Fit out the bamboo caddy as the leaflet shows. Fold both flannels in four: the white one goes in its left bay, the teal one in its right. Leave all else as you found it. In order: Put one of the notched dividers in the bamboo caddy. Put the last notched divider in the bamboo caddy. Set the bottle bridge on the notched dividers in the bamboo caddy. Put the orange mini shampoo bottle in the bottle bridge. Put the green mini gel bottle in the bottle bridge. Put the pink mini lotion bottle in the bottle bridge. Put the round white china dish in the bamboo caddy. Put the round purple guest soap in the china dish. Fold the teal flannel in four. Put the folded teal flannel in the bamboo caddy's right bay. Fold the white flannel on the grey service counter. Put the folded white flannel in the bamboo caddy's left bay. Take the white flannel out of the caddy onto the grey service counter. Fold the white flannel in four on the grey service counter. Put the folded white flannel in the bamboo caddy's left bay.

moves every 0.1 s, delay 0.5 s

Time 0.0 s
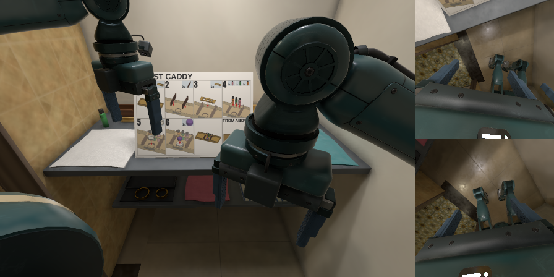C533 R519562289501600500588499452110e584538274 L460548335500600499587500452110e397503296

hold
R500499500 L500499500
R500495500e500495500 L500495500e500495500
R500490500e500490500 L500490500e500490500
R500486500e500485500 L500485500e500485500
R500482500e500482500 L500481500e500481500
R500477500e500478500 L500477500e500478500
R500473500e499475500 L500474500e501476499
R500474500e499475500 L500474500e501476499
R500478500e500478500 L500477500e500478500
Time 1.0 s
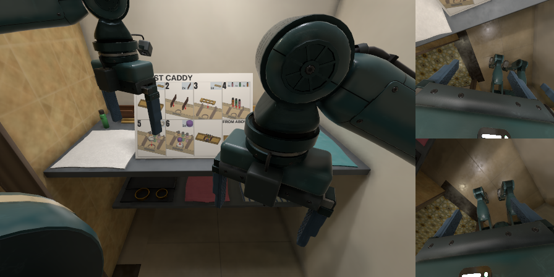C533 R519562289501600500588499452110e584538274 L460547335500600499587500452110e397503296

R500478500e500478500 L500478500e500478500
R500477500e500478500 L500478500e500478500
R500479500e500479500 L500479500e500479500
R500479500e500479500 L500479500e500479500
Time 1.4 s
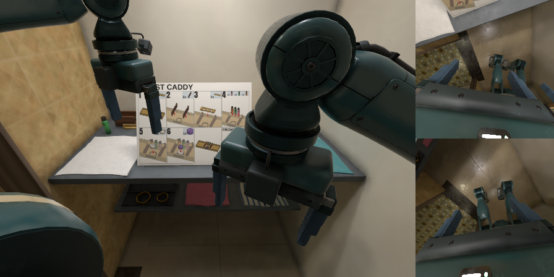C533 R519561289501600500588499452110e584538274 L460546335500600499587500452110e397503296

R500480500e500479500 L500480500e500480500
R500480500e500480500 L500480500e500480500
R500481500e500481500 L500481500e500480500
R500479500e500479500 L500480500e500479500
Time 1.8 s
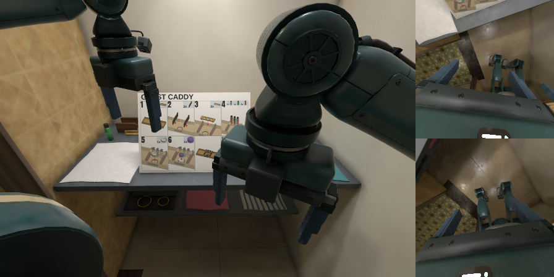C533 R519560289501600500588499452110e584536274 L460546335500600499587500452110e397501296

R500479500e500479500 L500479500e500479500
R500479500e500479500 L500478500e500479500
R500480500e500480500 L500480500e500479500
R500479500e500479500 L500480500e500479500
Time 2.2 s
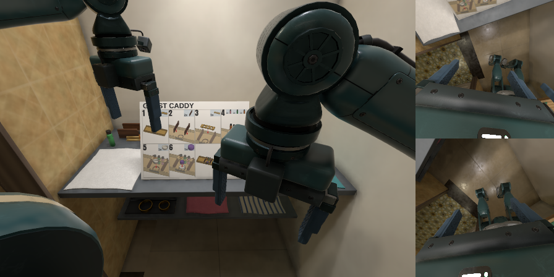C533 R519560289501600500588499452110e584537274 L460546335500600499587500452110e397502296

R500479500e500479500 L500479500e500479500
R500479500e500479500 L500479500e500480501
R500479500e500479500 L500479500e500479500
R500479500e500479500 L500479500e500479500
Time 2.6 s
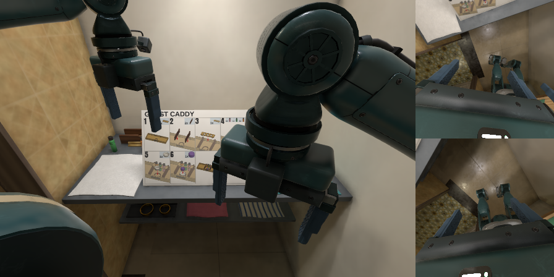C533 R519560289501600500588499452110e584537274 L460546335500600499587500452110e397502296

R500480500e500479500 L500480500e500479500
R500480500e500479500 L500480500e500479500
R500480500e500479500 L500480500e500479500
R500482500e501481500 L500481500e500480501
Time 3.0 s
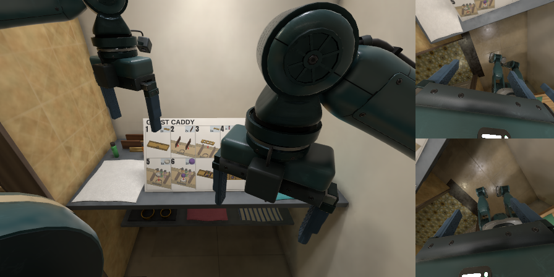C533 R519560289501600500588499452110e584537274 L460546335500600499587500452110e397502296

R500486500e501484500 L500485500e499482502
R500491500e501489500 L500491500e499489501
hold
hold
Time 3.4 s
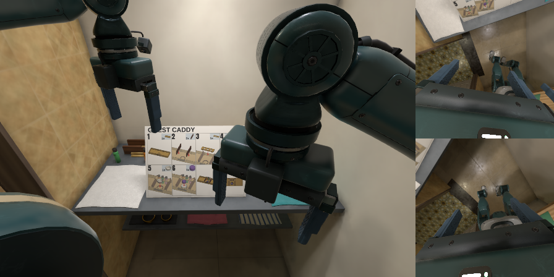C533 R519561289501600500588499452110e584537274 L460546335500600499587500452110e397502296

hold
hold
hold
hold
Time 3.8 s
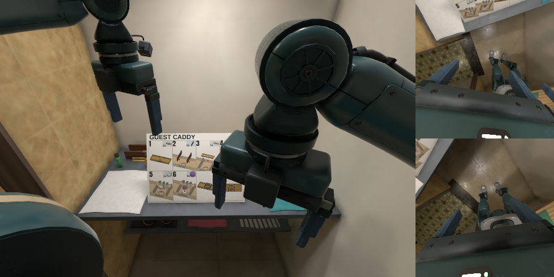C533 R519563289501600500588499452110e584539274 L460548335500600499587500452110e397503296

R500501502500499501500
R500504506501497503500e501509500
R501507512502495505500e504517499
R502511517503493507500e504524498
R503515522505491508500e506532496
R505519525506490509500e506536494
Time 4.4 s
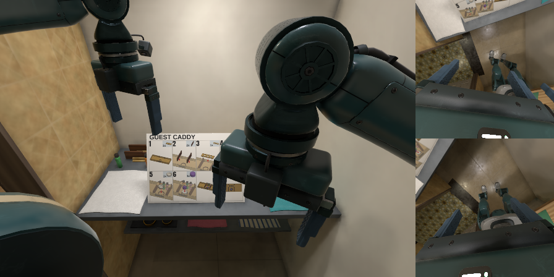C533 R519562289501600500588499452110e584538274 L460547335500600499587500452110e397503296

R508524528507490509500e508541490
R512529530508490508500e506546487
R516534530510490507500e504550483
R520540528510490504500e503551479
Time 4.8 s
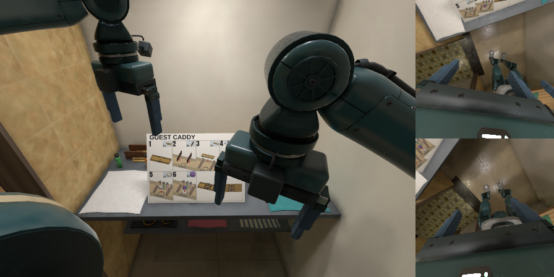C533 R519565294494600502591506459110e586545274 L460548335500600499587500452110e397503296

R525546526510490502500e501551474
R529550522510491499500e499550470
R532554516509492496500e497548467
R534556508507492493500e495544466 L500500500
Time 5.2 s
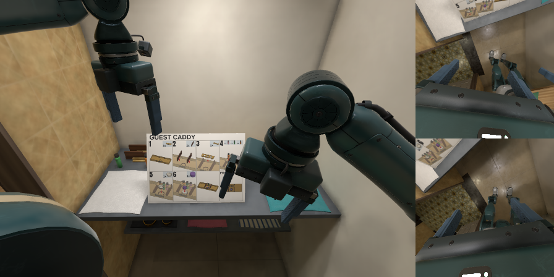C533 R522575305480598509594521474110e588562270 L460548335500600499587500452110e397503296

R534557502505491491500e494539464
R533555496504492490500e494533465
R532552491502492490500e493529466
R529545487500492490500e493524469
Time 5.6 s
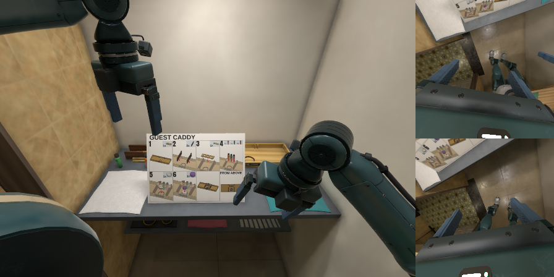C533 R532594316475595519596527491110e589583260 L460548335500600499587500452110e397503296

R524538487500493491500e494518474
R518530488499495492500e495514479
R513522490499496494500e496509485
R508512493e497505491
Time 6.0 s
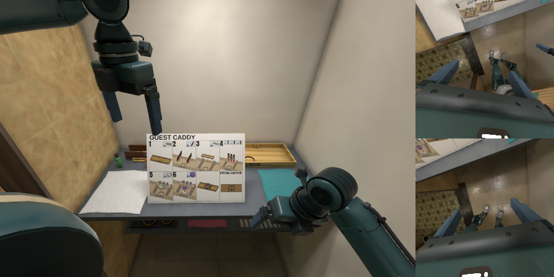C533 R546618317482596523598517505110e586599245 L460548335500600499587500452110e397503296

R504505497500499498500
R501501499500500499500
hold
hold
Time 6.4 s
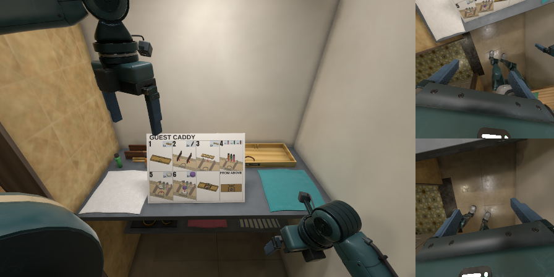C533 R556634311492597522599504516110e584607234 L460548335500600499587500452110e397503296

B502501499
B509503496
B520506491
B532509485
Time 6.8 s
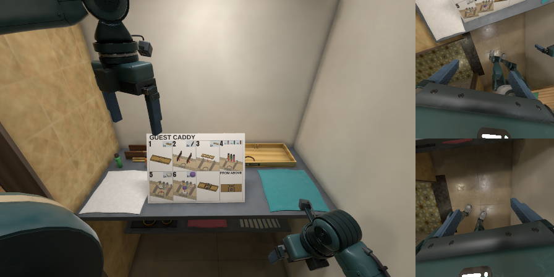C533 R558637310495598521598501518110e583609232 L460548335500600499587500452110e397503296

B542512481
B551515477
B558517474
B562518471
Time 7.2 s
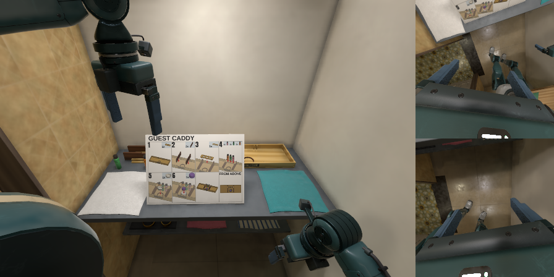C532 R558637310495598521598501518110e583609232 L460547335500600500587500452110e397503296

B565519470
B566519470
B564518471
B560517472
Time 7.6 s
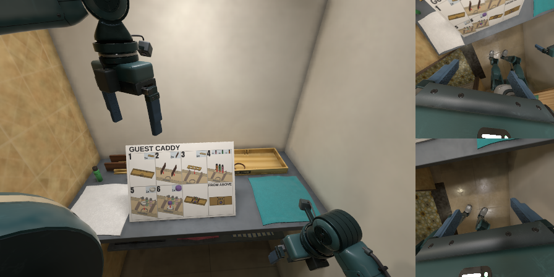C533 R558637310495598521598501518110e583609230 L460547335500600499587500452110e396503293

B554516475
B546514479
B537511483
B527508487
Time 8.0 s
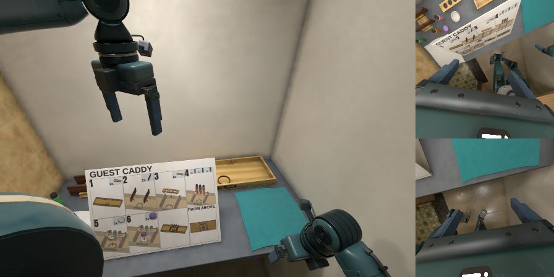C533 R558637309495598521598501518110e583609229 L460548335500600499587500452110e396503291

B516505493
hold
R499499499
hold
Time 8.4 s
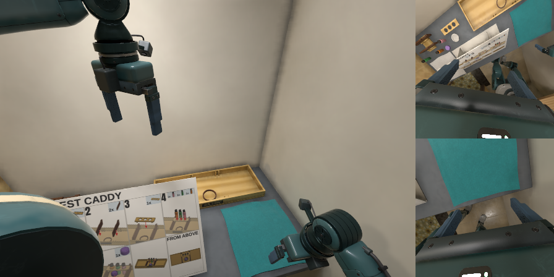C533 R558637309495598521598501518110e583609230 L460548335500600499587500452110e396503293

hold
hold
hold
hold
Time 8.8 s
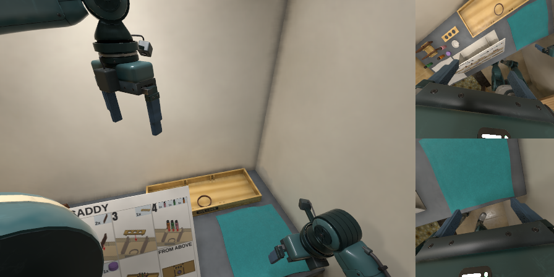C533 R558637309495598521598501518110e583609231 L460548335500600499587500452110e397503296

hold
L499500501
L497501502500498500500
L493502504501496500500
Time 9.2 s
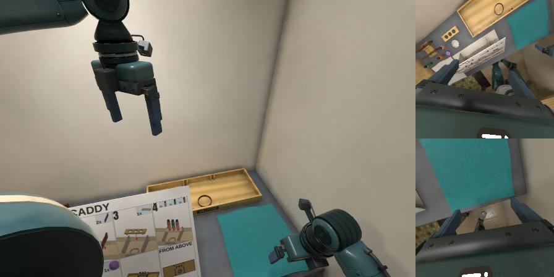C533 R558637310495598521598501518110e583609232 L460548335500600499587500452110e397503296

L489503506502495500500e494503494
L485504508502493499500e492504492
L481505510502491499500e490506491
L478508512502489499500e489509491
L475510512503488499500e488512490
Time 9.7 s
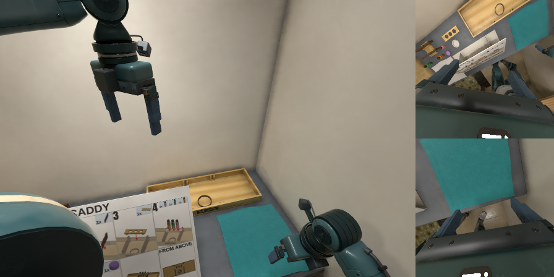C533 R558637310495598521598501518110e583609232 L460548335500600499588500453110e397504296

L473512512503487499500e487513489
L472515512502487499500e488514490
L472518512502487499500e488516491
L473520511502487499500e488518491
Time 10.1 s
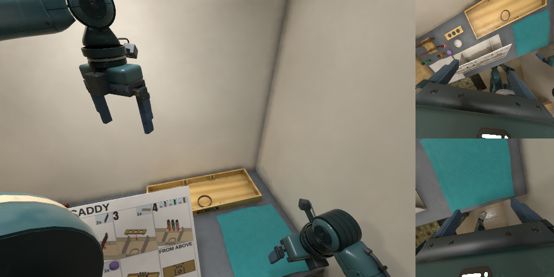C533 R558637310495598521598501518110e583609232 L453550339501600502593500463110e393506293

L475523510501488499500e489519493
L477525509501488499500e491521496
L480527509500489500500e491522497
L483527508500490500500e493522499
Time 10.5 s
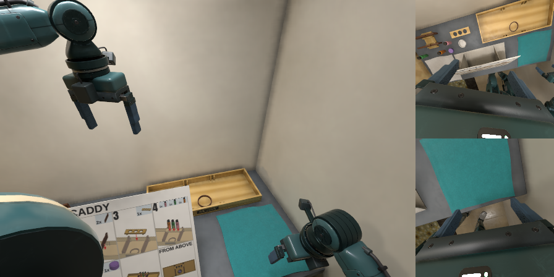C533 R558637310495598521598501518110e583609232 L442556344502600506598499481110e388511289

L486527507500492500500e495522501
L490527507500493500500e496520502
L493526507500494501500e498520505
L496524506500495501500e499517505
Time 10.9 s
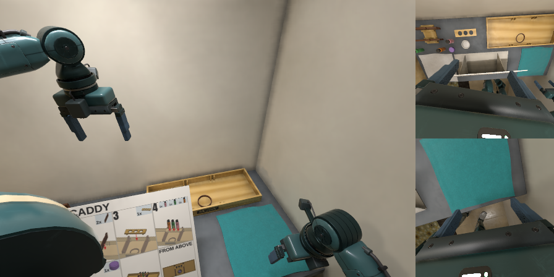C533 R558637310495598521598501518110e583609232 L432565348503600508600497499110e383520286

L498521506500496501500e500516506
L499519505500497501500e501512506
L500516505501498501500e501510505
L500513504501498501500e501508504
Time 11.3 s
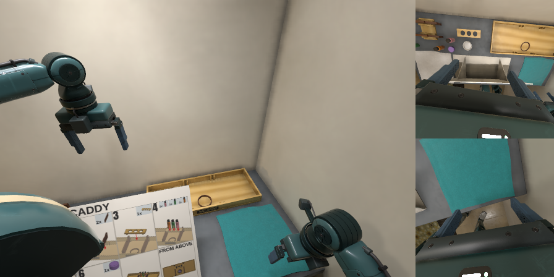C533 R558637310495598521598501518110e583609232 L426577351502600508599497510110e381529286

L501510503500499501500e501506504
L501508502500499501500e501503503
L501505501e501503503
hold
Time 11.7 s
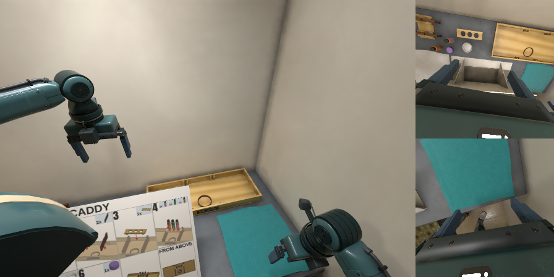C533 R558637310495598521598501518110e583609232 L426586353500600508599499515110e381535288

hold
hold
L493500500500504501460
L485501500499508501460
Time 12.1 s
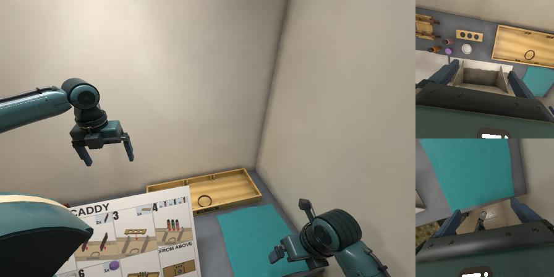C533 R558637310495598521598501518110e583609232 L426590355498600508599500517110e381538290

L477502499498511501460
L472503499498514501460
L467505498498517502460
L466508498498518502460
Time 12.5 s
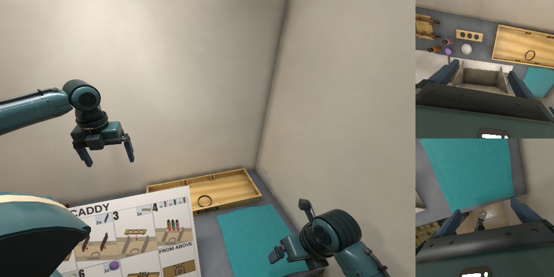C533 R558637310495598521598501518110e583609232 L426590355498600508599500516110e381539290

L465511497498518502500
L465513497497518502500
L465515496497518502500
L466518495498518502500
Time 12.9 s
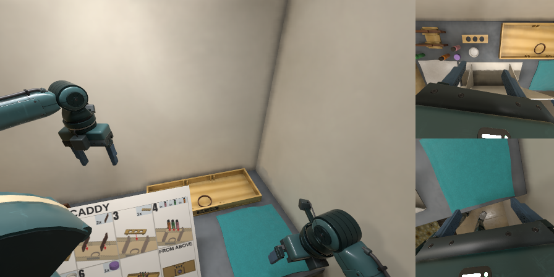C533 R558637310495598521598501518110e583609232 L416591354498600506600502498075e380537286

L466521494498518502500
L466522494498518502500
L466525494497519502500
L466527493497519503500
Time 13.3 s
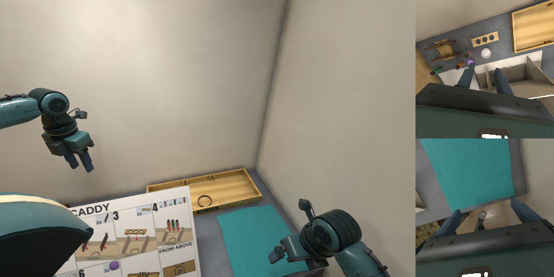C533 R558637310495598521598501518110e583609232 L401596353497600503596504472040e378535281

L467529493498518503500
L467530492498518502500
L467531492498519502500
L467531493498519502500
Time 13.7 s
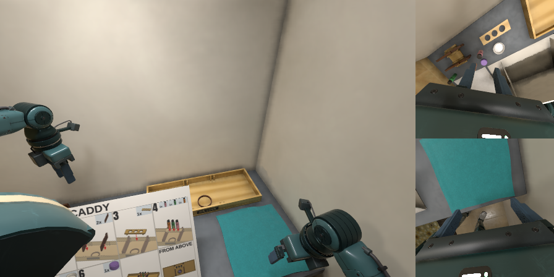C533 R558637310495598521598501518110e583609232 L387605351495600501585504448040e377533278

L468530493498518502500
L467530493498518502500
L466531492497518502500
L467531492497518502500
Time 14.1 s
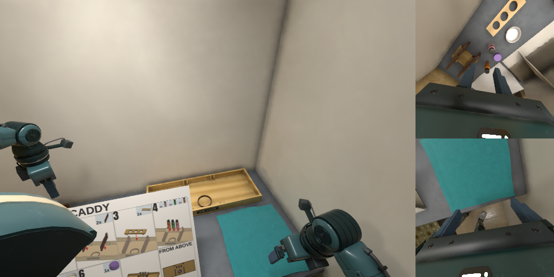C533 R558637310495598521598501518110e583609232 L373617347492600498568504427040e377533278

L470529493498517502500
L473525494499515502500
L482520496499509502500
L491515499500505501500
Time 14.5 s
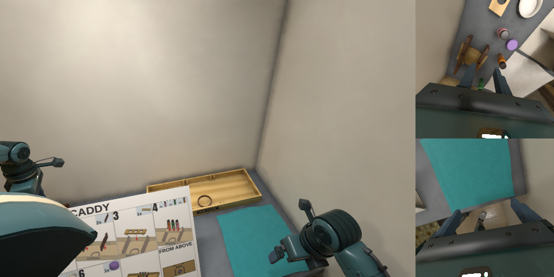C533 R558637310495598521598501518110e583609232 L359630344489599497546502411040e378536282

L497509500500502501500
L498504499
L499502499
L500501500
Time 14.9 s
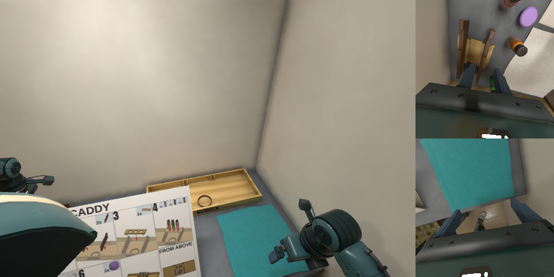C533 R558637310495598521598501518110e583609232 L347641341487599497525500403040e380541288

hold
hold
L498507500
L495514499
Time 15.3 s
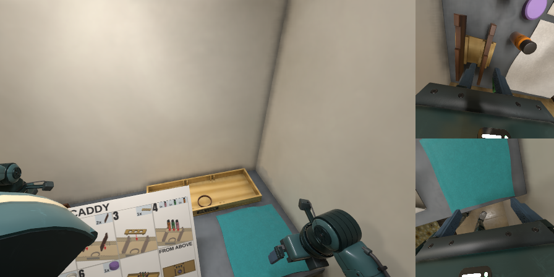C533 R558637310495598521598501518110e583609232 L345645341486599497523500403040e381543291

L494518499
L493518500500501500500
L494515500
L495512500
L497507500
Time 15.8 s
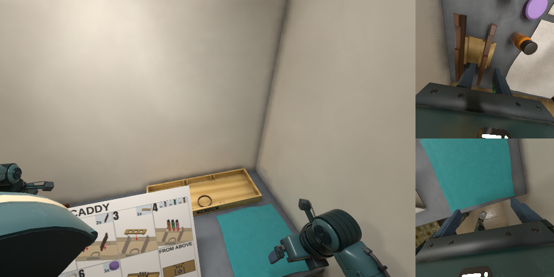C533 R558637310495598521598501518110e583609232 L345646341485599497523500403040e382543292

hold
hold
L500500500500500500460
hold
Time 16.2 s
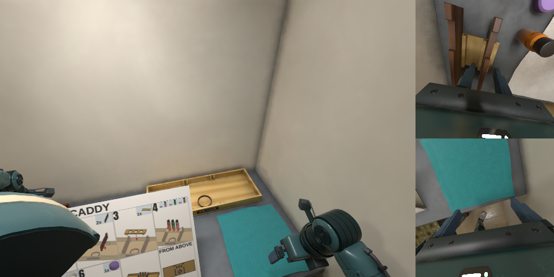C533 R558637310495598521598501518110e583609232 L342653340486599497522500402040e386548299

hold
hold
hold
hold
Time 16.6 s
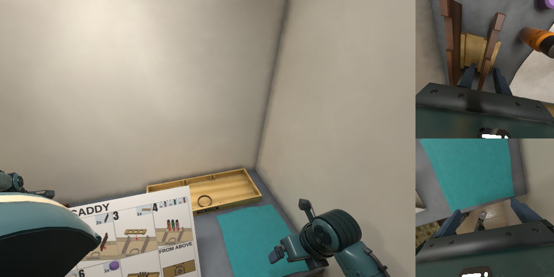C533 R558637310495598521598501518110e583609232 L341655340486599497522500402040e387550300

hold
hold
L502500492
L504498486500499500500
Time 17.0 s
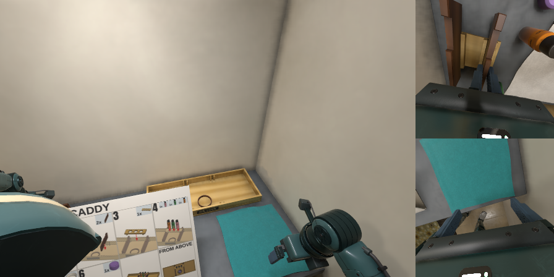C533 R558637310495598521598501518110e583609232 L341655340486599497522500402010e387550300

L503487488
L501476495
L500467498
L501464500
L506463500500499500500e492480479
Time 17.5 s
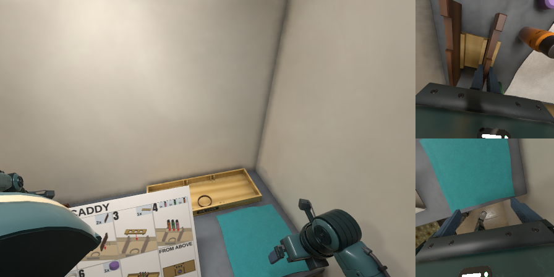C533 R558637310495598521598501518110e583609231 L342655339486599497522500402009e386549299

L514465501499496500500e495479482
L529472503499493500500
L543481506500489499500
L552488507500487499500
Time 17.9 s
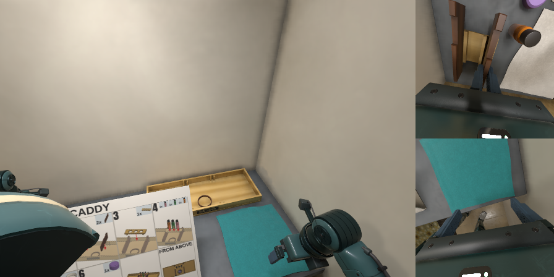C533 R558637310495598521598501518110e583609232 L343647336485599497523500403009e381542291

L554490507500486499500
L555492506500486499500
L554492506500485500500
L555492506499485500500
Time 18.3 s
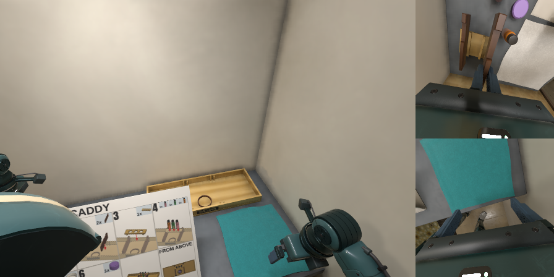C533 R558637310495598521598501518110e583609232 L349633337485599496528500404009e379534282

L556492507499485499500
L556491507500485499500
L554491507500486499500
L550492506500487499500
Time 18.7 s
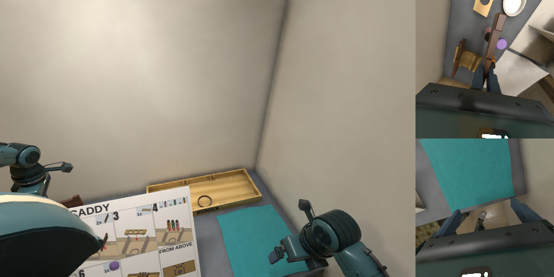C533 R558638310495598521598501518110e583609232 L371628340487599493546500411009e379531281

L545493506500488500500
L534495504500491500500
L523497503500494499500
L512498501
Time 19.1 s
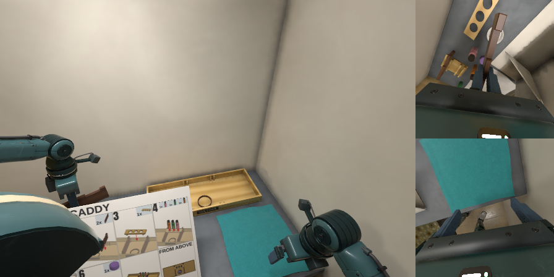C533 R558638310495598521598501518110e583609231 L394624343488599490564500423009e380533285

hold
hold
hold
B502497499
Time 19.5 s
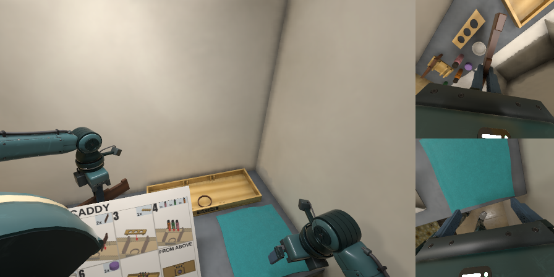C533 R558638310495598521598501518110e583609231 L412621345490599489576500435009e382537292

B507491496
B514483492
B518479490
B517481491
B510489494
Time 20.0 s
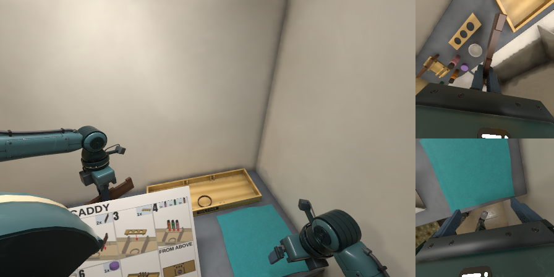C533 R558638310495598521598501518110e583609232 L415621345491599489577500436009e382538293

L498501500500500500500
hold
hold
hold
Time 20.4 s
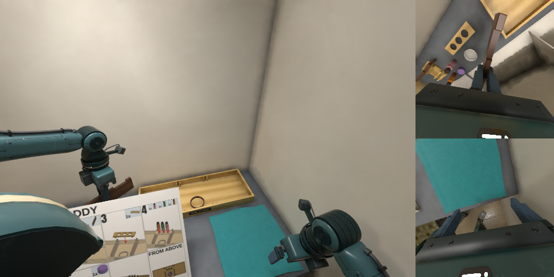C533 R558638310495598521598501518110e583609232 L415621345491599489577500437009e382538293

hold
hold
L509502504500497500500
L519505509500494500500
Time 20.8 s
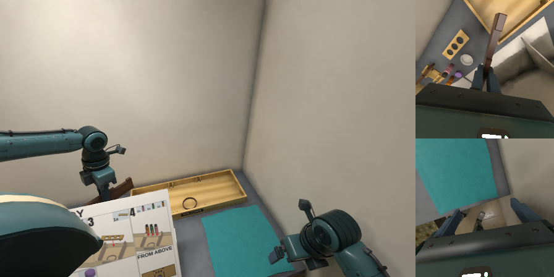C533 R558638310495598521598501518110e583609232 L415621346491599489577500436009e383538293

L530508514500490500500
L537509517500488500500
L543510520500486500500
L546511521500485500500
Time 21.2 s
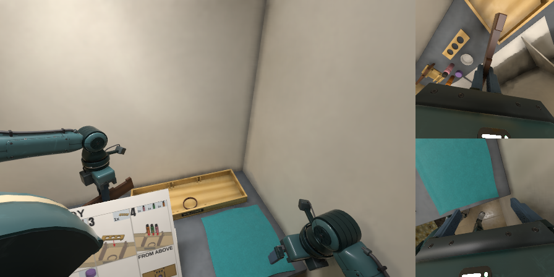C533 R558638310495598521598501518110e583609232 L415621345491599489577500436009e382538293

L547512522500484499500
L547512522501484499500
L547512521500484500500
L547511522500484500500
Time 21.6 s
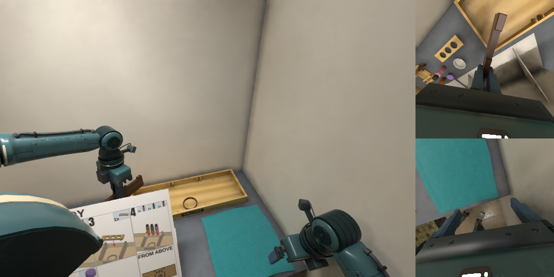C533 R558638310495598521598501518110e583609232 L427624351492599487585500447009e387545301

L547511522500484500500e539518523
L547511522501484500500e541514522
L547512522501484500500
L546512522501484500500
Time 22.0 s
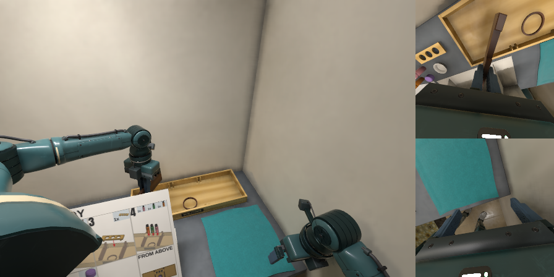C533 R558638310495598521598501518110e583609231 L446629360496599486595500468009e399557313

L547512522500484499500
L546511521500484499500
L543510520501486500500
L536510517501488500500
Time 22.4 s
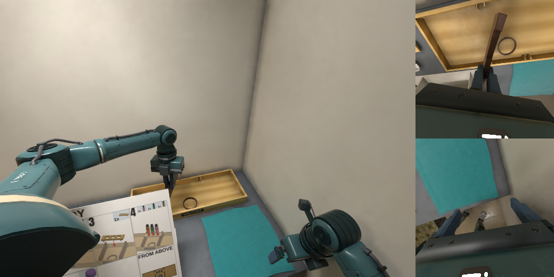C533 R558638310495598521598501518110e583609232 L466634369498599485600500491009e415565324

L524511512501492500500
L512511506501496500500
L504508503
L501504501
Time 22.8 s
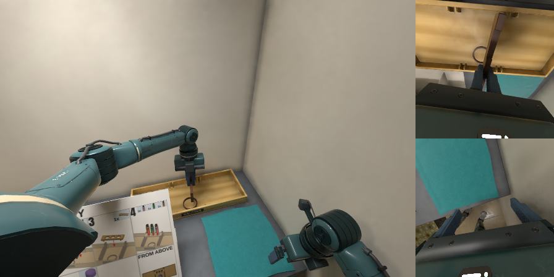C533 R558638310495598521598501518110e583609232 L485639378502599484599500514009e436570330

hold
hold
hold
hold
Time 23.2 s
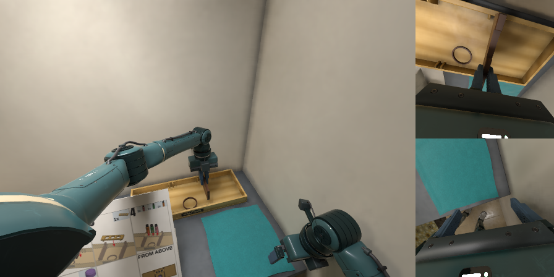C533 R558638310495598521598501518110e583609232 L496643383504599486596500527009e451572331

hold
L499501500500499500500
L498502498
L498503497
L498504497
L499505497
L499506498
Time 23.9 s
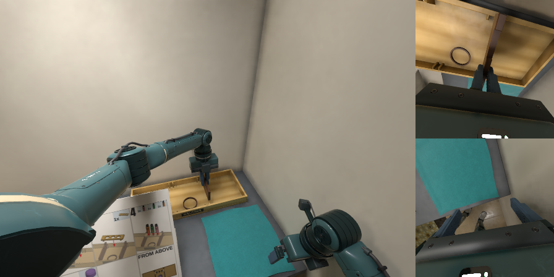C533 R558638310495598521598501518110e583609232 L497645383504599486596500527009e452572331

L499506499
L500506500
L500506500
L500506500
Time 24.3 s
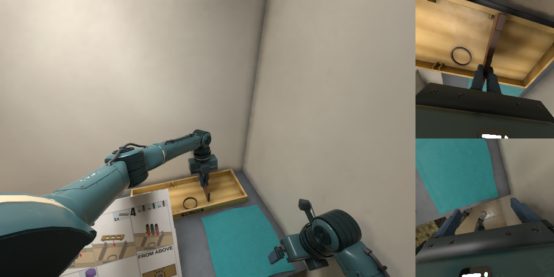C533 R558638310495598521598501518110e583609232 L496646382504599486596500527009e451573331

L500505500
L500506500
L501506500
L501506500
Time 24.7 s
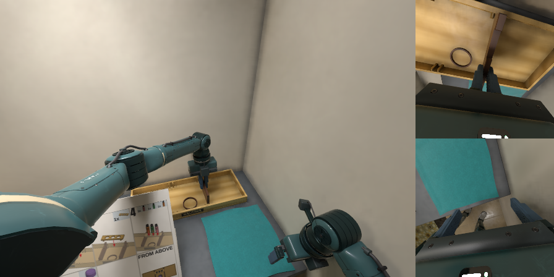C533 R558638310495598521598501518110e583609232 L496648382504599486596500527009e451574330

L501506500
L500506500
L500506500
L500506501
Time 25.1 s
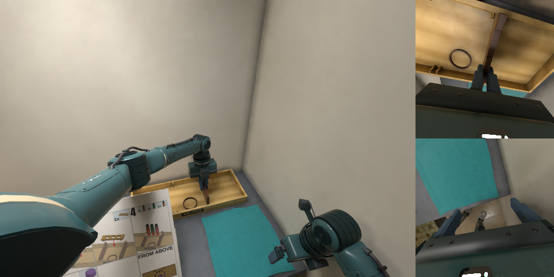C533 R558638310495598521598501518110e583609232 L495651382504599486596500527009e452575330

L501506501
L501505500
L501505500
L500506500
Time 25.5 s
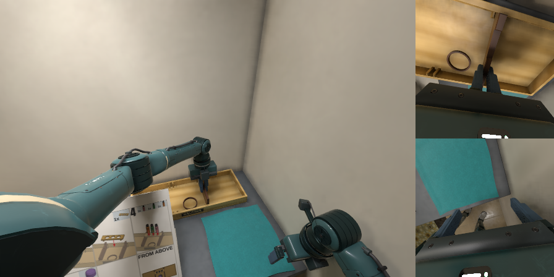C533 R558638310495598521598501518110e583609232 L496653381504599486596500527009e454576330

L500500500
hold
hold
hold
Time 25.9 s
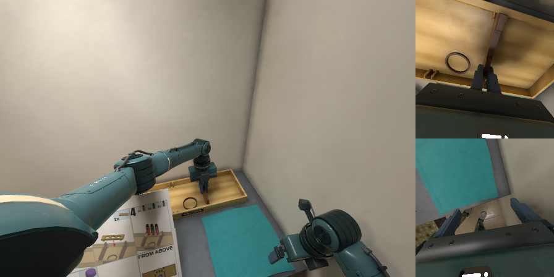C533 R558638310495598521598501518110e583609232 L496655382504599486596500527009e456576329

hold
hold
L501500500500500500521
hold
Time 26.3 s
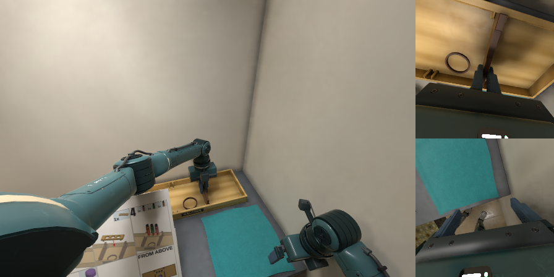C533 R558638310495598521598501518110e583609231 L495655381504599486596500527009e455576329

hold
hold
hold
hold
hold
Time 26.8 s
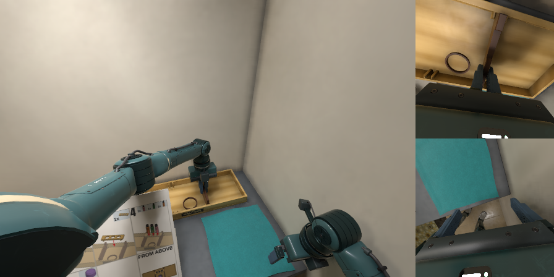C533 R558638310495598521598501518110e583609232 L496655382504599486596500527009e455576329

hold
L500490500
L499480499500500500510
L493474497500502499500
L484475493500505499500
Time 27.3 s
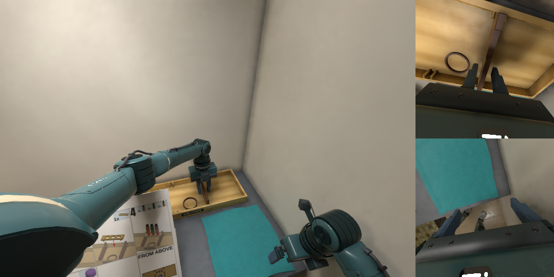C533 R558638310495598521598501518110e583609232 L496655382504599486596500527030e456576329

L469481488501508499500
L457488483502511499500
L450491481502513499500
L451491480502514499500
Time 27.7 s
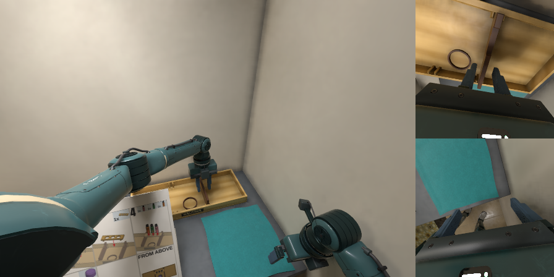C533 R558638310495598521598501518110e583609232 L495650381504599486596500527040e452575330

L451491480502514499500e449483483
L450492480502514499500
L449492480501514499500
L450491480501514499500
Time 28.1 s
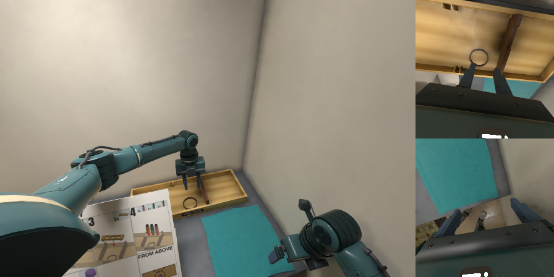C533 R558638310495598521598501518110e583609232 L481643376504599488599498514040e433573328

L451491481502514499500
L451491480502514499500
L451491480502514499500
L450491480502514499500
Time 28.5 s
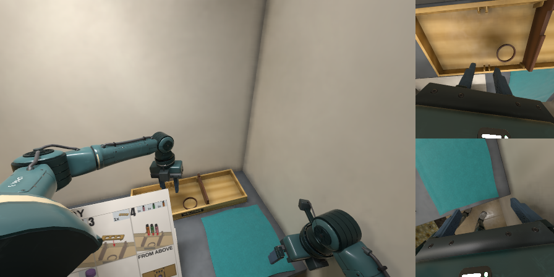C533 R558638310495598521598501518110e583609232 L463639369503600491600497497040e411567321

L451492481502514499500
L451492481502514499500
L451491481502514499500
L450491480502514499500
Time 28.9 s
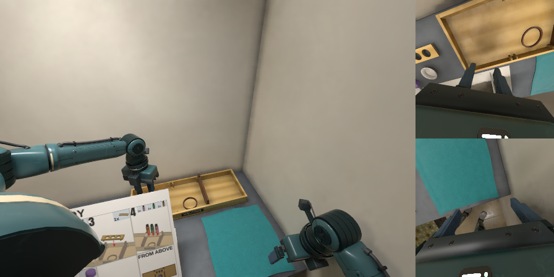C533 R558638310495598521598501518110e583609232 L440635359503600493596495474040e395556310

L451491480502514499500
L452491481502513499500e493476474
L455492483502512499500
L461493484502511499500
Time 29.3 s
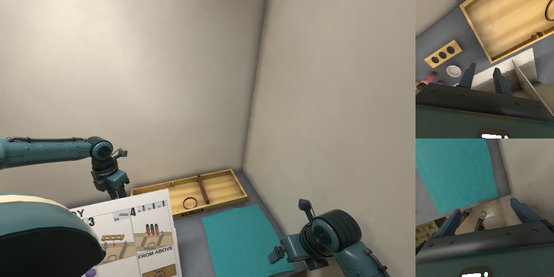C533 R558638310495598521598501518110e583609232 L419631351504600496589495455040e385542298

L470495487501509499500
L480496492501506500500
L490498496
hold
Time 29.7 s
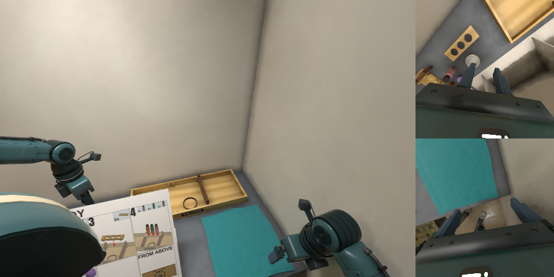C533 R558638310495598521598501518110e583609232 L399628343505600498578495438040e381529286

hold
hold
L500500500 B498502500
B493507502
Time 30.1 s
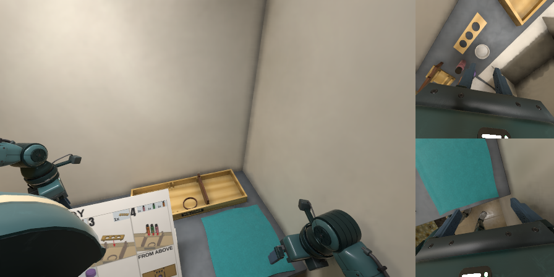C533 R558638310495598521598501518110e583609232 L388626338506600499571495430040e380524280

B485515503
B477523505
L498501500500500499500 B471529506
L499501500 B467532507
B467533507
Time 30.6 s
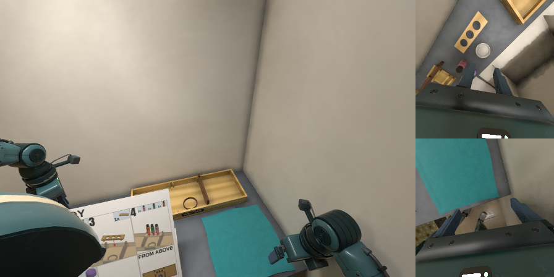C533 R558638310495598521598501518110e583609231 L387625338506600499571495430040e380524279

B468531506
B472527505
B479521504
B487514503
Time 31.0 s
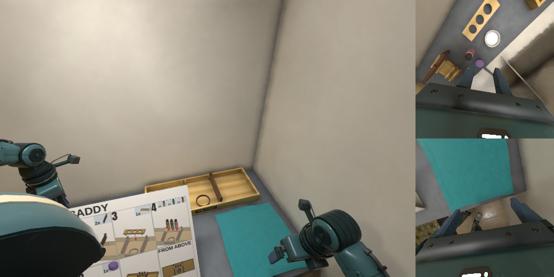C533 R558638310495598521598501518110e586609232 L387625338506600499571495430040e382524280

B494506502
hold
hold
hold
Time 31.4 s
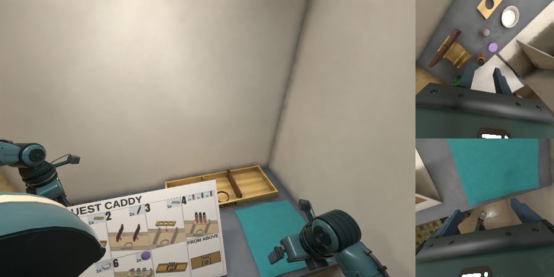C533 R559638310495598521598501518110e584609232 L388626338506600499571495430040e380524279

hold
hold
hold
hold
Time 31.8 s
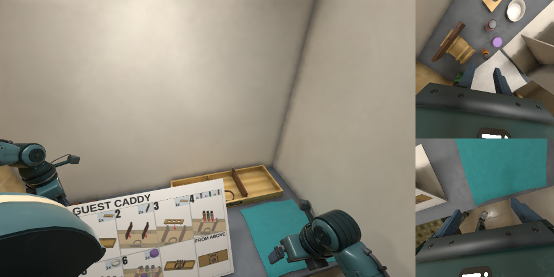C533 R558638310495598521598501518110e583609232 L387625338506600499571495430040e380524279

L495504505501503500500
L489508510501507499500
L484512516502512499500
L480515520502515499500
L477518523503517499500
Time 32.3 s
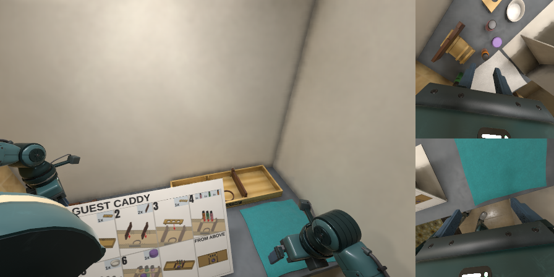C533 R558638310495598521598501518110e583609232 L387626338506600499571495430040e380524279

L475519525503517499500
L475519525503518499500
L475519525503518499500
L477517523503517499500
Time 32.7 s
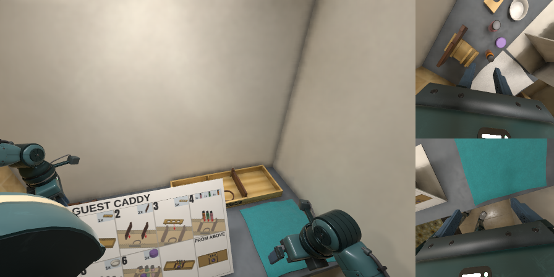C533 R558638310495598521598501518110e583609232 L384628342507600500564495423040e380528282

L480515520503514499500
L486514513502509500500
L492513506501505501500
L497509503
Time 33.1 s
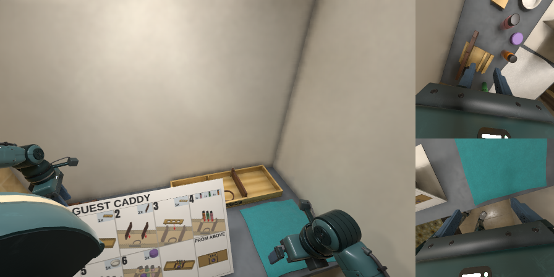C533 R558638310495598521598501518110e583609232 L374636352510600501543497410040e382538291

L498504501501501500500
hold
L499500500500500500500
hold
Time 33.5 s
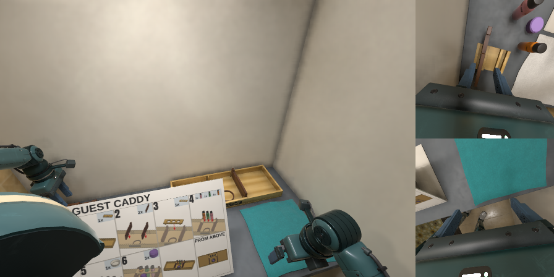C533 R558638310495598521598501518110e583609231 L366643360512599502524499403040e387549301

hold
L500507501
L500514501
L500519501
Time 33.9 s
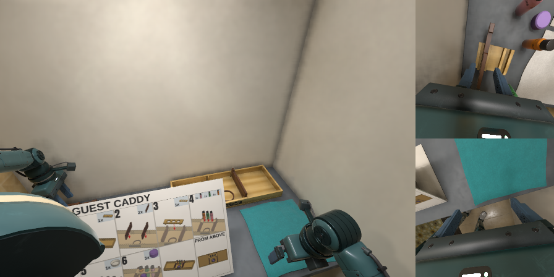C533 R558638310495598521598501518110e583609231 L365645361512599503521500402040e388551303

L499519501
L500518501500499501500
L500514501
L500508501
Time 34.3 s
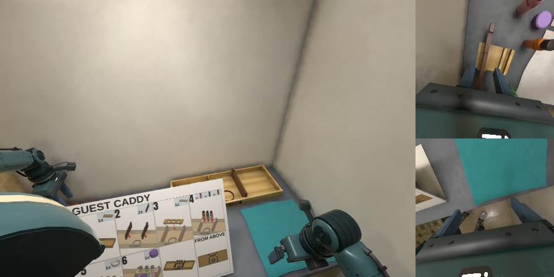C533 R558638310495598521598501518110e583609232 L364646361512599503522500402040e389552303

hold
hold
L500499500500500500460
hold
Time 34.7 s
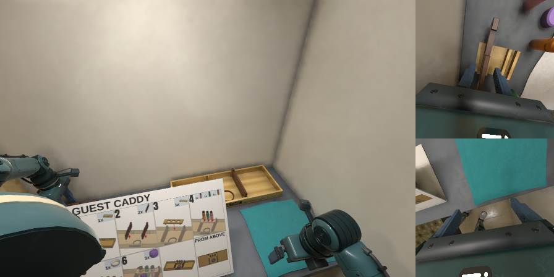C533 R558638310495598521598501518110e583609231 L364654361512599503522500402040e393559306

L500500500
hold
hold
hold
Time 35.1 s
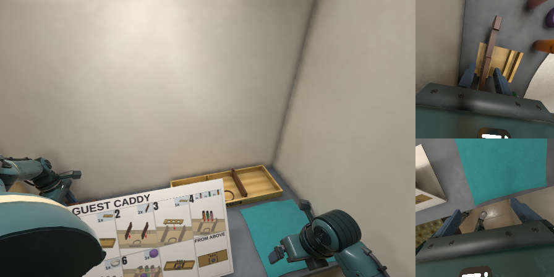C533 R558638310495598521598501518110e583609232 L364656361512599503523500403040e394561307

hold
hold
L499490500
L499480500500500499500
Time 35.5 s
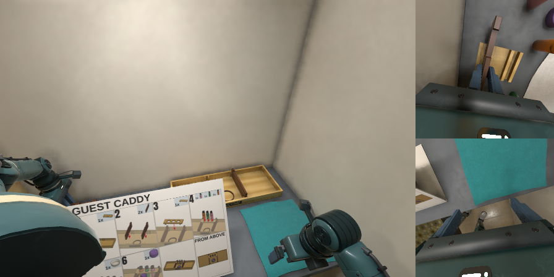C533 R558638310495598521598501518110e583609232 L364656361512599503523500403010e394561307

L500471500
L506469500500499499500
L520473502500494500500
L536479505500489500500
L547483508500485499500
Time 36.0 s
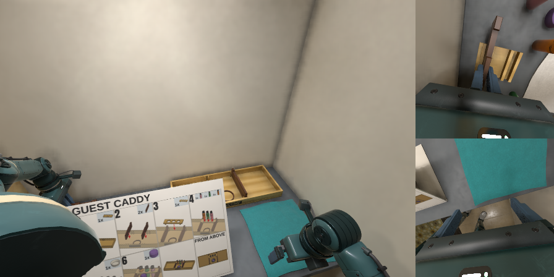C533 R558638310495598521598501518110e583609231 L365656361512599502522500403009e393560307

L550484508500484499500
L551486508500483499500
L552487508499483499500
L553489508499483499500
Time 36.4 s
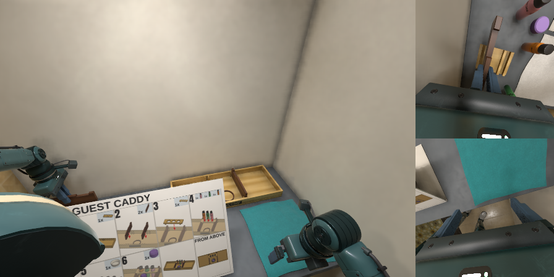C533 R558638310495598521598501518110e583609232 L366644362512599503524500403009e387549301

L553492508500483499500
L553494509500483500500
L552496509499483500500
L553499509499483499500
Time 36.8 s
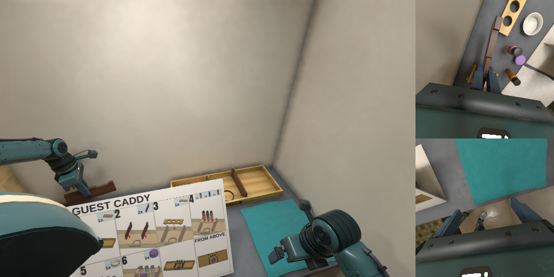C533 R558638310495598521598501518110e583609232 L388636365511599506546501411009e384543297

L553502509500483499500
L552504509500483499500e517512522
L552505510500483500500
L553505511500482500500
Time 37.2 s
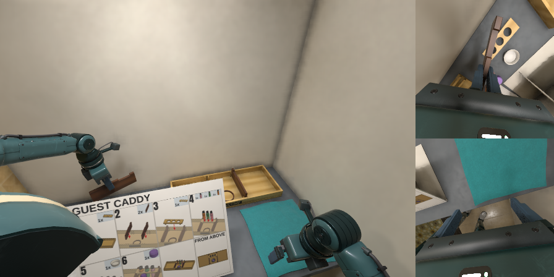C533 R558638310495598521598501518110e583609232 L410633369509599509566500425009e386544299

L552507509500482500500
L552507509500482499500
L551507509500483499500
L552506509500483500500
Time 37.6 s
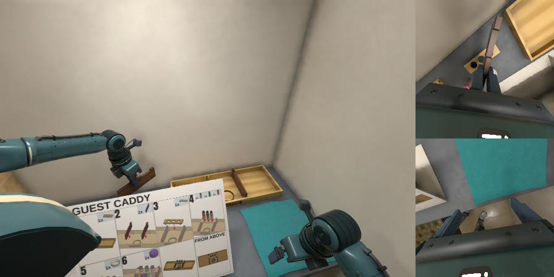C533 R558638310495598521598501518110e583609232 L431633372507599510582500443009e391550307

L552506509500483500500
L552506509500482500500
L552506510500482500500
L552506510501483500500
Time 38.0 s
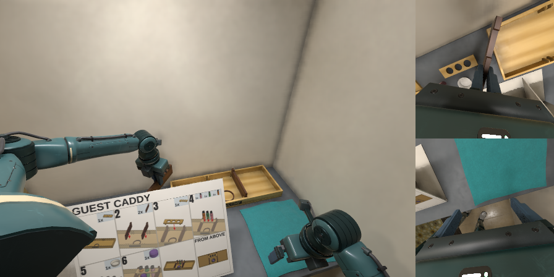C533 R558638310495598521598501518110e583609232 L454636377504599512594500466009e403556318

L551506509501484500500e551508513
L547506508500485499500e549506509
L540505507500487499500e544505505
L527508504500492500500
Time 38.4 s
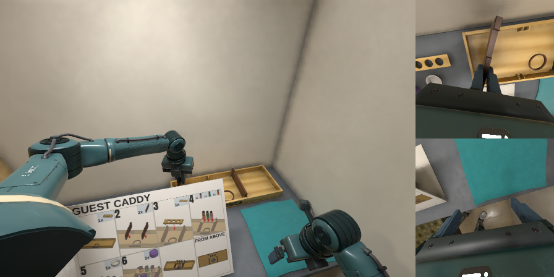C533 R558638310495598521598501518110e583609232 L475639380501599512600500491009e419563327

L514510502501496500500
L505508501
L502504501
L501501500
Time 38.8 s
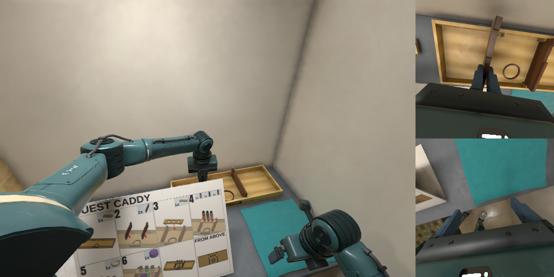C533 R558638310495598521598501518110e583609231 L496641384498599512599500515009e440567332

hold
hold
hold
L500500500
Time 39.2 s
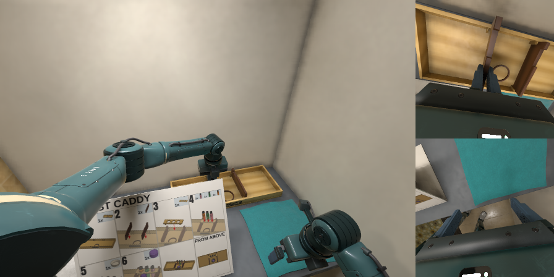C533 R558638310495598521598501518110e583609231 L504645386497599512597500523009e450569332

hold
hold
L500501499
L500503497500499500500
L499504496
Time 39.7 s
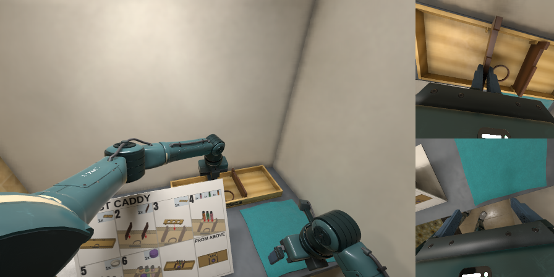C533 R558638310495598521598501518110e583609231 L504645386497599513597500523009e450569332

L499504497
L499505498
L500505498
L500506498
L500506499
L500506500
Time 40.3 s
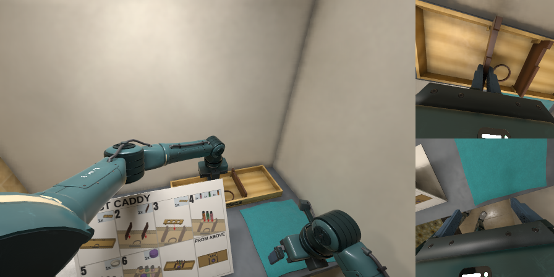C533 R558638310495598521598501518110e583609231 L504646384497599513597500523009e450570332

L500505500
L500505500
L500506500
L500506500
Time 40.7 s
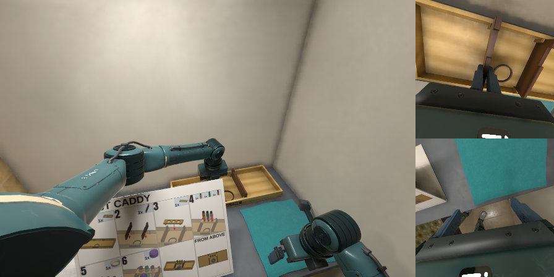C533 R558638310495598521598501518110e583609231 L504649384497599512597500523009e450571331

L500506500
L500505500
L500506500
L500506500
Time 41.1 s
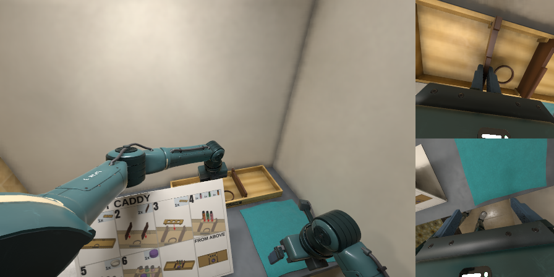C533 R558638310495598521598501518110e583609231 L504651384497599512597500523009e450572331

L500506500
L500505501
L499506500
L499506500
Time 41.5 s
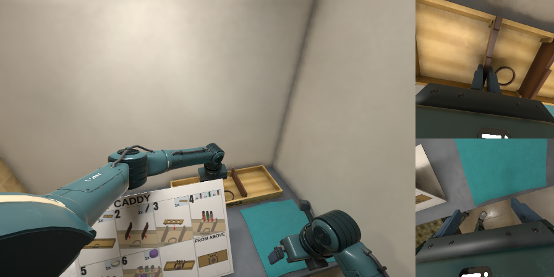C533 R558638310495598521598501518110e583609231 L504654384497599512597500523009e451573331

L500500500
hold
hold
hold
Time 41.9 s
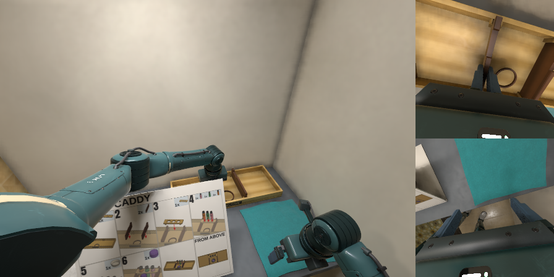C533 R558638310495598521598501518110e583609232 L504656384497599512597500523009e453575330

hold
hold
L500500500500500500521
hold
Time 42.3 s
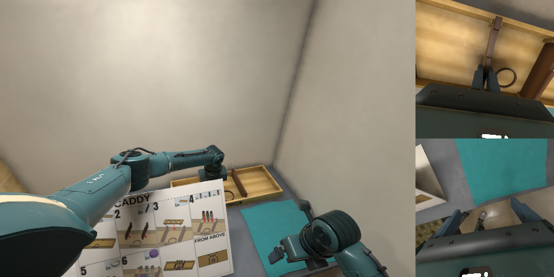C533 R558638310495598521598501518110e583609231 L504656384497599512597500523009e453575330

hold
hold
hold
hold
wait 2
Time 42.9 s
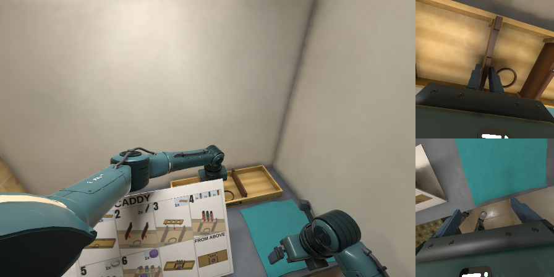C533 R558638310495598521598501518110e583609231 L504656384497599512597500523023e453575330

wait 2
L500490500
L499479500500500500530
L494473501501503500500
L488477500501506501500
L478484501502512501500
L470492500502516502500
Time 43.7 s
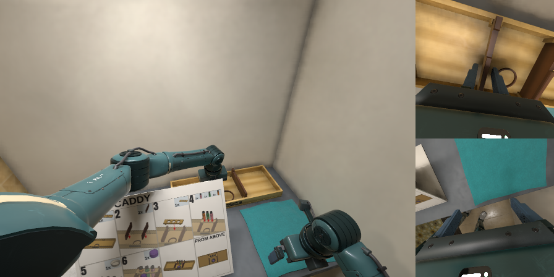C533 R558638310495598521598501518110e583609231 L504656384497599512597500523030e453575330

L465497500502518502500
L465497501503519502500
L465497501503519501500
L466497500503519501500e467489492
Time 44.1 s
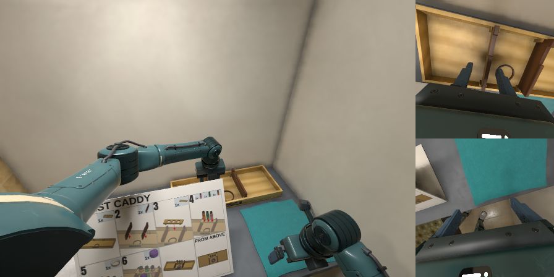C533 R558638310495598521598501518110e583609231 L501645384497599514598500517057e446571331

L466497500503519502500
L466497500503519502500
L465498498503518502500
L465498497503518502500
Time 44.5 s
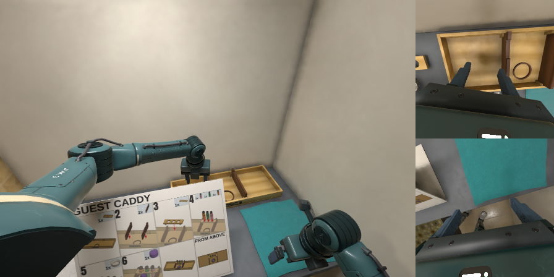C533 R558638310495598521598501518110e583609231 L486643384500598519600502491060e432568330

L467499495503519502500
L467500494503519502500
L467500493503519501500
L467500492503519501500
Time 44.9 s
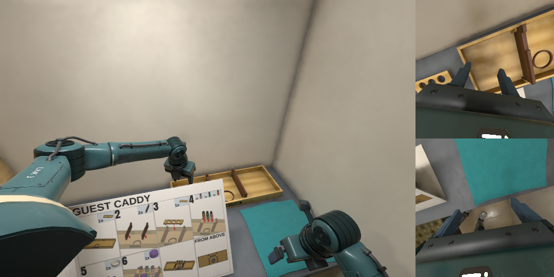C533 R558638310495598521598501518110e583609231 L472643384503597522593505464060e418564326

L468501490503518502500
L468502489503518502500
L469502489503519502500
L469502489503519502500
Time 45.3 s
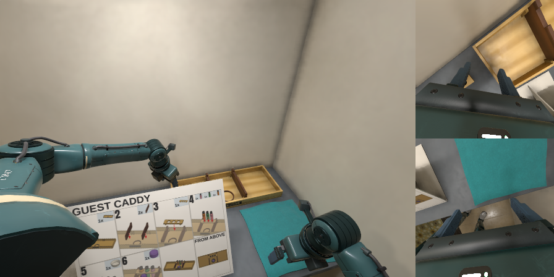C533 R558638310495598521598501518110e583609231 L458642382507596525580510440060e406560319

L469502488503519502500
L470504488503518501500
L474513489503516501500
L479521492502512501500
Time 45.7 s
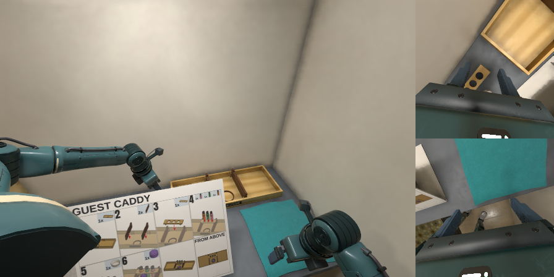C533 R558638310495598521598501518110e583609231 L444643378512596527561514422060e396555312

L488522495501507501500
L496518499
L500511500
L500505500
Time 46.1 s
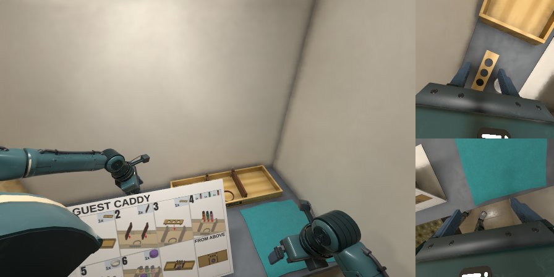C533 R558638310495598521598501518110e583609231 L432644373518595527538519409060e390550305

L499502500500500500500
hold
hold
hold
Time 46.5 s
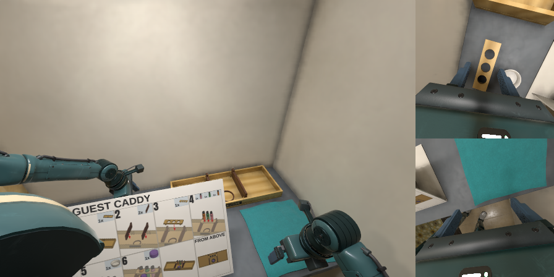C533 R558638310495598521598501518110e583609231 L428652371520594527529520407060e390552304

L500507500498501501500
L499514500495502501500
L498519501493502501500
L497520501493502501500
L498518501494501501500
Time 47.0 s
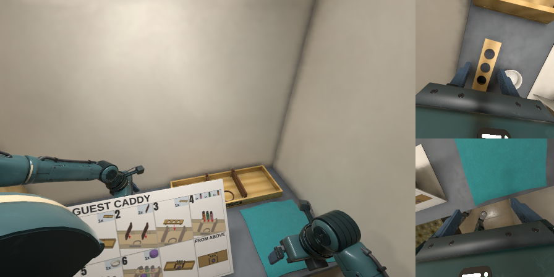C533 R558638310495598521598501518110e583609231 L427653371520594527529520407060e390553305

L498514501496501501500
L499508500498501501500
hold
hold
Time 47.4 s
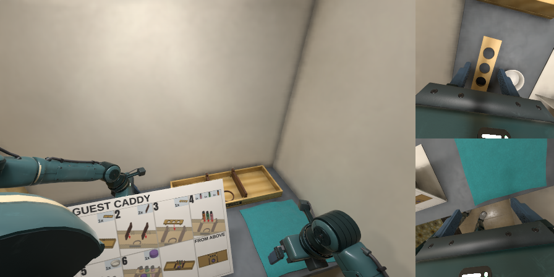C533 R558638310495598521598501518110e583609231 L427658371519596521527515405060e393556307

L500500500500500500460
L500500501500500500460
L500500501500500500460
L500500500500500500460
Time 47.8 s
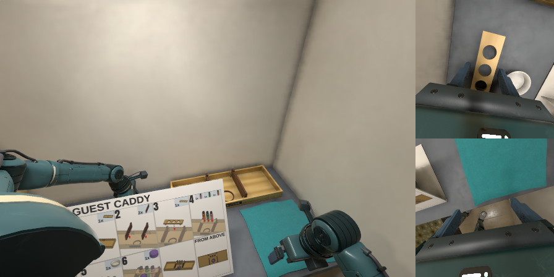C533 R558638310495598521598501518110e583609231 L426664371518597514525509404060e396561310

L500500500500500500490
L500500500500500500490
L500500500500500500490
hold
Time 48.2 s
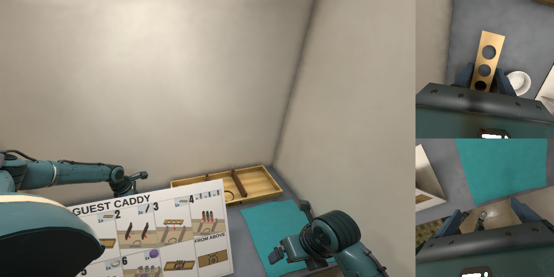C533 R558638310495598521598501518110e583609231 L426664371518597514525509404047e397561310

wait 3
L499491500
L500481500500499500500
L505474502
L513475504
L526480508e504495506
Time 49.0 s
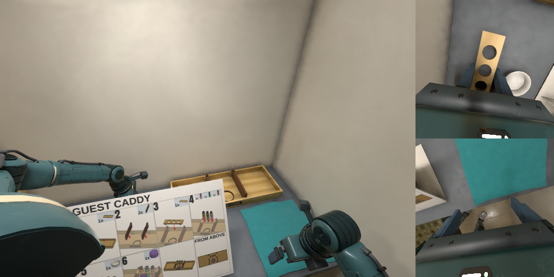C533 R558638310495598521598501518110e583609231 L426664371518597514525509404041e397561310

L539484513e512501513
L547487516e518506517
L548488515499500500500e521508518
L547487515e524507520
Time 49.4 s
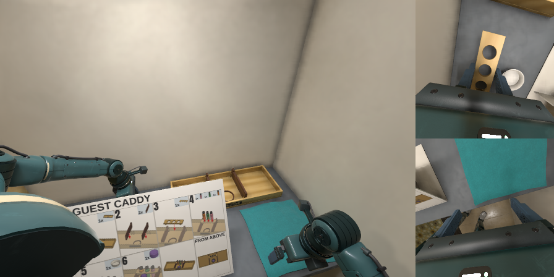C533 R558638310495598521598501518110e583609231 L428656372518597514526509404041e394557309

L546487516
L543488515
L537490512
L528492509
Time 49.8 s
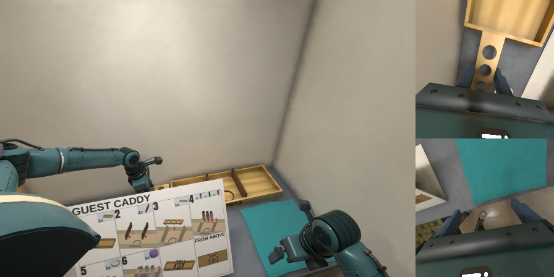C533 R558638310495598521598501518110e583609231 L444650377518597514526509404041e398557313

L518495506
L509497503
L503499501
hold
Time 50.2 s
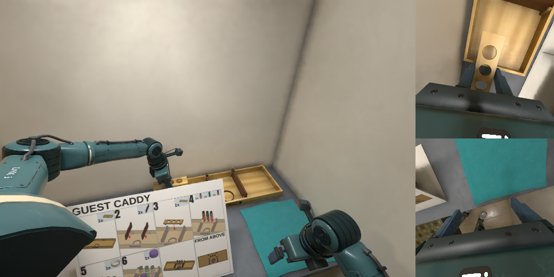C533 R558638310495598521598501518110e583609231 L462644384518598513526508404041e409560321

hold
B502498500
B507493498
B515485496
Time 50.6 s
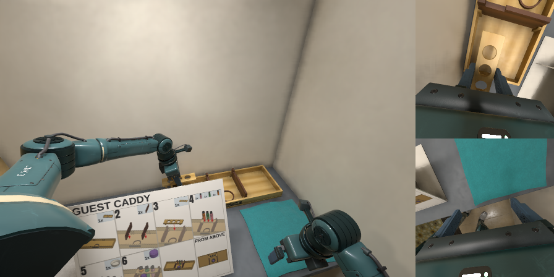C533 R558638310495598521598501518110e583609231 L469643386518597514526509404041e414561324

B523477495
B529471494
B533467493
B533467493
L500500500 B532468493
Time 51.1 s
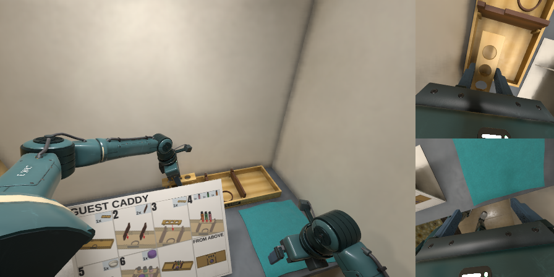C533 R559638310495598521598501518110e583609231 L469643386518597514526509404041e414561324

B528472494
B522478495
B514485497
hold
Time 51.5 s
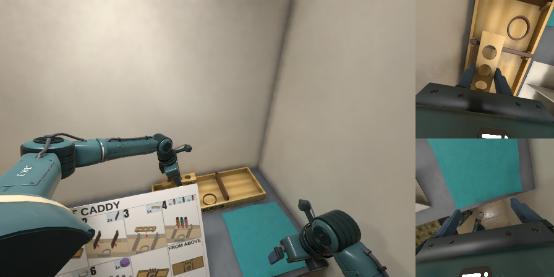C533 R558638310495598521598501518110e581609231 L469643386518597514526509404041e412561323

hold
hold
hold
hold
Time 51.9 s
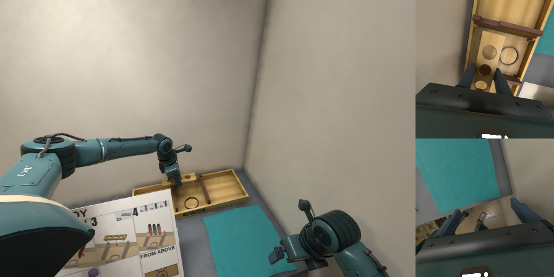C533 R558638310495598521598502518110e582609231 L469643386518598513526509404041e413561324

hold
hold
L505499504
L512499508500499500500
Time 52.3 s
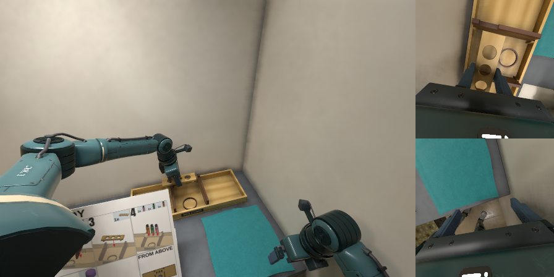C533 R558638310495598521598501518110e584609231 L469643386518597514526509404041e415561325

L517501511500498500500
L517503511
L513505508
L507506504501499500500
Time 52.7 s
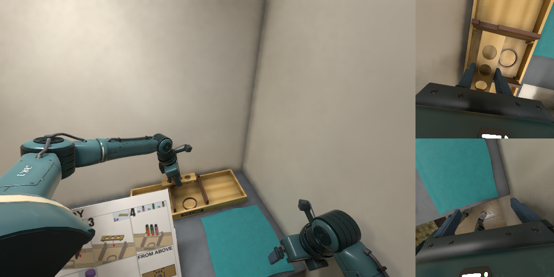C533 R558638310495598521598501518110e583609231 L469643386518597514526509404041e414561324

L502505502
L500503501
hold
hold
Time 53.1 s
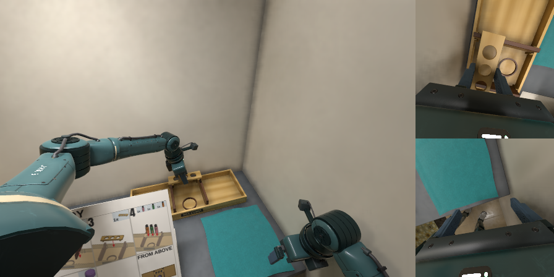C533 R558638310495598521598501518110e583609231 L476643390518598514528508404041e421563327

hold
hold
hold
L499501500
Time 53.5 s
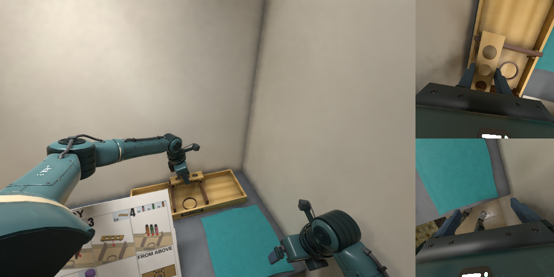C533 R558638310495598521598501518110e583609231 L477645391517597515528509405041e423564328

L498503499
L496504499
L496505500500501500500
L497505500
L498505500
L499505500
L499506500
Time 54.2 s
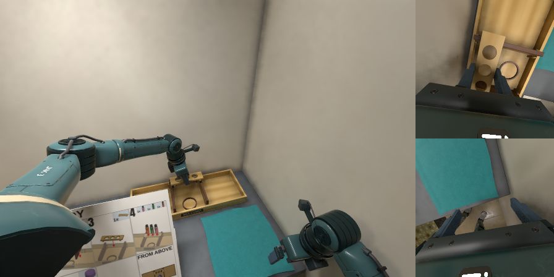C533 R558638310495598521598501518110e583609231 L476646391517597514528509405041e423564328

L500506500
L500506500
L500506500
L500506500
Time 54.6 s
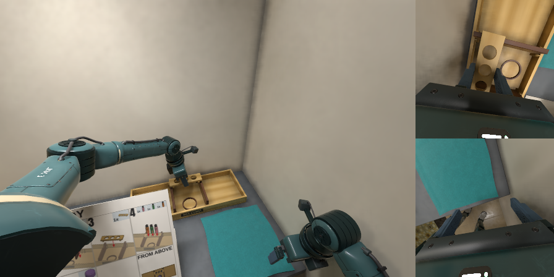C533 R558638310495598521598501518110e583609231 L475648391517597514528509404041e423565327

L500505500
L500505500
L500505500
hold
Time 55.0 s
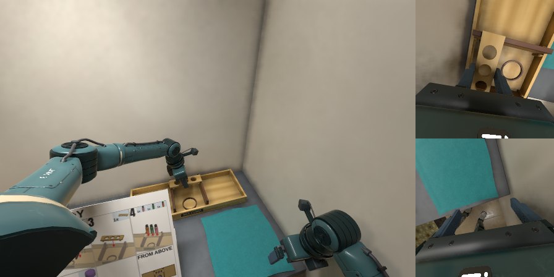C533 R558638310495598521598501518110e583609231 L475651391518597514528509404041e424566327

hold
L500502500499500500515
L500502500499500500511
hold
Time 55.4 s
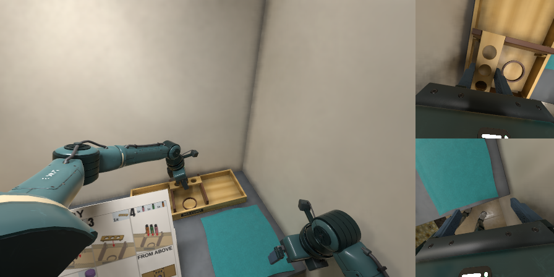C533 R558638310495598521598501518110e583609231 L475653391518597514528509404041e425568327

hold
hold
hold
L500489499
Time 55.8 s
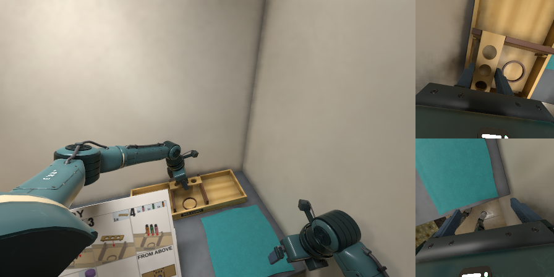C533 R558638310495598521598501518110e583609231 L475653391517597514528509404049e425568327

L498478498501500500490
L487475492500499500500
L474479485498498501500
L462485478497496503500e464481485
L455488474497496503500
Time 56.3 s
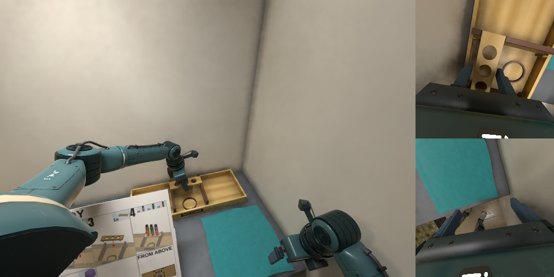C533 R558638310495598521598501518110e583609231 L475653391518598513528508404052e425568327

L451491471497496503500
L450491470497496504500
L450492471497495504500
L450493472496495504500
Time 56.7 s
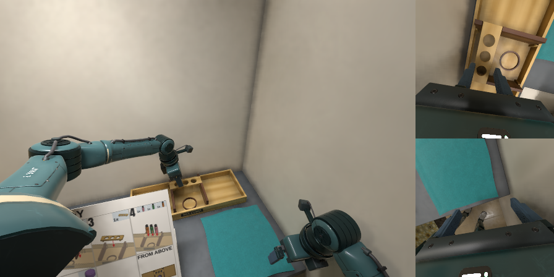C533 R558638310495598521598501518110e583609231 L468644386516598513529508405042e417563325

L450494472496495503500
L449495472497496503500
L449496473497496504500
L449497473496495504500
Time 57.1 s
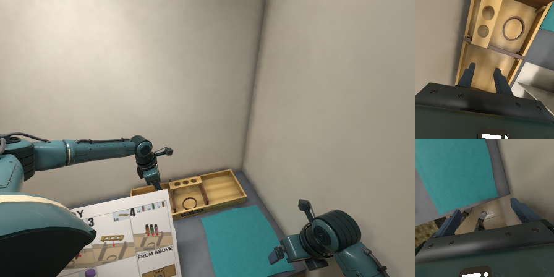C533 R558638310495598521598501518110e583609231 L448640374510599511535506407042e401556316

L449498473496495503500
L448499473497496504500
L449499474497496504500e488487475
L449499474497495504500e490488475
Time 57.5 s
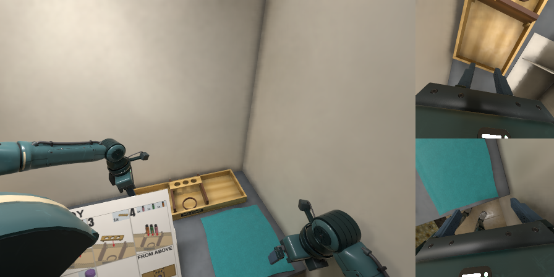C533 R558638310495598521598501518110e583609231 L426637363505600507541504409042e389548304

L449499474497495503500
L448500472497495504500
L448499473497495504500
L449499473497495504500
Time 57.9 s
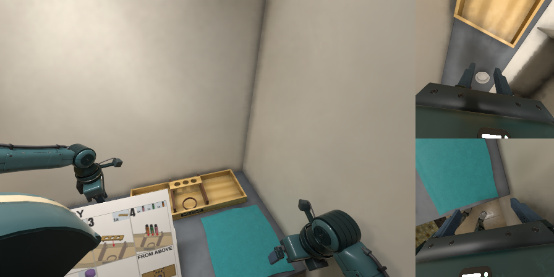C533 R558638310495598521598501518110e583609231 L405636351499600502547502412042e382540293

L448498474497495504500
L450499474497496503500
L453499475497496503500
L459500478497496503500
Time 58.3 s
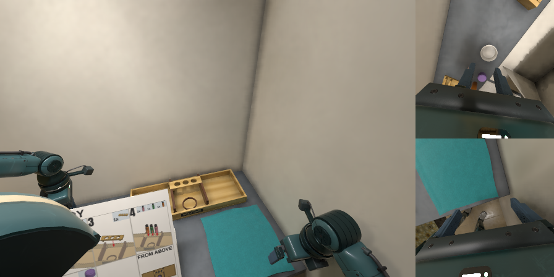C533 R558638310495598521598501518110e583609231 L383636340494600498553501415042e379535283

L471503485498497503500
L484507493
L493506498
L497504499
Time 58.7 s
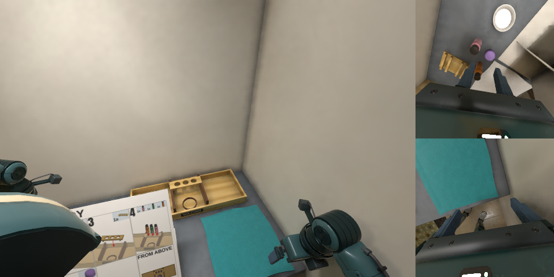C533 R558638310495598521598501518110e583609232 L362635329489599493559500419042e378531277

hold
hold
hold
L499506499
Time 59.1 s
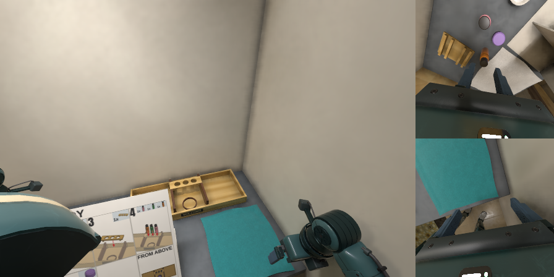C533 R558638310495598521598501518110e583609231 L351637324487599490561500421042e377531276

L497513498499499500500
L496518498
L497518499
L497516499
L498512499
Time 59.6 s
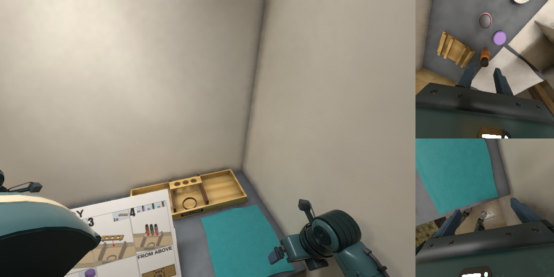C533 R558638310495598521598501518110e583609231 L351637324487599490561500421042e377532277

L498507500
hold
L500500500
L500500500500500501460
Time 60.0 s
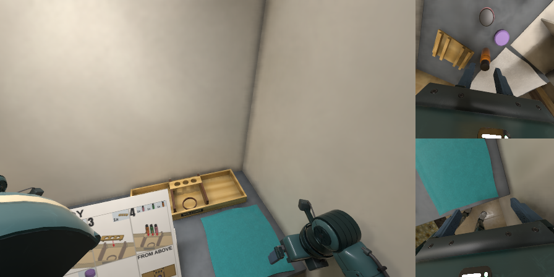C533 R558638310495598521598501518110e583609231 L350644323487599489562500421042e378535281

L500500500500500501460
L500500500500500500464
hold
hold
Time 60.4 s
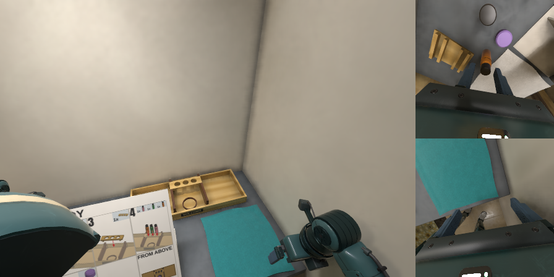C533 R558638310495598521598501518110e583609231 L349647322487599489562500421042e379537283

hold
hold
hold
L501490500
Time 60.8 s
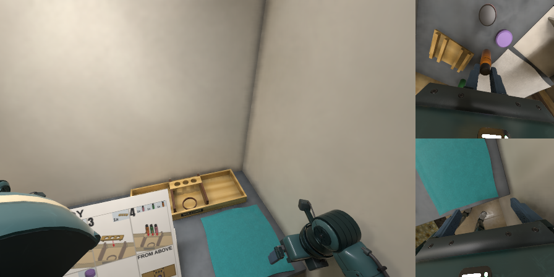C533 R558638310495598521598501518110e583609231 L349647322486598489562500421023e379537283

L502479501500501500500
L508474502500502500500
L518476506500505499500
L533482513500508499500e499491490
L544487518500511500500e500495497
L551490521500513500500e501499504
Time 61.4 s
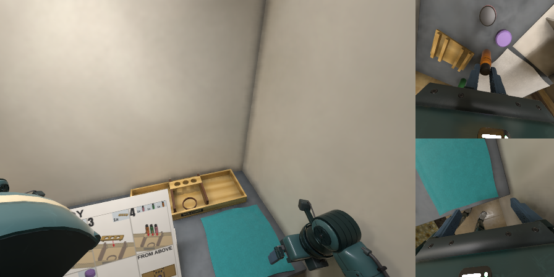C533 R558638310495598521598501518110e583609231 L349644322486598489562500421023e378536282

L552490520499514500500e501502506
L552491521500513500500
L551491522500513500500
L551493523500513500500
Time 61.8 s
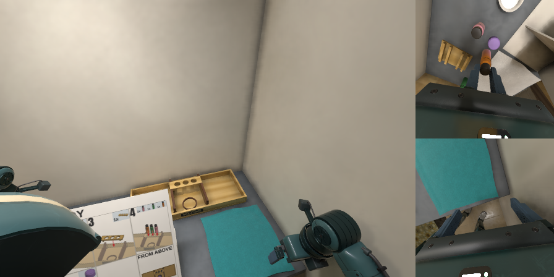C533 R558638310495598521598501518110e583609232 L359636326486599491555500416023e378531277

L551493524500513500500
L550494526500513500500
L549495527500513500500
L548496528500513500500
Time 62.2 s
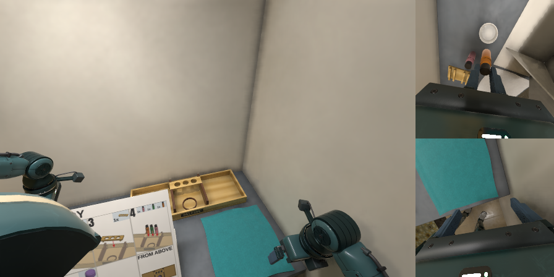C533 R558638310495598521598501518110e583609231 L380632335484598494538500407023e378531279

L548497529500513499500
L547498531500513499500
L547499531500513500500
L547499532500513500500
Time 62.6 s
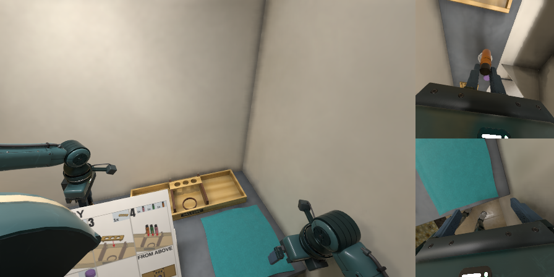C533 R558638310495598521598501518110e583609231 L401629346483598497519500402023e380536288

L547499532500513500500
L547499533501513500500
L546499532501513500500e536514531
L546499532501513500500e539511530
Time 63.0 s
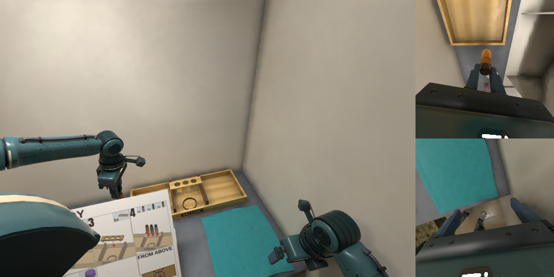C533 R558638310495598521598501518110e583609231 L421628358483599499500500400023e386545300

L546498532501512500500e542510528
L543499529500511500500e541510523
L538499525500510500500e538506519
L526504517501508500500
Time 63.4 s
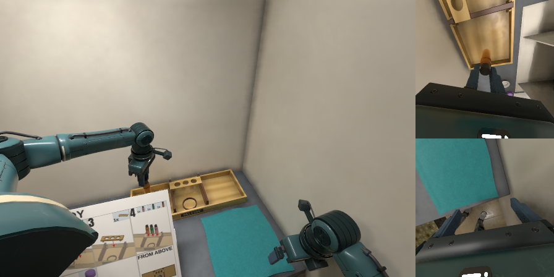C533 R558638310495598521598501518110e583609231 L441628371483599503481499402023e399555314

L514507510501504500500
L505507504
L502504502
hold
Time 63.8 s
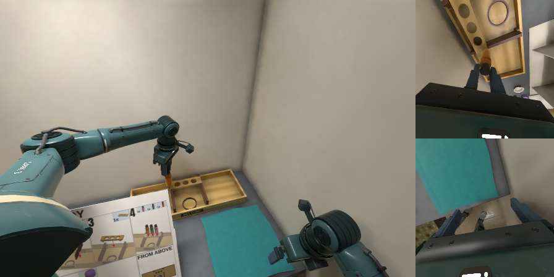C533 R558638310495598521598501518110e583609231 L460627384484599505465499406023e416559326

hold
hold
hold
hold
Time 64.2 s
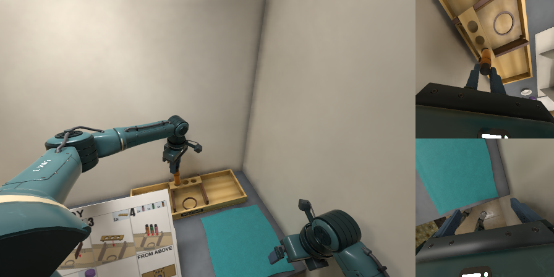C533 R558638310495598521598501518110e583609231 L465629388484599507460500408023e424560329

L499501500
L498503501
L498504502
L498505502500501500500
L499505502
L499506501
L500506500
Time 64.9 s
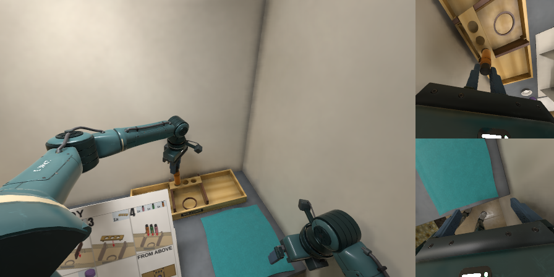C533 R558638310495598521598501518110e583609231 L465630388484599507460500408023e424561329

L499506500
L500505500
L500506500
L500506500
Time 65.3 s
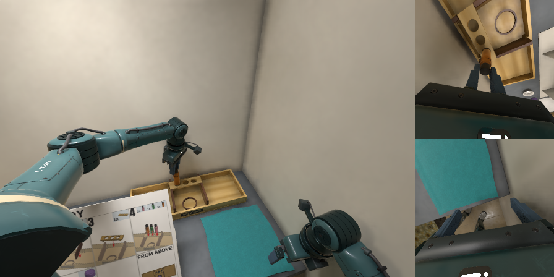C533 R558638310495598521598501518110e583609231 L465632389484599507459500409023e425561329

L500506500
L500506500
L500506500
L500506500
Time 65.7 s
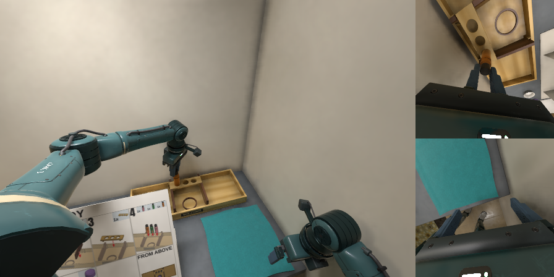C533 R558638310495598521598501518110e583609231 L465634389484599507459500409023e425562329

L501505500
L500505500
L500506500
L500506500
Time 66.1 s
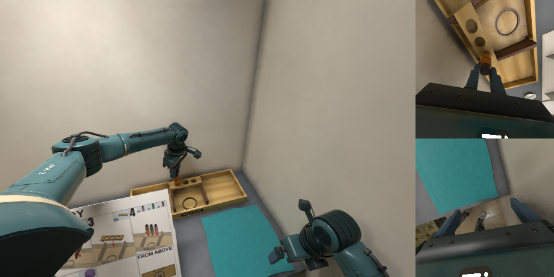C533 R558638310495598521598501518110e583609231 L464637389484599507459500409023e426563329

L500506500
L500506500
L500506500
L500505500
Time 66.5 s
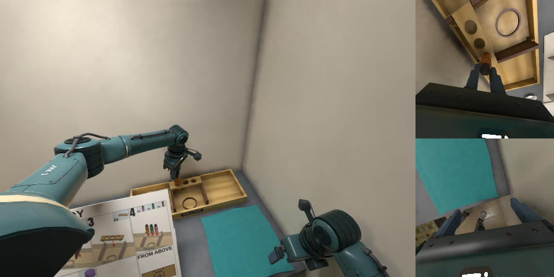C533 R558638310495598521598501518110e583609231 L464639389484599507459500409023e427564329

L500505500
L500506500
L500506500
L500506500
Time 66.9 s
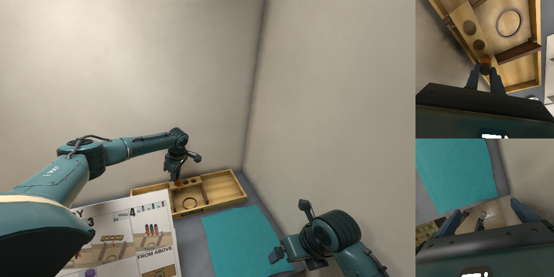C533 R558638310495598521598501518110e583609231 L464642389484599507459500409023e428566329

L500504501
hold
hold
L500501501
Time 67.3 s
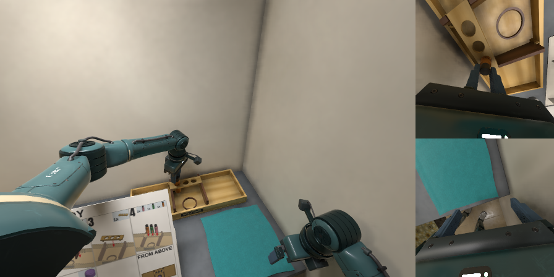C533 R558638310495598521598501518110e583609231 L464644389484599507459500409023e428567329

hold
hold
hold
hold
L500500500
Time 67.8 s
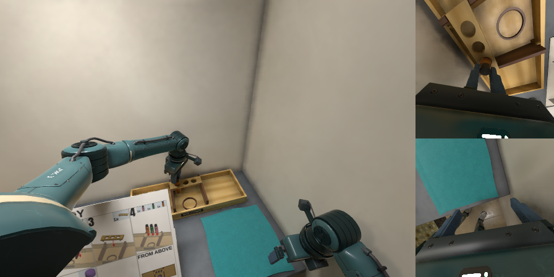C533 R558638310495598521598501518110e583609232 L464645389484599506459500409023e429567329

hold
hold
hold
L500500500500500500515
L500500500500500500505
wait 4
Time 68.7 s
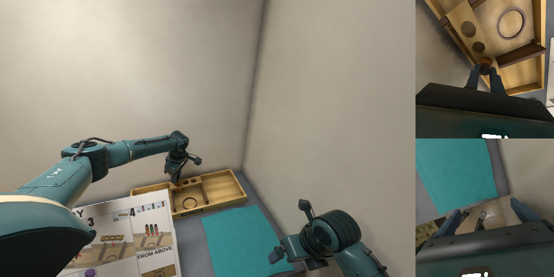C533 R558638310495598521598501518110e583609232 L465645389484599507459500409023e429567329

hold
hold
hold
L500499500
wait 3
L500491500
L498482499500499500514
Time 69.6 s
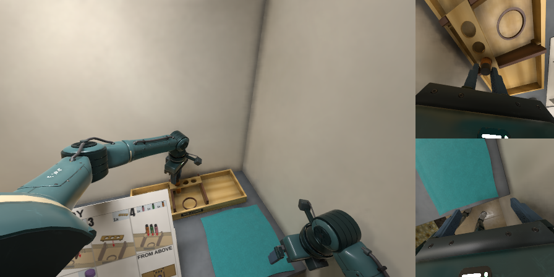C533 R558638310495598521598501518110e583609231 L465645389484599507459500409028e429567329

L492474497501496499500
L484473494502492499500
L474474492503487498500
L467477490504484497500
L463479489504482497500
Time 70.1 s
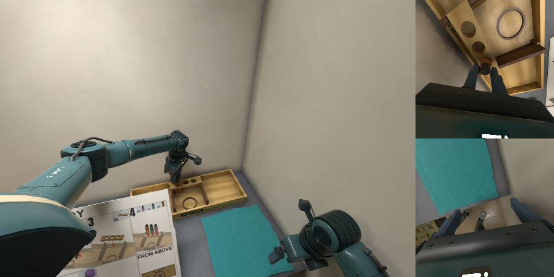C533 R558638310495598521598501518110e583609231 L465644389484599507459500409028e428567329

L463480488504481497500
L463479489504481497500
L464479489504482497500
L464480489504482497500
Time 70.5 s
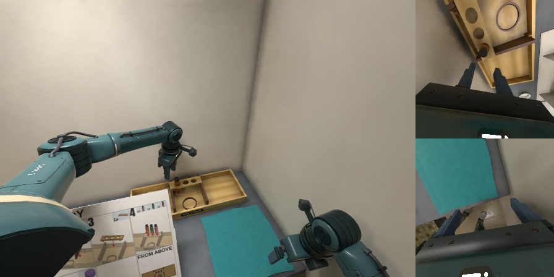C533 R558638310495598521598501518110e583609231 L458633387485599508470503405042e419562327

L464480489504482497500
L464480489504482497500
L465480489504482497500
L464480490505481497500
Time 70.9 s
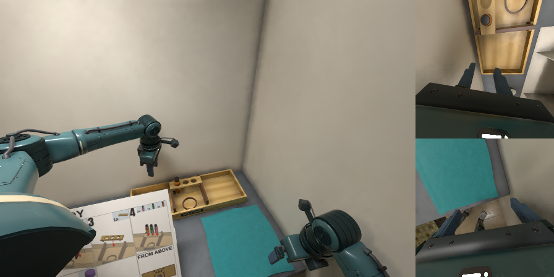C533 R558638310495598521598501518110e583609231 L443624383487599511496511401042e404556318

L464480489504481497500
L463482488504482497500
L463484487504482497500
L463487486504482497500
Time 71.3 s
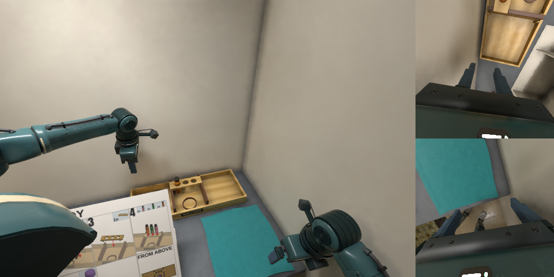C533 R558638310495598521598501518110e583609231 L428615378488598514523516404042e393549308

L463490485505482497500e487488470
L462494484505482497500
R500499500 L462497483505481497500
L462501481504481497500
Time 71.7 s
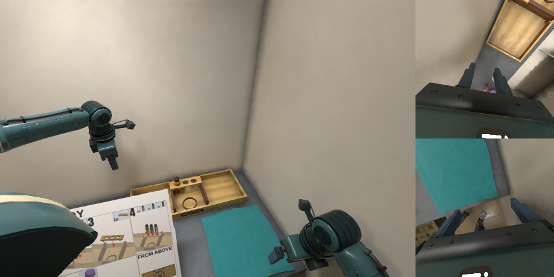C533 R558638310495598521598501518110e583609231 L413607373488598517548521415042e385542297

L464504480504482497500
L464507479504482497500
L465511478504482497500
L465513478505482497500
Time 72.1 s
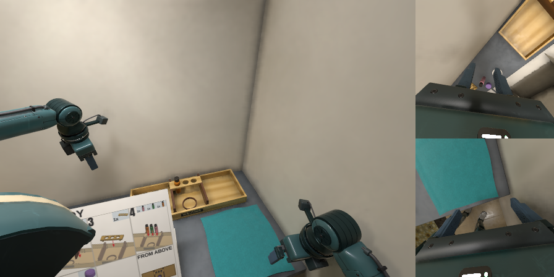C533 R558638310495598521598501518110e583609232 L397602367487597521570524433042e379536285

L466515478505482497500
L467515478504482497500
L468515478504481497500e498501483
L468515479505481497500
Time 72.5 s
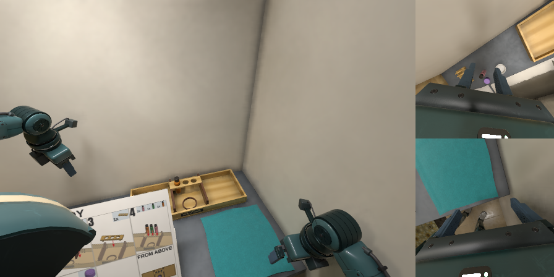C533 R558637310495598521598501518110e583609232 L381604359485596523586524455042e377531274

L468515479505482497500
L467515478504482497500
L468514478504482498500
L467515478504481498500
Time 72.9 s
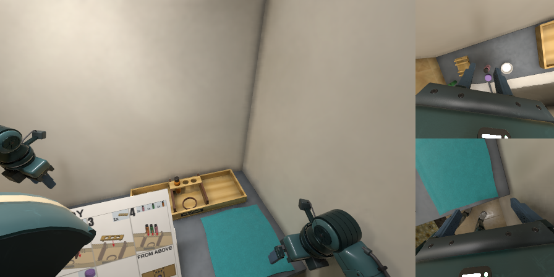C533 R558637310495598521598501518110e583609232 L367610350483595525596522481042e376529266

L467515477505481497500
L467515477505482497500
L467515478504482497500
L467516478504482497500
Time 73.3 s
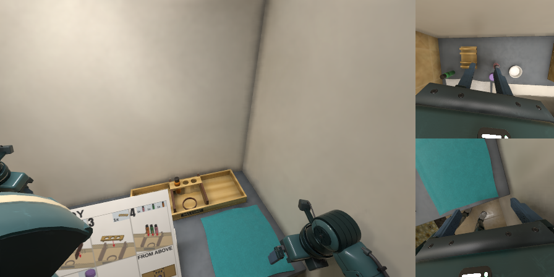C533 R558638310495598521598501518110e583609231 L353616341480594527598518509042e376530260

L466516477505482497500
L466516476505482497500
L465516475504482497500
L468515478504483498500
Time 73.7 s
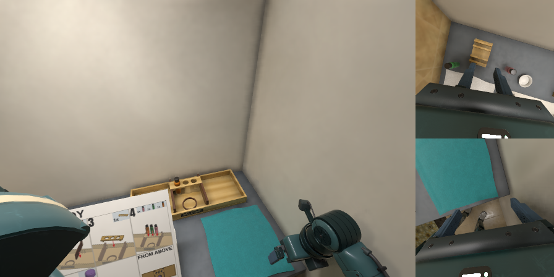C533 R558638310495598521598501518110e583609231 L340623331476593527592513536042e375532256

L472515480503485498500
L480514486502490498500
L489512493501495499500
L496508497
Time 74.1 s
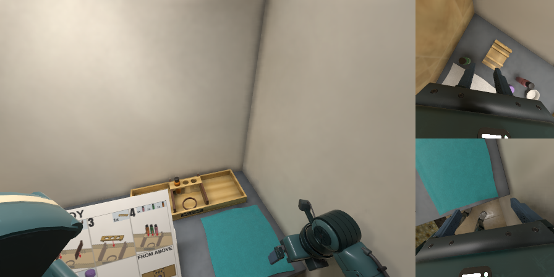C533 R558638310495598521598501518110e583609231 L325629321473593527580506560042e375537254

L498504499500499500500
L499501499
L500501500
hold
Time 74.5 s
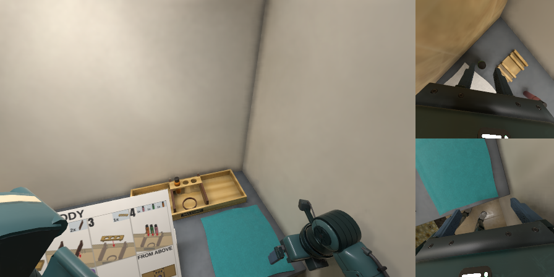C533 R558638310495598521598501518110e583609231 L314635313471592525566500575042e375545254

hold
L500506501
L500512501500500501500
L500516502
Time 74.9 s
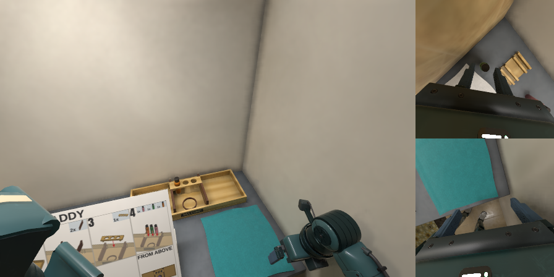C533 R558638310495598521598501518110e583609231 L312637313471592525564499577042e375548254

L501517502
L501515502
L500511501
L500506500
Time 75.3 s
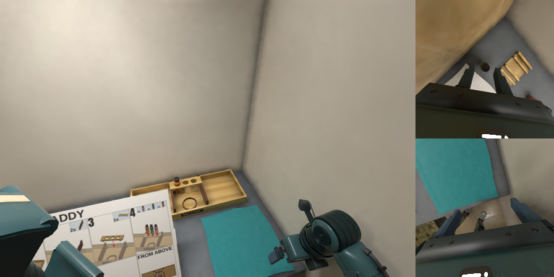C533 R558638310495598521598501518110e583609231 L312639313471592525564500577042e375548255

L500502500
hold
L500500500500500500460
L500500500500500500460
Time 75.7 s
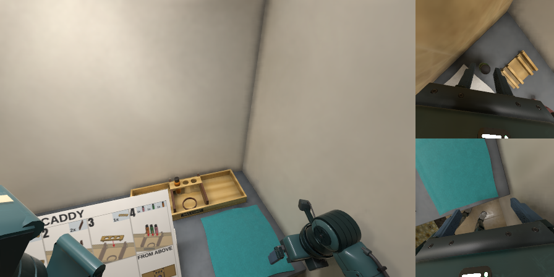C533 R558638310495598521598501518110e583609231 L312646314470592525564500577042e375553257

L500500500500500500462
hold
hold
hold
hold
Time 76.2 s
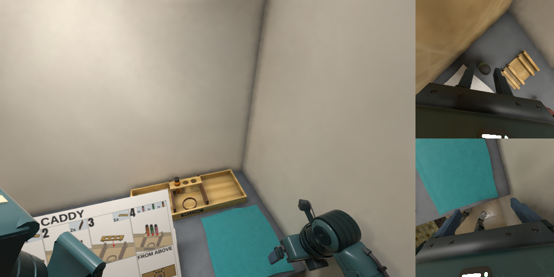C533 R558638310495598521598501518110e583609231 L312647314470592525564500577037e375554257

hold
L500490499
L501480500
L506474504500502500500
L513475511500504500500
L526481521500507500500
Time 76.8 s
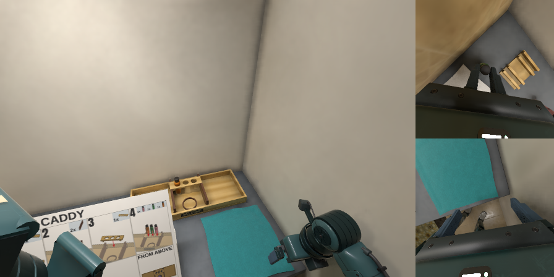C533 R558638310495598521598501518110e583609231 L312647314470592525564500577022e375555257

L538488530500510500500
L544491535501513500500
L545492536500513500500
L544492534500513500500
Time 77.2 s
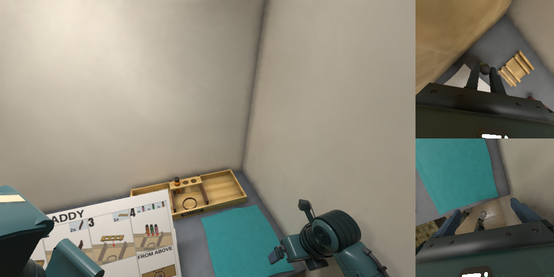C533 R558638310495598521598501518110e583609231 L313640314470592525565500576022e375549255

L544492535500513500500
L544492535500513500500e501497512
L545493535500513500500
L545492534500513500500
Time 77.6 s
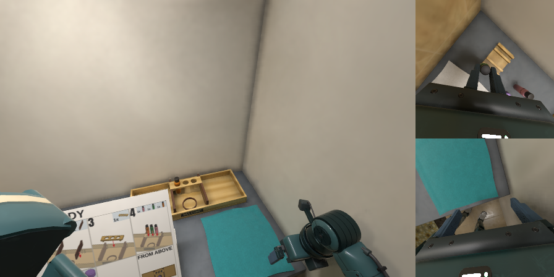C533 R558638310495598521598501518110e583609231 L328634325474592529575500567022e375540257

L544492534501513500500
L545492533500512499500
L546493532500512499500
L549493530500513500500
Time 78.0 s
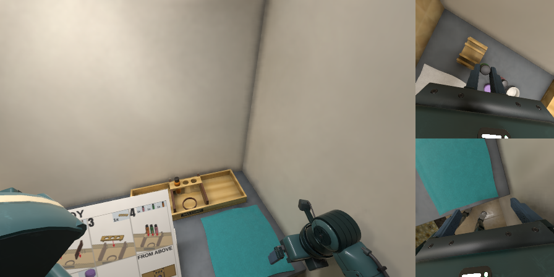C533 R558638310495598521598501518110e583609231 L346631340479592533586501551022e375536263

L550493526501514500500e503508518
L552494521501514500500e503508516
L553494518500513500500e504507517
L554494517500513500500
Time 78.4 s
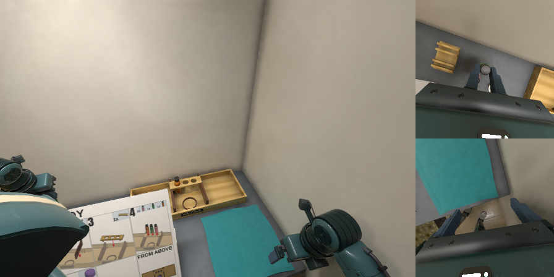C533 R558637310495598521598501518110e583609232 L362628352485592537593500537022e376536270

L554495517500514500500
L554495517500514500500
L554495517500514500500
L555494517500514500500
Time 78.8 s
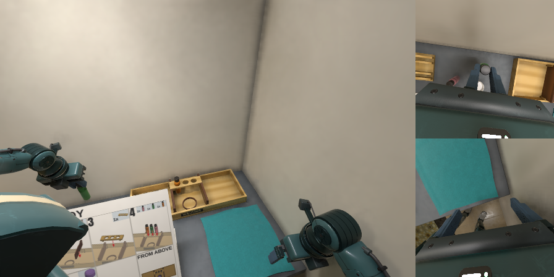C533 R558638310495598521598501518110e583609232 L386625365494592539599500516022e377538278

L554494516500514500500
L554494516500514500500
L554494517500514499500
L554495517500514499500
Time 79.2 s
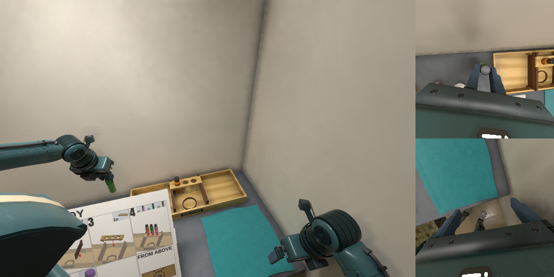C533 R558638310495598521598501518110e583609232 L408623372501592539600500497022e380541287

L554495516501514500500
L553495516501513500500
L554494516500513500500e530504531
L552496516500513500500
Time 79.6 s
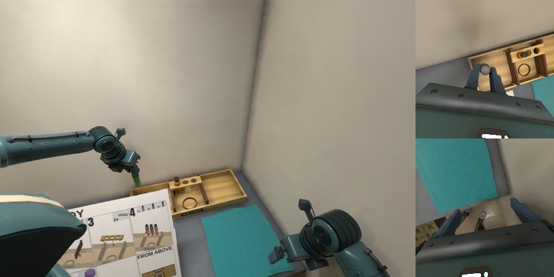C533 R558638310495598521598501518110e583609232 L431620379509592538597500476022e386544299

L548499515500512500500
L533513509500508500500
L516526505501504500500
L505528502
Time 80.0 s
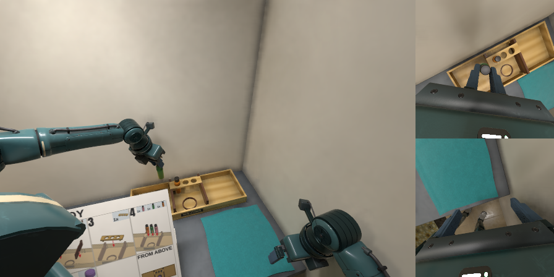C533 R558638310495598521598501518110e583609232 L454618386517592536590500457022e395548312

L501520500
L500511499500500500500
L499505500
hold
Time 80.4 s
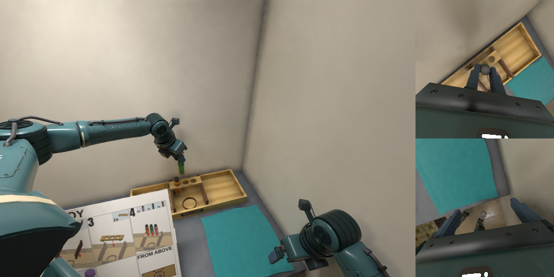C533 R558638310495598521598501518110e583609231 L473619391522592532582500443022e408551322

L500501500
hold
hold
hold
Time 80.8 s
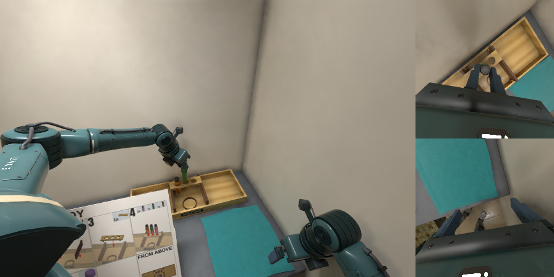C533 R558638310495598521598501518110e583609231 L474628392523592533582500442022e410554324

L500501499
L501502498
L501504497
L501505498
L501506498
L501505499
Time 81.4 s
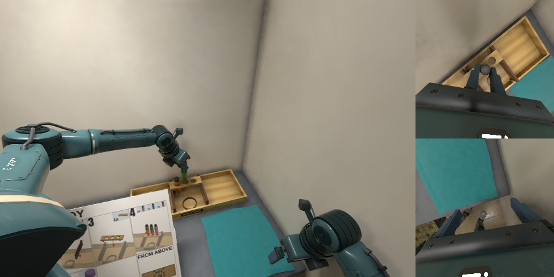C533 R558638310495598521598501518110e583609232 L474629392523592532582500442022e411554324

L501505499
L500506500
L500507500
L500506500
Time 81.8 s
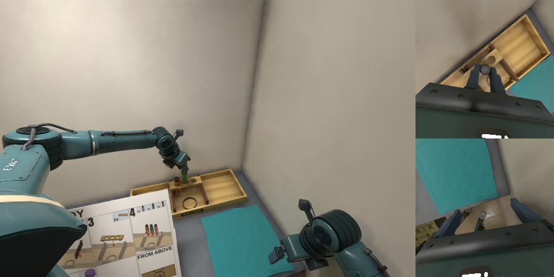C533 R558638310495598521598501518110e583609232 L475631391523592532582500442022e411555324

L500506500
L500505500
L500506500
L500506500
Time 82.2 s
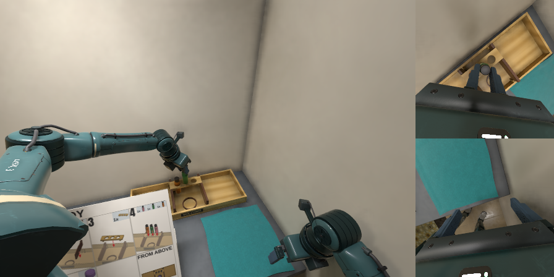C533 R558638310495598521598501518110e583609232 L475633390523592532582500442022e411555324

L500506500
L500506500
L500506500
L500506500
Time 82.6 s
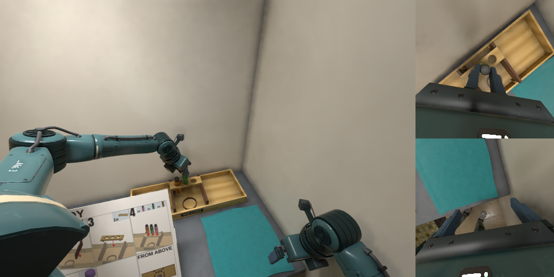C533 R558638310495598521598501518110e583609232 L475635390523592532581500442022e412556324

L500505500
L500506500
L500506500
L500506500e503499502
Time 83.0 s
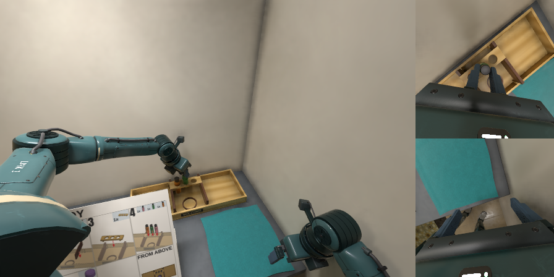C533 R558638310495598521598501518110e583609232 L475638390523592532582500442022e412557324

L500506500
L500505500
L500506500
L500505500
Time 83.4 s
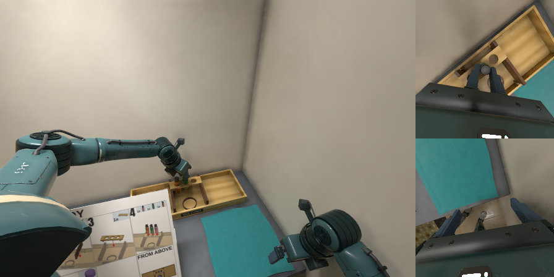C533 R558638310495598521598501518110e583609232 L475640390523592532582500442022e413559324

L500506500
L500506500
L500504500
hold
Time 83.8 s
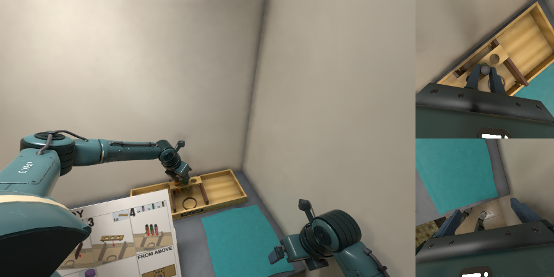C533 R558638310495598521598501518110e583609231 L475643390523592532581500442022e414559325

hold
L500500500500500500500
R500499500
R500499500
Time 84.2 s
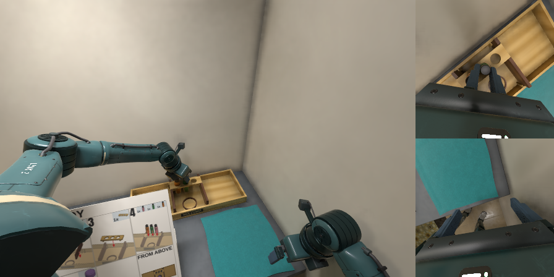C533 R558638310495598521598501518110e583609232 L475645391523592533582500442022e415560325

hold
L500501500500500500515
L500501500500500500506
hold
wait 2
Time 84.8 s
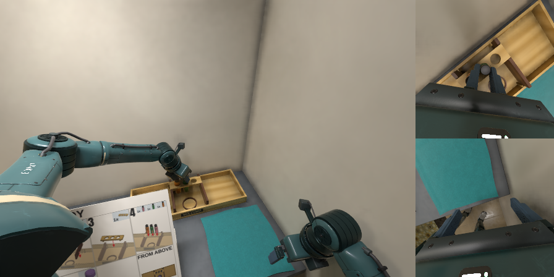C533 R558637310495598521598501518110e583609232 L475645391523592533582500442022e415560325

hold
L500490500
L499480498499500500514
L492476495498500501500
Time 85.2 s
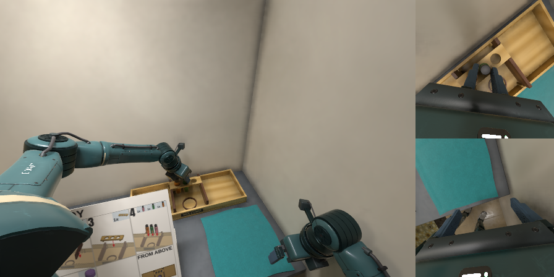C533 R558637310495598521598501518110e583609232 L475646390523592533582500442028e415560325

L481480489498500502500
L468487483497500503500
L457494477495501503500
L452498475494501504500
L450499474494500504500
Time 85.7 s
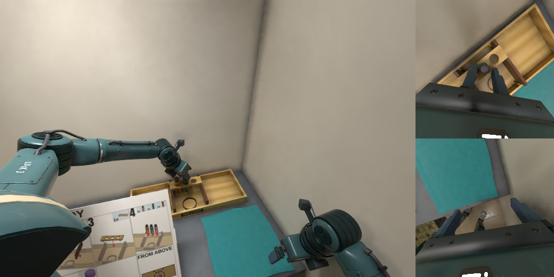C533 R558637310495598521598501518110e583609232 L474640390523592532582500442036e413558325

L451499474494500504500
L450499474494500504500
L450499474494500504500
L450500475494500504500
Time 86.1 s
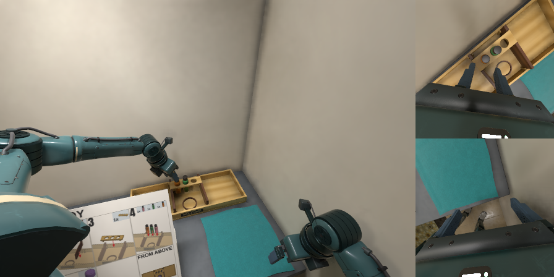C533 R558637310495598521598501518110e583609232 L460635382519594527581500442042e403554319

L450500476494501504500
L450500477494501504500
L450500478494500504500
L449500478494500505500
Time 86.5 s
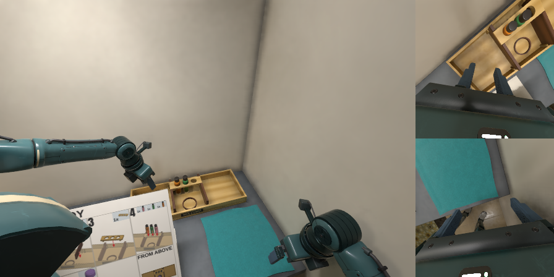C533 R558637310495598521598501518110e583609232 L439635372514597519581500442042e392549308

L448500478494500505500e490493480
L449500479495500504500e491495481
L449500480495500504500e493495483
L448501480494500504500e495494487
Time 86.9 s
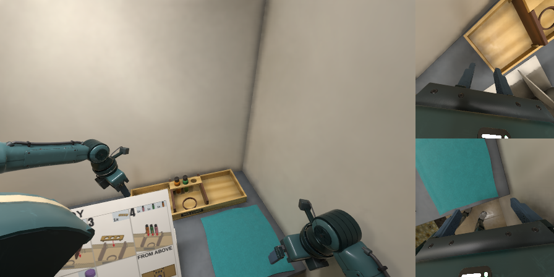C533 R558637310495598521598501518110e583609232 L418634362508599511581500441042e385544297

L448502479494500504500e496496489
L449500480495500504500
L453500481495500504500
L460501484495500504500
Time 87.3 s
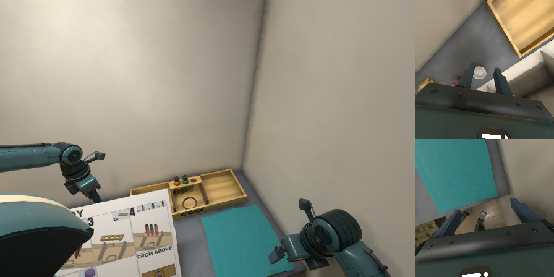C533 R558637310495598521598501518110e583609232 L397634353502600503581500441042e380541289

L473505489
L486508495
L494507498499501501500
L498504500
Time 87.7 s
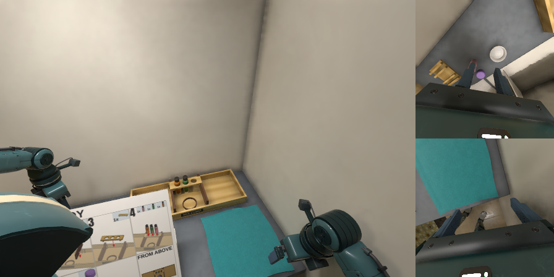C533 R558638310495598521598501518110e583609231 L375634344497600495581500441042e379539284

hold
hold
hold
hold
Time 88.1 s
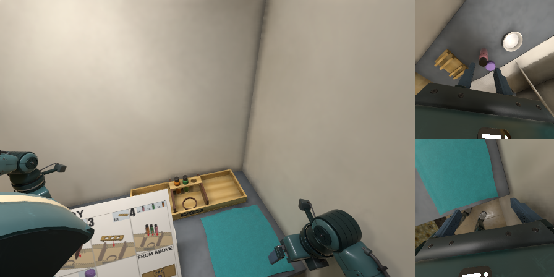C533 R558638310495598521598501518110e583609232 L365637340494599491581500441042e379539283

hold
L500501499
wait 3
L499506500
L498513500500499500500
L497517499
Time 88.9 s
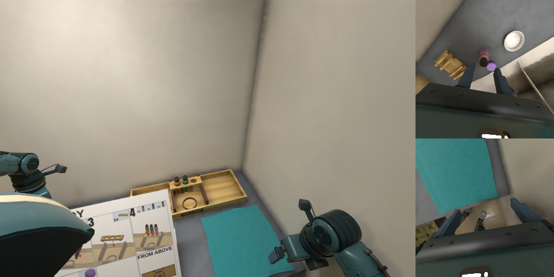C533 R558638310495598521598501518110e583609232 L365637340493599491580500440042e379539284

L497518499501500500500
L497516499501500500500
L498512499
L499506500
L500502500
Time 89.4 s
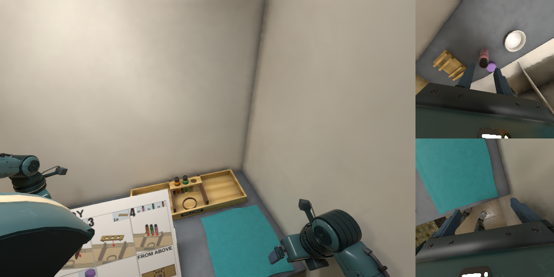C533 R558638310495598521598501518110e583609232 L364640340493599491580500441042e379540286

hold
L500500500500500500460
L500500500500500500460
L500500500500500500463
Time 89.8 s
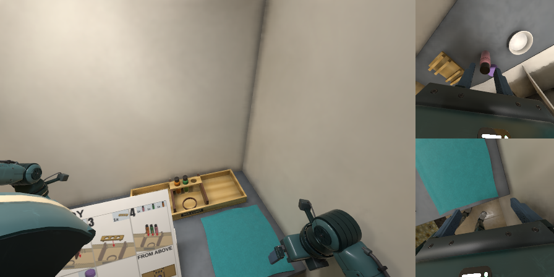C533 R558638310495598521598501518110e583609232 L363647339494599491581500441042e381542289

hold
hold
hold
hold
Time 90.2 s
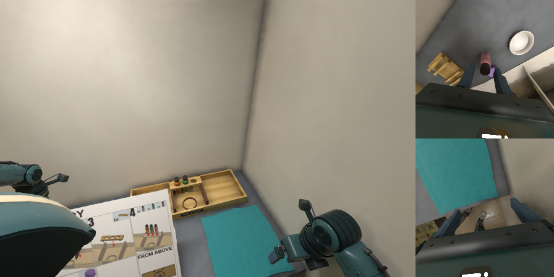C533 R558638310495598521598501518110e583609232 L363647339493599491581500441037e381542290

hold
L500490500
L501480500
L507474503500502500500
L516474507500505500500
L530479513500510500500
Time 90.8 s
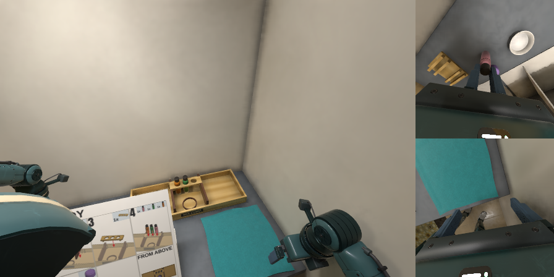C533 R558638310495598521598501518110e583609232 L363647339493599491581500441022e381542290

L542485518500514500500
L548488522500516500500
L549488523499516500500
L549488522500515499500
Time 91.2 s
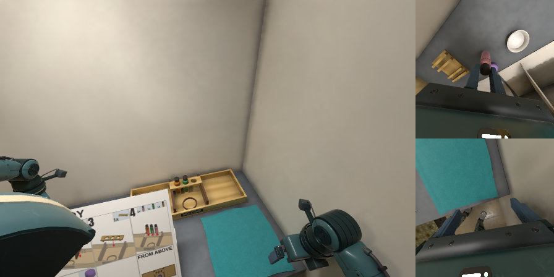C533 R558637310495598521598501518110e583609232 L364641340493599492580500440022e379540286

L549487522500515499500
L549487522500516500500
L549488522500516500500
L549488522500516500500
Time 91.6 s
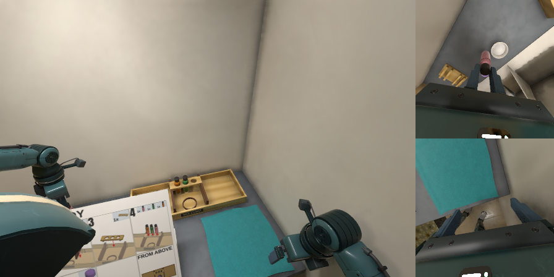C533 R558638310495598521598501518110e583609232 L380633347492599493568501427022e379539286

L548487523500516500500
L549487523500516500500
L549488522500516500500
L550489522500516500500e526506531
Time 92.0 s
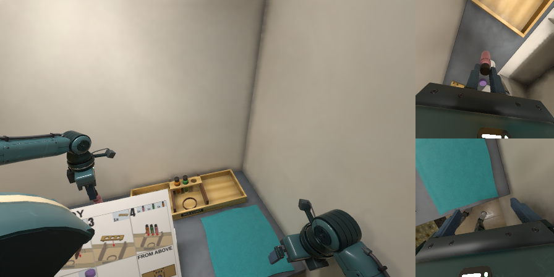C533 R558637310495598521598501518110e583609232 L400628356491599495550500413022e383542294

L549489522501516500500
L550491523501516500500
L551496521500516500500
L551499522500516500500
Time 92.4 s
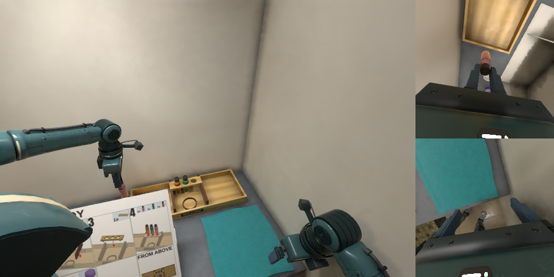C533 R558637310495598521598501518110e583609232 L421623365490599497528500404022e389547305

L551500522500516500500
L550500521501516500500
L551500521501516500500e545502521
L550501521501516500500e548501519
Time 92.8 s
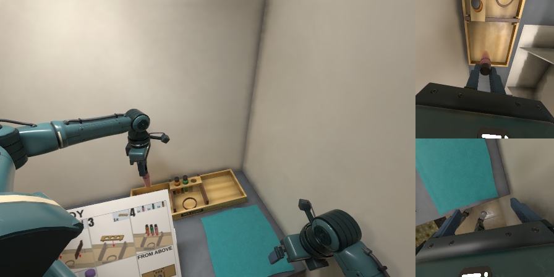C533 R558637310495598521598501518110e583609232 L442618375489599500505500400022e401549317

L548503520500515500500e549502515
L534515514500511500500
L519525509501506499500
L507526504501503499500
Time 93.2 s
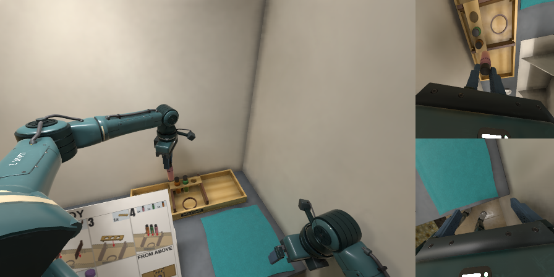C533 R558638310495598521598501518110e583609231 L463618384489599501482499402022e418552328

L501519502
L500511500
L499505500
L500502500
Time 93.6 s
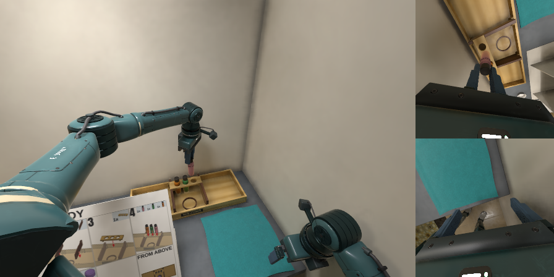C533 R558637309495598521598501518110e583609232 L482620392490599503462499408022e437554335

hold
hold
hold
hold
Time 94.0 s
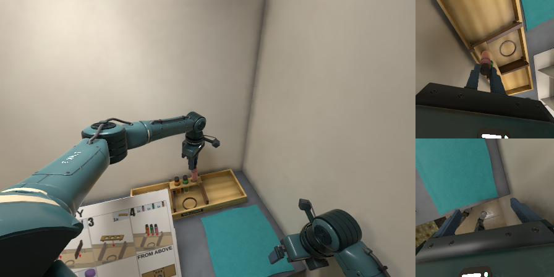C533 R558637310495598521598501518110e583609232 L484629393491599504459500409022e441558334

L499501500
L498502501
L497504503
L497504503
L498505502
L498505501
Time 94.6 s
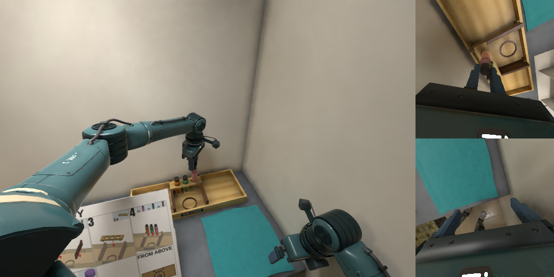C533 R558637310495598521598501518110e583609232 L484629393491599504459500409022e441558334

L499506501
L500506501
L500505500
L500505500
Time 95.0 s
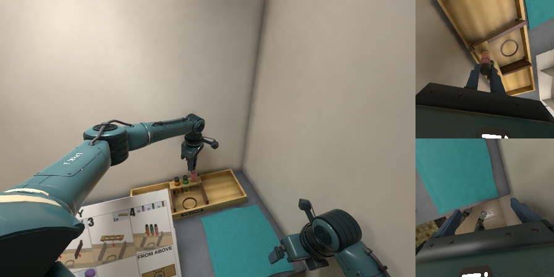C533 R558637310495598521598501518110e583609232 L483631394491599504459500409022e441559334

L500506500
L500506500
L500506500
L500506500
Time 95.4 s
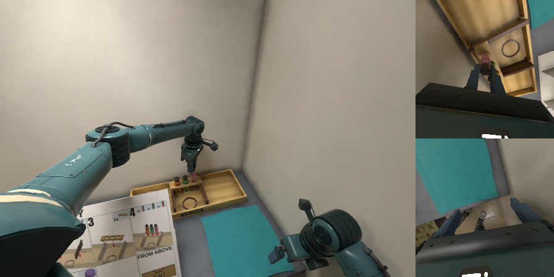C533 R558637310495598521598501518110e583609232 L482634394491599504459500409022e442560334

L500506500
L500505500
L500505500
L500506500
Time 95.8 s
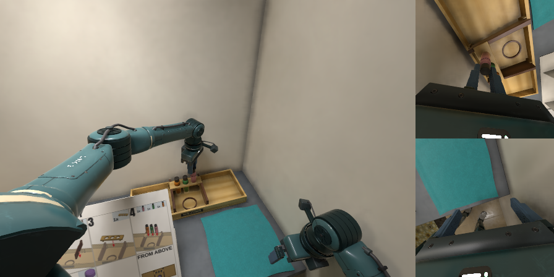C533 R558637310495598521598501518110e583609232 L482636394491599504459500409022e443561334

L500506500
L500506500
L500506500
L500506500
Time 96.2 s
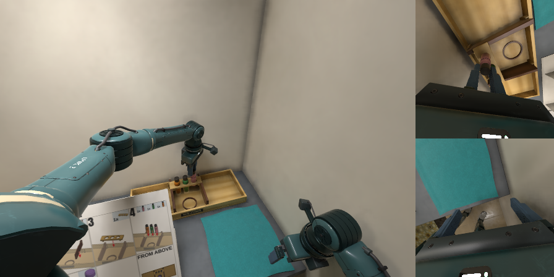C533 R558637310495598521598501518110e583609232 L482638394491599504460500409022e444562334

L500505500
L500505500
L500506500
L500506500
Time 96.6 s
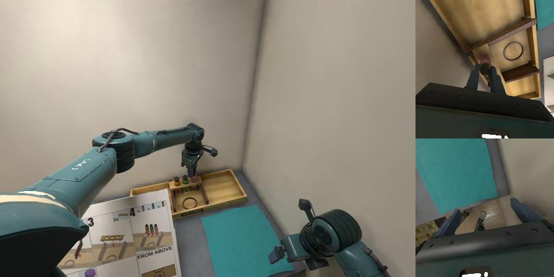C533 R558637310495598521598501518110e583609232 L482641394491599504459500409022e444563334

L501506500
L500505500
L500504500
hold
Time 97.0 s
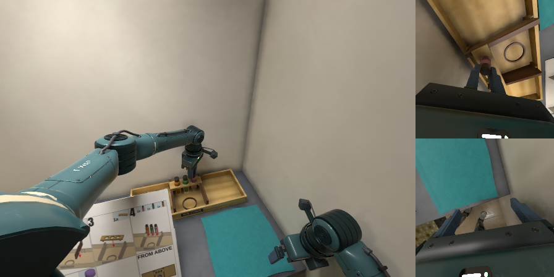C533 R558637310495598521598501518110e583609232 L482643394491599504459500409022e445565333

hold
L500501501
hold
hold
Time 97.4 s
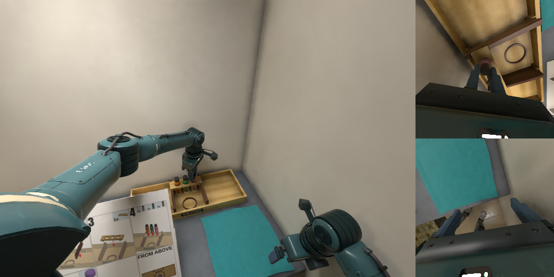C533 R558637310495598521598501518110e583609232 L482645394491599504459500409022e447566333

hold
hold
L500500500
hold
hold
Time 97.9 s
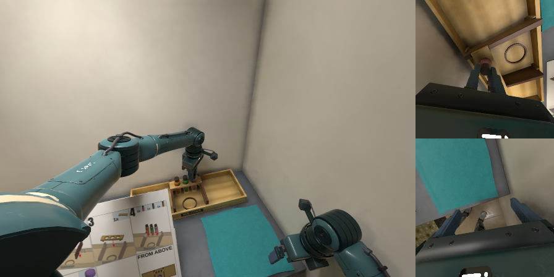C533 R558637310495598521598501518110e583609232 L483645394491599504459500409022e447566333

hold
L500500500500500500514
L500500500500500500506
hold
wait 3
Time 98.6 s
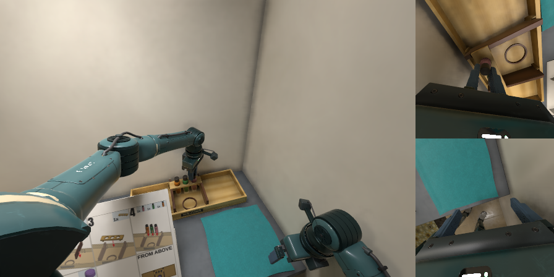C533 R558637310495598521598501518110e583609232 L483645394491599504459500409022e447566333

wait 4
L499491500
L497483499500499500540
L490479495500496500540
L480482489500492501540
L466489482500487501533
L456497476499483500500
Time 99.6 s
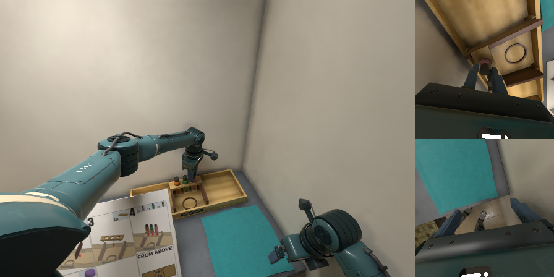C533 R558637310495598521598501518110e583609232 L483645394491599504459500409028e447566333

L451502473499482500500
L451502473499481500500
L451502473499481500500
L451502474499481500500e460487479
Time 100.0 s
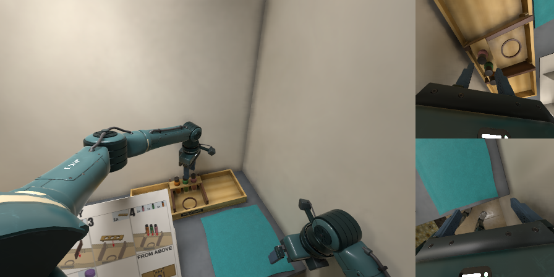C533 R558637310495598521598501518110e583609232 L478637392490599504465500406052e438562333

L451504473499481500500
L452505473499481501500
L451506472499482501500
L452507473500482500500
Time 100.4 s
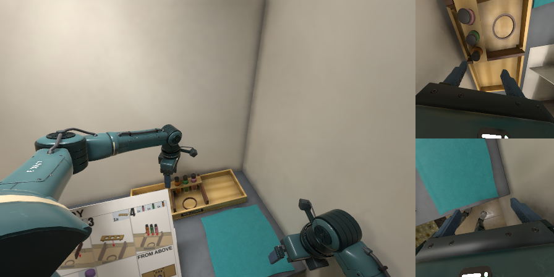C533 R558637310495598521598501518110e583609232 L459637381489599501490500401076e418560327

L452509472500482500500
L453510472499482500500
L454511472499482501500
L455512472499482501500
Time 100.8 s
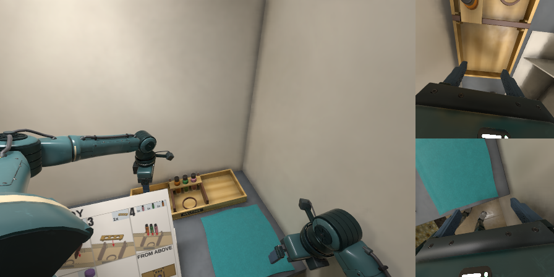C533 R558637310495598521598501518110e583609232 L438638370488599497517500402076e401554317

L455514471500482500500
L454514472500482500500
L458512474500484500500
L464511478500486500500
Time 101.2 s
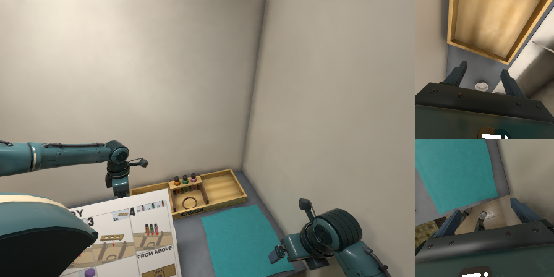C533 R558637310495598521598501518110e583609232 L418641358489599494542500409076e390549305

L475511485500490501500
L487511492500494501500
L495508497
L498504499
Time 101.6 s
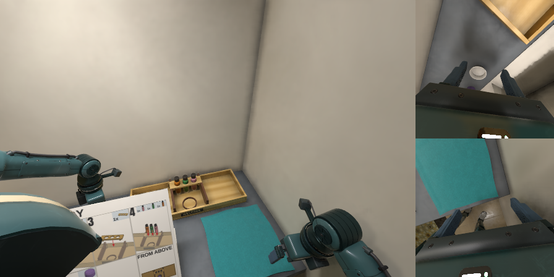C533 R558637310495598521598501518110e583609232 L399647346490599491565500424076e384544297

L500502499
hold
hold
L500500500
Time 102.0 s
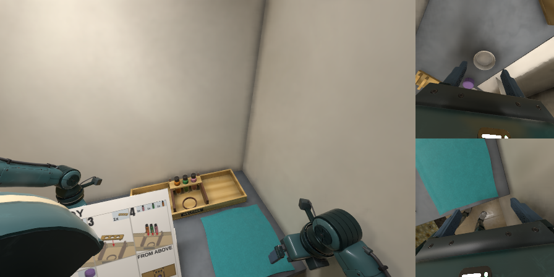C533 R558637310495598521598501518110e583609232 L388651340491599490576500435076e383542294

L500501500
L499506500
L499512499
L499517499500500499500
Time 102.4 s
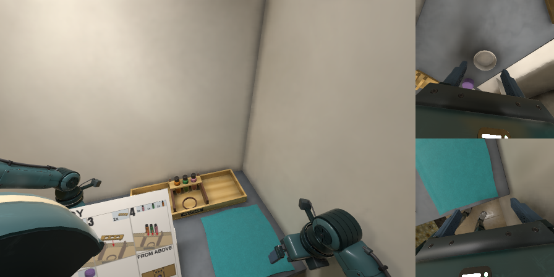C533 R558637310495598521598501518110e583609232 L388653339491599490576500435076e383542294

L499517499
L499515499
L499512498
L499507499
hold
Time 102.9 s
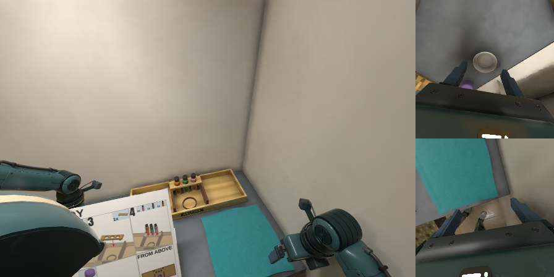C533 R558637310495598521598501518110e583609232 L387656339491599490576500435076e384544296

hold
L500500500500500500460
L500500500500500500460
L500500500500500500460
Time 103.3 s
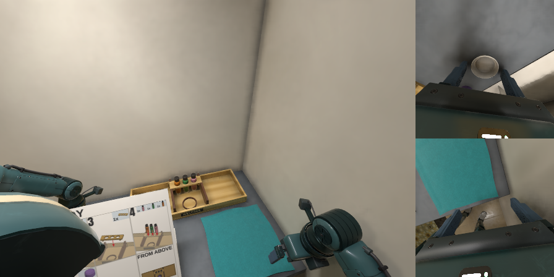C533 R558637310495598521598501518110e583609232 L387662338492599490576499435076e385547298

L500500500500500500460
L500500500500500500460
L500500500500500500490
L500500500500500500490
L500500500500500500490
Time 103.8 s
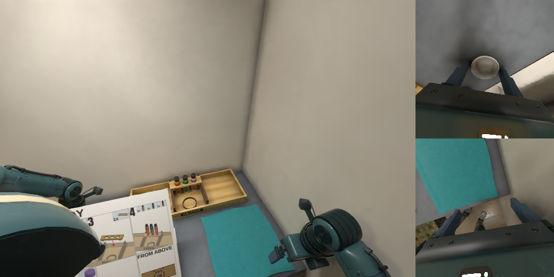C533 R558637310495598521598501518110e583609232 L387662338492599490576499435066e385547299

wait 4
L500490500
L502480501500501501500
L507474503500502501500
L515475505500504500500
L529480510500508500500
L542485515499511500500
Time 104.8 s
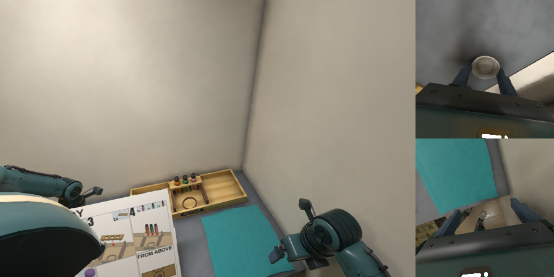C533 R558637310495598521598501518110e583609232 L387662338492599490576499435056e385547299

L550488518499513500500
L549488518500513500500
L550488518500514500500
L550489517500513500500
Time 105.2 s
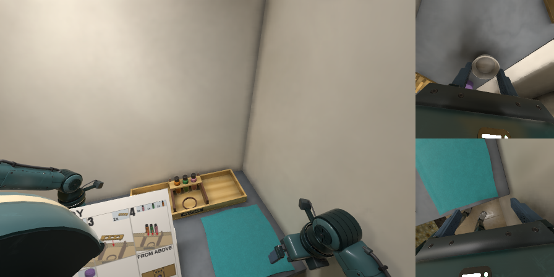C533 R558637310495598521598501518110e583609232 L390653339491599490574500433056e383543295

L550489518500513500500e517512523
L550489518500513500500
L550489519500514500500
L550492518500514500500
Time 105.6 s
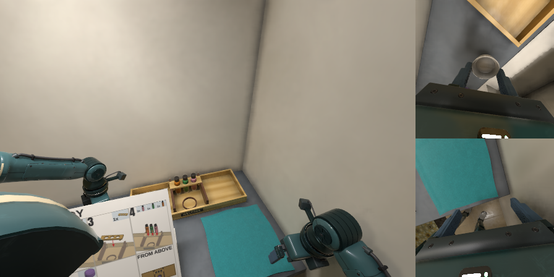C533 R558637310495598521598501518110e583609232 L409647346489599492561500421056e386546299

L550495519500513500500
L550498519500513500500
L551502519500514500500
L551504519501514500500
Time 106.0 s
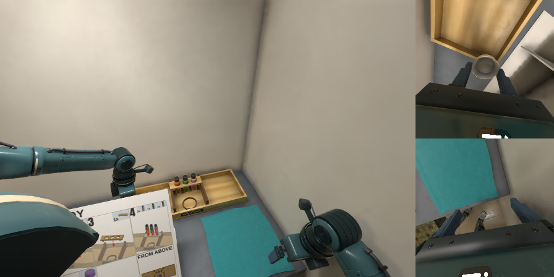C533 R558637310495598521598501518110e583609232 L430642354488599494544500410056e392551308

L550507519501513500500e542510522
L547511518500513500500
L537518515500510499500
L525525510501507499500
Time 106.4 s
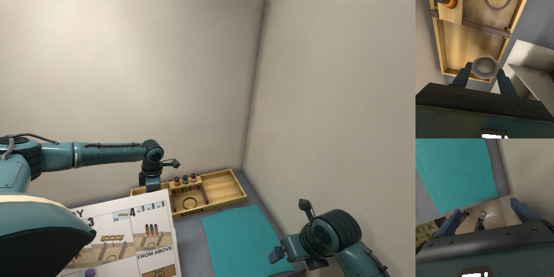C533 R558637310495598521598501518110e583609232 L451640362487599496526500403056e405557319

L512524505
L504518502
L501510501500500500500
L500505500
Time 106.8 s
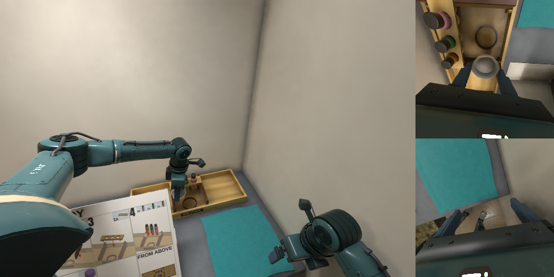C533 R558637310495598521598501518110e583609232 L472643370486599499506500400056e422562328

L500502500
hold
hold
hold
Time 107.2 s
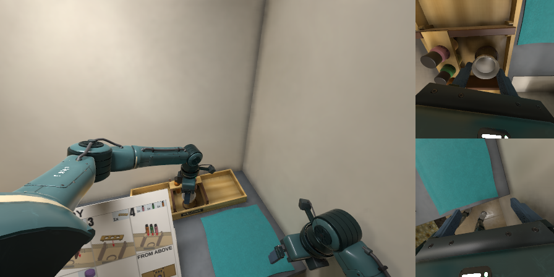C533 R558637310495598521598501518110e583609232 L479652372487599500500500400056e431568330

hold
L500501499
L500503499
L500505498
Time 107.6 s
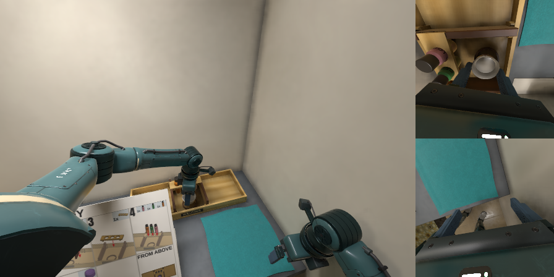C533 R558637310495598521598501518110e583609232 L479654372486599500500500400056e432568330

L500506498
L500506499
L500506500
L501506500
L501506500
L500505500
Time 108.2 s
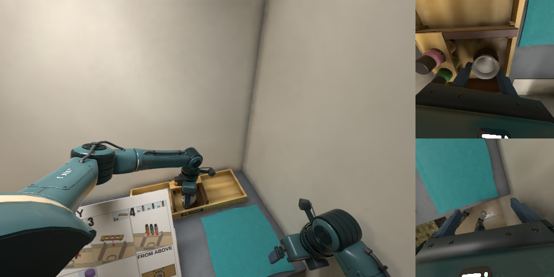C533 R558637310495598521598501518110e583609232 L479655372486599500500500400056e432569329

L499505500
L500506500
L500506500
L500505500
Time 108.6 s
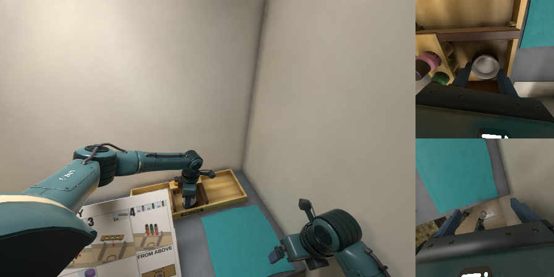C533 R558637310495598521598501518110e583609232 L479657372486599500500500400056e433570329

L500505500
hold
L500501501
L500501500
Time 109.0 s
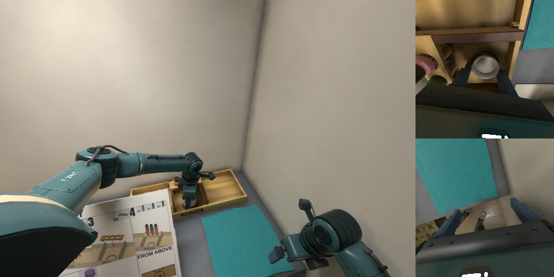C533 R558637310495598521598501518110e583609232 L479660372486599500500500400056e434571329

hold
hold
hold
hold
L500501500500500500514
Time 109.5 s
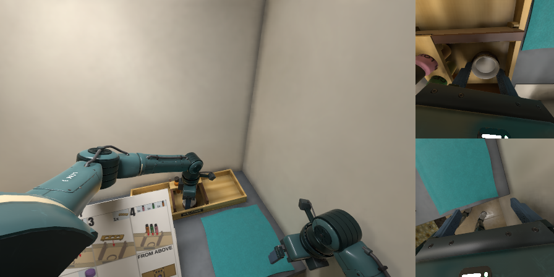C533 R558637310495598521598501518110e583609232 L479660372487599500500500400056e434572329

L500501499500500500508
hold
hold
hold
hold
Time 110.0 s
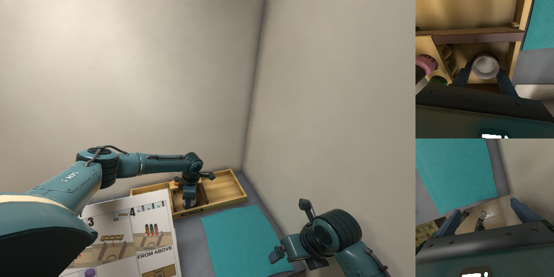C533 R558637310495598521598501518110e583609232 L479660372487599500500500400056e434572329

L500489501
L500478501500500500492
L498468500
L492467497500498500500
L477474494499495501500
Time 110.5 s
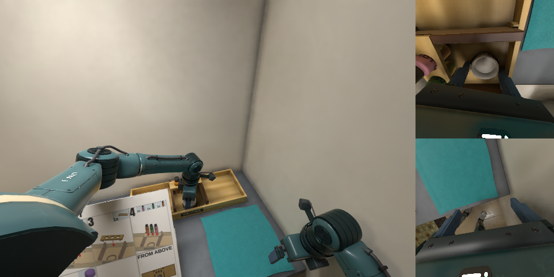C533 R558637310495598521598501518110e583609232 L479660372486599500500500400064e434572329

L461484490499491501500
L450492487499488501500
L447495486499487501500
L447495486499487501500
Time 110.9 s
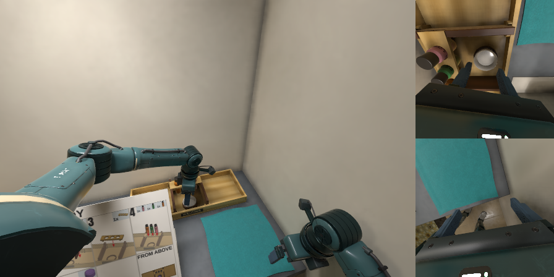C533 R558637310495598521598501518110e583609232 L478651372487599500500500400056e431568329

L446495486499487501500
L446495486499487501500
L447495486499487501500
L447495486499487501500
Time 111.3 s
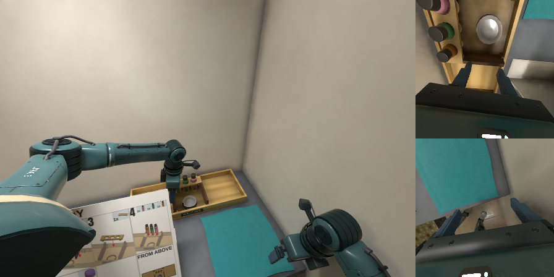C533 R558637310495598521598501518110e583609232 L462644367485599498514500401056e417563325

L446495486499487501500
L446496486499487501500
L446497484499487502500
L448498482499487502500
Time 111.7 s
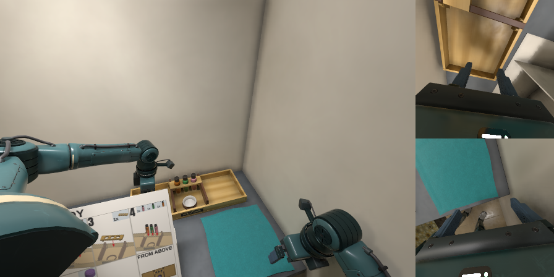C533 R558637310495598521598501518110e583609232 L439642362485599494532499405056e402557316

L449499479499488501500
L450501477499488501500
L452503474500488501500
L453506472500487501500e489487480
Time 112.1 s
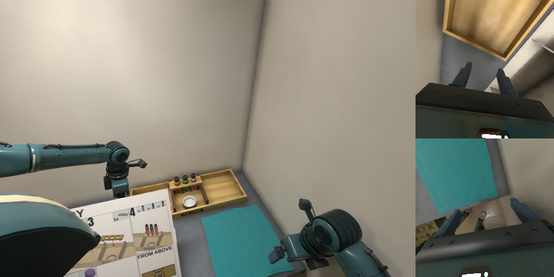C533 R558637310495598521598501518110e583609232 L417640356485598490550499413056e391550306

L454507470499487501500
L457508468499488501500
L457509466499489501500
L461510470500490501500
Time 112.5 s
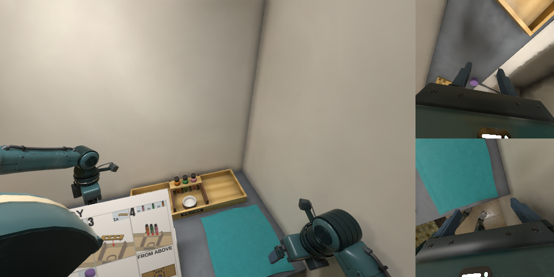C533 R558637310495598521598501518110e583609232 L395640347485598486565499424056e384543297

L466511475500491501500
L479512484499494501500
L490513492
L498510498500499500500
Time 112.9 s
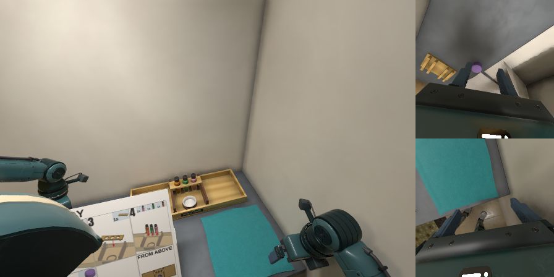C533 R558637310495598521598501518110e583609232 L376643333487598483577499437056e381538289

L500505500
hold
hold
hold
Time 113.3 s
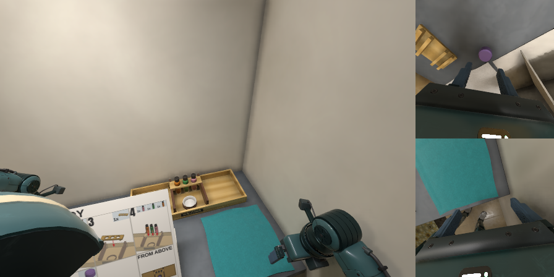C533 R558637310495598521598501518110e583609232 L365648324488597481584500446056e380536287

L499507499
L499515499
L499519499
L499519499
L498517499
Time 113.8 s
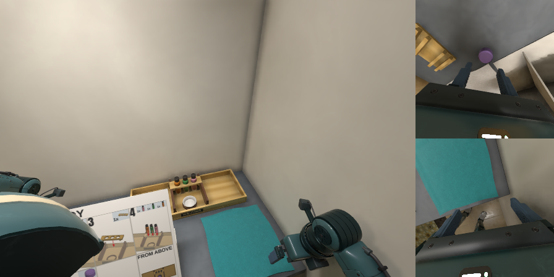C533 R558637310495598521598501518110e583609232 L364650324488597481584500446056e380537288

L499514499
L499508500
hold
hold
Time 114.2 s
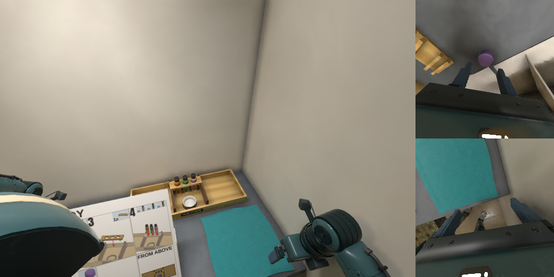C533 R558637310495598521598501518110e583609232 L364655324488597480584500446056e381540291

L500499500500500500460
L500499500500500500460
L500500500500500500460
L500500500500500500460
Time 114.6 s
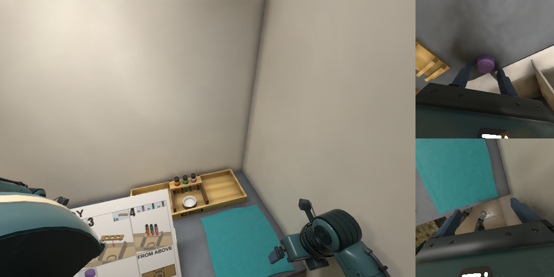C533 R558637310495598521598501518110e583609232 L363661323488597480584500446056e383544294

hold
hold
hold
hold
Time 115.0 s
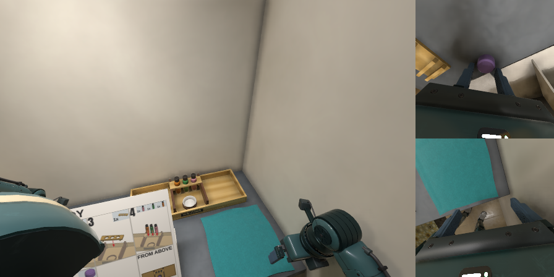C533 R558637310495598521598501518110e583609232 L363660323488597480584500446046e383544294

L501490500
L502480501
L507474504500502500500
L515476509500505500500
L528480519500510500500
L538485526500514500500
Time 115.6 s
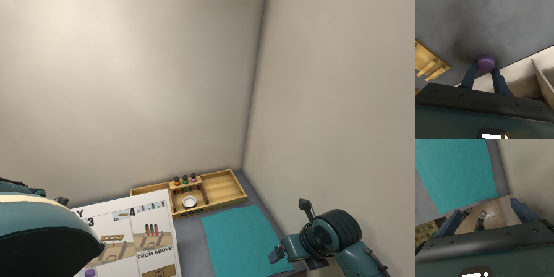C533 R558637310495598521598501518110e583609232 L363660323488597480584500446035e383544294

L545489530500515500500
L545490530500515500500
L545489529500515500500
L546489529500516500500
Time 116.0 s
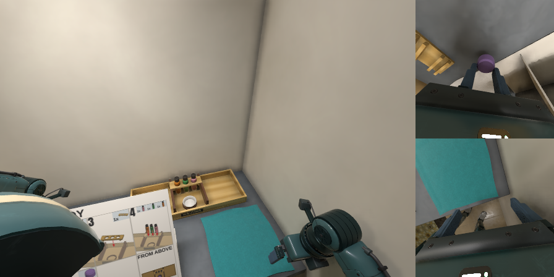C533 R558637310495598521598501518110e583609232 L368650326487597481581500442036e381538289

L547490528500516500500
L547491527500516500500
L549493526500516500500
L549494524500516500500
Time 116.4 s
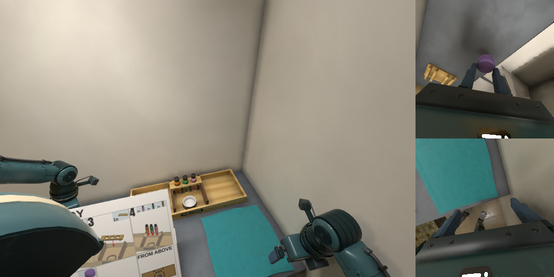C533 R558637310495598521598501518110e583609232 L386645338483597485567500426036e382540292

L551495522500517500500
L552497520500517500500e523513527
L552498519500516500500
L552498518501516500500
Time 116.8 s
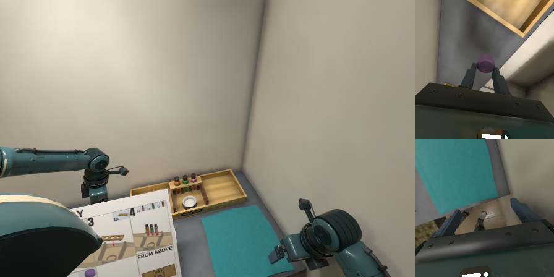C533 R558637310495598521598501518110e583609232 L406641350480597489548500412036e386545299

L553501514500517500500
L554502514501517500500
L554502513500516500500
L554502512500516500500
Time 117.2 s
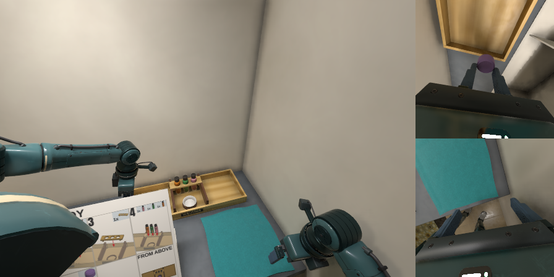C533 R558637310495598521598501518110e583609232 L427639359478597494525500403035e394552309

L554502513500516500500
L552504512501516500500
L543512510501513500500
L533521507500510500500
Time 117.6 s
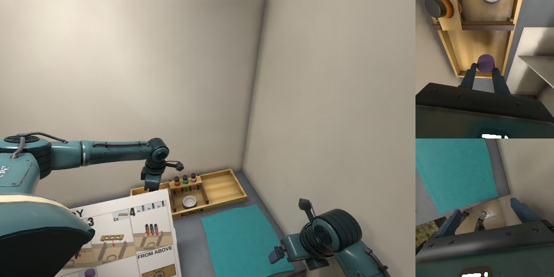C533 R558637310495598521598501518110e583609232 L450639366477597500501500400035e406557320

L518522504500506500500
L507518502
L501510501
L500505500500500499500
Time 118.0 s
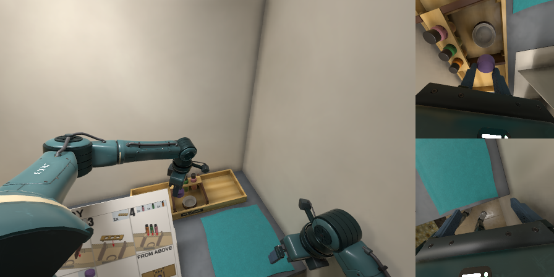C533 R558637310495598521598501518110e583609232 L471641370477597505478500402035e422562328

L500502500
hold
hold
hold
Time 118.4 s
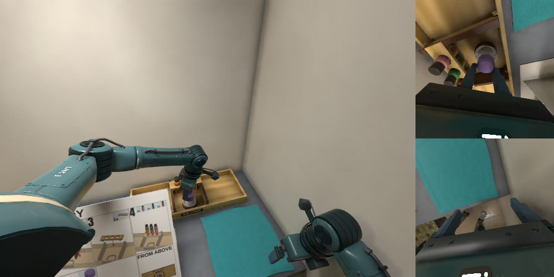C533 R558637310495598521598501518110e583609232 L478649372478597507471500404035e432567330

hold
L499501500
L499503501
L498505502
L498505502
L499505501
L499506501
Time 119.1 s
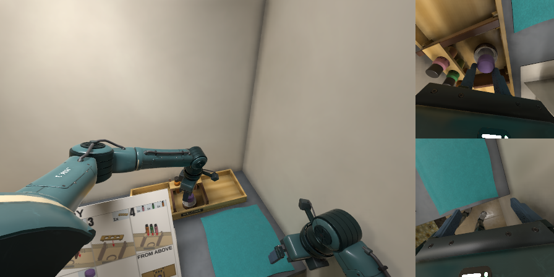C533 R558637310495598521598501518110e583609232 L478650372478597507471500404035e432568330

L500506500
L500506500
L500506500
L500506500e503499501
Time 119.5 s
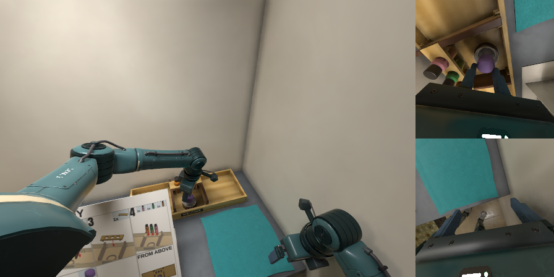C533 R558637310495598521598501518110e583609232 L478652373478597507471500404035e432569330

L500505500
L500505500
L500506500
L500506500
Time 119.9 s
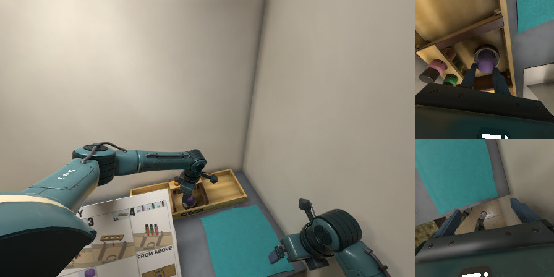C533 R558637310495598521598501518110e583609232 L477654373478597507471500404035e433570329

hold
L500505500
hold
L500501500
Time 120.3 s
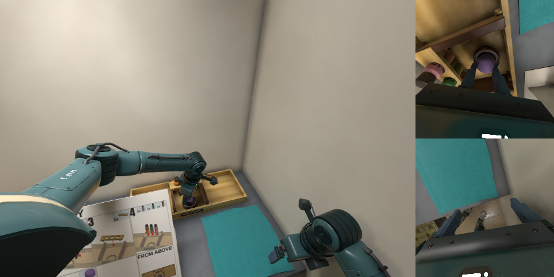C533 R558637310495598521598501518110e583609232 L477657373478597507471500404035e434570330

hold
hold
hold
hold
hold
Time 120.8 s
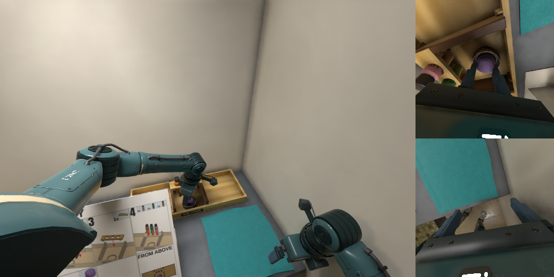C533 R558637310495598521598501518110e583609232 L477657373478597507471500404035e434571330

L500501500500500500514
L500501500500500500508
hold
hold
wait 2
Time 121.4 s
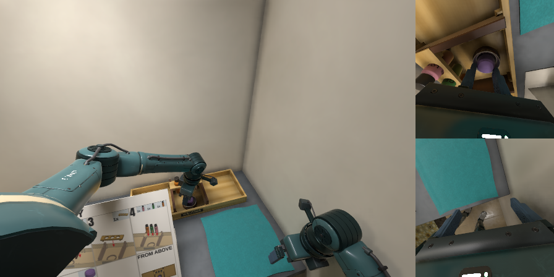C533 R558637310495598521598501518110e583609232 L477657373478597507471500404035e434570330

R500500500500500500460 L500490500500500500507
R499501500500500500460 L501479499
R498503499499499500460 L506472497500497500500
R496507498498499500460 L514474492500493500500
R493513497497498499460 L527481487501488500500
R490518496496497498467 L537489483501484499500
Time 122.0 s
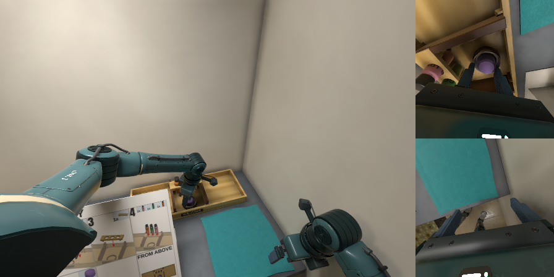C533 R558637310495598521598501518110e583609232 L477657373478597507471500404043e434570329

R488520495496496498500 L543493480501482499500
R488520496496497499500 L542493480501481499500
R489518496496497499500 L539494481501483499500e526502502
R490516496496497499500 L534495484501485499500e524502501
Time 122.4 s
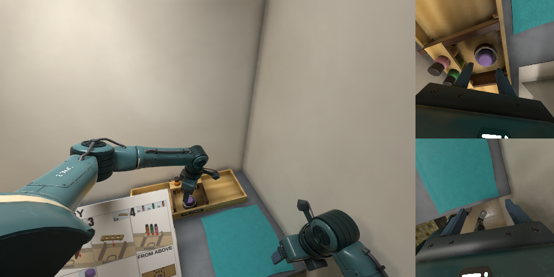C533 R558638309495598520598501519083e583609232 L480648371478597506476501403050e432567330

R493512497497498499500 L526496488500489499500e520501501
R495508498 L517498491500492499500
R497504499499499500500 L509499496
L503500498
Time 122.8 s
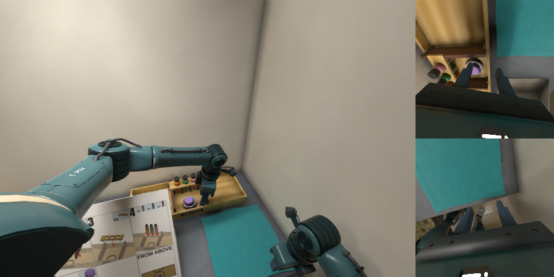C533 R553646307496599514597500523050e580610232 L497644363478598503500503400050e443569332

L500500500
hold
hold
Le502492503
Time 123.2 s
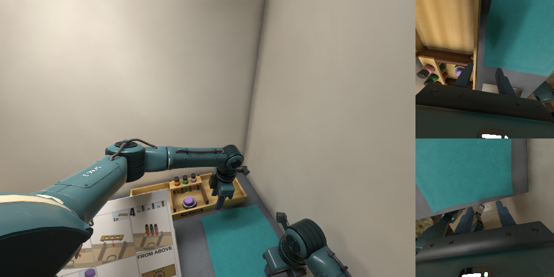C533 R550652306497599510597500526050e578611233 L508642358479598500518504402050e451569332

L501500500e503483505
Le505479506
Le506478506
Le506480505
Le507481504
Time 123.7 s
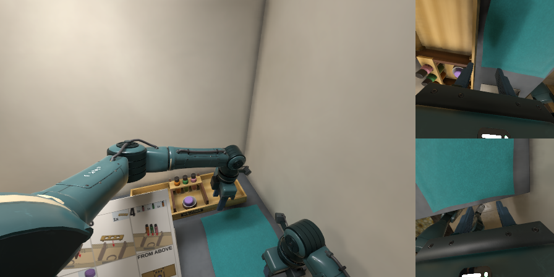C533 R549652306497600509596501527050e578611233 L509642358480598500519504402050e451569332

Le507482503
hold
hold
hold
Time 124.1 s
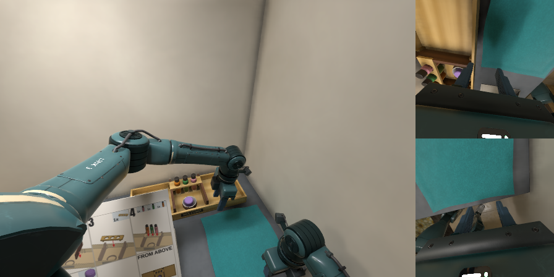C533 R549652306497600509596501527050e578611233 L509642358479598500519504402050e453562334

R499501501 L501501499500496500500
R498501502 L503503499500491499500
R496502503 L505505498501487499500
R495502503 L506507498501484499500
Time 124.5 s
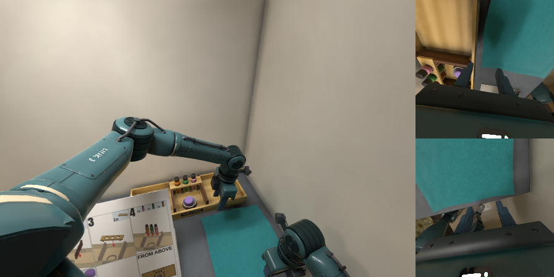C533 R549652306497600509596501527050e578611233 L509642358479598500519504402050e455555336

R495503504 L508507498501482498500
R495503504 L508507498501481498500e506503499
R494503504 L507507498501481499500
R494502504 L507507498501480499500
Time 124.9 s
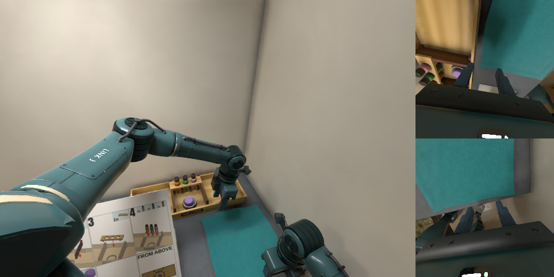C533 R549652306497600509596501527050e577611233 L509642357480598499524504403050e456556336

R495502504 L507507497501480498500
R495502504 L507507498502480498500
R495503504 L507507498501481499500
R495503504 L507507498501481499500
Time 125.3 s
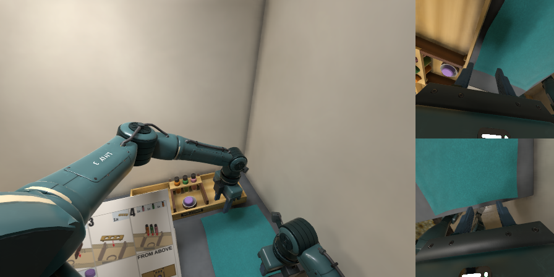C533 R547653308497600509596500527050e576611235 L512645356483598495548504412050e458558335

R495502504501500499500 L507506498501481498500
R495502504 L507507498501480498500
R495502504 L507507498501480498500e502503499
R495503504 L508506498502481499500e504501499
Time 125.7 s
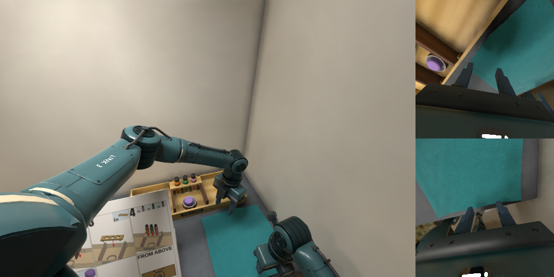C533 R545655310497600509596500527050e574610236 L515648356486599493571505430050e460560334

R495503504 L508506499502481499500e503502499
R495503503 L507507499501481499500
R495502504 L507507498501480498500
R494502504 L507507498501480498500
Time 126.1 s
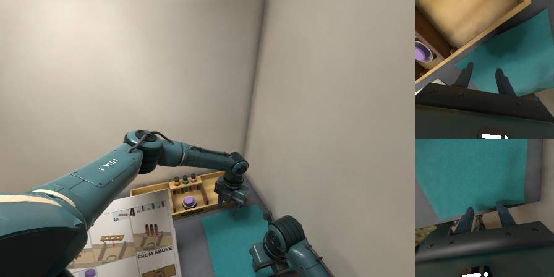C533 R543656311498600510596499527050e572610238 L518651355491599491588504453050e461563334

R494503504 L507507498501481498500
R494503504 L508507499501481498500
R495502504 L508507499501482499500
R496502504 L507507498501484499500
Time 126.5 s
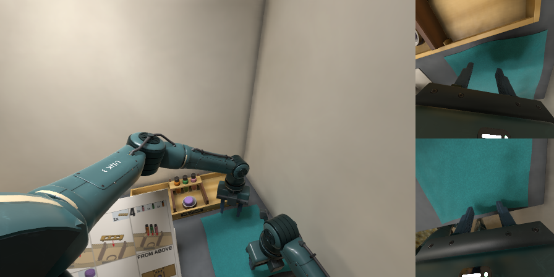C533 R541657313498600510596499527050e571610239 L521654354495599491598503479050e462564333

R497503504 L505505497501489499500
R497503504 L503503496501493499500
R498502503 L502502497
L501501498500499500500
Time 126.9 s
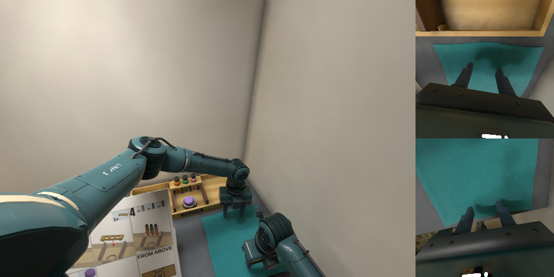C533 R538658315498599510596499527050e569610241 L524656353500600492600501508050e462567332

hold
hold
hold
R500504501 L500503500
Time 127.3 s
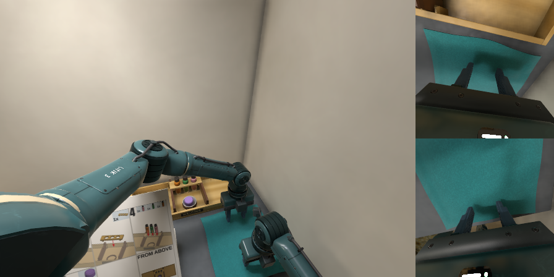C533 R537659316498600510596499527050e567609243 L527659352502600493597500525050e463568332

R501510501 L500509501
R501511500 L501512500
R501508500 L501509500
R501504500 L501505500
R500503500 L500503500
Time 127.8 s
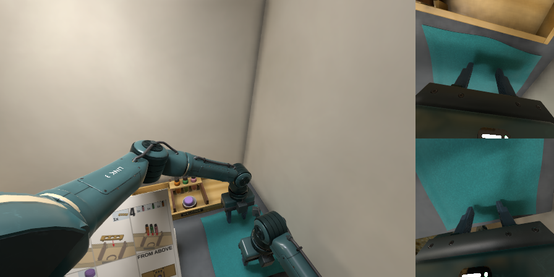C533 R537659317498599510596499527050e567609243 L527659351502600493596499526050e463568332

R500503500 L499503500
R499504500 L499504501
R499504500 L500504500
R500504500 L500504500
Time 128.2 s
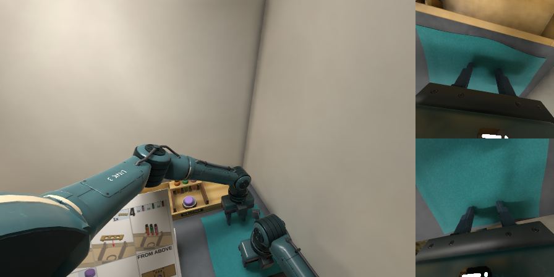C533 R537663317498599510596499527050e566609243 L527663351502600493597500526050e465571330

R500503500499500500490 L500504500500500500490
R500503500499500500490 L500504500500500500490
R500504500500500500490 L500504500500500500490
R500503499500500500490
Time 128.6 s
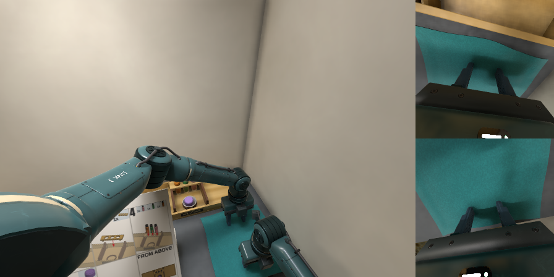C533 R537664317498599510596499527050e566609243 L527664352502600493597499526050e465572330

R501503499500500500490 L500503500
R501504499499500500490 L500503500500500500490
R501503500499500500490 L499503500500500500490
R500503499499500500490 L499504500500500500490
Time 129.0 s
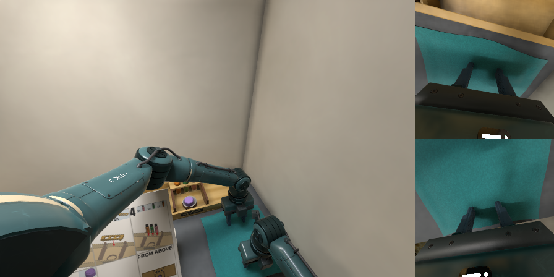C533 R537664317498600510596499527041e566609243 L527664352502600493596500526050e466572330

R500504499500501500490 L499504500500500500490
R500504499500501500493 L500503499499500500490
R501503499499500501494 L500503499499500500490
R501503499499500500495 L499504500500500500493
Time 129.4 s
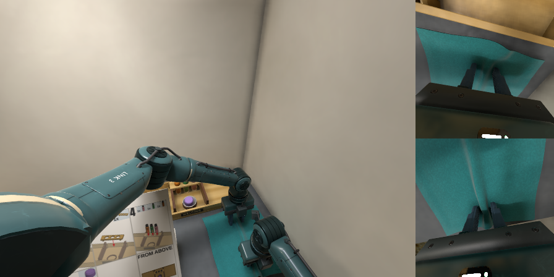C533 R537664317498599510596499527023e566609243 L527664352502600494596500526033e466572330

R501504499500500500495 L499504500500500500493
R501504499500500500495 L499503500500500500495
L499503500500500501495
L499503500500500501495
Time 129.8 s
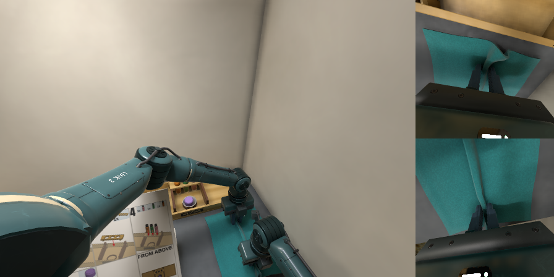C533 R537664317498599510597499526011e566609243 L527664352502600494596499526018e466572330

hold
hold
R501493499 L499493499
R501481499 L499481499
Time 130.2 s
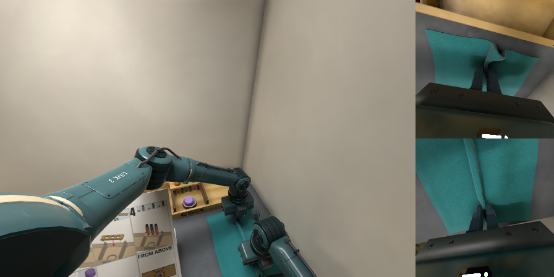C533 R537664317498599511596499526009e566609243 L527664352503600494596499526009e465572330

R503470501 L503470501
R507465502 L507464502
R514466503 L513465504
R520469505 L519469505499500500500e513484502
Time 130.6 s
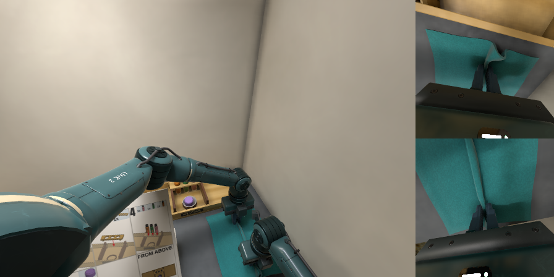C533 R537664317498599510596499526009e566609243 L527664352502600494596500526008e466572330

R523471506 L523470506e519485500
R521473505 L521472506e517487499
R511478503 L511478503
R498487499 L498487499
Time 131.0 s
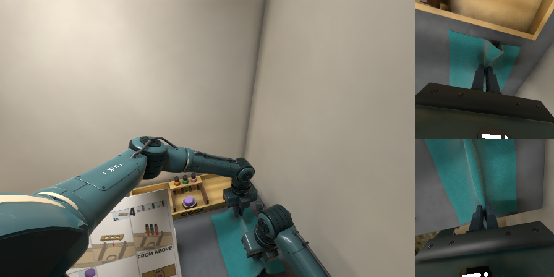C533 R539651318498599510597499526009e568608244 L529651352502600494596500527007e463566333

R482500495 L482500496
R472511492 L472511493
R468519492 L469520492
R470522492 L470523492
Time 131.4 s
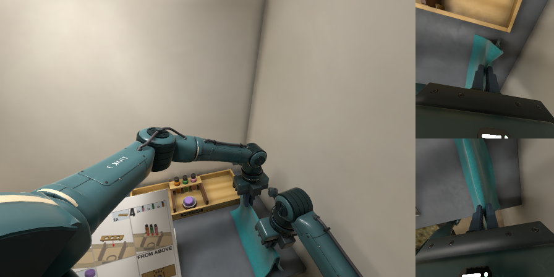C533 R547640320498599510597500526009e573605247 L538639354502600493596500526007e469560333

R472525492 L472525492
R473526492 L474526492
R475527493 L475527493e483507498
R477527494 L477527494
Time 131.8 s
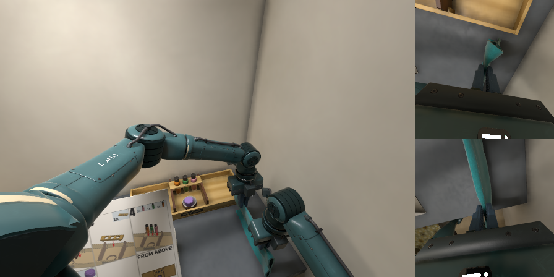C533 R540640318498599510597499526009e571605247 L530640352502600493596500527007e463559334

R483522495 L482522496
R487516496 L487517496
R493509498 L493509498
R497505499 L497504499
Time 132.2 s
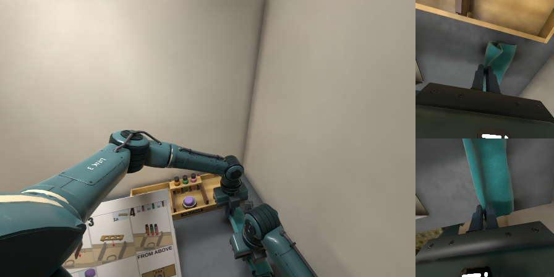C533 R528651314498600510597499526009e564609244 L518651349502600493596500526007e452563334

R499501500 L499501500
hold
hold
hold
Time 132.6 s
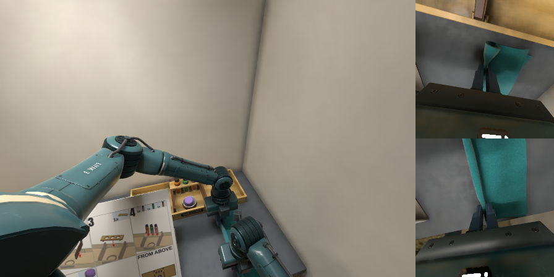C533 R521659312498599510597499526009e559610242 L511659347502600493596500526007e448566333

R500500500500500500517 L500500500500500500519
hold
hold
hold
R500496500 L500497500
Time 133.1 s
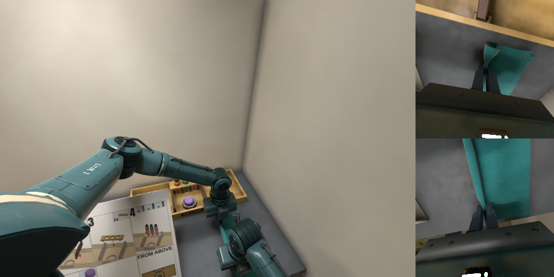C533 R521660312498599510597499526009e558611242 L511660347502600493596500526007e447567333

R500490500 L500490500
R501483500 L500483500
R500478500 L500478500
R500479499 L501479500
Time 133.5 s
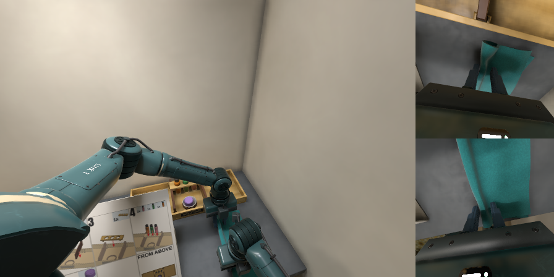C533 R521660312498599510597499526026e558611242 L511660347502600493596500526026e447567333

R500485499 L501484500
R500491500 L500490500
R500495501
L500498500
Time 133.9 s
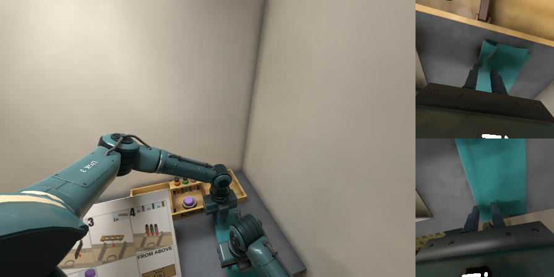C533 R521655312498599510597499526026e559610243 L511655347502600493596500526026e446565333

R500499500
hold
hold
hold
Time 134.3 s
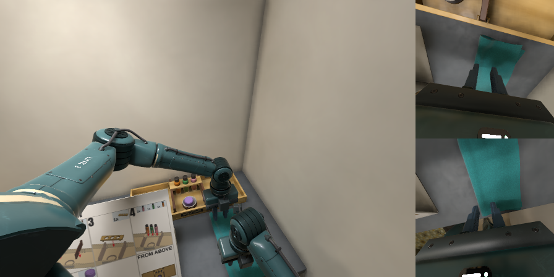C533 R521649312498599510597499526026e559610244 L511649347502600493596500526026e444561334

R500492500500498500530 L499491500
R500484500500495500500 L499483501500500499500e495488502
R499487500500490500500 L497484504499499499500
R498496499500485500500 L494493506498498499500
R499502500500482500500 L493498507498497499500
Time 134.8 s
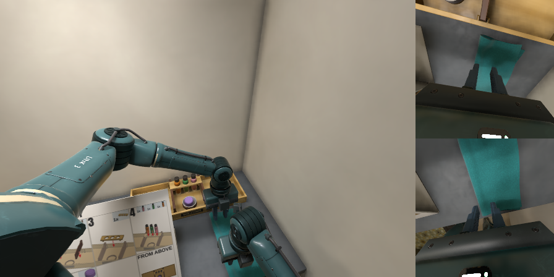C533 R521649312498599510597499526026e559609244 L511649347502600493596500526026e443561334

R499502500500481500500 L493500507
R499503500500481500500 L493500507498498499500
R499503500500481500500 L493499507498497499500
R499503501500480500500 L494499507498497499500
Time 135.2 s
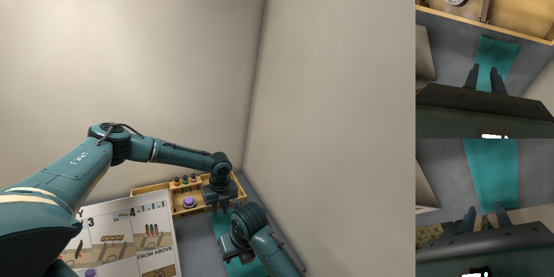C533 R520644312497599510594500533046e560608246 L510644348503600493596499527026e442558335

R499504502500480500500 L494499506498497499500
R500504504500481500500 L493499505497496498500
R501505506500481500500 L493499505497496498500
R501506507500481501500 L494500505497496498500
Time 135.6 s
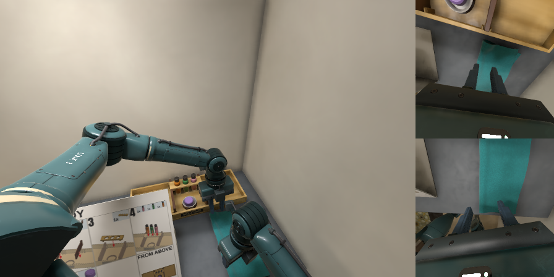C533 R520645312495599509582500557056e563607247 L507643351504599490595499530026e439558334

R502506509500481501500 L494500504496495498500
R502507510501481500500 L494500503495494498500
R502507512501480500500 L494500502495494498500
R503508513500480500500 L495500501495493497500
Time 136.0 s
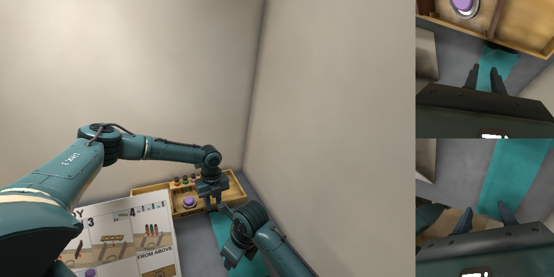C533 R520647313492600506563500578056e565605249 L505643353507599487594498535026e437558334

R504509515500481500500 L495500501495493497500
R504509516501481500500 L494501501494492497500
R504510517501481500500 L494501500494492497500
R504509517500481500500 L495500500494492496500
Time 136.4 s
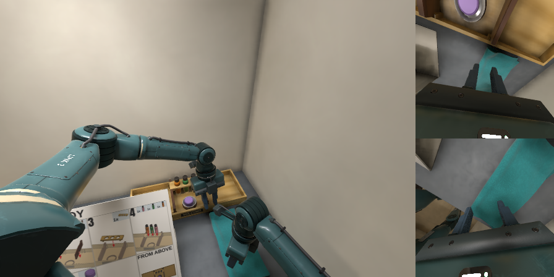C533 R520650317490599504539500592056e567602253 L502643355511598482591498542026e434559333

R504509517500481500500 L495500501494493496500
R504509515500482501500 L495500501494493497500
R504508513501484500500 L496499500495494498500
R503506510501488500500 L496500500496495498500
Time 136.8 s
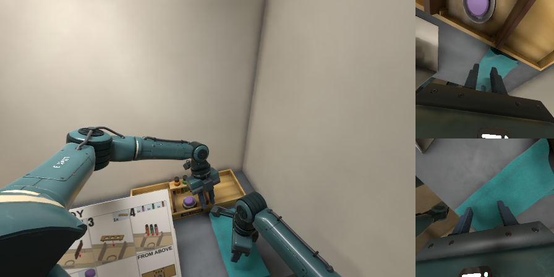C533 R522653323489599501511500599056e566597258 L500643355517596476586498551026e431560332

R501504507501492500500
R501502505500496500500 L499500500499498499500
hold
L500500500
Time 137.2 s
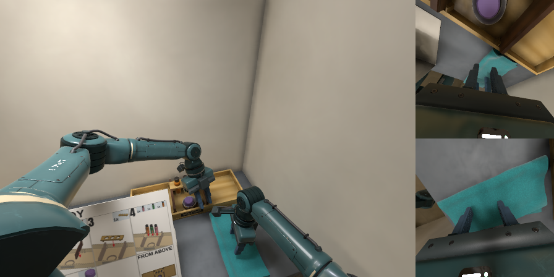C533 R524657330489599497484501599056e561591264 L498643355525592470580498561026e429562331

hold
hold
R500503502
R500509505
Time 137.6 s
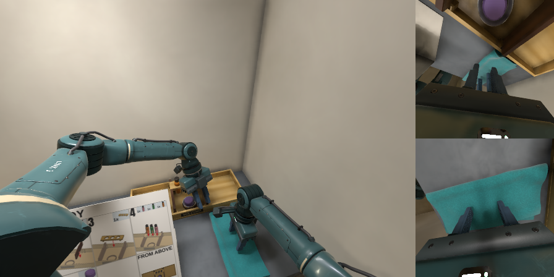C533 R525659333489599496471500596056e557588267 L497643355528591468576499565026e427562330

R500510506
R500507503
R500504501
R500504500
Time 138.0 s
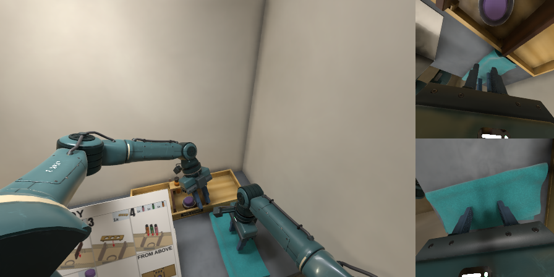C533 R525659333489599496471500596056e557588267 L497643355528590468576499565026e427562330

R500504500
R500504500
R500504500
hold
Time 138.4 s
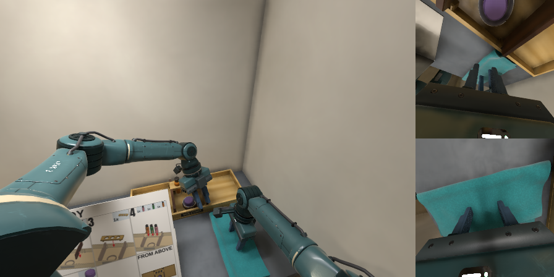C533 R525663335489599496471501596056e553586269 L497643355528590468576499565026e427562330

R500503500500500500490
R501503500500500500490
R501503499500500500490
R501503499500500500490
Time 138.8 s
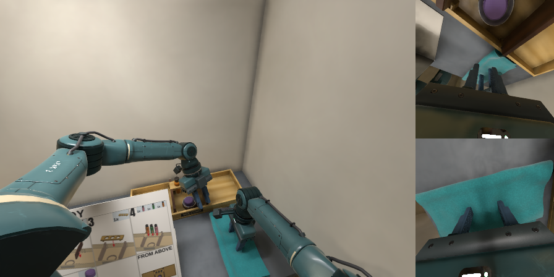C533 R525664335489599496471500596056e552586269 L497643356528590468576499565026e427562330

R501504499500500500490
R501503499500500500490
R501504499500500500490
R501504499499500500490
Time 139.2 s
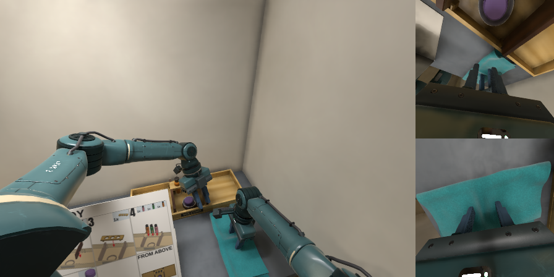C533 R525664335489599497471500596042e552585269 L497643356528590468576499565026e427562330

R501503499499500500490
R501504499500500500490
R501504499500500500493
R501503499500500500494
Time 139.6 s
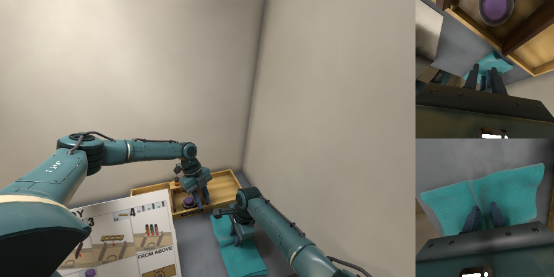C533 R525664335489599497471500596024e552586269 L497643356528590468576499565026e427562330

R500503500500500500495
hold
hold
hold
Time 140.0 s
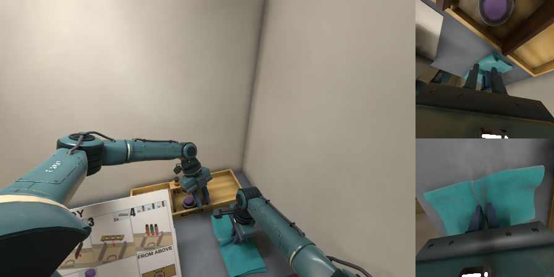C533 R525664335489599497471500596010e552586269 L497643356528590468576499565026e427562330

R500491500
R501481499
R502472499
R501466499500501500500 L500499500
R500462500
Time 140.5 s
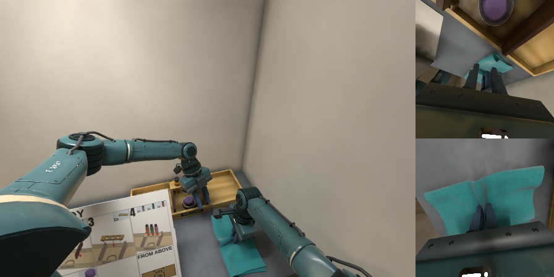C533 R525664335489599497471500596008e552586269 L497643356528590468576499565026e427562330

R500462500499501500500
R501463500499501501500
R500463500499503501500
R498466502499509500500
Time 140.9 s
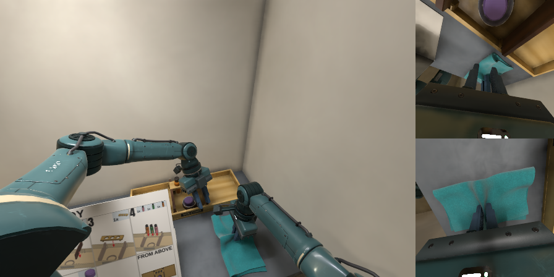C533 R525657335489599497471500596008e557587268 L497643355528590468576499565026e427562330

R496466504500514500500
R495467504500517500500
R495466505500518500500e503485508
R495466505499519500500e506478510
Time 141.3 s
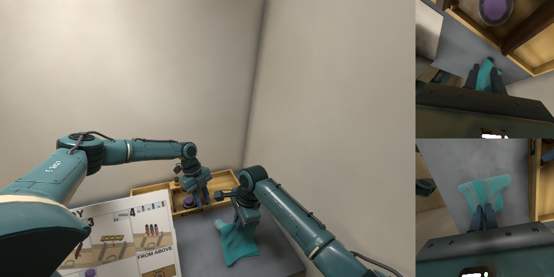C533 R525641335489599497472500596008e563585269 L497643356528590468576499565026e427562330

R496467505499519500500e507476510
R496469504500517500500e506477509
R496473504500514500500e504479508
R497479503500511500500e503483506
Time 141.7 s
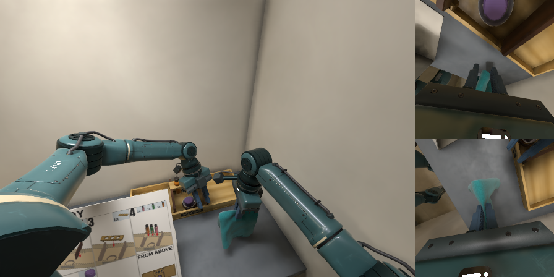C533 R524627336488599499490500599008e564581271 L497643356528590468576499565026e427562330

R497486502499508501500e501488504
R499493501
R500498500500502500500
R500500500
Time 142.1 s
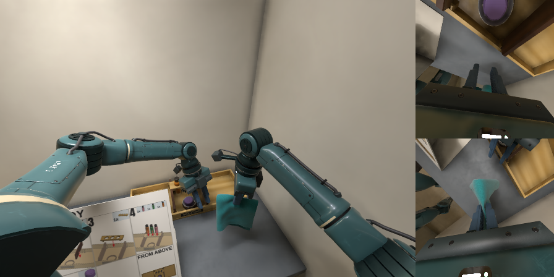C533 R522613338489599502516500599008e566572275 L497643356528590468576499565026e427562330

hold
hold
hold
hold
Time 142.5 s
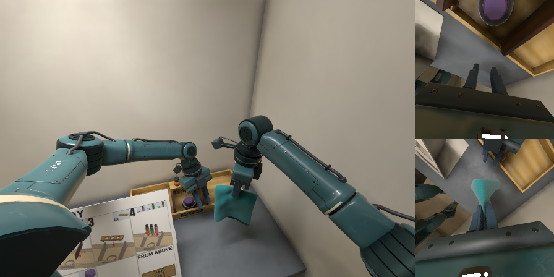C533 R521606339488599503527500596008e567567276 L497643356528590468576499565026e427562330

hold
hold
hold
hold
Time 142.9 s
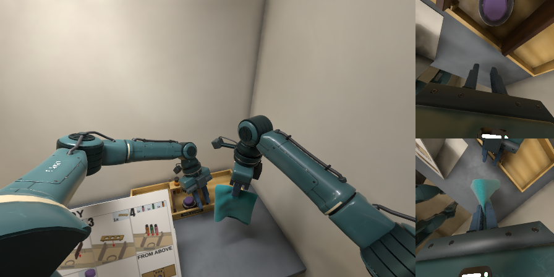C533 R521606339489599503528500596008e567567276 L497643356528590468576499565026e427562330

B501500504
B502500514
B505500528
B507500542
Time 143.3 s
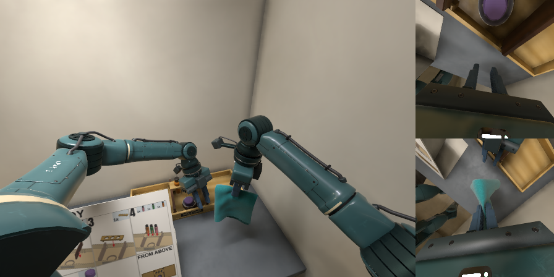C533 R521606339489599503528500596008e567567276 L497643356528590468576499565026e427562330

R500501501 B509501553
B511501563
B512501571
B513501576
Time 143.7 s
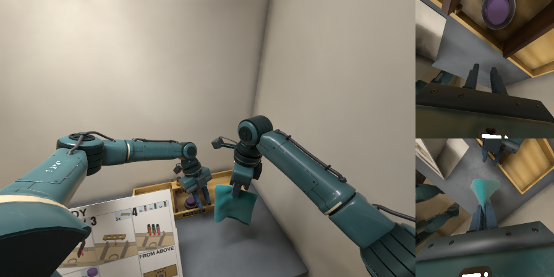C533 R521606339489599503528500596008e567567276 L496643356528590468576499565026e428562331

B513501577
B513501576
B513501574
B512501567
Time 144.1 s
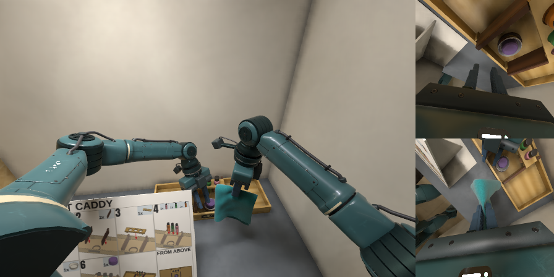C533 R521606339489599503528500596008e568567274 L497643356528590468576499565026e430562331

R500499500500499500500 B510501557
B508501546
B505500533
B503500520
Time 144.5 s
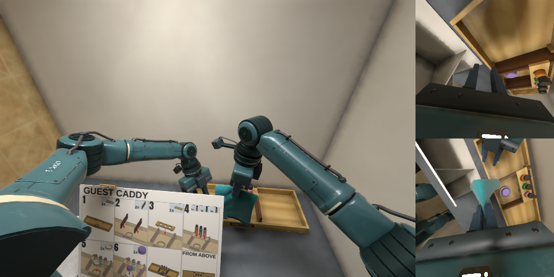C533 R521607339489599503528500596008e568567274 L497643356528590468576499565026e430562331

hold
hold
hold
hold
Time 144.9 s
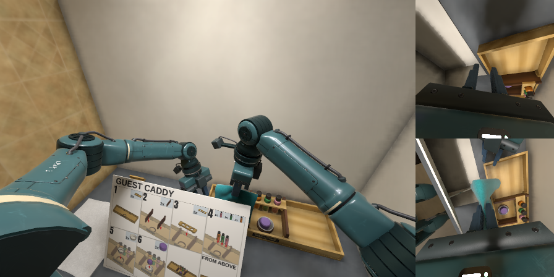C533 R521606339489599503528500596008e567567275 L497643356528590468576499565026e428562330

hold
hold
R506499501500503500500
R512499501500507500500
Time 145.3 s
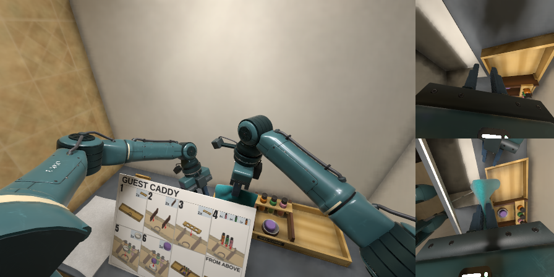C533 R521606339489599503528500596008e567567276 L497643355528590468576499565026e427562330

R518499502500512500500
R521499502500515500500
R525499502500517500500
R526499502500519500500
R527499503500519500500
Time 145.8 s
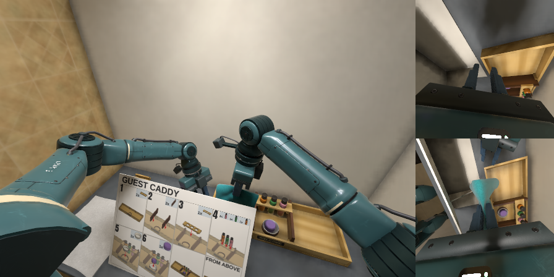C533 R523606340489599503531500595008e567567276 L497643356528590468576499565026e427562330

R526499503499519500500
R525499502499519500500
R525499502500520500500
R525499502500519500500
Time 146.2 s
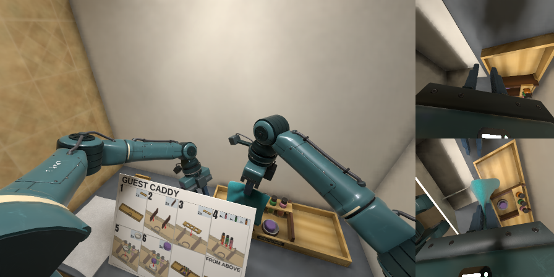C533 R532606340490599506551500586008e573568275 L497643356528590468576499565026e427562330

R525499503500519500500
R525499503500519500500
R525499502500519500500
R525499502500520500500
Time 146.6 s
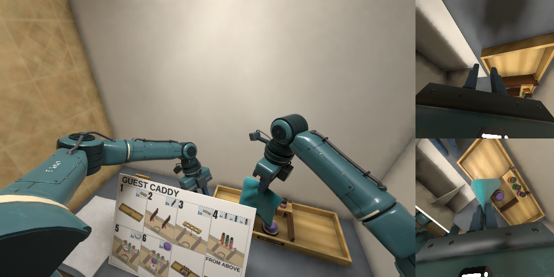C533 R543605341492599508573500569008e578569272 L497643356528590468576499565026e427562330

R525499502500520500500
R524499502500519500500
R525499502500519500500
R526499502500519500500
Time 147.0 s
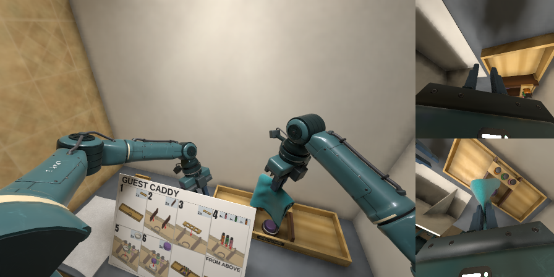C533 R553605342495599510588500547008e582570270 L497643356528590468576499565026e427562330

R526499502500519500500
R526499502500519500500
R526499502500519500500
R527501502500519500500
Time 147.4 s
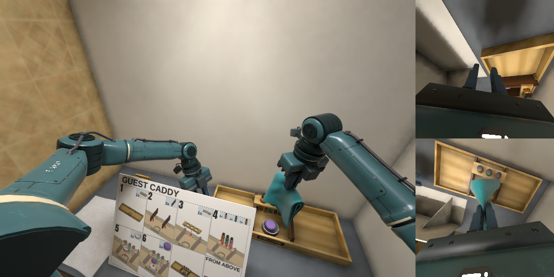C533 R564604343498599511598500520008e586570269 L497643356528590468576499565026e427562330

R526506502500518500500
R520518502500514500500
R513527502500509500500e502506496
R507526501500505500500
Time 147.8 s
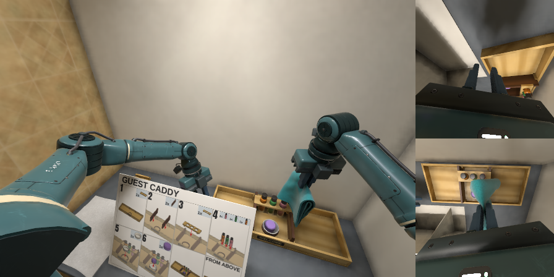C533 R574604344501599511600500493008e588570267 L497643356528590468576499565026e427562330

R503519500
R500511500
R500506500
hold
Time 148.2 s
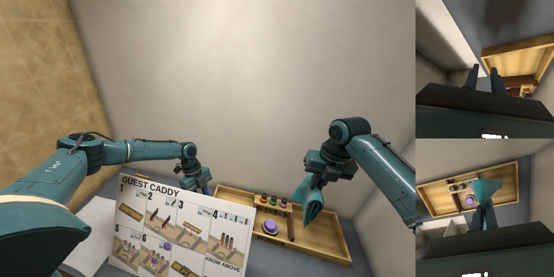C533 R584609345503599511596500471008e590570266 L497643356528590468576499565026e427562330

hold
hold
hold
hold
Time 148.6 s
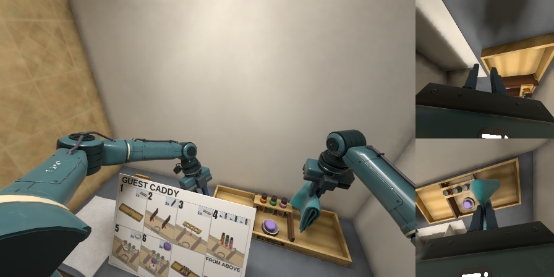C533 R585616345504599511595500468008e590572265 L497643356528590468576499565026e427562330

hold
hold
R505508500500499500500
R508516501500498500500
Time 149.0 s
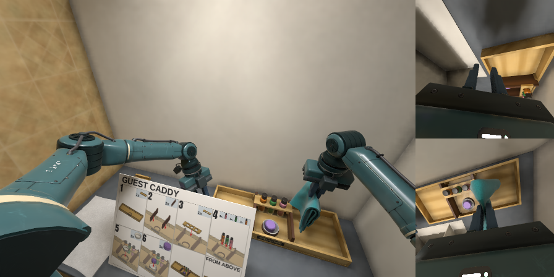C533 R585616345504599511595500468008e590572265 L497643356528590468576499565026e427562330

R506525501
R499529502500499500500
R497531502
R500530501
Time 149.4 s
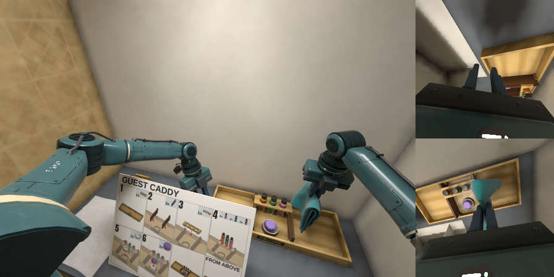C533 R585616345504599511595500468008e590572265 L497643356528590468576499565026e427562330

R509527497
R517524495
R523521493
R523520493
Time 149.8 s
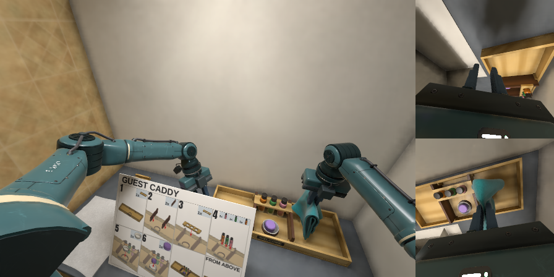C533 R587627345503599511596500471008e588575265 L497643356528590468576499565026e427562330

R523520493
R522522494
R520524494
R516525495
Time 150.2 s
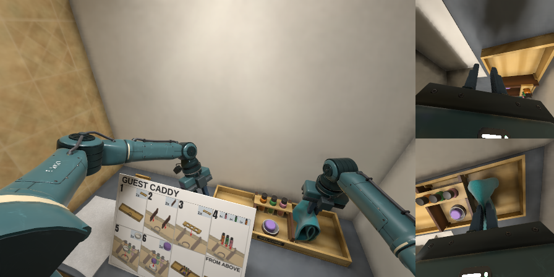C533 R591638344503599511596500471008e587578264 L497643356528590468576499565026e427562330

R511521496
R508515498
R505508499
R502504500
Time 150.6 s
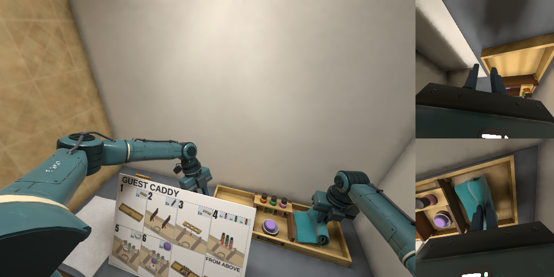C533 R601647341503599511596500471008e588580262 L497643356528590468576499565026e427562330

hold
hold
hold
R500500500500500500526
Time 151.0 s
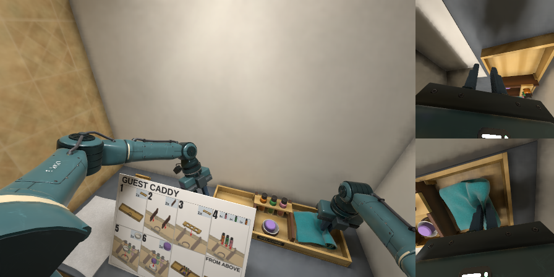C533 R606655339503599511596500471008e586580264 L497643356528590468576499565026e427562330

hold
hold
hold
hold
hold
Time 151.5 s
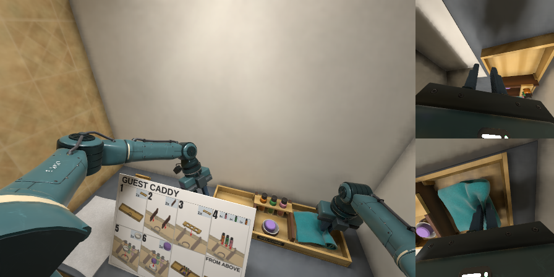C533 R606655340503599511596500471008e585579264 L497643356528590468576499565026e427562330

R500495499
R500487499
R501479500
R500471500
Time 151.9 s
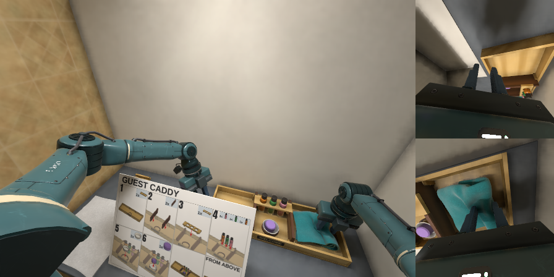C533 R606655340503599511596500471034e585579264 L497643356528590468576499565026e427562330

R500467500
R501468500
R500473500
R500480500e508493498
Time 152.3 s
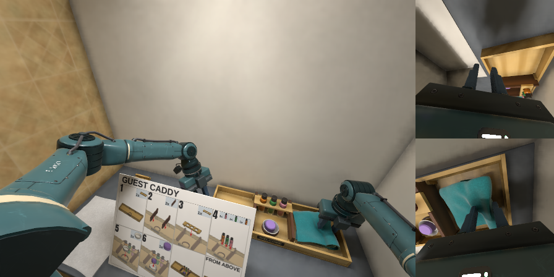C533 R606652339503599511596500471034e587580263 L497643356528590468576499565026e427562330

R500488500
R501494500
R499498500
R500499500
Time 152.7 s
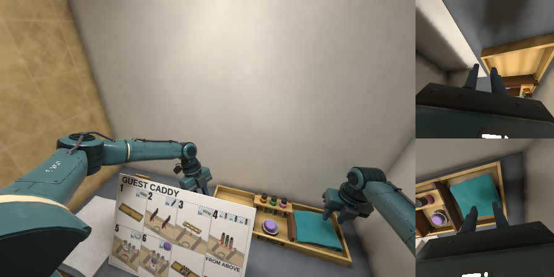C533 R606640339504599511596500471034e593579260 L497643356528590468576499565026e427562330

hold
hold
hold
R500500500500500500516 L500489500500500500524
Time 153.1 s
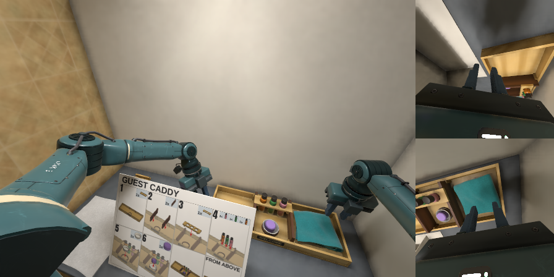C533 R606634339503599511596500471034e595577259 L497643356528590468576499565026e427562330

L500478499
R499499500 L500468499
R498499501 L499464498501501500500
R497499502 L499462497502502500500
R497498502501500500500 L499462495503504501500
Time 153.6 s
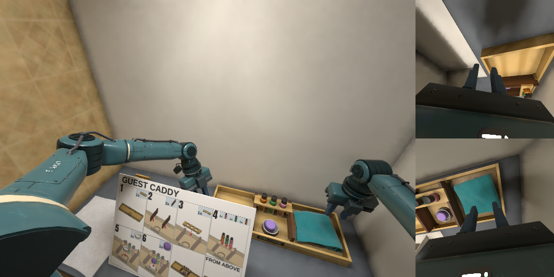C533 R606634339503599511596500471034e595577259 L497643355528590468576499565027e427562330

R495495504 L499460490504506502500
R492493505502501499500 L499458486507508502500e488478497
R488490508 L498459483510510502500
R487490509502500499500 L497460480511512502500
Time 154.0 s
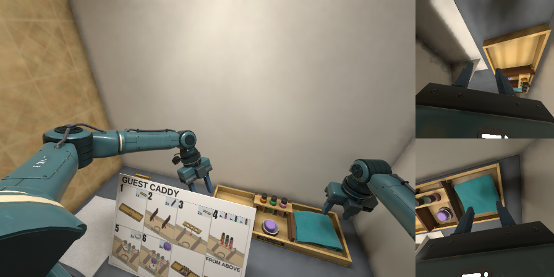C533 R605634340503599511596500471050e595577259 L496629355528591469577498564050e423557330

R486488510503500499500 L497462479512514503500
R486489510503500499500 L498464479512514503500
R486488510503500499500 L499464479512514503500
R486489509503501499500 L498464479512514503500
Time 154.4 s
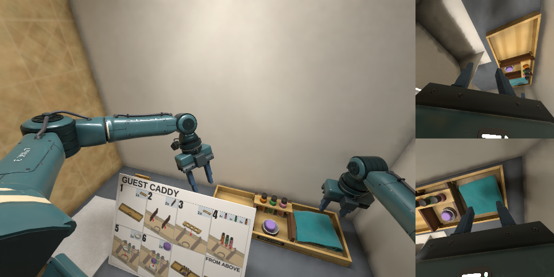C533 R603632341504599513595500470050e594577260 L496612351523594475582495557050e418550329

R486489509 L498464479513514503500
R486489509502500500500 L498465479512513503500
R488489509503500499500 L498467481511512503500e501482499
R489490508 L499471483510511502500
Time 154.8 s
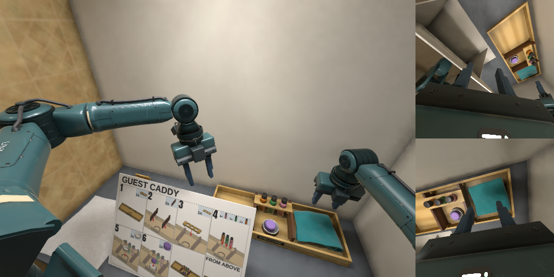C533 R597627346505598517595500470050e593576262 L495596342516598488592489538050e414543327

R491493507502500499500 L500477487507509502500
R494496505 L500485491504506501500
R497498502 L500492496502503501500
hold
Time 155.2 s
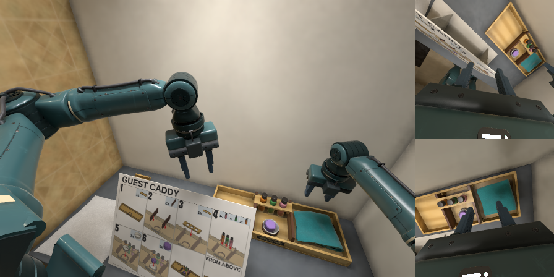C533 R591622350506598520595500469050e590574264 L494580334512599504598488517050e413537326

R500500500 L500500500500500500500
hold
hold
B500502504
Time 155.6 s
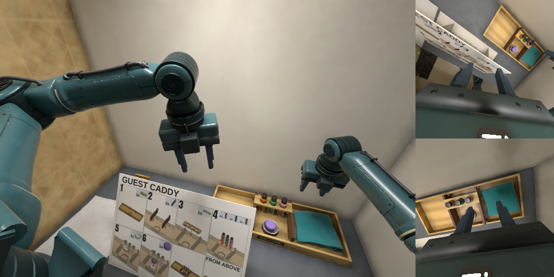C533 R588620352508597522595500469050e588573266 L494572329511599512599489505050e414532326

B499506511
B498512519
B498516527
B497521535
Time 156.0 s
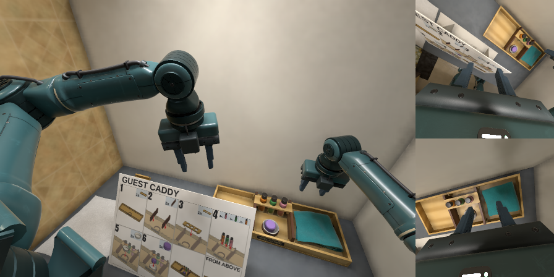C533 R588619352508597522595500469050e588573266 L494572329510599513599489505050e414532326

B497524542
B496528548
B495530553
B495533557
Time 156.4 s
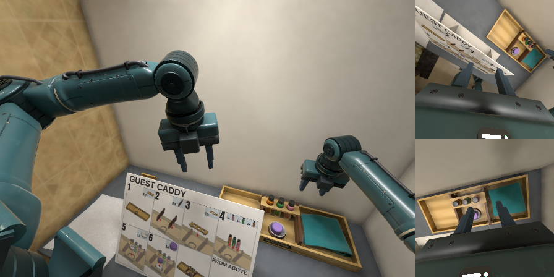C533 R588619352507597522595500469050e589573265 L494572329510599513599489505050e415532326

B494536561
B494537564
B493539567
B494539568
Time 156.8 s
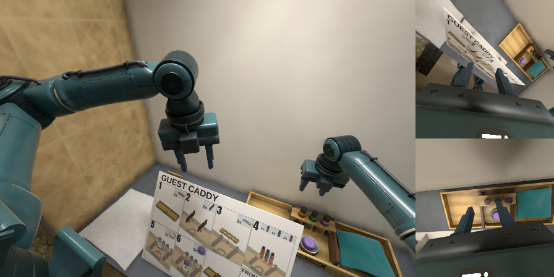C533 R588620352508597522595500469050e590573263 L494572329510599512599489505050e417532327

B494539567
B494537565
B493536563
B494535561
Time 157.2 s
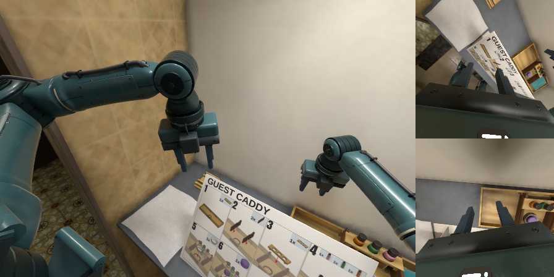C533 R588620352508597522595500469050e591573263 L494572329510599512599489505050e418532327

B495533557
B496529551
B496526545
B497522539
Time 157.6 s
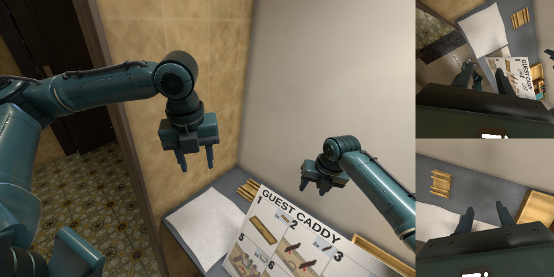C533 R588620352508597522595499469050e591573263 L494572329511599512599489505050e418532326

B497518531
B498514524
B499510516
B500505508
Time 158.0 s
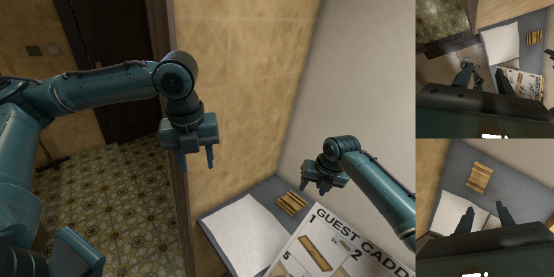C533 R588619352508597522595499469050e590573263 L494572329511599512599489505050e417532326

hold
hold
hold
hold
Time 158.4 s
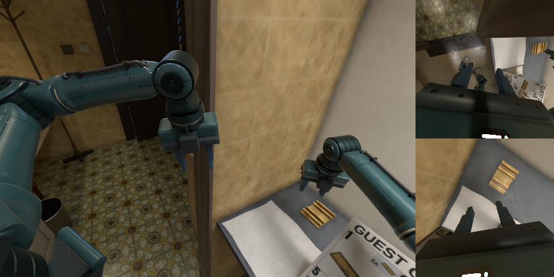C533 R588619352508597522595499469050e589573265 L494572329511599512599489505050e415532326

R499502500500503500500 L504508500501504500500
R499504499500506500500 L509516498502508500500
R499507497501508499500 L514526497504512499500
R498509497501510499500 L518532497505514499500
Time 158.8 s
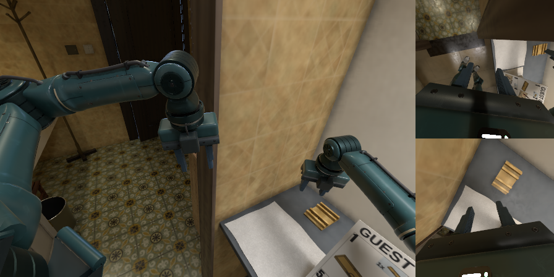C533 R588619352508597522595500469050e588573266 L494572329510599512599489505050e414532326

R497511497501512499500 L520537496505517499500
R497511497501513499500 L521538496505518499500
R497511496501513499500 L521539496506518499500
R497510497501513500500 L520537497506518498500e513514506
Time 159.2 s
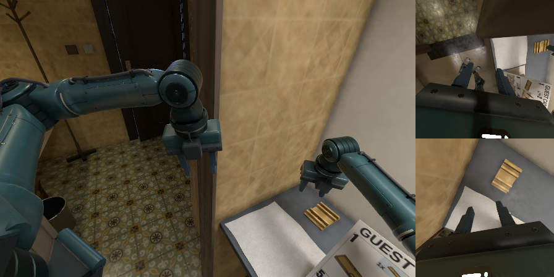C533 R588621352509597522593500464050e588574266 L496576328511598514599489497050e415533326

R497511497501513500500 L520537496506519498500e514513506
R498510497501513499500 L521538496506519499500
R498510496501513499500 L521538496506518499500
R498511496501513499500 L521537496505518498500
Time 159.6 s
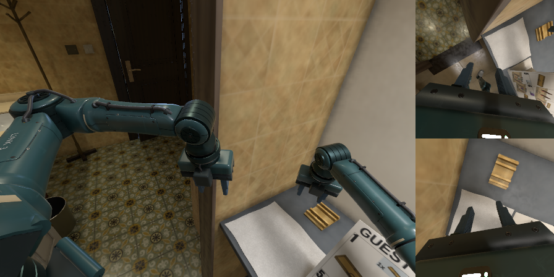C533 R587625350515597522586499448050e587577265 L505592327517597517595489472050e420538330

R497511496501513499500 L520537496505518498500
R497510496501513499500 L520538496506518499500
R497511496501513499500 L521539496506518499500e521518502
R497513496501512500500 L522539497506518499500e522518501
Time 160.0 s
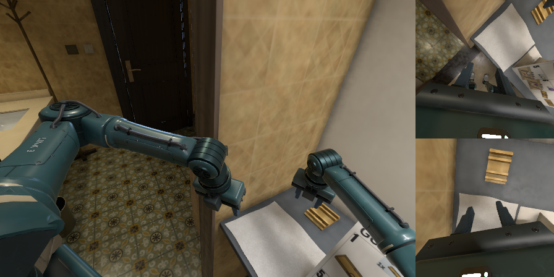C533 R586629349520596520574499433050e585580264 L513607325523595520584490446050e427545332

R494518495501511500500 L522541498505517499500e521519500
R492523494500510499500 L522544499504514499500e523523498
R491527494500508499500 L520541502503510499500e521521497
R491529495500506500500 L518538504502507499500e520520496
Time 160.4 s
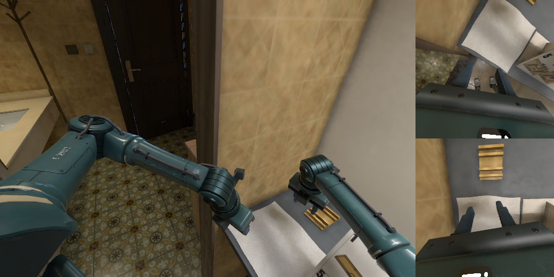C533 R584634347525595517560499420050e582583264 L522624323531593520567494426050e434553334

R489533494 L516534505502504499500e518517496
R488533494501501500500 L514533505
R490527495 L511524505
R493518497 L507516504500500500500
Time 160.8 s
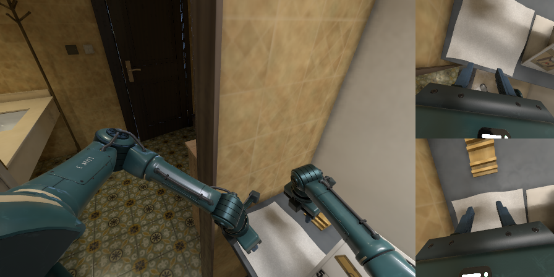C533 R582642345528595514547499412050e578585264 L531642322536591518548499412050e444562334

R496510498 L504509503
R498505500 L502505501
hold
R500500500
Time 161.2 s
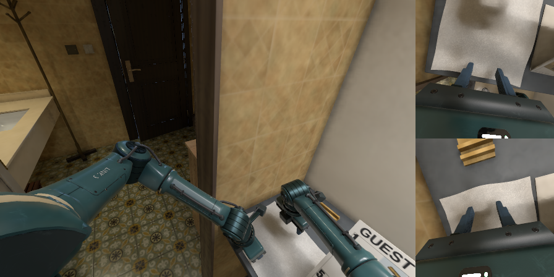C533 R577655343528595514543500410050e573590263 L538656324538591518543500410050e452569332

hold
hold
hold
hold
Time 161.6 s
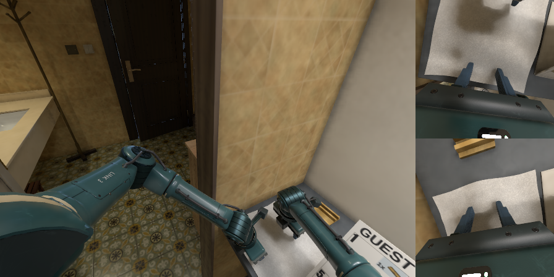C533 R576659342528595514543500410050e571591262 L540659324538591518543500410050e455572331

R500504499 L500504501
R501511498 L499510502
R501513497 L499513501
R501509498 L499509501
R500505499 L500505500
R500504500 L500503500
R500504500 L500503500
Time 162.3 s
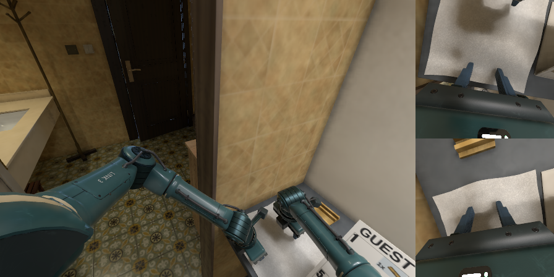C533 R576660342528595514544500410050e571591262 L540660325538591518543500410050e455573331

R500503500499501500500
hold
R500504500
R500503500500500500490 L500503500500500500490
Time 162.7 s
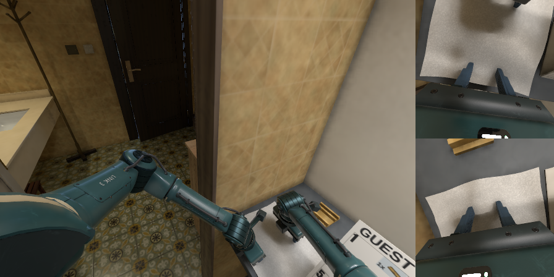C533 R576663341528595514544500410049e570592262 L539663325538591518543500410050e455575330

R500503500500500501490 L500503500500500500490
R500503500500500501490 L500503500499500500490
R500503500500500500490 L499503500499500501490
R500503500500500500490 L499503500500500501490
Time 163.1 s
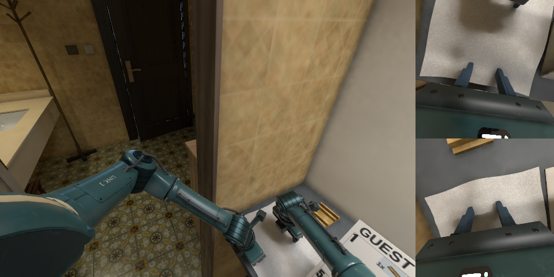C533 R576664341529595513543499410050e569591263 L539663325538591519543500410050e455575330

R500503500500500500490 L499503500500500500490
R501503499500500501490 L499503500500500500490
R500503499500500500490 L499503500500500501490
R500503499500500500491 L499503500499500501490
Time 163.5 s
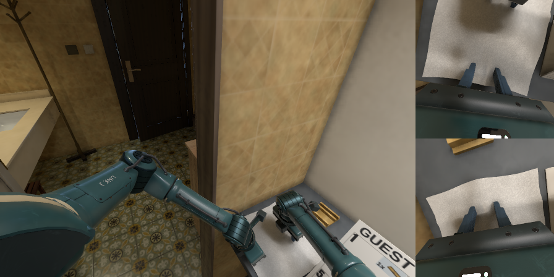C533 R576664342529595513543500410038e569591263 L540663325539590518543500410040e455575330

R500504500500500500494 L499503501499499501493
R500504500500500501494 L499503501500499500494
R500503499500500501495
R501504499
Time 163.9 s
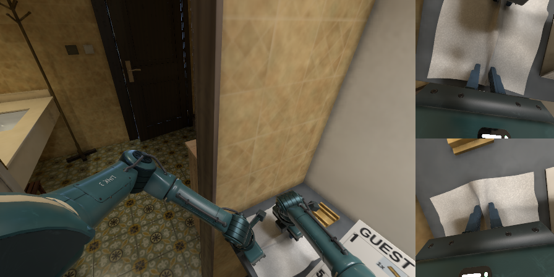C533 R576664342529595514543500410019e569591263 L540663325539590518543500410021e455575330

R501504499
hold
hold
hold
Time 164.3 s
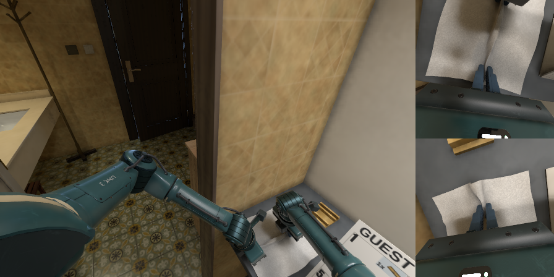C533 R576664342529595514543500410006e569591263 L540663325539590518543500410007e455575330

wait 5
R501503499
hold
R501504499
hold
hold
hold
hold
L499504501
hold
hold
hold
L498503501
hold
hold
hold
hold
L499504501
hold
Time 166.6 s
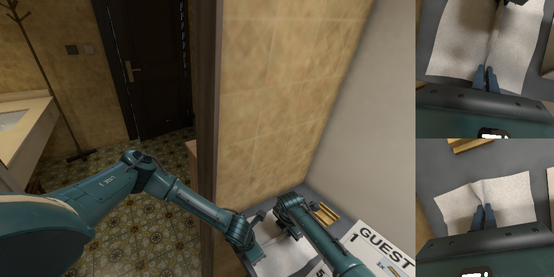C533 R576663342528595514543501410005e570592263 L540663325539590518543500410007e455575330

hold
hold
L499503500
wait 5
L499504501
hold
hold
hold
R501493499 L499492500
R501481499 L498481501
R500470502 L498470503
R498465506 L497465506
R495466513 L495466512e490475508
R492469519 L492469517
R490470521 L490471521
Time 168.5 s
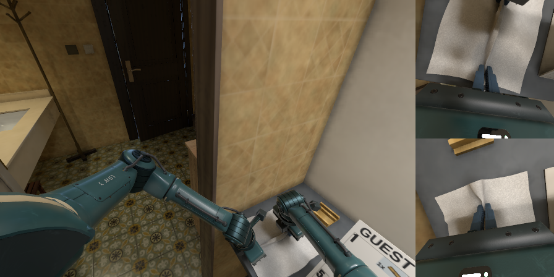C533 R576661341528595514543500410005e570592262 L539661325539590518543500410005e454574330

R490472519 L491472520
R495478510 L496478510
R502487498 L501487497
R509500484 L507500483
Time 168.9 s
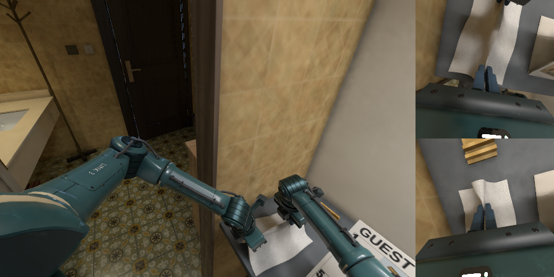C533 R575648345528595514543500410005e573589263 L538647329538590519543500410005e450567333

R513512474 L512511474
R514520471 L513520470e521515498
R513522472e520521475 L513523472
R512525474e517518476 L511525474
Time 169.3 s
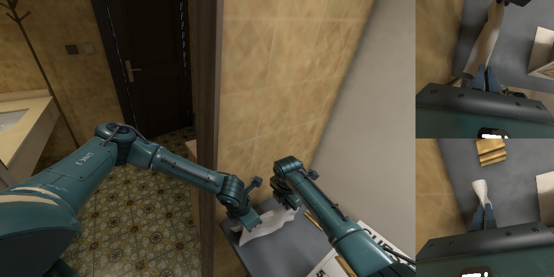C533 R572638351528595514543500410005e568581270 L535637335538590518543500410005e445558335

R512526475e514516477 L510526475
R511529476 L510528476
R510527479 L510527478
R508523483 L507523483
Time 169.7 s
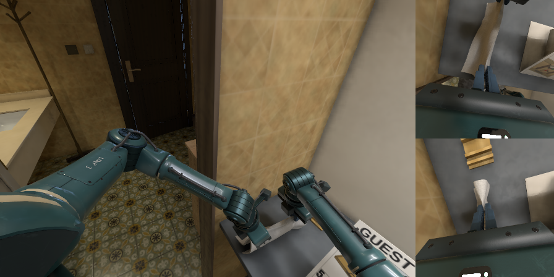C533 R576642341528595514543501410005e576589262 L540642324538590519543500410005e450562334

R506516488 L504516489
R503509494 L502509494
R502504497 L501505497
R501501499500500499500
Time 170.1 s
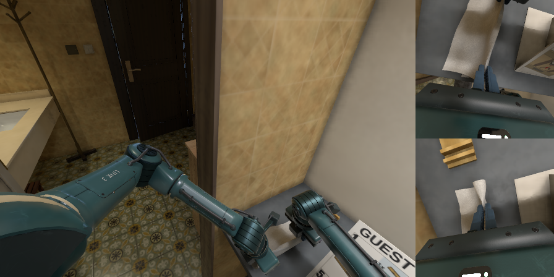C533 R581654330528595514543500410005e582597251 L544653314538590519543500410005e459571331

R501501500
hold
hold
R500500500500500500521 L500500500500500501521
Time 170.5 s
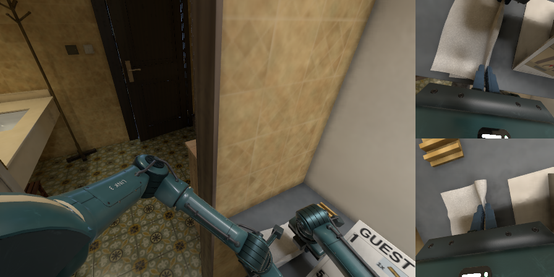C533 R583659326528595514543500410005e584600246 L546659310538590519543500410005e462577328

hold
hold
R500500500
R500499500 L500499500
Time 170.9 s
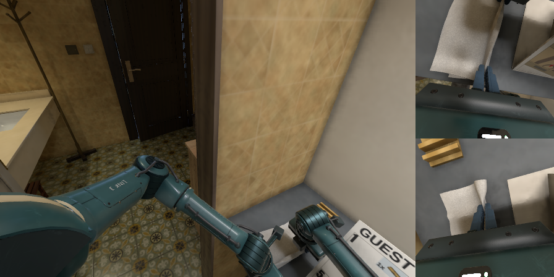C533 R583660326529595514543500410005e584600246 L546659310539590519543500410005e463577328

R500493500 L500493500
R500486500 L500486500
R500480500 L500480500
R500478500 L500478499
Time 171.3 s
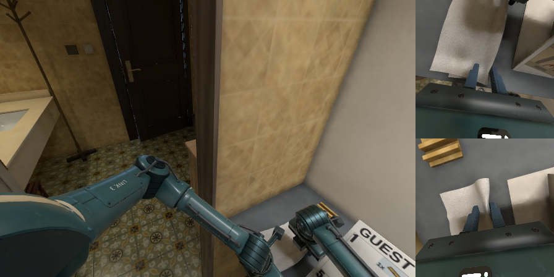C533 R583660326529595514543500410026e584600246 L546659309538591519543500410026e463577328

R500481500 L500481500
R500487500 L500487500e500491504
R500494500 L500494500e500493503
R500497500 L500497500
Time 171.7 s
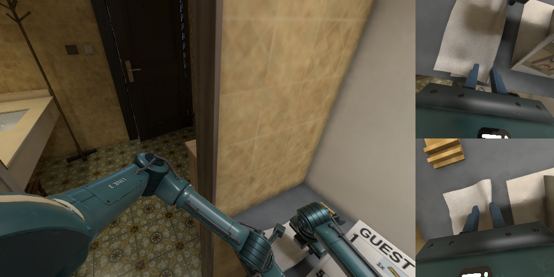C533 R583656326529595514543500410026e585600246 L546655310538591519543500410026e463576329

hold
hold
hold
hold
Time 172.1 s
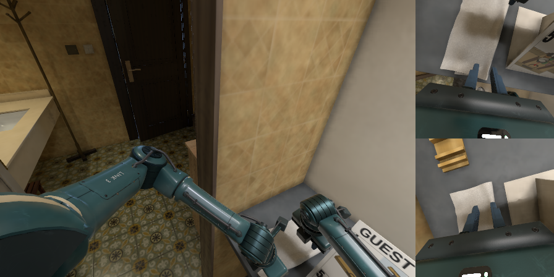C533 R583649326529595514543500410026e586599246 L546648310538591519543500410026e462572331

hold
hold
L501501500
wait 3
R497504506500500500481 L497504507500500500481
R494509512 L495509515
R492513517 L493513522
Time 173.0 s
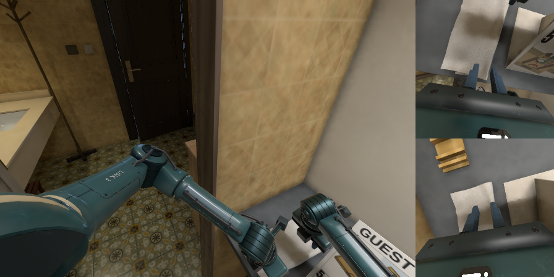C533 R583648326529595514543500410026e586599246 L546648310538591519543500410026e462571331

R491515518 L493515523
R493516515 L494516519
R495516510 L497516512
R498514505 L499514505
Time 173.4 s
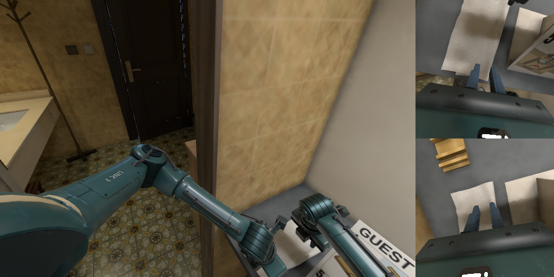C533 R582650327529595514543500410018e586599247 L546649312538591519543501410018e462571331

R499512501 L499512502
R500507500 L499507500
R500504500 L500504500
hold
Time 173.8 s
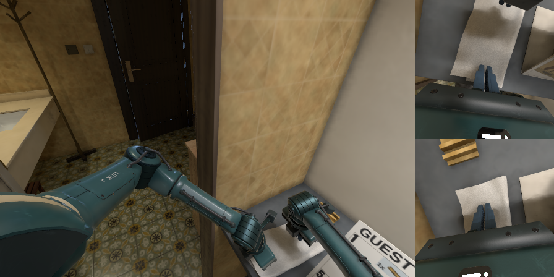C533 R580656334529595513543500410004e579597253 L543656319538591518543500410005e458572331

hold
hold
hold
hold
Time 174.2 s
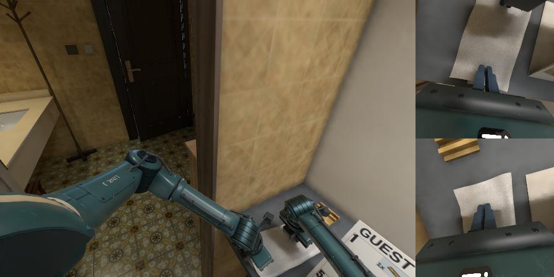C533 R579660335529595514543500410004e577597255 L543660321538591519543500410005e458575330

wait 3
R501501500 L500501501
R501504500 L500504501
R500505500 L500505500
L500504499
R499501500
L500501500500500500497
R501501498 L501501499
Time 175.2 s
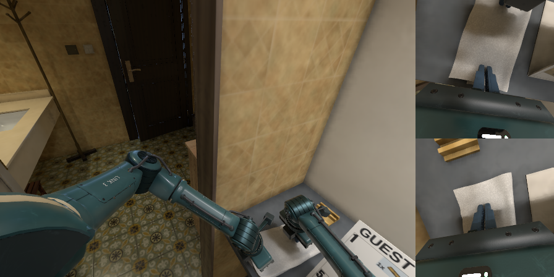C533 R579661335529595514543500410004e577597255 L543660321538591519543500410005e458575330

R502501496 L502500496500500500506
R503501494 L504500493
R504502493 L504500492
R503502495 L503501494
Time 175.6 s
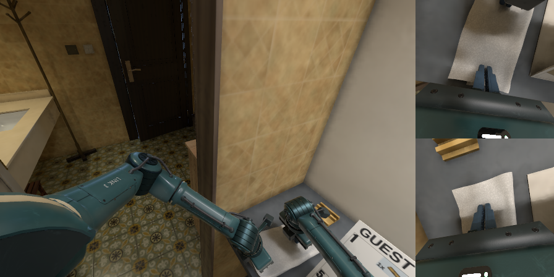C533 R579662335529595514543500410004e576597255 L543662320538591518543500410005e458576329

hold
hold
L500500499
hold
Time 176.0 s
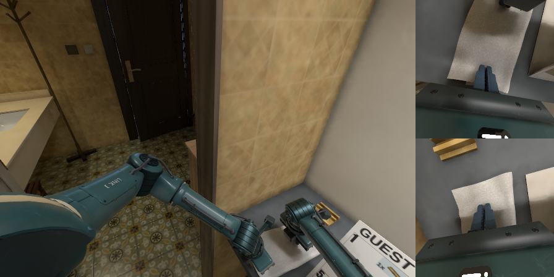C533 R580662333529595514543500410004e577598253 L544662319538591518543500410004e459576329

R499500502 L499500501
R497500505 L498501505
R496501509 L497501507
R495501510 L496500508
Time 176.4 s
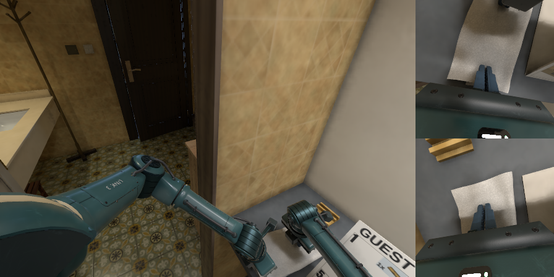C533 R581663332529595514543500410004e578599252 L545662317538591519543500410004e460577328

R495500510 L496500508
R494500510 L496501508
R496501508 L498501506
L499500503
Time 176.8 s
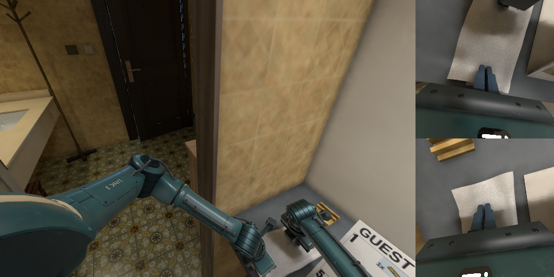C533 R580663333529595514543500410004e577598253 L544662318538591518543500410004e460577329

hold
R500500500
hold
R500498500500500500534 L500495500500500500534
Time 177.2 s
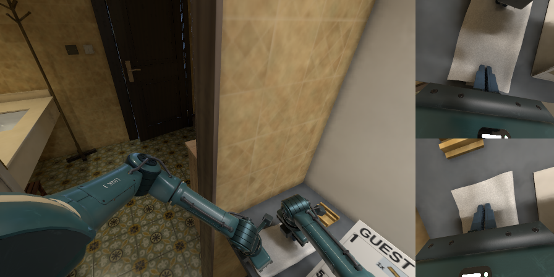C533 R578663337529595514543500410004e574596257 L542662321538591518543500410004e458576329

R500493500 L500486500
R500488499500502501500 L500476500500502500500
R500484498500505502500 L499469499500504501500
R500485498501509502500 L497472499501508503500
R499489498501512503500 L496481499502512505500e502477508
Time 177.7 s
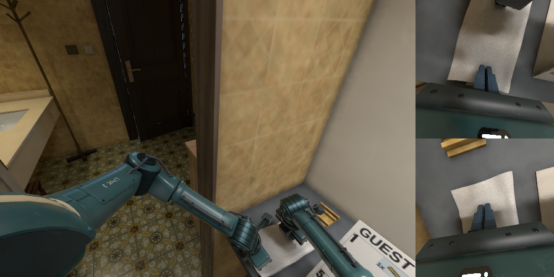C533 R578663338529595514543500410004e573595258 L542662322538591519543500410004e457576329

R499494497501515504500 L496492499502514506500
R499497497502517505500 L496498499502515506500
R498499496502517505500 L495501499502516507500
R498499496502517505500 L495502500502516507500
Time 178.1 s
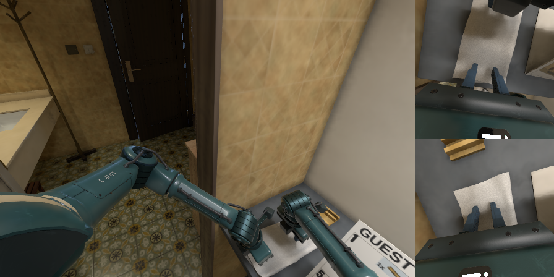C533 R577658337528595513540501409031e574595257 L542653322538591518541501409036e456571331

R498499496502517505500 L496502499502516506500
R499499497502517505500 L496502499502516506500
R499499497502517505500 L495501499502516506500
R499499497502517505500 L495502500502516507500
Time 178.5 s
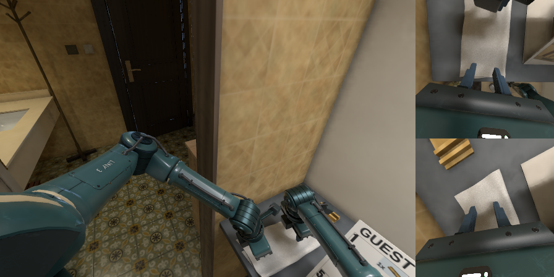C533 R577655336525596510521505402038e574595257 L540648321534593513523506403038e457563334

R498499496502517505500 L495502500502516507500
R498499497502517505500 L495502499502515506500e510492500
R498499497502516505500 L495502499502514506500
R498499498502514504500 L496501500502513505500
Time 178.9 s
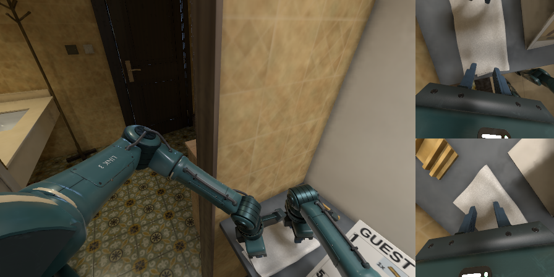C533 R576654335520598507495508400038e573596257 L538649321528596509498510401038e459560335

R499500498501511503500 L497501500501511504500
R499500498501508503500e503501499 L497500500501508503500
R499500499500505502500 L498501500501505502500
hold
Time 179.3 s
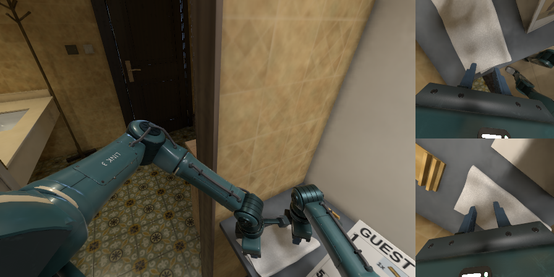C533 R576654333515599506470510405038e572598256 L536650321520598506475512404038e462557335

R500499500
hold
hold
B501502501
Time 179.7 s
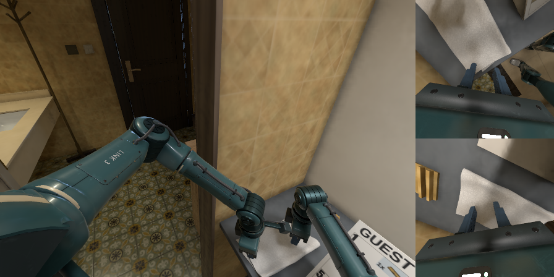C533 R575654332510599506454510412038e572599255 L535650321515599505459511410038e465555335

B505509504
B509517507
B511521509
L499500501 B510520508
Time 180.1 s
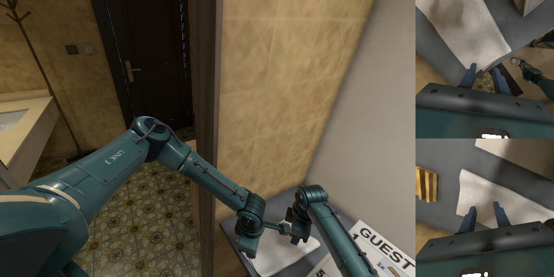C533 R575653332510599506452510413038e572598255 L534650321515599506457512411038e465555335

B506512505
R501500499
hold
R501500499501500500500
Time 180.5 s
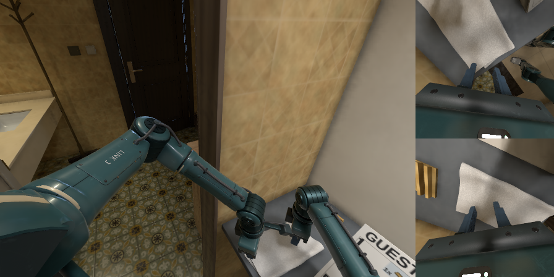C533 R575653333510599506452510413038e571599257 L534650321515599506457512411038e463555336

hold
hold
hold
hold
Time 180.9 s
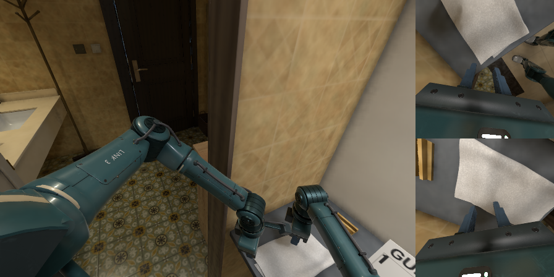C533 R575654332510599505452510413038e573598254 L535650321515599506457512410038e465555334

R501500501500504501500 L500500500500503501500
R503500503501508502500 L500501500501507503500
R505500505502512503500 L501502500502511505500
R506500506502515504500 L501503500502515506500
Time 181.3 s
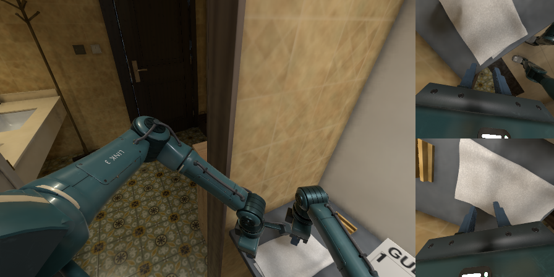C533 R575654332510599506452510413038e572599254 L534650321515599506457512411038e465555335

R507501507502517505500 L501503500502517506500
R507501507502518506500 L501504501502517506500
R507501507502519506500 L501504501503517506500
R507500507502519505500 L501504500503518507500
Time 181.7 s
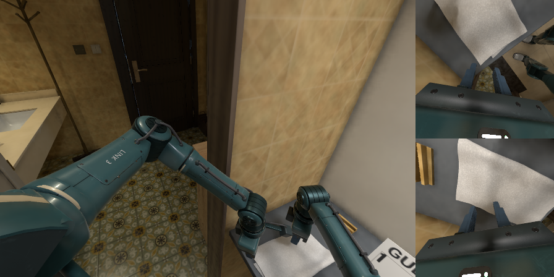C533 R576654333509599506446510417038e572598255 L534651321513599506451511414038e466554335

R507501507502519505500 L501503500503518507500e515496496
R508501508502518505500 L502503501502517507500
R508503508502516505500 L505505503502516506500
R508505507502514504500 L508508504502513505500
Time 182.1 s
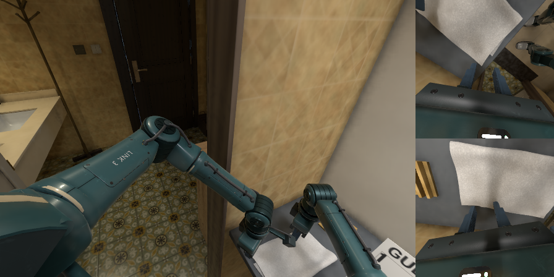C533 R579654336503600508426507433038e572597257 L535652321505600507431508428038e471554334

R506507505501509502500 L511509505502508503500
R505506503501504500500 L512508506501504501500
R503505501500501500500 L508505504
L504503502500500500500
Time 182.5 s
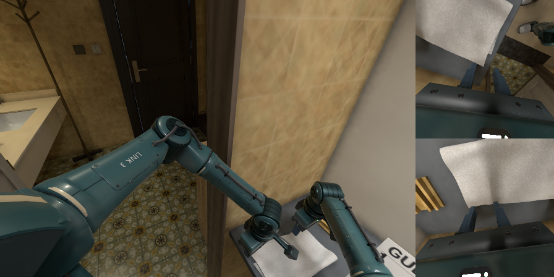C533 R582654339498599511410503456038e571594259 L536653321498599510414503449038e477553332

L502501501
hold
hold
hold
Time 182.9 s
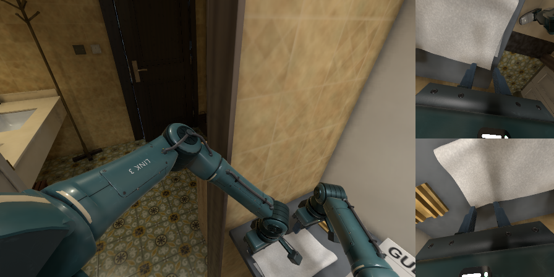C533 R585657341497599513406501466038e572592261 L540657323495599512409501458038e483556329

hold
R501506501 L501505502
R503515503 L502514504
R503517504 L502516504
R501511502 L501510503
R500505500 L500504501
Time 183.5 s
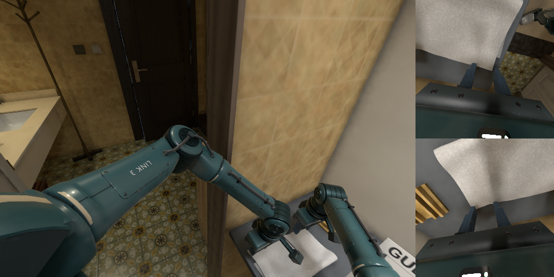C533 R585657341497599512406501466038e572591262 L541657324495599512409501458038e484557329

R500502500 L500502500
R500502500 L500503500
R500502500 L500503501
R500503500 L500503500
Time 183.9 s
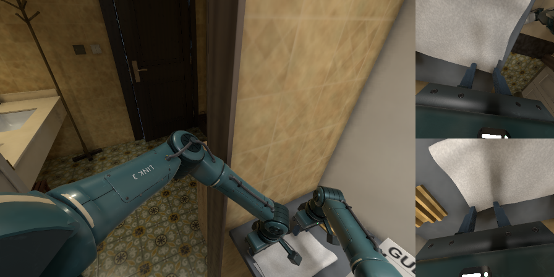C533 R586662342496599512406501466038e571588265 L541661325495599512409500458038e485561327

L500503500
L501503500
R498503498 L502502501
R497503498500500500490 L503502502500500500490
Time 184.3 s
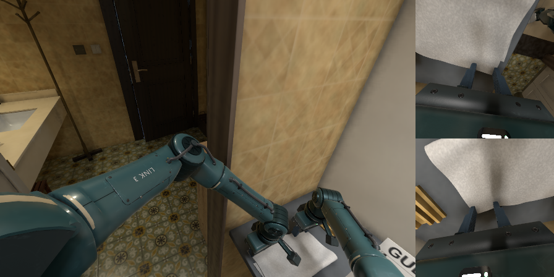C533 R586663342497599512406501466038e571587266 L541663325495599512409501458038e485562327

R496503497 L504502502
R496503497500500500490 L504503502500500500490
R497504497500500500490 L504503501500500500490
R498504498500501500490 L503502501500500500490
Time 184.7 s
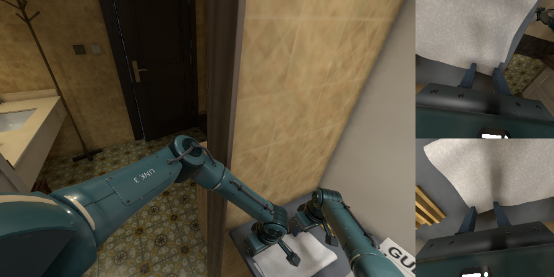C533 R586663342497599512406501466038e571586266 L541664325495599512409501458038e485563327

R499504499499501500491 L501503501500500500491
R500504499499500500492 L500503501500500500492
R501503499500500500494 L500502501500500500495
hold
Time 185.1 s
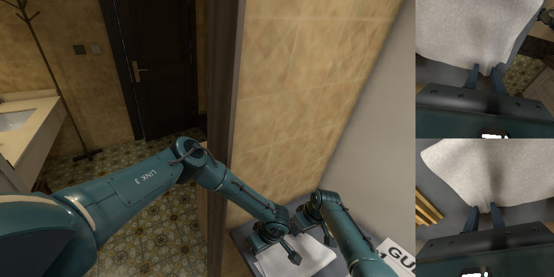C533 R585663342497599513406501466025e571589264 L543664326495599512409501458026e486563326

R501504498 L500503500
hold
hold
R501505498499500500490 L499503500500500500490
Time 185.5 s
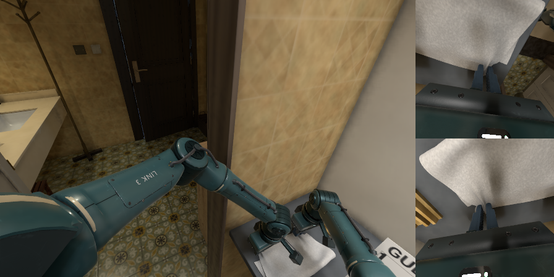C533 R584663341497599513406501467008e570589264 L544664326495599512409501458009e487563326

hold
hold
hold
R501499498 L500496500
R501493497 L500490499
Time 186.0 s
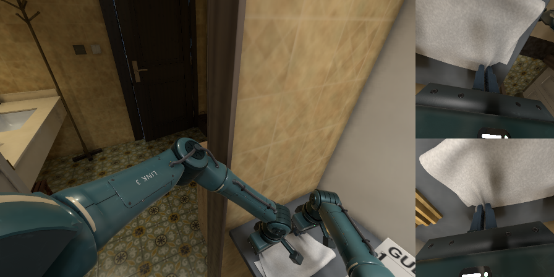C533 R584663341497599513406502466006e570590263 L544664326495599512409501458005e487563326

R502487496499500500500 L501483498
R502482495499500500500 L501480496499500500500
R502481496 L502480496
R502485496499500500500 L501485496
R502490498499500499500 L501491498
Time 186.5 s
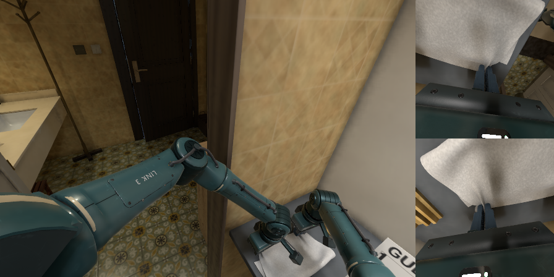C533 R584663341497599513406502466004e570590263 L544663326496599512409501458004e486563326

R501496499 L500496499
R500499500499500500500
hold
L500500500
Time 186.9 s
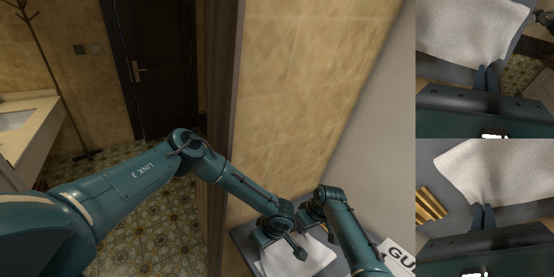C533 R584656339497599512406501466004e571594260 L544656325496599512409501458004e485558328

hold
R501499500 L501498499
R501491498500500499500 L503491495
R502482497499500499500 L505483490499500500500e504487500
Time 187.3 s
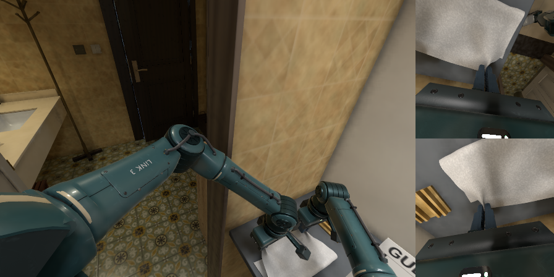C533 R585654339498599510406501466004e572594260 L544653324496599512409501458004e485557328

R503477495499500499500 L507478486
R504475493498500499500 L507476483499500500500
R506476488497500498500 L508476481
R508477484 L510478479499500499500
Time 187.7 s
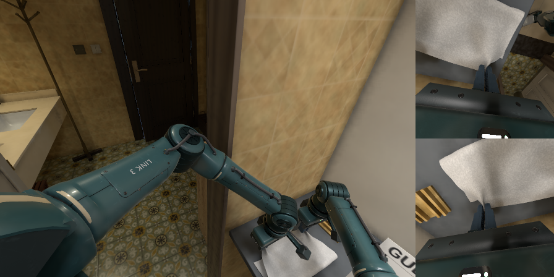C533 R585653339497599510406501466004e572593260 L545653324496599512409501458004e485556328

R510483479497500499500 L511483476
R511489477497500499500 L511489475499500500500
R509505481 L508505482
R505521489499500499500 L505521489
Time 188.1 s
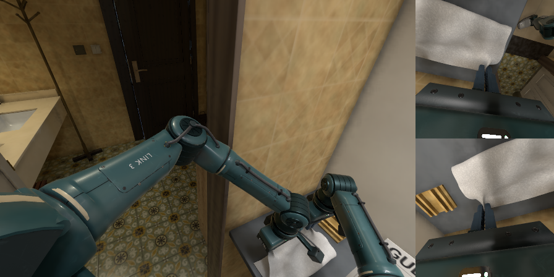C533 R586644336499600508406502466004e573595258 L547644318496599511409501458004e486551328

R500529500e500505496 L500529500e505516495
R496529509501500500500 L496529509e500514498
R494527515503500501500 L493527515
R492524517504500502500 L492524516501500500500
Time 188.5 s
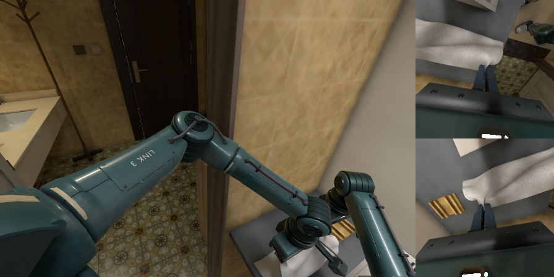C533 R590638328501600505406503466004e576598254 L552638309497599510409501458004e490548327

R493519515 L493520515
R495514511502500501500 L495514511501500501500
R497508507502500500500 L497508507
R498503504 L499504503
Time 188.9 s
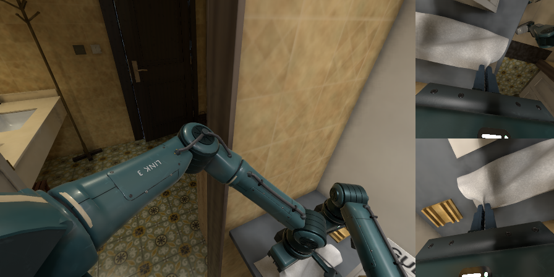C533 R589649328501600505406503466004e576600252 L552649309496599509409501458004e492554325

hold
hold
hold
hold
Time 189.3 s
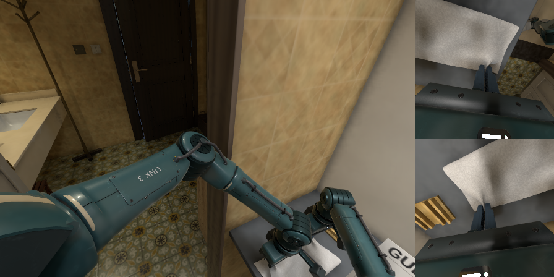C533 R587656334499600508406502466004e573597256 L549656315496599511409501458004e490559325

hold
R499506503501500501500 L498505503501501500500
R498511505 L496510506501501499500
R498512505 L496511506
R499509503 L497509503
R499506502 L499506501
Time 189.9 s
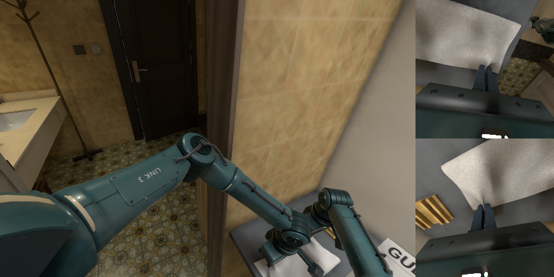C533 R587657334499600509406502466004e573597256 L549657315496599511409501458004e490560325

L499503501
hold
hold
hold
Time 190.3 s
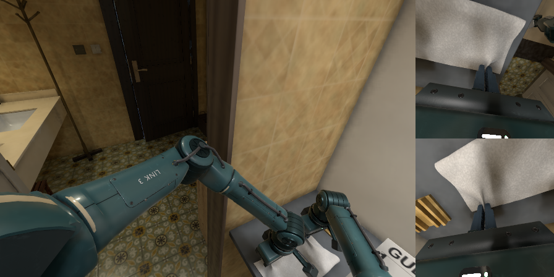C533 R586661336498600510406502466004e572596258 L548660317497599512409502459004e490561325

R500501500500500500530 L500500500500500500530
hold
hold
R500500500
hold
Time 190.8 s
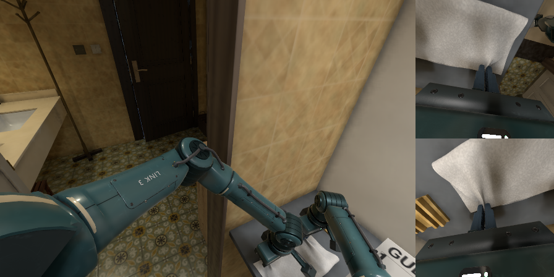C533 R586662336498599510406502466004e572595259 L548662317497599512409502459004e489562324

hold
R500496500 L500496500
R501489500 L500490499
R502483500 L499483499
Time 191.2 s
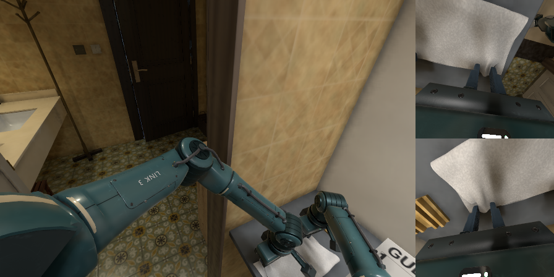C533 R586662336498599510406502466029e572595259 L547662317497599512409502459028e489562324

R502479500 L498478499e497482506
R502480501 L498479500
R502484501 L499484499
R501490500 L499491499
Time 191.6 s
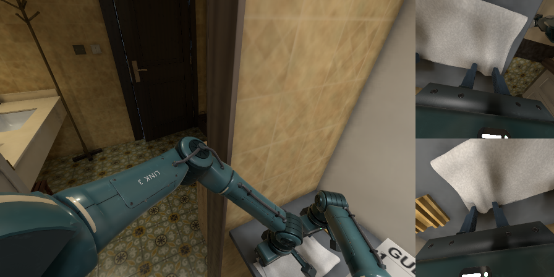C533 R586661336498599510406502466034e572595258 L547660317497599512409502459034e489562325

R500495500 L499495500
R500498500
hold
hold
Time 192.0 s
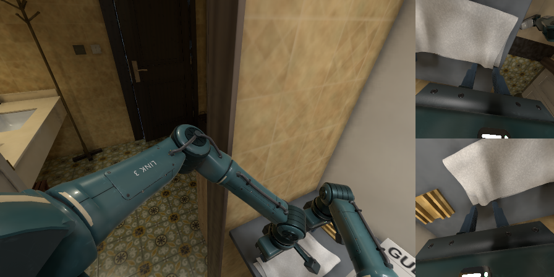C533 R587653337498599510406502466034e573595258 L547652317497599512409502459034e488556327

hold
hold
hold
R499501500
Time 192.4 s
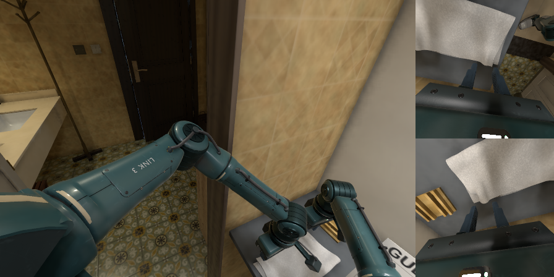C533 R587650337498599510406502466034e573595258 L547650317497599512409502459034e487554327

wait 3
R500490499500498500522 L500489499
R499482498500495500500 L499480498500499500500
R498485496501490500500 L496483499
R496495493500485500500 L493493499499498500500
R495500492500481500500 L492499500499497499500
R494501493500479500500 L492501499499497499500
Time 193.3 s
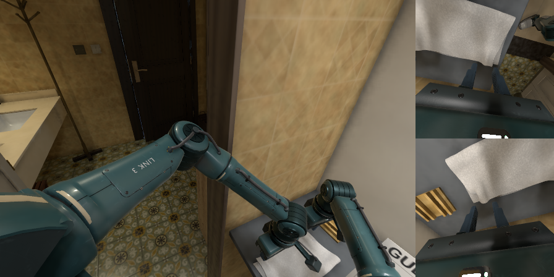C533 R587651337498599510406502466034e573595258 L547650317497599512409502459034e487554327

R494502492500479500500e507503493 L492502499499498499500
R495502493500480499500e508502494 L492501499499498499500
R496502493500480499500 L492501499499498500500
R496502493500479500500 L493501499499498500500
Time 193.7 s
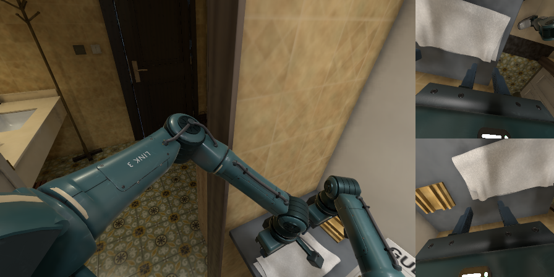C533 R586645335497599510411502454056e574596256 L545644317497599512410502457034e485550329

R495502493500479500500 L493502500499498499500
R495502493500479500500 L493502500499498499500
R496502493500480500500 L494501499499498500500
R496501493500480500500 L494501499499498500500
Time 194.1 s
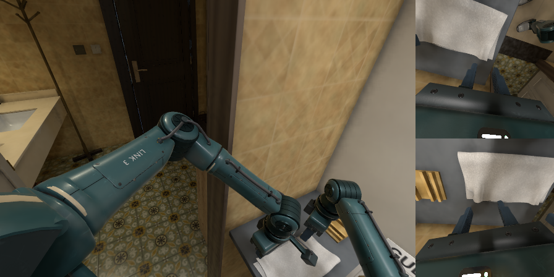C533 R584646332495599509427502432056e576598254 L542645316498599510411503454034e481550331

R496501494500479499500 L494501499499498499500
R496502494500479499500 L493501499500498499500e495497502
R496502494500480500500 L494501500500498499500e498497501
R496501494500480500500 L495501500499498500500
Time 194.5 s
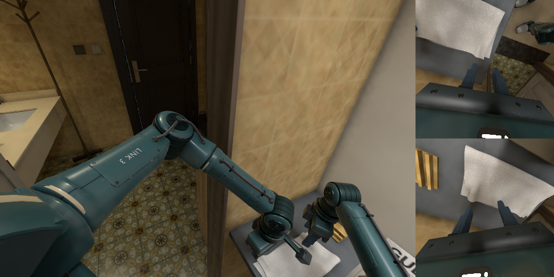C533 R581647329493600506454502411056e578599251 L539645316499600509413503451034e478550332

R496501494500479500500 L494501500499498500500
R497501494500479499500 L494501499499498499500
R497502494500480499500 L494501499499498499500
R496501494500480500500 L494501500
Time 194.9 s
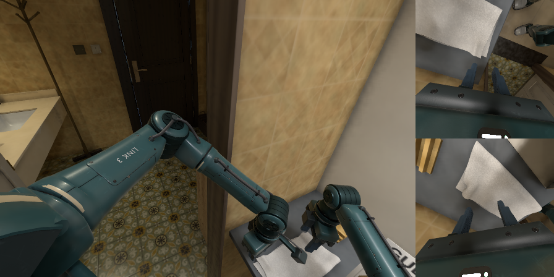C533 R580648326492600504482502402056e580599250 L536646315499600508414503449034e476550332

R496501494500479500500 L493501500500498500500
R496501494500479500500 L494501499500498499500
R497502493500480499500 L494501499499498499500
R496502493500480499500 L494501500499498500500
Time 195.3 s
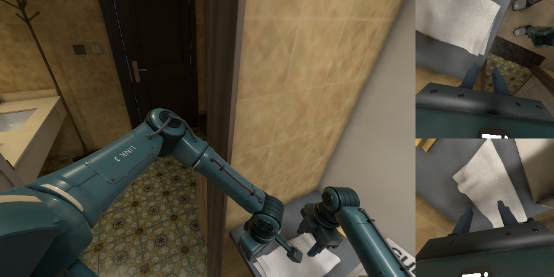C533 R578648324491600501512502401056e582599249 L534646315500600506416504446034e474550333

R496502493499480500500 L494501500499498500500
R496502493499479500500 L493501499499498499500
R496501494500479500500 L493501499499498499500
R496501493500479499500e508498497 L493501499499497499500
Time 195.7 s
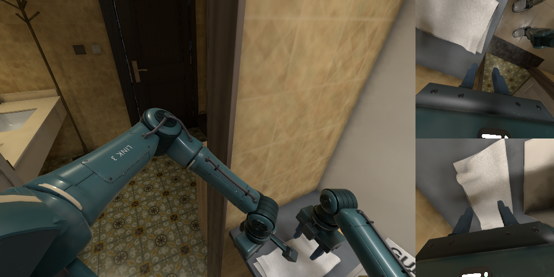C533 R576649321492600498541502409056e583599248 L531647315501600506417504444034e472550334

R496502493500480499500 L493501499
R496502493500480500500 L492501500499498500500
R495502493500479500500 L493501500499497499500
R496503493500479500500 L493501500499496499500
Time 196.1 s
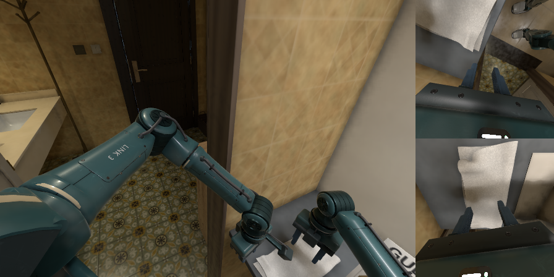C533 R575650318493600495566501425056e585599247 L529647315501600505419504441034e469550335

R497504495500479500500 L494501500499496499500
R498505496500480500500 L495501500498495499500
R498505498500480499500 L496500500497494498500
R498506500500480499500 L496499501497493498500
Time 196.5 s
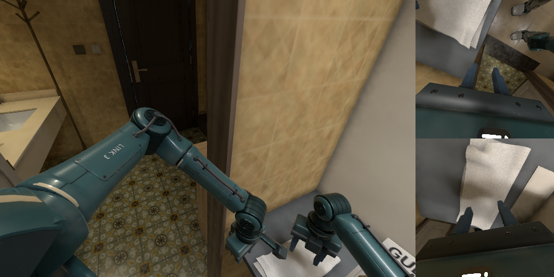C533 R573650315496600494586501448056e588599245 L525647315502600503421504439034e465550335

R498506502500479500500 L497499502498493497500
R499507503500479500500 L498499502497492497500
R500507504501480500500 L499499502497491497500
R500508504501480500500 L500499503497491498500
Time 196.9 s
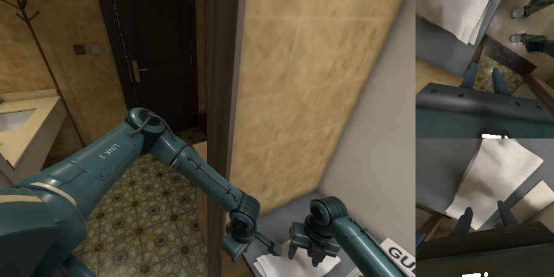C533 R572652313498600493597501476056e589598244 L523648315504600502425504434034e462550336

R500507504501481500500 L500499502497492498500
R500506504500483500500 L500499502497493498500
R500505502500487499500 L499499502498495498500
R500504502500491500500 L500499501499496498500e498498500
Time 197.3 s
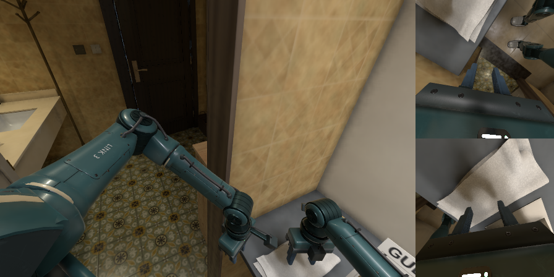C533 R571654313500600492600500506056e590597246 L522647315508600498433504426034e457551336

L500500500
R501501500500498500500
hold
hold
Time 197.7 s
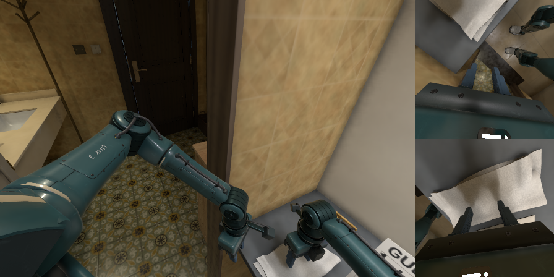C533 R571657315502600493594500533056e589596247 L522647316511599495442502418034e454552336

hold
R501503501
R503508502
R503510503
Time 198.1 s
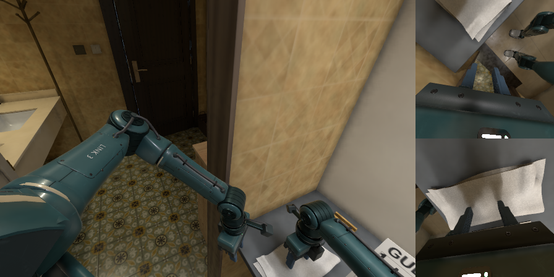C533 R571659315503600493591500541056e589596248 L521647316513599494445502416034e453552336

R502508501
R500505500
R500503500
R500503500
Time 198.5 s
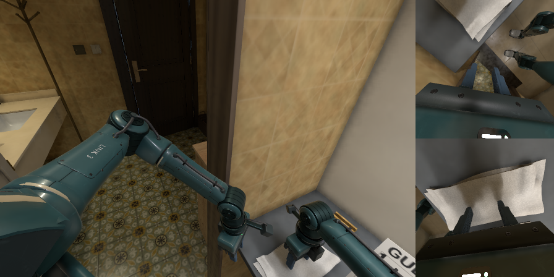C533 R572660316503600493591500542056e589596248 L521647316513599495445502416034e453552336

R500503500
R500504500
hold
R500503500500500500490
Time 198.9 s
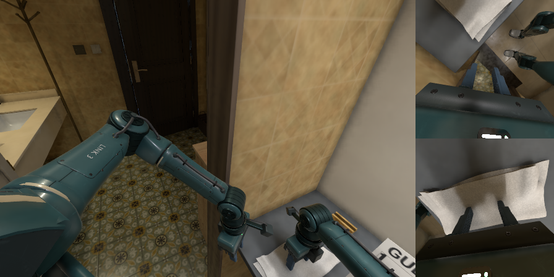C533 R572663316503600493591500542056e588596248 L521647316513599495445502416034e453552336

R500503500500500500490
R500503500500500500490
R500503499500500500490
R500503499500500500490
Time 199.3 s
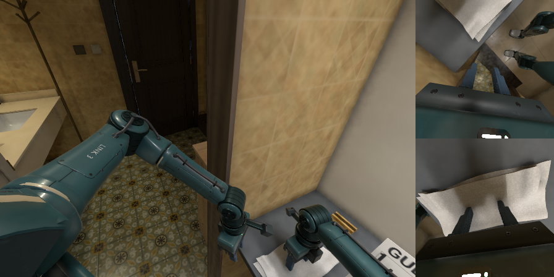C533 R572664316503600493591500542056e588596249 L521647317513599495445502416034e453552336

R501504499500501500490
R501504499499501500490
R501503499499500500490
R500503499500500500490
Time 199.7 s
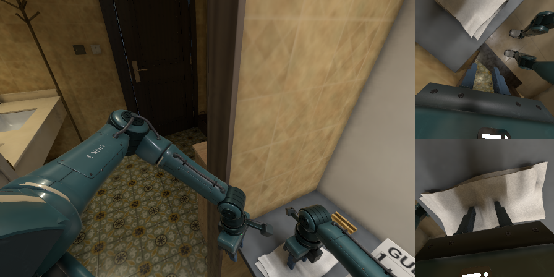C533 R572664316503600494591500542039e588596249 L522647317513599495445503416034e453552336

R500504498500500500490
R501504498499500500492
R501504499499500500494
R501504499499500500494
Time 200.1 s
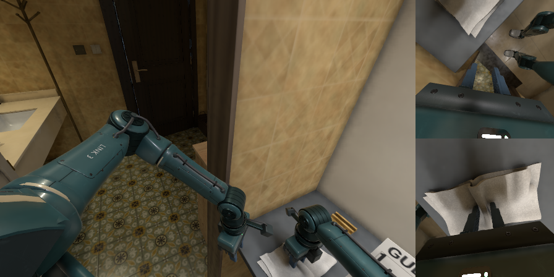C533 R572664317503600494591500541021e588596249 L522647317513599495445503416034e453552336

R501504498500500500495
R501504498500500500495
R501504499499501500495
hold
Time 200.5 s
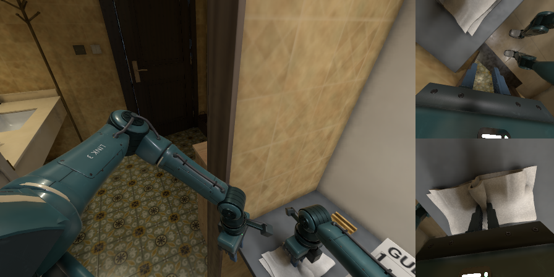C533 R572664317503600494591500542011e588596249 L522647317513599495445503416034e453552336

hold
R501491499500500500500
R501480498
R502469498500499500500 L500499500
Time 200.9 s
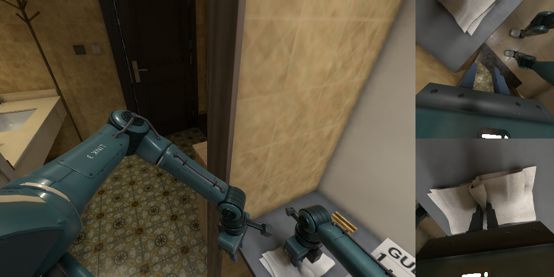C533 R572663317503600494591499542009e588596248 L522647317513599495445503416034e453552336

R501463498
R501460499
R501459500
R506462499
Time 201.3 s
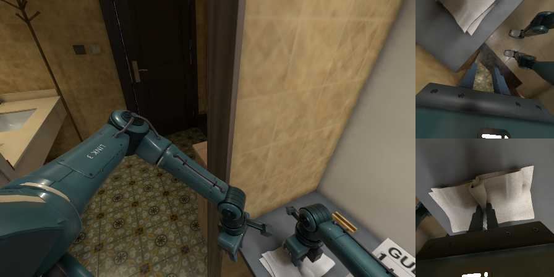C533 R572661316503600494591500542009e588596248 L521647316513599494445502416034e453552336

R514465498500501501500
R528469496499504501500
R542471496499508500500
R549473496500509500500e526479492
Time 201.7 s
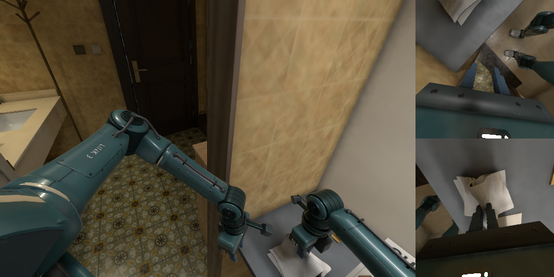C533 R573646316503600494591499542009e592593248 L521647316513599494445502416034e453551336

R550473495500509500500e528474491
R549473495500510500500e525474491
R549473494500510500500e523473491
R549476489500511500500e521477487
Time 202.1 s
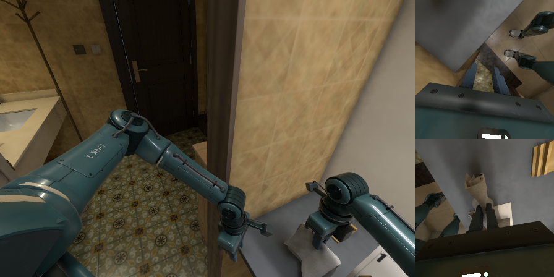C533 R581631315503600493592500539009e598589248 L521647316513599494445502416034e453551336

R550478483500513500500e520481482
R547483474500516500500e522483474
R544487467500518500500e522486468
R539494461499519500500e518492463
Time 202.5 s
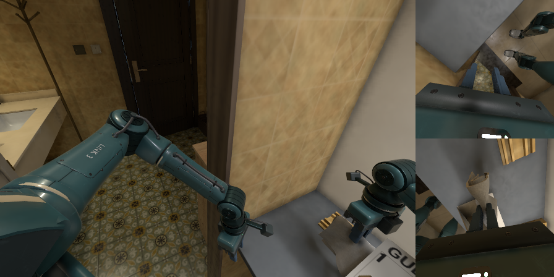C533 R602620313502600493597500526009e608579244 L521647316513599495445502416034e453551336

R535498458499519500500
R533500456500520500500
R532500456500520500500
R531501457500520501500
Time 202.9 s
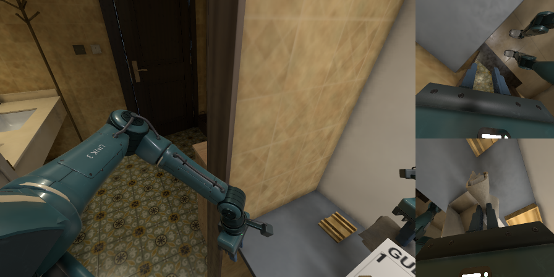C533 R622611304500600493600500506009e618570236 L521647316513599494445502416034e453551336

R531501457500520501500
R531501456499520500500
R531500457499520500500
R531500457500521500500
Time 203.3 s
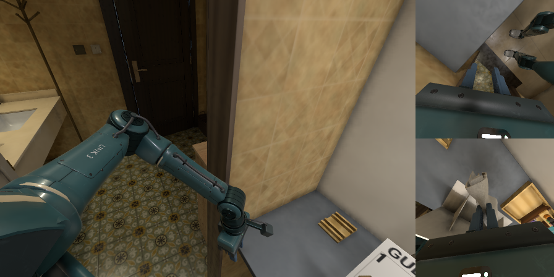C533 R636610286499600493598500478009e624568220 L521647316513599494445502416034e453551336

R531500457500520500500
R531501456500520500500
R531501456500520500500
R532501456500520500500
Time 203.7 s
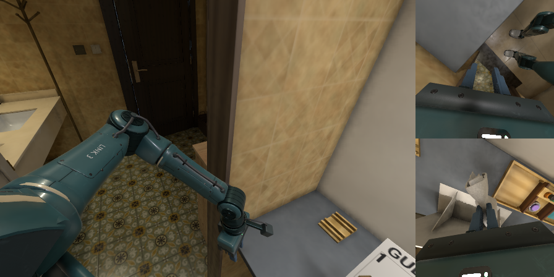C533 R649611268496600493588500452009e627566204 L521647316513599494445502416034e453552336

R532501456500520500500
R529505459500518500500
R525509465500515500500
R515513479500509500500
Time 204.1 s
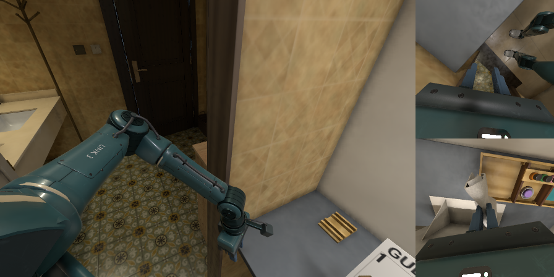C533 R662611250495600495570500428009e627561190 L521647316513599494445502416034e453551336

R507514491499505500500
R501511498
R500506500
R500502500
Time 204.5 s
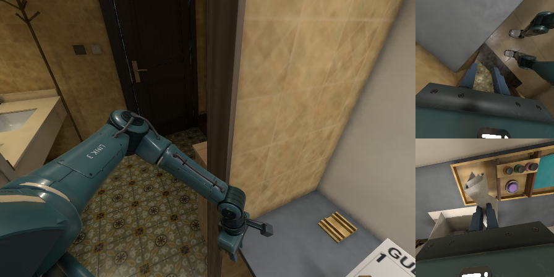C533 R675612232494600497548500413009e626556181 L521647316513599494445502416034e453552336

R500501500
hold
hold
hold
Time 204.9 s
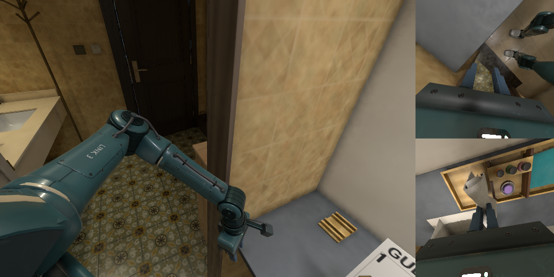C533 R678617228494600496543500410009e625556181 L521647316513599494445502416034e453551336

R500500500501500500500
hold
hold
hold
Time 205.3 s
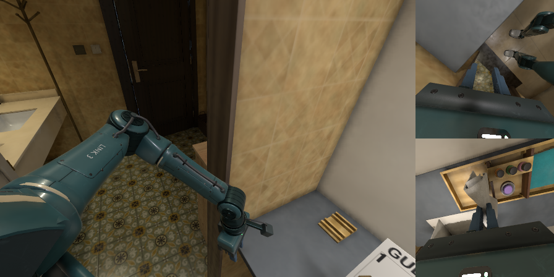C533 R678617228494600496543500410009e625556181 L521647316513599495445502416034e453551336

hold
hold
hold
hold
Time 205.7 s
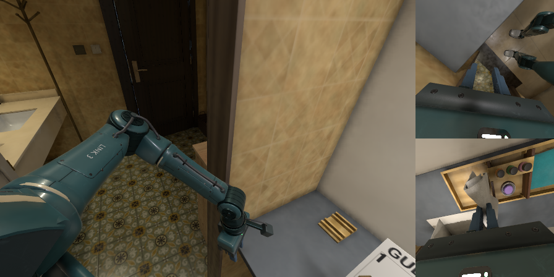C533 R678617228494600497543500410009e625556181 L521647316513599495445502416034e453552336

hold
hold
hold
hold
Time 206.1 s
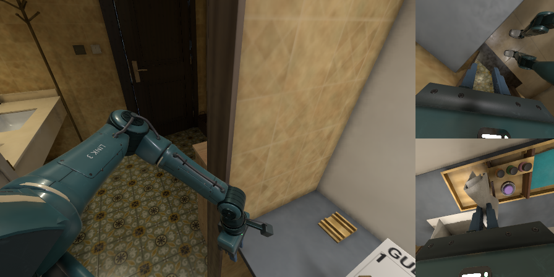C533 R678617228494600497543500410009e625556180 L521647316513599494445502416034e453552336

hold
hold
hold
hold
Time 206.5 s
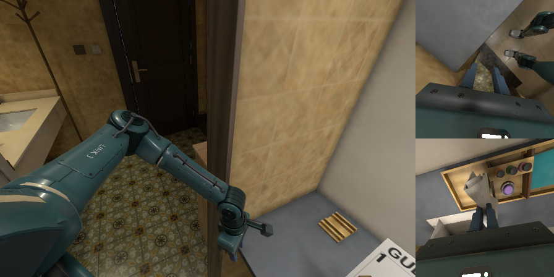C533 R678617228494600497543500410009e625556180 L521647316513599494445502416034e453552336

hold
hold
hold
hold
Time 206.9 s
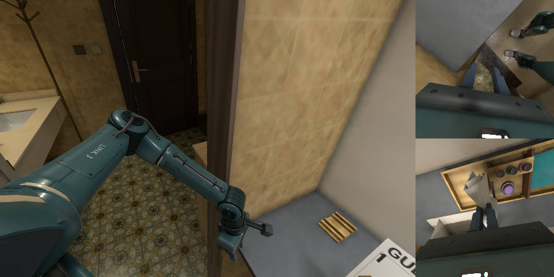C533 R678617228494600497543500410009e625556180 L521647316513599495445502416034e453552336

hold
hold
hold
hold
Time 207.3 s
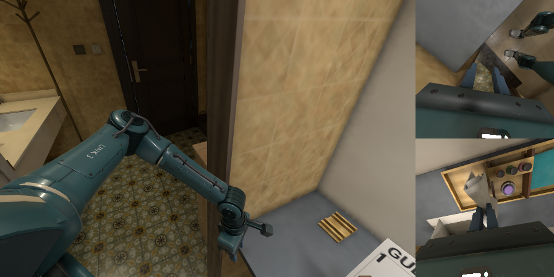C533 R678617228494600497543500410009e625556180 L521647316513599494445502416034e453552336

R501510499
R501522497
R502531497
R502533498500500500500
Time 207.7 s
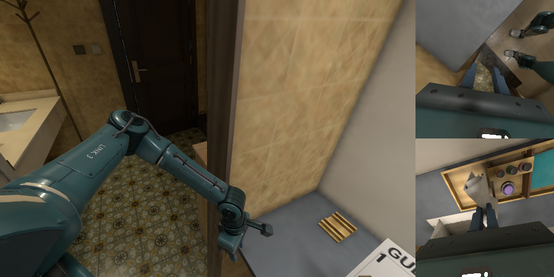C533 R678617228494600497543500410009e625556180 L521647316513599495445502416034e453552336

R499532504
R495531511
R491525519
R489521523
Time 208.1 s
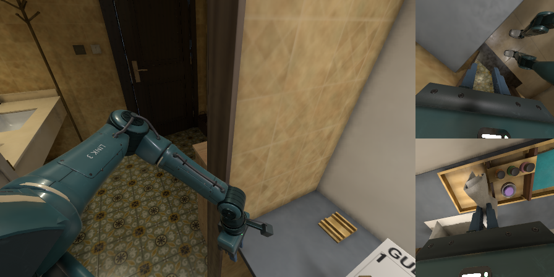C533 R678623227493600497543500410009e625558181 L521647316513599494445502416034e453551336

R488521525
R488524524
R489526522
R491526519
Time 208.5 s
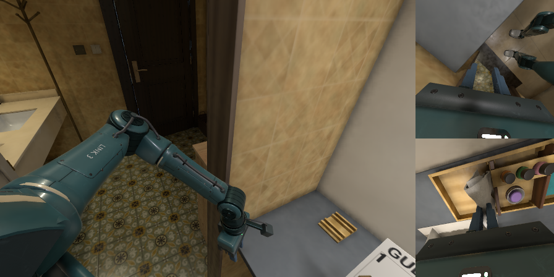C533 R677636230493600497544500410009e625564185 L521647316513599495445502416034e453552336

R494522514
R496517509
R498510505
R498505502
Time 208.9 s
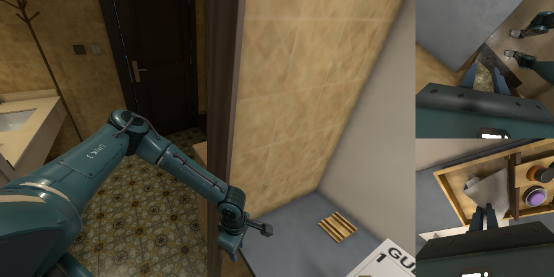C533 R672646240493600497544500410009e624570191 L521647316513599495445502416034e453551336

hold
hold
hold
R500500500500500500525
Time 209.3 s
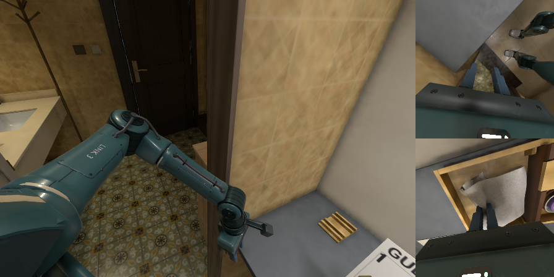C533 R670654245494600497544500410009e623576197 L521647316513599495445502416034e453552336

hold
hold
hold
hold
hold
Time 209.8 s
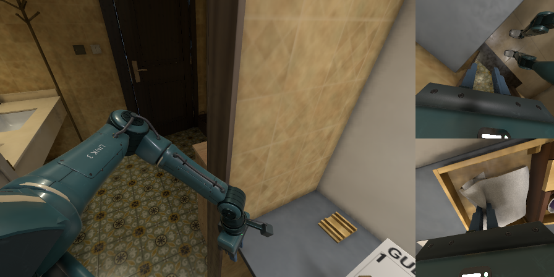C533 R670655246494600497544500410009e622577198 L521647316513599495445502416034e453552336

R500495500
R500485500e504490494
R500473499
R499464499
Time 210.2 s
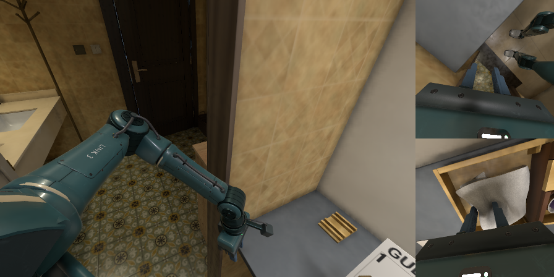C533 R670655246494600497544500410034e622577198 L521647316513599494445502416034e453551336

R498458499500500500536
R497454499
R495452498
R494454497
R494463497
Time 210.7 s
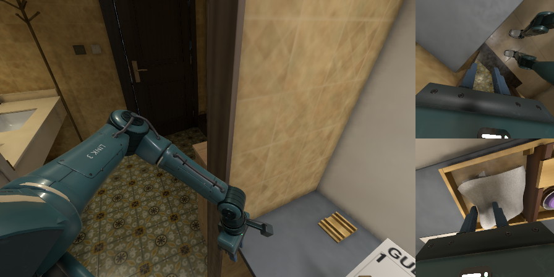C533 R670649245494600497544500410034e624573195 L521647316513599494445502416034e453552336

R496473498500499501500
R498485499
R499493499
hold
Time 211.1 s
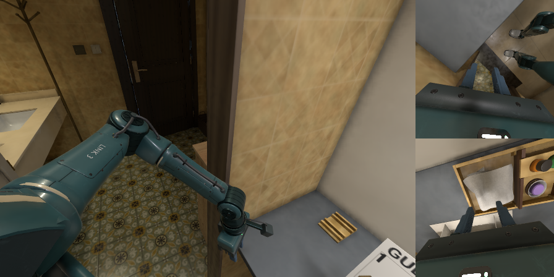C533 R668630245494600497544500410054e625565188 L521647316513599494445502416034e453552336

R500499500
hold
hold
R501502490502501499500
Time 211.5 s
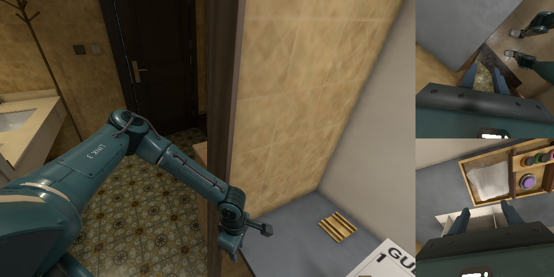C533 R667618244494600497544500410070e626560185 L521647316513599494445502416034e453552336

R503504479504501498500
R504505466505501496500
R505506458507501495500 L500500500
R505508452508501495500
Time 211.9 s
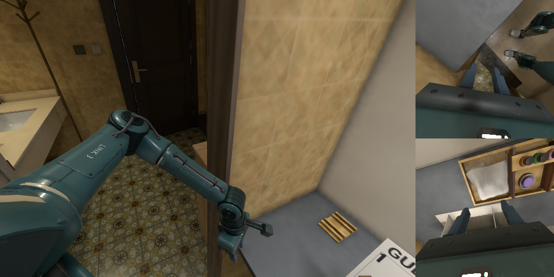C533 R666618244493600497544500410070e626560185 L521647316513599494445502416034e453552336

R506508450508501495500e485445475
R505509449508502494500e484456480
R502510451510502493500
R492517457511502492500
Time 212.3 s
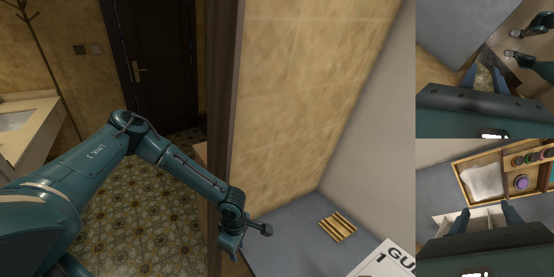C533 R667619234498600503543503410070e624553177 L521647316513599494445502416034e453552336

R481523463512502491500
R475524472512502492500
R476522477511502492500
R482517484507502494500
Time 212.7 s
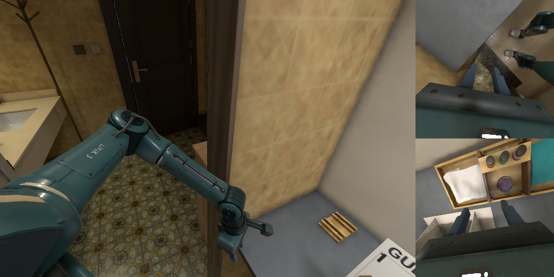C533 R669623213506599515542511410070e618531165 L521647316513599494445502416034e453552336

R488512490504501497500
R493507495502500499500
R497503498501500499500
hold
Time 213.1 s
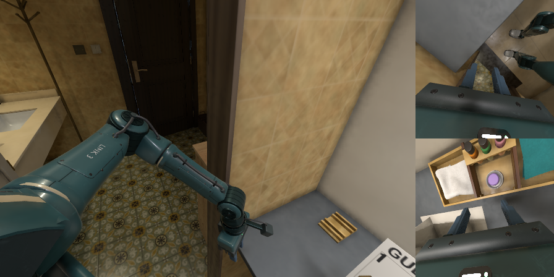C533 R663630200516594529542520411070e611523157 L521647317513599494445502416034e453552336

hold
R500500500
hold
R502500500500500500486
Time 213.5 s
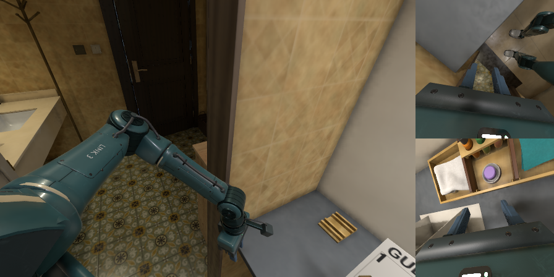C533 R657636195523590537541525412070e607527151 L521647317513599494445502416034e453552336

R510501502500503501500
R520502503500507503500
R530503505500512505500
R536503507499515505500
R536504510498517506500
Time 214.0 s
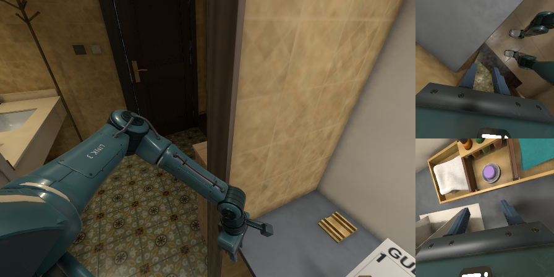C533 R657636194523590537541525412070e607527151 L521647317513599495445502416034e453552336

R534504511498518506500
R528503511499518506500
R521503512499518506500
R513503513499518506500
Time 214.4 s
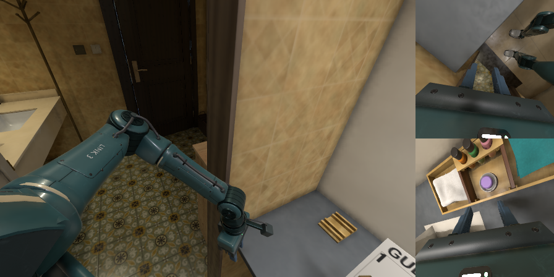C533 R666637196523591534529526408056e610529154 L521647317513599495445502416034e453551336

R508503514498518506500
R503502515498519506500
R499502516499519506500
R497501516499518506500
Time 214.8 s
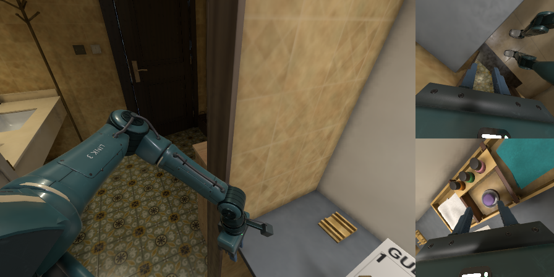C533 R679638201523594525503526403056e618534163 L521647317513599495445502416034e453551336

R497501515499518506500
R497501515498518506500
R497502516498518506500
R497502517499518506500
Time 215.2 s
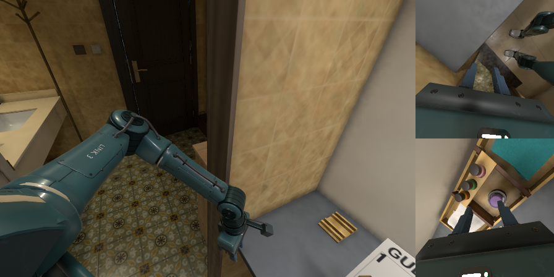C533 R682639207520596517475522406056e621540167 L521647317513599495445502416034e453551336

R496502516499518506500
R496501516499518506500
R496502517498518506500
R497502517498518506500
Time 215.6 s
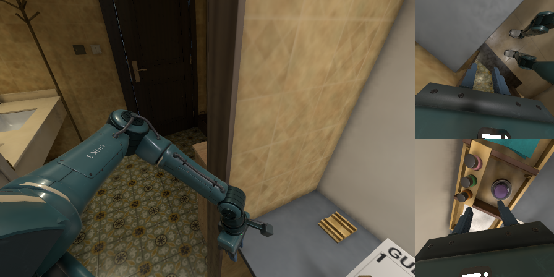C533 R681640213515598510450517415056e622545169 L521647317513599495445502416034e453551336

R496503517499518506500
R496504515499516506500
R496507514499514505500
R497511509499509503500
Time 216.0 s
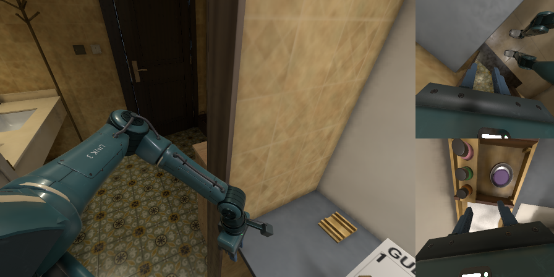C533 R680641220509599505428510431056e624551174 L521647317513599495445502416034e453551336

R498514504
R499511500500501500500
R500506500
R500502500
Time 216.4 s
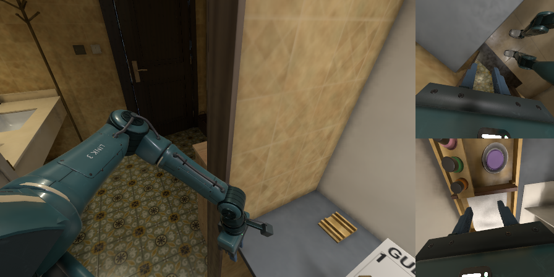C533 R678642227502600502413502451056e625558180 L521647317513599495445502416034e453551336

hold
hold
hold
hold
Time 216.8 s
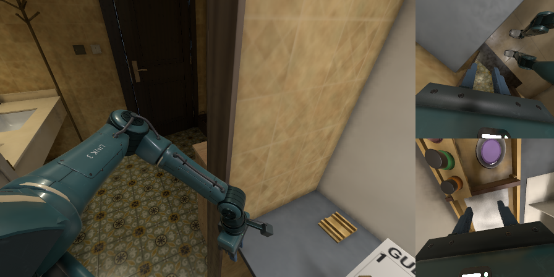C533 R677647228500600501410501457056e625562184 L521647317513599495445502416034e453551336

R499507501
R496520503
R495527504
R497526503
R500518501
hold
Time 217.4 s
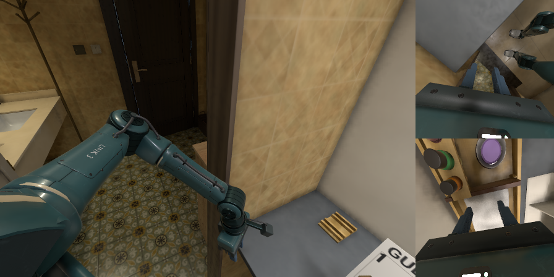C533 R678647228500600501410501457056e625562184 L521647317513599495445502416034e453551336

R500503499
R500502499
R500503500
hold
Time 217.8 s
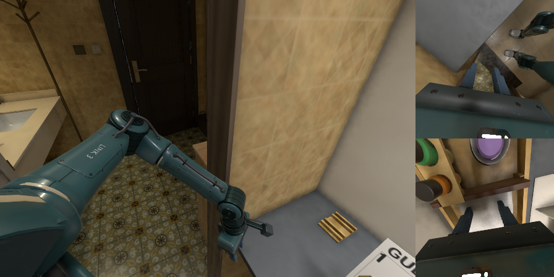C533 R676656230500600501410501456056e624568187 L521647317513599494445502416034e453551336

hold
R500502500
R500503500
hold
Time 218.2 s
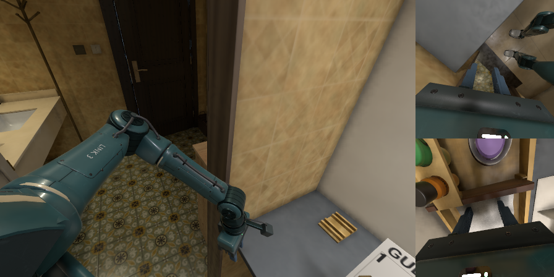C533 R676659229500600501410501456056e624569188 L521647317513599495445502416034e453552336

R500502500500500500490
R500503500500500501490
R500503500500500501490
R500503500500500500490
R500503500500500500490
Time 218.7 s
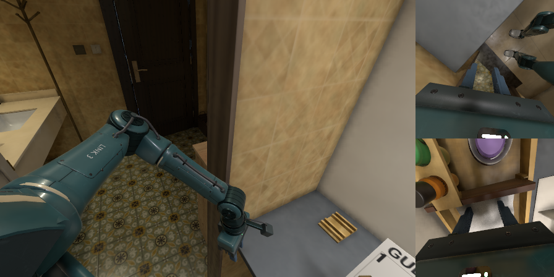C533 R676659230500600501410501456056e624570188 L522647317513599495445502416034e453552336

R499503499500500500490
R499503499500500500490
R499503499499500500490
R500503500499500501490
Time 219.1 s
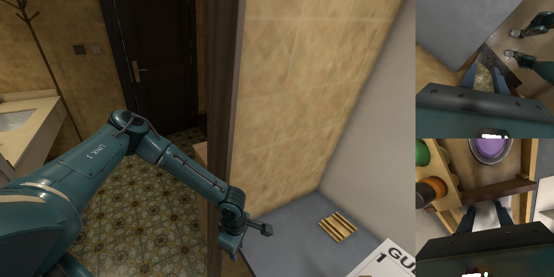C533 R676660230500600502410500457046e624570189 L522647317513599495445502416034e453552336

R499504500500500501490
R499503500500500500490
R500503500500500500493
R500504500500500501493
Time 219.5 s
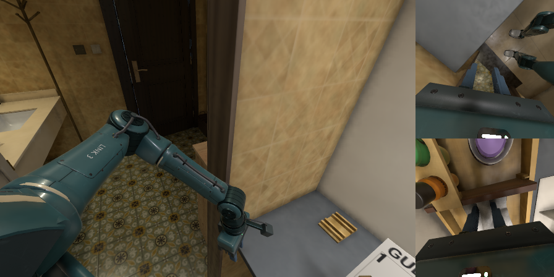C533 R676660230500600502410501457027e624570188 L522647317513599494445502416034e453552336

R500503500500500501494
R500503500499499500494
R500503500499499500494
R500503500500500500500
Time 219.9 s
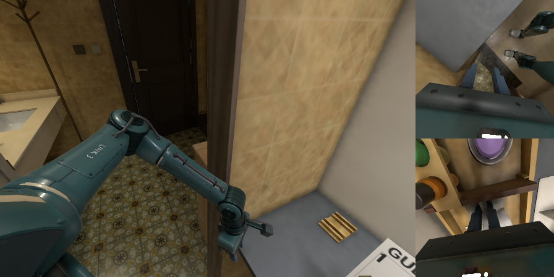C533 R676660230500600502410501457013e624570188 L522647317513599495445503416034e453552336

hold
hold
R500493502 L500499500
R499485503499500500500
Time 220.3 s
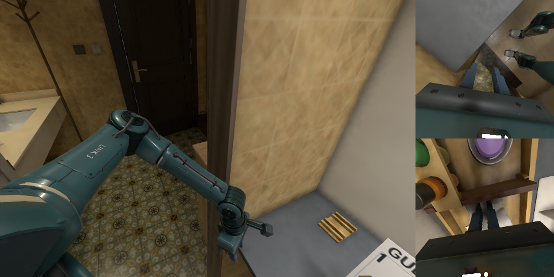C533 R676660230500600502410501457011e624570189 L522647317513599495445503416034e453552336

R498479505
R497476505499499500500
R498472506
R497471507499499501500
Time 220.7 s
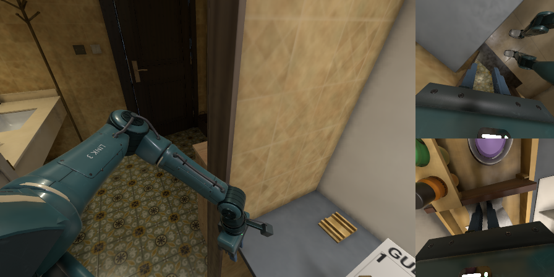C533 R676660230500600502410501457011e624570189 L522647317513599495445502416034e453552336

R497469507
R497466508500498500500
R497464509500498500500
R496464508500498500500
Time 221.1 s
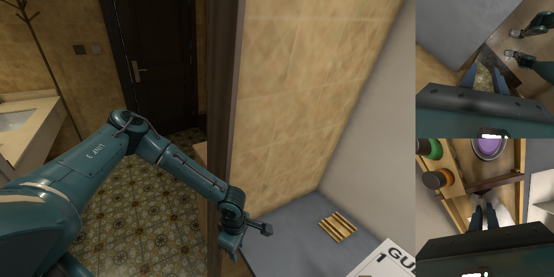C533 R675651232500600500410501456011e625566186 L521646317513599494445502416034e453551336

R496465508500497501500
R496464508500496501500
R496463508500495501500
R496461508500494500500
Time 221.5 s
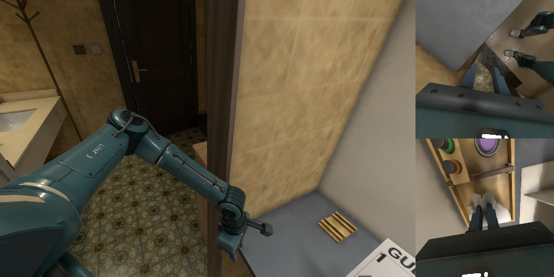C533 R674637235500600500411500455011e625560183 L521647317513599495445502416034e452551336

R496460508500492500500
R496460508500492500500
R496462507500492500500
R496465507500493500500
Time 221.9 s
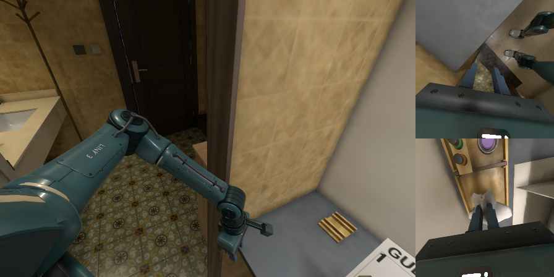C533 R672622238500600500413500451010e626556182 L521647317513599495445502416034e452551336

R497473505500494500500
R498482503500496500500
R499490502
R499495501500499500500
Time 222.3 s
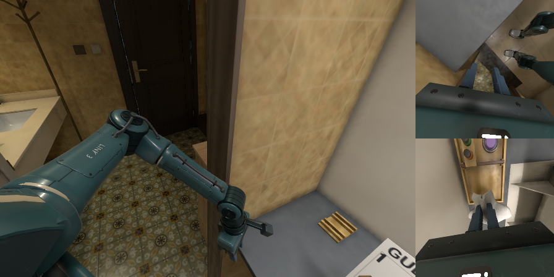C533 R671605242500600500418500443010e626553182 L521647317513599495445502416034e452551336

hold
R500500500500499500500
hold
hold
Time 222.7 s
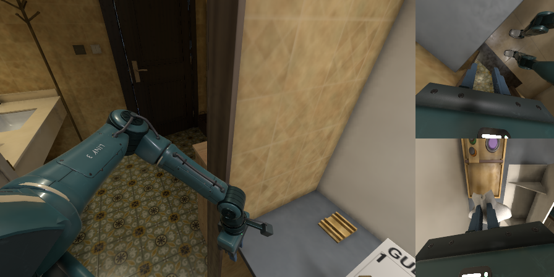C533 R670595244500600500422500437010e627551183 L521647316513599495445502416034e453551336

hold
hold
R500501500
hold
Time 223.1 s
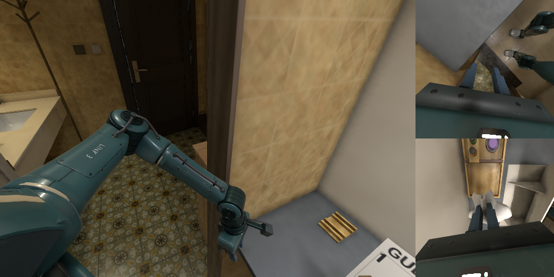C533 R670594244500600500423500436010e627551184 L521647317513599495445502416034e453551336

hold
hold
hold
hold
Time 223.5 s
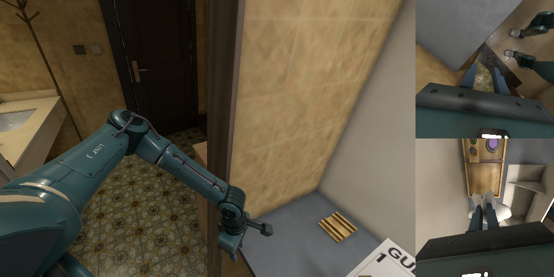C533 R670595244500600500423500436010e627551184 L521647317513599495445502416034e452551336

R498493503500499500500 L500488500
R494488508500497500500 L500479499500501500500
R484491521500494500500 L500481497500503500500
R475498534500492499500e504505519 L499492495500504500500
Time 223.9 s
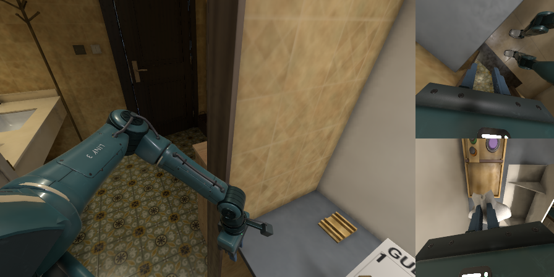C533 R670595244500600500423500436010e627552184 L521647317513599495445502416034e452551336

R469503541499490499500e504507524 L498497494500505500500
R468504544500489500500 L497499493500505500500
R467505544500489500500 L497500493500505501500
R467505544500489500500 L498501493500505501500
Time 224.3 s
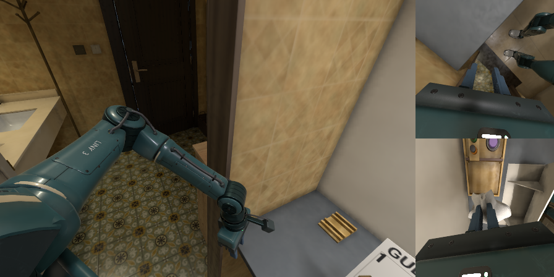C533 R668592246500600500424500435010e627552185 L521641316513599495444503417034e451549337

R467506544500489500500 L498500493500506500500
R467506545500489500500 L497500493500506500500
R467505544501489499500 L497500493500505500500
R467505544501489499500 L498500493500506500500
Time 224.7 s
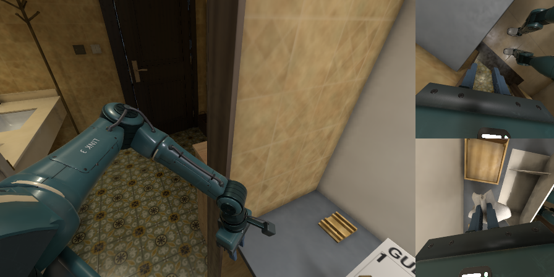C533 R655593263500600500434500425010e629555194 L521639314513599494439503421034e451547337

R465506542500489500500 L498500493500506500500
R463505540500488500500 L498500493499505500500
R459504537500486499500e490497533 L497500493499505500500
R456504533501485499500e491492530 L497500493500505500500
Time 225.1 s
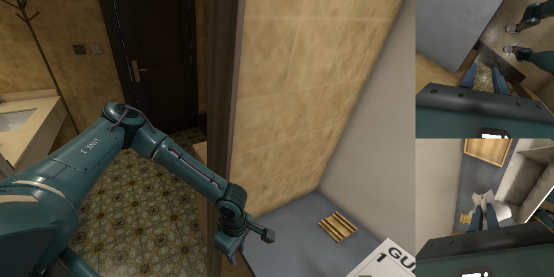C533 R642595282501600499447500415010e628559210 L519640311511599493433502426034e451547337

R452503528501484499500e490496527 L497500493500505500500
R450504522500482500500e487503527 L497501493500504500500
R448503517500481500500e489498523 L497500494500504500500
R446503511500481500500e491494519 L497500494500504500500
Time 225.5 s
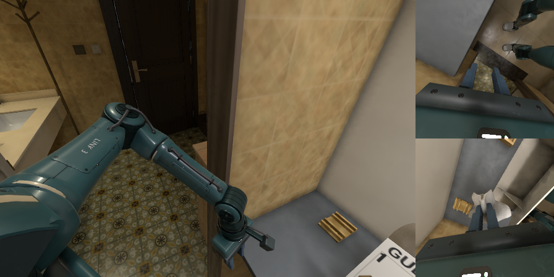C533 R627598299501600499462500408010e624563226 L519640308511599491427502432034e451547336

R446502505500481499500 L496500495500503500500
R446501502500481499500 L496500495500503500500
R446501501500481500500e488494520 L497500496500503500500
R446502500500481500500e487491521 L497501495
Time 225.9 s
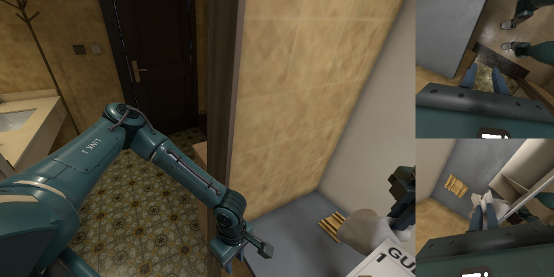C533 R607600311503600500485500401010e620562238 L517640305510599491423502437034e451547336

R450501500500482500500 L497501496500502500500
R455501499500484500500 L498500496500502500500
R467501499500489500500 L501500499500502500500
R479501498500494500500 L504500500
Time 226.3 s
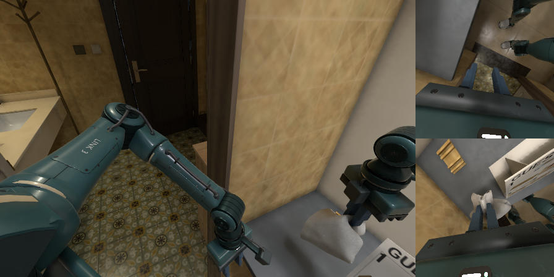C533 R584600313504600501512501401010e615561246 L516640303510599490419502441034e451547337

R490501499500497500500 L504500501
R496500499
R498500500
hold
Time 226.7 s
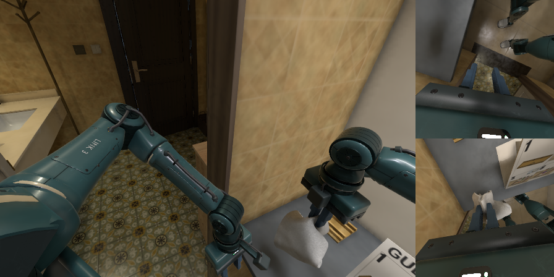C533 R564601313504600502535500406010e609559254 L515640301510599490418502443034e451547336

hold
hold
hold
hold
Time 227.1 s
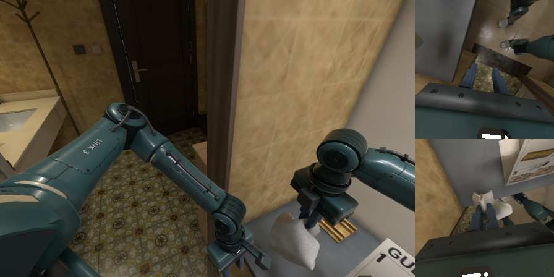C533 R560601312504600502539500408010e607560257 L516640302509599490417502444034e452548337

hold
L500501500
hold
hold
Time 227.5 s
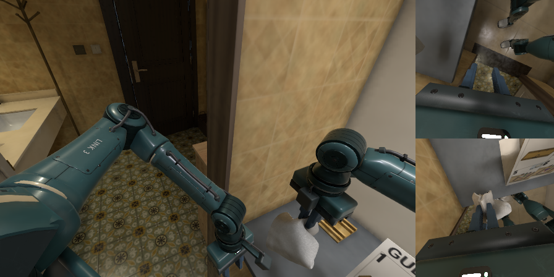C533 R560601312504600502539500408010e606560257 L516640302509599490417502444034e452548337

hold
hold
hold
hold
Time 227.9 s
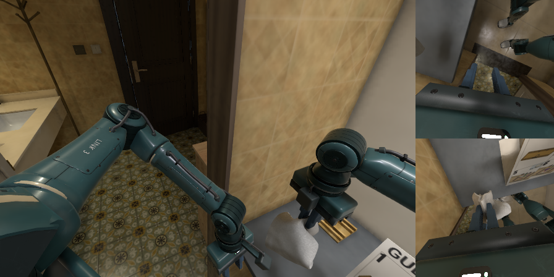C533 R560601312504600502538500408010e606560257 L516640302509599490417502444034e452548337

hold
hold
hold
R496501498 L492500506502499501500e497494500
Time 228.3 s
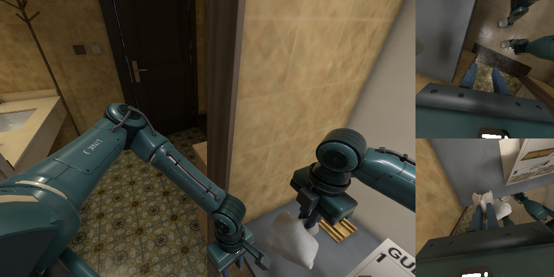C533 R560601312504600502538500408010e606560257 L516640302509599490417502444034e452548337

R491502495499499500500 L484500514505498503500
R485503493499499501500e497497504 L475500521507498505500
R481504492e499491504 L470501525508497507500e479498499
R478504490500499501500e497494505 L466501528509497507500e473503497
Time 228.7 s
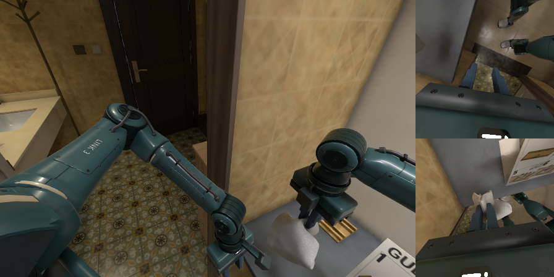C533 R560601312504600502538500408010e606560257 L516640302509599490417502444034e452548337

R474504488499498502500 L465501528509496507500e472506496
R471506486 L467501526509497507500e473507495
R469507485499499502500 L471501524508497507500
R468507485499499502500 L476501521507497506500
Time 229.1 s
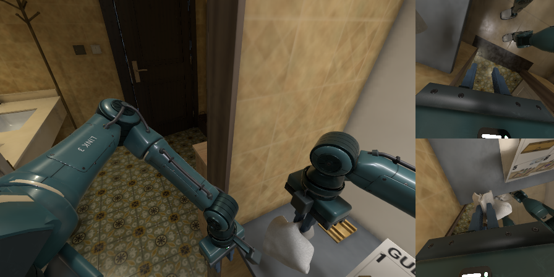C533 R555602310504600501539500408010e606559258 L508640308505600497419502442034e449545337

R470506487499499502500 L480500516506498504500e485501497
R476504489e489506508 L486500511504499503500e487505495
R482503492500499501500 L490500507503499502500e490507496
R491501496500499501500 L496500504
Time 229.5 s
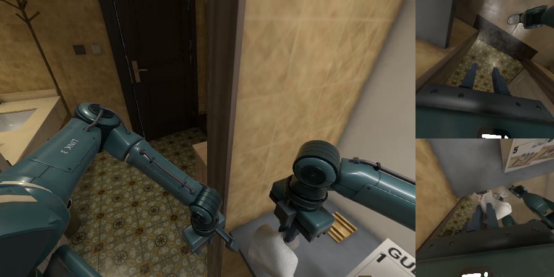C533 R544605305502600500540500408010e603559260 L495641319495599510421502438034e437547335

R497502498 L498501501
R500500500
hold
hold
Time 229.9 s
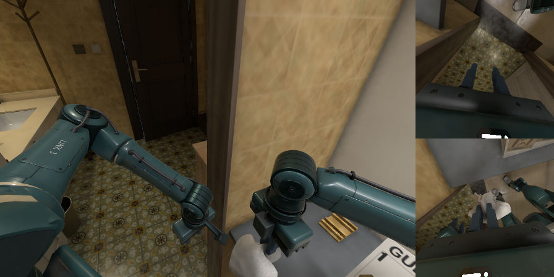C533 R533606300500600499541500409010e598562264 L487640325489598517423502436034e431548333

R500511500
R499523500
R499533500500500500500
R498537500
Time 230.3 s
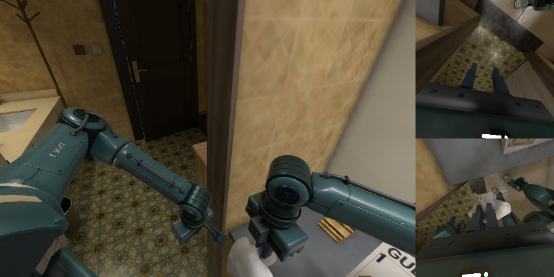C533 R531607299499600499541500409010e597563265 L486641326488598518423503436034e430549333

R498540499
R498540499
R498540500
R499539501501500500500e496515495
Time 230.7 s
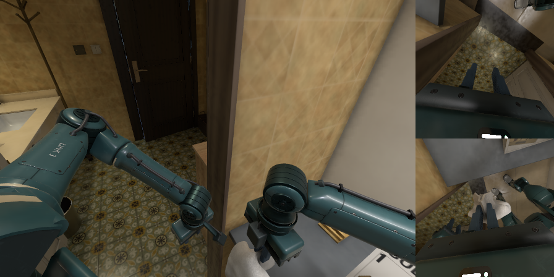C533 R531613299499600499541499409010e596565264 L486641326488598518423503436034e430549333

R502538502e497514494
R507535503e499513493
R514529506e502509493
R519522509
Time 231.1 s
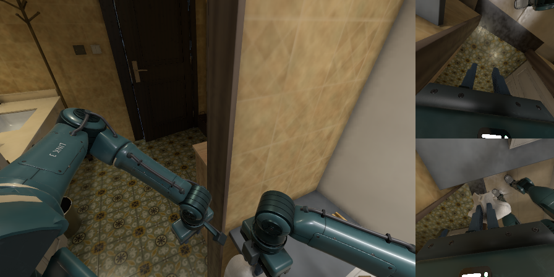C533 R530630299499600499541499409010e595573262 L486641326488598518423503436034e430549333

R523516511
R525512512501500499500
R527509513501500498500
R528507513502500496500
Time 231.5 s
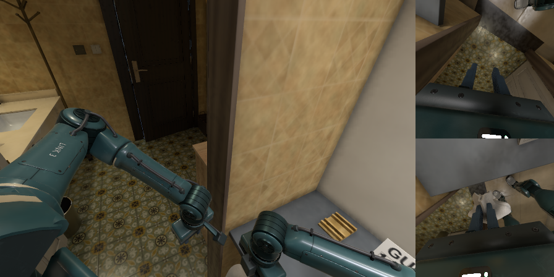C533 R532646300499600499541500409010e593579259 L486641326488598518423503436034e430549333

R529505513503500495500
R529504513503500494500
R530504514503500493500e504493501
R530503514503500493500e504492502
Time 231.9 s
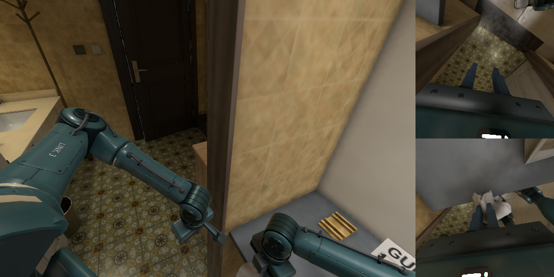C533 R542652304500600500541500409010e596581256 L486641326488598518423503436034e430549333

R530503514504500493500
R530503513503500493500
R529503513503500493500
R530503514503500493500
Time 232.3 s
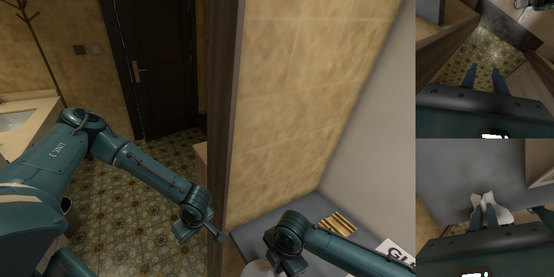C533 R554654310507600503541500409010e598579255 L486641326488598518423503436034e430549333

R529503514504500493500
R529503514504499493500
R529504513503499493500
R529504513503500493500e499496504
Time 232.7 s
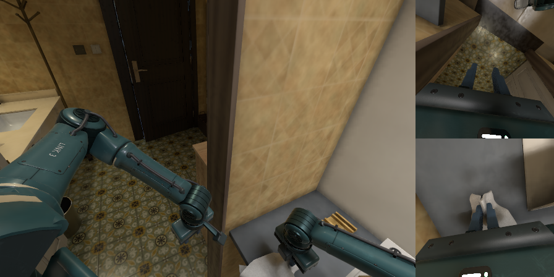C533 R567656315517598508541500409010e600577255 L486641326488598518423503436034e430549333

R529503514503500493500
R528502514503500493500
R524502511503500495500
R518502508503500496500
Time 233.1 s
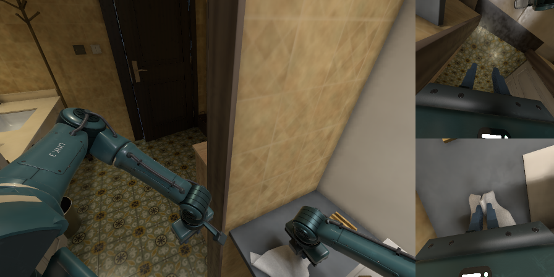C533 R579657321527596512541500409010e600576255 L486641326488598518423503436034e430549333

R511501505
R505500503501500498500
R502500501
hold
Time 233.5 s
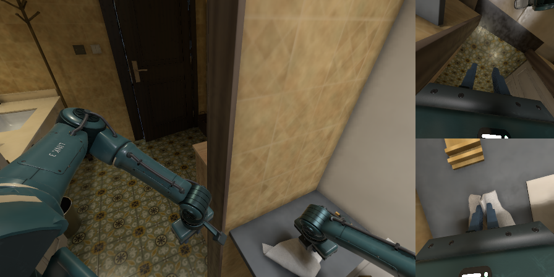C533 R591658327536592516541500409010e599575257 L486641326488598518423503436034e430549333

hold
hold
R500500500499500500528
hold
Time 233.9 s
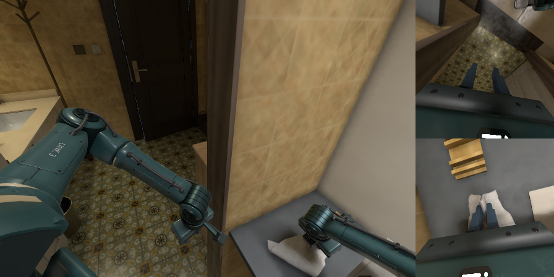C533 R595659329539590518541500409010e599576257 L486641326488598518423503436034e430549333

hold
hold
hold
hold
R499494500
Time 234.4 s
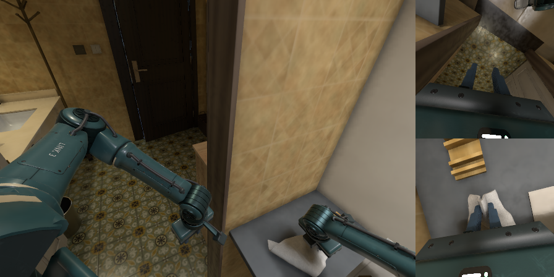C533 R595659328539590517540500409021e599576257 L486641326488598518423503436034e430549333

R499483500
R498472500500498501500
R495466499499496501500e513480499
R488467499498492501500
R480475500496487501500
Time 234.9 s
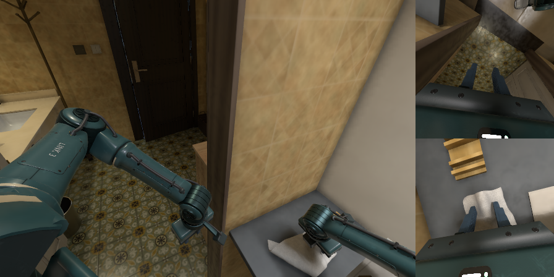C533 R595659329539590517541500409038e598576257 L486641326488598518423503436034e430549333

R475484500495483501500
R476492500495482501500
R479498500495482502500
R483502500495481502500
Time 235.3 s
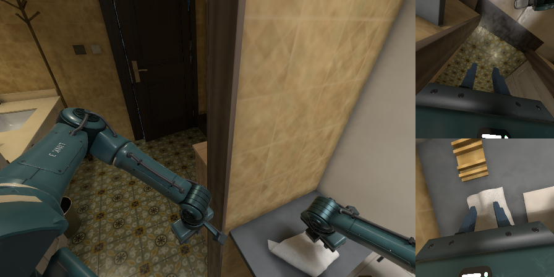C533 R594649329538591518543500410038e603570257 L486641326488598518423503436034e430549333

R485503500495481502500
R486504500495481502500
R486504500494481502500e497496504
R486504500495481502500
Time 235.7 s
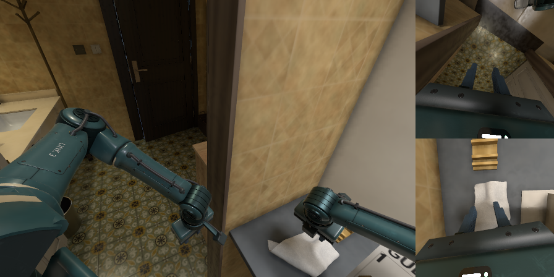C533 R585641328532593520562495421038e604566257 L486641326488598518423503436034e430549333

R487503500495481502500
R486504499495481502500
R486504500495481502500
R486504500495482502500
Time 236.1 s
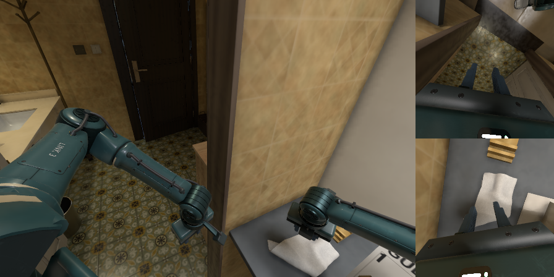C533 R578642328524595521581493442038e603566258 L486641326488598518423503436034e430549333

R487504499495481502500
R487503499495481502500
R487503499495481502500
R486503499495481502500
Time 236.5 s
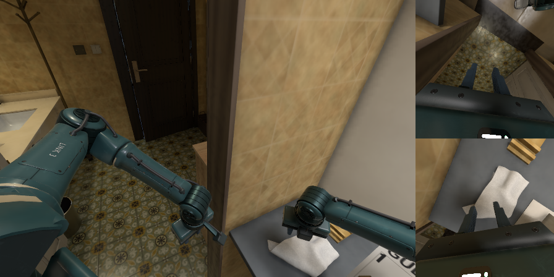C533 R572644328515597519594491467038e602565259 L486641326488598518423503436034e430549333

R487504499495481501500e491499508
R487504499495481501500
R487504499495482502500
R487507498495484502500
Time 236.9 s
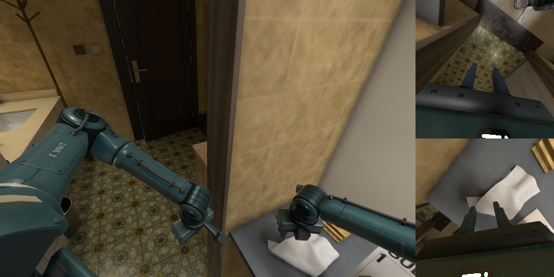C533 R567645328508599515600493494038e600566261 L486641326488598518423503436034e430549333

R490511499496488501500
R494514499498493501500
R498513499
R499509500
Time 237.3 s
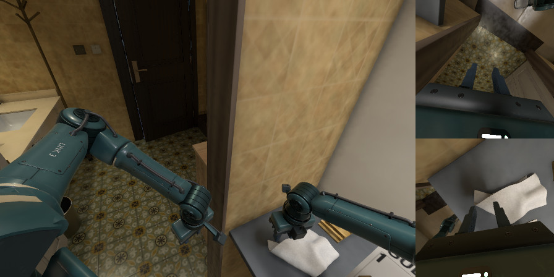C533 R561647328502600508597496522038e596566264 L486641326488598518423503436034e430549333

hold
hold
hold
hold
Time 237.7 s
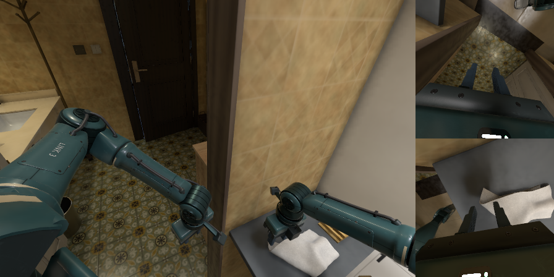C533 R557651327499600503592500540038e592569265 L486641326488598518423503436034e430549333

hold
hold
R502506501
R506517504
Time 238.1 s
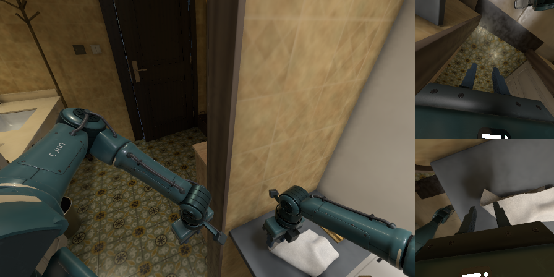C533 R557653327499600503592500540038e591570265 L486641326488598518423503436034e430549333

R507523505
R504520503
R501513501
R500506500
hold
R500501500
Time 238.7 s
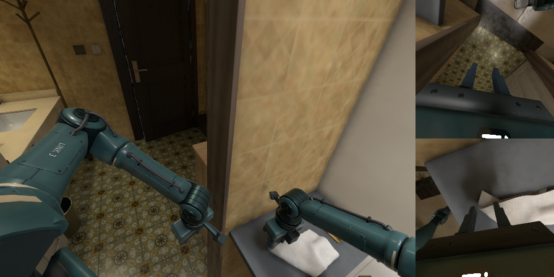C533 R558658328499600503592500540038e590572265 L486641326488598518423503436034e430549333

hold
R500502500
R500503500
R500504500
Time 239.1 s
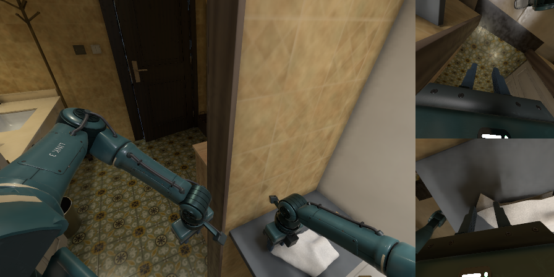C533 R559662329499600503592500540038e587575266 L486641326488598518423503436034e430549333

R500503500500500500490
R500503500500500500490
R500502500500500500490
R499502500500500500490
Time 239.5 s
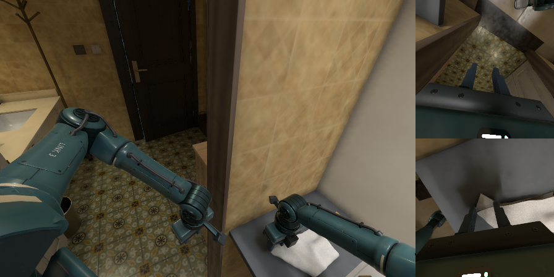C533 R559663329499600503592500540038e587575265 L486641326488598518423503436034e430549333

R499502500500500500490
R500502500500500500491
R500502500500500500492
R500503500500500500495
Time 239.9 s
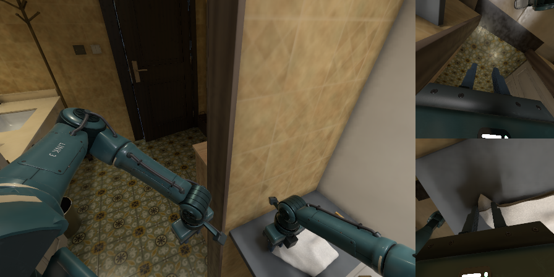C533 R559664329499600503592500540025e586576266 L486641326488598518423503436034e430549333

hold
hold
hold
hold
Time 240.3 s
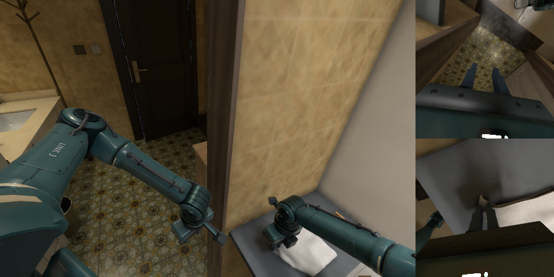C533 R559664329499600503592499540007e586576266 L486641326488598518423503436034e430549333

R499503499500500501490
hold
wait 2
R501490498500502500500
R501480496499505500500
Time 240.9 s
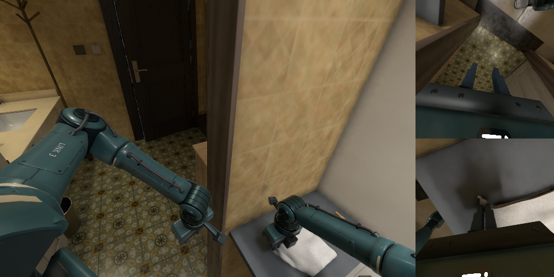C533 R559664329500600503592499540005e586576266 L486641326488598518423503436034e430549333

R503470496499508500500
R503465495499510500500
R504461495500510500500
R504462495499510501500e517479497
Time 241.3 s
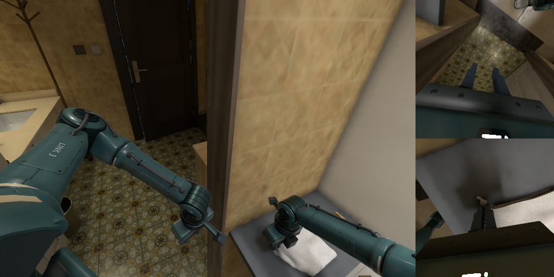C533 R559664329499600503592500540004e586576266 L486641326488598518423503436034e430549333

R504462495499510501500e515478497
R503461495499511500500
R503461495499511500500
R502460496499512500500
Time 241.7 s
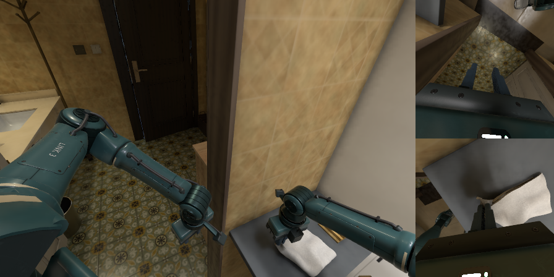C533 R560653327500600503595499530004e593571264 L486641326488598518423503436034e430549333

R502458496499514500500
R501457496498515500500
R500456496498516501500e505478500
R499457497499516501500e504476500
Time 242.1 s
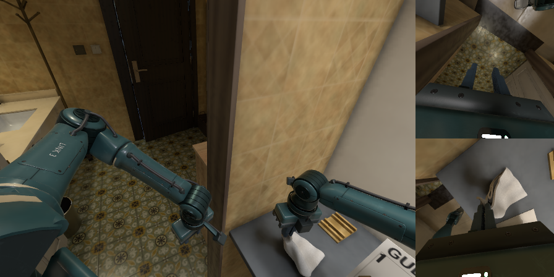C533 R561635325500600502599500514004e599562263 L486641326488598518423503436034e430549333

R499458497499516500500
R499458497499516500500
R499459497499515500500
R500458498499516501500
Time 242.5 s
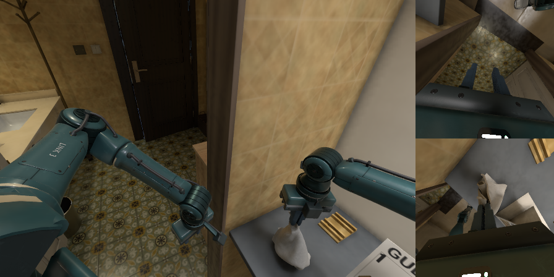C533 R562617323500600501600500494003e603555261 L486641326488598518423503436034e430549333

R500458498498516501500
R499458497498516500500
R498460497499515500500e497477500
R499463498499514500500e497477499
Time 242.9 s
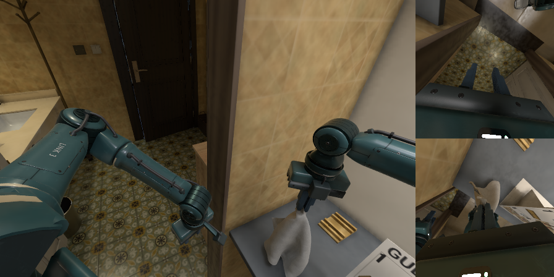C533 R562599322499600500596501470003e605546261 L486641326488598518423503436034e430549333

R500471498499511500500
R499481499499507500500
R499490500500504500500
R500495500
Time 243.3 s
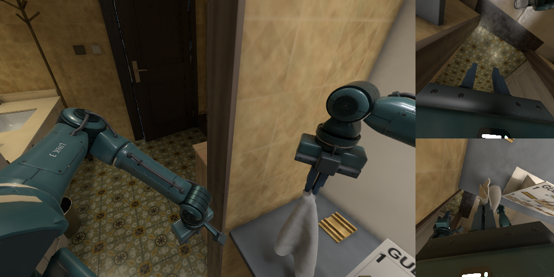C533 R561581321499600499586500449003e604537261 L486641326488598518423503436034e430549333

R500498500500501500500
hold
R500500500
hold
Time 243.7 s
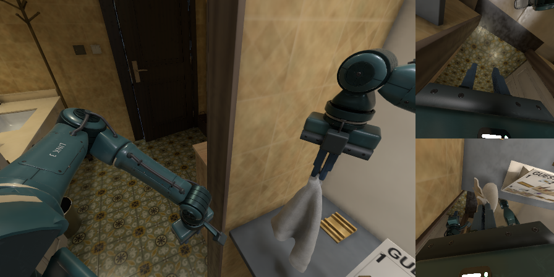C533 R561571321499600498578500438003e603530261 L486641326488598518423503436034e430549333

hold
hold
hold
hold
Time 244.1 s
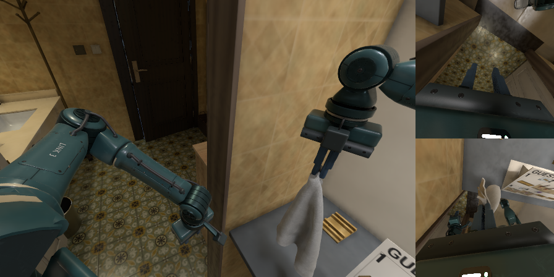C533 R561570321499600498578500437003e603529261 L486641326488598518423503436034e430549333

hold
hold
hold
hold
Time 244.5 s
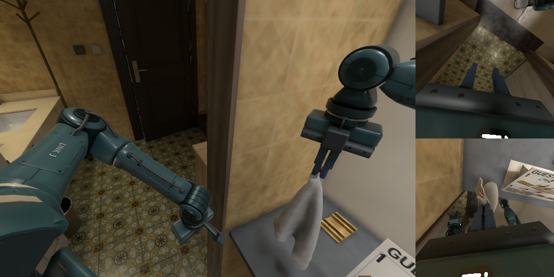C533 R561570321499600498578500437003e603529261 L486641326488598518423503436034e430549333

hold
hold
hold
hold
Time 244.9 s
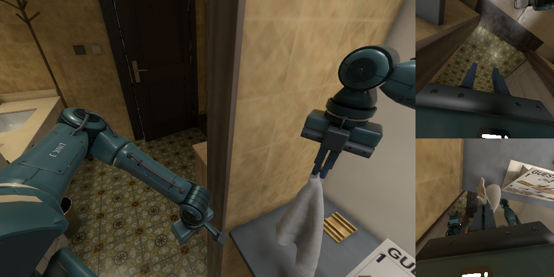C533 R561570321499600498578500437003e603529261 L486641326488598518423503436034e430549333

hold
hold
hold
hold
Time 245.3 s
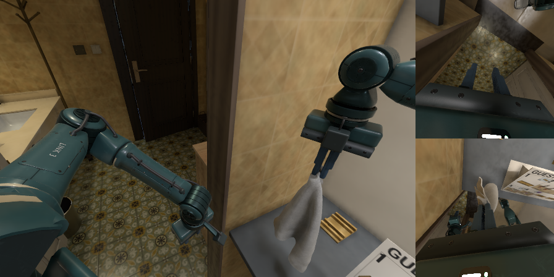C533 R561570321499600498578500437003e603529261 L486641326488598518423503436034e430549333

hold
hold
hold
hold
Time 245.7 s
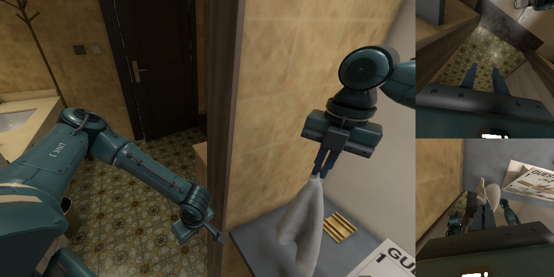C533 R561570321499600498578500437003e603529261 L486641326488598518423503436034e430549333

hold
hold
hold
hold
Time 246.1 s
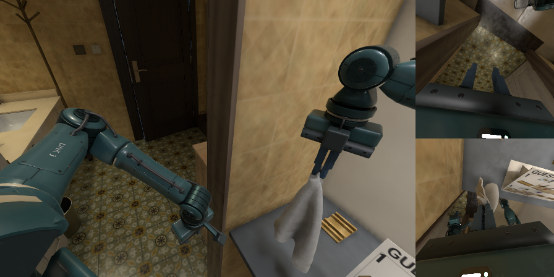C533 R561570321499600498578500437003e603529261 L486641326488598518423503436034e430549333

hold
hold
hold
hold
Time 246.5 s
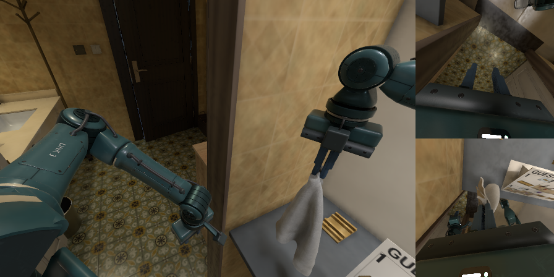C533 R561570321499600498578500437003e603529261 L486641326488598518423503436034e430549333

hold
hold
hold
hold
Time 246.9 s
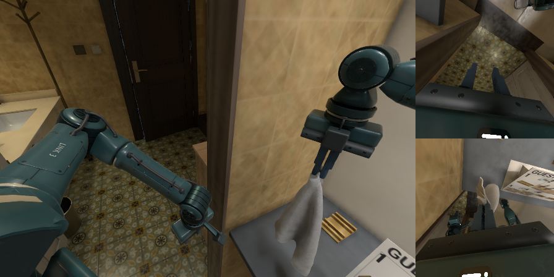C533 R561570321499600498578500437003e603529261 L486641326488598518423503436034e430549333

hold
hold
hold
R499500500500495500500
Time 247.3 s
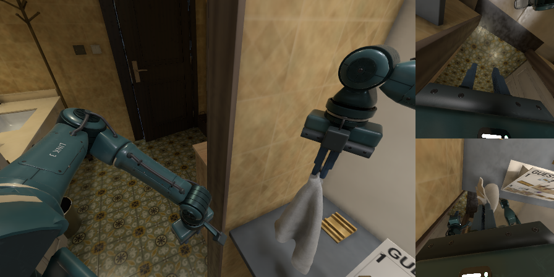C533 R561570321499600498578500437003e603529261 L486641326488598518423503436034e430549333

R498500499500490500500
R497500498501486500500
R497500498501483500500
R497499498500481500500
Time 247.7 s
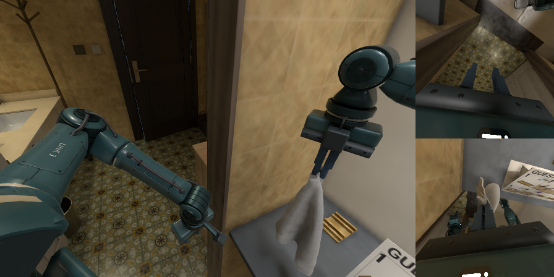C533 R561570321499600498578500437003e603529261 L486641326488598518423503436034e430549333

R497500498500481500500
R496500499500481500500
R497500499501481500500
R497499499501481500500
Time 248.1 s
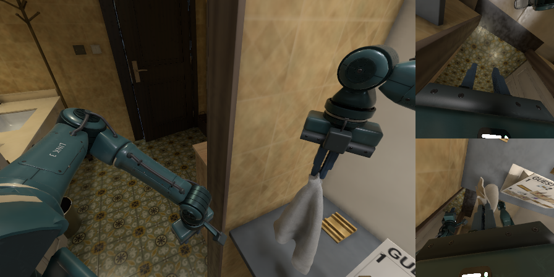C533 R560570320499600499586500450003e603530261 L486641326488598518423503436034e430549333

R497499498501481500500
R497499498500480500500e499498500
R497500498500481500500
R496500499501481500500
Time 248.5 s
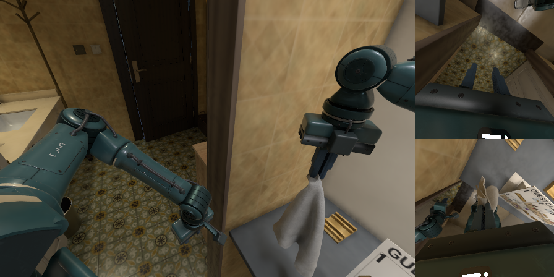C533 R559570320499600499597501475003e603531262 L486641326488598518423503436034e430549333

R496500499501481500500
R497500498501481500500
R497499498500481500500
R497499498500481499500
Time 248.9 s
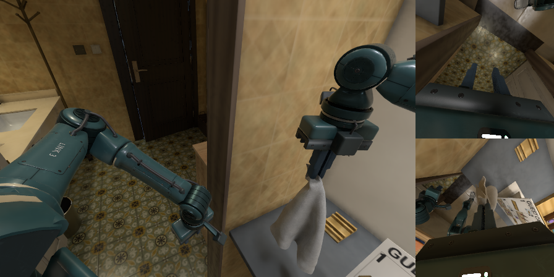C533 R558569319499600499600501503003e602531262 L486641326488598518423503436034e430549333

R496500499501481499500
R495500498501481500500
R495500498500481501500
R495500497500481500500e499497501
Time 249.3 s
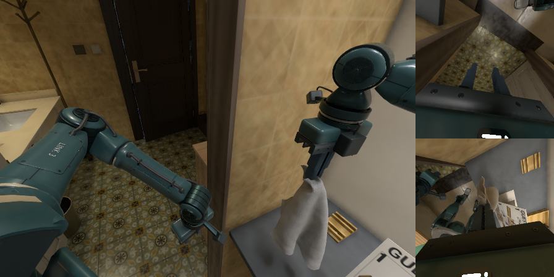C533 R556569318499600500595501531003e602531262 L486641326488598518423503436034e430549333

R494500497500480500500e499491499
R494500497500480500500e499488498
R494501497500481500500 L500500500
R494500498500482500500
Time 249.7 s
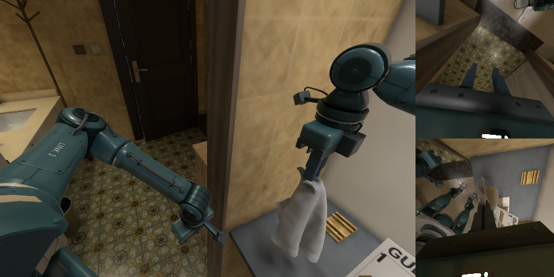C533 R555569318499600501583500555003e602532262 L486641326488598518423503436034e430549333

R494501497500481500500
R494500497500481500500
R494500497500481500500
R494500498500481500500
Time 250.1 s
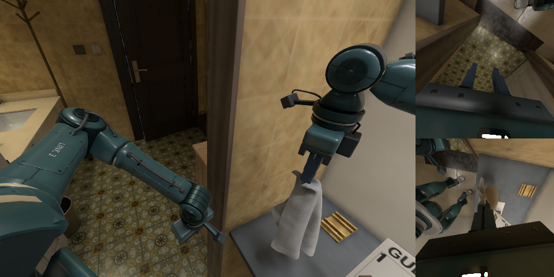C533 R552569316499600500564501577003e602529262 L486641326488598518423503436034e430549333

R494501498499481500500
R495501497499481500500
R495501497500481500500e499500501
R494500497500481500500e498497501
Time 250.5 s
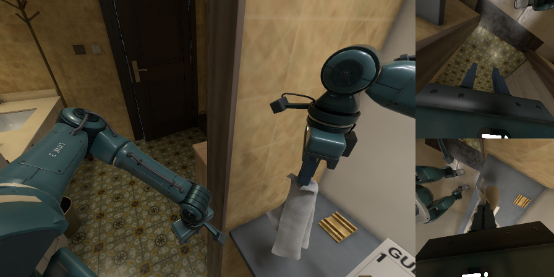C533 R550569315499600500541501591003e601530263 L486641326488598518423503436034e430549333

R494500497500480500500
R494501498500480500500
R494501498500481500500e498497501
R494501497500481500500e499492499
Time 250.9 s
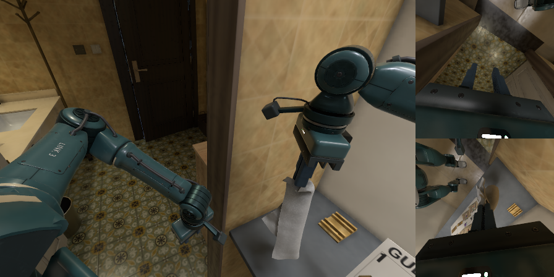C533 R547569314499600498515502599003e600531264 L486641326488598518423503436034e430549333

R494500497500481500500e498492500
R494500497500482501500e498497501
R495500497500483500500
R496501498500486500500
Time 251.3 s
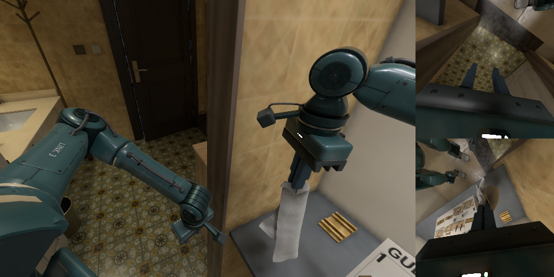C533 R545570313499600498486502599003e599531265 L486641326488598518423503436034e430549333

R497500499499490500500
R498500499499494500500
hold
hold
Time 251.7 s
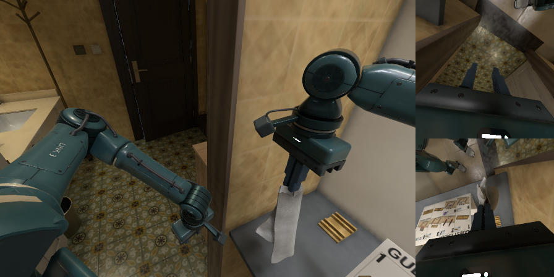C533 R542570312499600498461502592003e598528265 L486641326488598518423503436034e430549333

hold
hold
hold
hold
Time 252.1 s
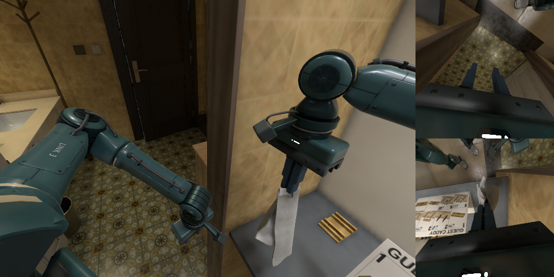C533 R541570311499600496449503586003e597529266 L486641326488598518423503436034e430549333

hold
hold
hold
R491505496501499500500
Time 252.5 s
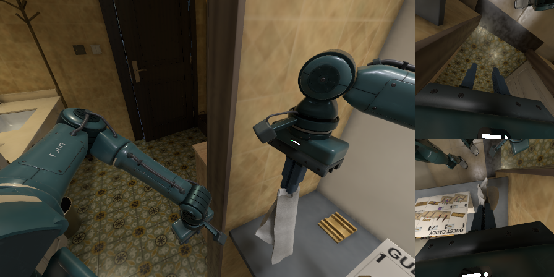C533 R541570311499600496449503586003e597529266 L486641326488598518423503436034e430549333

R482512492
R475518489
R473522488
R475527489
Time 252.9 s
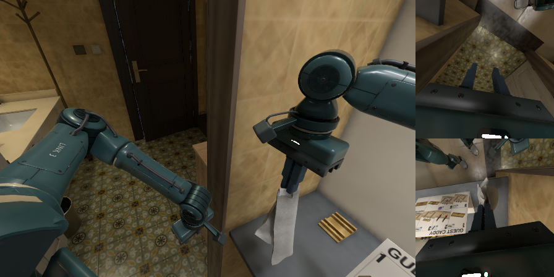C533 R541570311499600496449503586003e597529266 L486641326488598518423503436034e430549333

R480533491
R488538495500500501500
R494542498e500519502
R498544500
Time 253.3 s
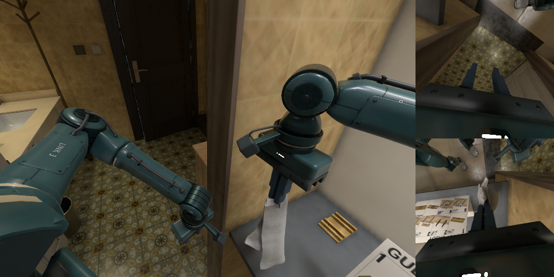C533 R533576308499600497448502586003e595531267 L486641326488598518423503436034e430549333

R500544500
R500543501
R500544501
R500544501
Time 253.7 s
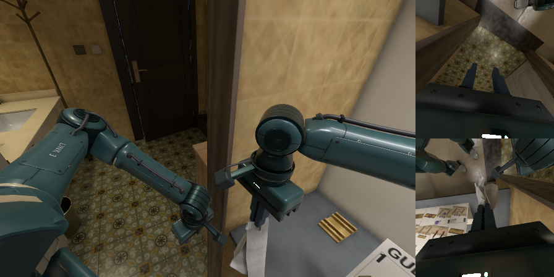C533 R526590305499600497449502586003e592538270 L486641326488598518423503436034e430549333

R500544500
R500543500
R501543501e495520499
R505540503e497517498
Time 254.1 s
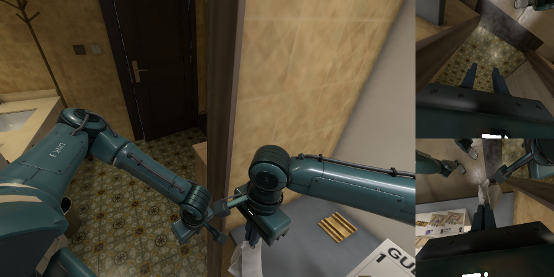C533 R526609305499600497449502586003e592547271 L486641326488598518423503436034e430549333

R509536505e500515496
R514530507
R519526508
R522523510
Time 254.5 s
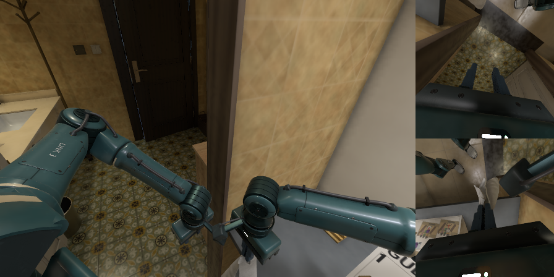C533 R526627305499600497448502586003e590557270 L486641326488598518423503436034e430549333

R523521511
R524517511501500499500
R526514512
R528510513501500498500
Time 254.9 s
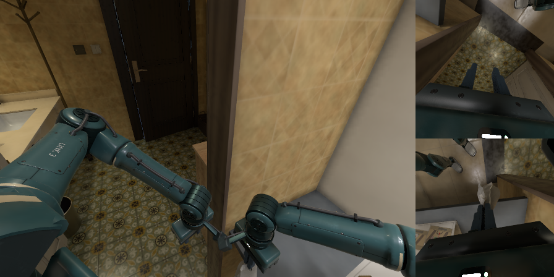C533 R530642307499600497448502586003e590564269 L486641326488598518423503436034e430549333

R529507514501500497500
R530505514502500497500
R531505514502500497500
R530504514502500497500
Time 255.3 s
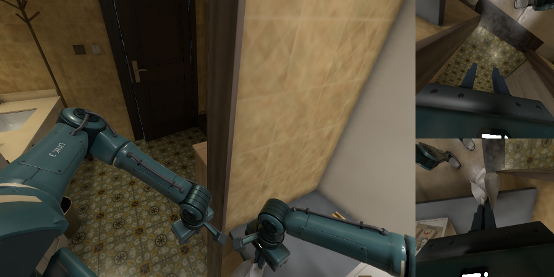C533 R540650311500600498448502586003e592568266 L486641326488598518423503436034e430549333

R530504515501500497500
R530504515501500497500e500497501
R530504514501500497500
R530504514502500497500
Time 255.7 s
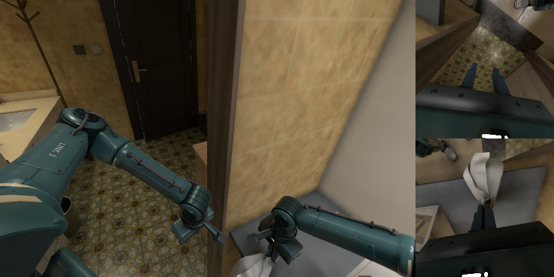C533 R553653317503600499448502586003e594568265 L486641326488598518423503436034e430549333

R530505513502500497500
R530505514501500497500
R529504514501499497500
R529504514501499497500
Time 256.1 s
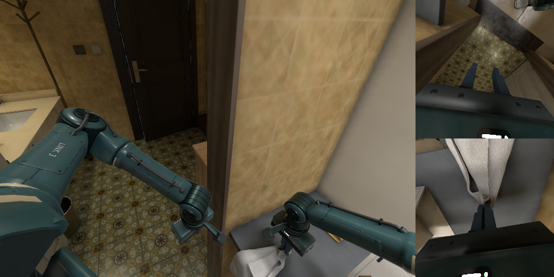C533 R565655323507600501449503586003e595568264 L486641326488598518423503436034e430549333

R530504514502500497500
R530504514
R529504513501500498500
R523504511
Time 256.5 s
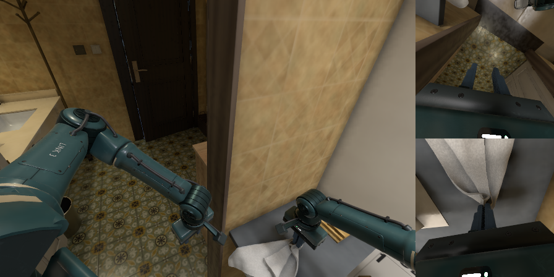C533 R578657329511599502449504586003e594569264 L486641326488598518423503436034e430549333

R518503508501500498500
R510502505
R505501503
R502500501500500499500
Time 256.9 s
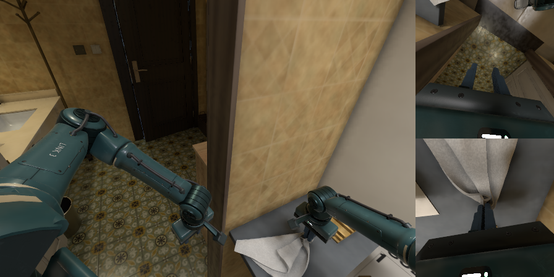C533 R590659334514599504449504586003e591571265 L486641326488598518423503436034e430549333

R501500500
hold
hold
R500500500500500500535
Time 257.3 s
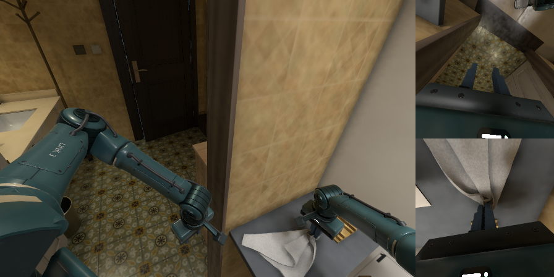C533 R597660337516599505449504586003e586573267 L486641326488598518423503436034e430549333

hold
hold
hold
hold
hold
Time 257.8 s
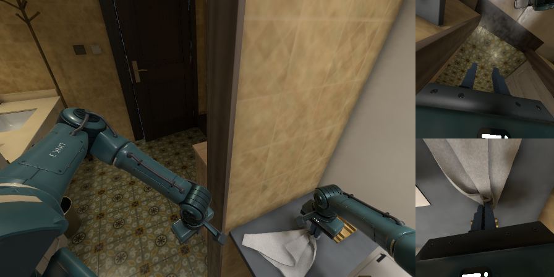C533 R597660337517599505449505586003e585573268 L486641326488598518423503436034e430549333

R500494500
R500484500 L500499500
R499473498500499500500e522480496 L503499500500498500500
R497466496500497501500e526475494 L507500499500494499500
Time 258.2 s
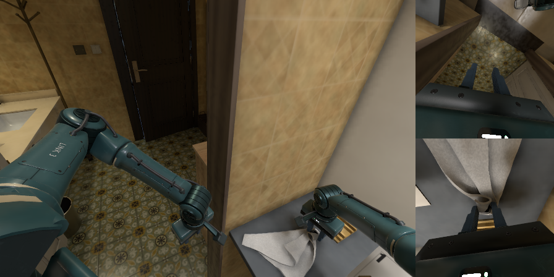C533 R597660337517599505449505586034e585573268 L486641326488598518423503436034e430549333

R495470493499495501500 L511503498500490498500
R493481490498493501500 L516505498500485497500
R490492488498491502500 L520505498500482496500
R490497488498491502500 L521505498500481496500
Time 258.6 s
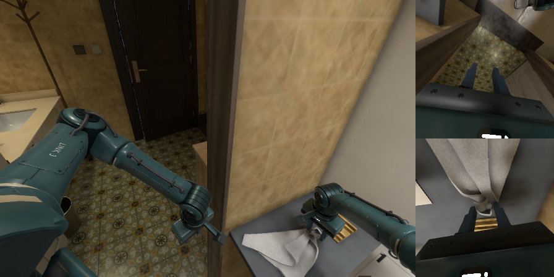C533 R597657337517599504449505586038e588571267 L486641326488598518423503436034e430549333

R491499488499491502500 L521505497500481496500
R491500488499491502500 L520505497500481495500
R490501487498491502500 L520505498500481495500
R490500487498491501500 L520505498500481496500
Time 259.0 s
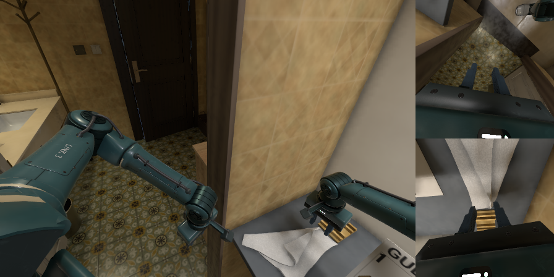C533 R595645335515599505443505582038e598563264 L491642326488598516433504426034e434551334

R490500487498491501500 L521505498500481496500
R490500487499491502500 L521505498500481496500
R489501487499491502500 L520505499500481495500
R488501487499492502500 L520504500500480495500e512505500
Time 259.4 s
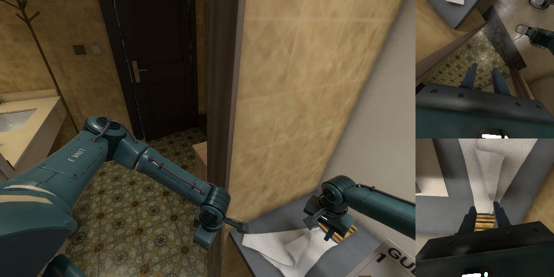C533 R591645330512599505433505574038e602561260 L500644324490599513456508410034e440555335

R488501487498492501500e504496497 L519503500500481496500e513505499
R488501487498492501500 L519503500500481496500
R487500487499492502500 L518503501500481496500
R486501487499492502500 L519502502501481495500
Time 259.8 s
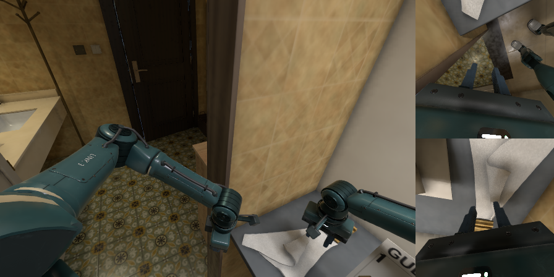C533 R587645324509600504423505564038e605561258 L508646323492599511483510402034e446560335

R486501487499492501500 L518502502500481496500
R486502487498493501500 L517501503500481496500
R486502487498493501500 L516501504500481496500
R486501487499493502500 L516501503500481495500
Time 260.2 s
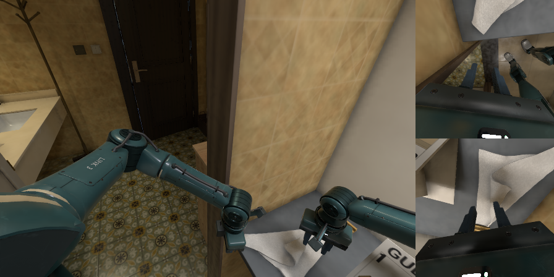C533 R582645319507600503416504554038e608560256 L516648323495599509512510401034e451563334

R485501486499493502500 L516500504500481495500
R485501487499493501500 L516501504501481496500e510504498
R485502487499493501500 L517501504501481496500e511503498
R486501487499493501500 L517501504500481496500
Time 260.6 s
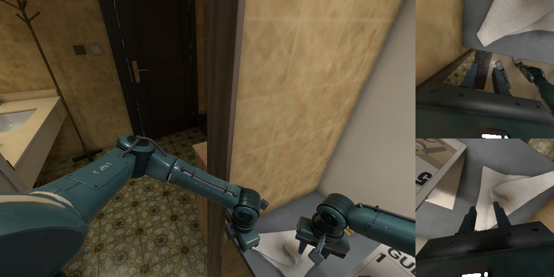C533 R576645313504600502410503544038e609560254 L524649324499600509540509409034e455566333

R486501487498493501500 L516500504500482496500
R486501488498494501500e499498502 L514500503500483496500
R489501490499495501500 L512501503500486496500
R492501493500496501500 L508501502500490497500
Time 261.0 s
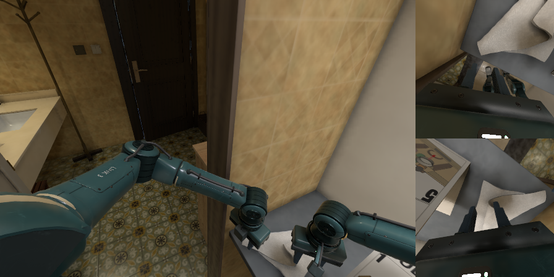C533 R570646308502600501406502535038e610560253 L531649326502600509564506423034e459569332

R496501496 L505500501500495499500
R498500498 L502500501500498500500
R499500499 L501500501500499500500
hold
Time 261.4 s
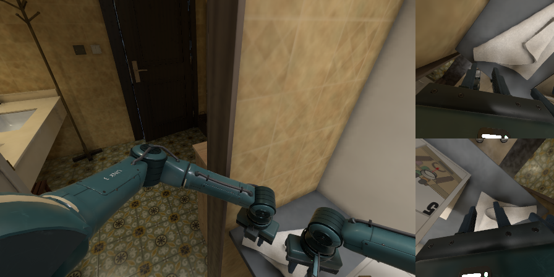C533 R564646302501600499403501526038e610560253 L537649327505599510582502443034e463571331

hold
hold
hold
hold
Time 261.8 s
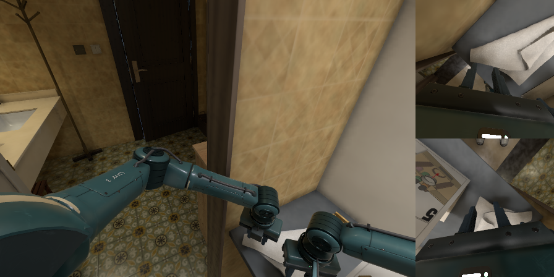C533 R561646300500600499402500522038e610560253 L540649328506599511587500451034e464572330

R501490501 L500500499500500500504
R503481502500501500500 L500500497
R509476506500505500500 L501500491
R516478510499510500500 L502501483500499500500
R523484515499515499500 L503502477
R526490517500517499500 L503503474
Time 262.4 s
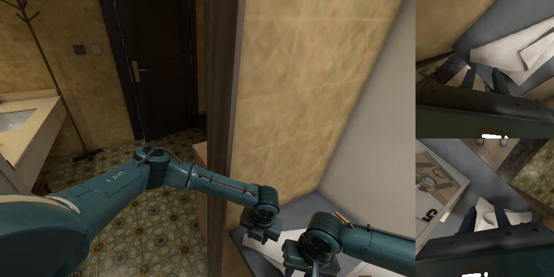C533 R561646300500600499403500522038e610560253 L540649328506599511588500452034e465572330

R528494517500518499500 L503503472
R528494517500518500500 L504502473500499500500e510503496
R528494518500518499500 L504502473
R527495517500517499500 L504502473
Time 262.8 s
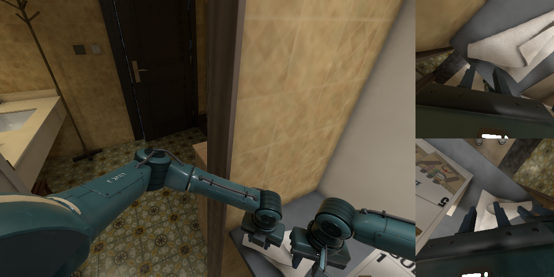C533 R566637303500600498405501532038e612556252 L540649323506599511588500452038e465573330

R524495516500515499500 L502502475
R521495513500514499500e498496504 L502501478
R516496510500511500500e498496504 L502501484500499500500
R511498507500507500500 L502501489
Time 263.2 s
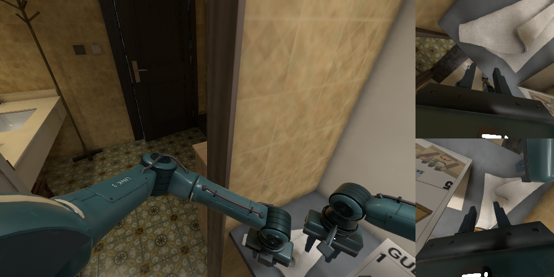C533 R578634311500600498417502555038e613555251 L542650312506599511588500453038e468575328

R505499504
L500501498
hold
hold
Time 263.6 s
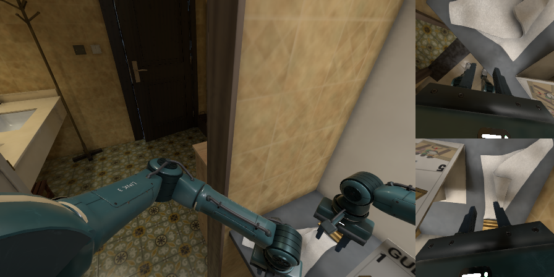C533 R587632317502600497431503572038e612554252 L543651302506599511588500453038e472577326

B501500501
B507502511
B517505528
B527508545
R500502503 B532509551
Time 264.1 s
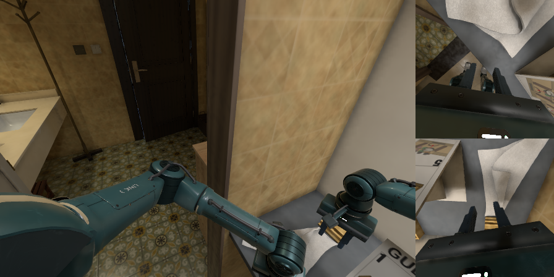C533 R589632318501600497434503575038e612553253 L543651300506599511589500454038e473578325

B529508546
B519505531
hold
hold
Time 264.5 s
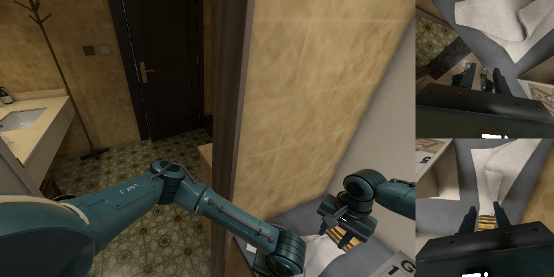C532 R589631318501600498434502575038e612554250 L543651300506599511589500454038e475579325

hold
hold
hold
hold
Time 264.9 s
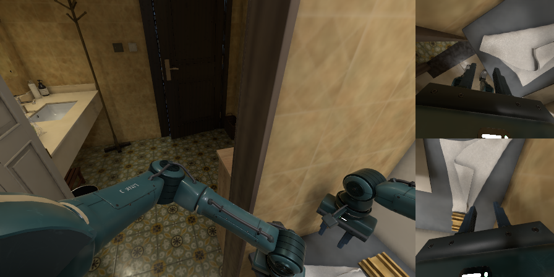C533 R589632318501600497434503575038e612553251 L543651299506599511589499454038e474578324

hold
R502500498500504500500 L502499498
R505502497500508500500 L504498497
R508504495500512499500 L507499495500499500500
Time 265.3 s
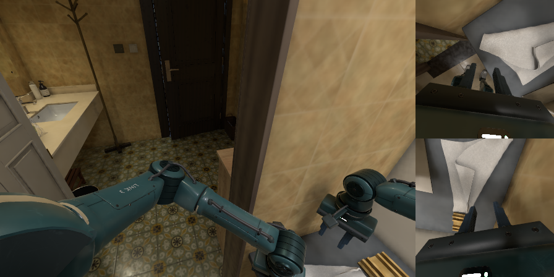C533 R589632318501600497434503575038e612553253 L543651300506599511589500454038e473578325

R509505493500515499500 L509500494
R510506492500518499500 L510500493
R510507492499519500500 L510500493
R510507493499519500500 L510500492500499500500
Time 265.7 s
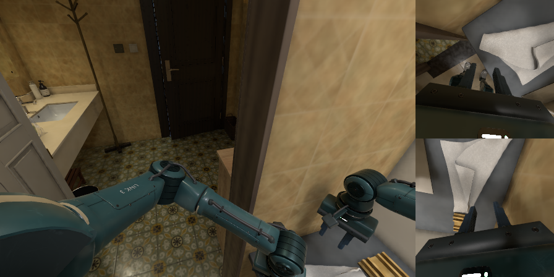C533 R590632318501600497437503577038e612553252 L544651299506599511589500454038e474578325

R510506493500519499500 L509500493
R509506493500519499500 L509500493500499500500
R509506493500519499500e504499494 L509500494
R509506493499519499500 L509500493
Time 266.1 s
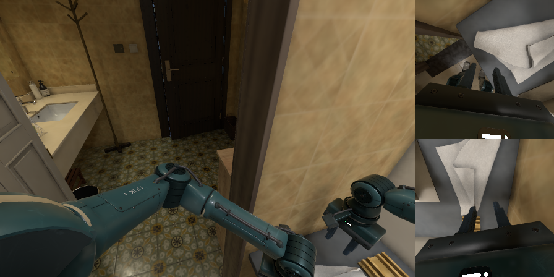C533 R594634315502600497456504590038e614554250 L547651297506599511589500455038e477579323

R509506493499519499500 L508500494500499500500
R509506493500519499500 L508500493
R510505493500519499500 L509500494
R509505493500519500500 L509500494
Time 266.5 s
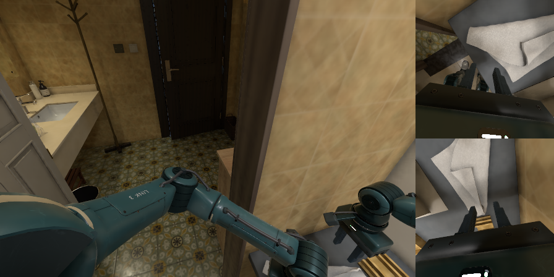C533 R598637312502600496482504598038e616556247 L551651294506599511590500456038e481580321

R508506494500519500500 L509500494499499500500
R508507494500518499500 L508500493
R509506493499518499500 L508500493500499500500
R510506493499519499500e502500496 L509500494e511497495
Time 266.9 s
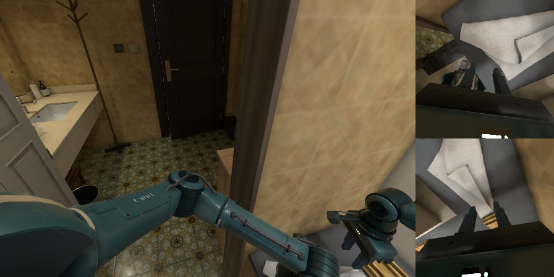C533 R602639309503600495510505599038e617556245 L555651291506599511590500457038e485581319

R509506493500519499500 L509500494
R509506493500519499500 L509500494500499500500
R509506493500519499500 L508500493
R509506493500519499500 L509500493
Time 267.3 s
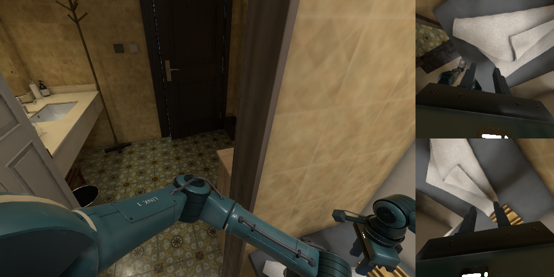C533 R605641306502600494533505594038e618558242 L558651289505599510591500458038e488581316

R509506493500519500500 L509500494500499500500
R510506493500519500500 L509500494
R510507493499519499500 L510500493
R509507492499518499500 L510500493
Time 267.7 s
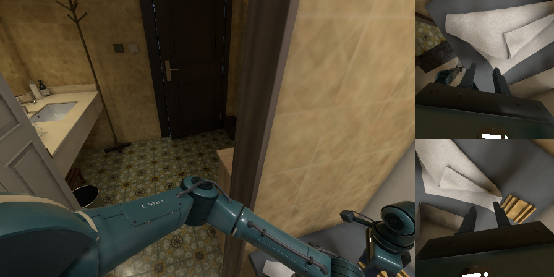C533 R609644303502600493561504579038e619559240 L562651286505599511591500459038e493581314

R510507492500518499500e502500495 L510500493500499500500
R509508492500518499500 L510502494
R506510493500515500500 L511504494
R500513495500509500500 L510508497
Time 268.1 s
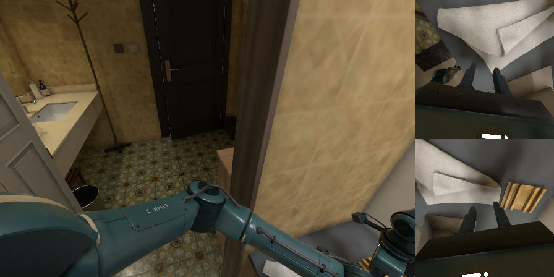C533 R613647300501600493580504559038e621560237 L566651283505599511592500460038e496581310

R496513497500504500500 L508510500
R496509499 L505508501
R498505500 L502504501
L501501500
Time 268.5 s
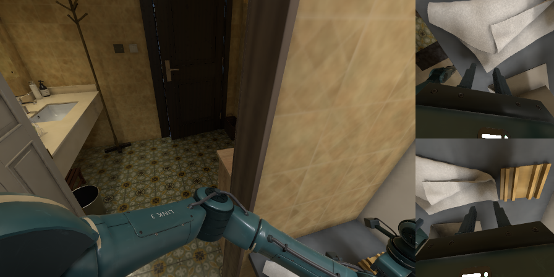C533 R617650297500600492593503537038e621561235 L570652281504599511592500461038e500582307

hold
hold
hold
hold
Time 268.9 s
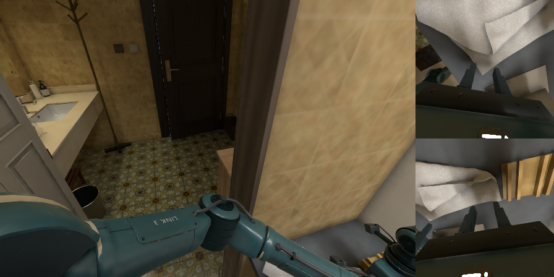C533 R616655295500600492595503531038e621564235 L573655280504599511592500461038e503583303

R502508502 L500508500
R504522505 L499522500
R504525506 L499526499
R502516504 L500516500
R501506501 L500506500
R500504499 L500502500
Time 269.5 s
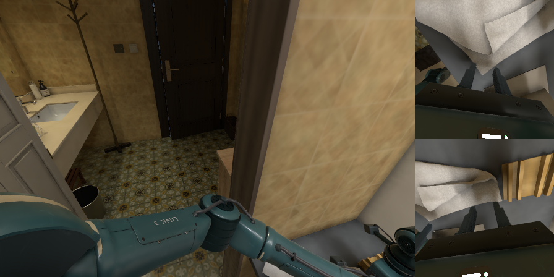C533 R616655295500600492595503531038e621564235 L573655280505599511592500461038e503583303

R500503500 L500502500
R500503501 L500503500
R500503500 L499503500
R500504500 L499503500
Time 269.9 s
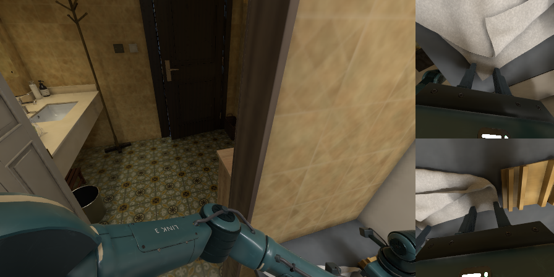C533 R617663297500600492595503531038e617569238 L573663280504599511592500461038e503586299

R499504500 L500503500
R496503499 L501503500
R494503498500500500490 L501503499499499501490
R493503497 L502503499
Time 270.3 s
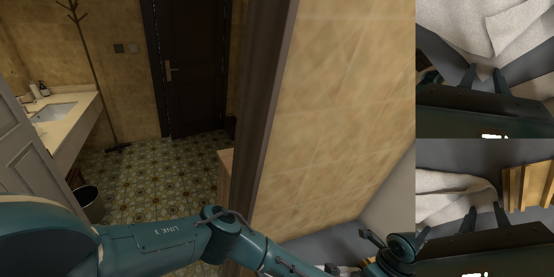C533 R617664297500600492595503531038e617570238 L573664280505599511592500461038e503587299

R493503496499500501490 L502503499500500500490
R493503496499500501490 L502503499500500500490
R494503497499500501490 L501503500500500500490
R497503498499500500490 L500503500500500500490
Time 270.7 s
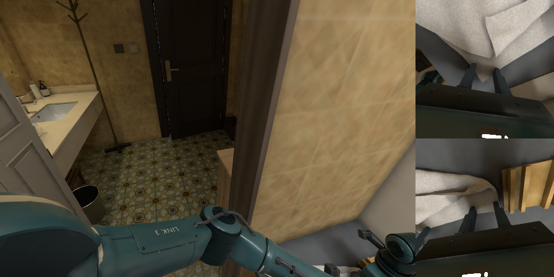C533 R617665297500600492595502531038e617570239 L574664280505599511592500461038e503587299

R498503498499500500491 L499503500500500500493
R499503499500500500494 L499503501500500500495
R500504499500500501495
hold
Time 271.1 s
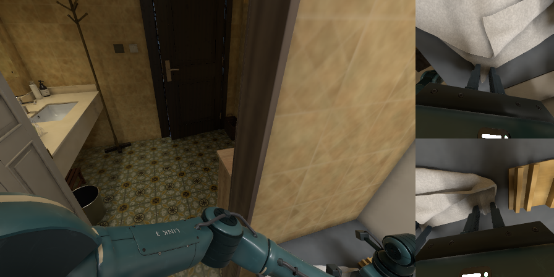C533 R614665297500600492595502531020e617570238 L574664280504599511592500461019e504587298

R501503499
hold
R501503499499500500490
L500503501
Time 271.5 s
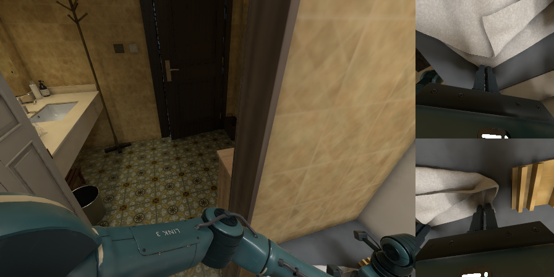C533 R613665296501600492595502531005e617570238 L575664279505599511592500461000e504587298

hold
hold
hold
hold
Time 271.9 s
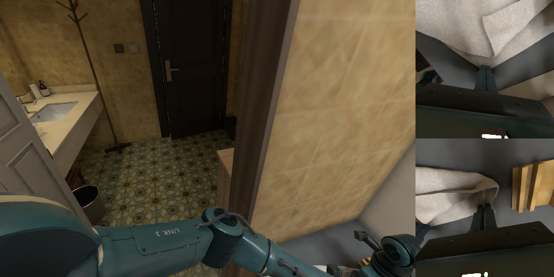C533 R613665296500600492595503531005e617570238 L575664279505599511592500461000e504587298

R500504499
hold
hold
R501503499
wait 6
R501504499
hold
hold
hold
hold
R500503499 L499504501
hold
L499503501
R501504499
hold
R501503499
hold
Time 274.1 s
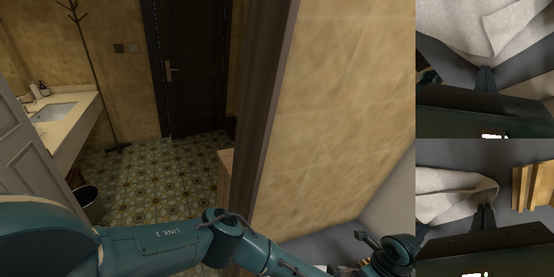C533 R613665296500600492595502531004e617570238 L575664279505599511592500461000e504587298

hold
L500504501
hold
L499503501
R501504499
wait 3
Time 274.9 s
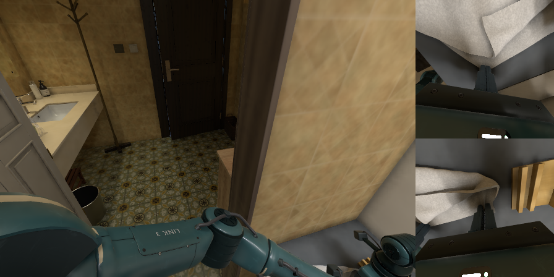C533 R613665296500600492595503531004e617570238 L575664279505599511592500461000e504587298

hold
hold
R501503499
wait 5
R501498499 L500498501
R501493498 L500493501
R501488499 L500488500
R500486500 L500486499
R499487500 L500488500
R500492500 L500492501
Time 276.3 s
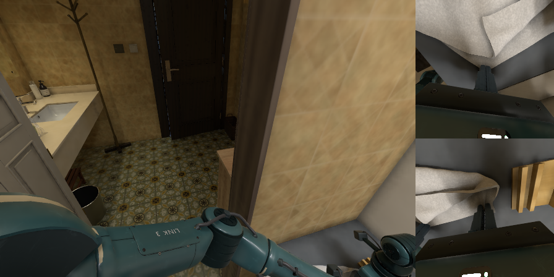C533 R613665296500600492595503531004e617570238 L575664279505599511592500461000e504587298

hold
R500499500 L500499500
hold
hold
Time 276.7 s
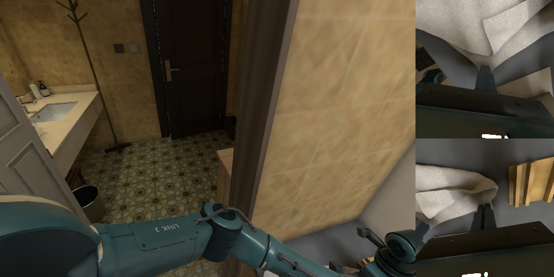C533 R613660296500600492595503531004e619568236 L574659279505599511592500461000e504585299

R500499500 L500488500500501500540
R500498500 L501479499500503500500
R500498500500500499500 L502483500500509500500
L502494500500514500500
R500500500500499499500 L502499500500517499500
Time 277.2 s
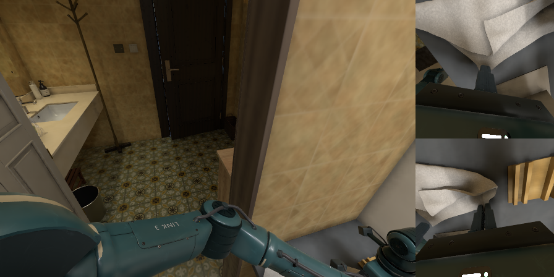C533 R613658296500600492595503531004e619567236 L574658279505599511592500461000e503584300

R500500500500499499500 L503500500500519499500
R499500500500499498500 L503501500501519499500
R500501500500500498500 L503502500501519500500
R500501500500500498500 L502501500500519500500e501494504
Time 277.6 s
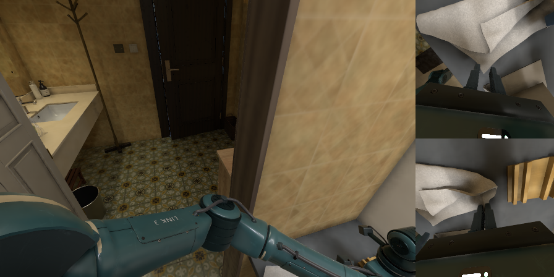C533 R613657296501600492595502531004e619566236 L575652279506599510588500453027e503582302

L503501500500519500500
R500500500500499499500 L502501500500519499500
R500500500500499498500 L502501499500519499500
L502500499500519499500
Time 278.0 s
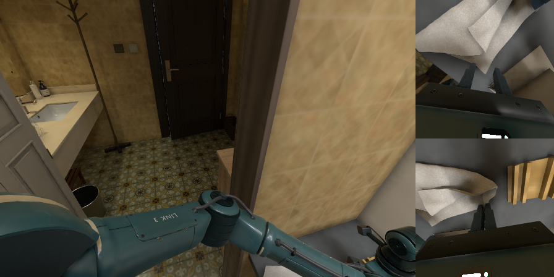C533 R613657296503600492595500532004e619566236 L576652279509599509573499431040e503581304

R500500500500500498500 L503501499500519500500
L503501500500519500500
R500500500500499499500 L502501500501519499500
R500500500500499499500 L501501500501518499500
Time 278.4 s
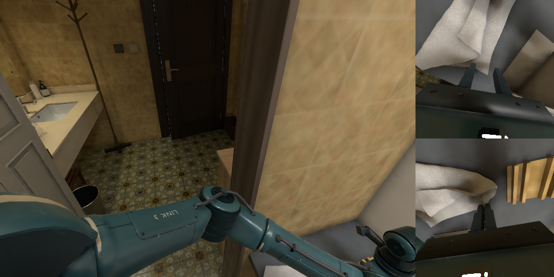C533 R613658296505600492595498532004e619566236 L577652279512599506551499414040e503579305

L501501499500517499500
L501501500500516500500e501495502
L501502500500516500500
L501502499500515500500
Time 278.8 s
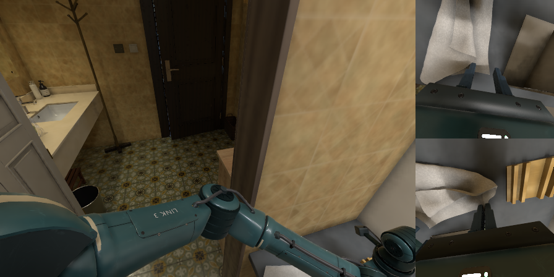C533 R613658296507599492595496532004e619566237 L578652279514599503525499403040e503579306

R500500500500500499500 L500502499500515499500
L499502499500516499500
L499502500500516500500
L500502500501516500500
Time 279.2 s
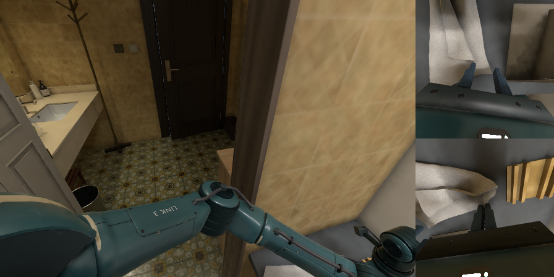C533 R613658296508599492594495533004e619566237 L578653279515599500500500400040e503578307

L500501500501516499500
L500501499500516499500
L500501500500515500500
L500502499500515500500
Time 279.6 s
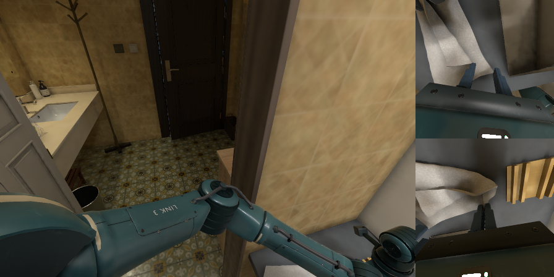C533 R613658296509599492594495533004e619566237 L578654278516599496477500403040e502577307

L499502500500516499500
L499502500500516499500e501497501
L499502500500516500500
L500501499501515500500
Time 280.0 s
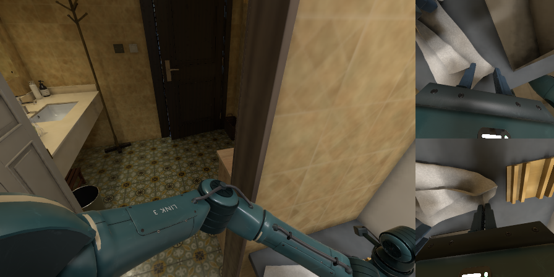C533 R613658296509599492594495533004e619566237 L578654278515599493455501411040e502577308

L500502499500514500500
L500501499500511499500
L499501500500507499500
hold
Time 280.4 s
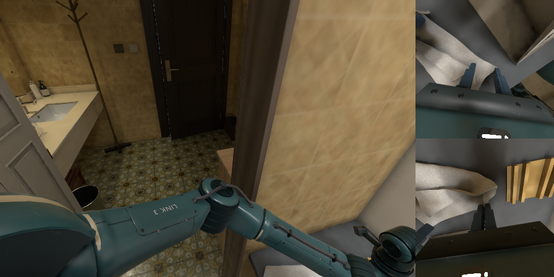C533 R613658296509599492594495533004e619566237 L578655278514598490436501423040e503577308

L500500500500501500500
hold
hold
hold
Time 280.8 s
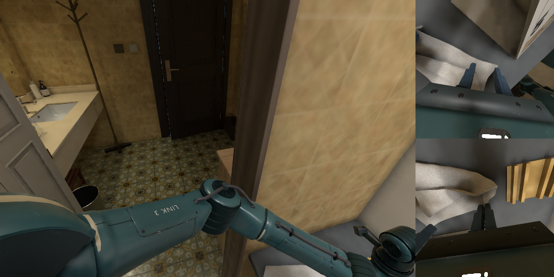C533 R613658296509599492594495533004e619566237 L578656278513598488423502436040e503576307

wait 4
L500501500
hold
L500501500
hold
hold
L500507500
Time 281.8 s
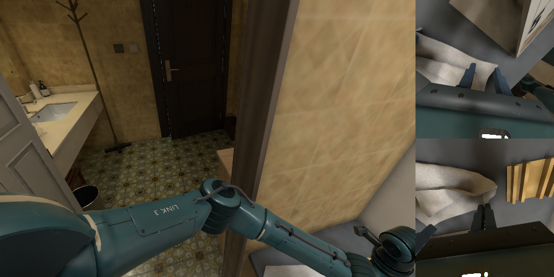C533 R613658296509599492594495533004e619566237 L578656278512598487422502437040e503577307

L498516501
L497514501
L498503500
L500496500
L501499500
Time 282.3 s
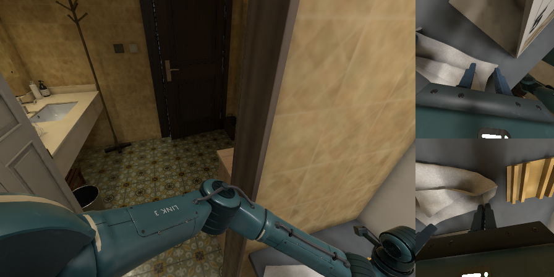C533 R613658296509599492594495533004e619566237 L578656278513598487422502437040e503577307

L500502500
L500502500500501500500
L500501500
L500502500
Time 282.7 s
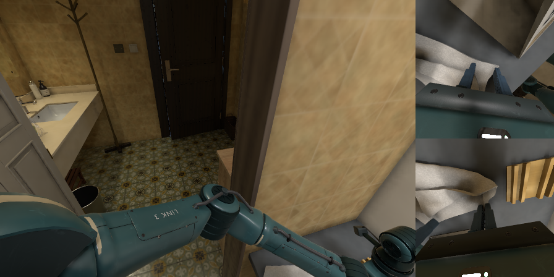C533 R613658296509599492594495533004e619566237 L577660278512598487422502437040e503579306

L501502500
L502501502
L503500502500500500489
L502500502
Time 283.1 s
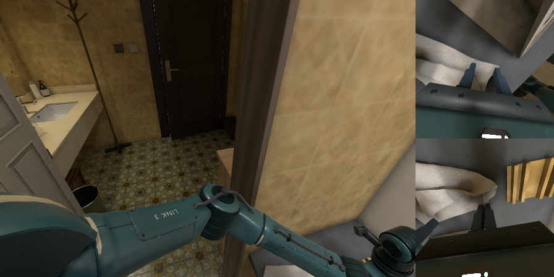C533 R613658296509599492594495533004e619566237 L577660278512598488422502438040e503579306

L502500502500500500478
L503500503
L502500502500500500479
hold
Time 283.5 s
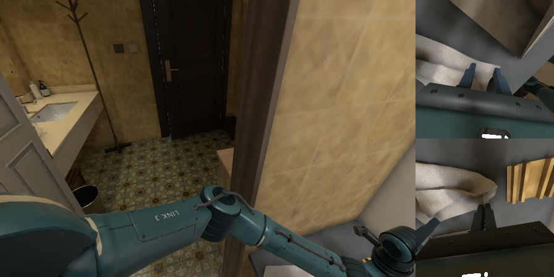C533 R613658296509599492594495533004e619566237 L578661279512598487421502438040e503579305

L500500500
L500501500
hold
hold
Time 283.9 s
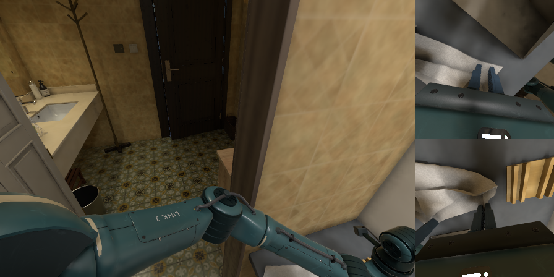C533 R613658296509599492594495533004e619566237 L579661280512598487422502438013e504579305

hold
L498499497500500500536
L496497494
L494497493
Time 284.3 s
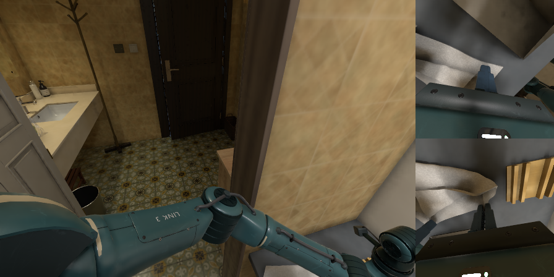C533 R613658296509599492594495533004e619566237 L579661280512598487421502438000e504579304

L495497495
L497498497
hold
hold
hold
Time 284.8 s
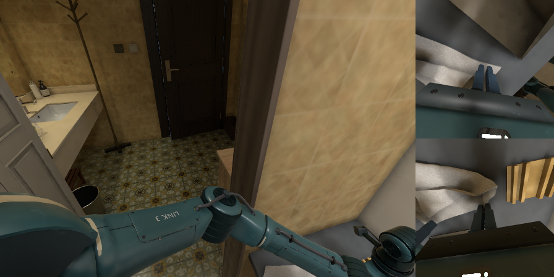C533 R613658296509599492594495533004e619566237 L578661278512598487421502438011e503579305

L500504500
L500509500
L500508500
L500502499
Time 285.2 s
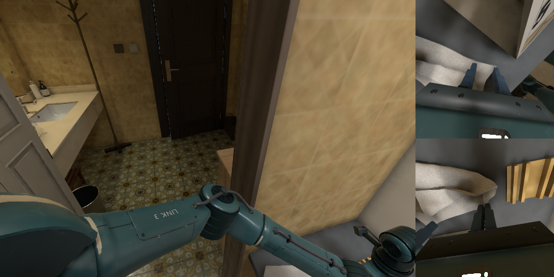C533 R613658296509599492594495533004e619566237 L577660277512598487421502438036e502579306

hold
L500500500
L500502501
hold
L500501500
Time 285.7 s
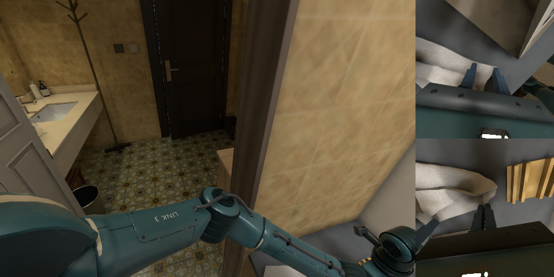C533 R613658296509599492594495533004e619566237 L577662277512598487421502438036e503580305

hold
hold
L500501500
L500502500
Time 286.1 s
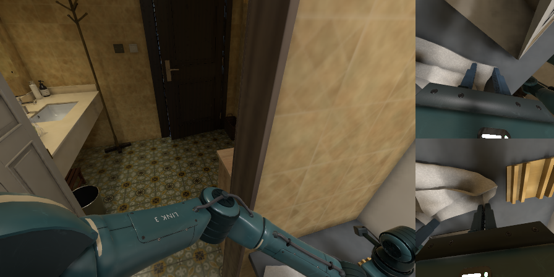C533 R613658296509599492594495533004e619566237 L577662277512598487421502438036e503580305

L500503500
L500503500
L500504500
L500504500
L500504500
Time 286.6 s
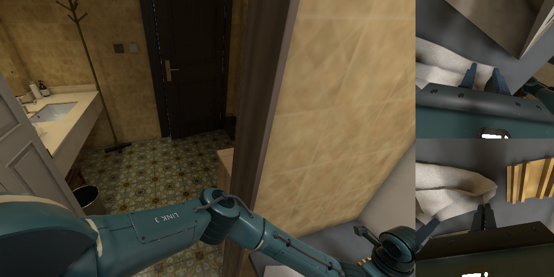C533 R613658296509599492594495533004e619566237 L577663277512598487421502438036e503581305

L500499500
hold
hold
hold
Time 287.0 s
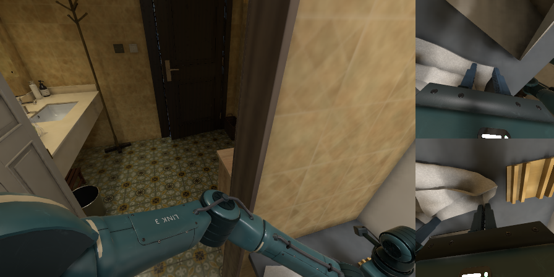C533 R613658296509599492594495533004e619566237 L577664277512598487421502438036e503581304

hold
hold
hold
L500502500
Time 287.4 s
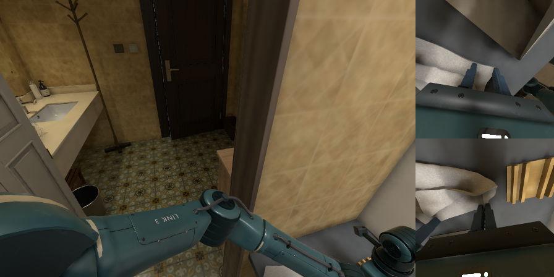C533 R613658296509599492594495533004e619566237 L577664277512598487421502438036e503581304

hold
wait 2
L501502501
L501503501500500500490
L502503502
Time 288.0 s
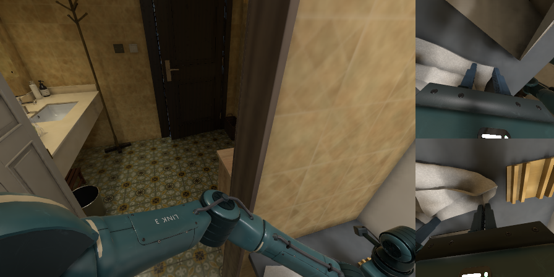C533 R613658296509599492594495533004e619566237 L577664277512598487421502438036e503581304

L502503502500500500490
L502503502500500500490
L502503502
L501503501500500500497
hold
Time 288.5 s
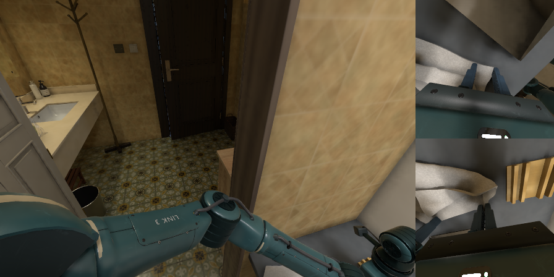C533 R613658296509599492594495533004e619566237 L577664277512598487421502438030e503581304

hold
L500503500500500500493
L500503500500500500493
hold
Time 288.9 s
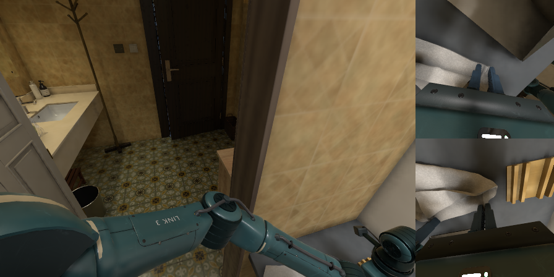C533 R613658296509599492594495533004e619566237 L578664278512598487421502438015e504581303

hold
hold
hold
hold
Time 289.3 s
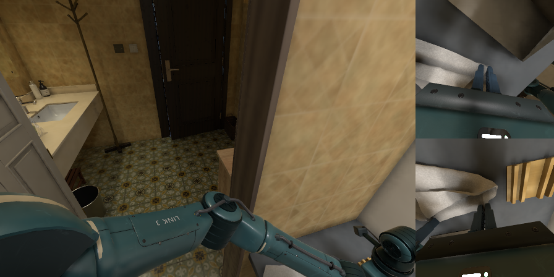C533 R613658296509599492594495533004e619566237 L578664278513598487421502438007e504581303

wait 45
R500490500 L498492501502502500500
R499480500499499499500 L497481501503504499500
R498472501498499499500 L497470501504505498500
R496470501497498499500 L496464501505506497500
R497468500 L496461501506507497500
R497469499497499499500 L495461501505507497500e497474517
R497468498497499499500 L495461500505507497500
R496467498 L494462500504506498500
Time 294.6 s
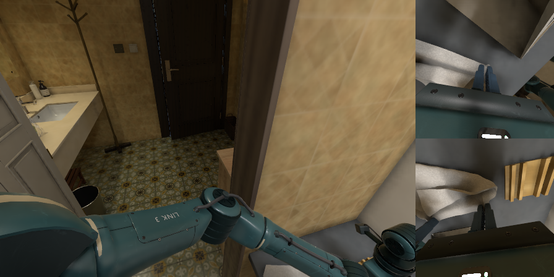C533 R613653296509599491594494533004e620564236 L577660278513599489420504440006e503579305

R495466495498499500500e505481495 L493462499504505498500
R495466493498499500500 L492462498503505498500
R495465491498499499500 L491462498503504498500
R494464490498499499500 L490463498502504499495
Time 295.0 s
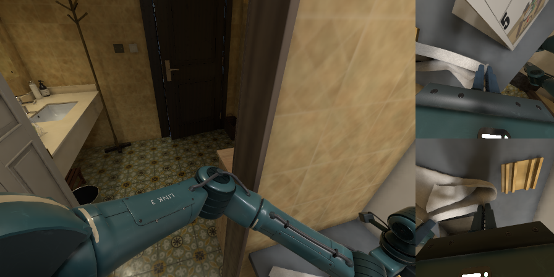C533 R612641296510599488593494535004e622558235 L576645279517599495415512449006e501570313

R494464490498499499500 L491463497502504498500
R494464490 L491463497502504498500
R494464490499499500500 L490463496502503499500e495476506
R494467490498499500500 L491466497502503499500
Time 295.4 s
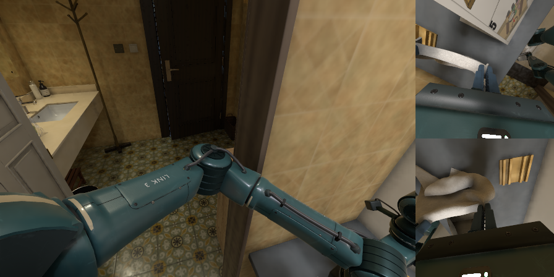C533 R610626294511598486593495537004e624551234 L573628278520598500412518457006e499561319

R495473492 L493472497502503499500
R497482495e500488498 L495482499501502499500
R499489498e500492499 L498489500501501499500
R500495499 L499495500
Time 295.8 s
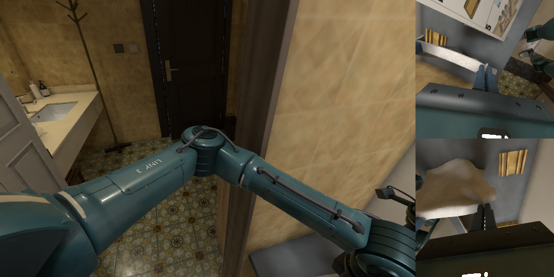C533 R607611290512598484592494538004e625545230 L569613277523597502410522462004e496552322

hold
R500501500500499499500
hold
hold
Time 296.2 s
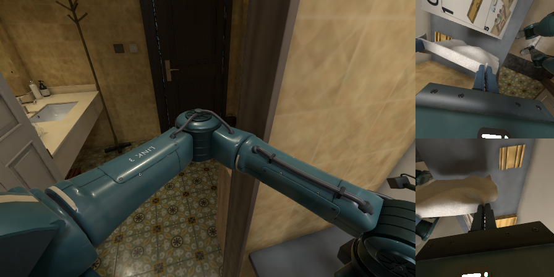C533 R605599287513598483592495538004e626539228 L566601276525597503409524466004e495545324

hold
hold
hold
hold
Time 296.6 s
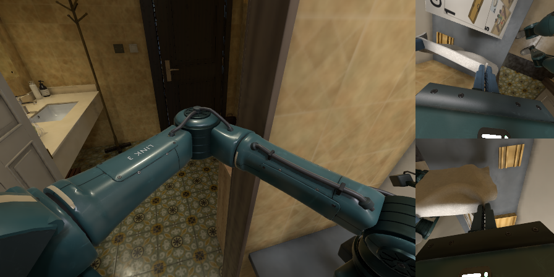C533 R605598287513598483592495539004e626539228 L565600276525597504409525466004e494544324

hold
hold
hold
hold
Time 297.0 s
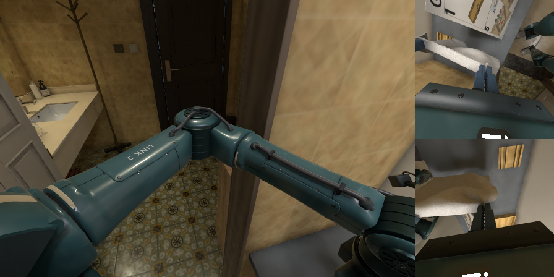C533 R605598287513598483592494539004e626539228 L565600276525597504409525466004e495544324

hold
hold
hold
hold
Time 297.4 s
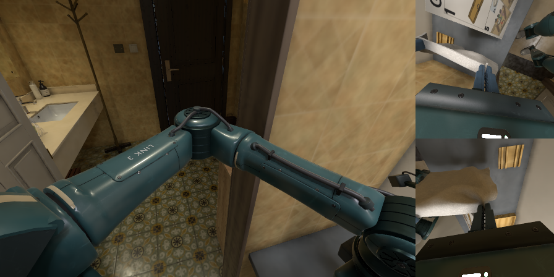C533 R605599287513598483592494539004e626539228 L565600276525597504409525466004e495544324

hold
hold
hold
hold
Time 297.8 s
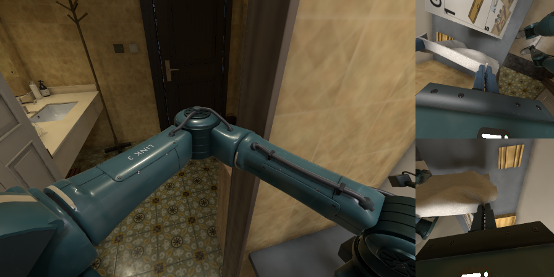C533 R605599287513598483592494539004e626539228 L565600276525597504409525466004e495544324

hold
hold
hold
hold
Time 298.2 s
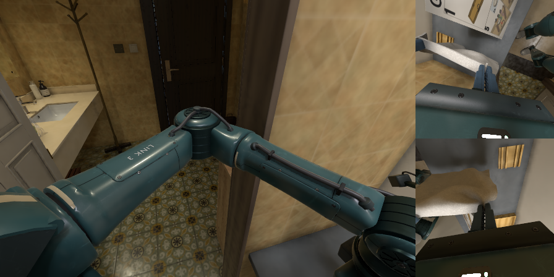C533 R605599287513598483592494539004e626539228 L565600276525597504409525466004e495544324

hold
hold
hold
hold
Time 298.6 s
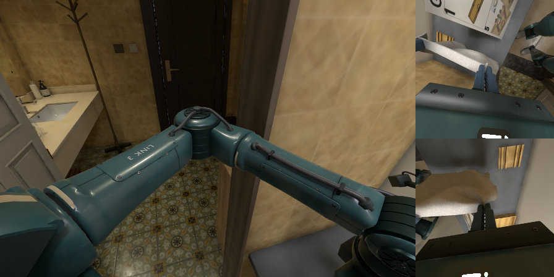C533 R605599287513598483592494539004e626539228 L565600276525597504409525466004e495544324

hold
hold
hold
hold
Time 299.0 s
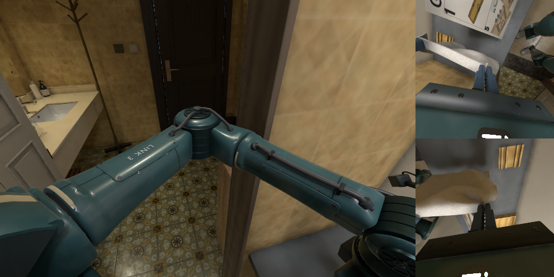C533 R605599287513598483592494539004e626539228 L565600276525597504409525466004e495544324

hold
hold
hold
hold
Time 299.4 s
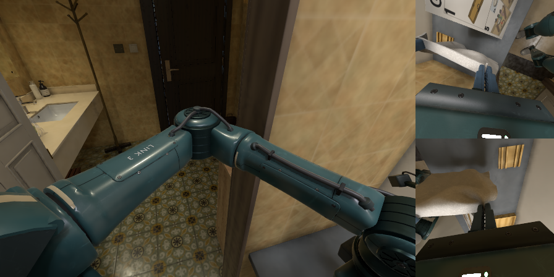C533 R605599287513598483592494539004e626539228 L565600276525597504409525466004e495544324

hold
hold
hold
hold
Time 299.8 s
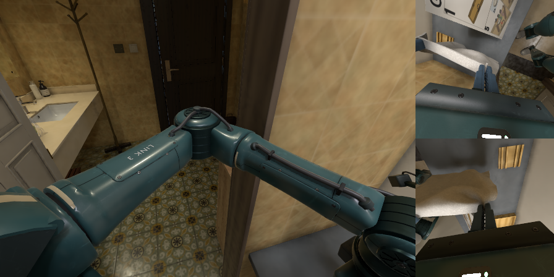C533 R605599287513598483592494539004e626539228 L565600276525597504409525466004e495544324

hold
hold
hold
hold
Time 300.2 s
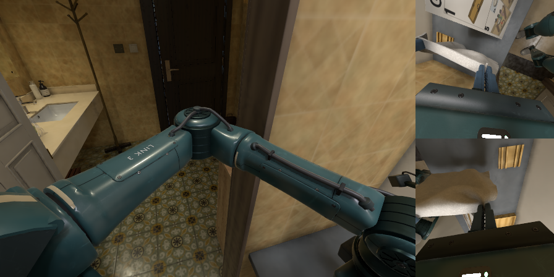C533 R605599287513598483592494539004e626539228 L565600276525597504409525466004e495544324

hold
hold
hold
hold
hold
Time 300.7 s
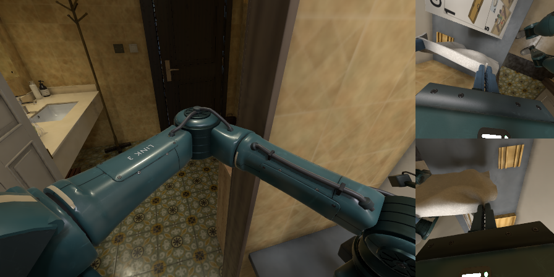C533 R605599287513598483592494539004e626539228 L565600276525597504409525466004e495544324

R498509504499500500500 L499507504
R496518509 L497515510500501500500
R495524516499500500500 L495521516501501500500
R494524521499500499500 L494523520
R493524523499500499500 L494523523501500501500
R493524524499500499500 L494523524501500501500
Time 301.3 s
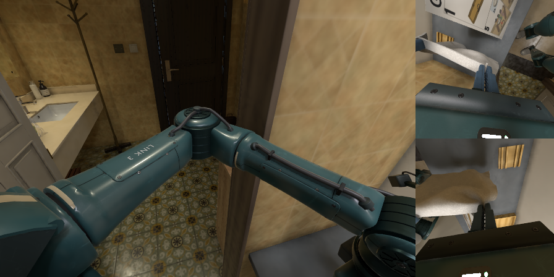C533 R605599287513598483592494539004e626539228 L565600276525597504409525466004e495544324

R494524523 L494524523502500500500
R494525522499500500500 L494525522502499500500
R494527520 L494527520
R495528518499500499500e484512521 L495528518502500501500
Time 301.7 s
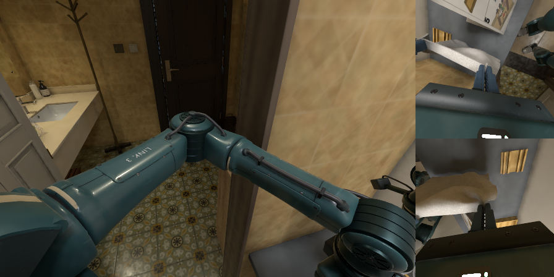C533 R603607293513597481592495539004e623543235 L564607282525597504409525467004e490548326

R496530514499499499500e485512518 L496530514502500501500
R497532509499499499500 L498531510
R499534504499500499500 L499533504502500500500e502514496
R500533500 L500534499e506515493
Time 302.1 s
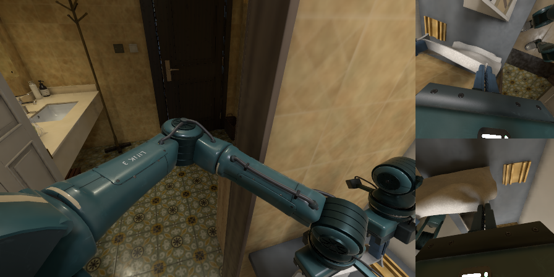C533 R601617302514597479592495538004e618548246 L561618292524597506409525467004e485553329

R502532494499500499500 L502533494502500500500
R503530490 L503531490501499500500
R503525490 L503524490
R503517492499500500500 L502516492501500500500
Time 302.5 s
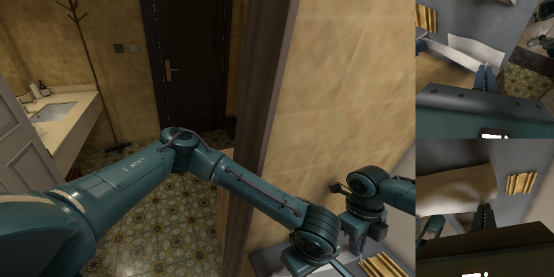C533 R599630308515596477592495539004e611554253 L560630298523597508409524467004e482559329

R501509495 L501509495
R500504498
L500501499
hold
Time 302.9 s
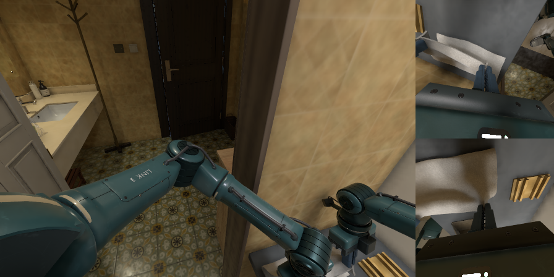C533 R599644306516595475592495539004e609561254 L560644296522597510409525467004e485566325

hold
hold
R500500500
hold
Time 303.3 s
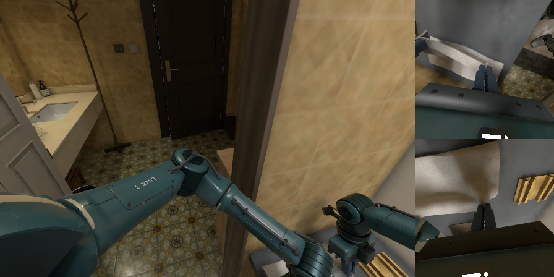C533 R600649304516595474592495539004e609564253 L561649293522597511409525467004e487569323

hold
R500507501 L500507501
R500515504 L500514503501500501500
R500519505 L499519504
R499519506500500499500 L499519504502499500500
R499516505499500499500 L499517503502499500500
R498512504 L500512502
R499507502 L500507502
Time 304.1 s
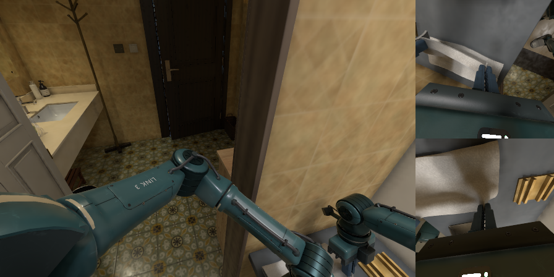C533 R600650304516595474592495539004e608565253 L561650293522597511409525467004e487570323

R500504501 L500504501
hold
hold
hold
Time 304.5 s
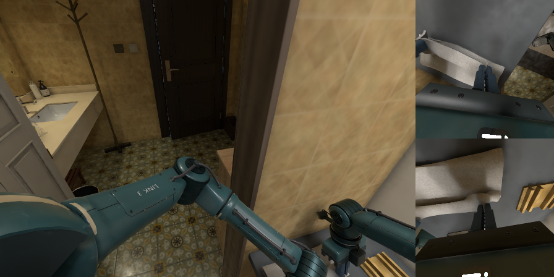C533 R600657306517595473592495539004e603570256 L560657295521597514409525467004e488574321

R500502501501499498500 L499501501501499501500
R499504502501497496500 L499503502502498501500
R498505502501496495500 L499504502503497501500
R498504502502497495500 L499504502503497501500
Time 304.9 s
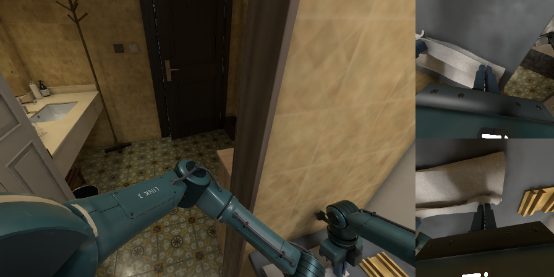C533 R600659307517595473592495539004e601571257 L560659295521597514409525467004e488575320

R500503502502497495500 L499504502502498501500
R500503501501498496500 L499504501501498501500
R500502501501498497500 L499502501501499501500
R500502501e498497503 L500501500
hold
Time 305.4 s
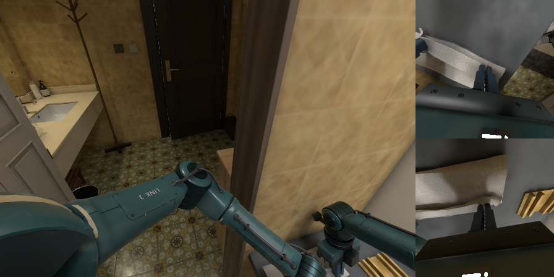C533 R599661308522594475590490542004e600571258 L560660296520597517410524465004e489575320

hold
hold
L500501500
R500502500 L500502500
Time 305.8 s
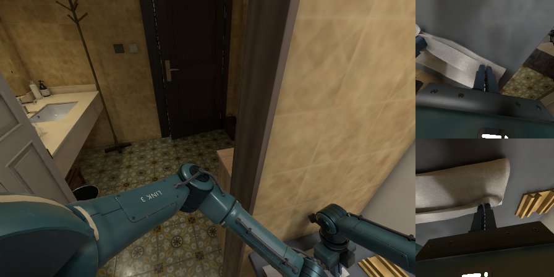C533 R599662308528593477588484544004e600572258 L560662296518596519410524463004e490576319

L500504500
R500502500
L500502501
L500502501
hold
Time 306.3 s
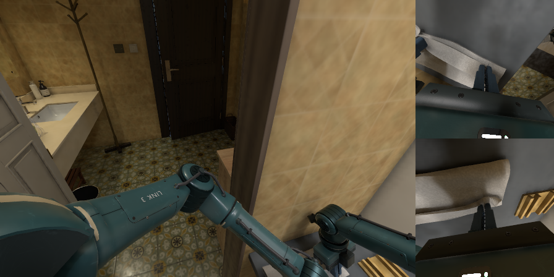C533 R599662308528593478588484544004e600571259 L560662296518596520410524463004e490576318

hold
hold
R501501497499500500500 L500502498
R502501493497500499500 L501502493498500499500
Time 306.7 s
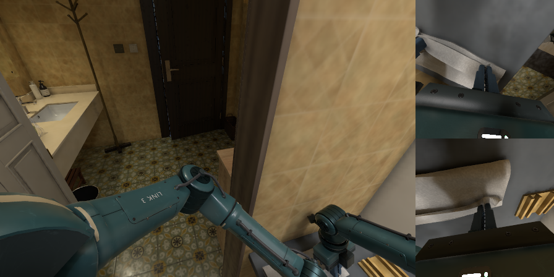C533 R599662308528593478588484544004e599571259 L560663296518596520410524463004e490577318

R504501487496500498500 L503501487497500499500
R505501483495499497500 L504501483495500499500
R507500480494499497500 L506502479494500498500
R507500479493500497500 L506502478494500498500
R506501481494500497500 L505501479495500498500
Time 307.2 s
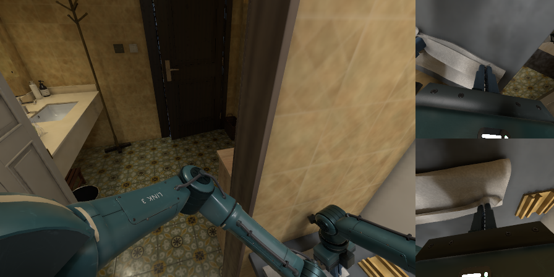C533 R599662308528593477588484544004e600571259 L560663296518596520410524463004e490577318

R505501484495499498500 L504501482495500499500
R504500488496500498500 L503502487496500499500
R502500494498500499500
hold
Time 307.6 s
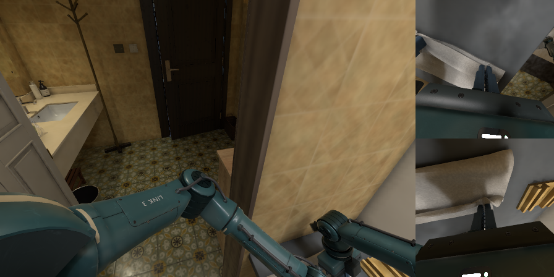C533 R602662300532590470587484546004e601571258 L562663289520597513411524462004e491578317

hold
R499492504503500501500 L499492501501499500500
R498482507506501502500 L498482503503499500500
R498472510509501504500 L498472506505498501500
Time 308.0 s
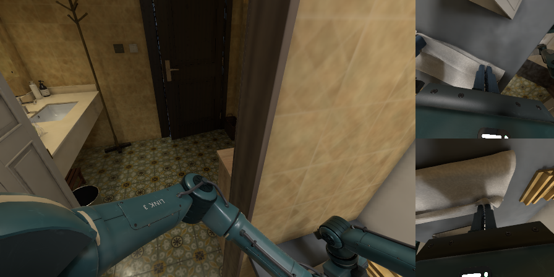C533 R603662294534587465587485547004e603571256 L564663283522597508411523460004e492580315

R497468511510501504500 L497467508506497501500
R496467514511502504500 L496465511506497501500
R494468516511502504500e512480492 L495467514506497501500
R493468520511502504500e509481495 L493469519507497501500
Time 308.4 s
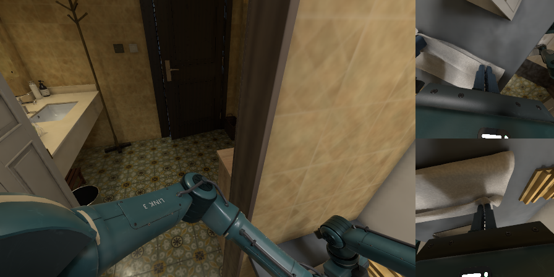C533 R603660295534588467587484547004e604570255 L563661283522597509412524460004e491580315

R493470523511502504500e506485497 L492471523507497501500
R491475526511502504500e503489499 L491474526507497501500
R491480528511501504500 L490479529507496501500
R489491530510501503500 L489491529506497500500e489487510
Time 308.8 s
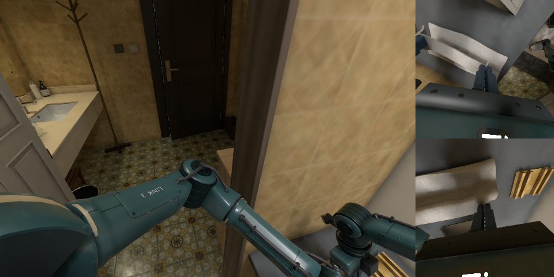C533 R601647300528594480589483542004e611563251 L562647287521596518413526459004e492573319

R490502530508501502500 L490502529505497500500
R492509522505501501500 L492509522
R496511513 L495511513
R499508505 L498508506
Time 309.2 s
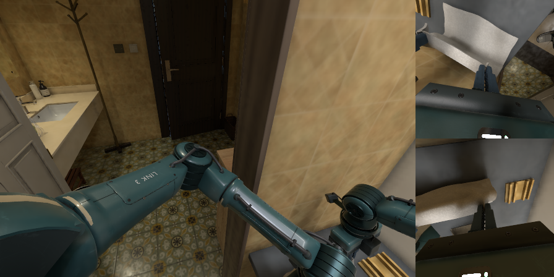C533 R598635310521598494591482537004e614556249 L558635297518594528414529458004e489565324

R500504502 L499504502
R500501501 L500501501
hold
hold
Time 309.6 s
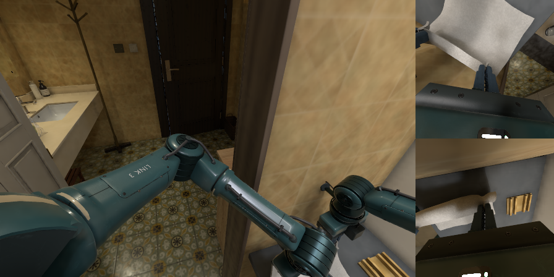C533 R594636321519598503592481534004e611557253 L555636307517592534415532457004e485562327

hold
R502507494 L502506494
R505513487498500499500 L504512488
R509512477495500498500 L508512478498501499500
R511507471493499497500 L510507471496502499500
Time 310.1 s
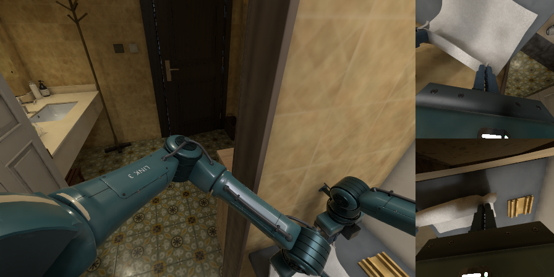C533 R594638322519598504592481534004e609558254 L554638309517592534415532457004e484563327

R512508468491498497500 L511507468495503499500
R511511469490497496500 L511511469494503499500
R510516473489497496500e500502499 L509516473493503498500
R508519478489497495500 L507519477493503498500
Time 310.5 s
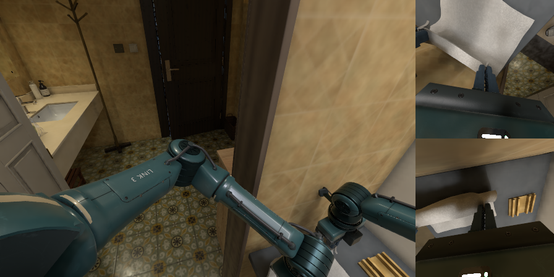C533 R595641318519598502592481535004e610560253 L556641305517592534415531457004e485564326

R506521481489497495500 L506521481494503499500
R506523483490497495500 L506522483494503499500
R505520487492497496500 L505520487494502499500
R503515491494498497500 L503515491496502499500
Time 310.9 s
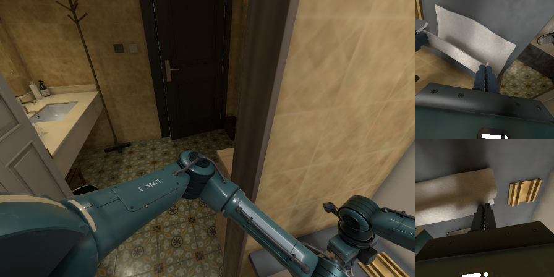C533 R599645305524597490590482540004e613560249 L560645292520595526414529458004e490569321

R501509495497499498500 L501509495498501499500
R500504498498499499500 L500504497
R501501500
hold
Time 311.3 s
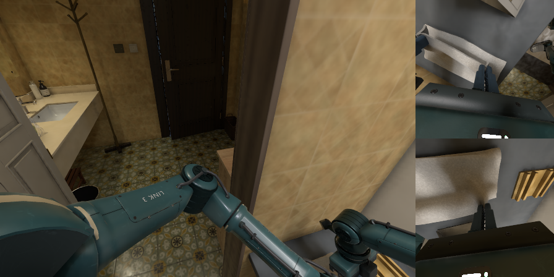C533 R602654297531592477587483546004e611564251 L563654284522596516413527459004e492575317

hold
R500500500
R500501500 L500501500
R500504500 L500505500
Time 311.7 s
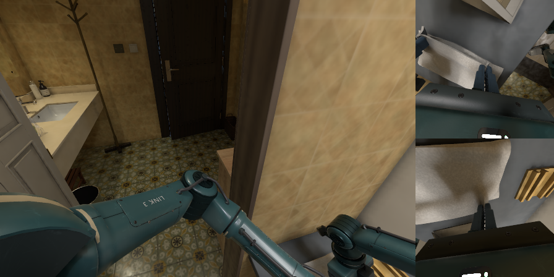C533 R603657295533590473586483549004e608567252 L563657282523596513413527459004e492578316

R501508500 L500509499
R501509500 L500510499
R500507500 L499508499499500500500
R500504500 L499506500
R500502500
hold
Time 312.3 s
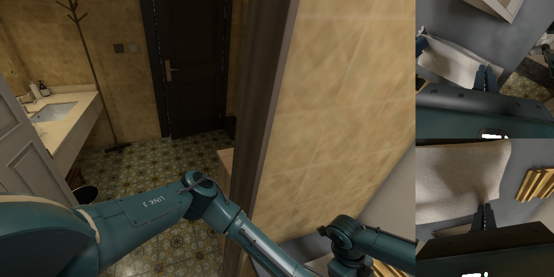C533 R603658295533590473586483549004e608567253 L563658283523596513413527459004e492579316

hold
hold
R501500501500500500530 L500500500500500500530
hold
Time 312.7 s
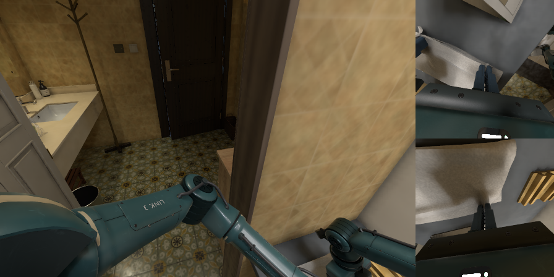C533 R603661295533590473586483549004e607569253 L563661282524596512413527459004e492581315

R500501500
hold
hold
hold
R500496500 L500496500e502495502
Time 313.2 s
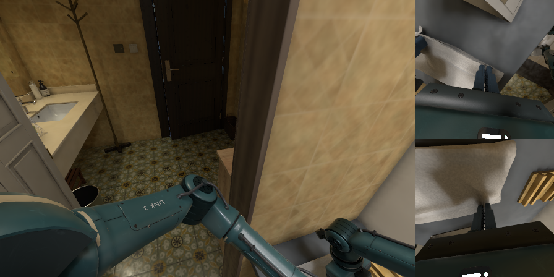C533 R603661295533590473586483549008e607569253 L563662282524596512413527459008e492581314

R501489500 L499489499
R502482500 L499483499
R502478501 L498479500
R502480501e506486498 L498479500
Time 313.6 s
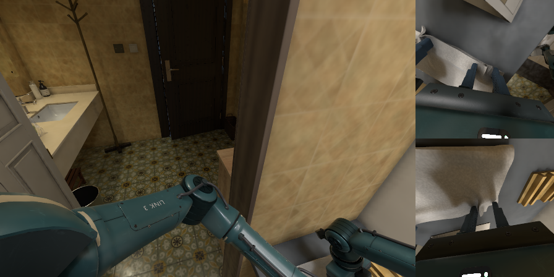C533 R603661295533590473586483549034e607569253 L563662282524596512413527459034e492581314

R501484501e505487499 L498484499
R501490499 L499491500
R501495499 L500495500
R501498500
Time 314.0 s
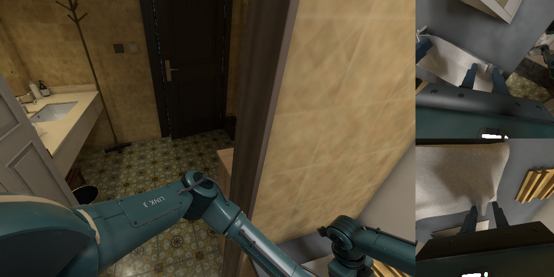C533 R603657295533590473586483549034e608567252 L563658282524596512413527459034e492578316

hold
hold
hold
R498493500501500501522 L498492499
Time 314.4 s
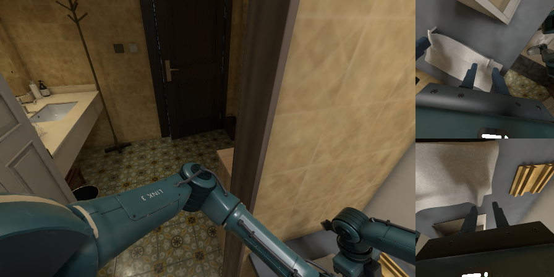C533 R604650296533590473586483549034e611562251 L562651282524596512413527459034e491575318

R496488501501501502500 L493484497
R489493503503504505500 L482482494500498500500
R480505504505507508500 L472487490499496500500
R469516505507508510500 L470492489499496500500
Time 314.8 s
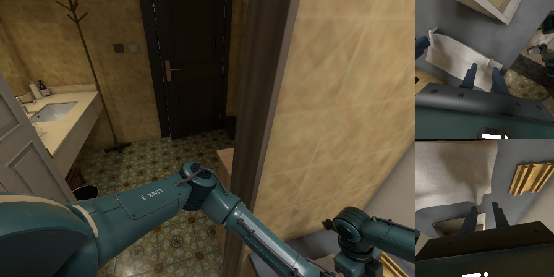C533 R604650296533590473586483549034e611562251 L562650282524596512413527459034e491574318

R460521507508508511500 L474495489499497500500
R459521506507507511500 L479497490500497500500
R464519506506507509500 L482498492500497500500
R474513504504505507500e494509502 L487499494
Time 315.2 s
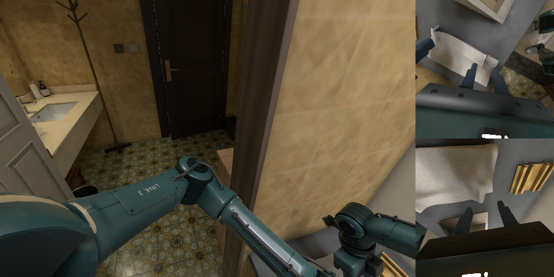C533 R601647297527593475588486545056e612561250 L557645280523596513413527458034e489572321

R483509503503503504500e496504502 L492499497
R491505502502501502500 L496499499
hold
R499500500500500501500 L500500499
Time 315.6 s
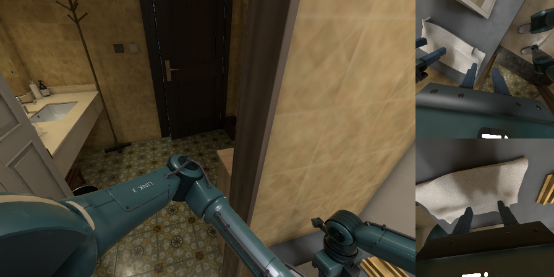C533 R586655299511598482594496534056e610567250 L547642276523596513416527453034e484573323

hold
R500500500
hold
R500501500
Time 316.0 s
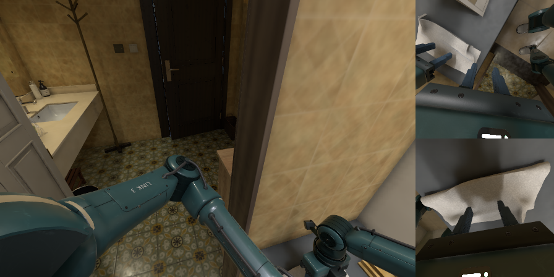C533 R579659300505599485595499530056e608570250 L544642275523596513416527452034e482574324

R501506500
R502510500
R501509500
R501506500
R500504500
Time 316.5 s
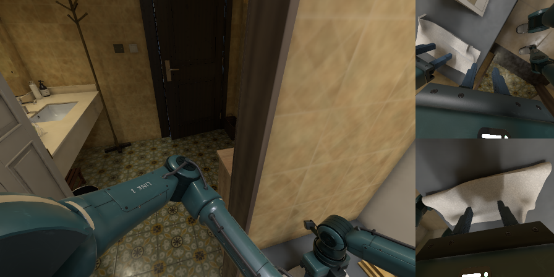C533 R579659300505599485595500530056e608570250 L544642274523596513416526452034e483574324

R500503500
R500503500
R500504500
R500504500
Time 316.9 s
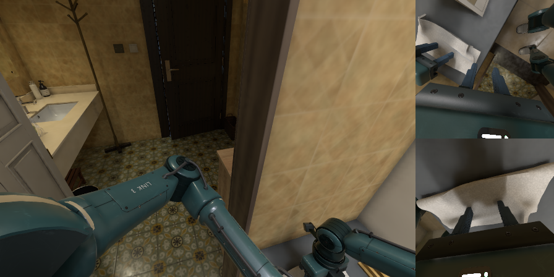C533 R579662300505599485595500530056e608572250 L544642274523596513416526452034e483574324

R500503500500500500490
R500503499500500500490
R500503499500501500490
R500503499500501500490
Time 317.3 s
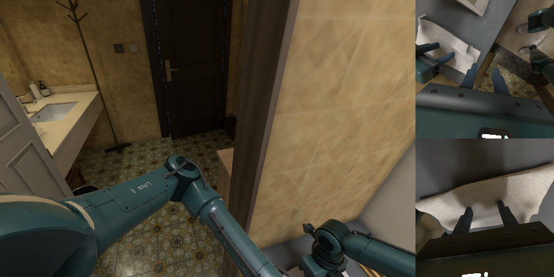C533 R579664300505599485595500530056e607573251 L544642274523596513416526452034e483574324

R500503499500500500490
R501504499500500500490
R501504499500500500490
R501503499499500500490
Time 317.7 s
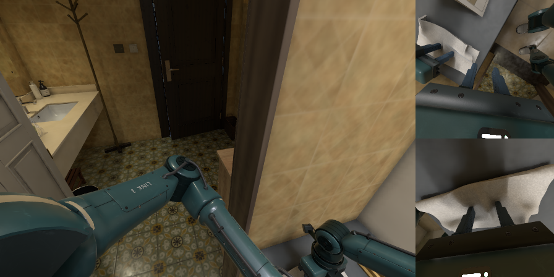C533 R579664300505599486595500530046e607573251 L544642274523596513416527452034e483574324

R500503499499500500490
R500504499500500500490
R500504499500500500491
R501504498500500500493
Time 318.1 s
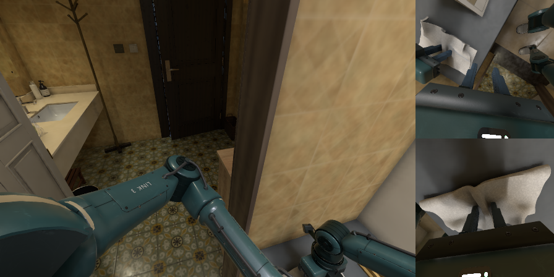C533 R579664300505599486596500529026e607573251 L544642274523596513416527452034e483574324

R501504499499500500494
R501504499499500500495
R501503499500500500495
R501503499500500500495
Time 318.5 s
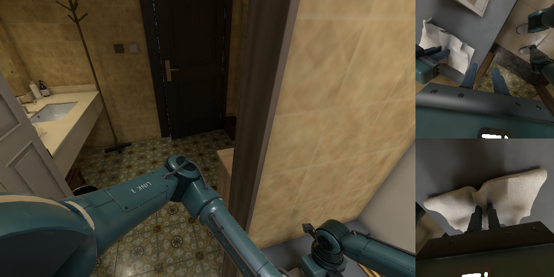C533 R579664301505599486596500530012e607573251 L544642274523596513416527452034e483574324

hold
hold
hold
hold
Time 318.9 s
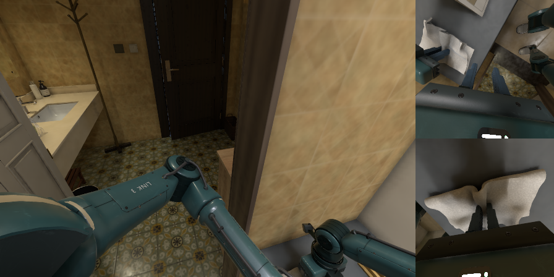C533 R579664300504599485595500530010e607573251 L544642274523596513416527452034e483574324

R501493499
R501485498
R502477499
R500471499
R500467499
R500466500
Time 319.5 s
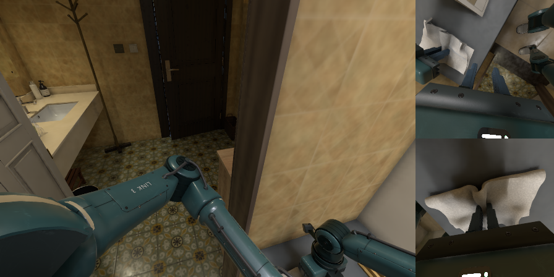C533 R579663300504599485595500530010e607573251 L544642274523596513416527452034e483574324

R501467500
R500470499499500499500e506482500
R501477499
R500484499
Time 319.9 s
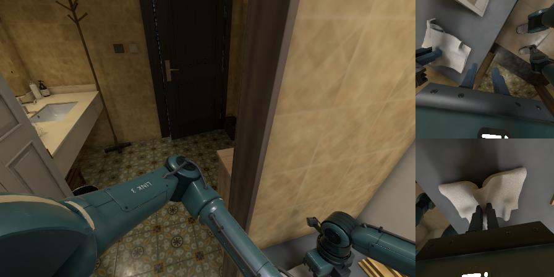C533 R579653300504599486596500530010e610569249 L544642274523596513416526452034e483574324

R500491500
R500496500
R500499500
hold
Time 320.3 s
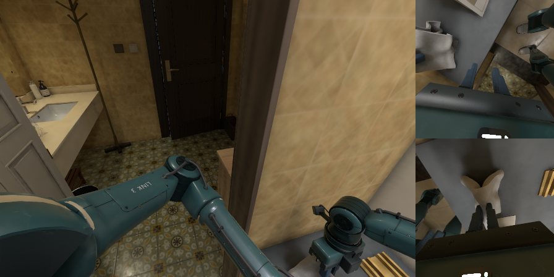C533 R579640300505599485596499530010e614562248 L544642274523596513416526452034e483574324

hold
hold
hold
hold
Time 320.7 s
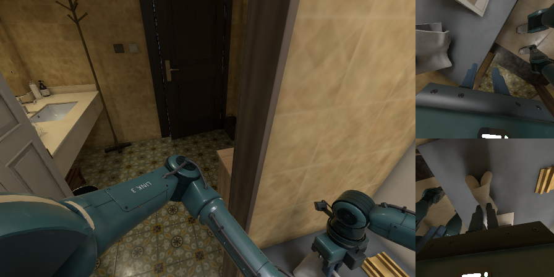C533 R580636300505599485596499529010e614559248 L544642274523596513416526452034e483574324

hold
hold
hold
hold
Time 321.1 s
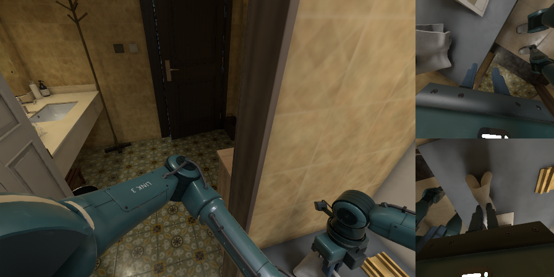C533 R579636300505599485596499529010e614559248 L544642274523596513416526452034e483574324

hold
hold
hold
hold
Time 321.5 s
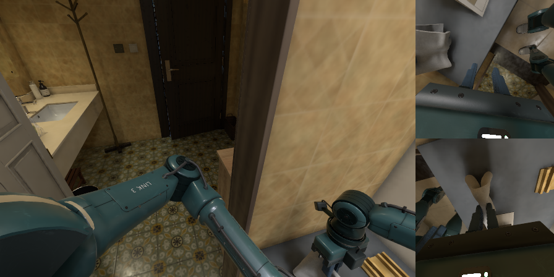C533 R579636300505599485596499529010e614559248 L544642274523596513416526452034e483574324

hold
hold
hold
hold
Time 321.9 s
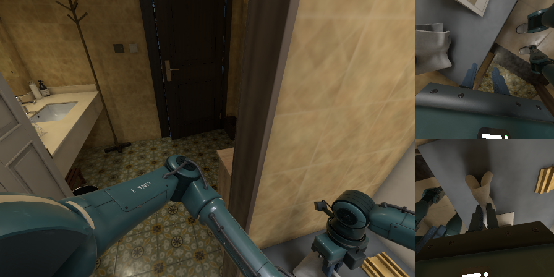C533 R579636300505599485596499530010e614559248 L544642274523596513416526452034e483574324

hold
hold
R509497496500502501500
R519493492500504501500
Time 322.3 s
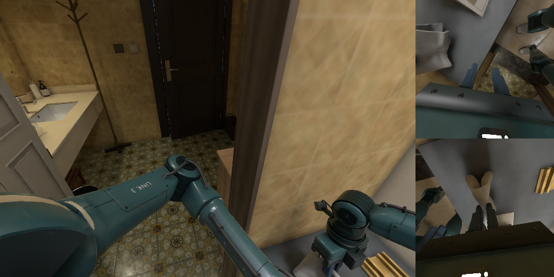C533 R579636300505599485596499530010e614559248 L544642274523596513416526452034e483574324

R531489487500507500500 L500500500
R538487484500509500500
R544485481500510500500
R546484480500511500500e517486466
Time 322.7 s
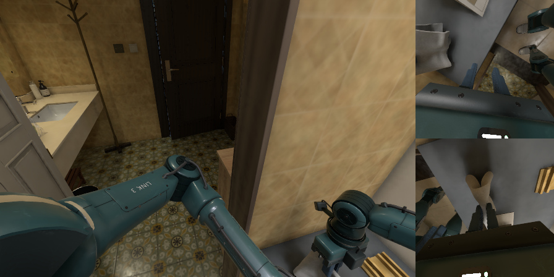C533 R580636299505599485596499529010e614559248 L544642274523596513416526452034e483574324

R547484479500511500500e515487465
R547484479500511500500e512488467
R546485477500511500500e510490467
R546484476500512500500e508490467
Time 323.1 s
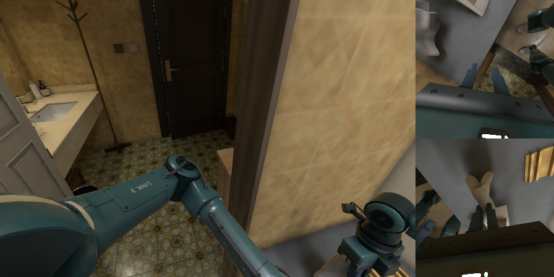C533 R593631294503599485598500519010e620556239 L544642274523596513416526452034e483574324

R543485472499513500500
R541486469500514500500
R539488465500515500500
R537489462500516500500
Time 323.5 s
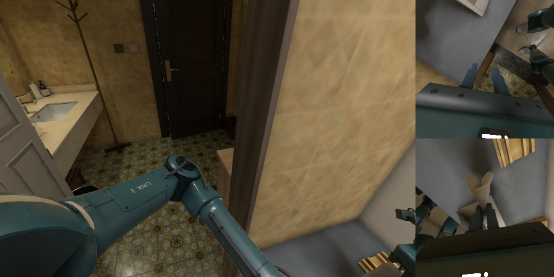C533 R612625285500599485600500503010e627552225 L544642274523596513416526452034e482574324

R533491459500516500500
R530492457500517500500
R527494454499517500500
R524495453499517500500
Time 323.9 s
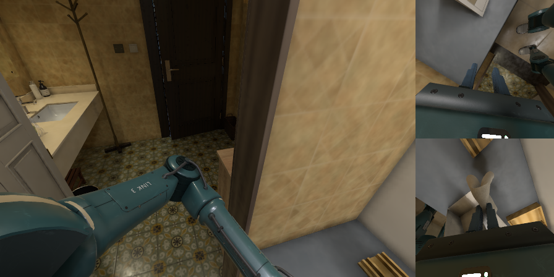C533 R630619272497599485599500484010e630548210 L544642274523596513416526452034e482574324

R522496451500518500500
R520496451500519500500
R519497451500519500500
R519497450499518500500
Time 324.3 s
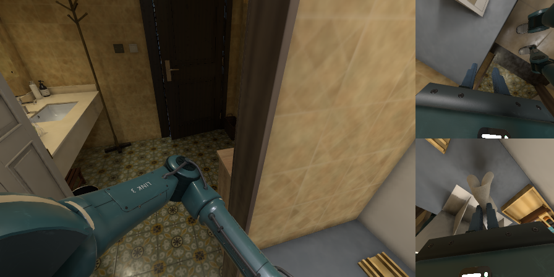C533 R644615255494599487592501461010e629547194 L544642274523596513416526452034e482574324

R519497450499518500500
R519497450500518500500
R519497450500519500500
R519497450500519500500e487501479 Le500500500
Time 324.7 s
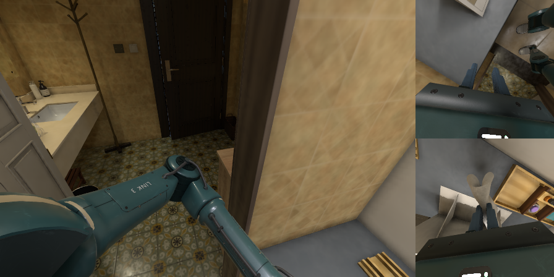C533 R653613235490599488579500439010e626545178 L544642274523596513416526452034e482574324

R520497451500518500500
R519497452500517500500
R517502456499515500500
R514507464500513500500
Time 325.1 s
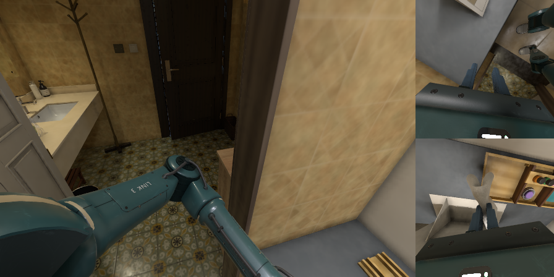C533 R660612213488599491560500420009e620543165 L544642274523596513416526452034e482574324

R509512478500508500500
R504513491
R501510499
R500505500
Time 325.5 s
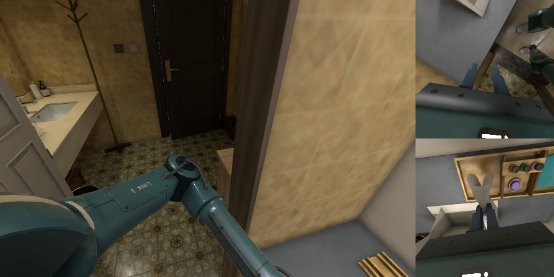C533 R668611193485599495538501407009e615543157 L544642274523596513416526452034e482574324

R500502500500501500500
R500500500
hold
hold
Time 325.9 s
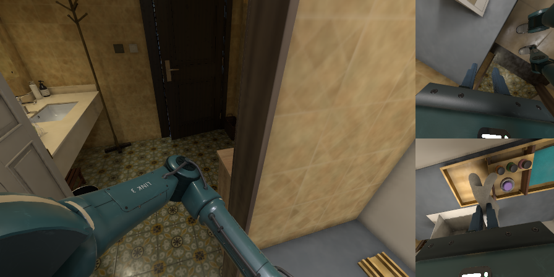C533 R671615185485599496529500404009e614543156 L544642274523596513416526452034e482574324

hold
hold
R500509499
R500519497
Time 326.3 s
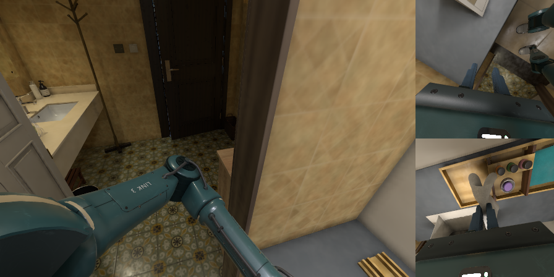C533 R671616185485599496528500404009e614543157 L544642274523596513416526452034e482574324

R500526496
R500529496
R499530498
R498530502
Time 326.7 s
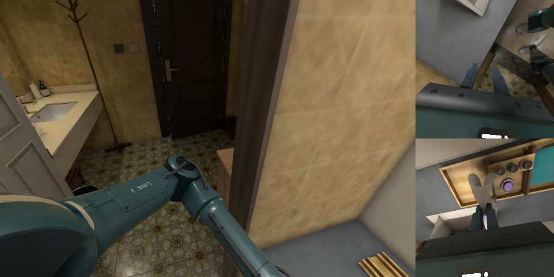C533 R671616185485599496528500404009e614543157 L544642274523596513416526452034e482574324

R496526511
R494522519
R492520523
R493519524
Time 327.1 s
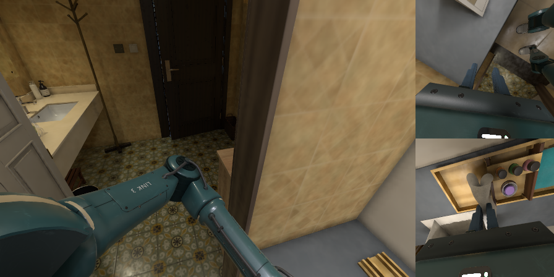C533 R671628183485599496528500404009e616544159 L544642274523596513416526452034e482574324

R493520523
R494521521
R494524519
R495524517
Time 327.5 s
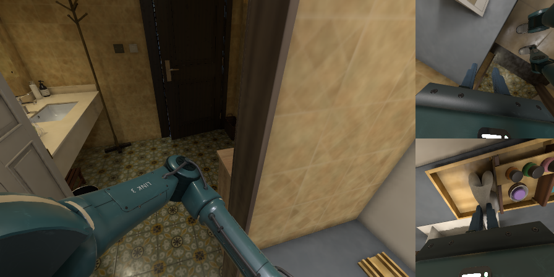C533 R669638188485599496528500404009e619545164 L544642274523596513416526452034e482574324

R496520513
R498514508
R499509504
R499504502
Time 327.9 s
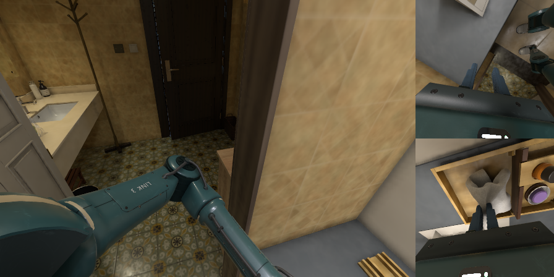C533 R667647198485599496528500404009e622547170 L544642274523596513416526452034e482574324

hold
hold
hold
R500490500
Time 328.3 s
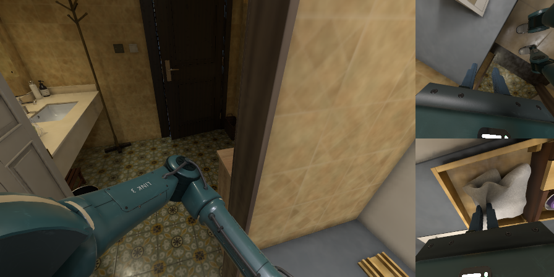C533 R665654202485599496528500404009e625550177 L544642274523596513416526452034e482574324

R500478501
R500466501
R499459503
R498457507
R496458513
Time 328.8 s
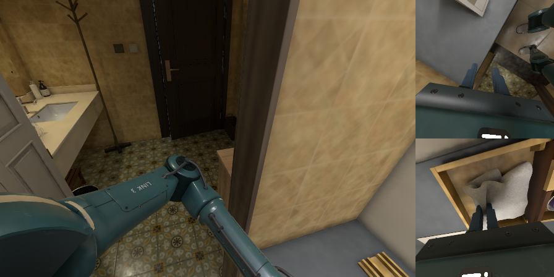C533 R665655203485599496528500404009e625550178 L544642274523596513416526452034e483574324

R494462521
R492467527
R490478532
R489489535
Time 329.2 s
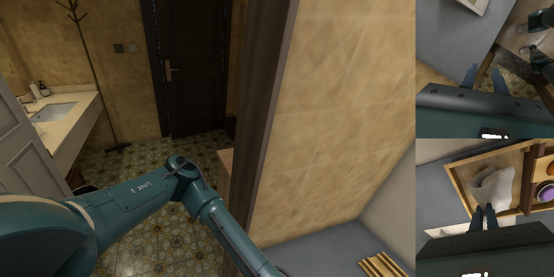C533 R665643203486599496528500404009e622546170 L544642274523596513416526452034e482574324

R490500535
R491509531
R494518519
R498524505
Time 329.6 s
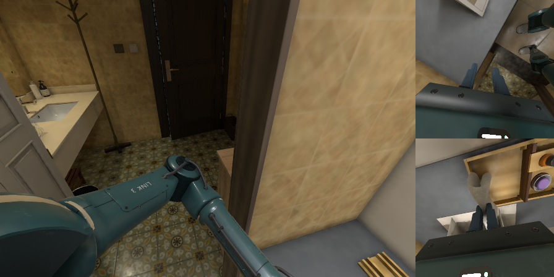C533 R663627211486599496528500404009e620544166 L544642274523596513416526452034e483574324

R503520490
R506514479
R508508473
R508507472
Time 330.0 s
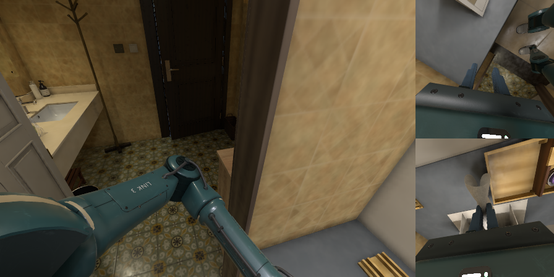C533 R659625225485599496528500404009e624545173 L544642274523596513416526452034e482574324

R509507473
R508508475
R508509476
R507510477
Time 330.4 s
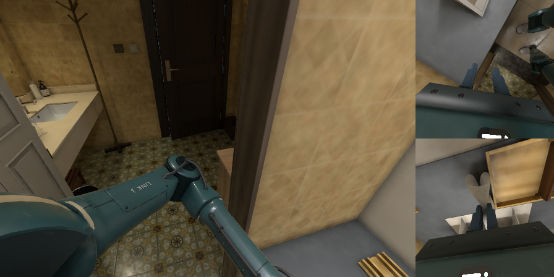C533 R659633223485599496528500404009e624546174 L544642274523596513416526452034e482574324

R506510480
R504507485
R503504491
R502502495
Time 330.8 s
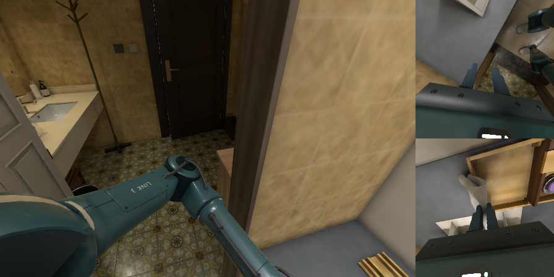C533 R663636212485599496528500404009e622546170 L544642274523596513416526452034e482574324

hold
hold
hold
hold
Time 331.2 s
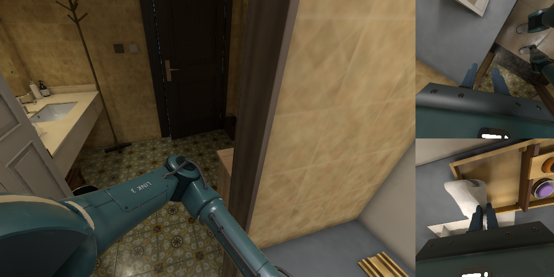C533 R665640203485599496528500404009e622546169 L544642274523596513416526452034e482574324

hold
R499500501
hold
hold
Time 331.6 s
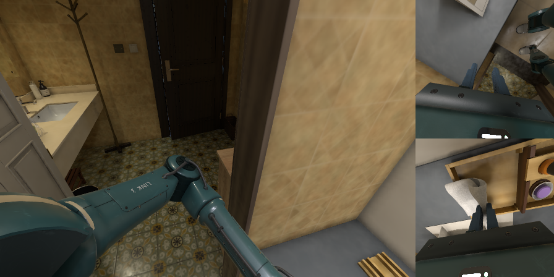C533 R665641202485599496528500404009e622546169 L544642274523596513416526452034e482574324

hold
L500497500
hold
R501503495
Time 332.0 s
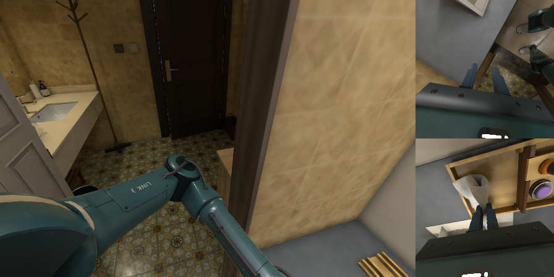C533 R665641202485599496528500404009e622546169 L544642274523596513416526452034e482574324

R503507488
R505510483
R506512481
R505514481
R505515482
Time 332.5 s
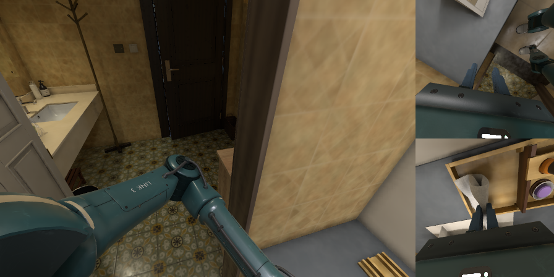C533 R665641202485599496528500404009e622546169 L544641274523596513416526452034e483573324

R505516484
R505517485
R503516488
R502513492
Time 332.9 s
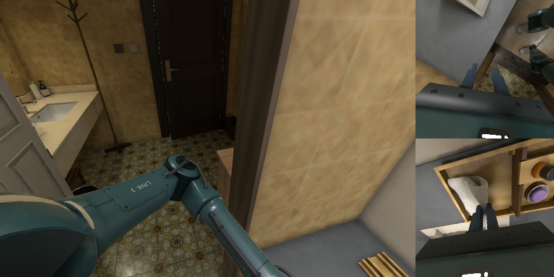C533 R667644196485599496528500404009e622546170 L544641274523596513416526452034e483573324

R502509495
R501505497
R500502499
hold
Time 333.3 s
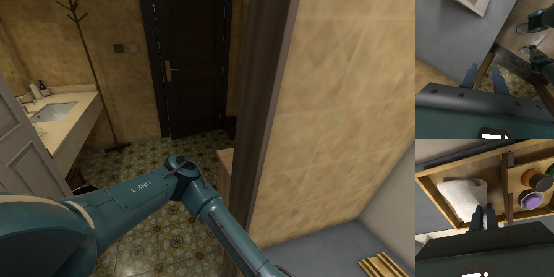C533 R669651189485599496528500404009e623549172 L544641274523596513416526452034e482574324

hold
hold
hold
hold
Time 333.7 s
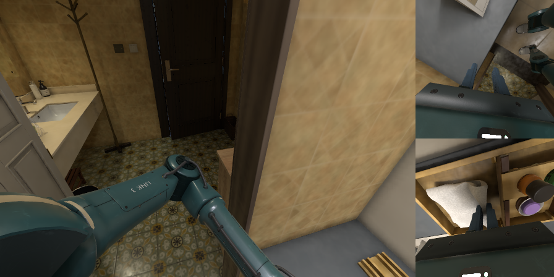C533 R670655186485599496528500404009e624551175 L544641274523596513416526452034e482574324

hold
hold
R501500500
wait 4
R500500499500500500525
hold
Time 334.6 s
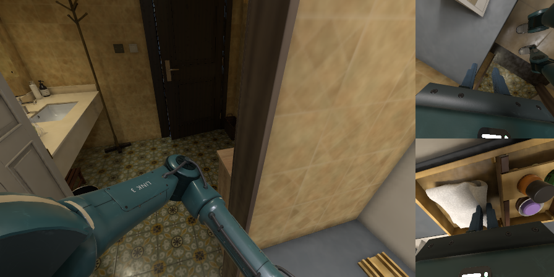C533 R670655186485599496528500404009e624551175 L544641274523596513416526452034e483574324

R500500500
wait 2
R500500500
R500495500
R500485500
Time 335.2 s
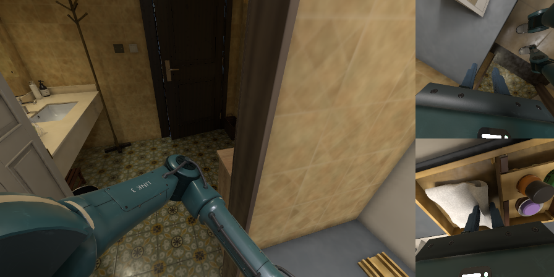C533 R670655186485599496529500404027e624551175 L544641274523596513416526452034e483574324

R500473500
R499465500
R497458501499500500536
R496454501
R494452500
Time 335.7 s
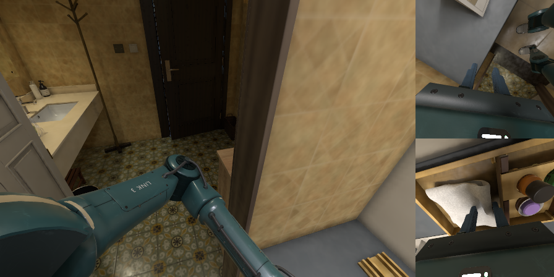C533 R670655186485599496529500404034e624551174 L544641274523596513416526452034e482574324

R493455500
R493462500e487495482
R495473501
R496484501
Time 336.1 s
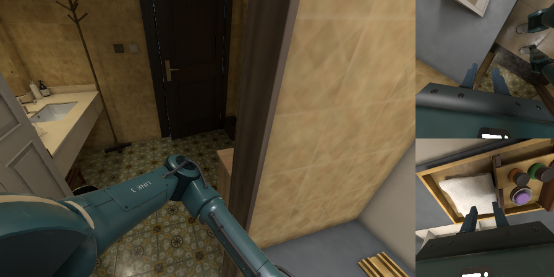C533 R669641187486599495528500404036e620545166 L544641274523596513416526452034e483574324

R498492500
R499496500
hold
hold
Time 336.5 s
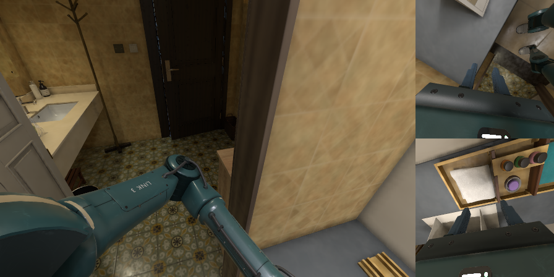C533 R667622187486599495528499404070e614540157 L544641274523596513416526452034e483574324

hold
hold
hold
hold
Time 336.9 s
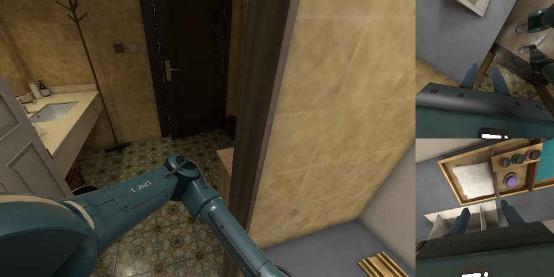C533 R666618187485599495528499404070e613540155 L544641274523596513416526452034e483573324

hold
hold
hold
hold
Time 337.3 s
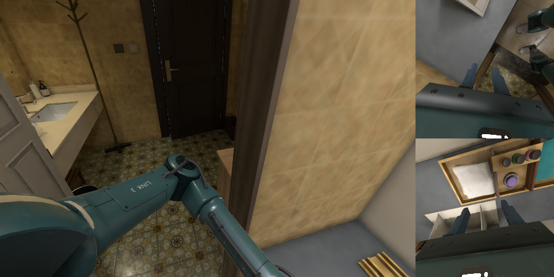C533 R666617187485599495528499404070e613540155 L544641274523596513416526452034e483573324

hold
hold
hold
hold
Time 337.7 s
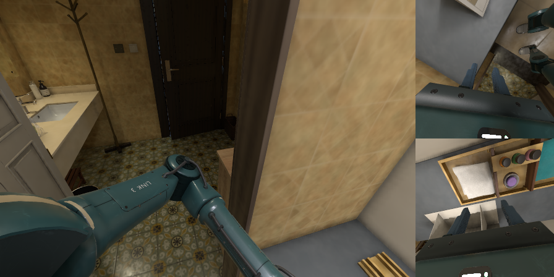C533 R666618187485599495528499404070e613540155 L544641274523596513416526452034e483573324

done
